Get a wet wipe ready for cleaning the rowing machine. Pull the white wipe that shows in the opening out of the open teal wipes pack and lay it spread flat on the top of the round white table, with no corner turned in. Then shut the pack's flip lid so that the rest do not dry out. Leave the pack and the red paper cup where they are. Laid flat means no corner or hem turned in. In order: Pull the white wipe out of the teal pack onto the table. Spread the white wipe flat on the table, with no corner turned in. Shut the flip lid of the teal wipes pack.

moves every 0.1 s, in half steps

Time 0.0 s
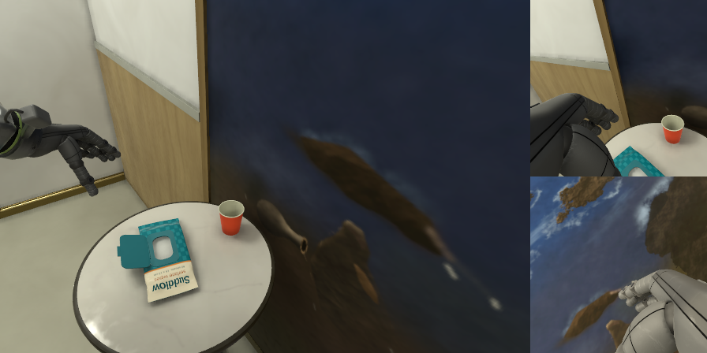C535 R446592247515483597597486483080t513490603i518589604m503590605r489590602l476588586e360650192 L438574354548587509507506400081t513510603i518411604m503411605r489410602l476412586e358514363

R497500500 L497498500
hold
Li501500500r500509501l500502501
Lm501500500r500536496l502520506
R499498498 Li502500500m502500500r502553473l505545497
Lr502543457l506551473
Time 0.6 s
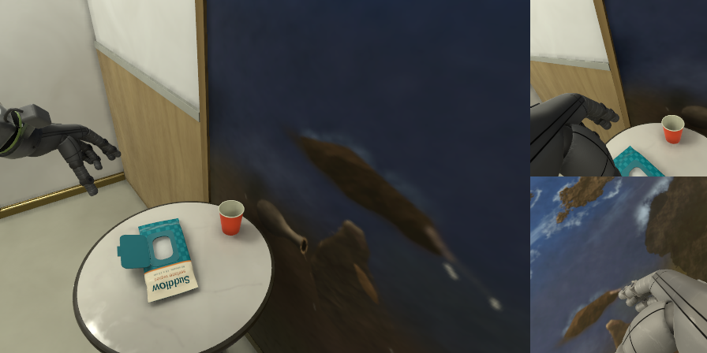C535 R445592247515483597597486483080t513490603i518589604m503590605r489590602l476588586e360650192 L438574354548587509507506400081t513510603i519411604m504411605r489448596l479436591e358514363

Lr502519463l503531461
Ll501509472
Ll500500487
Lr500499496l501500495
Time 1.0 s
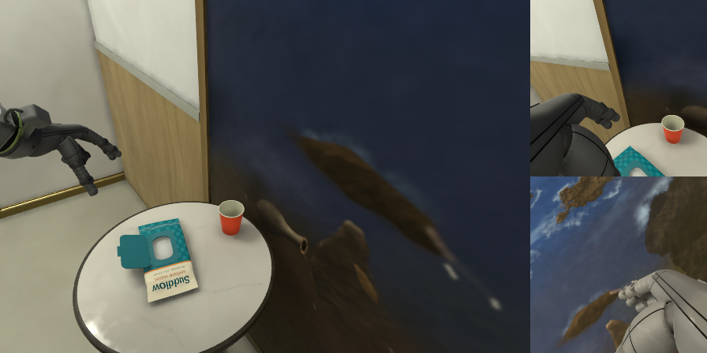C535 R446592247515483597597486483080t513490603i518589604m503590605r489590602l476588586e360650192 L438574354548587509507506400081t513511603i520411604m505411605r491467559l482468553e358514363

R497496500 L499496498
R497484500e500486500 L499484498e502484499
R497468500e500468500 L499468498e500468500
R497448500e503454500 L497450500e498454501
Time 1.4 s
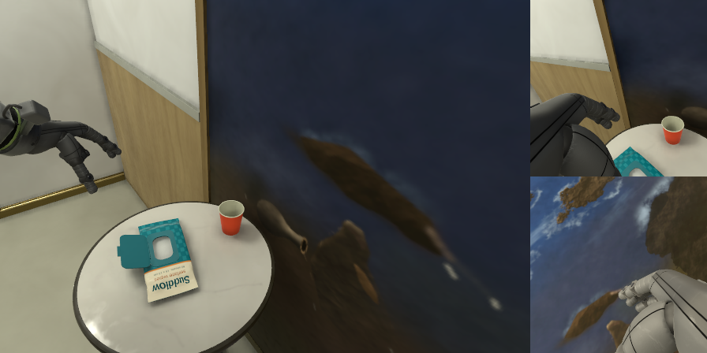C535 R446591247515483597598486483080t513490603i518589604m503590605r489590602l476588586e361649192 L438572354548587509507506400081t513511603i520411604m505411605r491466556l482468550e358512363

R497436500e510448503 L497436500e496448501
R497436500e508446504 L497436500e496446501
R499440498e504446502 L497440500e497444500
R499442498e501444502 L497442500e499444498
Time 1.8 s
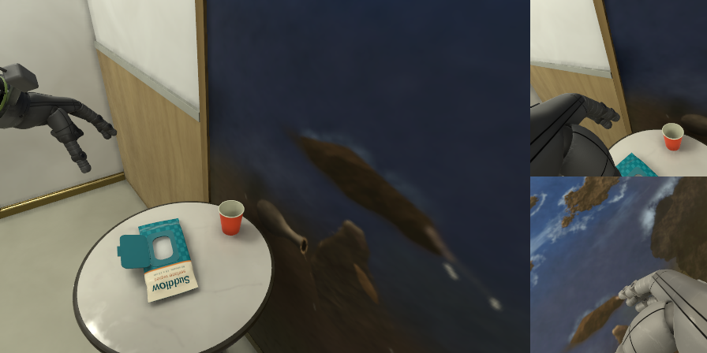C535 R445580247515483597597486483080t513490603i518589604m503590605r489590602l476588586e362640192 L438562354548587509507506400081t513511603i520411604m505411605r491466556l482468550e357504363

R499444498e500444500 L497444500e500444500
R497442500e500444500 L499442498e500444500
R498444501e500444500 L499444498e500444500
R498444501e500444500 L499444498e500444500
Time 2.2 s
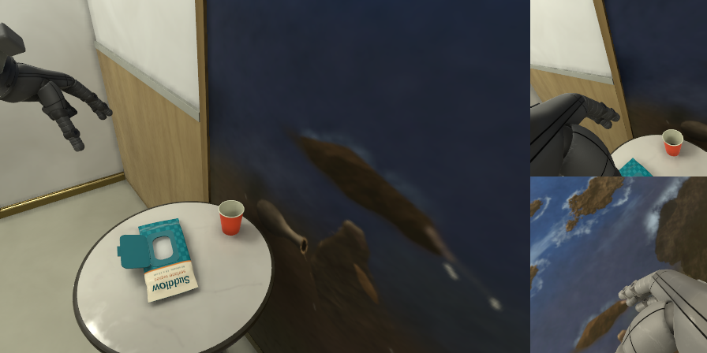C535 R445571247515483597597486483080t513490603i518589604m503590605r489590602l476588586e362631192 L438552354548587509507506400081t513511603i520411604m505411605r491466556l482468550e357495363

R497446500e498444501 L497444500e500444500
R497452500e493444498 L497452500e503444500
R497464500e488450497 L497464500e506452501
hold
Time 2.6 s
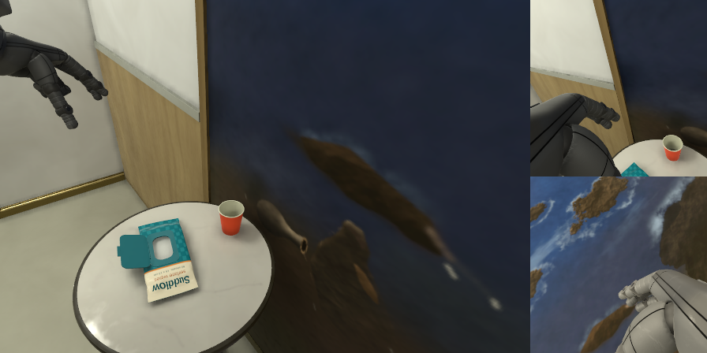C535 R445563247515483597597486483080t513490603i518589604m503590605r489590602l476588586e361622192 L438544354548587509507506400081t513511603i520411604m505411605r491466556l482468550e357486363

R499492498
hold
hold
hold
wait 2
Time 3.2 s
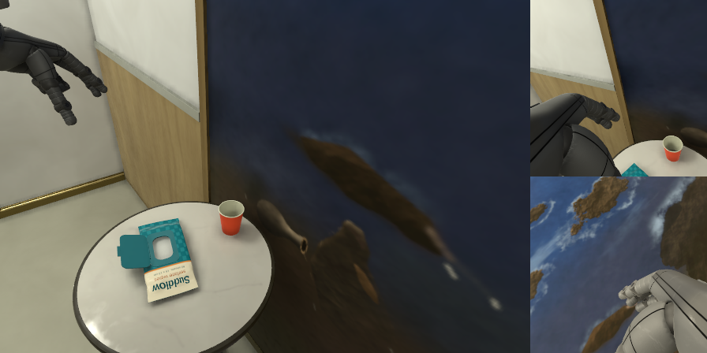C535 R446562247515483597597486483080t513490603i518589604m503590605r489590602l476588586e360620192 L438544354548587509507506400081t513511603i520411604m505411605r491466556l482468550e358484363

L496504495496500501500
L497516490488500507500
L499532478474502512500
L499550466460502520500e524518529
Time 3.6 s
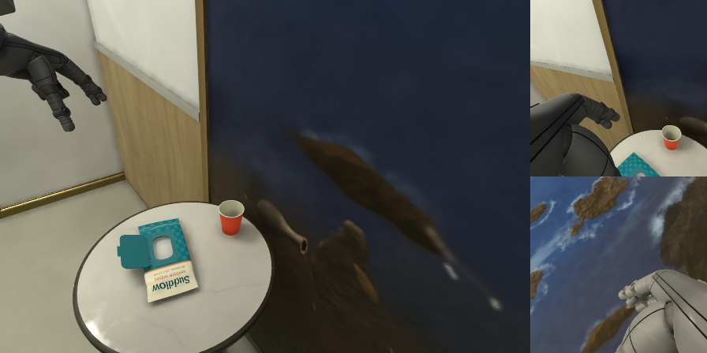C535 R446562247515483597597486483080t513490603i518589604m503590605r489590602l476588586e360620192 L438546352545589504507500400081t513511603i520411604m505411605r491466556l482468550e359485365

L498562450446504525500e531526539
L494570432431504531500e540534547
L492570412415504533500e546548558
L492566392400502537500e552560566
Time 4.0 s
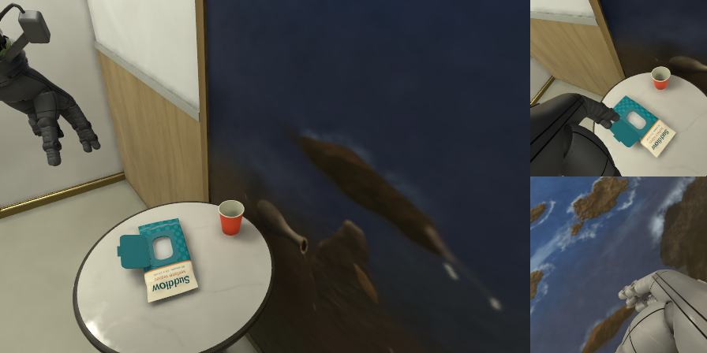C535 R446562247515483597597486483080t513490603i518589604m503590605r489590602l476588586e360620192 L437558339529589465508461408081t513511603i520411604m505411605r491466556l482468550e365490372

L494550378387498539500e557574570
L500526366375494540500e559590573
L513496366363486540500e559606573
L532466375353476539500e556622573
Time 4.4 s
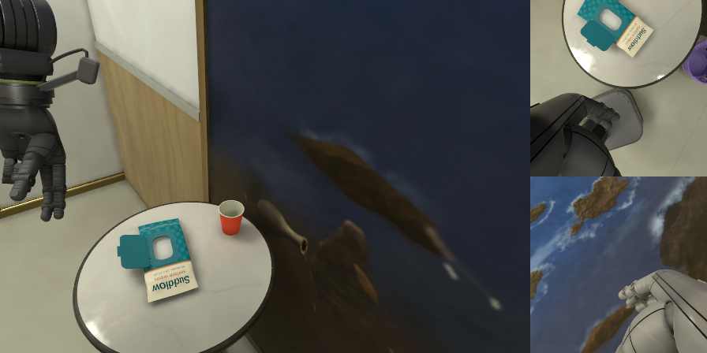C535 R446562247515483597598486483080t513490603i518589604m503590605r489590602l476588586e360620192 L437562316515551415526415454081t513511603i520411604m505411605r491466556l482468550e375502383

L558440400345462540500e550636568
L588424440343448544500e542652561
L621424492346432547500e531668552
L651446550349418555500e520678540
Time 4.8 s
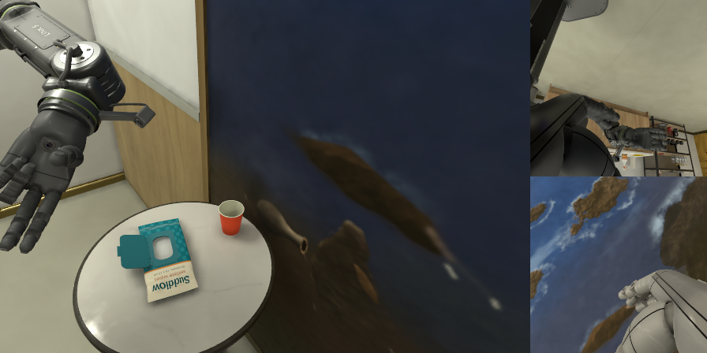C535 R446562247515483597597486483080t513490603i518589604m503590605r489590602l476588586e360620192 L453548307539477411548422541081t513511603i520411604m505411605r491466556l482468550e382524393

L663492599356408567500e507684527
L652552629363408587500e485684514
L625616642370414606500e467676499
L591678647375420620500e448666486
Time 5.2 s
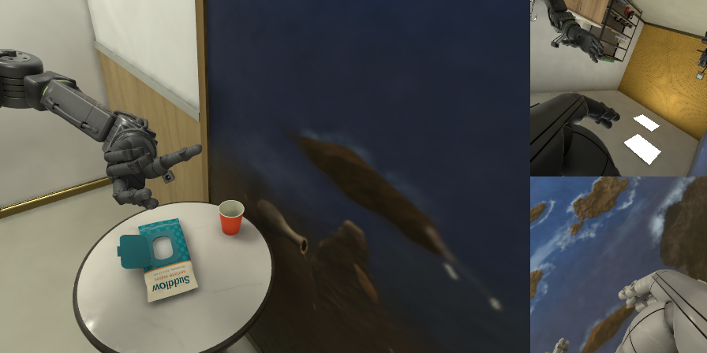C535 R446562248515483597598486483080t513490603i518589604m503590605r489590602l476588586e360620191 L479555328588463471531500595081t513511603i520411604m505411605r491466556l482468550e382553396

L563726655392418627500e429648478
L538738656433420624500e426612478
L511722649475432618500e433576480
L481694636502452610500
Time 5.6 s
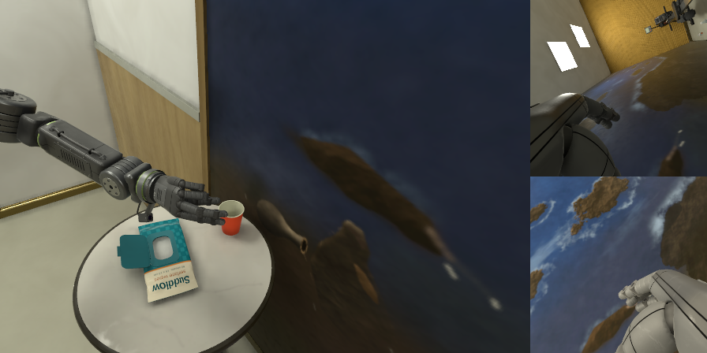C535 R446562247515483597598486483080t513490603i518589604m503590605r489590602l476588586e360620191 L486589352598518514480539590081t513511603i520411604m505411605r491466556l482468550e372571393

L451668618510470604500e448536486
L422646603507482600500e449532485
L401624585502492593500e449530485
L387602569496498585500e453522487
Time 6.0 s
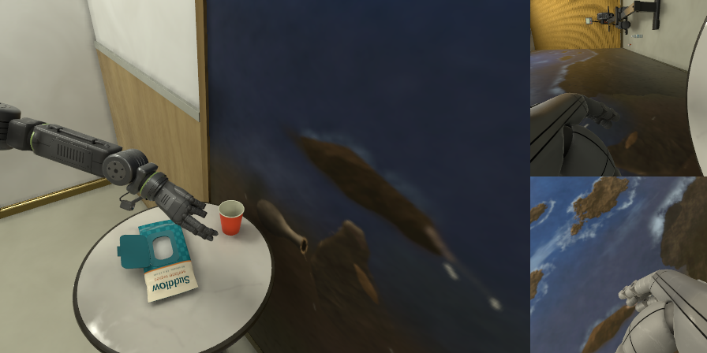C535 R446562247515483597598486483080t513490603i518589604m503590605r489590602l476588586e360620191 L476617370571565527453516587081t513511603i520411604m505411605r491466556l482468550e363576391

L380580554493504578500e460512490
L381558538488510568500e464506492
L386540527487512560500e468502494
L396526517484514549500e472498496
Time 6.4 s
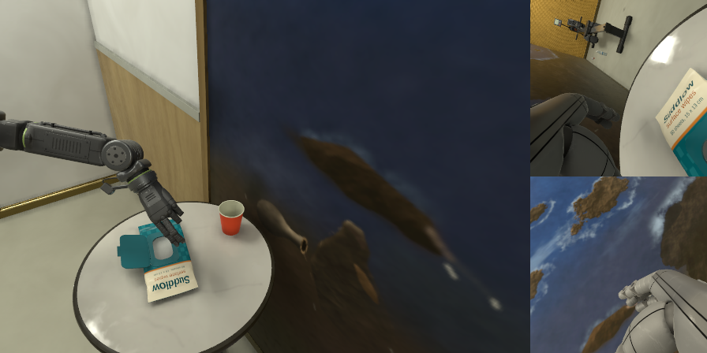C535 R446562248515483597598486483080t513490603i518589604m503590605r489590602l476588586e360620191 L454630378538591519453501589081t513511603i520411604m505411605r491466556l482468550e357578389

L410514512485512541500e478498497
L424506509487512532500e482498496
L441502504489510526500e486498498
L458500504493508518500e492498499
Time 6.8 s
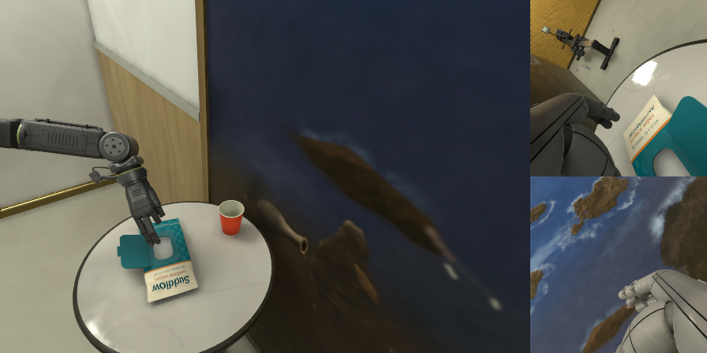C535 R446562248515483597597486483080t513490603i518589604m503590605r489590602l476588586e360620191 L441632379522597510459500591081t513511603i520411604m505411605r491466556l482468550e353578389

L476498501496504511500
hold
hold
hold
hold
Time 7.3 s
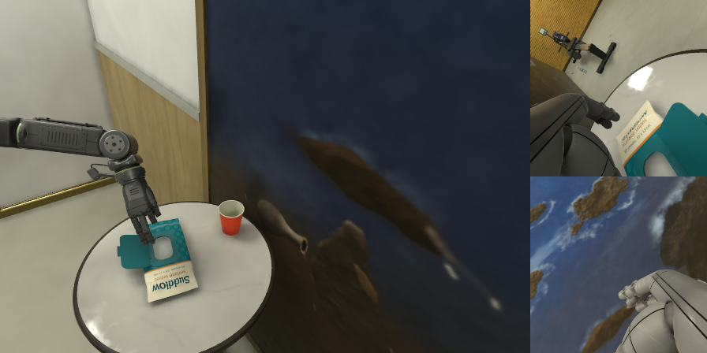C535 R446562248515483597597486483080t513490603i518589604m503590605r489590602l476588586e360620191 L439632379519598508460500592081t513511603i520411604m505411605r491466556l482468550e352578389

hold
L498496497
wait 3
L499502498t500497501i500505501m500503500
L499506498498500501500t500492501i500511501m500508500
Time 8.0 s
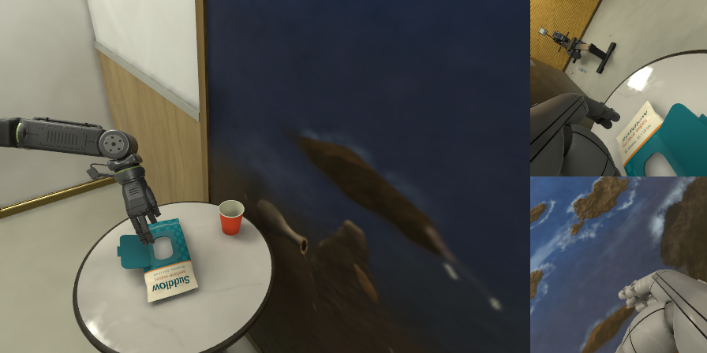C535 R446562248515483597597486483080t513490603i518589604m503590605r489590602l476588586e360620191 L439632379519598508460500592081t513510603i520413605m505411605r491466556l482468550e352578389

L502508499500500503500t500488501i500514501m500512500
L502510499498500504500t500488500i500512500m500512500
L503512500498500504500t500489500i500511500m500512500
L503516500498500504500t500488500i500511500m500512500
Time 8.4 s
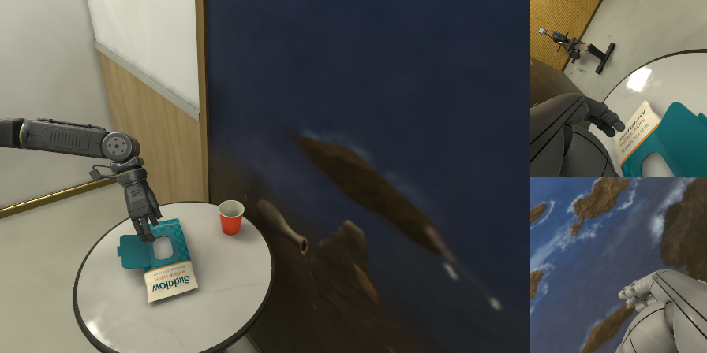C535 R446562248515483597597486483080t513490603i518589604m503590605r489590602l476588586e360620191 L440633379517598507460500592059t513497605i520428606m505424605r491466556l482468550e354578389

L504518502498500504500t500486500i500511500m500512500
L504520502499500506500t500488500i500512500m500512500
L506520501498500507500t500490500i500506500m500512500
L506522501498500507500t500492500i500506500m500505500
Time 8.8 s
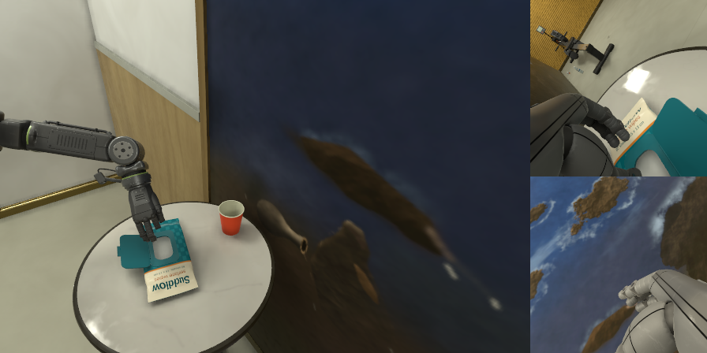C535 R446562248515483597597486483080t513490603i518589604m503590605r489590602l476588586e360620191 L441637380514599506460500592027t513481605i520443606m505441605r491466556l482468550e357578389

L506524501496500505500t500497500m500505500
L506524501496500505500i500502500m500501500
L507524502496500505500t501491497i499506498m500506498r500500499l500500499
L507524502496500508500t500498500i500501500m500501500
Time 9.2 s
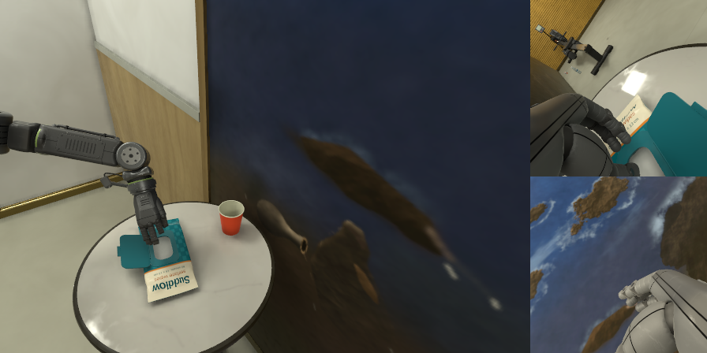C535 R446562248515483597597486483080t513490603i518589604m503590605r489590602l476588586e360620191 L442641380511599504460501592017t513476604i520447605m505446605r491466556l482467550e360579390

L507526502496500508500t500494499i500503499m500503499
L506524501496500508500t499502501i501498501m500499501
L506524501498500507500i500498500l500500501
L506522501498500507500e524504499
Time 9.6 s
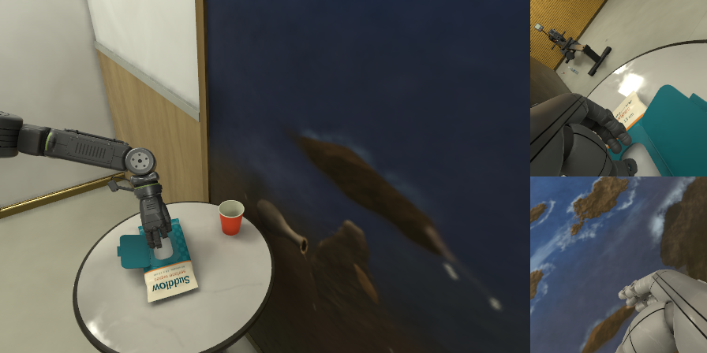C535 R446562247515483597597486483080t513490603i518589604m503590605r489590602l476588586e360620191 L443646380506600501460501592014t513474604i520447605m505447605r492466555l482467550e365580389

L506522501m500499500e524504499
L506520501496500505500t500501500
L504520502
L503518500498500504500
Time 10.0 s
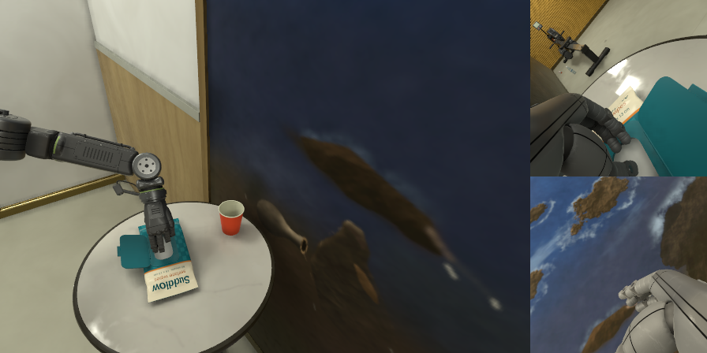C535 R446562247515483597597486483080t513490603i518589604m503590605r489590602l476588586e360620191 L444649381503600500460502592016t512475604i520446605m505446605r492466555l482467550e368581389

L501516502498500504500
L500514500
L500512500
L499510498
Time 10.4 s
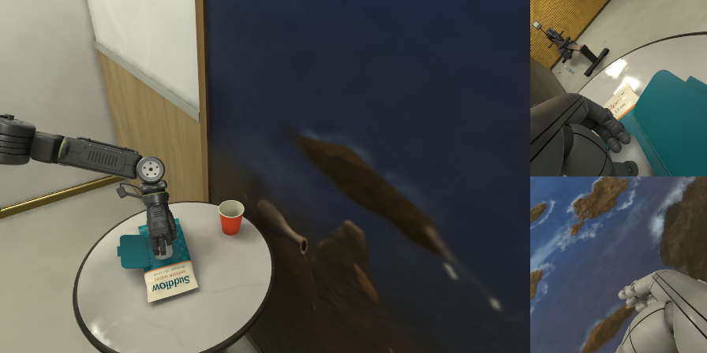C535 R446562247515483597597486483080t513490603i518589604m503590605r489590602l476588586e360620191 L444652381501600498460502592017t512475604i520446605m505446605r492466555l482467550e370583388

L499508498
L499506498
L499508498
L499510498
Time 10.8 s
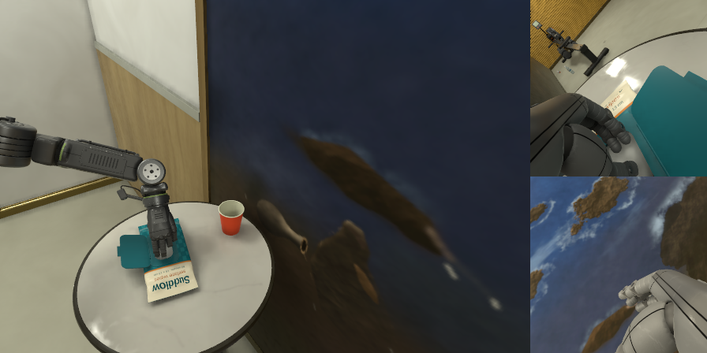C535 R446562247515483597597486483080t513490603i518589604m503590605r489590602l476588586e360620191 L444654381501600498460502592017t512475604i520446605m505446605r492466555l482467550e371584387

L499510498
L499508498
hold
hold
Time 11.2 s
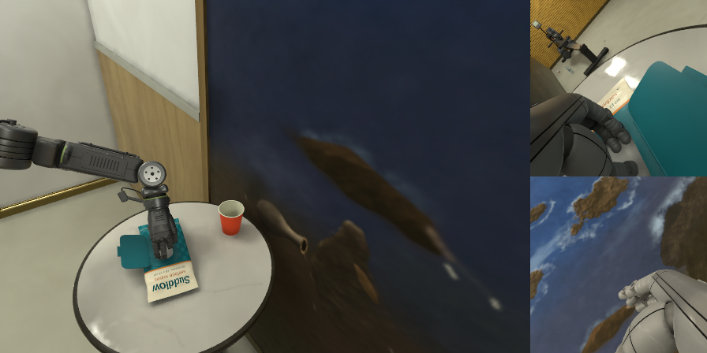C535 R446562247515483597597486483080t513490603i518589604m503590605r489590602l476588586e360620191 L445655381501600498460502592016t512475604i520446605m505446605r492466555l482467550e371585387

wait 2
Lt500498500i500502500m500503500
Lt500496500i500504500m500505500
Li500504500m500505500
L496502498t500496500i500504500m500505500
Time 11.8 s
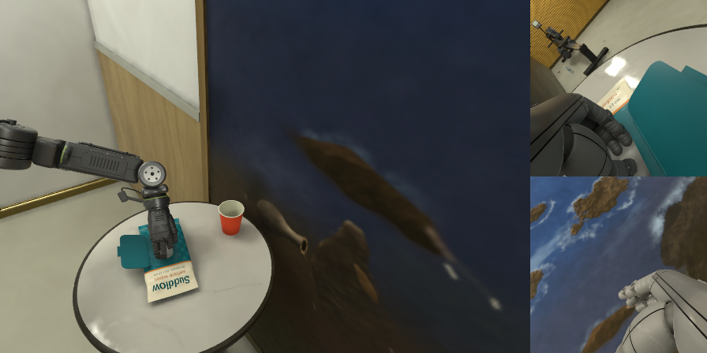C535 R446562247515483597597486483080t513490603i518589604m503590605r489590602l476588586e360620191 L445655381501600498460502592010t512472604i520449605m505450605r492466555l482467550e371585387

Lt500496500i500504500m500505500
Lt500496500i500505500m500505500
Lt500496500i500505500m500505500
L499502498t501495500i500505500m500505500
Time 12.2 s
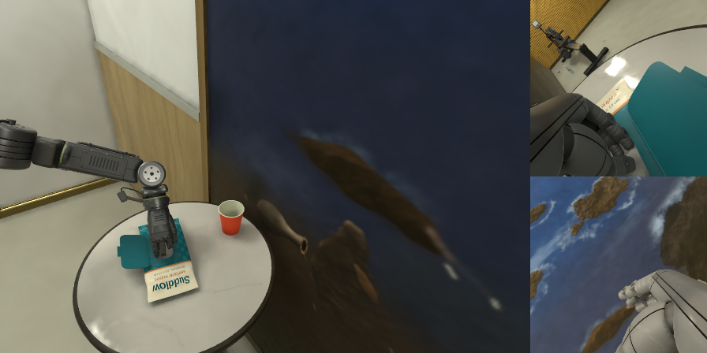C535 R446562247515483597597486483080t513490603i518589604m503590605r489590602l476588586e360620191 L444655381501600498460502592003t512470605i520453605m505455606r492466555l482467550e371585387

Lt501494500i500506500m500506500
L499502498t501497499i500506499m500506499
Lt500495499i500504499m500503499
Lt500488497i499504499m499506497l500500499
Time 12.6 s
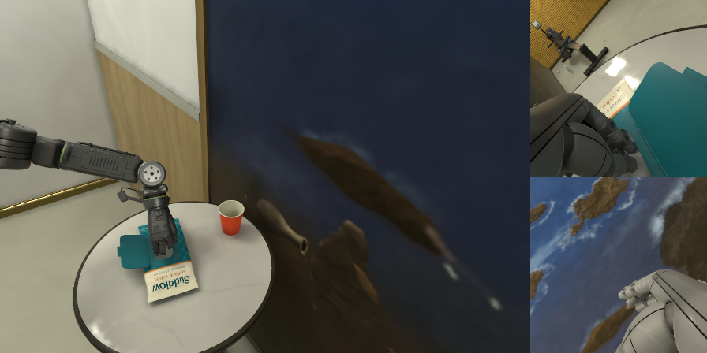C535 R446562247515483597597486483080t513490603i518589604m503590605r489590602l476588586e360620191 L445655381501600498460502592000t513470606i521458605m506458607r492466555l482467550e371585387

L497502500t501484495i498505498m499507496r500500497l501500498
hold
Ll501499498
Lr500500498l501500498
Lr500500498
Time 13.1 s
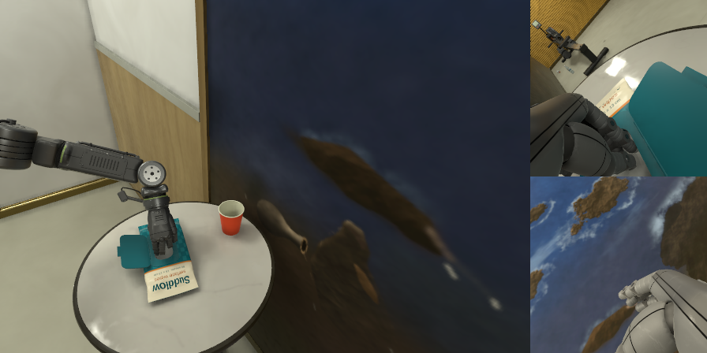C535 R446562247515483597597486483080t513490603i518589604m503590605r489590602l476588586e360620191 L444655381501600498460502592000t513468605i521457606m506459606r492466551l483467547e371585387

Lr500500498l500500498
Lr500500498l500500498
Lr500500498
Lr500499498l500500498
Lr500499498
Ll500499499
Lr500499499
hold
L496490498503500498500l500499499
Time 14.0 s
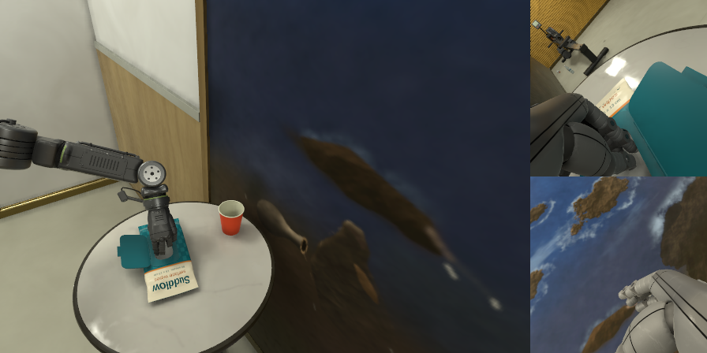C535 R446562247515483597597486483080t513490603i518589604m503590605r489590602l476588586e360620191 L445655381501600498460502592000t513468605i521457606m506459606r492465548l482466544e371585387

L493476498507498492500r499499499
L490456497509498486500
L486440495512498479500l500499500
L485430494513500473500
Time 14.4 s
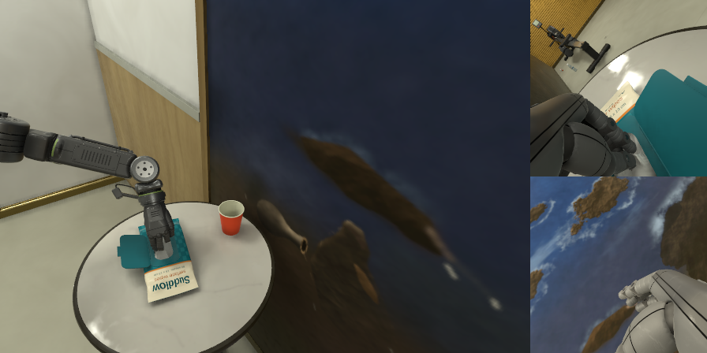C535 R446562248515483597598486483080t513490603i518589604m503590605r489590602l476588586e360620191 L444650381507600503459500591000t513468605i521458605m507459606r491464547l482465543e366581389

L485428494513500470500
L486426495513500470500
L490426497511500474500
L492424499511500477500e451488494
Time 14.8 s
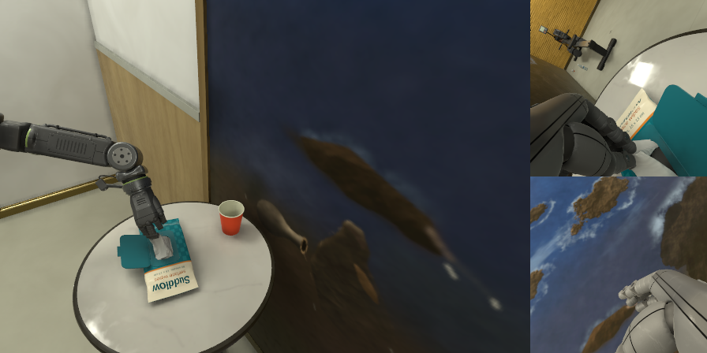C535 R446562247515483597597486483080t513490603i518589604m503590605r489590602l476588586e360620191 L442638381523597510459500591000t513468605i521458605m506459606r491464547l481465543e354578389

L494424499510500483500
L496424498506500485500
L498426497505500486500
L499430498505500486500e480514487
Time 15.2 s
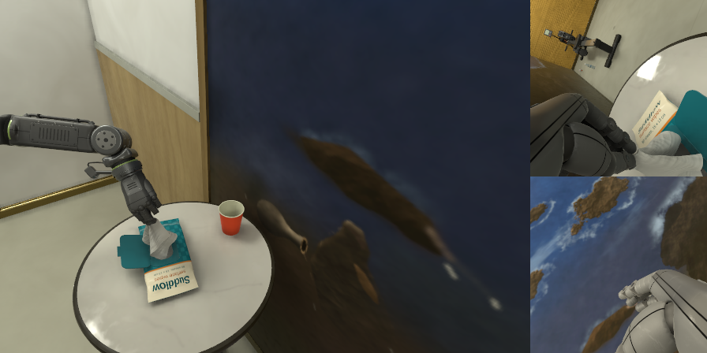C535 R446562248515483597597486483080t513490603i518589604m503590605r489590602l476588586e360620191 L442627381531594514459500591000t513468605i521458605m506459606r491464547l481465543e349577388

L499436498504500489500e485520486
L499450498504500492500
L499470498504500495500
hold
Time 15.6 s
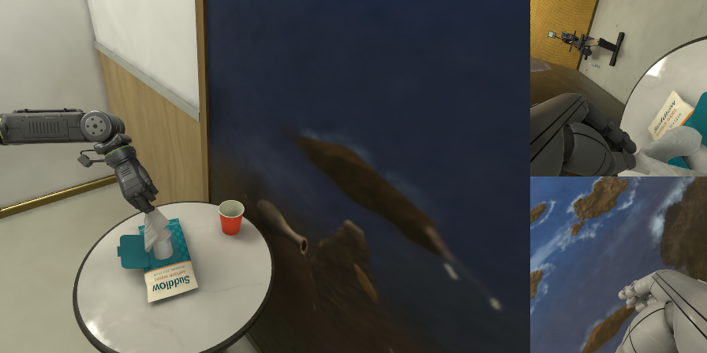C535 R446562247515483597597486483080t513490603i518589604m503590605r489590602l476588586e360620191 L442617381537592517459500591000t513468605i521458605m506459606r491464547l481465543e346579386

hold
hold
hold
hold
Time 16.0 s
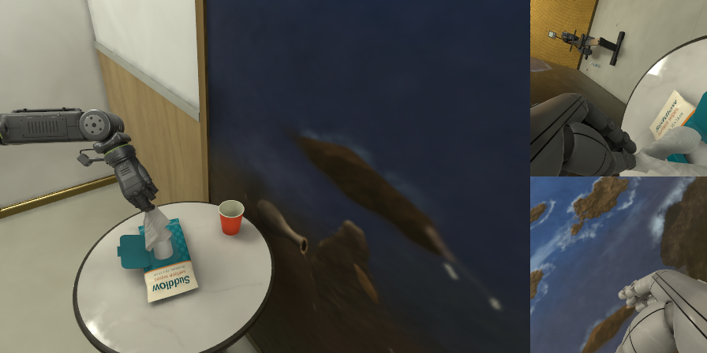C535 R446562248515483597597486483080t513490603i518589604m503590605r489590602l476588586e360620191 L442617381537591517459500591000t513468605i521458605m506459606r491464547l481465543e346579386

hold
hold
hold
hold
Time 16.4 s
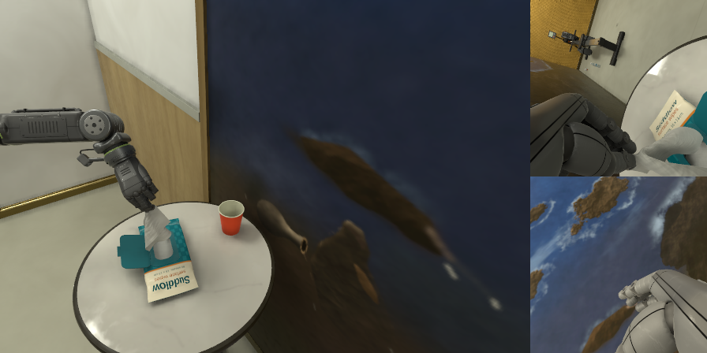C535 R446562248515483597597486483080t513490603i518589604m503590605r489590602l476588586e360620191 L442617381537591517459500591000t513468605i521458605m506459606r491464547l481465543e346579386

hold
hold
L521498505500498500500
L547500510502494499500
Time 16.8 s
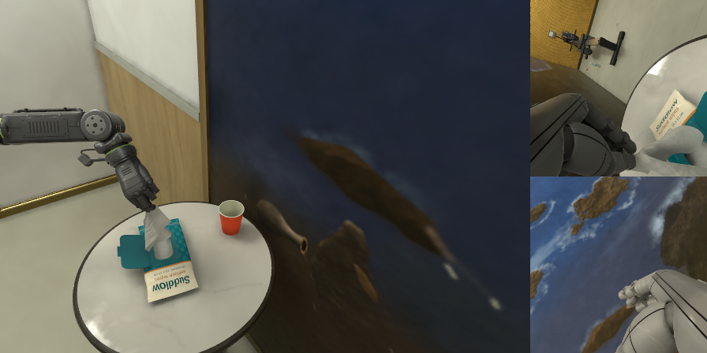C535 R445562247515483597597486483080t513490603i518589604m503590605r489590602l476588586e360620191 L444617381537591517459500591000t513468605i521458605m506459606r491464547l481465543e347579386

L580500518500492497500
L604504523500490497500
L618504525500488497500
L623502526502486496500e613444531
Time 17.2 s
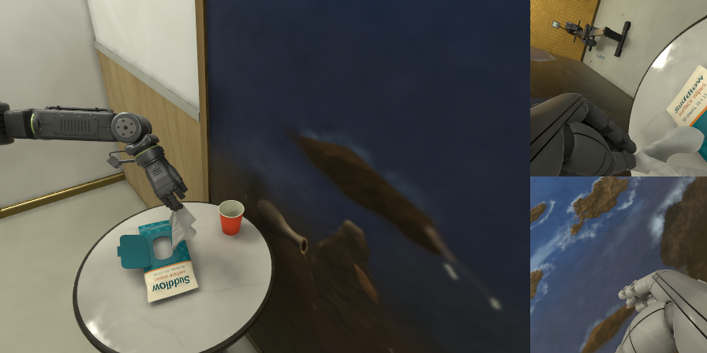C535 R446562248515483597597486483080t513490603i518589604m503590605r489590602l476588586e360620191 L460618385537591519454500589000t513468605i521458605m506459606r491464547l481465543e360576391

L618500525502486496500
L609500526504488495500
L603500531505488496500e599484496
L604498533505486496500e600536473
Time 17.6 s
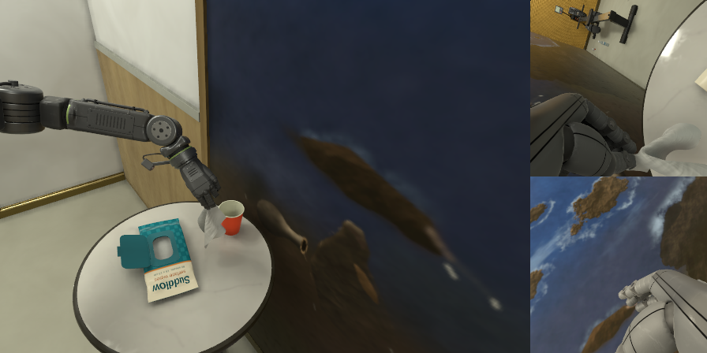C535 R446562247515483597597486483080t513490603i518589604m503590605r489590602l476588586e360620191 L477619389537590522449500586000t513468605i521458605m506459606r491464547l481465543e378567394

L611498530502486496500
L621500525502488496500
L625502522502488496500t500487496
L628502522504488495500
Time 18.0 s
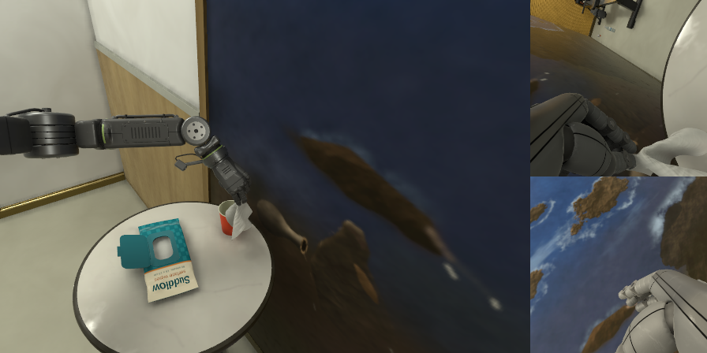C535 R446562248515483597597486483080t513490603i518589604m503590605r489590602l476588586e360620191 L498619395536590526442500581000t513468605i521458605m506459606r491464547l481465543e397577386

L620502518505488496500
L600504513503490498500
L577506510503490498500i498506498
L558506504
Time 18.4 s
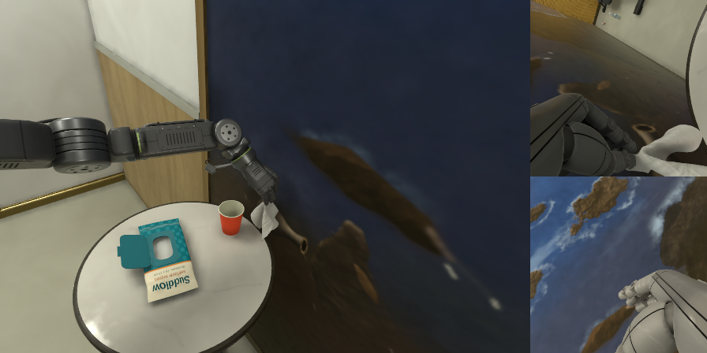C535 R446562247515483597597486483080t513490603i518589604m503590605r489590602l476588586e360620191 L513620398536589528437501578000t513467605i521458606m506459606r491464547l481465543e419574373

L534504499
hold
L504498492
hold
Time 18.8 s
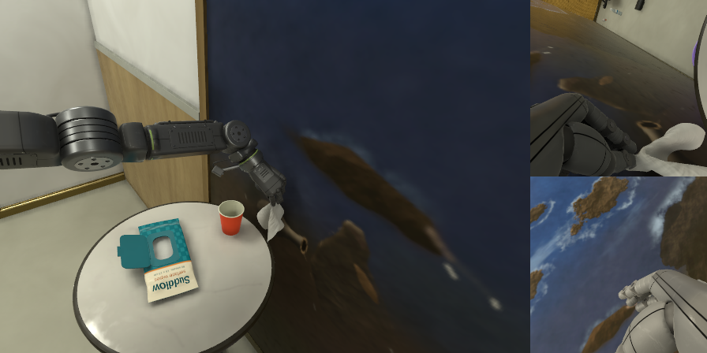C535 R446562247515483597597486483080t513490603i518589604m503590605r489590602l476588586e360620191 L517621399536589529436500577000t513467605i521458605m506459606r491464547l481465543e429566365

hold
hold
hold
hold
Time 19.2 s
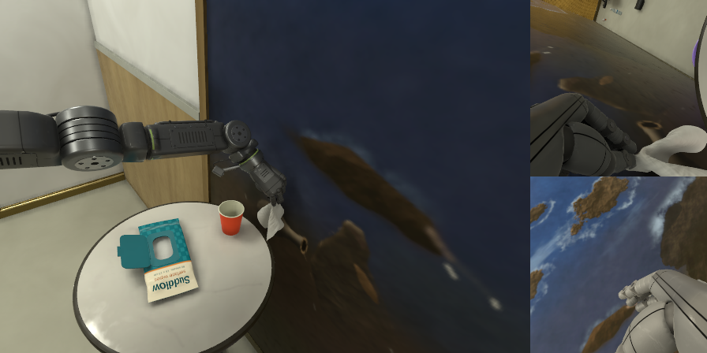C535 R446562247515483597597486483080t513490603i518589604m503590605r489590602l476588586e360620191 L518621399536588530436500577000t513467605i521458605m506459606r491464547l481465543e429566365

hold
hold
hold
hold
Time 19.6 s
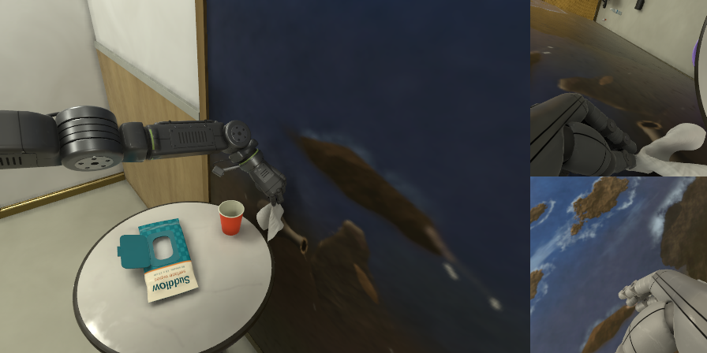C535 R446562247515483597597486483080t513490603i518589604m503590605r489590602l476588586e360620191 L518621399536588530436500577000t513467605i521458605m506459606r491464547l481465543e429566365

hold
hold
hold
hold
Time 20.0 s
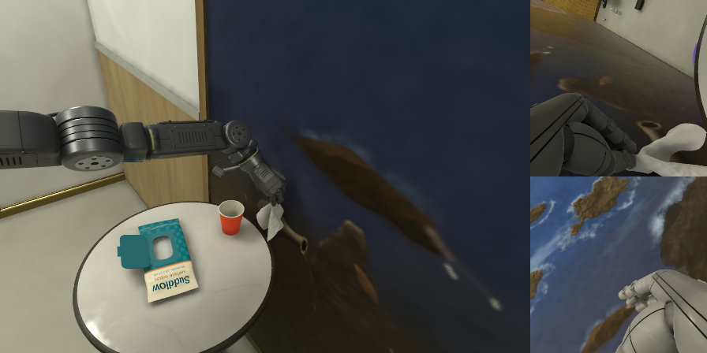C535 R446562247515483597597486483080t513490603i518589604m503590605r489590602l476588586e360620191 L518621399536588530436500577000t513467605i521458605m506459606r491464547l481465543e429566365

hold
hold
hold
hold
hold
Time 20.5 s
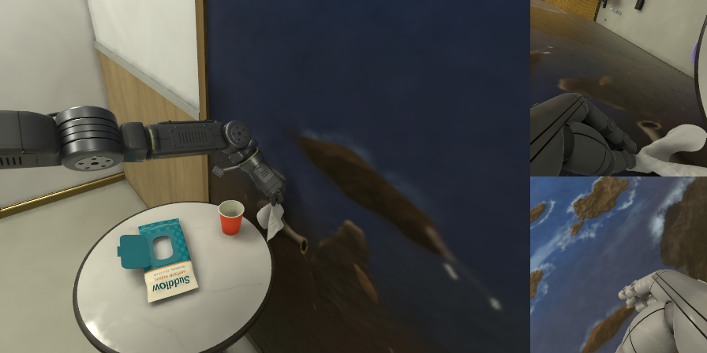C535 R446562247515483597597486483080t513490603i518589604m503590605r489590602l476588586e360620191 L518621399536588530436500577000t513467605i521458605m506459606r491464547l481465543e429566365

hold
hold
hold
L493518490505498496500
L489536481508498491500
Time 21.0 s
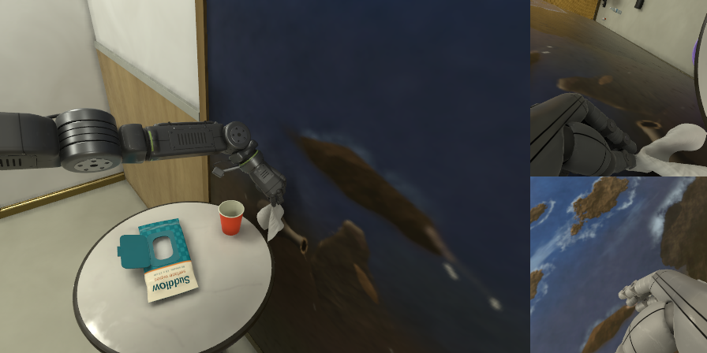C535 R446562247515483597598486483080t513490603i518589604m503590605r489590602l476588586e360620191 L518622398536588531436500577000t513467605i521458605m506459606r491464547l481465543e428567365

L479554471512498489500
L469556465510500487500
L461556461509500488500
L457552459507500490500
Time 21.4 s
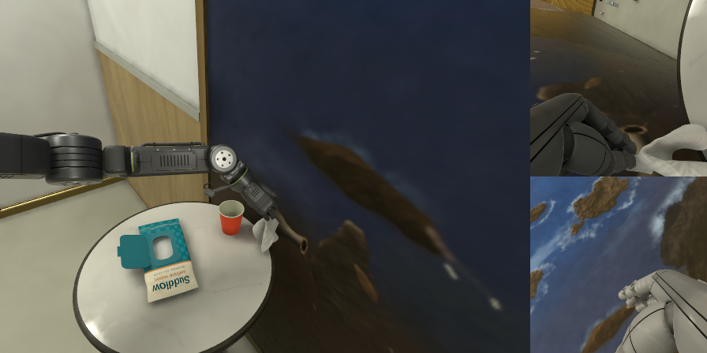C535 R446562248515483597598486483080t513490603i518589604m503590605r489590602l476588586e360620191 L513632394541583537435499576000t513467605i521458605m506459606r491464547l481465543e415582372

L453550457506500491500
L452548456506502491500
L451546457504502492500
L452544458505502494500e441520518
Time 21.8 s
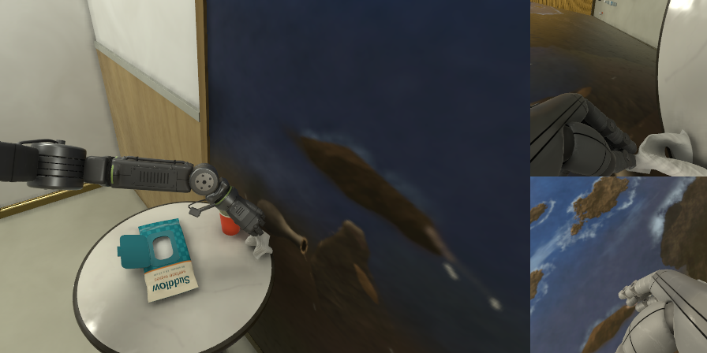C535 R446562247515483597598486483080t513490603i518589604m503590605r489590602l476588586e360620191 L507639388545580539435499576000t513467605i521458605m506459606r491464547l481465543e403589375

L451544457504500495500e446514518
L451544457504500495500
L448542456504500495500
L448542456504500495500
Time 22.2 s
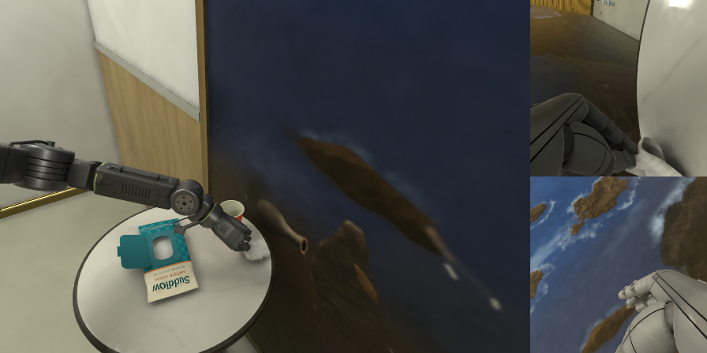C535 R446562247515483597598486483080t513490603i518589604m503590605r489590602l476588586e360620191 L498647380548578541435500576000t513467605i521458605m506459606r491464547l481465543e394591378

L448540456
L451538457500500500500
L451538457
L451538457497500502500
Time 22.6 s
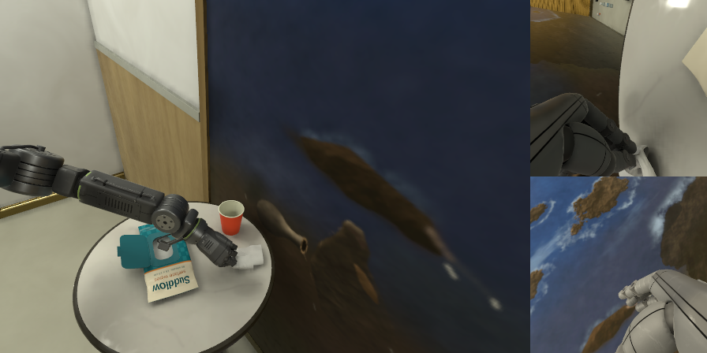C535 R446562247515483597598486483080t513490603i518589604m503590605r489590602l476588586e360620191 L490654374548577541435499576000t513467605i521458605m506459606r491464547l481465543e386594378

L452534458497500502500
L457528465497500502500
L469518475
hold
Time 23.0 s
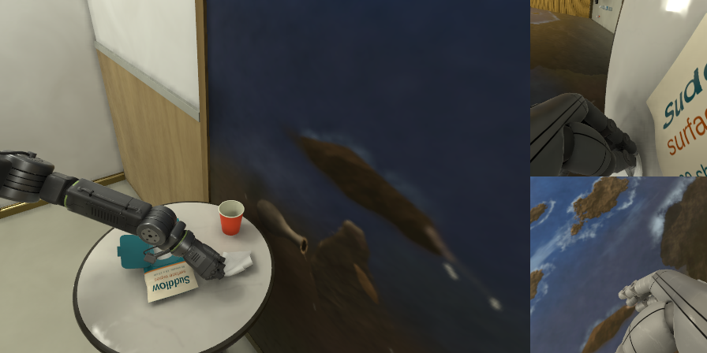C535 R446562247515483597597486483080t513490603i518589604m503590605r489590602l476588586e360620191 L484658368547579540435500576000t513467605i521458605m506459606r491464547l481465543e381598377

L494502495
hold
hold
hold
hold
hold
L499498498
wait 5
Lt500489497i498504499m498504498r500500501l500501501
Lt500499498i500495500m499495499r500500503
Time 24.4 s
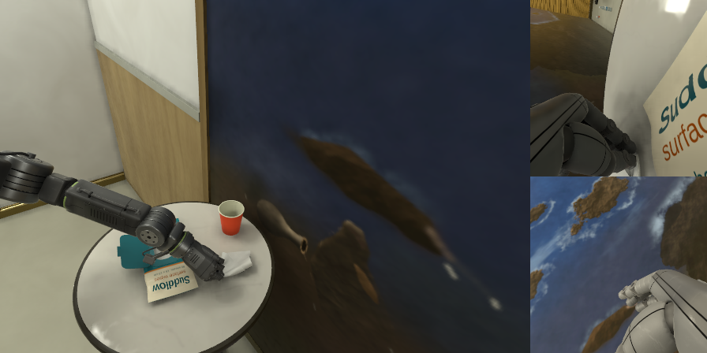C535 R446562247515483597597486483080t513490603i518589604m503590605r489590602l476588586e360620191 L484659368547579540435500576000t513467605i521458605m506459606r491464547l481465543e380598377

Lt499508499i500486501m500487499r501502506l501503504
Lt499511499i501486500m500485500r501502507l501501504
Li500488499
Lt500505500i499494499l500500501
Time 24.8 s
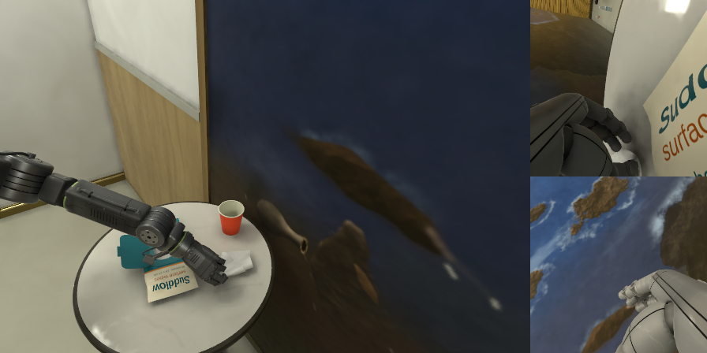C535 R446562247515483597597486483080t513490603i518589604m503590605r489590602l476588586e360620191 L484659368547579540435500576021t512477604i521444606m505444606r492466555l482467547e380598377

Ll500500501
Ll500500501
Ll500500502
hold
L495486496
L491470492
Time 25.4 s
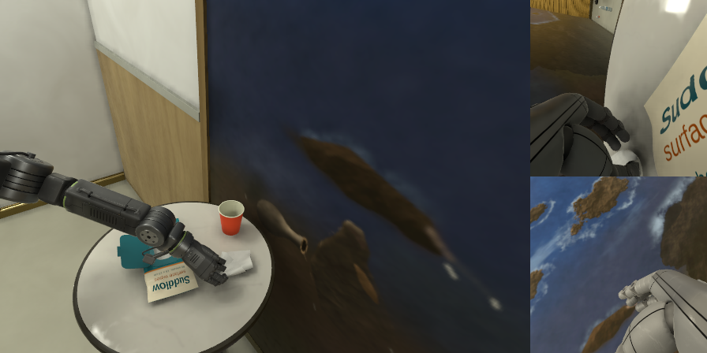C535 R446562247515483597597486483080t513490603i518589604m503590605r489590602l476588586e360620191 L484658368547579540435500576022t512478604i520443605m505443606r492466555l482467549e380598377

L488452494496496501500
L487444502488488504500
L492444516479480505500
L496452525472472506500
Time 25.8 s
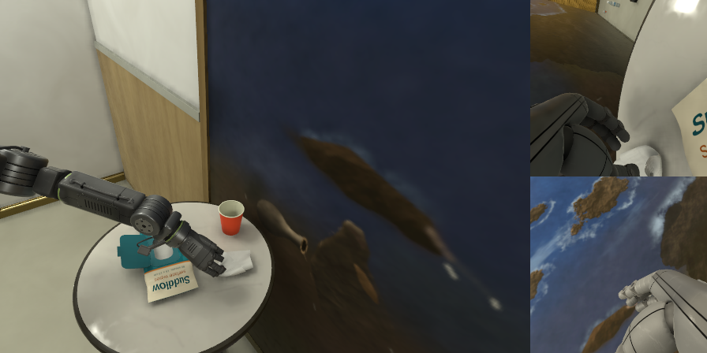C535 R446562247515483597597486483080t513490603i518589604m503590605r489590602l476588586e360620191 L482651368544582538431503573022t512478604i520443605m505443606r492466555l482467550e377596379

L501458532468468507500e494498502
L501462534466466508500
L501462534466466508500
L502462536466464508500
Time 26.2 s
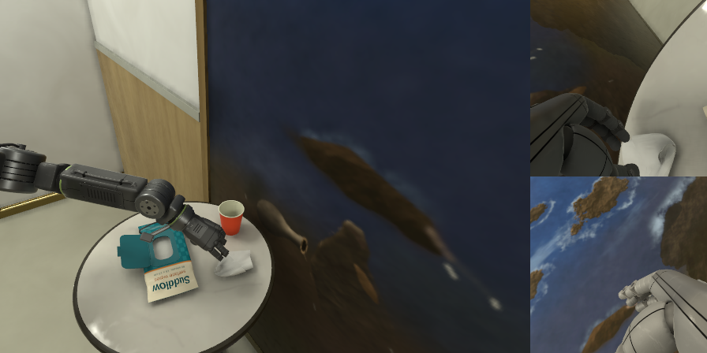C535 R446562247515483597597486483080t513490603i518589604m503590605r489590602l476588586e360620191 L482644374533590528418513555022t512478604i520443605m505443606r492466555l482467550e376595379

L502462536466464508500
L502462536466464508500
L500464537468466507500
L499464536468466507500
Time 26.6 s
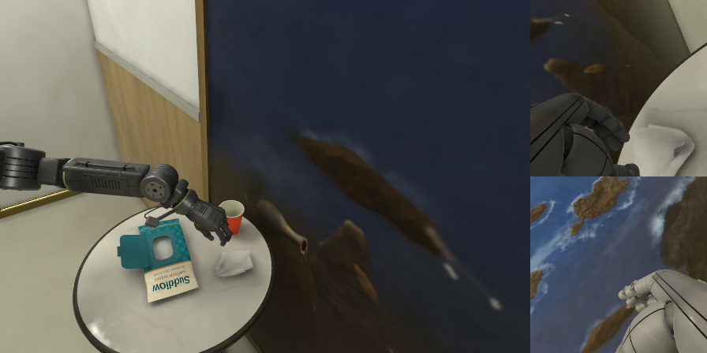C535 R446562247515483597597486483080t513490603i518589604m503590605r489590602l476588586e360620191 L482638380524596515408518535022t512478604i520443605m505443606r492466555l482467550e377595380

L499464536468466507500
L499466533468466507500
L500470530472470506500
L499476523479478505500
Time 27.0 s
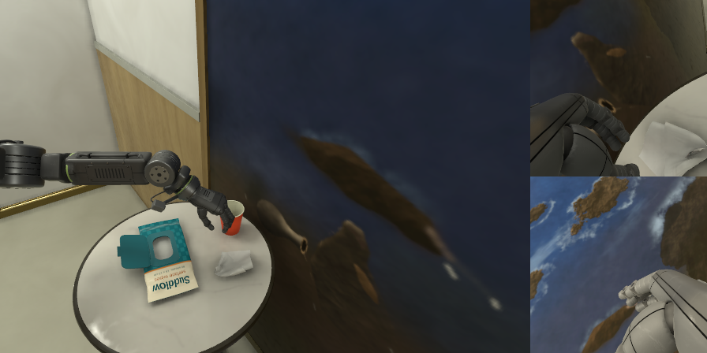C535 R446562247515483597597486483080t513490603i518589604m503590605r489590602l476588586e360620191 L482634384519598503403518516022t512478604i520443605m505443606r492466555l482467550e378594380

L499482516485486504500
hold
hold
hold
L500502497501498502500i500501500m500501500
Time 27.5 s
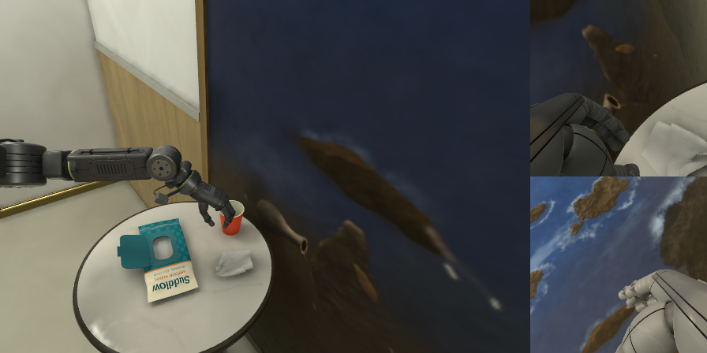C535 R446562247515483597597486483080t513490603i518589604m503590605r489590602l476588586e360620191 L482632386518598498402518509022t512478604i520443605m505443606r492466555l482467550e379594381

L509518496499492506500t500498500m500502499
L521542492498482511500t501493498i500503499m500504498r500500499l501500499
L533566488496472515500t500499500i500501500m500501500r500500501l501500501
L544586485497466520500t500496499i500502499m500502499r499500500l501500500
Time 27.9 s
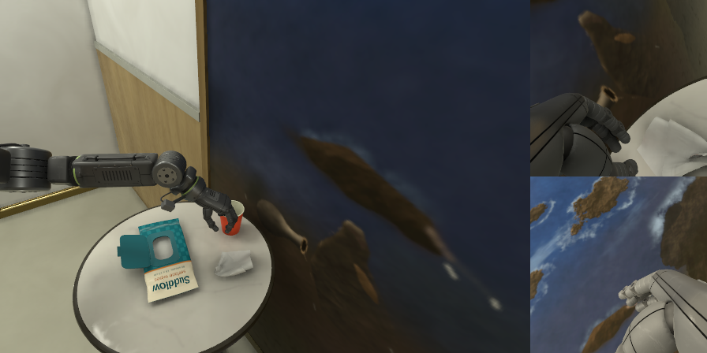C535 R446562247515483597597486483080t513490603i518589604m503590605r489590602l476588586e360620191 L485638386513599498401513501016t513474604i520445605m505446604r492466555l482467549e383596378

L545594484495464521500t500494498i500503499m500503499r500500497l500500498
L543596483497468520500t500501501i500501501m500500501r499500500l500500501
L529584489498476514500t500501501i500499501m500499501r500500501l500500501
L514566492t500497500i500502500m500502500r500500499l500500499
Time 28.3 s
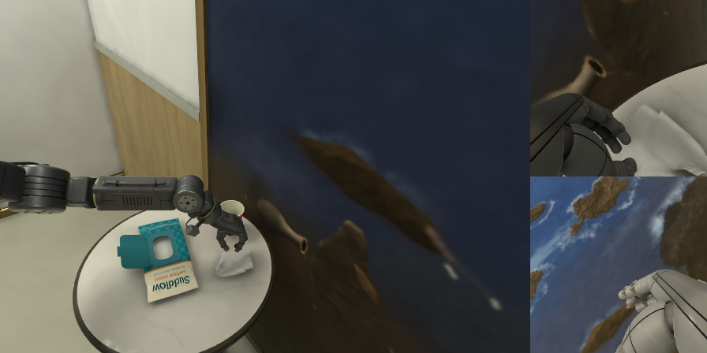C535 R446562247515483597597486483080t513490603i518589604m503590605r489590602l476588586e360620191 L492653384502600497402501483014t513473604i520446605m505447605r491466555l482467550e395601369

L504546495t500502500i501500500m500499500r500500501l500500501
L499528498i500499500r500500501l500500501
L499518498t500504501
hold
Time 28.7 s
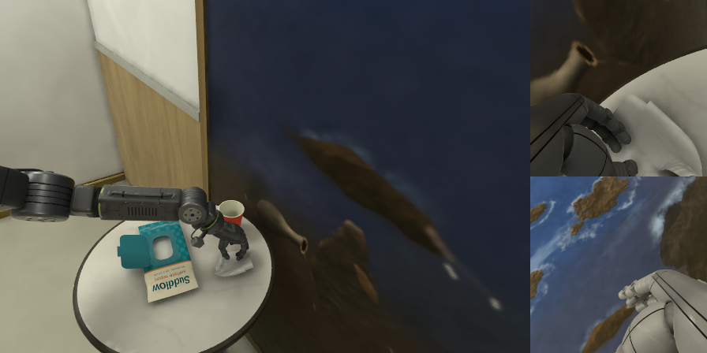C535 R446562247515483597597486483080t513490603i518589604m503590605r489590602l476588586e360620191 L492660383501600497402500480016t513474604i520446605m505446605r492466555l482467550e397602366

L499504498
hold
hold
L497502500t500504500i500497500m500497500
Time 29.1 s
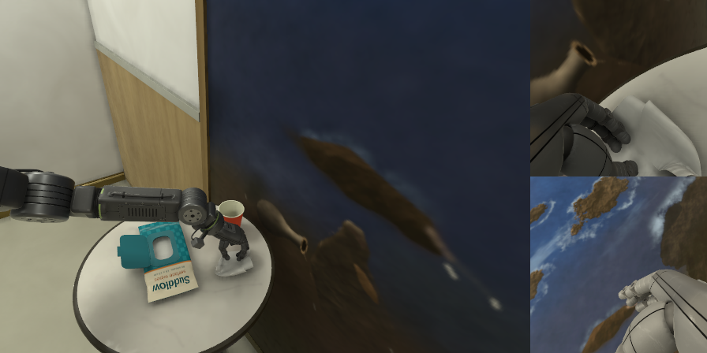C535 R446562247515483597597486483080t513490603i518589604m503590605r489590602l476588586e360620191 L492660383501600497402500480017t512475604i520445605m505446605r492466556l482467550e398602366

L494502499t500511500i500492500m500492500
L492502499t500519500i500487500m500487500
L490500497t501526499i500483500m500481500
L489500498t501530497i500482500m500476499
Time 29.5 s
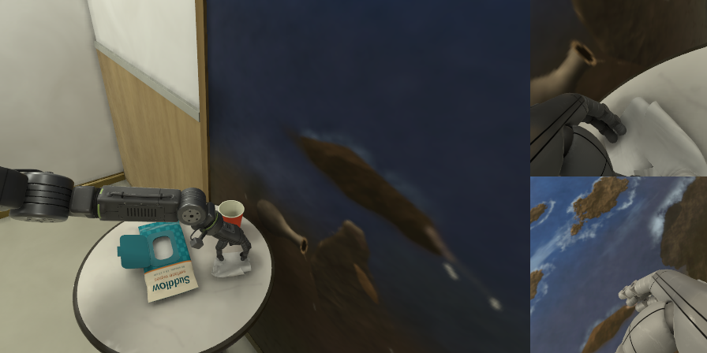C535 R446562247515483597597486483080t513490603i518589604m503590605r489590602l476588586e360620191 L492660383501600497402500480052t513494604i520430605m505430605r492466556l482467550e397602366

L489502498t501531494i500480499m500472497
L489500498t500519496i500483498m499473496
L490500497t500501501i500489498m499481497
L490498497t499493504m500501502
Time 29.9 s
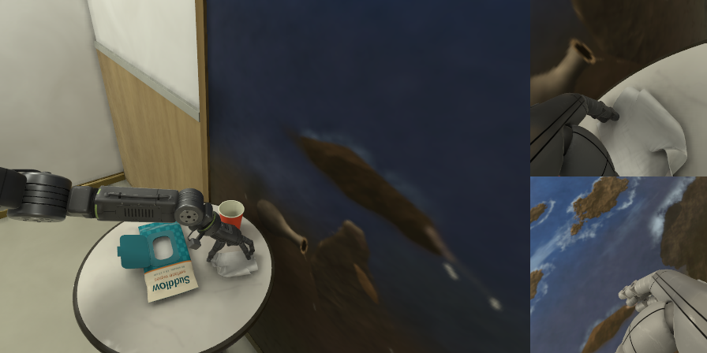C535 R446562247515483597598486483080t513490603i518589604m503590605r489590602l476588586e360620191 L490661383501600497402500480081t513515601i520409604m505399602r492466556l482467550e395603366

L490500497i500501501m501511503
L490500497i500503502
L490502497i500504502m500505502
L490502497t500494502i500505502m500505502r500500499l500500499
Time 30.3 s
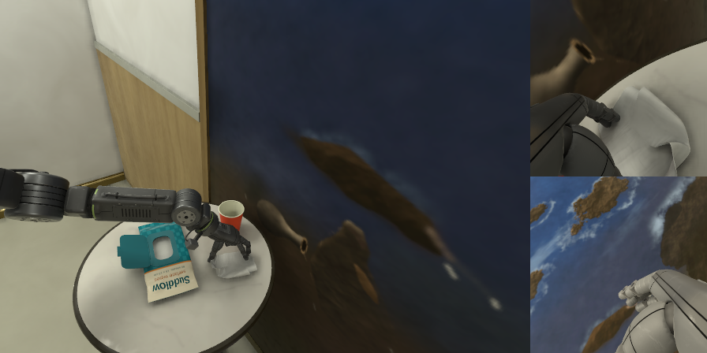C535 R446562247515483597597486483080t513490603i518589604m503590605r489590602l476588586e360620191 L489660383502600497402501480081t513509604i520412605m506408605r492466556l482467550e394603367

L489502498t500491503i500507502m500507502r500500497l500500498
L489502498t500491502m500508501l501500498
L488504497t500496501l501500498
L490504497t500499500r500500498l501500498
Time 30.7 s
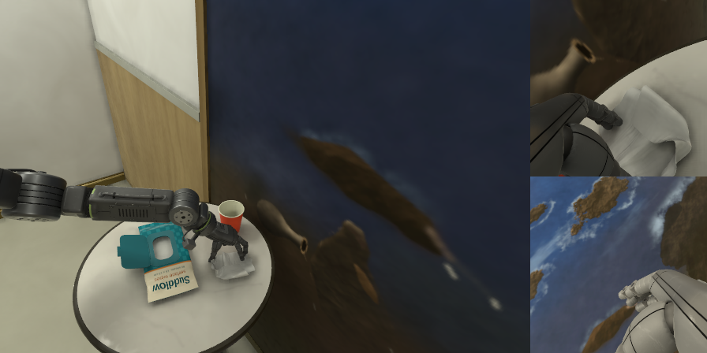C535 R446562247515483597597486483080t513490603i518589604m503590605r489590602l476588586e360620191 L488660382502600497402501480074t513502606i520418606m506413605r492466553l482467548e392603367

L490502497t500505499i500498499m500501500
L490502497r500499500
L488502497t500504499i500499499l500500501
L488502497r500500502l500500502
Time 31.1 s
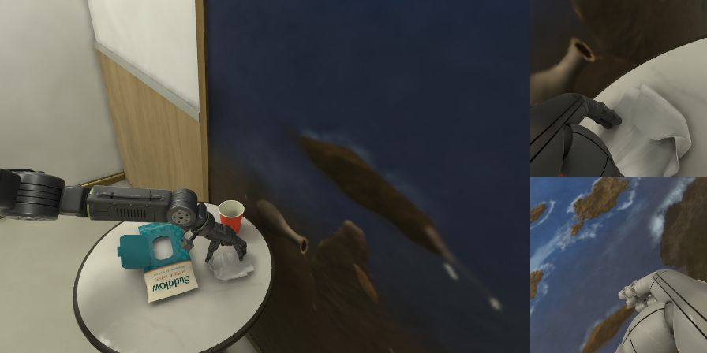C535 R446562247515483597597486483080t513490603i518589604m503590605r489590602l476588586e360620191 L487660382502600497402501480079t512506605i520417605m506412605r492466552l482467547e391603368

L488502497m500503501
L490500497
L490500497r500500501
L490502497
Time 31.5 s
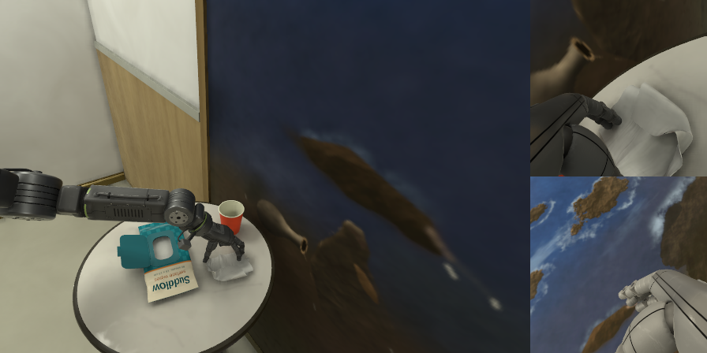C535 R446562247515483597597486483080t513490603i518589604m503590605r489590602l476588586e360620191 L485660382502600497402501480079t512506604i520417605m506412605r492466554l482467549e389604368

L489502496
L489502496
hold
hold
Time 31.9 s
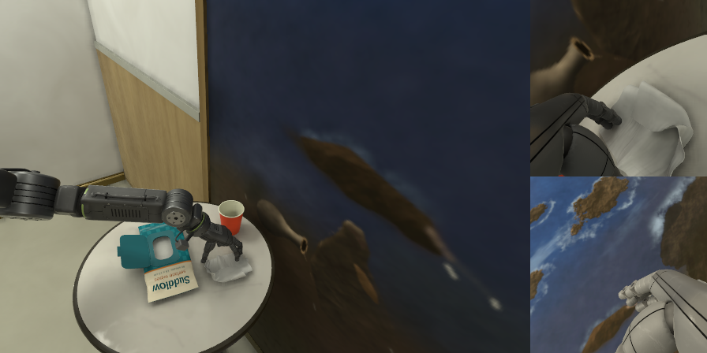C535 R446562247515483597597486483080t513490603i518589604m503590605r489590602l476588586e360620191 L484660382502600497402501480079t512506604i520417605m506412605r492466554l482467549e388604368

hold
L497502500
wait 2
L497478500
L497458500500502500500
L495436504500510497500t500499500i500501500
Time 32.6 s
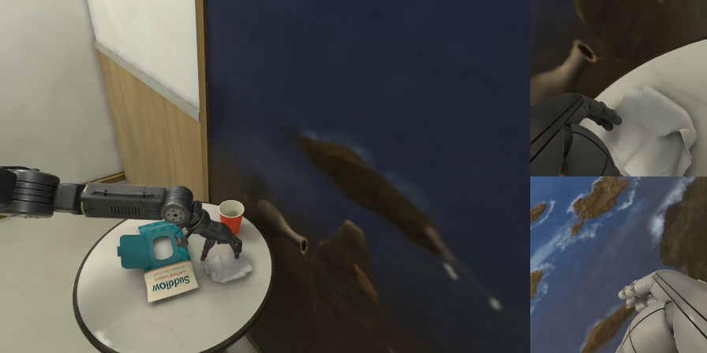C535 R446562247515483597598486483080t513490603i518589604m503590605r489590602l476588586e360620191 L484657382501600497402501481078t512506604i520417605m506414606r492466554l482467549e387603369

L492430509501520494500t500502500i500496500m500498500r500500501l500500501
L487434512502530493500
L486440515501538492500
L486444518502542489500t500501500i500499500
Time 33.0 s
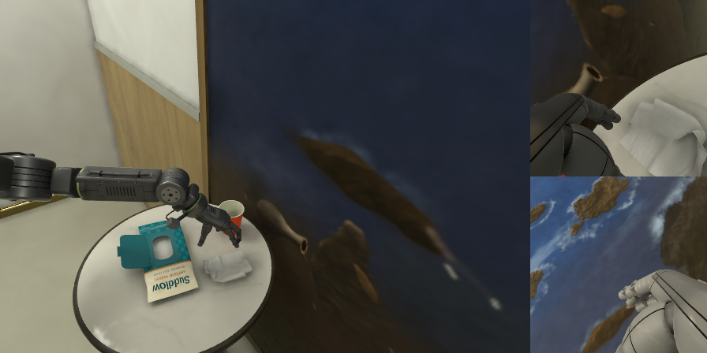C535 R446562247515483597597486483080t513490603i518589604m503590605r489590602l476588586e360620191 L482647384505600498400505497081t512508604i520413605m506413606r492466555l482467550e384598375

L485448521502544489500
L486450518502542489500
L486454518502538489500
L488462514501532492500
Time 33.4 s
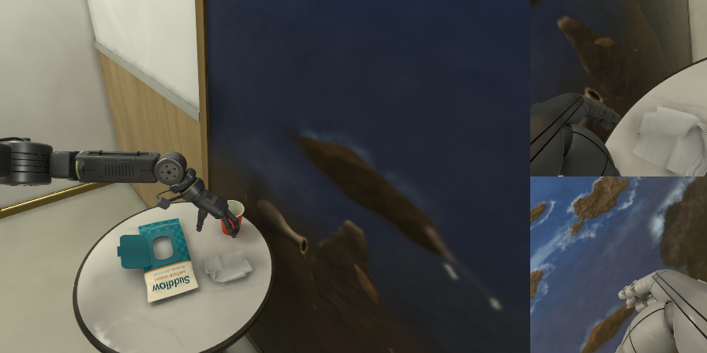C535 R446562247515483597597486483080t513490603i518589604m503590605r489590602l476588586e360620191 L481639387511599497403511520081t512509604i520412605m506412606r492466555l482467550e382592381

L490470510500524493500
hold
L496490501500506497500
hold
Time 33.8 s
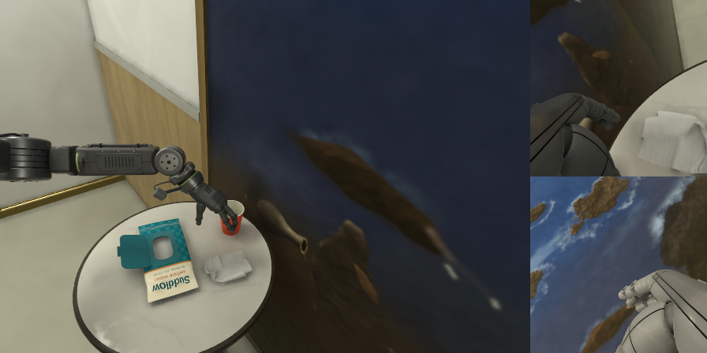C535 R446562247515483597597486483080t513490603i518589604m503590605r489590602l476588586e360620191 L480636388513599496405513528081t512509604i520412605m506412606r492466555l482467550e381591382

hold
L499498498
hold
R496504498 L499504498
R496518498e500518500 L499516498e502518499
R496536498e500536500 L499534498e502536499
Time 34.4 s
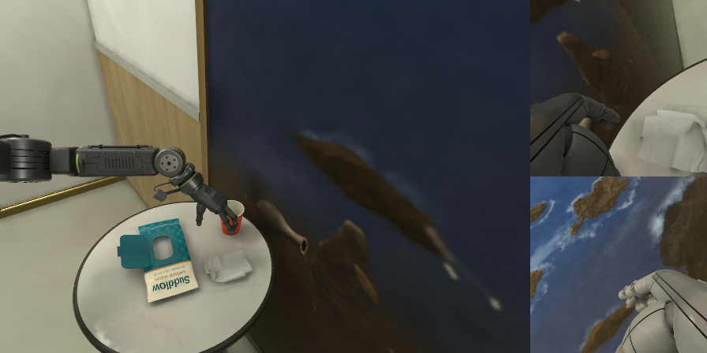C535 R445563248515483597597486483080t513490603i518589604m503590605r489590602l476588586e360620191 L480638388513599496405513528081t512509604i520412605m506412606r492466555l482467550e381591382

R499552498e500552500 L499550498e502552499
R499556498e500556500 L499556498e502556499
R499552498e503556500 L499552498e500554500
R498538497e504544502 L497536500e501542502
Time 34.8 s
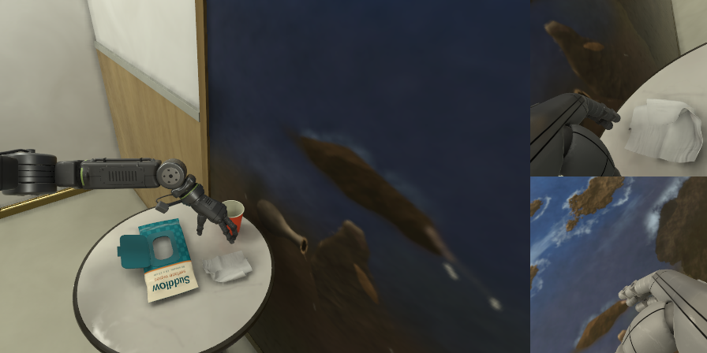C535 R446572248515483597598486483080t513490603i518589604m503590605r489590602l476588586e359629191 L480647388513599496405513528081t512509604i520412605m506412606r492466555l482467550e381600382

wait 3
L498498497
hold
hold
L498500494500502500500t500495501i500503501m499502500
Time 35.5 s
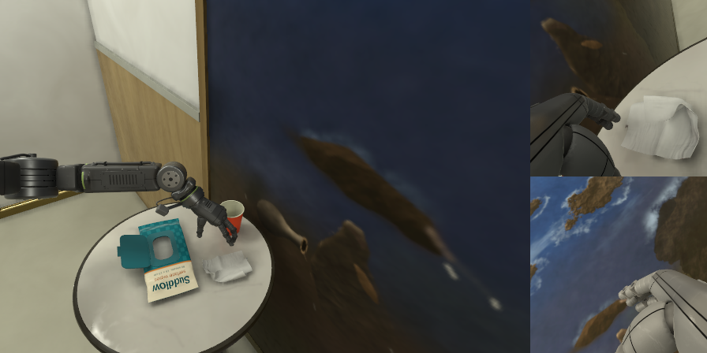C535 R446574247515483597597486483080t513490603i518589604m503590605r489590602l476588586e360632191 L480648388513599496405513528081t512509604i520412605m506412606r492466555l482467550e381603382

L498502491501506502500t500489501i500509501m499508500
L498502487502508503500t500487500i500512500m500511499
L498502484501510504500t500489500i500509500m500511500
L497504480501510504500t500490500i500509499m500512500
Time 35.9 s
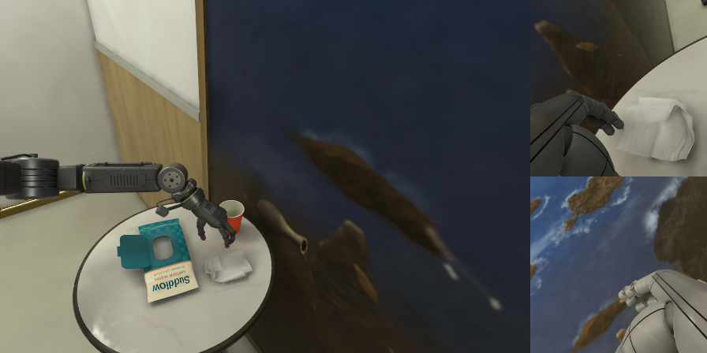C535 R446574247515483597597486483080t513490603i518589604m503590605r489590602l476588586e360632191 L480649387511599497406512532059t513495605i520424606m505423605r492466555l482467550e382603382

L496506478502512506500t500488500i500511500m500512500
L497508475502514506500t500487500i500511500m500512500
L498506474504516505500t500489500i500512500m500512500
L497506472502516506500t500498500i500502500m500502500
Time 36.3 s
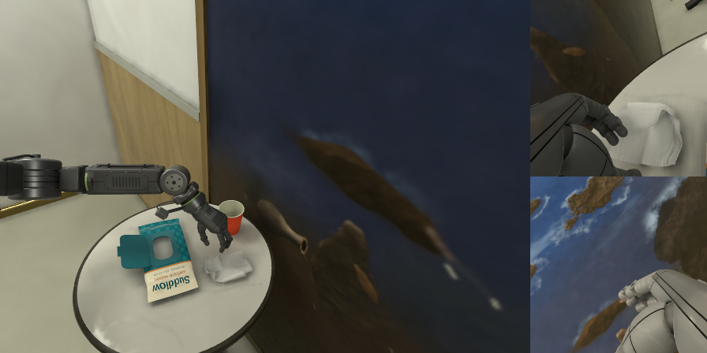C535 R446574247515483597597486483080t513490603i518589604m503590605r489590602l476588586e360632191 L480650383508600497408509539031t512481605i520438606m505438605r492466555l482467550e383603382

L497508472502516506500t501493498i500505499m500504499r500500498l500500498
L497508472503516508500t500501500i500501500m500501500r500500501l500500501
L497508472503516508500t500496499i500504499m500503499r499500500l500500501
L498510474504514505500t500501500i500501500m500501500r500500501
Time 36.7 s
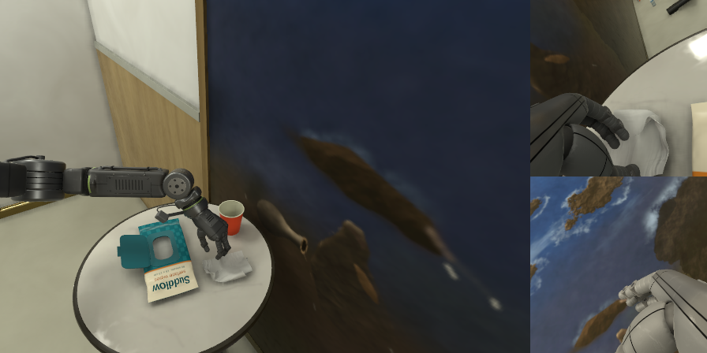C535 R446574247515483597597486483080t513490603i518589604m503590605r489590602l476588586e360632191 L479652379504600498412504547025t513479604i520441605m505441605r492466555l482467550e386603381

L498512477504512505500t500498500i500501500
L498518484502508503500t500495499i500502500m500502500r500500498l500500498
L497522490t500500501i500500501m500500501r500500501l501500500
L498522494t500496500i500502500m500502500r500500499l500500499
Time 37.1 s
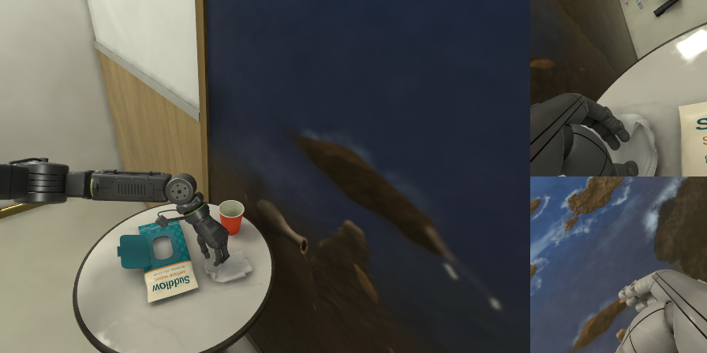C535 R446574247515483597597486483080t513490603i518589604m503590605r489590602l476588586e360632191 L479654376502600499414502552020t513476604i520443605m505443605r492466554l482467549e387604380

L498522497t500503501i501500500m500500501r500500501l500500501
L499516498i500500499
L499514498i500499500
L499512498m500500499
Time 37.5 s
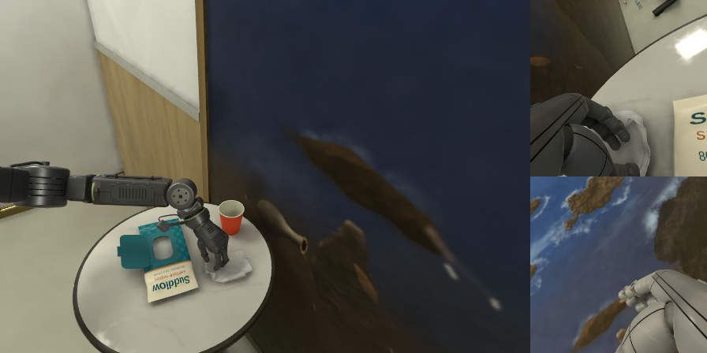C535 R446574247515483597597486483080t513490603i518589604m503590605r489590602l476588586e360632191 L479658376501600499415502552022t513478605i520443605m505443606r492466555l482467550e388605379

L499512498
L499510498
L499508498
hold
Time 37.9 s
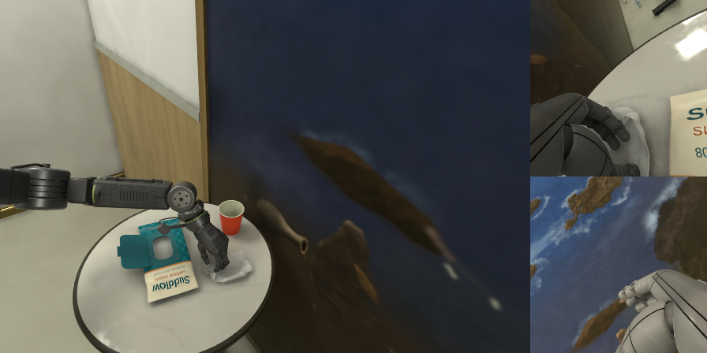C535 R446574247515483597597486483080t513490603i518589604m503590605r489590602l476588586e360632191 L479660376501600499415502552023t513478605i520443605m505443605r492466555l482467550e388606378

hold
hold
hold
Lt500494500i500505500m500504501
L497502500
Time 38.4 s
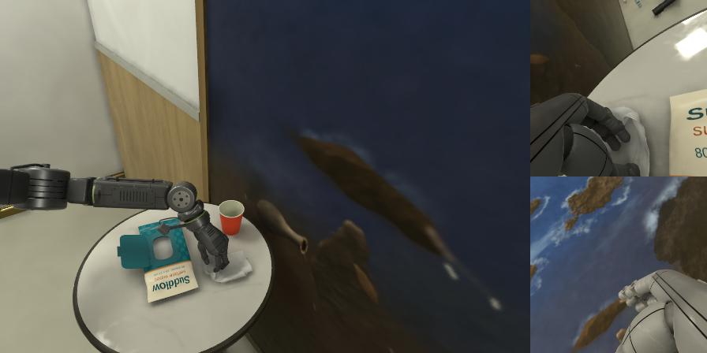C535 R445574247515483597597486483080t513490603i518589604m503590605r489590602l476588586e360632191 L479660376501600499415501552019t513476605i520445605m505445606r492466555l482467550e388606378

Lt500494500i500505500m500505500
Lt500494500i500505500m500506500
Lt500494500i500505500m500506500
Lt500494500i500505500m500506500
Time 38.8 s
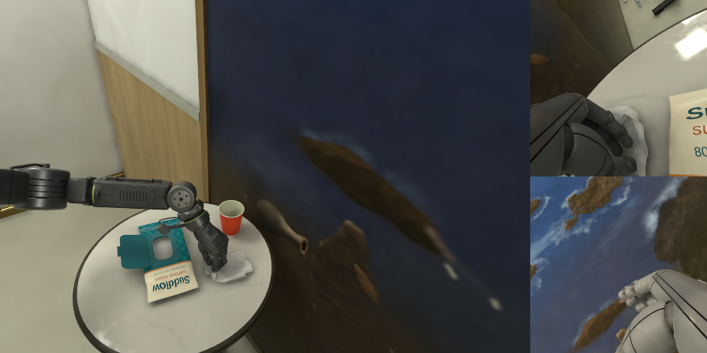C535 R446574247515483597597486483080t513490603i518589604m503590605r489590602l476588586e360632191 L479660376501600499415501552006t513470605i520451605m505452606r492466555l482467550e388606378

Lt500493500i500506500m500506500
Lt500493500i500506500m500506500
Lt500492499i500506499m500506499
Lt500493498i500506498m500506499
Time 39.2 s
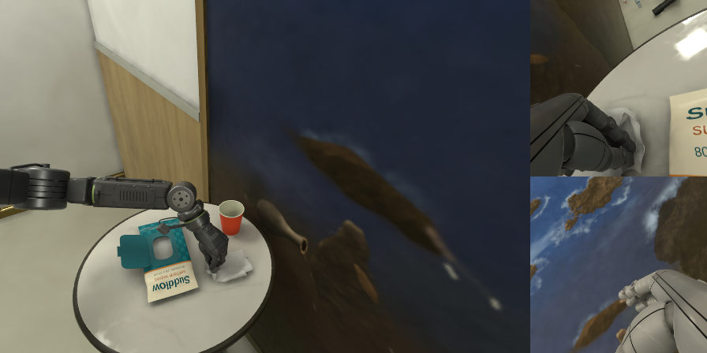C535 R446574247515483597597486483080t513490603i518589604m503590605r489590602l476588586e360632191 L479660376501600499415501552000t512464605i521458605m505458606r492466555l482467550e388606378

Li499502499m500502499
Lt501490497i498503499m500503498r500500498l501500498
R497498500 Lt501488496i498504498m499504497
Li498505498r500500497
Ll500500498
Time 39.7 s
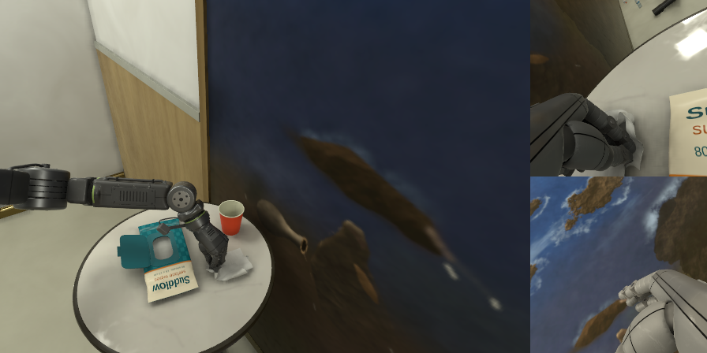C535 R445574247515483597597486483080t513490603i518589604m503590605r489590602l476588586e360632191 L479660376501600499415502552000t513462605i520458605m505459605r492466553l482467548e388606378

Lm500504498r500500498
Lr500500498l500500498
Lr500500498l501499498
L499502498r500500498
Lt501492497r500500498l500500498
Lr500499498l500500498
hold
Lr500499499l500499499
Lr500499499
hold
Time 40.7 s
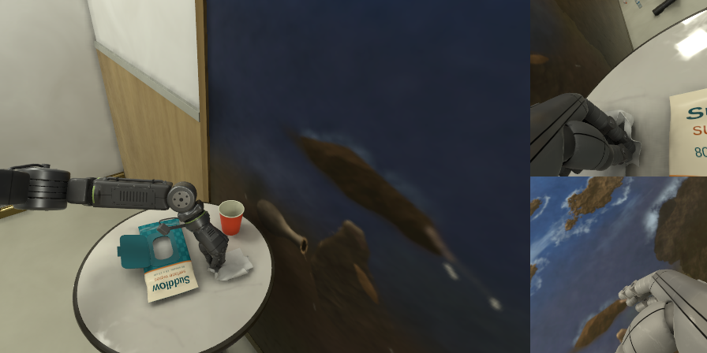C535 R445574247515483597597486483080t513490603i518589604m503590605r489590602l476588586e360632192 L479660376502600499415502552000t513461604i520458605m505459605r492465548l482465543e388606378

hold
L497478500495500494500r499499499
L496456501489500486500
L494432502486500478500
L493418500484500472500
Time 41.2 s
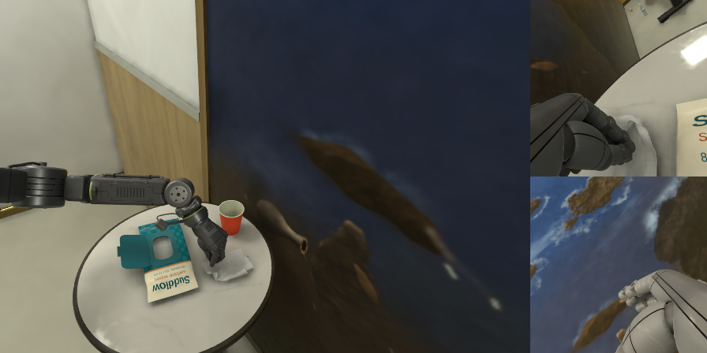C535 R446574248515483597598486483080t513490603i518589604m503590605r489590602l476588586e360632191 L479655376507600495415509552000t513461604i520457606m505460605r491464547l482465543e385606379

L493410500484500472500
L494408499484498475500
L496408501485498476500t500498499i499503499m500501500r500500501l500500501
L496410501487498480500r500501503l500501502
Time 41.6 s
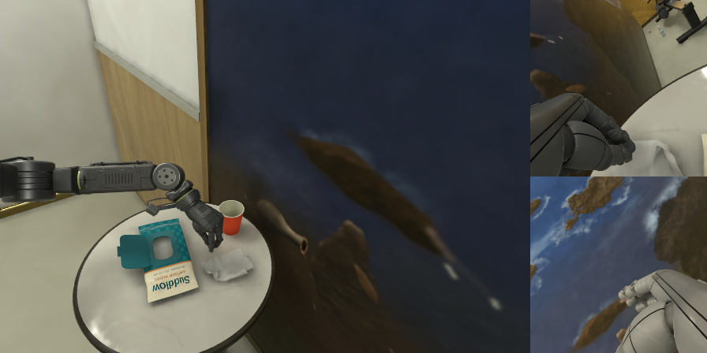C535 R445574247515483597597486483080t513490603i518589604m503590605r489590602l476588586e360632191 L479641376522597487417526550000t513461604i520457606m505460605r491464547l482465543e379604381

L496408501487500480500t500499499m501500500r500501504l501501503
L497408500489500481500t500499499i499503499r500501504l501501504
L496410498489500481500t500499499i500502499m500499500r500501503
L496412498490500483500m499499500r500501502
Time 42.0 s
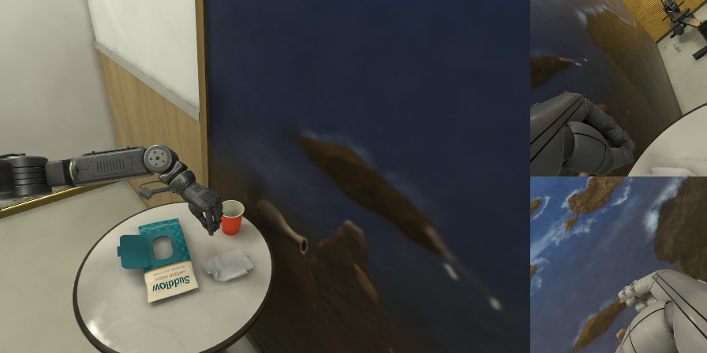C535 R446574248515483597597486483080t513490603i518589604m503590605r489590602l476588586e360632191 L479626376533593481420538547000t514463604i520457606m506459605r491466552l482467547e376603383

L494422499491500484500t500497499m499500500r500500501
L497434500492500486500t500496498i499503499
L497456500r500500499l500500499
Lt500497499r500500498
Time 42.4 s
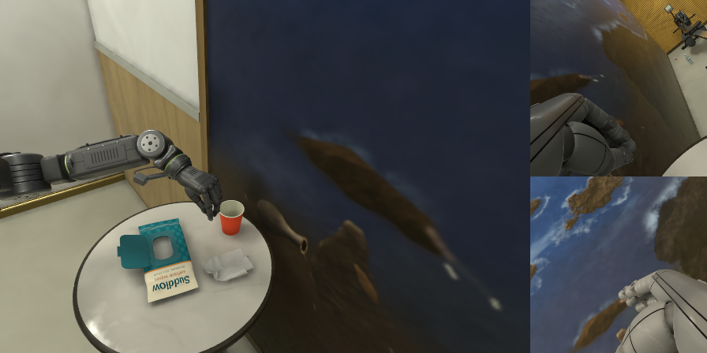C535 R445574248515483597597486483080t513490603i518589604m503590605r489590602l476588586e360632191 L479615376540589477424546545000t513462603i521457605m505459605r491466553l482467548e375603383

hold
Ll500500499
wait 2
L499516498502496506500t500500499i500501500m499498500
L500538497505494514500t500508500i501493501m500491501r500500502l501500501
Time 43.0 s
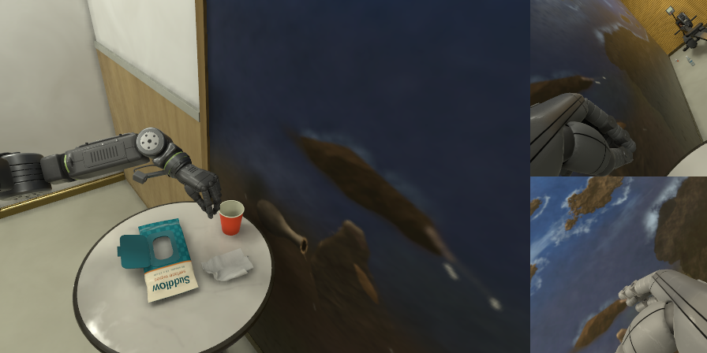C535 R446574248515483597597486483080t513490603i518589604m503590605r489590602l476588586e360632191 L479614376540589476424546545000t513462604i521457606m504459605r491466551l482467546e375603383

L502566499512490523500t500517500i501486500m500483501r500501502l500500502
L504584499515486531500t500519501i500484500m501482501r500501503l500500503
L504596499518484534500r500500502l500500501
L504600499519484536500i499494500l500500501
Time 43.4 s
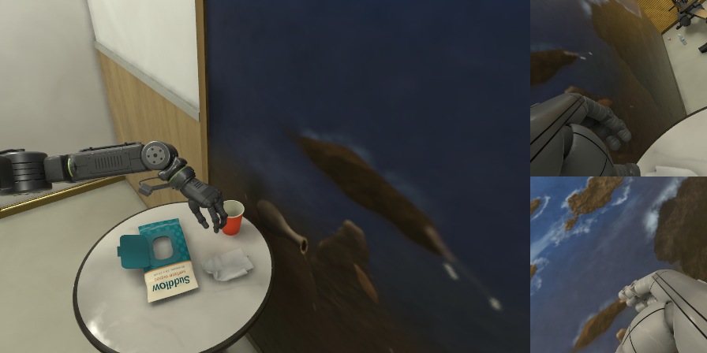C535 R446574248515483597597486483080t513490603i518589604m503590605r489590602l476588586e360632191 L480627376527595485415531542027t513480604i521441606m505440606r492467554l482467549e376601384

L503600500519486536500r500500501
L503594500518486534500m500500499r500500501
L502578499514488529500t499499500i499501499m500501499l501500501
L502558499511490522500
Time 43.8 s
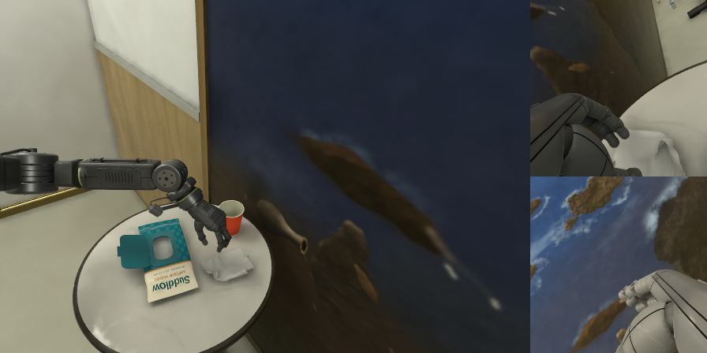C535 R446574248515483597597486483080t513490603i518589604m503590605r489590602l476588586e360632192 L480643377509600496408510537030t513482604i520440606m505439605r492467555l482467549e382600384

L499534498
L499516498
hold
hold
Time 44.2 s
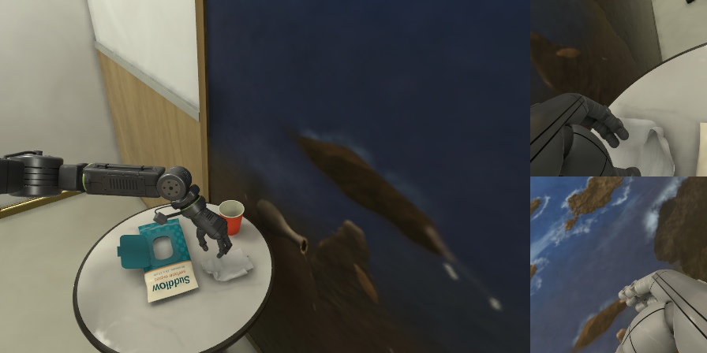C535 R445574248515483597597486483080t513490603i518589604m503590605r489590602l476588586e360632191 L480648377504600499406504535029t512481604i520440605m505440605r492467555l482467550e384601383

hold
L498506497500492500500
L499512496501486502500
L498524494501476502500
L500530493501470502500
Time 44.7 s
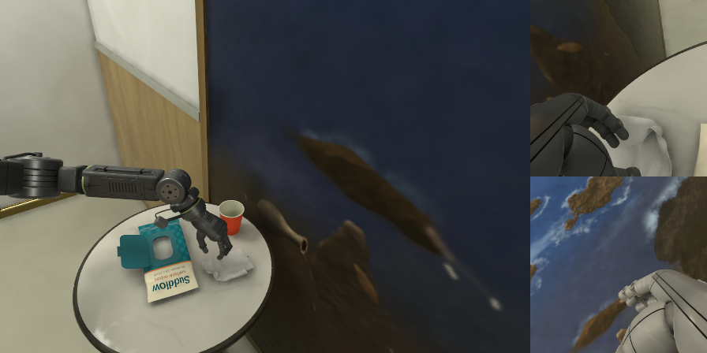C535 R446574248515483597597486483080t513490603i518589604m503590605r489590602l476588586e360632191 L480650377503600499404503529029t512481604i520440605m505440605r492467555l482467550e383602382

L498534494501466502500
L500532493501468502500
L498532494501476502500
L498530494501486502500
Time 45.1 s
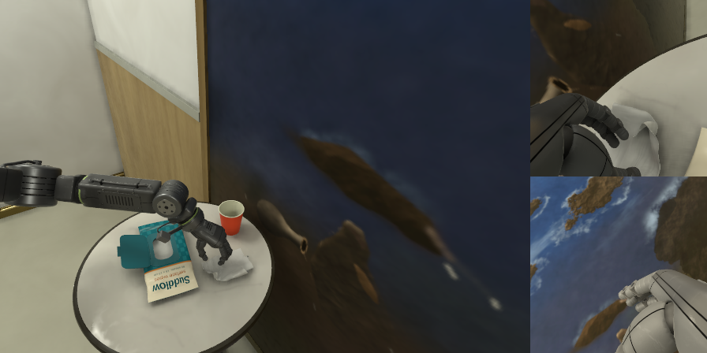C535 R446574248515483597597486483080t513490603i518589604m503590605r489590602l476588586e360632191 L480655376502600500401502512029t512481604i520440605m505440605r492467555l482467550e382606380

L498526497
L499520498
L499514498
L499510498
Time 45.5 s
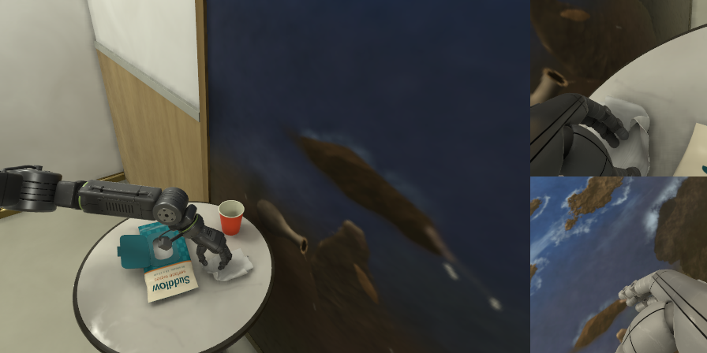C535 R446574248515483597597486483080t513490603i518589604m503590605r489590602l476588586e360632191 L480659376501600500400501509029t512481604i520440605m505440605r492467555l482467550e383608378

hold
hold
hold
hold
Lt500496500i500504500m500505500
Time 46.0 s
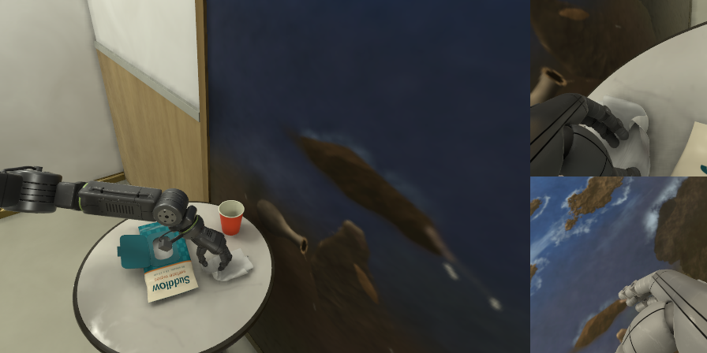C535 R445574247515483597597486483080t513490603i518589604m503590605r489590602l476588586e360632191 L480660376501600500400501509029t512481604i520441605m505440605r492467555l482467550e383608378

L497502500
L497504500t500496500m500505500
Lt501496500i500504500m500505500
Lt500496500m500505500
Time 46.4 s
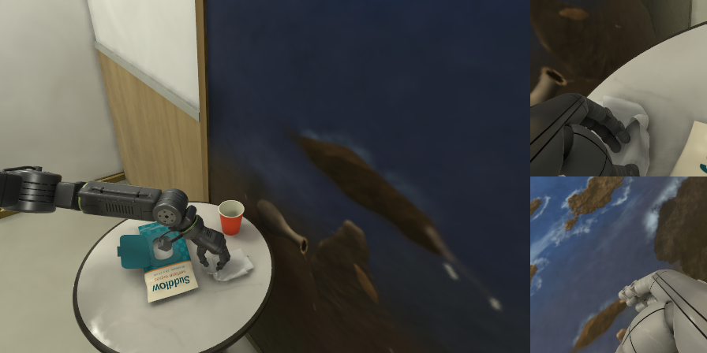C535 R445574247515483597597486483080t513490603i518589604m503590605r489590602l476588586e360632191 L480660376501600500400501509019t512478604i520446605m505447605r492467555l482467550e383608378

Lt500496500i500504500m500505500
Lt500496500i500504500m500505500
Lt501495500i500504500m500505500
Lt501495500i500504500m500505500
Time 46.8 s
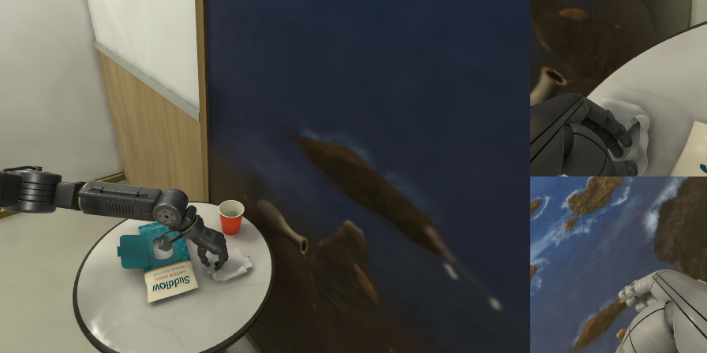C535 R445574247515483597597486483080t513490603i518589604m503590605r489590602l476588586e360632191 L480660376501600500400501509010t512474605i520450605m505453605r492467555l482467550e383608378

Lt501495500i500504500m500505500
Lt500495500i500504500m500505500
Lt500495500i500505500m500505500
Lt500495500i500505500m500505500
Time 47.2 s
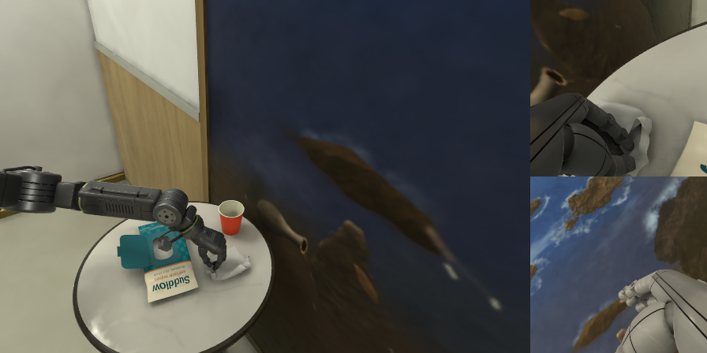C535 R445574247515483597597486483080t513490603i518589604m503590605r489590602l476588586e360632191 L480660376501600500400501509000t512469605i520455605m505459606r492467555l482467550e383608378

Lt500494500i500505500
Lt500493500i500505499
Lt500495499i500502500m500502499
Lt501489496i499504498m500506497r500500499l500500499
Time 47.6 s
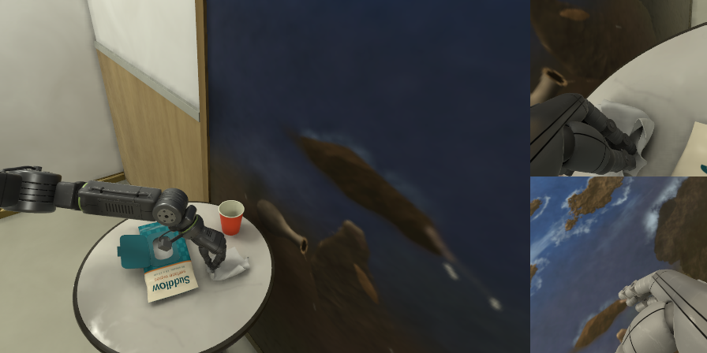C535 R445574247515483597597486483080t513490603i518589604m503590605r489590602l476588586e360632191 L480660376501600500400501509000t512468606i520460605m505459606r492467555l482467550e383608378

L499504498t501486495i498505498m499507496r500500497l500500498
hold
L499504498l501500498
Lr500500498l501500498
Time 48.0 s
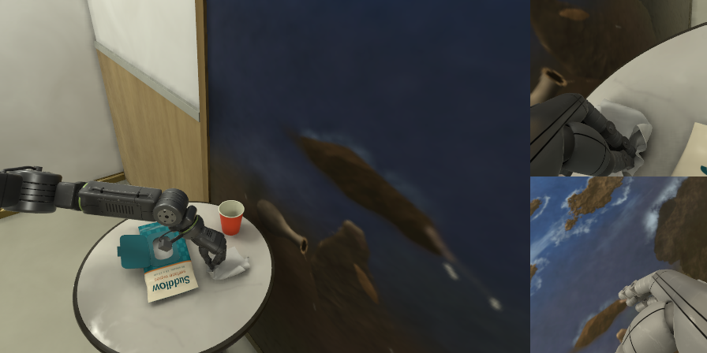C535 R445574247515483597597486483080t513490603i518589604m503590605r489590602l476588586e360632191 L480660376501600500400501509000t512467605i519463604m504460606r492467552l483467547e383608378

Lr500500498
Lr500500498l500500498
L497506500r500500498l500500498
Lr500500498
L497504500r500499498l500500498
hold
Lr500499499l500499499
L497506500r500499499
hold
Ll500499499
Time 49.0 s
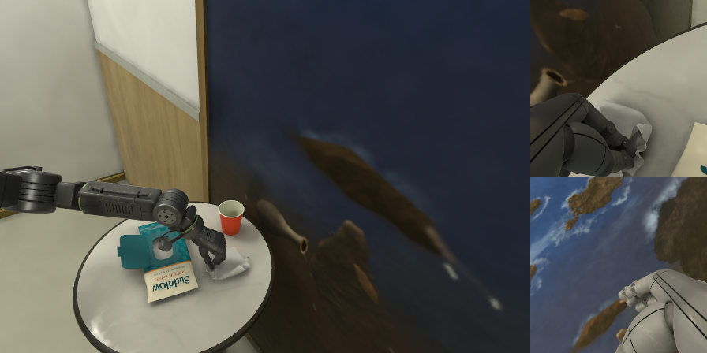C535 R445574247515483597597486483080t513490603i518589604m503590605r489590602l476588586e360632191 L480660376502600500400502509000t511467605i519463604m504460606r492465548l482465543e383608378

L497506500500498500500r499499499
hold
hold
Lr500499500
L500496500
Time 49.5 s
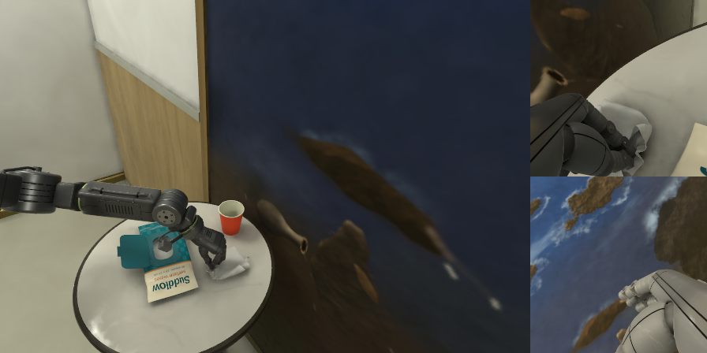C535 R445574247515483597597486483080t513490603i518589604m503590605r489590602l476588586e360632191 L480660376502600500400502508000t511467605i519463604m504460606r491464547l482465542e383608378

L497486500499502496500
L497470500499504488500
L496454501498506484500
L494448499499506481500
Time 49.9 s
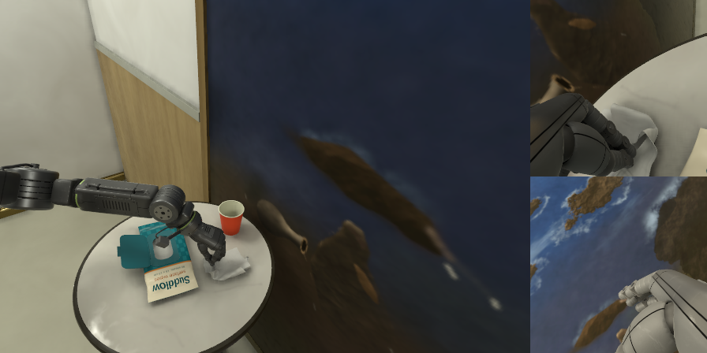C535 R446574248515483597598486483080t513490603i518589604m503590605r489590602l476588586e360632191 L480655376507600499401507510000t511465605i519462604m504461606r491464547l482465542e380607379

L494458499499506486500
Lm501505498
hold
hold
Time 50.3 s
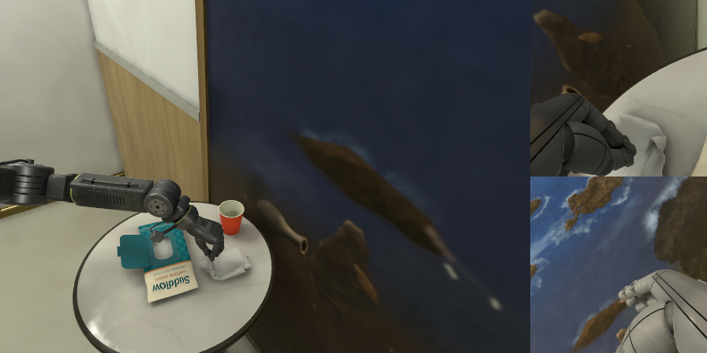C535 R446574248515483597597486483080t513490603i518589604m503590605r489590602l476588586e360632191 L480652376512599499402512512000t513465605i520461604m506462606r491464547l482465542e378606381

Lt500499500i500497501m500497500r500501502l501501502
Lr500502504l501502504
Lr500502505l501502505
Lr500501505l500501504
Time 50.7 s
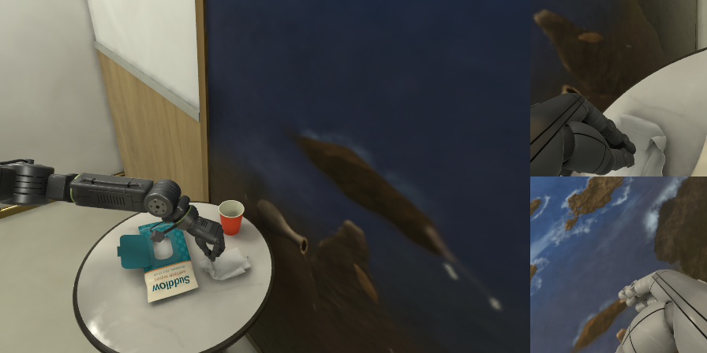C535 R445574247515483597597486483080t513490603i518589604m503590605r489590602l476588586e360632191 L480652376512599499402512512000t513465605i520459605m506459606r492466552l482467547e378606381

Lt500498499l500500503
Lr500500502l500500502
Lm500500499
L499498498t500497499i500501500r500500501
hold
Lt500496499m500501500
Lr500500499
Ll500500499
Lt500498499i500501500m499500500
hold
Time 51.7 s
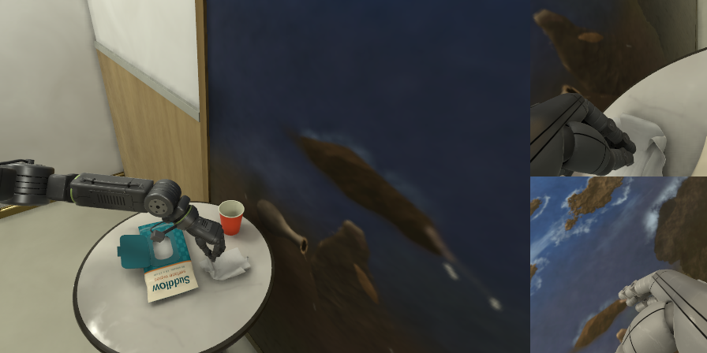C535 R446574248515483597597486483080t513490603i518589604m503590605r489590602l476588586e360632191 L480652376512599499401512512000t513464605i520458605m506458606r492466554l482467549e378606381

hold
Lt500497499m500501499
hold
hold
hold
Lr500500499
hold
hold
hold
hold
hold
hold
hold
hold
hold
Lt501497499
hold
hold
hold
hold
Ll500500499
hold
hold
hold
hold
hold
hold
hold
Lt500497499
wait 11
L497500500498490501500t500498499i500499500m500499500
L497502502500480503500t500504500i501494501m500494501r500500501l501500501
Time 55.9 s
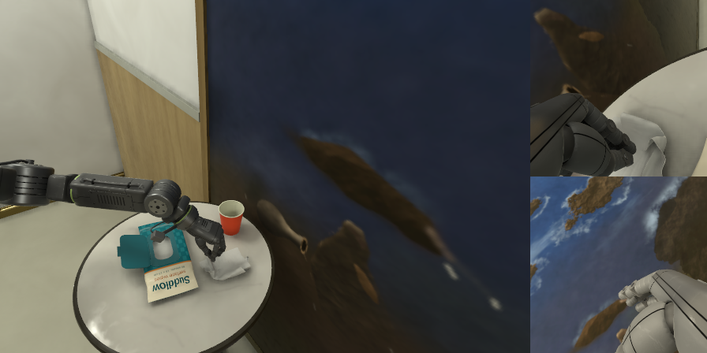C535 R446574248515483597597486483080t513490603i518589604m503590605r489590602l476588586e360632191 L480652376512599499401512510000t512465604i520459605m505458605r492466553l482467548e378606380

L495504504498470504500t500512500i501487502m500488501r500500502
L495504504499462506500t501514500i501485501m500487500l500500501
L495506504499458506500i501486501l500500502
L496506505499454506500t500505500i500491499r500500501
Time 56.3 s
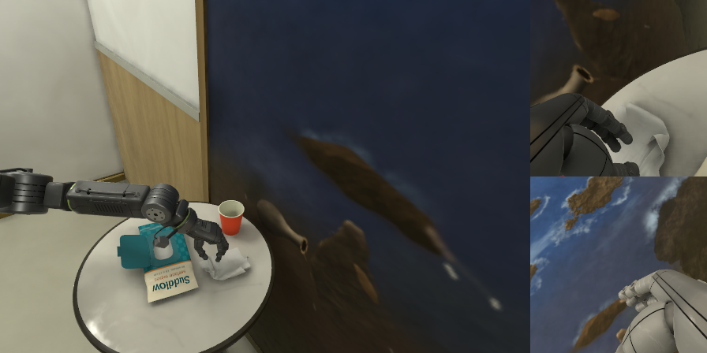C535 R446574248515483597597486483080t513490603i518589604m503590605r489590602l476588586e360632191 L479653377509600500401509492019t513477604i521446607m505445605r492466555l482467549e378610377

L496506505499454506500t500501500i499497498
L496506505499454506500
L494508505500456507500t500499500i499501499
L494508505499458506500
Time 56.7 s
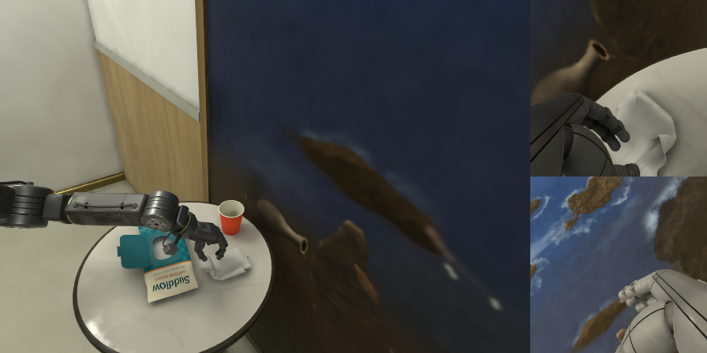C535 R446574247515483597597486483080t513490603i518589604m503590605r489590602l476588586e360632192 L479654378505600501407505464022t513478604i520443605m505444605r492466555l482467550e379615372

L497516502499470506500
L498526501500480503500
L497528500
L497524500
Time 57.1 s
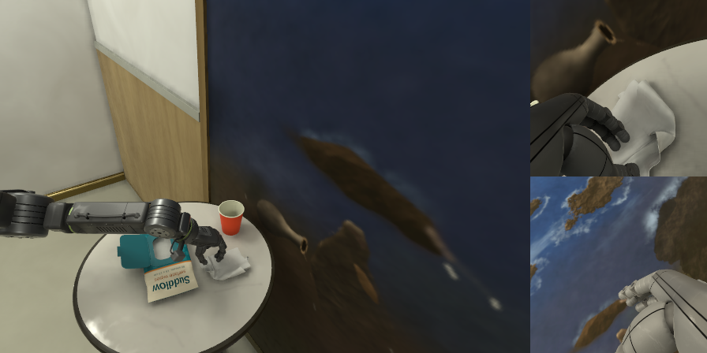C535 R446574247515483597597486483080t513490603i518589604m503590605r489590602l476588586e360632192 L478658378503600501411503454021t513478604i520444605m505444605r492466556l482467550e381618368

L497514500
L499508498
L499504498
hold
hold
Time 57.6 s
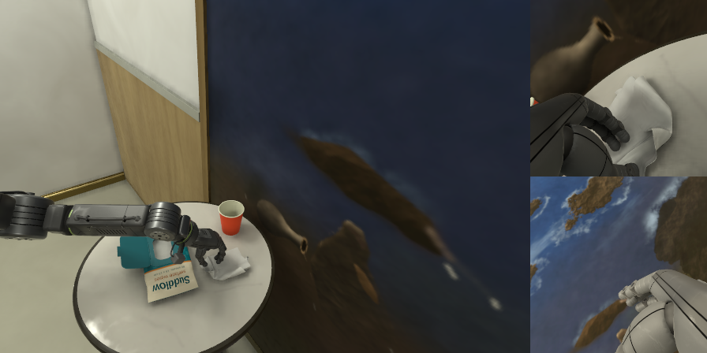C535 R445574247515483597597486483080t513490603i518589604m503590605r489590602l476588586e360632192 L478660378503600501411503454021t513477604i520444605m505444605r492466556l482467550e381618368

Lt500498500i500502500m500503500
Lt500496500i500504500m500505500
L497502500t500496500i500504500
Lt500496500i500505500m501505500
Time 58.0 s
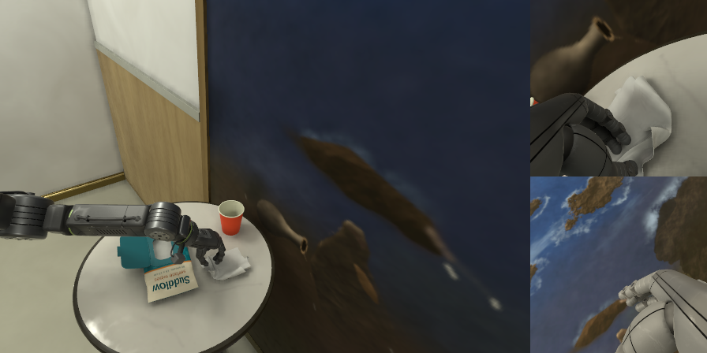C535 R445574247515483597597486483080t513490603i518589604m503590605r489590602l476588586e360632191 L478660378503600501411503454014t513474604i520447605m505448605r492466556l482467550e381618368

Lt500496500i500505500m501505500
Lt500496500i500505500m500505500
Lt500496500i500505500m500506500
L499502498t500496500i500505500m500506500
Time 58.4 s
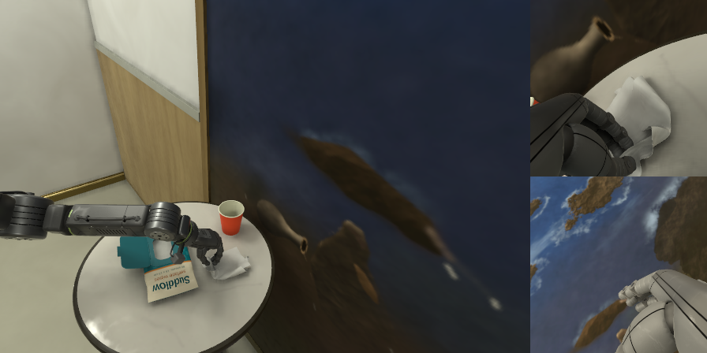C535 R445574247515483597597486483080t513490603i518589604m503590605r489590602l476588586e360632191 L478660378503600501411503454003t512470604i520453605m505455606r492466556l482467550e381618368

Lt500496500i500505500m500506500
Lt500496500i500505499m500506499
Lt500495500i500506499m500505500
L497504500t500496500m500502499
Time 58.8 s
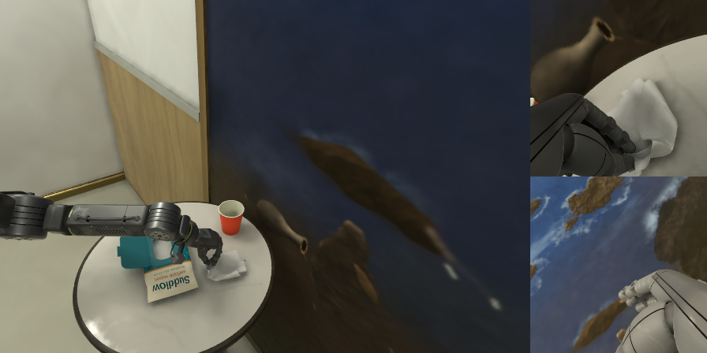C535 R445574247515483597597486483080t513490603i518589604m503590605r489590602l476588586e360632191 L478660378503600501411503454000t512469606i520458605m506459606r492466556l482467550e381618368

L497504500t501492498i499503499m499504498r500500499l500500499
Lt501486495i498505498m498508496r500500497l501500498
hold
L497502500l501500498
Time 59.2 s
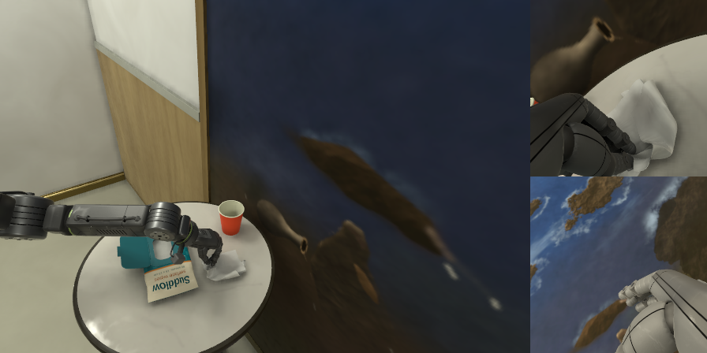C535 R445574247515483597597486483080t513490603i518589604m503590605r489590602l476588586e360632191 L478660378503600501411503454000t512468605i520459605m504460606r492466553l483467548e381618368

Lr500500498l501500498
L497502500r500500498
Lr500500498l500500498
Lr500500498l500500498
Lr500500498
Lr500500498l500499498
Lr500499498
hold
Ll500499499
Lr499499499
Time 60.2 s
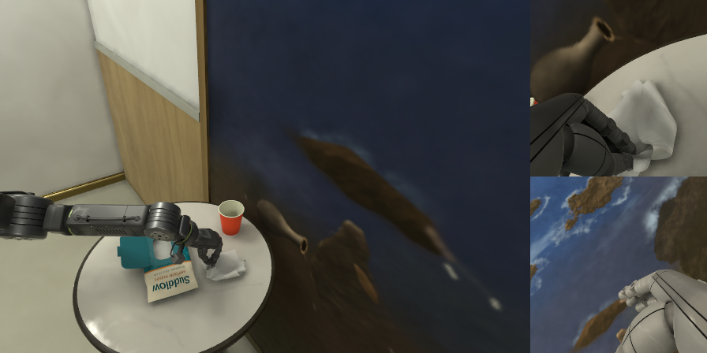C535 R445574247515483597597486483080t513490603i518589604m503590605r489590602l476588586e360632192 L478660378503600501411503454000t512468605i520459605m504460606r492465548l482466543e381618368

hold
L497490500499500498500
L497476500496500495500r500499499l500499500
L497456500494500492500
L497436500493502490500
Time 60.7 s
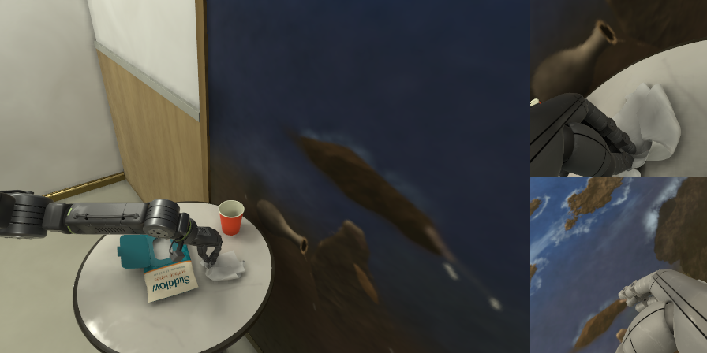C535 R446574248515483597598486483080t513490603i518589604m503590605r489590602l476588586e360632191 L478657378505600500412504454000t512468605i520459605m504460606r491464547l482465543e380618368

L497424500492502489500
L496420501490502487500
L496420501490500487500
L497420500491500484500
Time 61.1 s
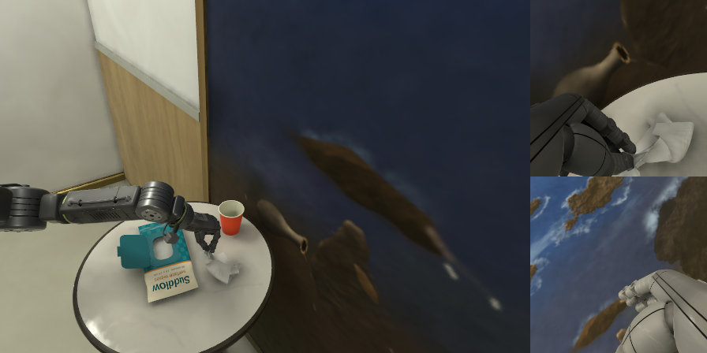C535 R445574247515483597597486483080t513490603i518589604m503590605r489590602l476588586e360632191 L478645378512599495412508454000t512468605i520459605m504460606r491464547l482465543e378616371

L497420500493500483500
L497420500493500483500
L496420501493500483500
L496420501493500483500
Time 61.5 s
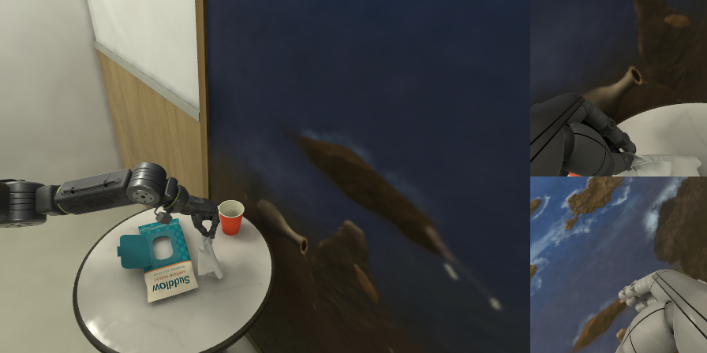C535 R446574247515483597597486483080t513490603i518589604m503590605r489590602l476588586e360632191 L478634378520598491412513453000t512468605i520459605m504460606r491464547l482465543e376614373

L494420499493500483500
L496420498493500483500
L496424498494500485500
L497432500495500486500
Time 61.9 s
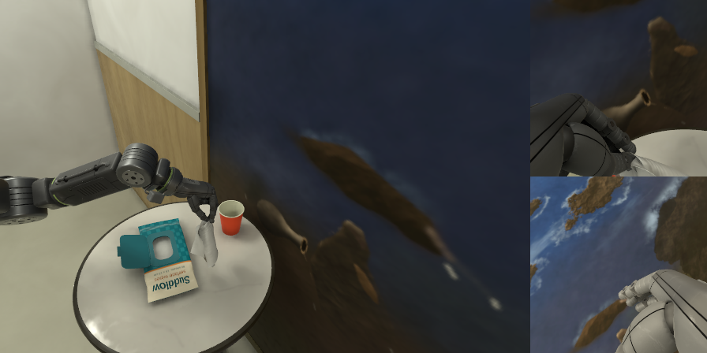C535 R446574248515483597597486483080t513490603i518589604m503590605r489590602l476588586e360632191 L478619378530595486414520453000t512468605i520459605m504460606r491464547l482465543e376613375

L497450500494500489500
L497470500
hold
hold
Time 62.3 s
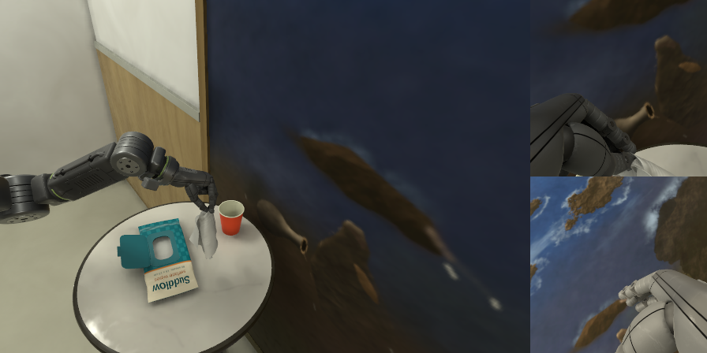C535 R446574247515483597597486483080t513490603i518589604m503590605r489590602l476588586e360632191 L478613379534593484415523452000t512468605i520459605m504460606r491464547l482465543e376612375

hold
hold
hold
hold
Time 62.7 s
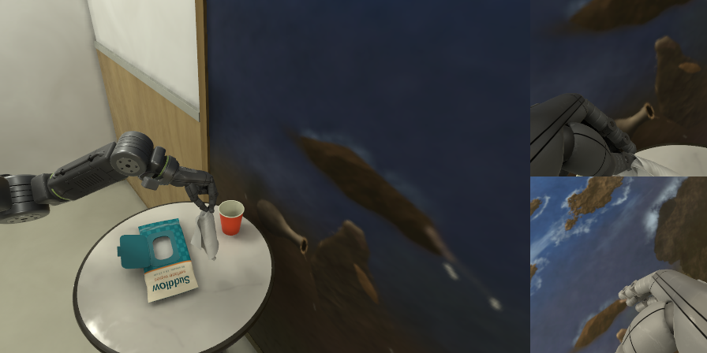C535 R446574247515483597597486483080t513490603i518589604m503590605r489590602l476588586e360632191 L478613379534593484415523452000t512468605i520459605m504460606r491464547l482465543e376612375

hold
hold
hold
hold
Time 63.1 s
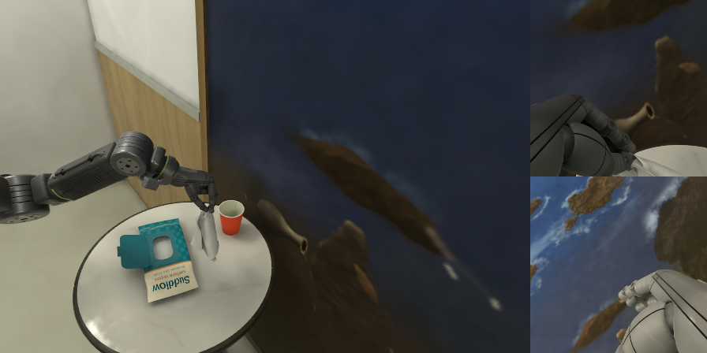C535 R446574248515483597597486483080t513490603i518589604m503590605r489590602l476588586e360632192 L478613379534593484415523452000t512468605i520459605m504460606r491464547l482465543e376612375

hold
hold
hold
hold
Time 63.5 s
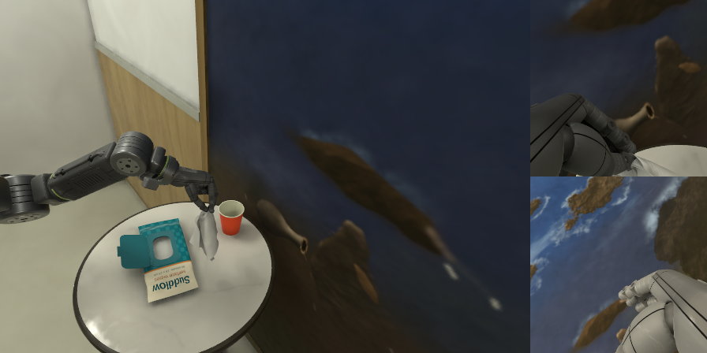C535 R446574248515483597597486483080t513490603i518589604m503590605r489590602l476588586e360632192 L478613379534593484415523452000t512468605i520459605m504460606r491464547l482465543e376612375

hold
hold
hold
hold
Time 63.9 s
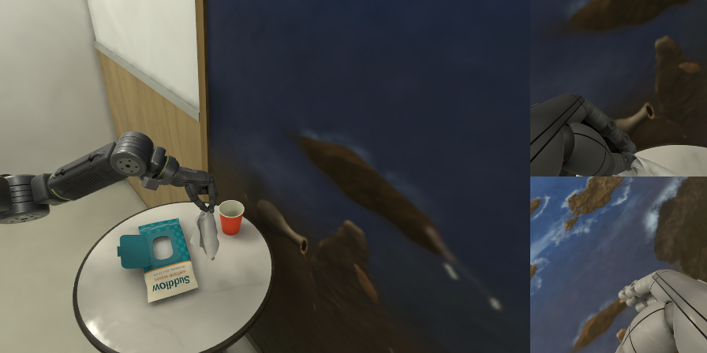C535 R446574248515483597597486483080t513490603i518589604m503590605r489590602l476588586e360632192 L478613379534593484415523452000t512468605i520459605m504460606r491464547l482465543e376612375

hold
hold
hold
hold
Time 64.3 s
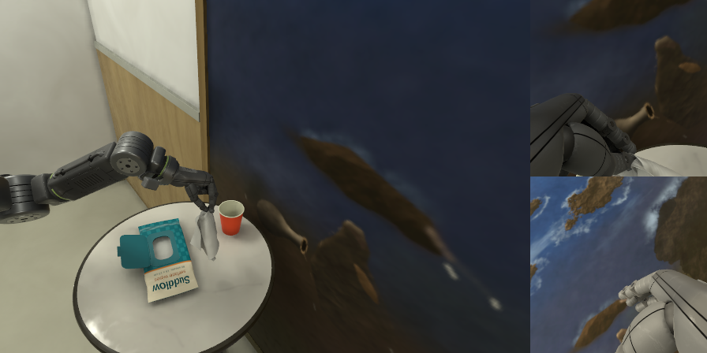C535 R446574247515483597597486483080t513490603i518589604m503590605r489590602l476588586e360632192 L478613379534593484415523452000t512468605i520459605m504460606r491464547l482465543e376612375

hold
hold
hold
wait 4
L494498499507504500500
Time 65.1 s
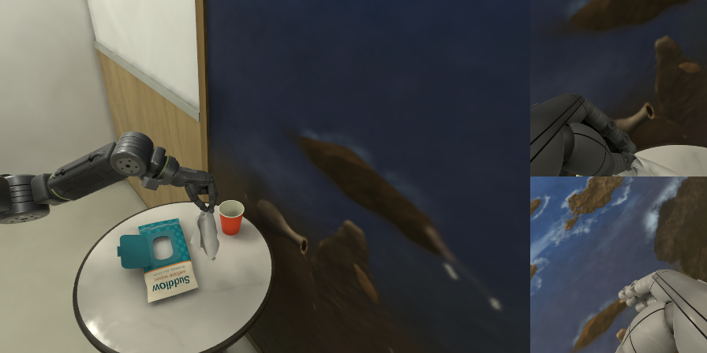C535 R446574247515483597597486483080t513490603i518589604m503590605r489590602l476588586e360632192 L478613379534593484415523452000t512468605i520459605m504460606r491464547l482465543e376612375

L493498500516510501500
L490496503526516501500
L488496504533520501500
L485496506537524500500
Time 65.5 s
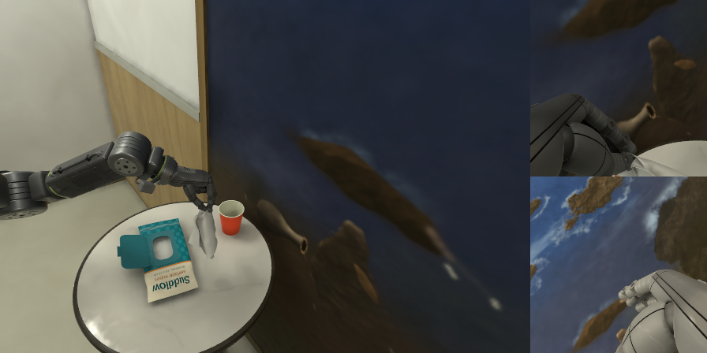C535 R446574247515483597597486483080t513490603i518589604m503590605r489590602l476588586e360632191 L477613379533594491413526459000t512468605i520459605m504460606r491464547l482465543e374610377

L485498506539526499500
L483496507542526499500
L485498506542526499500
L483498507542526499500
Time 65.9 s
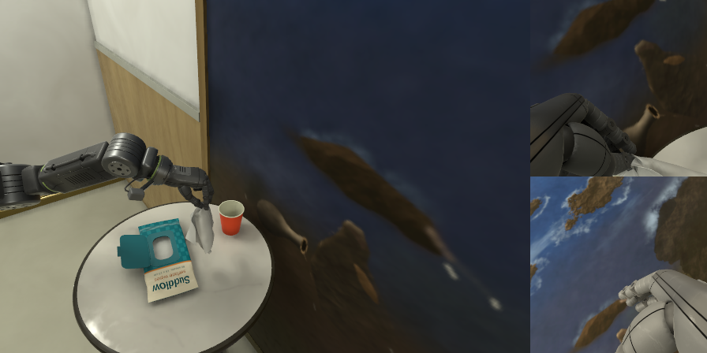C535 R445574248515483597597486483080t513490603i518589604m503590605r489590602l476588586e360632191 L475613381533594509408534481000t512468605i520459605m504460606r491464547l482465543e369607380

L483498507542526499500
L483498507540524500500
L483498507540524500500
L485498506540526500500
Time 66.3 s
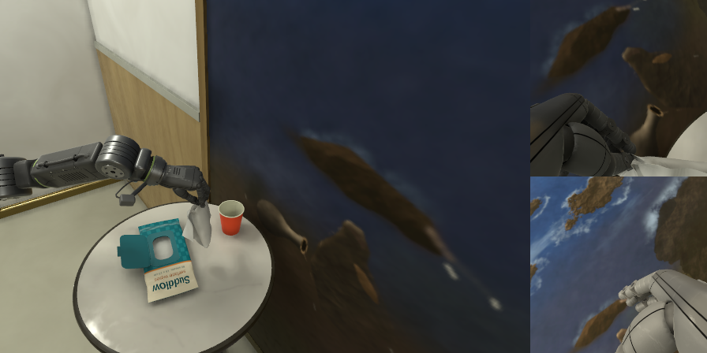C535 R446574248515483597597486483080t513490603i518589604m503590605r489590602l476588586e360632191 L472613383536590525407536503000t512468605i520460605m504460606r491464547l482465543e365604382

L483500507542526499500
L483500507542526499500
L482500509542526499500
L482498509540526500500
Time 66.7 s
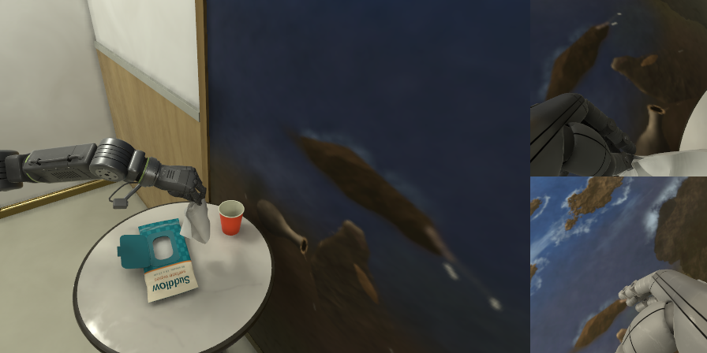C535 R446574248515483597597486483080t513490603i518589604m503590605r489590602l476588586e360632191 L470613385541582540409533524000t512468605i520460605m504460606r491464547l482465543e360600384

L482498509540526500500
L482500506542524499500e470468513
L483500507542524499500e471468511
L483500507542524499500t502488496
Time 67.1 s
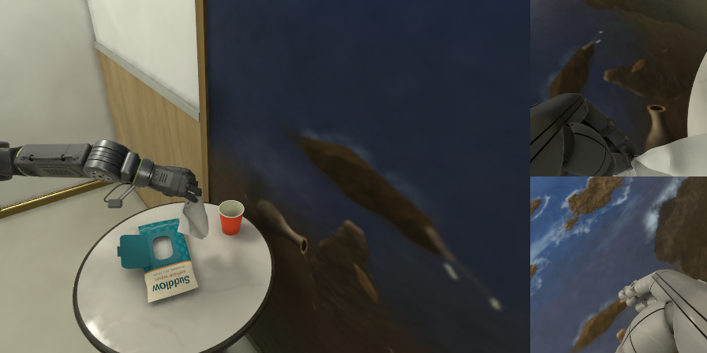C535 R446574248515483597597486483080t513490603i518589604m503590605r489590602l476588586e360632191 L468612387547571552414525544000t511468605i520460605m504460606r491464547l482465543e355596386

L482500509540526500500
L482500509540524500500
L483500507537524500500
L488500507530518500500
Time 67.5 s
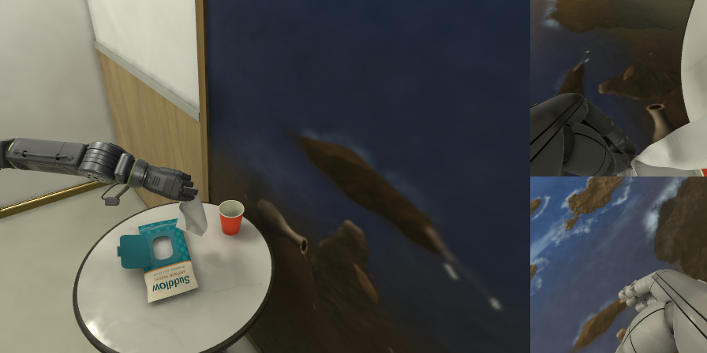C535 R445574248515483597597486483080t513490603i518589604m503590605r489590602l476588586e360632191 L466612389555559559421514560000t512468605i520460605m504460606r491464547l482465543e350590388

L491500504523514501500
L492500503514508499500
hold
hold
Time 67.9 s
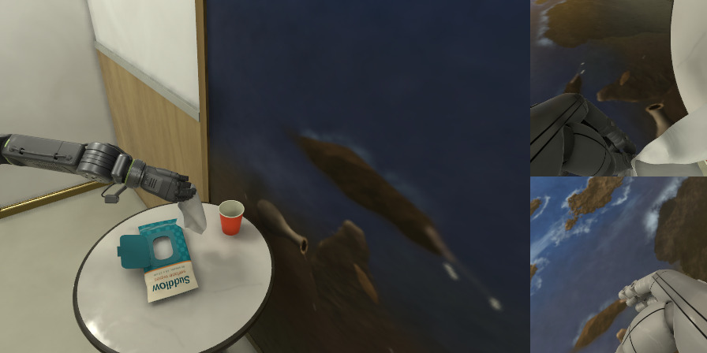C535 R445574248515483597597486483080t513490603i518589604m503590605r489590602l476588586e360632191 L465612390559552561425507566000t512468605i520460605m504460606r491464547l482465543e348588388

hold
hold
hold
hold
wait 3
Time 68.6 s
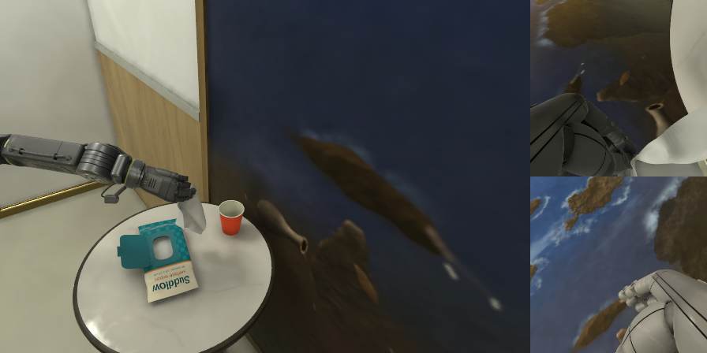C535 R445574248515483597597486483080t513490603i518589604m503590605r489590602l476588586e360632191 L464612390559552561425507566000t512468605i520460605m504460606r491464547l482465543e348588388

Le502516493
Le500544480
Le503572463
Le508590450
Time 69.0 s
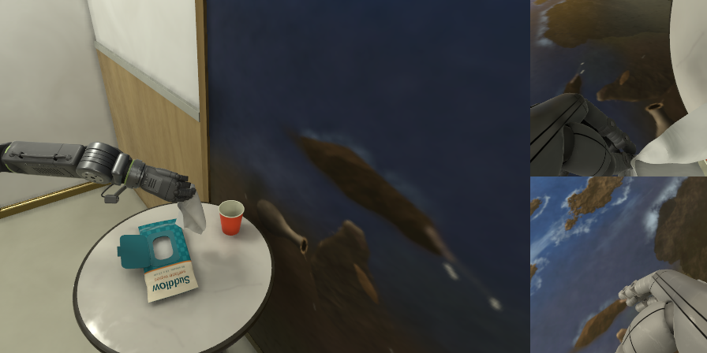C535 R445574248515483597598486483080t513490603i518589604m503590605r489590602l476588586e360632192 L464612390559552561425507566000t512468605i520460605m504460606r491464547l482465543e348593386

Le515600439
L497502502500506500500e514580448
L494510515500514500500e499528478
L489522528500524500500e481470514
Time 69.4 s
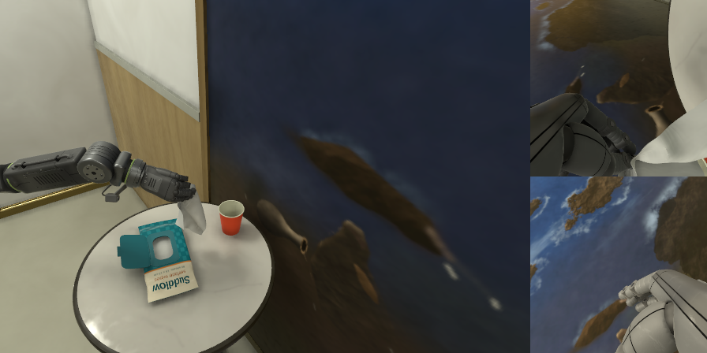C535 R446574247515483597597486483080t513490603i518589604m503590605r489590602l476588586e360632192 L464613391562553559428507569000t512468605i520460605m504460606r491464547l482465543e350606378

L484532542500532500500e473432537
L484538546500532500500e480436537
L496548538500526500500
L507554520499518498500
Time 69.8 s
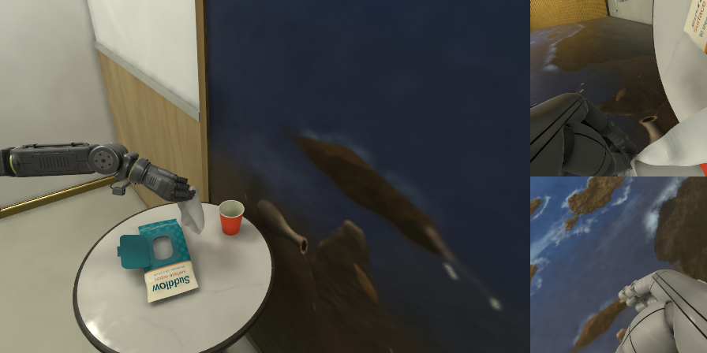C535 R445574248515483597597486483080t513490603i518589604m503590605r489590602l476588586e360632191 L463621398570553547441507580000t511468605i520460605m504460606r491464547l482465543e347597383

L519562499
L525560484501506502500
L534554475502502509500e538496514
L540544470501500514500e548480524
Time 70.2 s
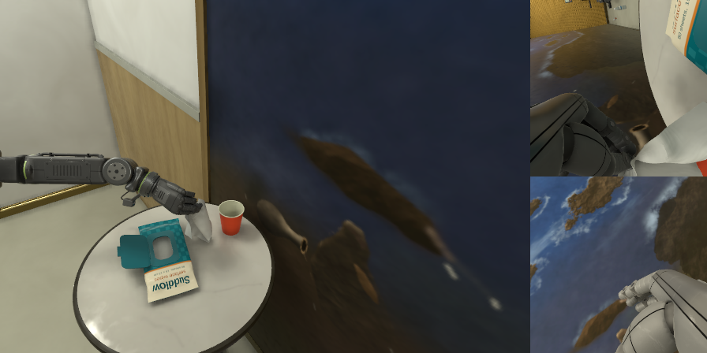C535 R445574248515483597597486483080t513490603i518589604m503590605r489590602l476588586e360632192 L468630396571554545443506582000t511468605i520460605m504460606r491464547l482465543e351600383

L542540466500498517500e555476527
L545538467500496517500
L544536465500496517500
L545536467501496519500
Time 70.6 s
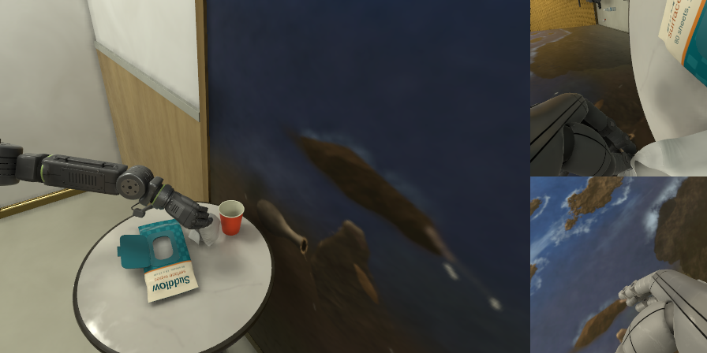C535 R446574248515483597597486483080t513490603i518589604m503590605r489590602l476588586e360632192 L475637391564561547441500581000t511468605i520460605m504460606r491464547l482465543e360597386

L543536468503496518500
L543534468503496518500
L541532467503496518500
L534526472504496515500
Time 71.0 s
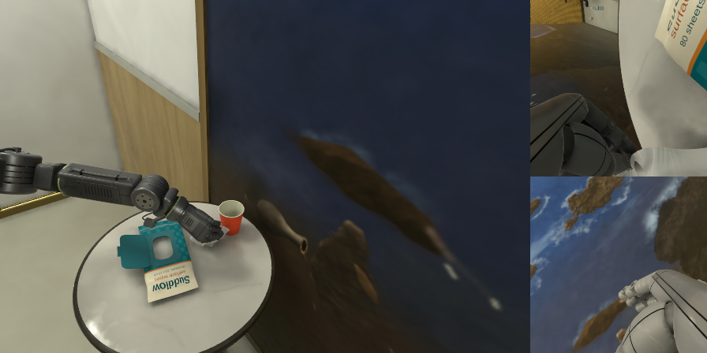C535 R446574248515483597597486483080t513490603i518589604m503590605r489590602l476588586e360632192 L482644386557566549440493579000t511468605i520460605m504460606r491464547l482465543e370601385

L520516480
L508506491501500504500
hold
L499498498
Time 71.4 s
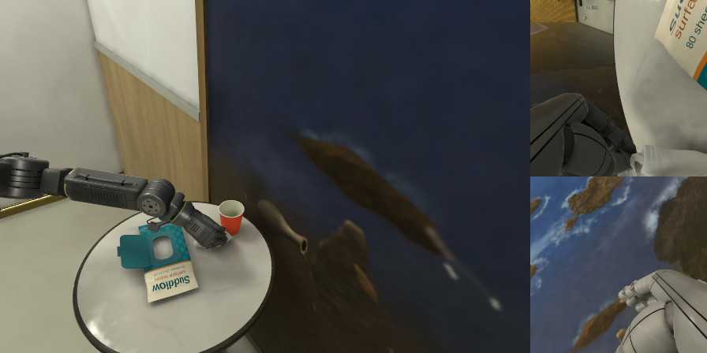C535 R445574248515483597597486483080t513490603i518589604m503590605r489590602l476588586e360632191 L484645385554568550440490579000t511468605i520460605m504460606r491464547l482465543e374603383

hold
hold
L512508489502498506500
L523518481504496512500
L537526473505494516500
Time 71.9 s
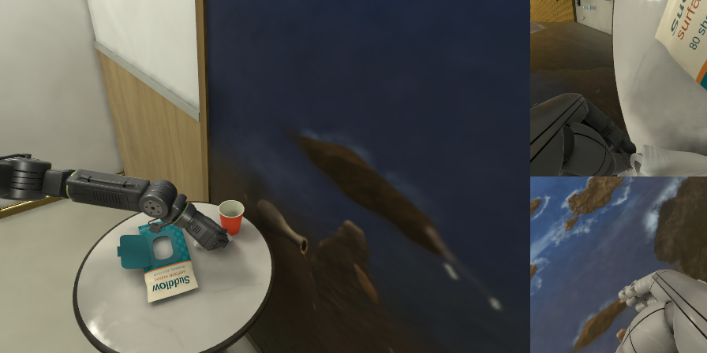C535 R445574248515483597597486483080t513490603i518589604m503590605r489590602l476588586e360632191 L485647383552569551439488579000t511468605i520460605m504460606r491464547l482465543e377604382

L542530469504494519500
L543530468505494521500
L542530466505494521500
L544528465507492522500
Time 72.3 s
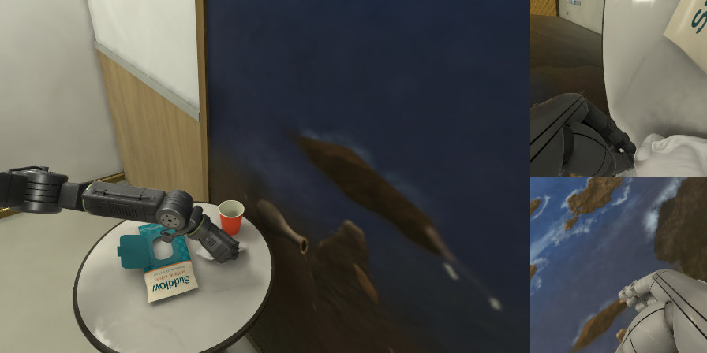C535 R446574248515483597597486483080t513490603i518589604m503590605r489590602l476588586e360632192 L492652379542573554439479576000t511468605i520460605m504460606r491464547l482465543e388608376

L545526467505492521500
L543524468507492520500
L537522470506494518500
L526514478
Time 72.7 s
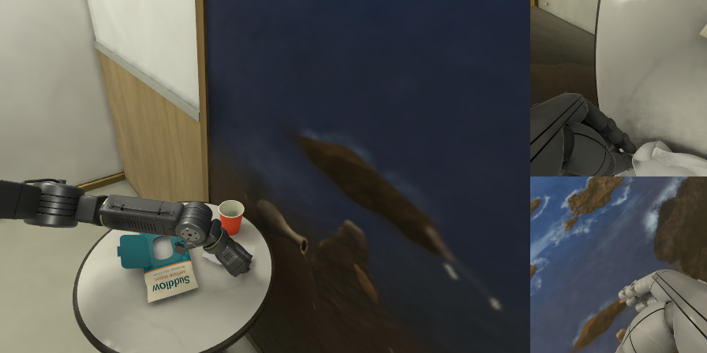C535 R446574247515483597597486483080t513490603i518589604m503590605r489590602l476588586e360632192 L499657374531575558438469572000t511468605i520460605m504460606r491464547l482465543e399610369

hold
hold
hold
hold
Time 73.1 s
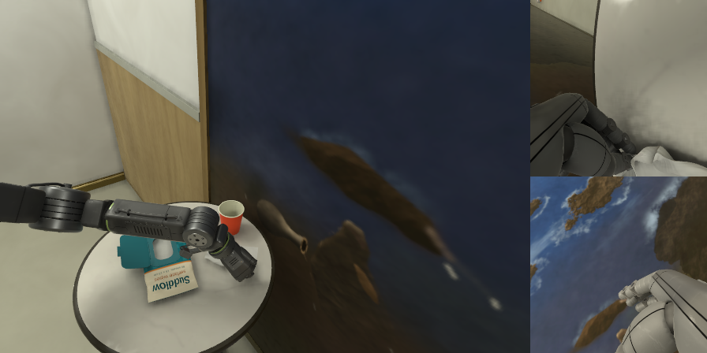C535 R445574247515483597597486483080t513490603i518589604m503590605r489590602l476588586e360632191 L501658373529575559439467572000t511468605i520460605m504460606r491464547l482465543e402610367

hold
Lt502490497i499503499m501505497r500500501
Lt502498499i500495501m502497499r500501503l501502502
Lt501507500i501485502m502487499r500502507l501502505
Lt500511500i500489500m500485499r500501505l501502506
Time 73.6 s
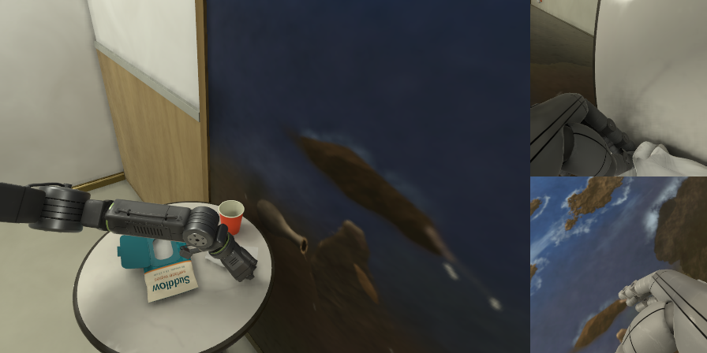C535 R446574247515483597597486483080t513490603i518589604m503590605r489590602l476588586e360632191 L501658373529575559439467572005t513470605i520453607m506452605r492466552l482467546e402610367

Li500487500m500487500l500501504
Li500491498m500494500r500500502
Li500495499m500498500l500500501
Li500497500r500500502
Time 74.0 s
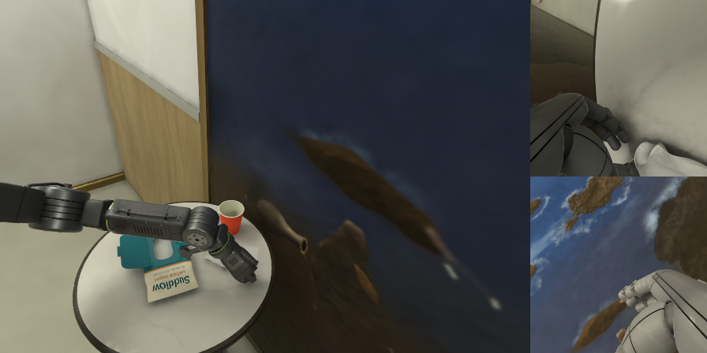C535 R446574247515483597597486483080t513490603i518589604m503590605r489590602l476588586e360632191 L501658373529575559439467572021t512478605i520444605m505443605r492466554l482467549e402610367

Li500498500
Lr500500501
Li500498500
hold
L504490495
L512478489
L515466486495498496500
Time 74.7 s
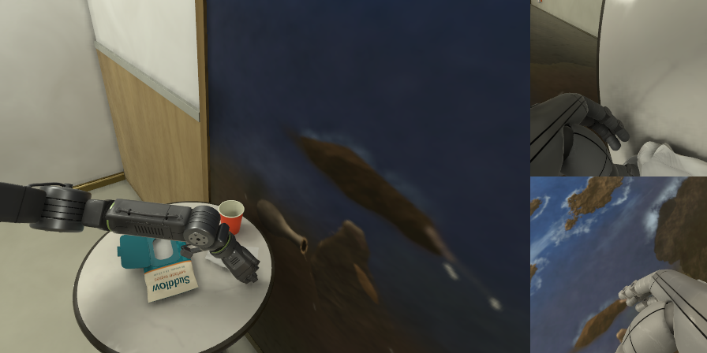C535 R446574247515483597597486483080t513490603i518589604m503590605r489590602l476588586e360632191 L502656372529575559439467572023t512478605i520442605m505443605r492466555l482467550e403610367

L510456490484494492500i500501500
L503450498475492486500
L495446504467490482500
L489446508463488480500
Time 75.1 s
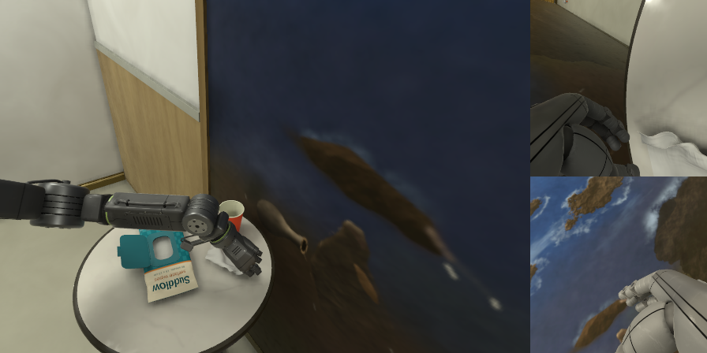C535 R446574247515483597597486483080t513490603i518589604m503590605r489590602l476588586e360632191 L503649371532581550434482572023t512478605i520443605m505443605r492466555l482467550e402609368

L484446515460486480500
L472448523460484487500
L459454535462482499500
L443458547463480507500e461488531
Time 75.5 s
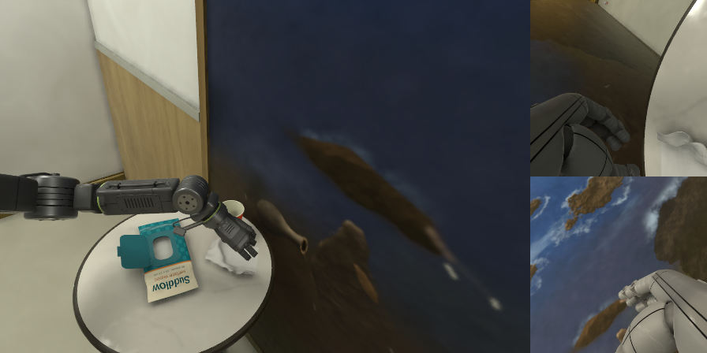C535 R446574247515483597598486483080t513490603i518589604m503590605r489590602l476588586e360632191 L499641375533588534426502568023t512478605i520443605m505443605r492466555l482467550e396608373

L433462554464478515500
L430462560465478516500
L428464561463478517500
L430466560463478517500
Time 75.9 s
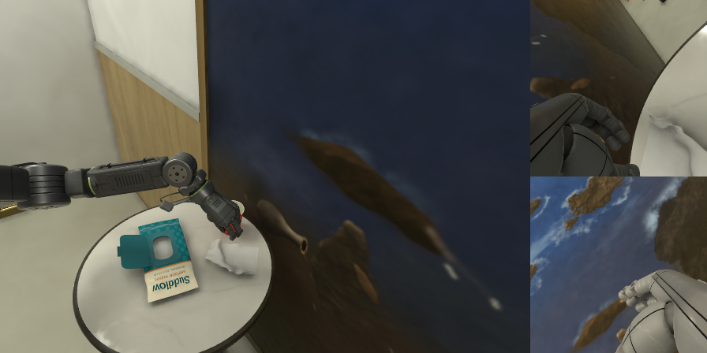C535 R445574248515483597598486483080t513490603i518589604m503590605r489590602l476588586e360632191 L489636383524595520419508558023t512478605i520443605m505443605r492466555l482467550e389605378

L432468556465480516500
L441472548471482514500
L451478538477486512500
L467484527484490509500
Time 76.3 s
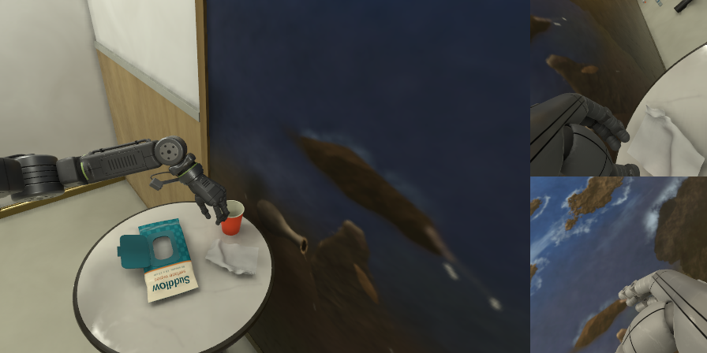C535 R445574248515483597597486483080t513490603i518589604m503590605r489590602l476588586e360632191 L478632391514599504412511547023t512478605i520443605m505443605r492466555l482467550e383603382

hold
hold
hold
hold
L505504496500490500500
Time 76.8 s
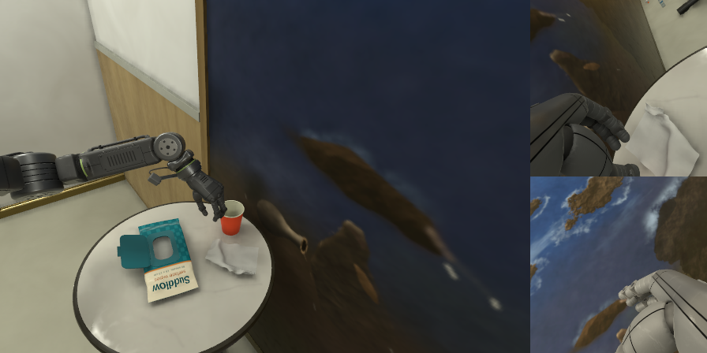C535 R446574248515483597597486483080t513490603i518589604m503590605r489590602l476588586e360632191 L476631393512599501411510545023t512478605i520443605m505443605r492466555l482467550e382602383

L514510495498478501500
L524518492498466501500
L531524492497458502500
L534528492497454502500
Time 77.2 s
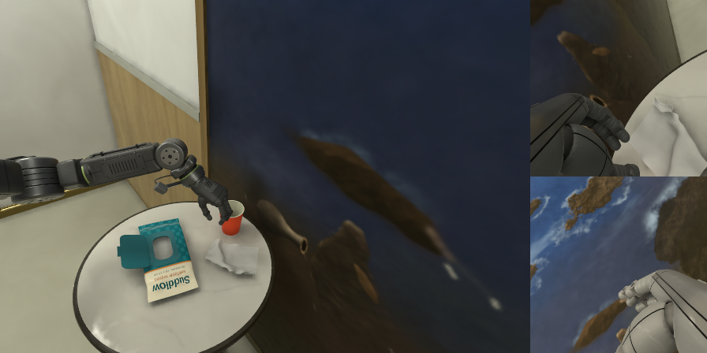C535 R446574248515483597597486483080t513490603i518589604m503590605r489590602l476588586e360632191 L480634392510599502404509528023t512478605i520443605m505443605r492466555l482467550e383603381

L536528491497452502500
L537528493498450501500
L536528491498450501500
L536528491498450501500
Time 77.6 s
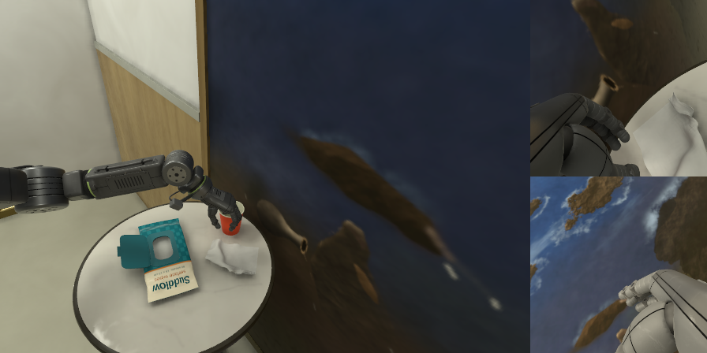C535 R446574248515483597597486483080t513490603i518589604m503590605r489590602l476588586e360632192 L487639391508600503400508500023t512478605i520443605m505443605r492466555l482467550e387607378

L537526490497452502500
L538526491497452502500
L538528491497452502500
L536528491498450501500
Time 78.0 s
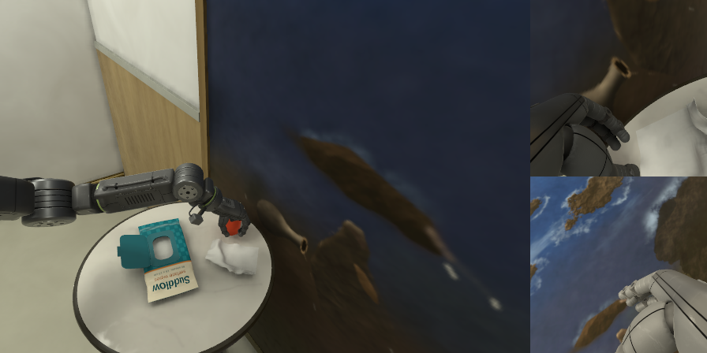C535 R446574248515483597597486483080t513490603i518589604m503590605r489590602l476588586e360632192 L493644390505600502404506473023t512478605i520443605m505443605r492466555l482467550e394610372

L536528491498450501500
L536528491498450501500
L537528493497452502500
L534532492498454504500
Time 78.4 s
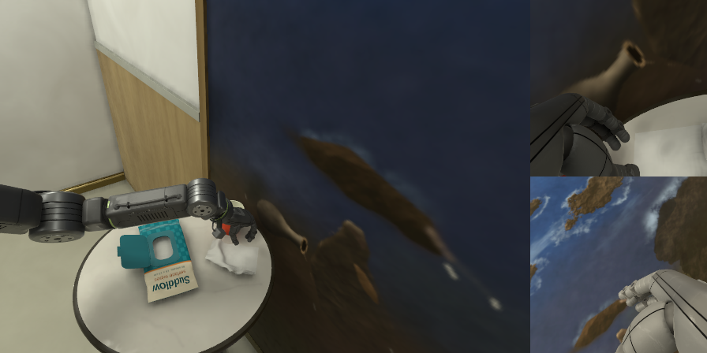C535 R446574247515483597597486483080t513490603i518589604m503590605r489590602l476588586e360632192 L499649389504600502415504448023t512478605i520443605m505443605r492466555l482467550e402613364

L531536492500458503500
L520544493501470502500
L511548494500484500500
L502540499
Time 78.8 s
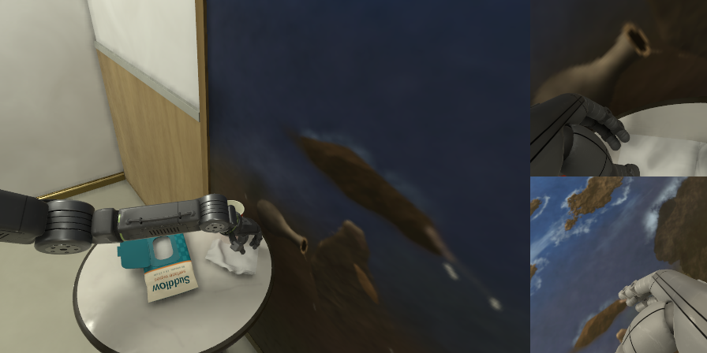C535 R446574247515483597597486483080t513490603i518589604m503590605r489590602l476588586e360632192 L503657388502600502424503435023t512478605i520443605m505443605r492466555l482467550e409613357

L499528498
L497516500
L499510498
hold
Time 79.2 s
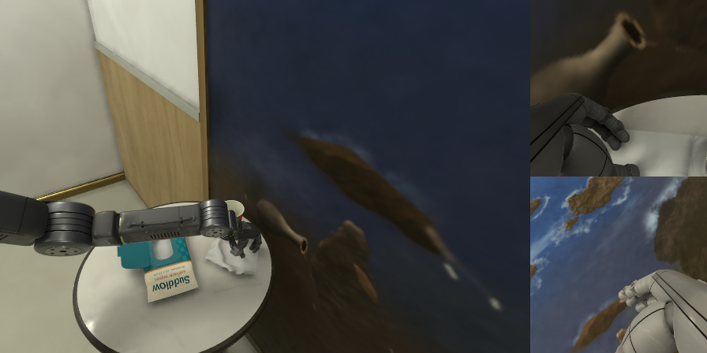C535 R445574247515483597597486483080t513490603i518589604m503590605r489590602l476588586e360632192 L503660388502600502424503435023t512478605i520443605m505443605r492466555l482467550e410613356

hold
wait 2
Lt501494500i500504500m500505500
hold
Lt500494500i500504500m500505500
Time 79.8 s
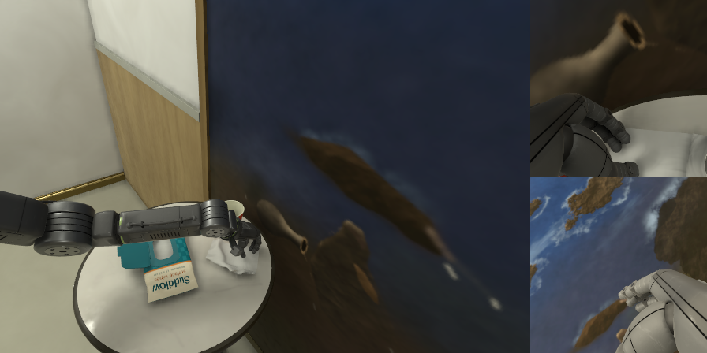C535 R445574247515483597597486483080t513490603i518589604m503590605r489590602l476588586e360632191 L503660388502600502424503435016t513475605i520446605m505447605r492466555l482467550e410613356

Lt500494500i500504500m500506500
Lt500494500i500504500m500505500
Lt500494500i500505500m500506500
Lt500494500i500505500m500506500
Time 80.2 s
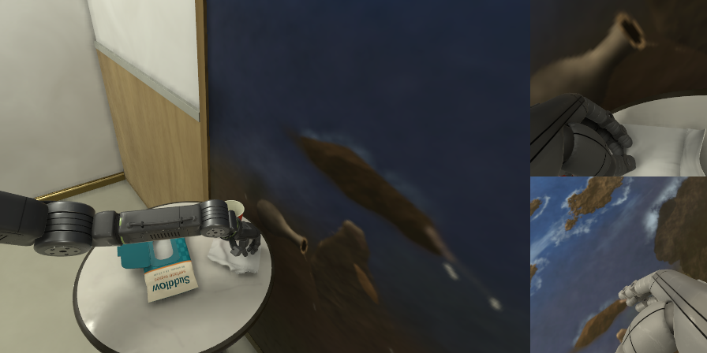C535 R445574247515483597597486483080t513490603i518589604m503590605r489590602l476588586e360632191 L503660388502600502424503435005t512469605i520450605m505452606r492466555l482467550e410613356

Lt500494500i500505500m500506500
L497502500t500494499i500505500m500506499
Lt500494499i500505500m500506499
Li500506499
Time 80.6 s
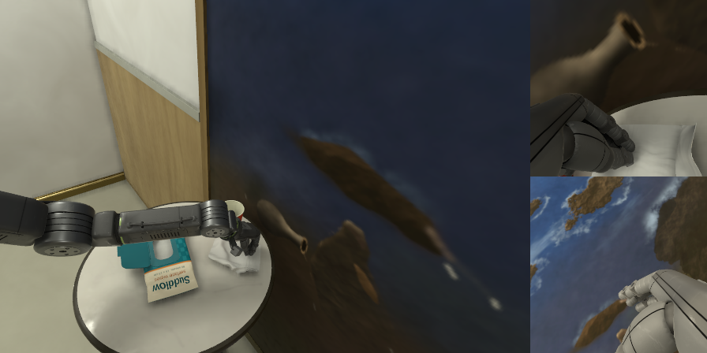C535 R445574247515483597597486483080t513490603i518589604m503590605r489590602l476588586e360632192 L503660388502600502424503435000t512464605i520456606m506459606r492466555l482467550e410613356

Li500504499m500501499
Lt500491497i499505498m499505498r500500499
Lt501486496i498506498m499507497r500500497l500500498
Lm499507497l501500498
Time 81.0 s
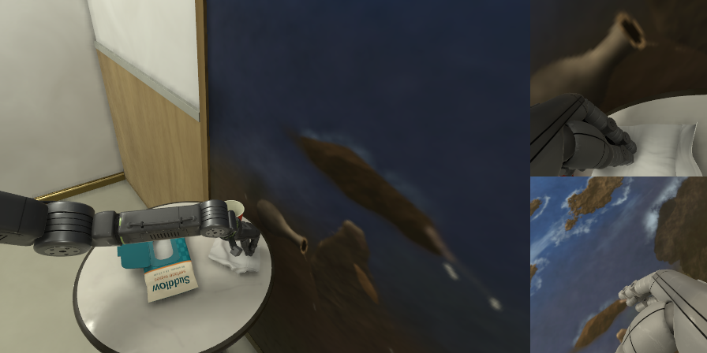C535 R445574247515483597597486483080t513490603i518589604m503590605r489590602l476588586e360632192 L503660388502600502424503435000t513463605i521458605m506461606r492466554l482467549e410613356

hold
Li497507498r500500498l501499498
Lr500500498
Lr500500498l500500498
Lr500500498l500500498
L499496498r500500498
L499480498r500500498l500500498
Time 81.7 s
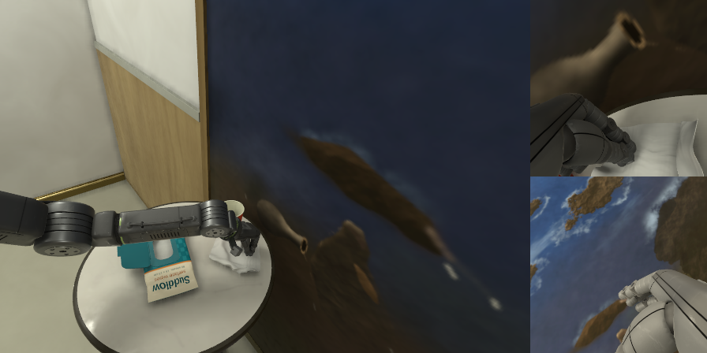C535 R445574247515483597597486483080t513490603i518589604m503590605r489590602l476588586e360632192 L503660388502600502424503435000t514463605i521458606m506462605r492466550l482466545e410613356

L499462498500504500500r500499498l500499498
L498456501502516499500
L497462502502532499500
L498474504500542500500r500499499l500499499
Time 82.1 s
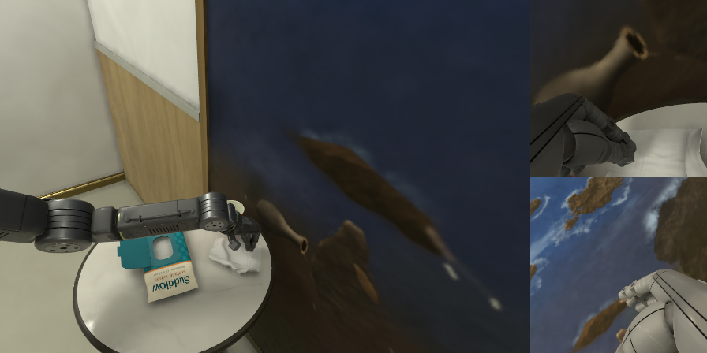C535 R446574247515483597597486483080t513490603i518589604m503590605r489590602l476588586e360632192 L503654388502600502420503440000t514463605i521458606m506462605r492465548l482466543e409613359

L498480504500548500500t498500499i499501500m499496500r500499501l500500501
L501482504499548498500r500500503l500501503
L500482503499550498500r500501505l501502505
L498482504499548498500t499499499m500499500r500501505l501501505
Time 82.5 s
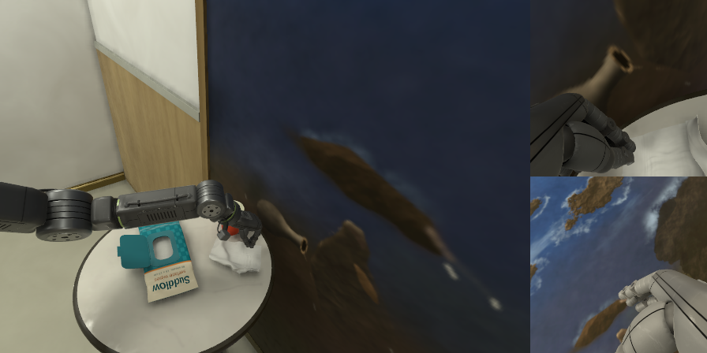C535 R446574247515483597597486483080t513490603i518589604m503590605r489590602l476588586e360632191 L503652389503600501407503464000t513464605i520457606m505459605r492465551l482466546e407610363

L498482504500548500500t499498499i499503499
L498482504502548499500t499497499
L500482503502548499500m500501500
L500484503499542498500m500501500
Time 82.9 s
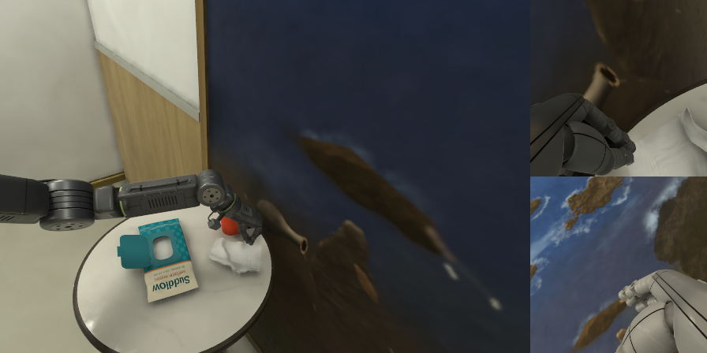C535 R446574248515483597597486483080t513490603i518589604m503590605r489590602l476588586e360632191 L503649390503600501401503490000t513464605i520457606m505459605r492466554l483467549e407607367

L500486503499532498500m501500500
L498490501499520498500m500499500
hold
Lt500498499i500502499
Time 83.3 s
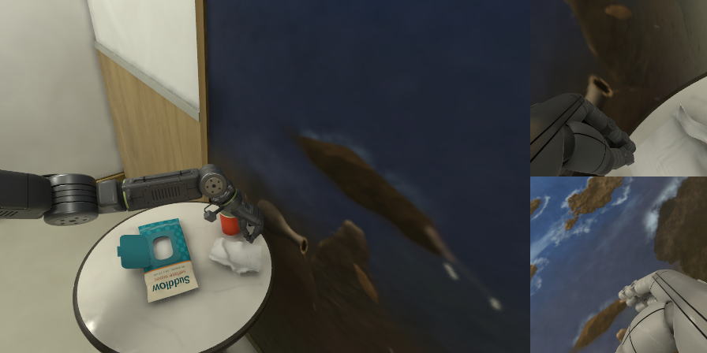C535 R446574248515483597597486483080t513490603i518589604m503590605r489590602l476588586e360632192 L503648390504600500400504505000t513464605i520457606m505459605r492466554l483467549e408604368

hold
Lt500497499
Lt500496498i499503499l500500499
Lm500501500r500500499
Lr500500498l500500498
L499500498500496500500t500497499i499502499m500499500l500500499
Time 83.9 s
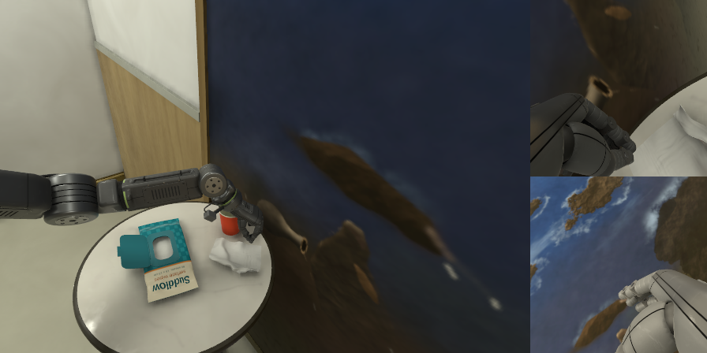C535 R446574248515483597597486483080t513490603i518589604m503590605r489590602l476588586e360632192 L503648390504600500400504505000t514463604i521457606m505460605r492466553l482467548e408604368

L499502498501486502500t500504500i500496500m500493501r499500500l500500501
L500506497500476503500t499513501i500488501m500485501r500500502
L500508497500464503500t499517501i501486501m500483501r500500502
L503512498500458503500t500513500i499488500r500500502l500500501
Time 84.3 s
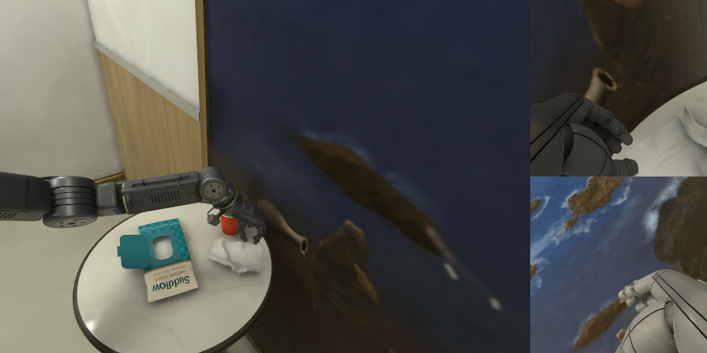C535 R446574248515483597597486483080t513490603i518589604m503590605r489590602l476588586e360632191 L503649390503600500400503491019t513476605i521445606m505444606r492466554l482467549e408605368

L503512498501452502500t500506500i499494499l500500501
L503514498500452503500
L503512498500450503500
L503512498500452503500
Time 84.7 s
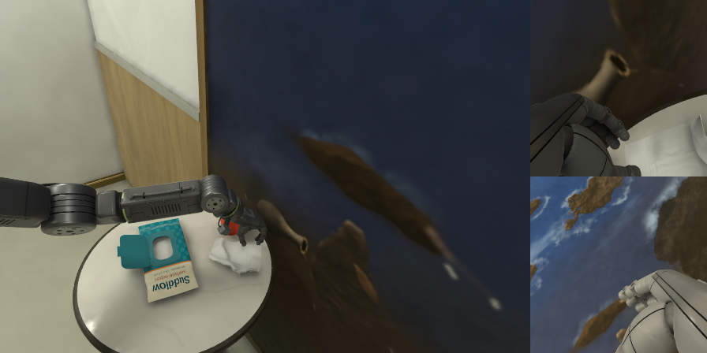C535 R446574248515483597597486483080t513490603i518589604m503590605r489590602l476588586e360632192 L504652390501600500407501464026t513480605i520442605m505441606r492466555l482467550e409608364

L503512498501450502500
L503512498501452502500
L503512498501452502500
L503516498500458503500
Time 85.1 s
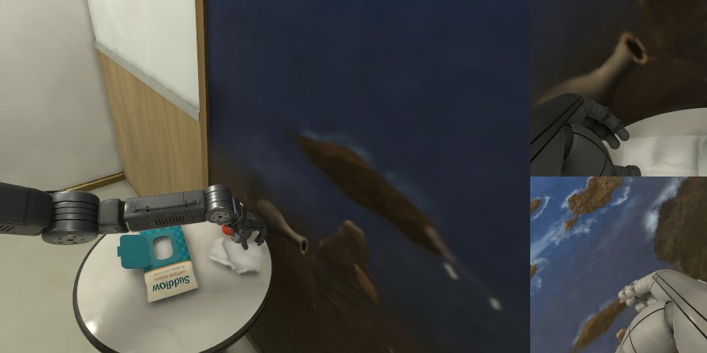C535 R446574247515483597597486483080t513490603i518589604m503590605r489590602l476588586e360632192 L505654390500600500420500441026t513480605i520442605m505441606r492466555l482467550e412609360

L502524499500468503500
L502528499
L499528498500492500500
L499520498
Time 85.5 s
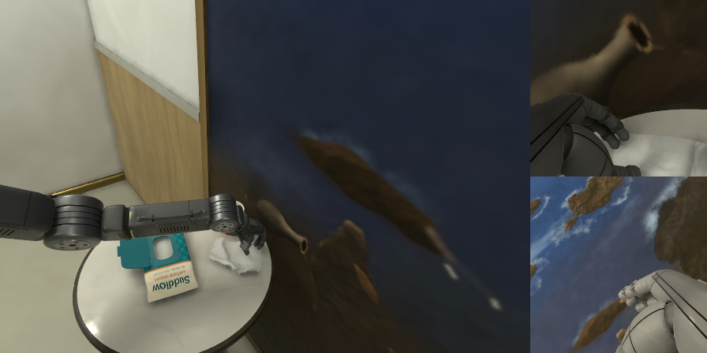C535 R446574247515483597597486483080t513490603i518589604m503590605r489590602l476588586e360632192 L506658390499600499426499432026t513480605i520442605m505441606r492466555l482467550e415609357

L497514500
L497508500
hold
hold
hold
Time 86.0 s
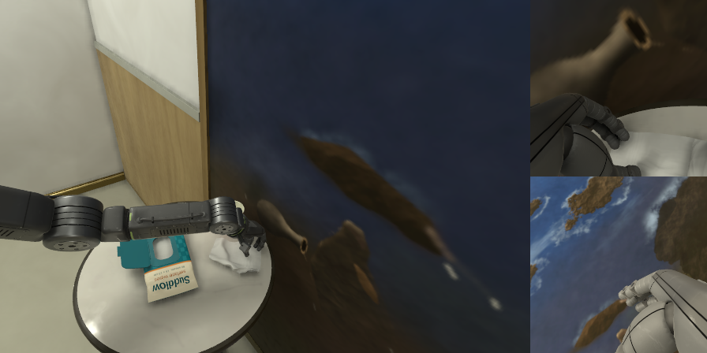C535 R445574247515483597597486483080t513490603i518589604m503590605r489590602l476588586e360632191 L506660390499600500427499432026t513480605i520442605m505441605r492466555l482467550e415609356

Lt500497500i500501500m501502500
Lt500494500i500505500m500505500
L498504497t500494500m500505500
Lt500494500i500505500m500505500
Lt500494500i500505500m500505500
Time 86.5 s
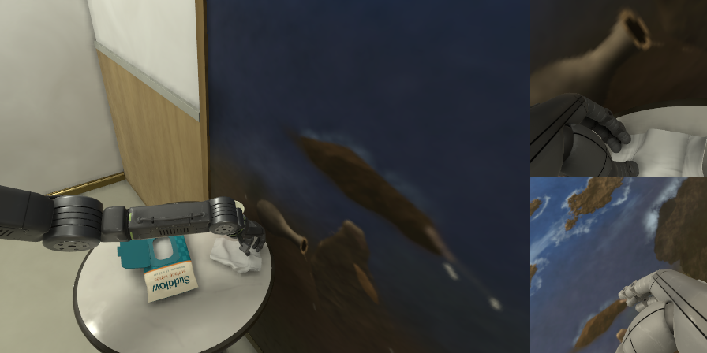C535 R445574247515483597597486483080t513490603i518589604m503590605r489590602l476588586e360632191 L505660390499600500427499432017t513475605i520446605m505446605r492466555l482467550e416609356

L497504500t500494500i500505500m500505500
Lt500494500i500505500m500505500
Lt500493499i500505500m500505500
L498506501t500493499i500505500m500505500
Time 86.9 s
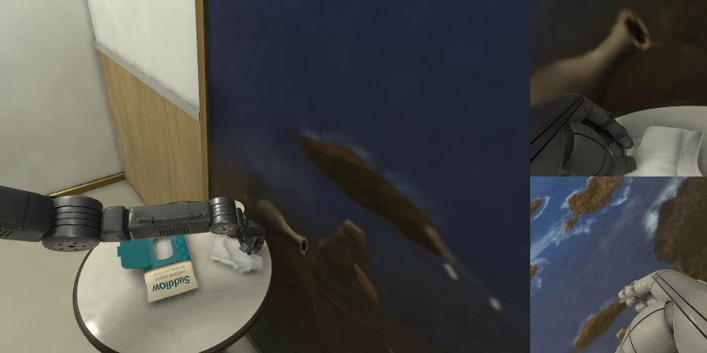C535 R445574247515483597597486483080t513490603i518589604m503590605r489590602l476588586e360632191 L505660390499600499427499432004t512469605i520452606m505453605r492466555l482467550e416609356

Lt500493500i500506500m500505500
L497504500t500495500i500505500m500505500
Lt500493499i500506498m500506499
Li499505498m500503499
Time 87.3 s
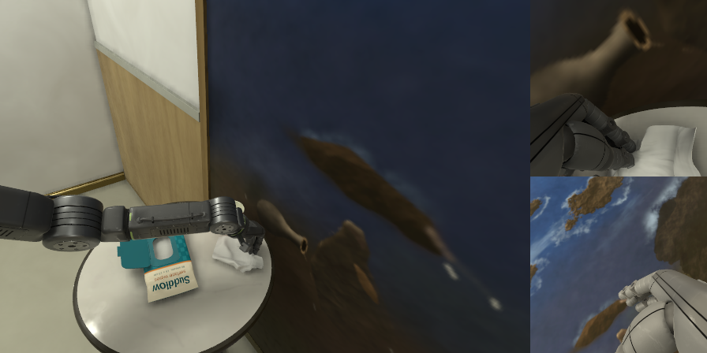C535 R445574247515483597597486483080t513490603i518589604m503590605r489590602l476588586e360632191 L506660390499600500427499432000t512466606i521457606m505457606r492466555l482467550e416609356

Lt501488497i498506498m499505498
Lt501486495i498505498m499505497r500500498l500500498
Li498506498l501500498
Lr500500498
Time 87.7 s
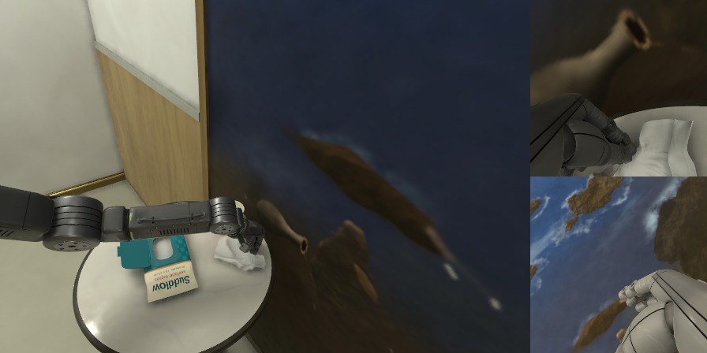C535 R445574247515483597597486483080t513490603i518589604m503590605r489590602l476588586e360632192 L506660390499600500427499432000t512460605i520460605m505459605r492466553l482467548e416609356

Lm500505498r500500498l501500498
L497504500r500500498
Lr500500498l500500498
Lr500500498l500500498
Lr500500498
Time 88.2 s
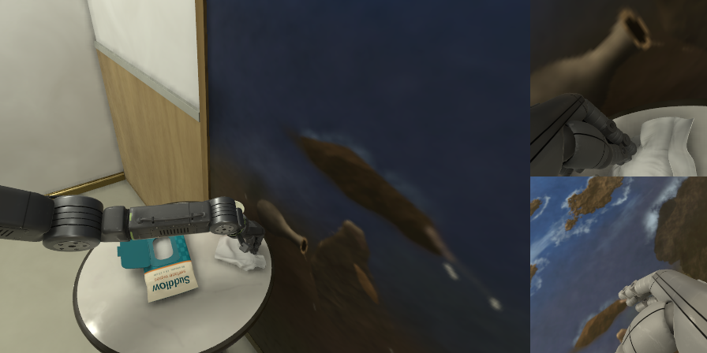C535 R445574247515483597597486483080t513490603i518589604m503590605r489590602l476588586e360632192 L506660390499600500427499432000t513460604i521460605m505460605r492466550l482467545e416609356

Lt501490497r500500498l500500498
Lr500499498l500499498
hold
Li498506498r500499499
Lm500504498l500499499
Lt501490496r499499499
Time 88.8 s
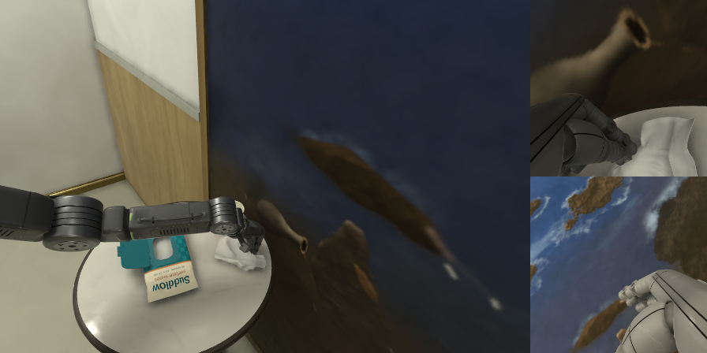C535 R445574247515483597597486483080t513490603i518589604m503590605r489590602l476588586e360632192 L506660390499600500427499432000t513460605i521460605m505460605r492465548l482465543e416609356

Lm499505498
L499492498t500489496
L499478498
L497464500500506500500
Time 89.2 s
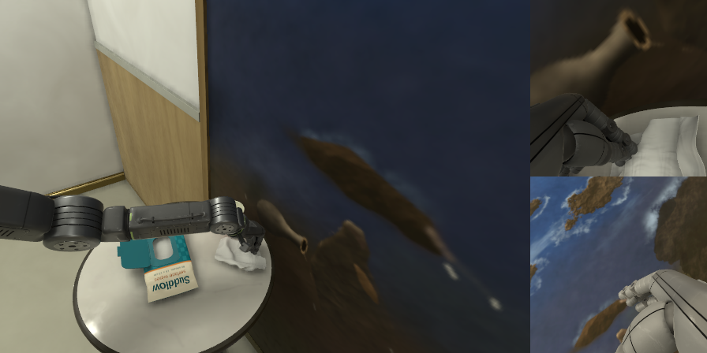C535 R446574247515483597598486483080t513490603i518589604m503590605r489590602l476588586e360632191 L506659390499600500427499432000t513459604i521460605m504461605r491464547l482465542e416609356

L494462502502520499500
L494466505500534497500
L496474505500544497500
L496480505500548497500
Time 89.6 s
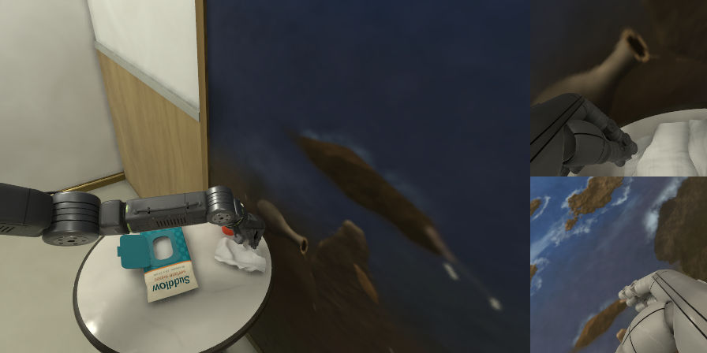C535 R445574247515483597597486483080t513490603i518589604m503590605r489590602l476588586e360632191 L505654391500600500417500444000t513459604i522460605m504461605r491464547l482465542e413609360

L496482505500550497500t500504500i498499500m501497500r500501503l501501503
L496482505502550496500r500501505l501502505
L495482506501548494500r500501505l500502505
L495482506499548496500t500501500m501500500r500501504l500501504
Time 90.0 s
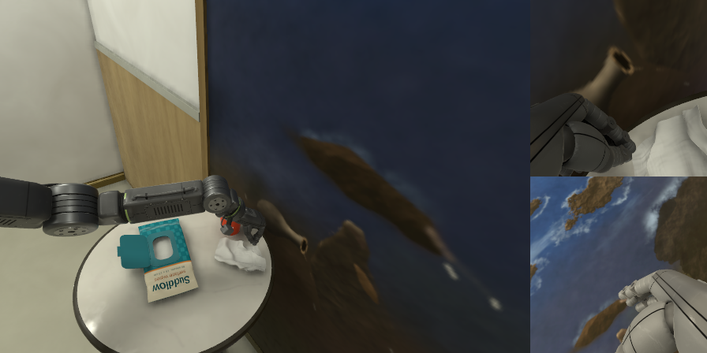C535 R446574247515483597597486483080t513490603i518589604m503590605r489590602l476588586e360632191 L505652392501600501405502469000t513461604i520457606m505460605r491465552l482467547e410607364

L495482506500548497500t500500499i500502499m500499500l500500502
L496482505500546497500
L497486502500538497500m499499500r500500499l500500499
L497488502500528497500t500499499
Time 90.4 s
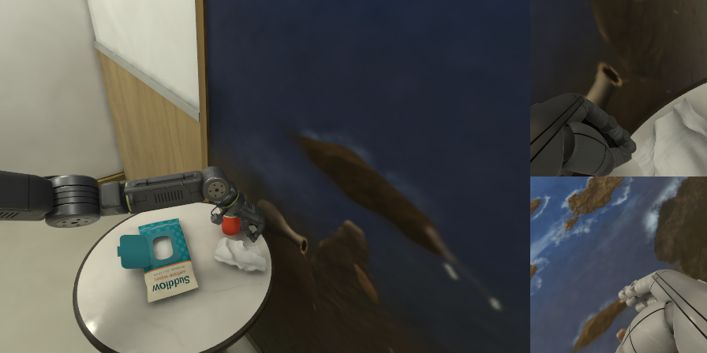C535 R446574248515483597597486483080t513490603i518589604m503590605r489590602l476588586e360632191 L505649393503600500400503494000t513460603i521458605m505460604r491466554l482467549e410604367

Lr500499498l501499498
hold
L497496500500502500500t501500500
Li500501500r500500499l500500499
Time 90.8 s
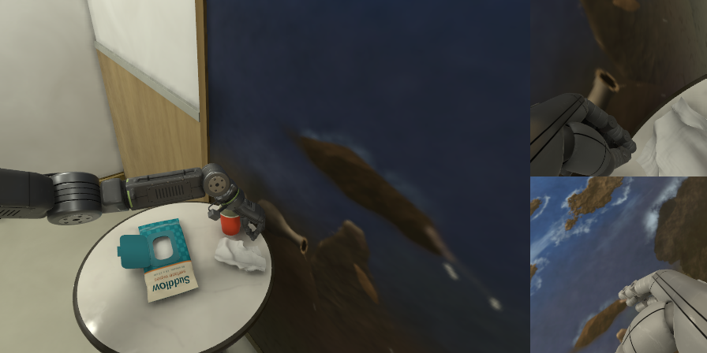C535 R446574248515483597597486483080t513490603i518589604m503590605r489590602l476588586e360632191 L505649393504600500400504501000t513460603i521458605m504460604r491465552l482466547e411603368

Lm499499501
L498498497t500500499
L496500495501492502500t500504500i500499500m499496501l500500501
L494504495502482503500t500512501i501492501m499489502r500500502l500501502
L491506494505470504500t500519501i501485501m500483502r500502503l501501503
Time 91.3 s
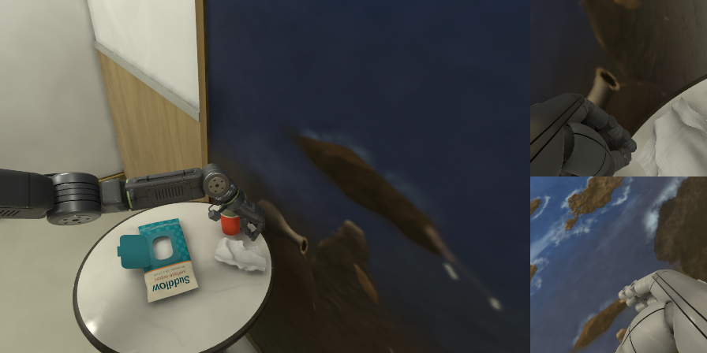C535 R446574248515483597597486483080t513490603i518589604m503590605r489590602l476588586e360632191 L504649393503600500400503497000t513464602i522456606m503456605r491465552l482467547e410603368

L488510494505462504500t500517501i501485501m501485501
L488510491508456504500t500510501i500491500m501492500r500500502l500500501
L487510492508454504500i498497499m501497499l500500501
L487510492508452504500t500500501
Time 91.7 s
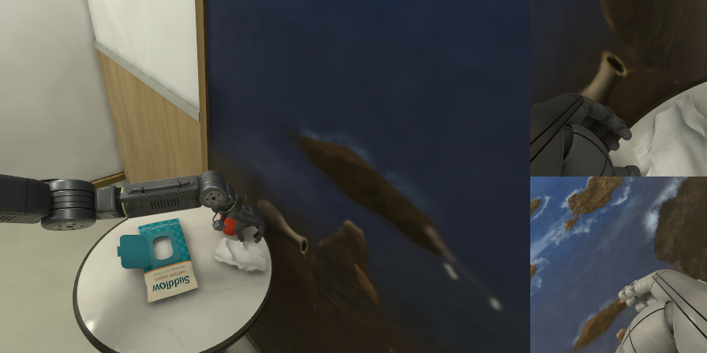C535 R445574248515483597597486483080t513490603i518589604m503590605r489590602l476588586e360632191 L503651392500600504403501475026t513480604i522442606m504442606r492466555l482467549e408607366

L487510492508452504500r500500501
L488510491508452504500m501500500
L490512493508454504500i499500500m501501500
L492524493505464504500
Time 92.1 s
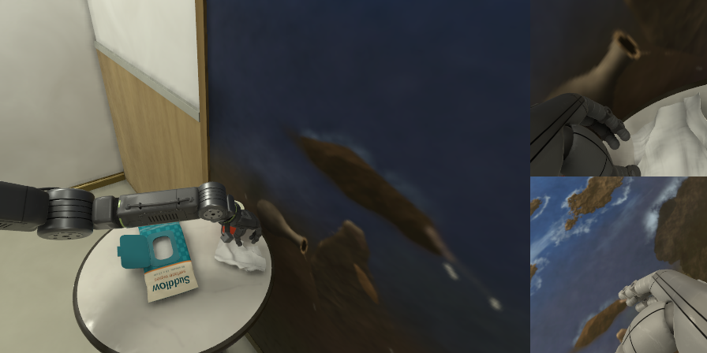C535 R446574248515483597597486483080t513490603i518589604m503590605r489590602l476588586e360632191 L501653391496600508413500450025t513480605i520442605m505442605r492467555l482467550e408610363

L494536495
L495538496
L496530498
L499518498
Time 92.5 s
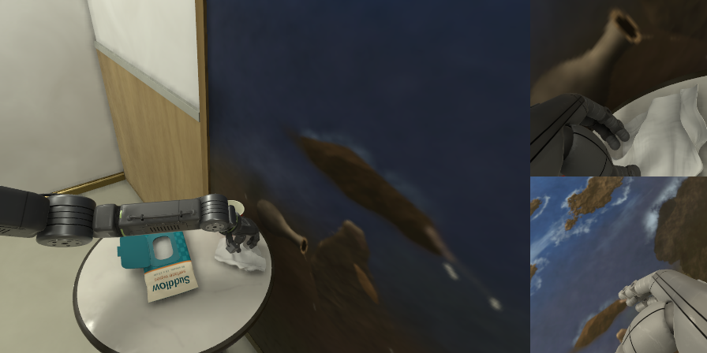C535 R446574247515483597597486483080t513490603i518589604m503590605r489590602l476588586e360632192 L500659391494599508418500442025t513480605i520442605m505442605r492467555l482467550e409611360

L499510498
L499504498
hold
hold
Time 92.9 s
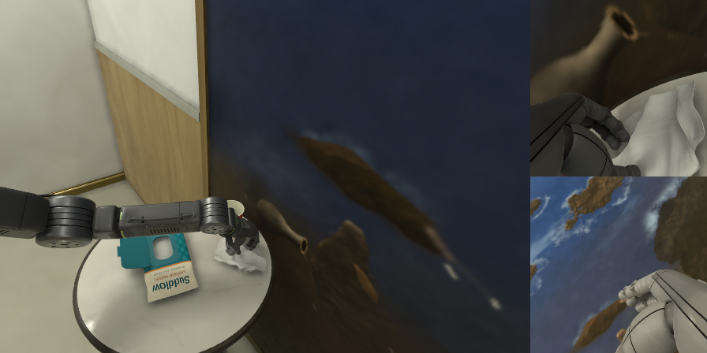C535 R445574247515483597597486483080t513490603i518589604m503590605r489590602l476588586e360632191 L500660391494599509418500442025t513480605i519442605m505442605r492467555l482467550e409611359

Lt500498500i501502500m500502500
Lt500495500i500505500m500505500
Lm500505500
L497502500t500495500i500505500m500505500
Lt500495500i500505500m500505500
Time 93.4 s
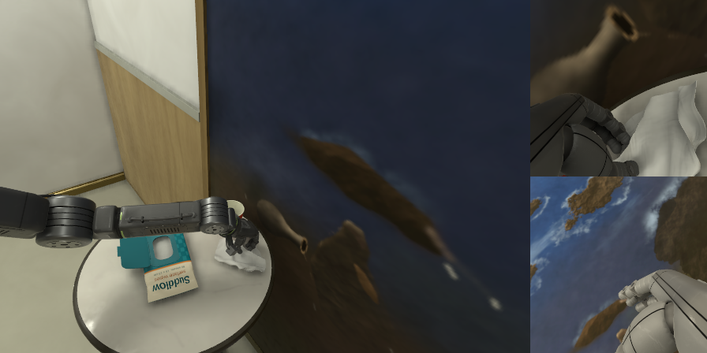C535 R445574247515483597597486483080t513490603i518589604m503590605r489590602l476588586e360632191 L500660391494599509418500442015t513475605i520447605m505448605r492467555l482467550e409611359

Li500505500m500505500
L497500500t499495500i500505500m500505500
Lt499495500i500505500m500505500
L497502500t500495500i500505500m500505500
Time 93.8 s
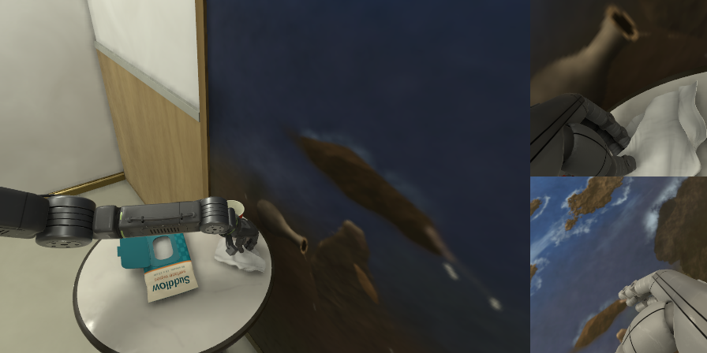C535 R445574247515483597597486483080t513490603i518589604m503590605r489590602l476588586e360632191 L500660391494599509418500442003t512469605i520453605m505454606r492467555l482467550e409611359

Lt500495500i500505500m500505500
Lt500494500i500505499m500506500
Lt500493499i500506498m500506499
L499500498i499503499m500504498
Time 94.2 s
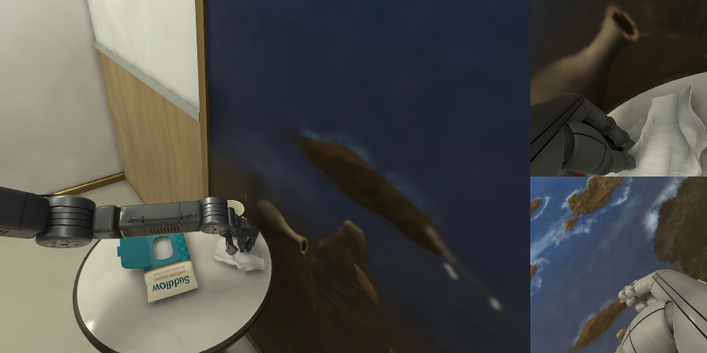C535 R445574247515483597597486483080t513490603i518589604m503590605r489590602l476588586e360632191 L500660391494599509418500442000t512468606i521457606m506457607r492467555l482467550e410611359

Lt501488496i498506498m499506496r500500499l500500499
L499502498t501485495i497507498m499507496r500500497l500500498
L497502500l501500498
Lr500500497l501499498
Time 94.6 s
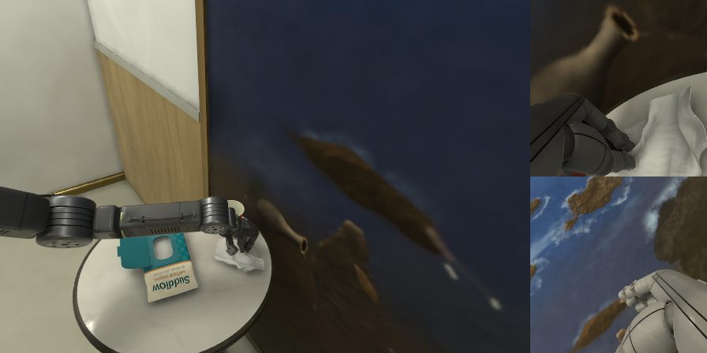C535 R445574247515483597597486483080t513490603i518589604m503590605r489590602l476588586e360632191 L500660391494599508418500442000t512468606i520458605m506457607r492467553l482467548e410611359

Lm499508496l501499498
L497500500r500500498l500500498
Lr500500498l500500498
L497502500i499506498r500500498l500500498
Lr500500498
Lr500499498l500499498
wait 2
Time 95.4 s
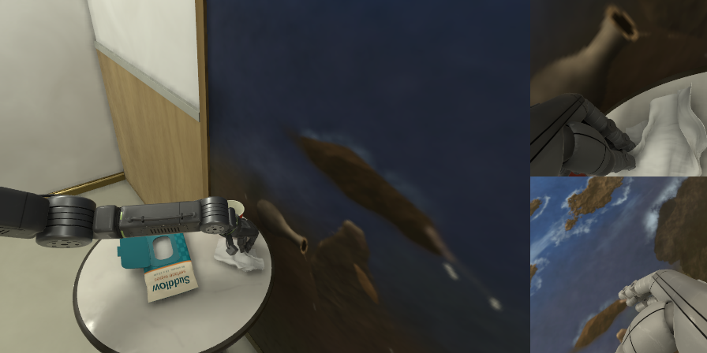C535 R445574247515483597597486483080t513490603i518589604m503590605r489590602l476588586e360632191 L500660391494599508418500442000t512468606i520458605m506457607r492466548l482466543e410611359

L496482498500502500500r500499499l500499499
L495466496
L495442494499504498500
L493430490499504498500r499499499
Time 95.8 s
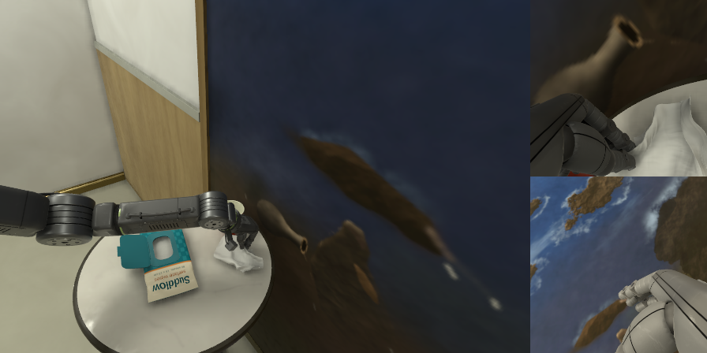C535 R446574248515483597598486483080t513490603i518589604m503590605r489590602l476588586e360632191 L500654390494599508418500443000t512468606i520458605m506457607r492465547l482465543e409611361

L492422489499506498500
L492420489499506498500t501486496r500499500
L493420488502510499500t501485495
L494420485503516498500
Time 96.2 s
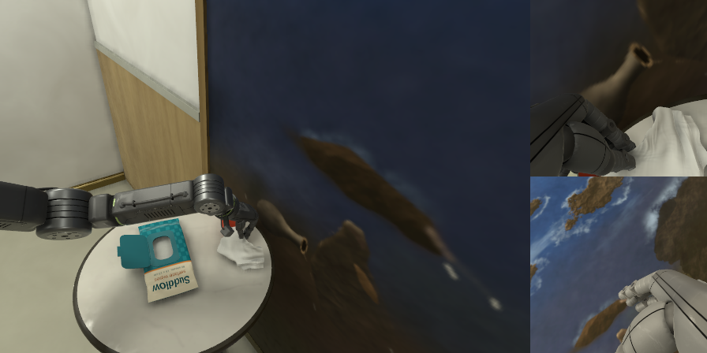C535 R446574247515483597597486483080t513490603i518589604m503590605r489590602l476588586e360632191 L499642389496600509415501447000t512468606i520458605m506457607r492464547l482465543e407610363

L494420485505520496500t501486496
L493422483505522496500t501485495
L494420482505520496500e495478526
L494420482506520498500e494464539
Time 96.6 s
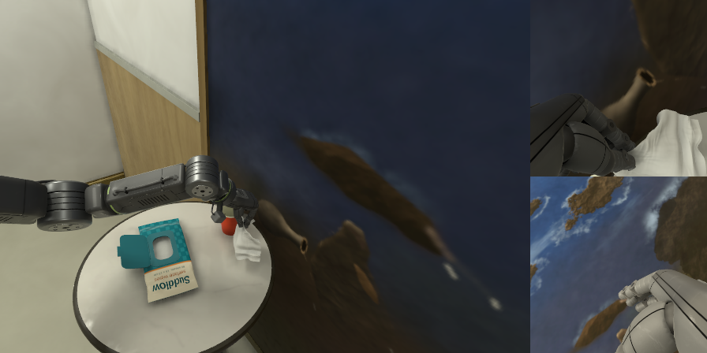C535 R446574247515483597597486483080t513490603i518589604m503590605r489590602l476588586e360632191 L498631386499599512410504456000t512468606i520458605m506457607r492464547l482465543e405608367

L494420482506520498500t501486496e491450552
L494422482504522499500t501485495e490440557
L493430483503520498500e489440553
L492442486503516498500e492448543
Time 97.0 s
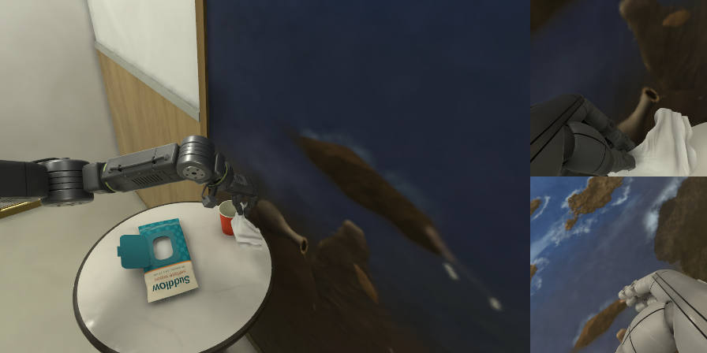C535 R446574248515483597597486483080t513490603i518589604m503590605r489590602l476588586e360632191 L498618384501599515406506467000t512468606i520458605m506457607r492464547l482465543e404599376

L494460489502510499500e493464528
Lt501486496
Lt501489497i499504499m499506497r500500501l500501501
Lt501490497r500501502l501501502
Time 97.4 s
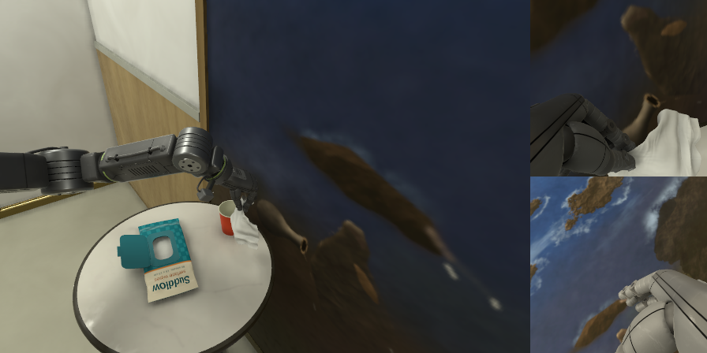C535 R446574248515483597597486483080t513490603i518589604m503590605r489590602l476588586e360632191 L498614383502599516405507471000t512468606i520458605m506457607r492464547l482465543e403595379

Lr500501502l501501502
Lr500501502l501500502
hold
Ll500500501
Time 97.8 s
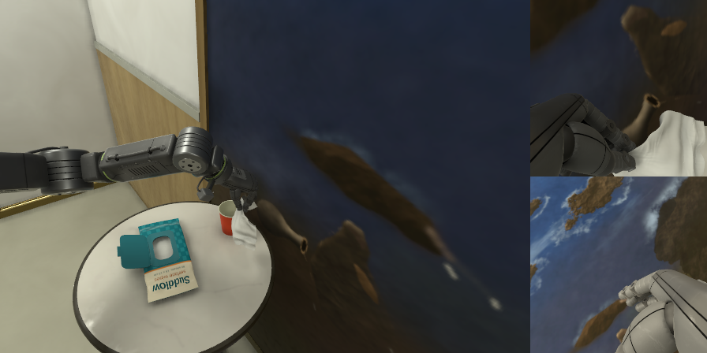C535 R446574248515483597597486483080t513490603i518589604m503590605r489590602l476588586e360632191 L498614383502599516405507471000t512469606i521459605m506457607r492465550l482466545e403595379

hold
hold
Lr500500501
hold
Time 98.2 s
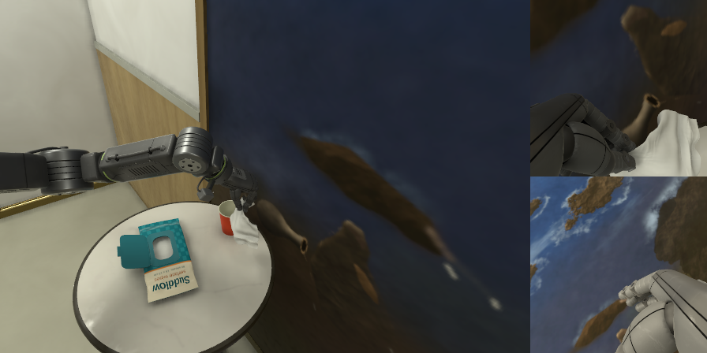C535 R446574248515483597597486483080t513490603i518589604m503590605r489590602l476588586e360632191 L498614383502599515405507471000t512469606i521459605m506457607r492465550l482466546e403595379

hold
hold
hold
hold
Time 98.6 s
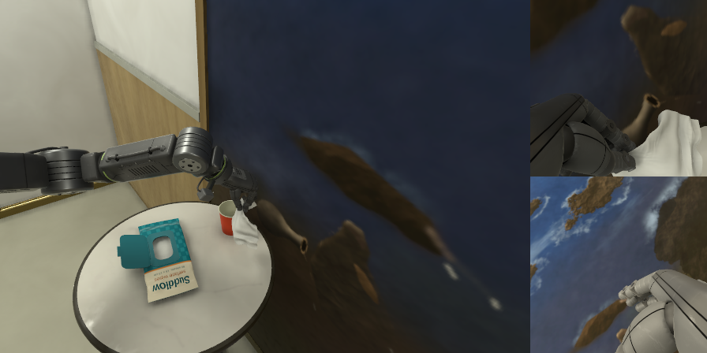C535 R446574248515483597597486483080t513490603i518589604m503590605r489590602l476588586e360632191 L498614383502599515405507471000t512469606i521459605m506457607r492465551l482466546e403595379

L508500494499512498500e501492504
L518504487496522498500e503484508
L530506480493534498500e511482504
L536508478492540496500
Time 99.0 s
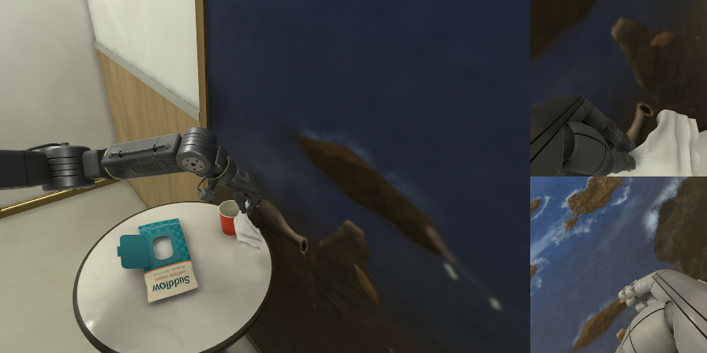C535 R445574248515483597597486483080t513490603i518589604m503590605r489590602l476588586e360632191 L501615381505599513402507483000t512469606i521459605m506457607r492465551l482466546e404593380

L539508476492544496500t501488497
L541510475491546494500t501487497i498504499m498507497r500500499
L541510475492546496500t502486496l500500499
L541512475490546497500t502485495i498505498m499508496r500499498
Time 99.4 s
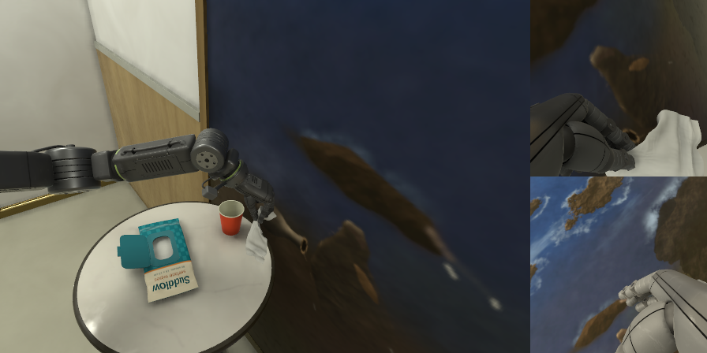C535 R446574248515483597597486483080t513490603i518589604m503590605r489590602l476588586e360632192 L508617377509599506401508508000t512467606i520458606m505457607r492465550l482466545e408592378

L541510475492546496500t502485495i498507498l500499498
L541510475492546496500r500499498
L541510475491546494500
L539510476492546496500r499499498l500500499
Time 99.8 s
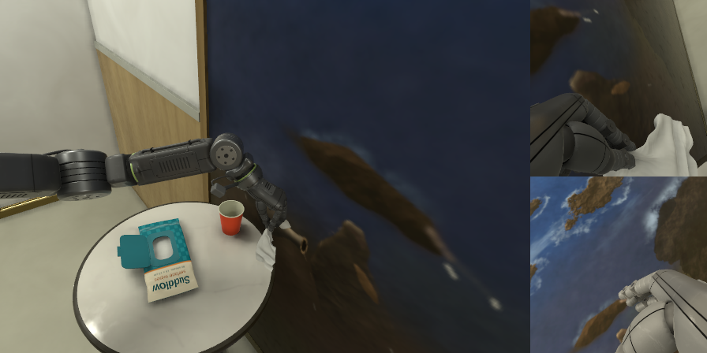C535 R446574248515483597597486483080t513490603i518589604m503590605r489590602l476588586e360632192 L515619373511599498406511533000t513467606i520459605m506458607r492464548l482465544e416591372

L535508477492540496500
L529504481495532496500
L516502485498520497500
hold
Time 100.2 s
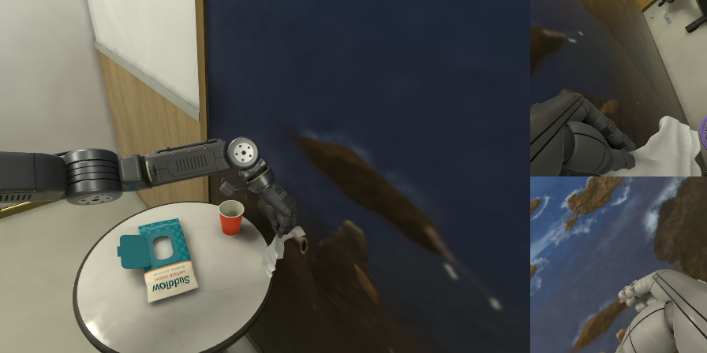C535 R446574247515483597597486483080t513490603i518589604m503590605r489590602l476588586e360632192 L520620370512599493413514548000t512467606i520459605m506458607r491464547l481465543e425587366

L500498497500504500500t501487496
Lt501490497i499504498m499505497r500501501l501500501
Lr500501502l501501502
Lt501490497r500501503
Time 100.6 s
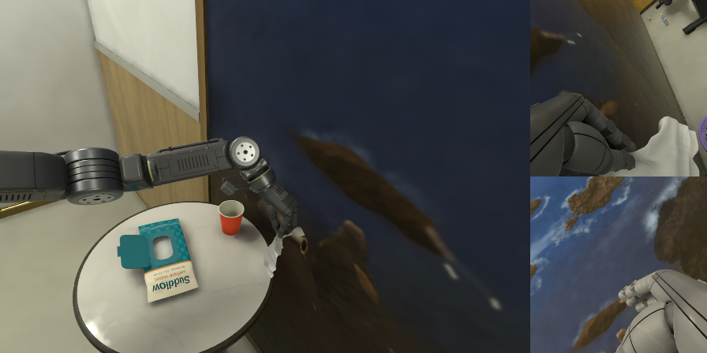C535 R446574248515483597597486483080t513490603i518589604m503590605r489590602l476588586e360632191 L520620370512599493414514549000t512467606i520459605m506458606r491465549l482466544e426586365

Li499503499l500501502
L496498498
hold
hold
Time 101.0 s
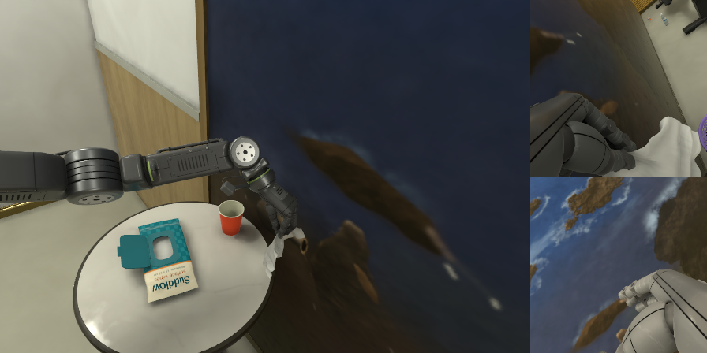C535 R446574248515483597597486483080t513490603i518589604m503590605r489590602l476588586e360632191 L520620370512599493414514549000t512467606i521459605m506458606r491465550l482466546e426586365

hold
hold
hold
hold
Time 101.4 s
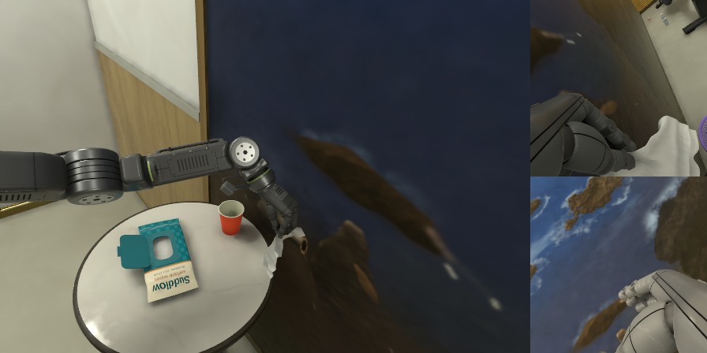C535 R446574247515483597597486483080t513490603i518589604m503590605r489590602l476588586e360632191 L520620370512599493414514549000t512467606i521459605m506458606r491465550l482466546e426586365

hold
hold
hold
hold
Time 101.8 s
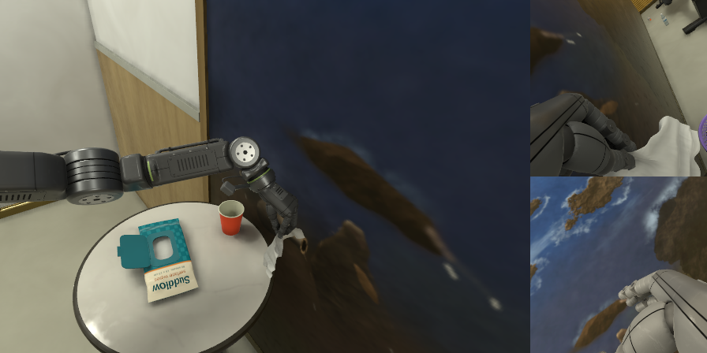C535 R446574248515483597597486483080t513490603i518589604m503590605r489590602l476588586e360632191 L520620370512599493414514549000t512467606i521459605m506458606r491465550l482466546e426586365

hold
hold
hold
hold
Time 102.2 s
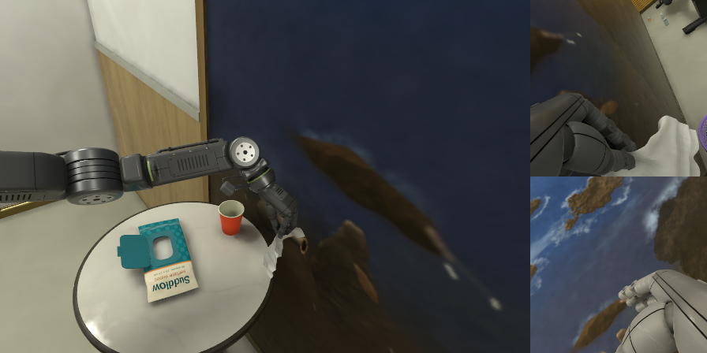C535 R446574248515483597597486483080t513490603i518589604m503590605r489590602l476588586e360632191 L520620370512599493414514549000t512467606i521459605m506458606r491465550l482466546e426586365

hold
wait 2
L482512493500502497500
L469528488499504496500
L455544486498506494500
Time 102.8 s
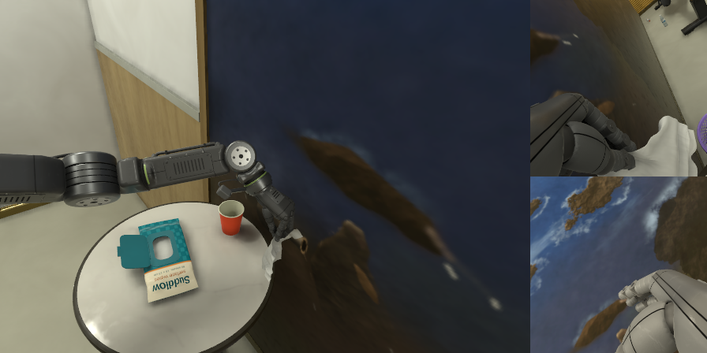C535 R446574247515483597598486483080t513490603i518589604m503590605r489590602l476588586e360632191 L518623369513599493415515550000t512467606i521459605m506458606r491465550l482466546e423588366

L449550488495506494500
L446552490495506494500
L445552496494506492500
L446552505494504489500
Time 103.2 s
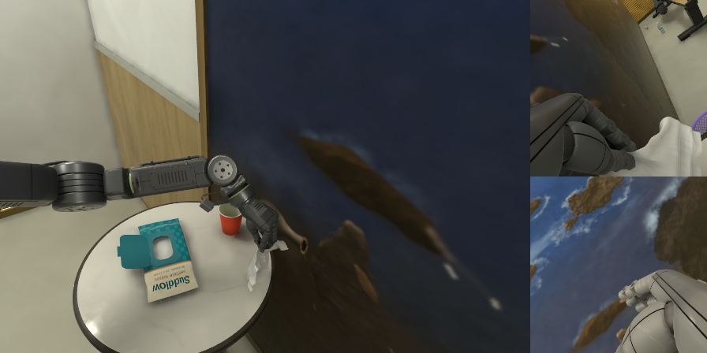C535 R446574248515483597598486483080t513490603i518589604m503590605r489590602l476588586e360632191 L510632368517598489417520552000t512467606i521459605m506458606r491465550l482466546e413597370

L447552512493502488500
L444550519493500490500
L444550522493500490500
L444548522493500490500m499505498
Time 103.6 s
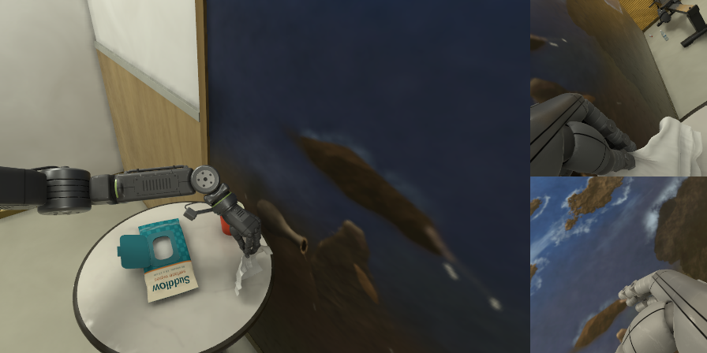C535 R445574248515483597598486483080t513490603i518589604m503590605r489590602l476588586e360632191 L501640371523596486419527552000t512467606i521459605m506458606r491465550l482466546e403603373

L445548523493500490500
L445546523496500491500
L443546524497500492500
L442544523497500492500
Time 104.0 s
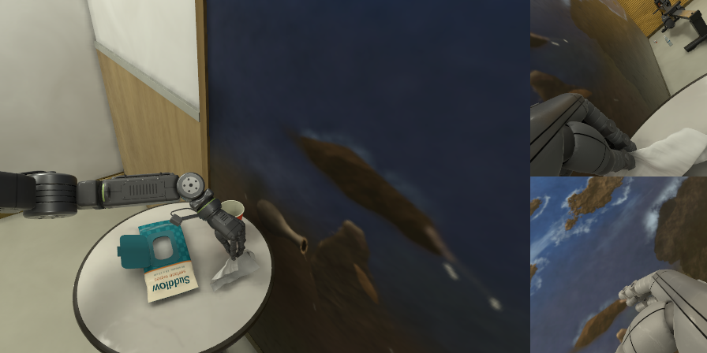C535 R446574248515483597598486483080t513490603i518589604m503590605r489590602l476588586e360632191 L494647374527595483420532551000t512468606i521459605m506458607r491465550l482466546e394608374

L441542524495500494500
L439540525
L440538527496500495500
L443534524
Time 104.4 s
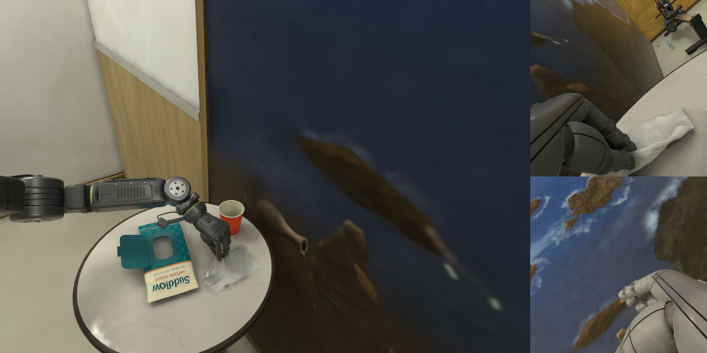C535 R445574248515483597598486483080t513490603i518589604m503590605r489590602l476588586e360632191 L483655379531593481421536550000t512468606i521459605m506458607r491465550l482466546e386611374

L450530520498500497500
L465518513
hold
hold
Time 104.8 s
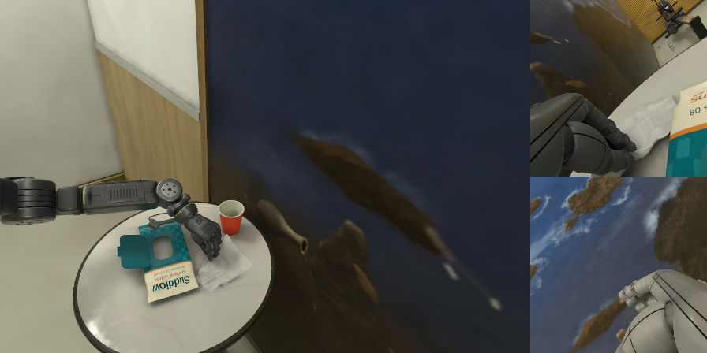C535 R445574248515483597597486483080t513490603i518589604m503590605r489590602l476588586e360632191 L478658381532593480422538550000t512468606i521459605m506458607r491465550l482466546e381613374

hold
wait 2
L496498501t501492498i499502500m499503498r500501501l501500501
L491498502t501500499i500495501m500495499r500501502
L488498504t501508499i500489500m500487499r500501504l500501503
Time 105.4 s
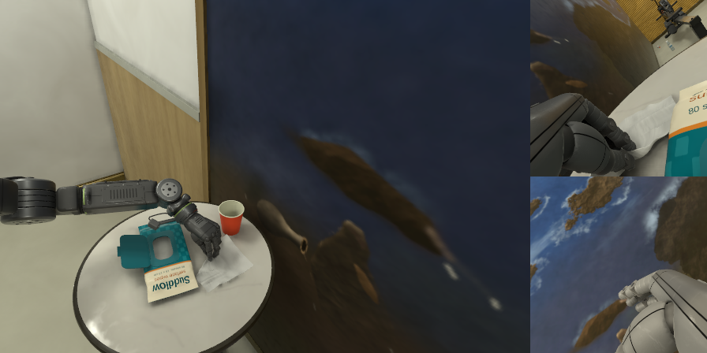C535 R446574248515483597597486483080t513490603i518589604m503590605r489590602l476588586e360632191 L478658382532593480422537550000t512467606i521457606m506457606r491466551l482467546e381613374

L487498502t500512499i500487500m500486499r500501504l500501503
L488498504t500511499i500488499l500500503
L486496505
L482482506501500502500
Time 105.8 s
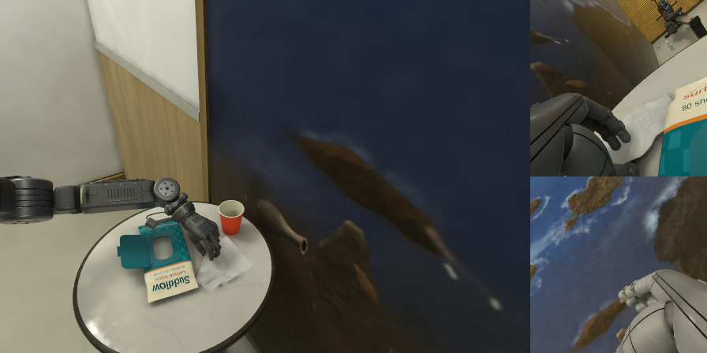C535 R446574248515483597597486483080t513490603i518589604m503590605r489590602l476588586e360632191 L476658382532593480422538550022t513478604i520444605m506443605r491467555l482467550e380613374

L479462508502498503500e471478524
L486438505508492514500
L500422500512484523500
L528416494515480531500
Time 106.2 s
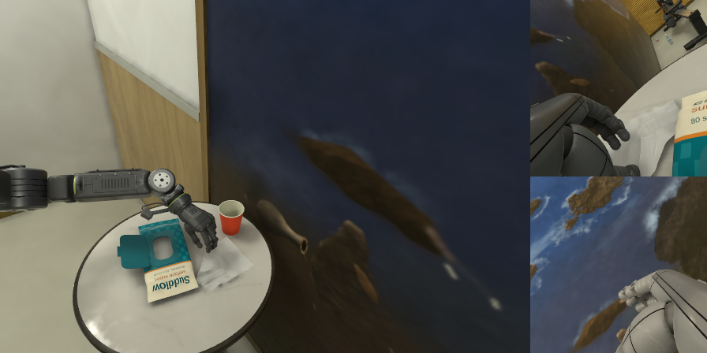C535 R445574248515483597597486483080t513490603i518589604m503590605r489590602l476588586e360632191 L473650384527595484418531548024t513479604i520443605m506443605r491467555l482467550e375607380

L550420493515476531500
L559430496513478525500
L552446499510482520500
L533464501507488512500
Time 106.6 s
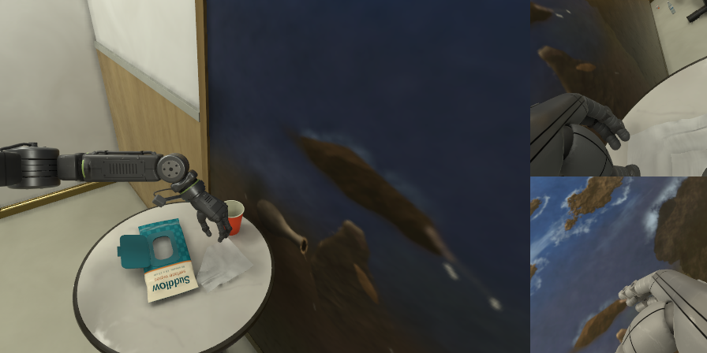C535 R446574248515483597598486483080t513490603i518589604m503590605r489590602l476588586e360632191 L482639383512599494409514539024t513479604i520443605m506443605r491467555l482467550e383597386

hold
hold
hold
hold
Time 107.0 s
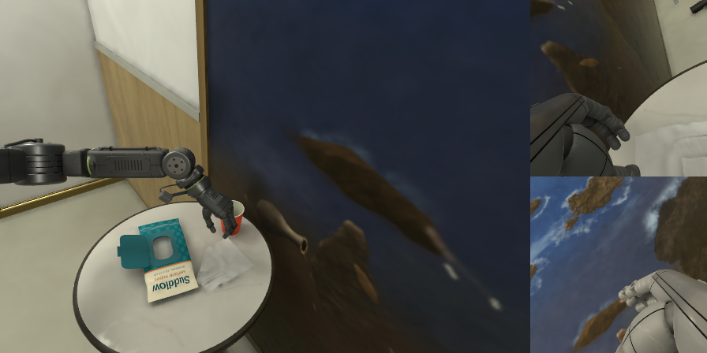C535 R445574248515483597597486483080t513490603i518589604m503590605r489590602l476588586e360632191 L483637384509599496408510537024t513479604i520443605m506443605r491467555l482467550e385595386

L500514487500494503500t500498500i499501500m500503500
L501534477502486506500t500496500i499503500m500505500
L501556464504478512500t500496500
L501570457505472516500t500496500i500503500
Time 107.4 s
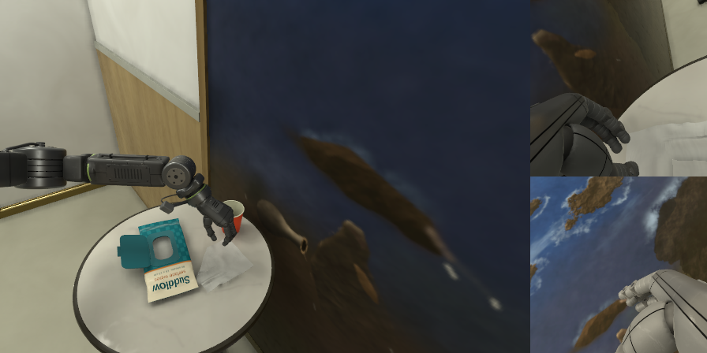C535 R446574248515483597597486483080t513490603i518589604m503590605r489590602l476588586e360632191 L484643380505600498405506530017t513476604i519445605m506447605r491467555l482467550e386597385

L501578457505472516500t500501500i500499500
L501578462505476514500t500496499i500501500m500503499l501500499
L501568474503484508500t500499500m499500500l501500500
L499556486i500499500m500501500
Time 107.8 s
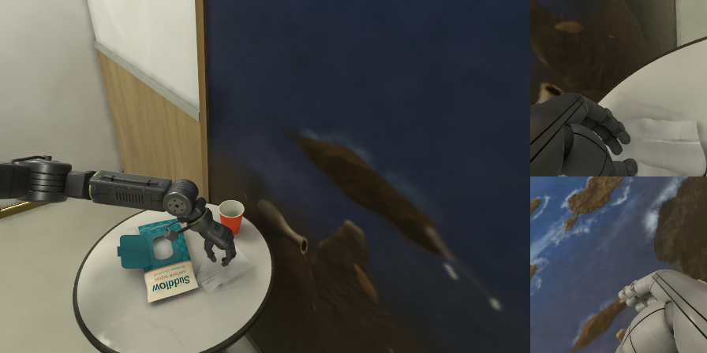C535 R446574247515483597597486483080t513490603i518589604m503590605r489590602l476588586e360632191 L484656375498600500402498517013t513473604i520446605m505449605r491467555l482467550e388602381

L498538494t500495499i500502500m500502499r500499499l500500499
L498526497t500500501i500501500m500499500r500499500l500501500
L499514498t500499500i501500500m499500500l500501500
L499508498t500495499i500502500m500503500r500500499l500500499
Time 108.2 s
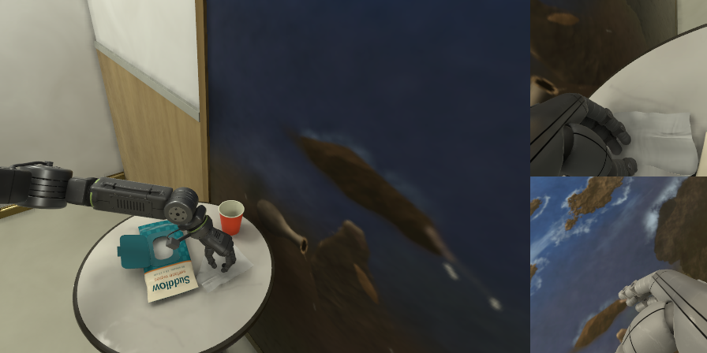C535 R445574248515483597597486483080t513490603i518589604m503590605r489590602l476588586e360632191 L484660375498600500401498517012t513472604i520447605m505449605r491466555l482468550e389605379

Lt500501500i500501500m500499500r500500501l500499500
Lt500503501i500501501m500498501
L497502500m500497501l500500501
hold
Lt500503500
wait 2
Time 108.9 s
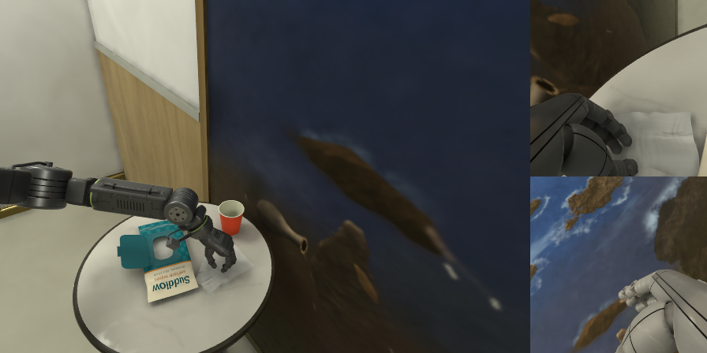C535 R445574247515483597597486483080t513490603i518589604m503590605r489590602l476588586e360632191 L484660375498600500401498517014t513474604i520449605m505448605r492466556l482467550e389605378

hold
Lt499500500
L500502497501502502500t500499500
L508502494501504502500i500499500
L515502494501508502500
L521500492500510500500
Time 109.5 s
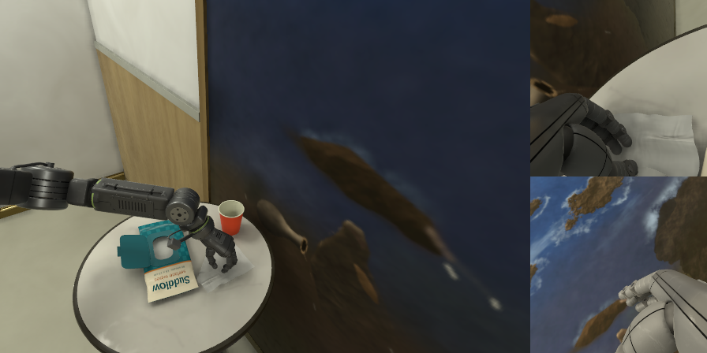C535 R445574247515483597597486483080t513490603i518589604m503590605r489590602l476588586e360632191 L485660374498600501402498518013t513474604i520449605m505448605r492466556l482467550e390605378

L523500491500510500500t500499500i501497500
L523500491500510500500
L523500491500508500500
L523500491500508500500i500499501
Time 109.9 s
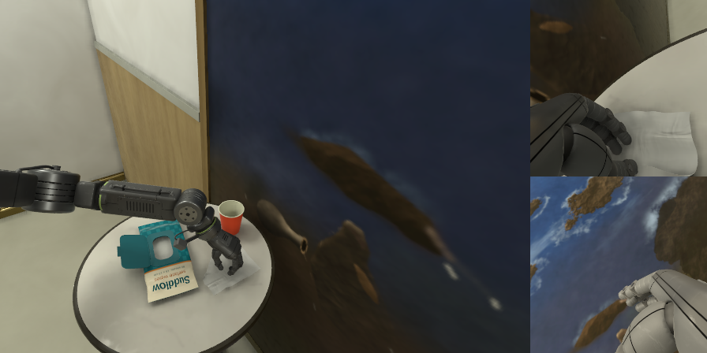C535 R446574247515483597597486483080t513490603i518589604m503590605r489590602l476588586e360632191 L489660373498600501403498524013t513474604i520447605m505448605r491466556l482467550e395605376

L518500491500508500500
L512500493
hold
hold
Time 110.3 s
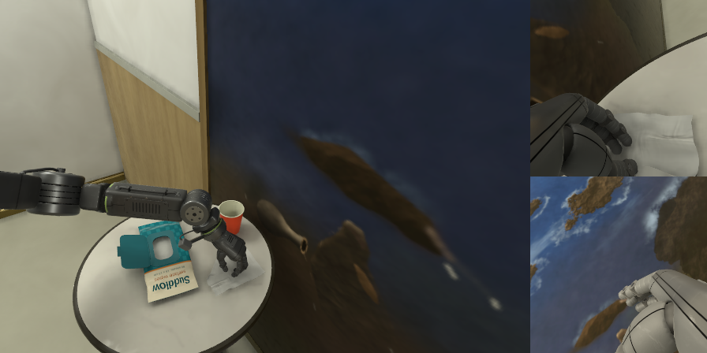C535 R445574247515483597597486483080t513490603i518589604m503590605r489590602l476588586e360632191 L492660372498600501404498527013t513473604i520449605m505448605r492466556l482467550e398605374

hold
hold
L497500500t500506500i500491500m501493500
L494500499t500511500i500484500m501486500
L491500502t500516500i499477499m501479499
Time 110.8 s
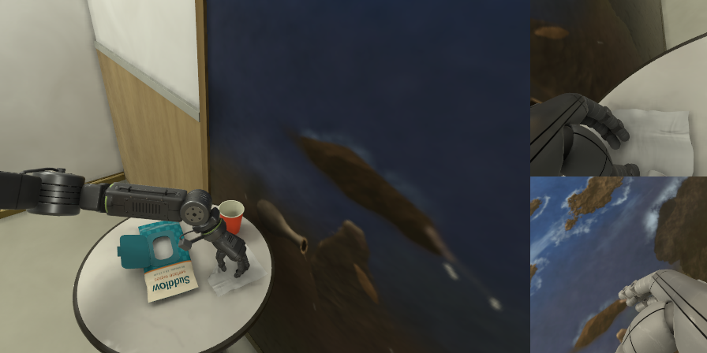C535 R445574247515483597597486483080t513490603i518589604m503590605r489590602l476588586e360632191 L492660372498600501404498527024t513478604i520442605m506442605r492466556l482467550e398605374

L490500503t500514500i499477498m500479498
L490500503i499483498m499484498
L491500502i500492499m499490499
L490500500i501505501m499498500
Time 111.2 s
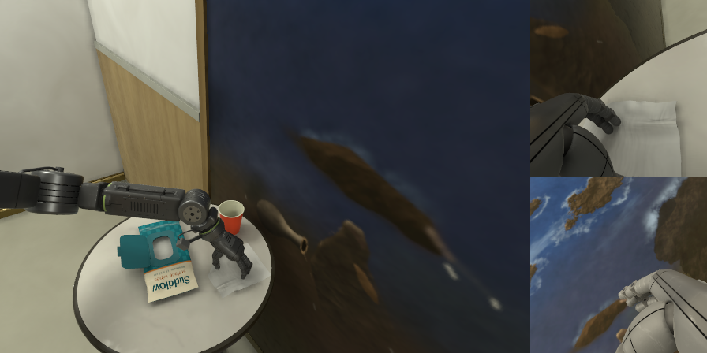C535 R446574247515483597597486483080t513490603i518589604m503590605r489590602l476588586e360632191 L490660372498600501404498527060t512491604i519419603m505420603r492466556l482467550e396605375

L490500500t500497500i501506502m500500502
L490500500499500498500t501491500i500508502m500505502r500500499l501500499
L490500503t501488499i500507501m500507501r500500497l501500498
L490502503
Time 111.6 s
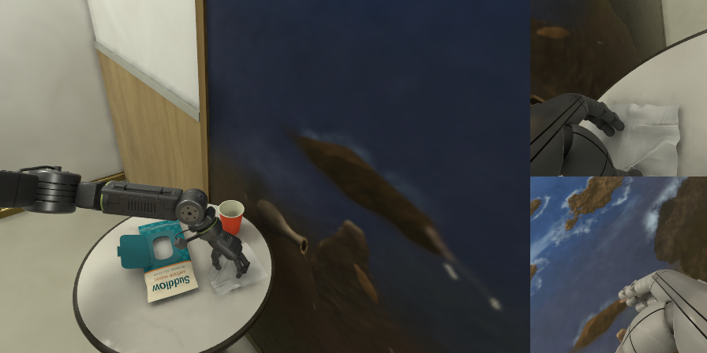C535 R445574247515483597597486483080t513490603i518589604m503590605r489590602l476588586e360632191 L489660373499600500404499527044t513482604i520427605m505425605r492466554l482467549e395605376

L490502503t500494499i500505500m500505500l501500498
L488502501i500505500m500503500r500500498l500500498
L488502501t499500500i500504500r500500498l500500498
Lr500500498
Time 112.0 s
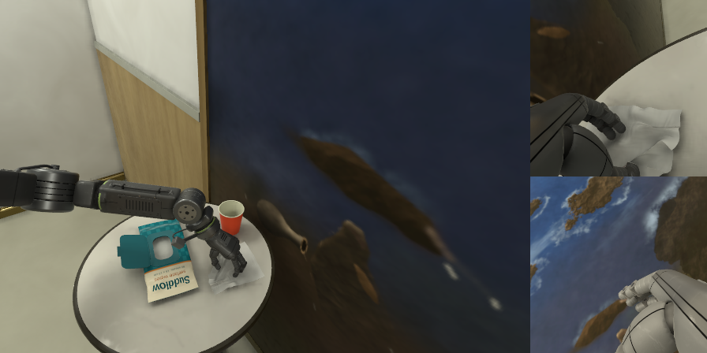C535 R445574247515483597597486483080t513490603i518589604m503590605r489590602l476588586e360632191 L488660373499600500404499527037t513479603i520430605m505428605r492466552l482467546e394605376

Lr500499499l500499499
Lt500502501l500499500
Lr500500501l500500501
Lr500500502l500500502
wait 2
L497502500t500501500i500501500r500500501
L494502499t500508501i500496501m500496501l500500501
L491502502t500521501i500490501m500488501r500500501l501501502
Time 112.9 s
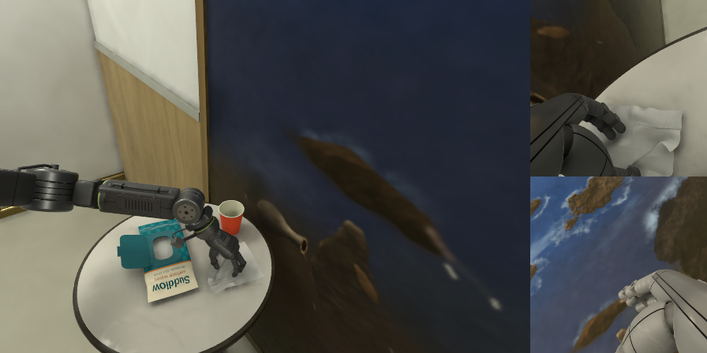C535 R445574247515483597597486483080t513490603i518589604m503590605r489590602l476588586e360632191 L487660373499600500404499527041t512482605i520430606m505428605r492466553l482466548e393605377

L491502502t500527499i500482499m500483500r500500502
L491502502t501524497m500485499l500500501
L491502502i500489497m500488499l500500501
L491502502t500505499i500496499m500492500r500501501
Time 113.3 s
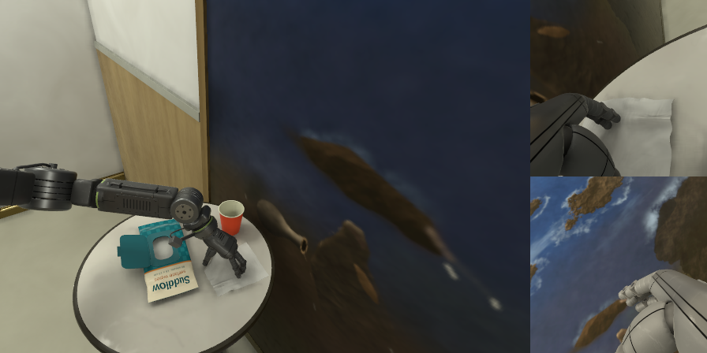C535 R446574247515483597597486483080t513490603i518589604m503590605r489590602l476588586e360632191 L486660374499600500404499527081t513511603i520412604m505410605r492466555l482467550e392605377

L488500501i500499500
L488500501500500500500t500499500m500499500
L490500500
L491500502m501503500
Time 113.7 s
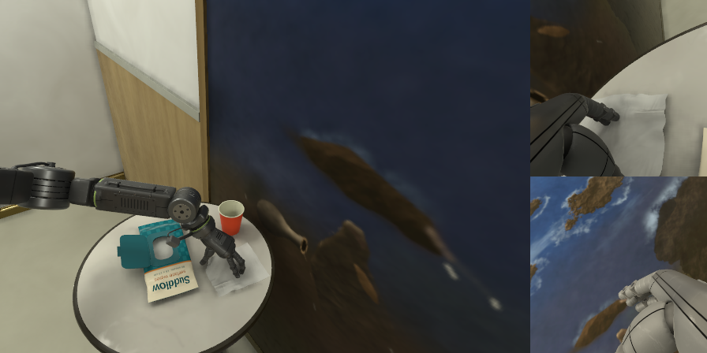C535 R446574247515483597597486483080t513490603i518589604m503590605r489590602l476588586e360632191 L485660374499600500404499527081t513511603i520411604m505405604r492467556l482467550e390605378

L491500502m501504501
L490500503m500505501
L490500500m500505501
L490500500m500505501
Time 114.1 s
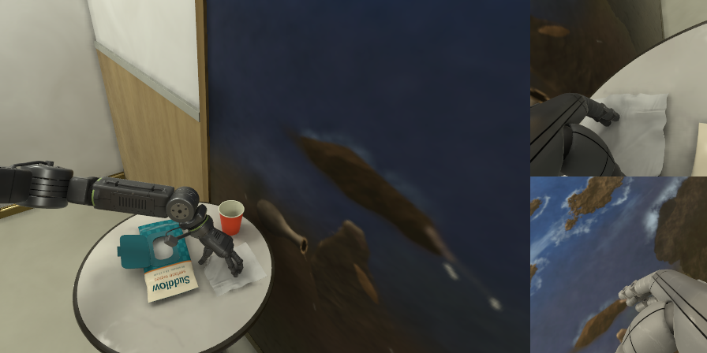C535 R445574247515483597597486483080t513490603i518589604m503590605r489590602l476588586e360632191 L484660374499600500404499527081t513511603i520411604m506407604r492467556l482467550e389604379

Lm500505501
Lm500505502
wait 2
L497502500m499505501
hold
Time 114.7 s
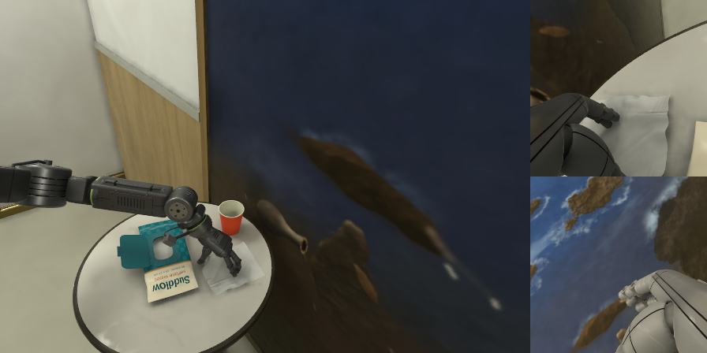C535 R445574247515483597597486483080t513490603i518589604m503590605r489590602l476588586e360632191 L483660374499600500404500527081t513511603i520411604m505410605r492467556l482467550e389604379

L496490501500500500500t500492502i500505501m500508500
L491474502t500487502i500511501m500512500
L486452505t500488501i500512501m500512500
L486430511500500497500i500511500m500512500
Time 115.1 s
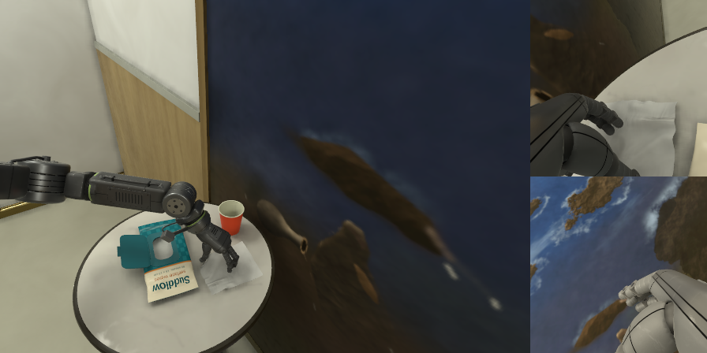C535 R446574248515483597598486483080t513490603i518589604m503590605r489590602l476588586e360632191 L482656375500600500404500527064t513499605i520423606m505423605r492467556l482467550e387603381

L487418517498502491500t500496500i500511500m500512500
L494414522498502487500t499498499i500510500m500507500
L498422524496502485500t499497498i500504500m500505500
L501436522498502487500t500492499i500503500m500503500
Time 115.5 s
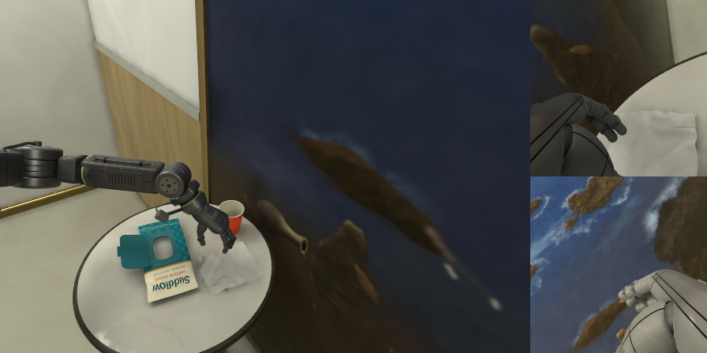C535 R445574248515483597597486483080t513490603i518589604m503590605r489590602l476588586e360632191 L481643379506600498404506528049t512494605i520433606m505433605r492467556l482467550e383597386

L501454514497502490500t500501500m500501500
Lt500496500i500505499m500504499r500500498l500500499
L498488504t500496500i500501500m500501500r500500499l501500500
Li500501500m500502500l500500499
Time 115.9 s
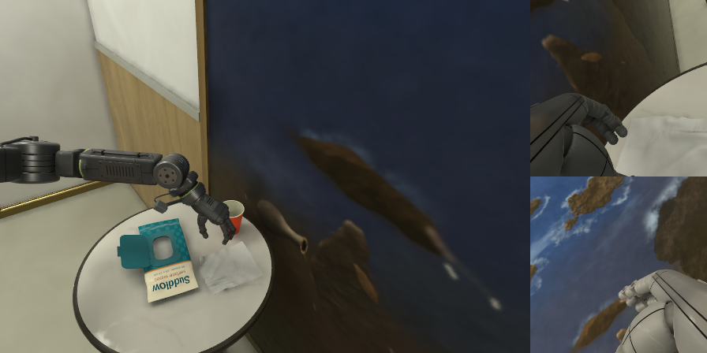C535 R446574248515483597597486483080t513490603i518589604m503590605r489590602l476588586e360632191 L482639380510599498405510528041t513489605i520436605m505435605r492467555l482467550e382595387

Lt500499500i500498500m500499500r500500501l500500501
Lt500499500
L498500497t500497500i500503500m500503500
L498514494501500504500t500492500i500509500m500509500
L497532490502502506500t500488500i500512500m500512500
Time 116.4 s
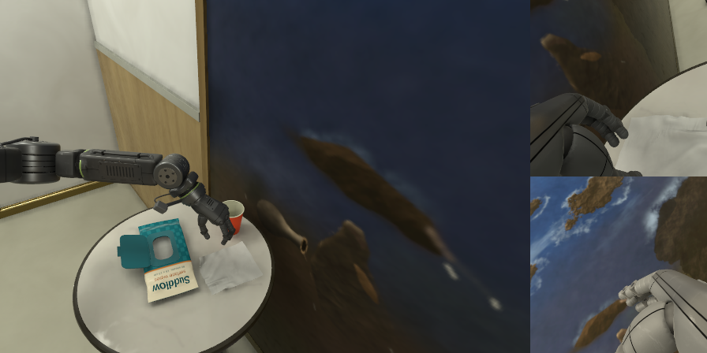C535 R445574248515483597597486483080t513490603i518589604m503590605r489590602l476588586e360632191 L482640380509600498405509528030t513483605i520441605m505441605r492467556l482467551e382595387

L498552487503502510500t500488500i500505500m500505500
L497568482505502514500t500496500i500505500m500505500
L498574484505502514500t500496500l500500499
L496572485504502512500t500497499i500503499m500503499r500500499
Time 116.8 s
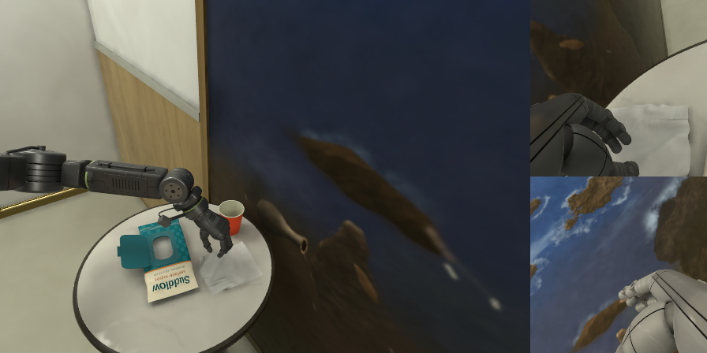C535 R446574248515483597597486483080t513490603i518589604m503590605r489590602l476588586e360632191 L481651378502600500405502530015t513475605i520447605m505447605r492467556l482467550e385599384

L496560491t500498500i500501500m500501500
L496546495
L498532497
L499522498r500500501
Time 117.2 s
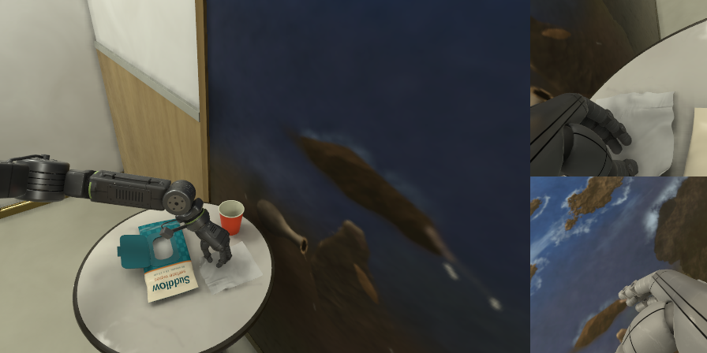C535 R445574248515483597597486483080t513490603i518589604m503590605r489590602l476588586e360632191 L481659377499600500405499530014t513474605i520448605m505448605r492467555l482467550e387602381

L499514498
L499508498
L499504498
hold
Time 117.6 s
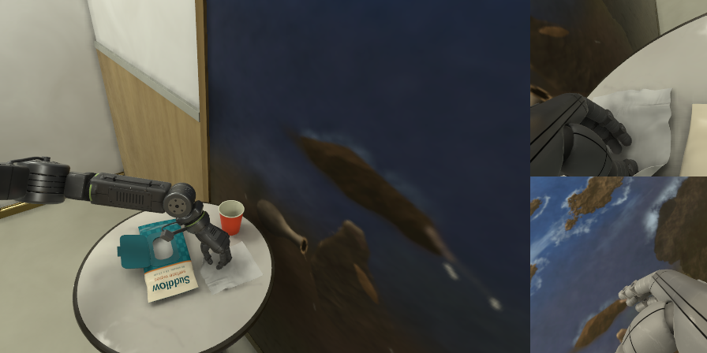C535 R445574247515483597597486483080t513490603i518589604m503590605r489590602l476588586e360632191 L481660377499600500405499530014t513474605i520448605m505448605r492467556l482467550e387603380

hold
hold
L497500500t500505500i500494500m500495500
L494500499t500512499i500487500m500489500
L491500502t500520499i500480499m500485500
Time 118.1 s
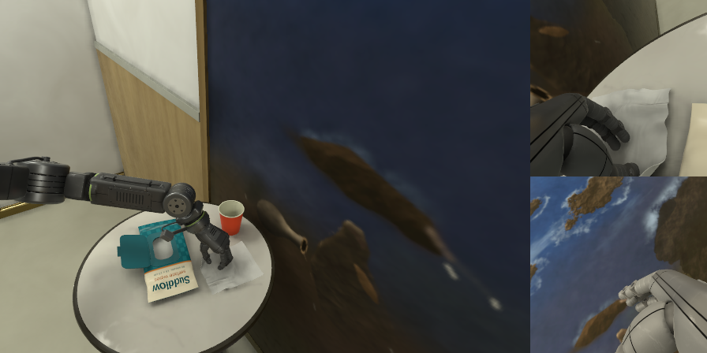C535 R446574247515483597597486483080t513490603i518589604m503590605r489590602l476588586e360632191 L481660377499600500405499530027t513481604i520441605m505441605r492467556l482467550e387603380

L491500502t500524498i500476498m500482500
L491500502t500512500i500480498m500484500
L491500502t500502500i500494500m500487499
L490500500t500497501i500505502
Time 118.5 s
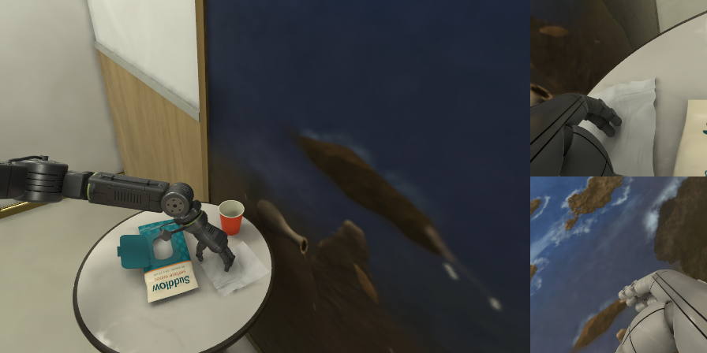C535 R446574247515483597597486483080t513490603i518589604m503590605r489590602l476588586e360632191 L480660378500600500405500530062t513496604i520420604m505423604r492467556l482467550e386603381

L488500501m500496500
Li500505501m500499501
L490500503i500504500m500504501
L491500502500500500500i500504500m500506501
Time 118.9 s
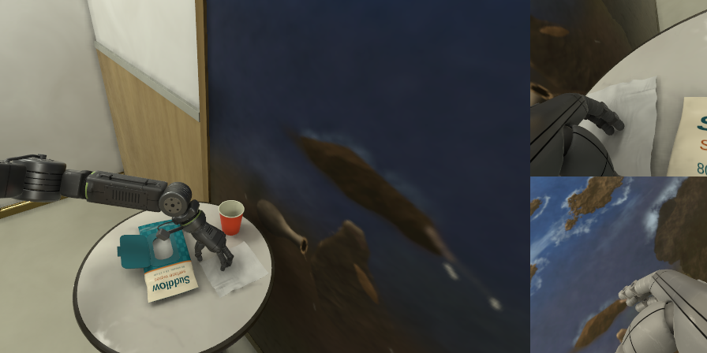C535 R445574247515483597597486483080t513490603i518589604m503590605r489590602l476588586e360632191 L478660378500600500405500530058t513494605i520427605m505422605r492467556l482467550e385602382

L490500503i500503500m500507500
L488500501m500506500
Li501500500m500505500
L490500500i500499500
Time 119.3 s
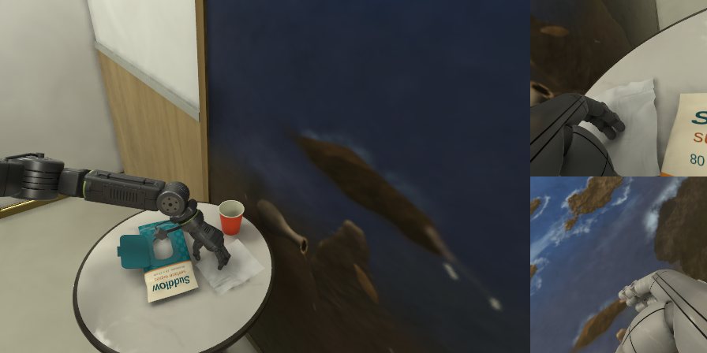C535 R445574248515483597597486483080t513490603i518589604m503590605r489590602l476588586e360632191 L477660379500600500405500530054t513494605i520428605m505429605r492467556l482467550e383602382

L491500502
L491500502
Lm500500501
hold
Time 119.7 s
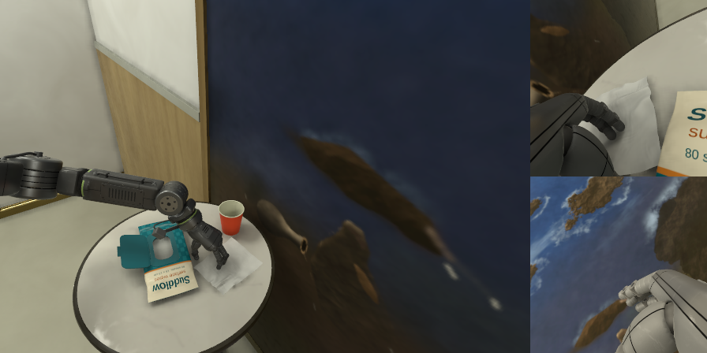C535 R445574247515483597597486483080t513490603i518589604m503590605r489590602l476588586e360632191 L476660379500600500405500530054t513494605i520427605m505429605r492467556l482467550e382602383

Lm500500501
hold
Lm500499500
L497500500500502500500
L500500503501510502500
L501500504501518502500
L505500506501526504500m500499501
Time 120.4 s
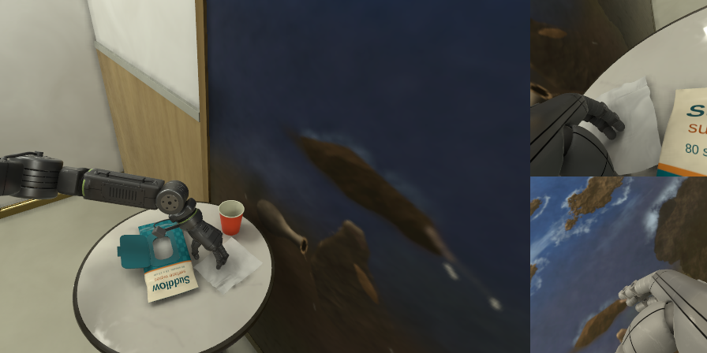C535 R445574247515483597597486483080t513490603i518589604m503590605r489590602l476588586e360632191 L476660379500600500405500533054t513494605i520427605m505428605r492467556l482467550e383601383

L505498506501530504500
L505498506501532504500
L505500506501530502500m500498501
L502500503501522502500m500497500
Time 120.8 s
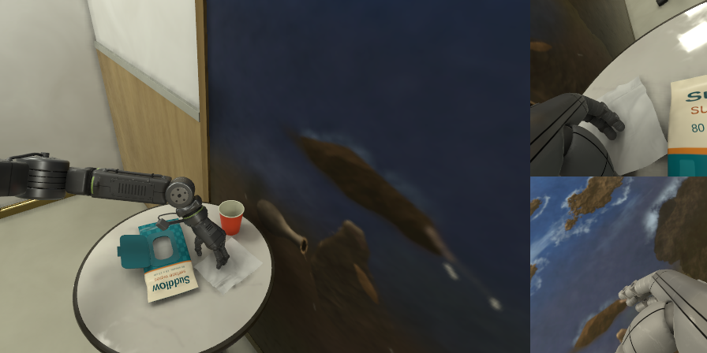C535 R446574247515483597597486483080t513490603i518589604m503590605r489590602l476588586e360632191 L477660381498600501413498549054t513494605i520427605m505429605r492467556l482467550e388601382

hold
hold
hold
hold
L499472498t500495500i500505500m500505500
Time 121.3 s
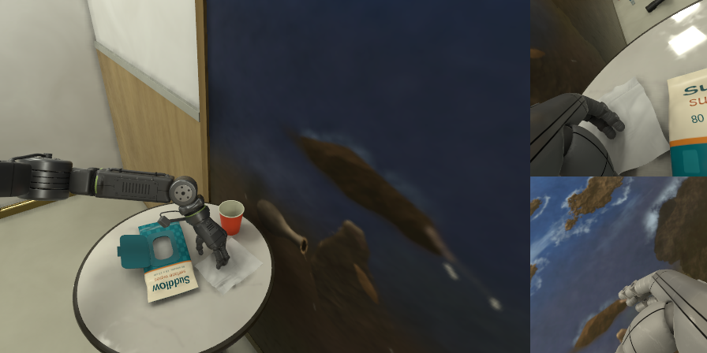C535 R445574247515483597597486483080t513490603i518589604m503590605r489590602l476588586e360632191 L477660381498600501416498554055t513494605i520427605m505427605r492467556l482467550e389601381

L497444500t500489500i500511500m500511500
L493410498502498496500t500489500i500512500m500512500
L485392496503496490500t500489500i500512500m500512500
L475382493504494485500t500490500i500511500m500511500
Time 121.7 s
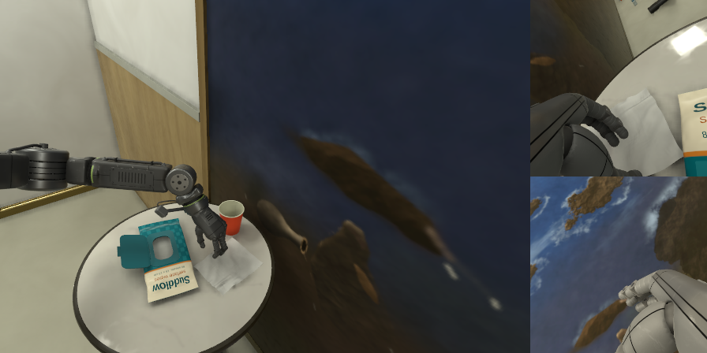C535 R446574248515483597598486483080t513490603i518589604m503590605r489590602l476588586e360632191 L477649381500600502415498553030t513483605i520440605m505440605r492467556l482467550e386596385

L470386493504494482500t500491500i500506500m500505500
L471402491504494482500t500496500i500504500m500504500
L478424491504496485500i500501500m500501500
L487454492t500496499i500504499m500504499r500500499
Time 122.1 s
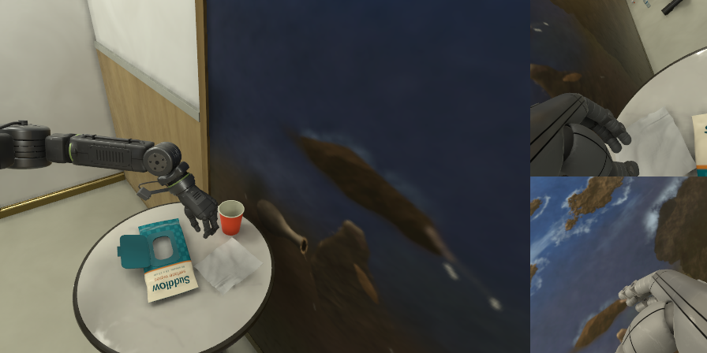C535 R445574248515483597597486483080t513490603i518589604m503590605r489590602l476588586e360632191 L473634380508600505414505550017t513476605i520447606m505446605r492467556l482467550e376587391

Lt500498500i500501500m500501500
L496492498t500496499i500502499m500502499
Lt499500500i500499500m500499500
Lt500501500
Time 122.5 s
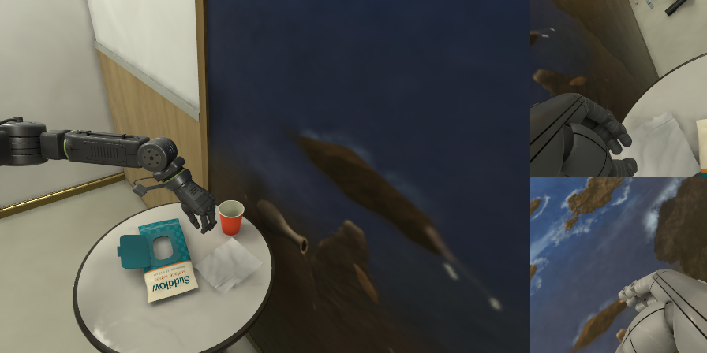C535 R446574248515483597598486483080t513490603i518589604m503590605r489590602l476588586e360632191 L472630380511599506414507550011t513472604i520449605m505449605r492467555l482467550e375586392

Lr500500501
hold
L495498496502500499500t500498500i500502500m500502500
L476500491504506495500t500497499i500501500m500501500r500499500
L449502481508512491500t500493498i500503499m500503499r500500498l500500499
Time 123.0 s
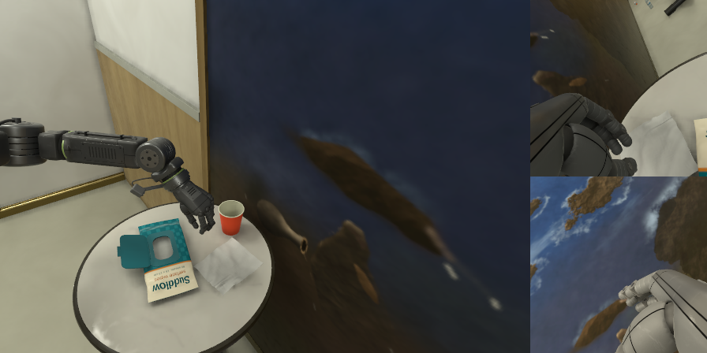C535 R446574248515483597598486483080t513490603i518589604m503590605r489590602l476588586e360632191 L471630379512599506414507551010t513471604i520449605m505449605r492466556l482467550e374587392

L414502471514520485500t500501500i500499500m500499500r500500499l500500501
L387504464519526481500t500498500i500501500m500501500l501500500
L370504462522530479500t501495498i499503499m500503499r500500498l501500498
L360504459523532478500t501493498
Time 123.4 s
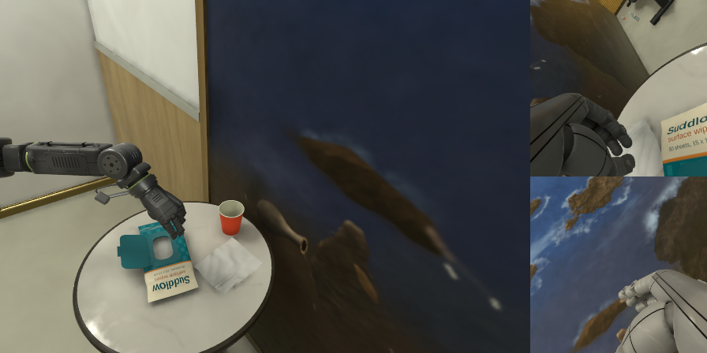C535 R445574248515483597597486483080t513490603i518589604m503590605r489590602l476588586e360632191 L456630375522597512422510562006t513469603i520451605m505450604r492466554l482467549e356594387

L359504457523532478500t500502501i500500501m500500501r500500501l500500501
L357506459523532478500t499503501i501498501m500499501e347528407
L357506459523532478500t500498500i500501500m500501500r500499500l500499500e354540377
L360512459524532475500t499503501i500499500m500499500r500500501l500500501e369550346
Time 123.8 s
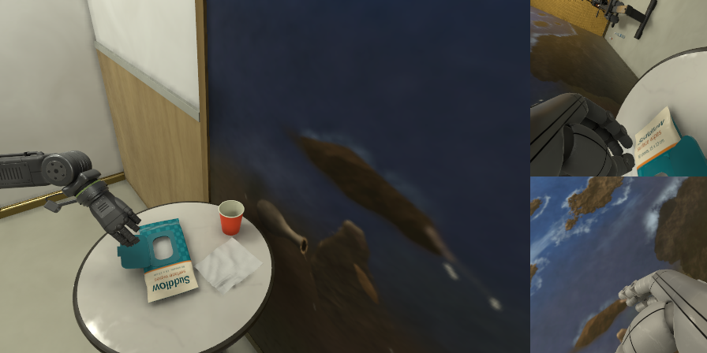C535 R445574248515483597597486483080t513490603i518589604m503590605r489590602l476588586e360632191 L431631368540590520437510577003t513467603i520452605m505452604r492466554l482467549e332600373

L373534470522530476500m500499501e389546336
L393560482521524477500m500499501e410520358
L422586503516516481500
L451600518511508484500
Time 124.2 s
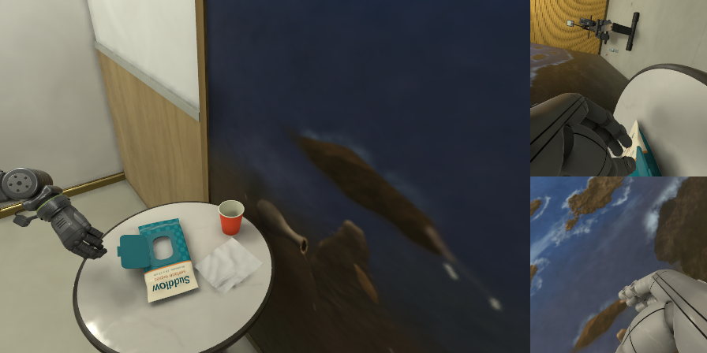C535 R445574247515483597597486483080t513490603i518589604m503590605r489590602l476588586e360632191 L415641366554581524449508586008t512471604i520450605m505450605r492467556l482467550e315605349

L481590529506504491500
L503568528
L510538520502500499500
L508518511
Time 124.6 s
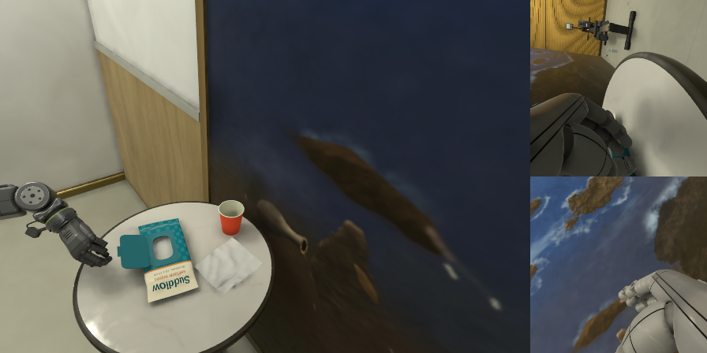C535 R445574247515483597597486483080t513490603i518589604m503590605r489590602l476588586e360632191 L415651370556579525450509586008t512471604i520450605m505450605r492467556l482467550e317608346

hold
L500500500500500500500
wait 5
L500500500
hold
hold
hold
L520494507
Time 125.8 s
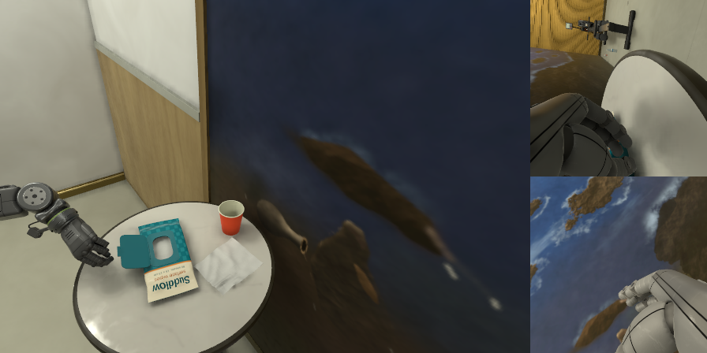C535 R445574247515483597597486483080t513490603i518589604m503590605r489590602l476588586e360632191 L415652371556579525450509586008t512471604i520450605m505450605r492467556l482467550e317609346

L542486516
L554468522498500501500
L558454524498500504500
L559446526498500507500
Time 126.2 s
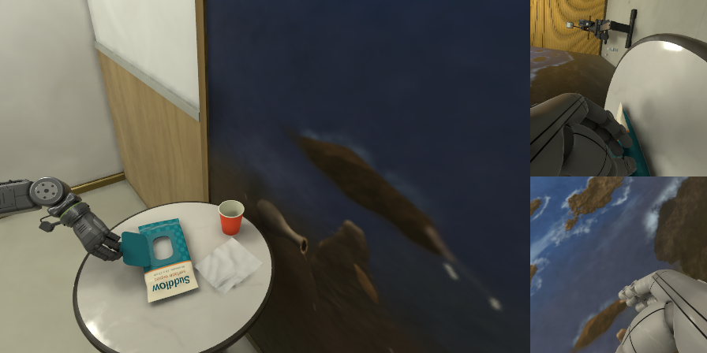C535 R445574247515483597597486483080t513490603i518589604m503590605r489590602l476588586e360632191 L422648374556579524450509586008t512471604i520450605m505450605r492467556l482467550e322610353

L565450527497498510500
L570462530494498512500
L575476531492498513500
L577492533492498516500
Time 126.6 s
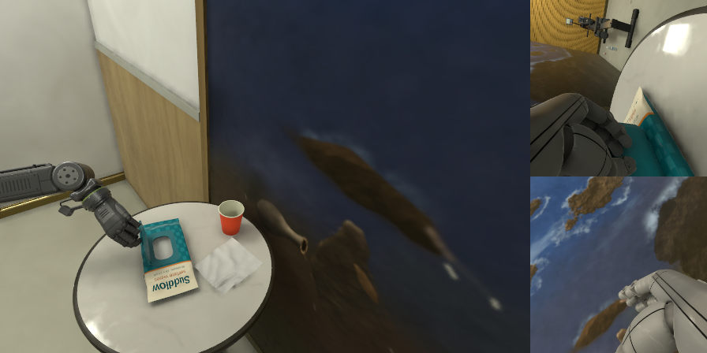C535 R445574247515483597597486483080t513490603i518589604m503590605r489590602l476588586e360632191 L433642378550584522449508586008t512471604i520450605m505450605r492467556l482467550e332609365

L577506533492498516500
L573524531490498520500
L566536528489498523500
L554544522489498523500
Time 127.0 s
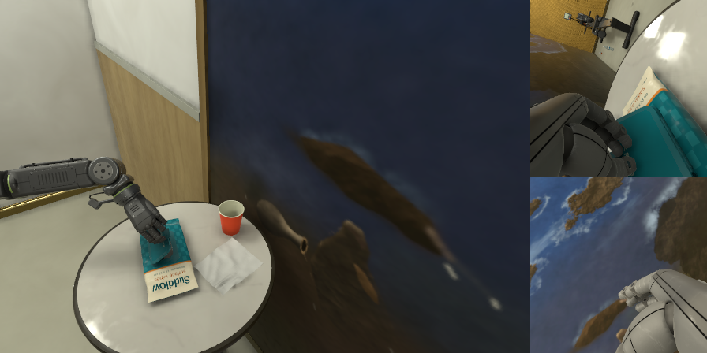C535 R445574248515483597597486483080t513490603i518589604m503590605r489590602l476588586e360632191 L445645384541590517447508585008t512471604i520450605m505450605r492467556l482467550e347608375

L540544517491498522500
L523536511494498515500
L511526504
L502520499
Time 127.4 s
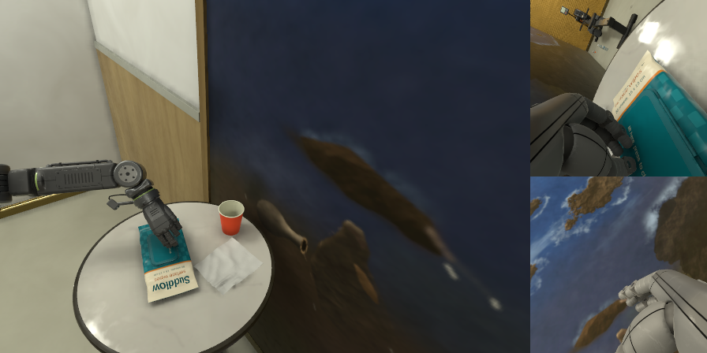C535 R445574247515483597597486483080t513490603i518589604m503590605r489590602l476588586e360632191 L450651386532594513446506584008t512471604i519451605m505450605r492467556l482467550e356607379

L497522500
L497522500i501499501
L498524501t501500500
hold
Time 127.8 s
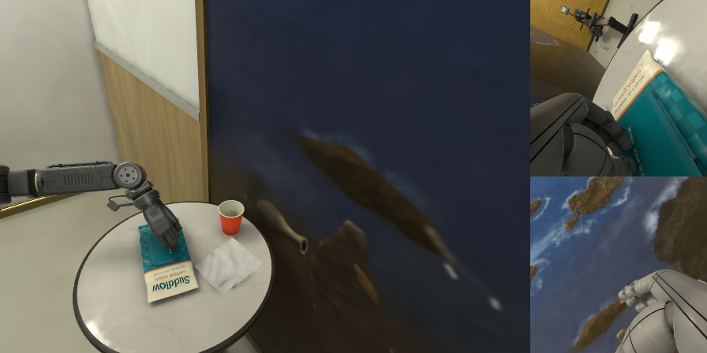C535 R445574247515482597597486483080t513490603i518589604m503590605r489590602l476588586e360631191 L451651385532594513446507584007t512471604i519453604m505450605r492467556l482467550e357607378

Li502497502
hold
Li502496503
Li502495503
Lt502499501i503493503
L496526505t500499500i503492502
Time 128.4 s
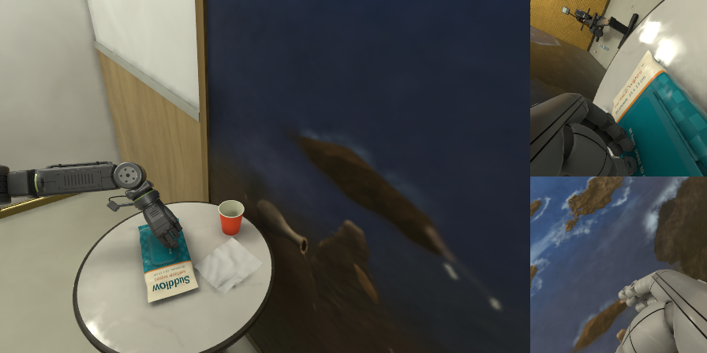C535 R445574247515482597597486483080t513490603i518589604m503590605r489590602l476588586e360632191 L451651385532594513446507584006t513471604i519454605m505450605r492467556l482467550e357607378

Li503491502
L494512502t500506500i503486502m500495500
L491486502t500513500i504479501m500489500
L480452497t500521499i504471500m500485500
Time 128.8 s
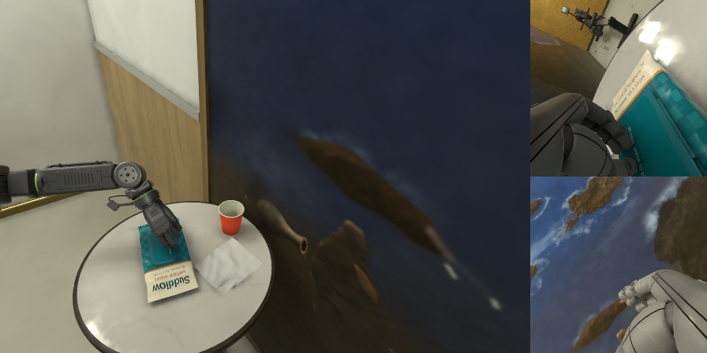C535 R445574247515483597597486483080t513490603i518589604m503590605r489590602l476588586e360632191 L450651386532594513446507584016t513475604i520448605m505446605r492467556l482467550e356607378

L465416493503502498500t500522499i504469498m500486500
L450390490506502495500t500510500i498491499
L442386488507502492500t500501501i497505501e432454513
L444398492507502492500i497510502m500499500e438454511
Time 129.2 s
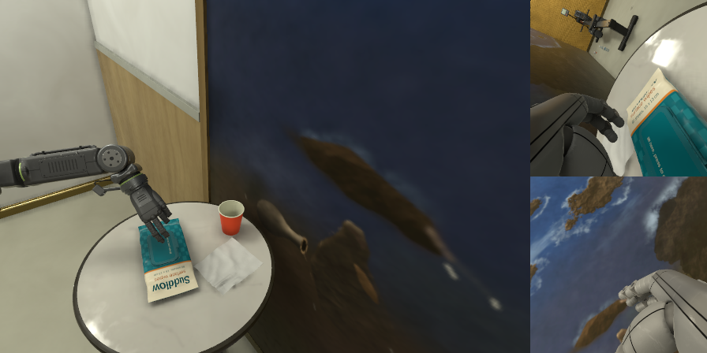C535 R445574247515483597597486483080t513490603i518589604m503590605r489590602l476588586e360632191 L444637385533593515446505584051t513492604i521425605m505432605r492467556l482467550e349603380

L455420493t500497500i499507501
L468444494
L482470496502500499500
hold
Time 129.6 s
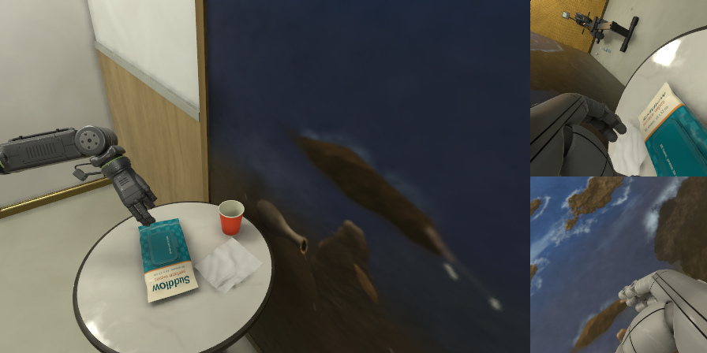C535 R445574248515483597597486483080t513490603i518589604m503590605r489590602l476588586e360632191 L438626384536592517447505585045t513489604i520432606m505432605r492467556l482467550e342598380

hold
hold
hold
hold
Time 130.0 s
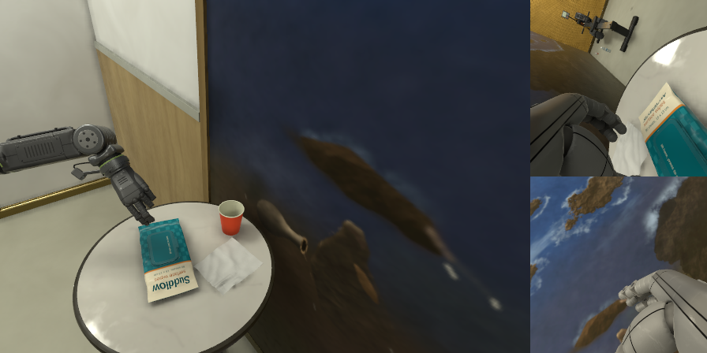C535 R445574248515483597597486483080t513490603i518589604m503590605r489590602l476588586e360632191 L438626384536592517447505585045t513489604i520432606m505432605r492467556l482467550e342598380

hold
hold
hold
hold
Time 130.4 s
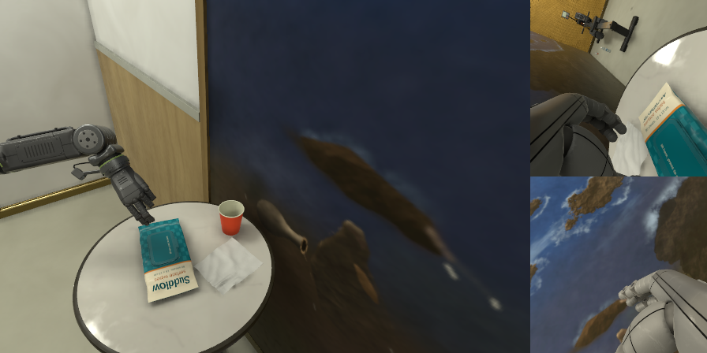C535 R445574248515483597597486483080t513490603i518589604m503590605r489590602l476588586e360632191 L438626384536592517447505585045t513489604i520432606m505432605r492467556l482467550e342598380

done
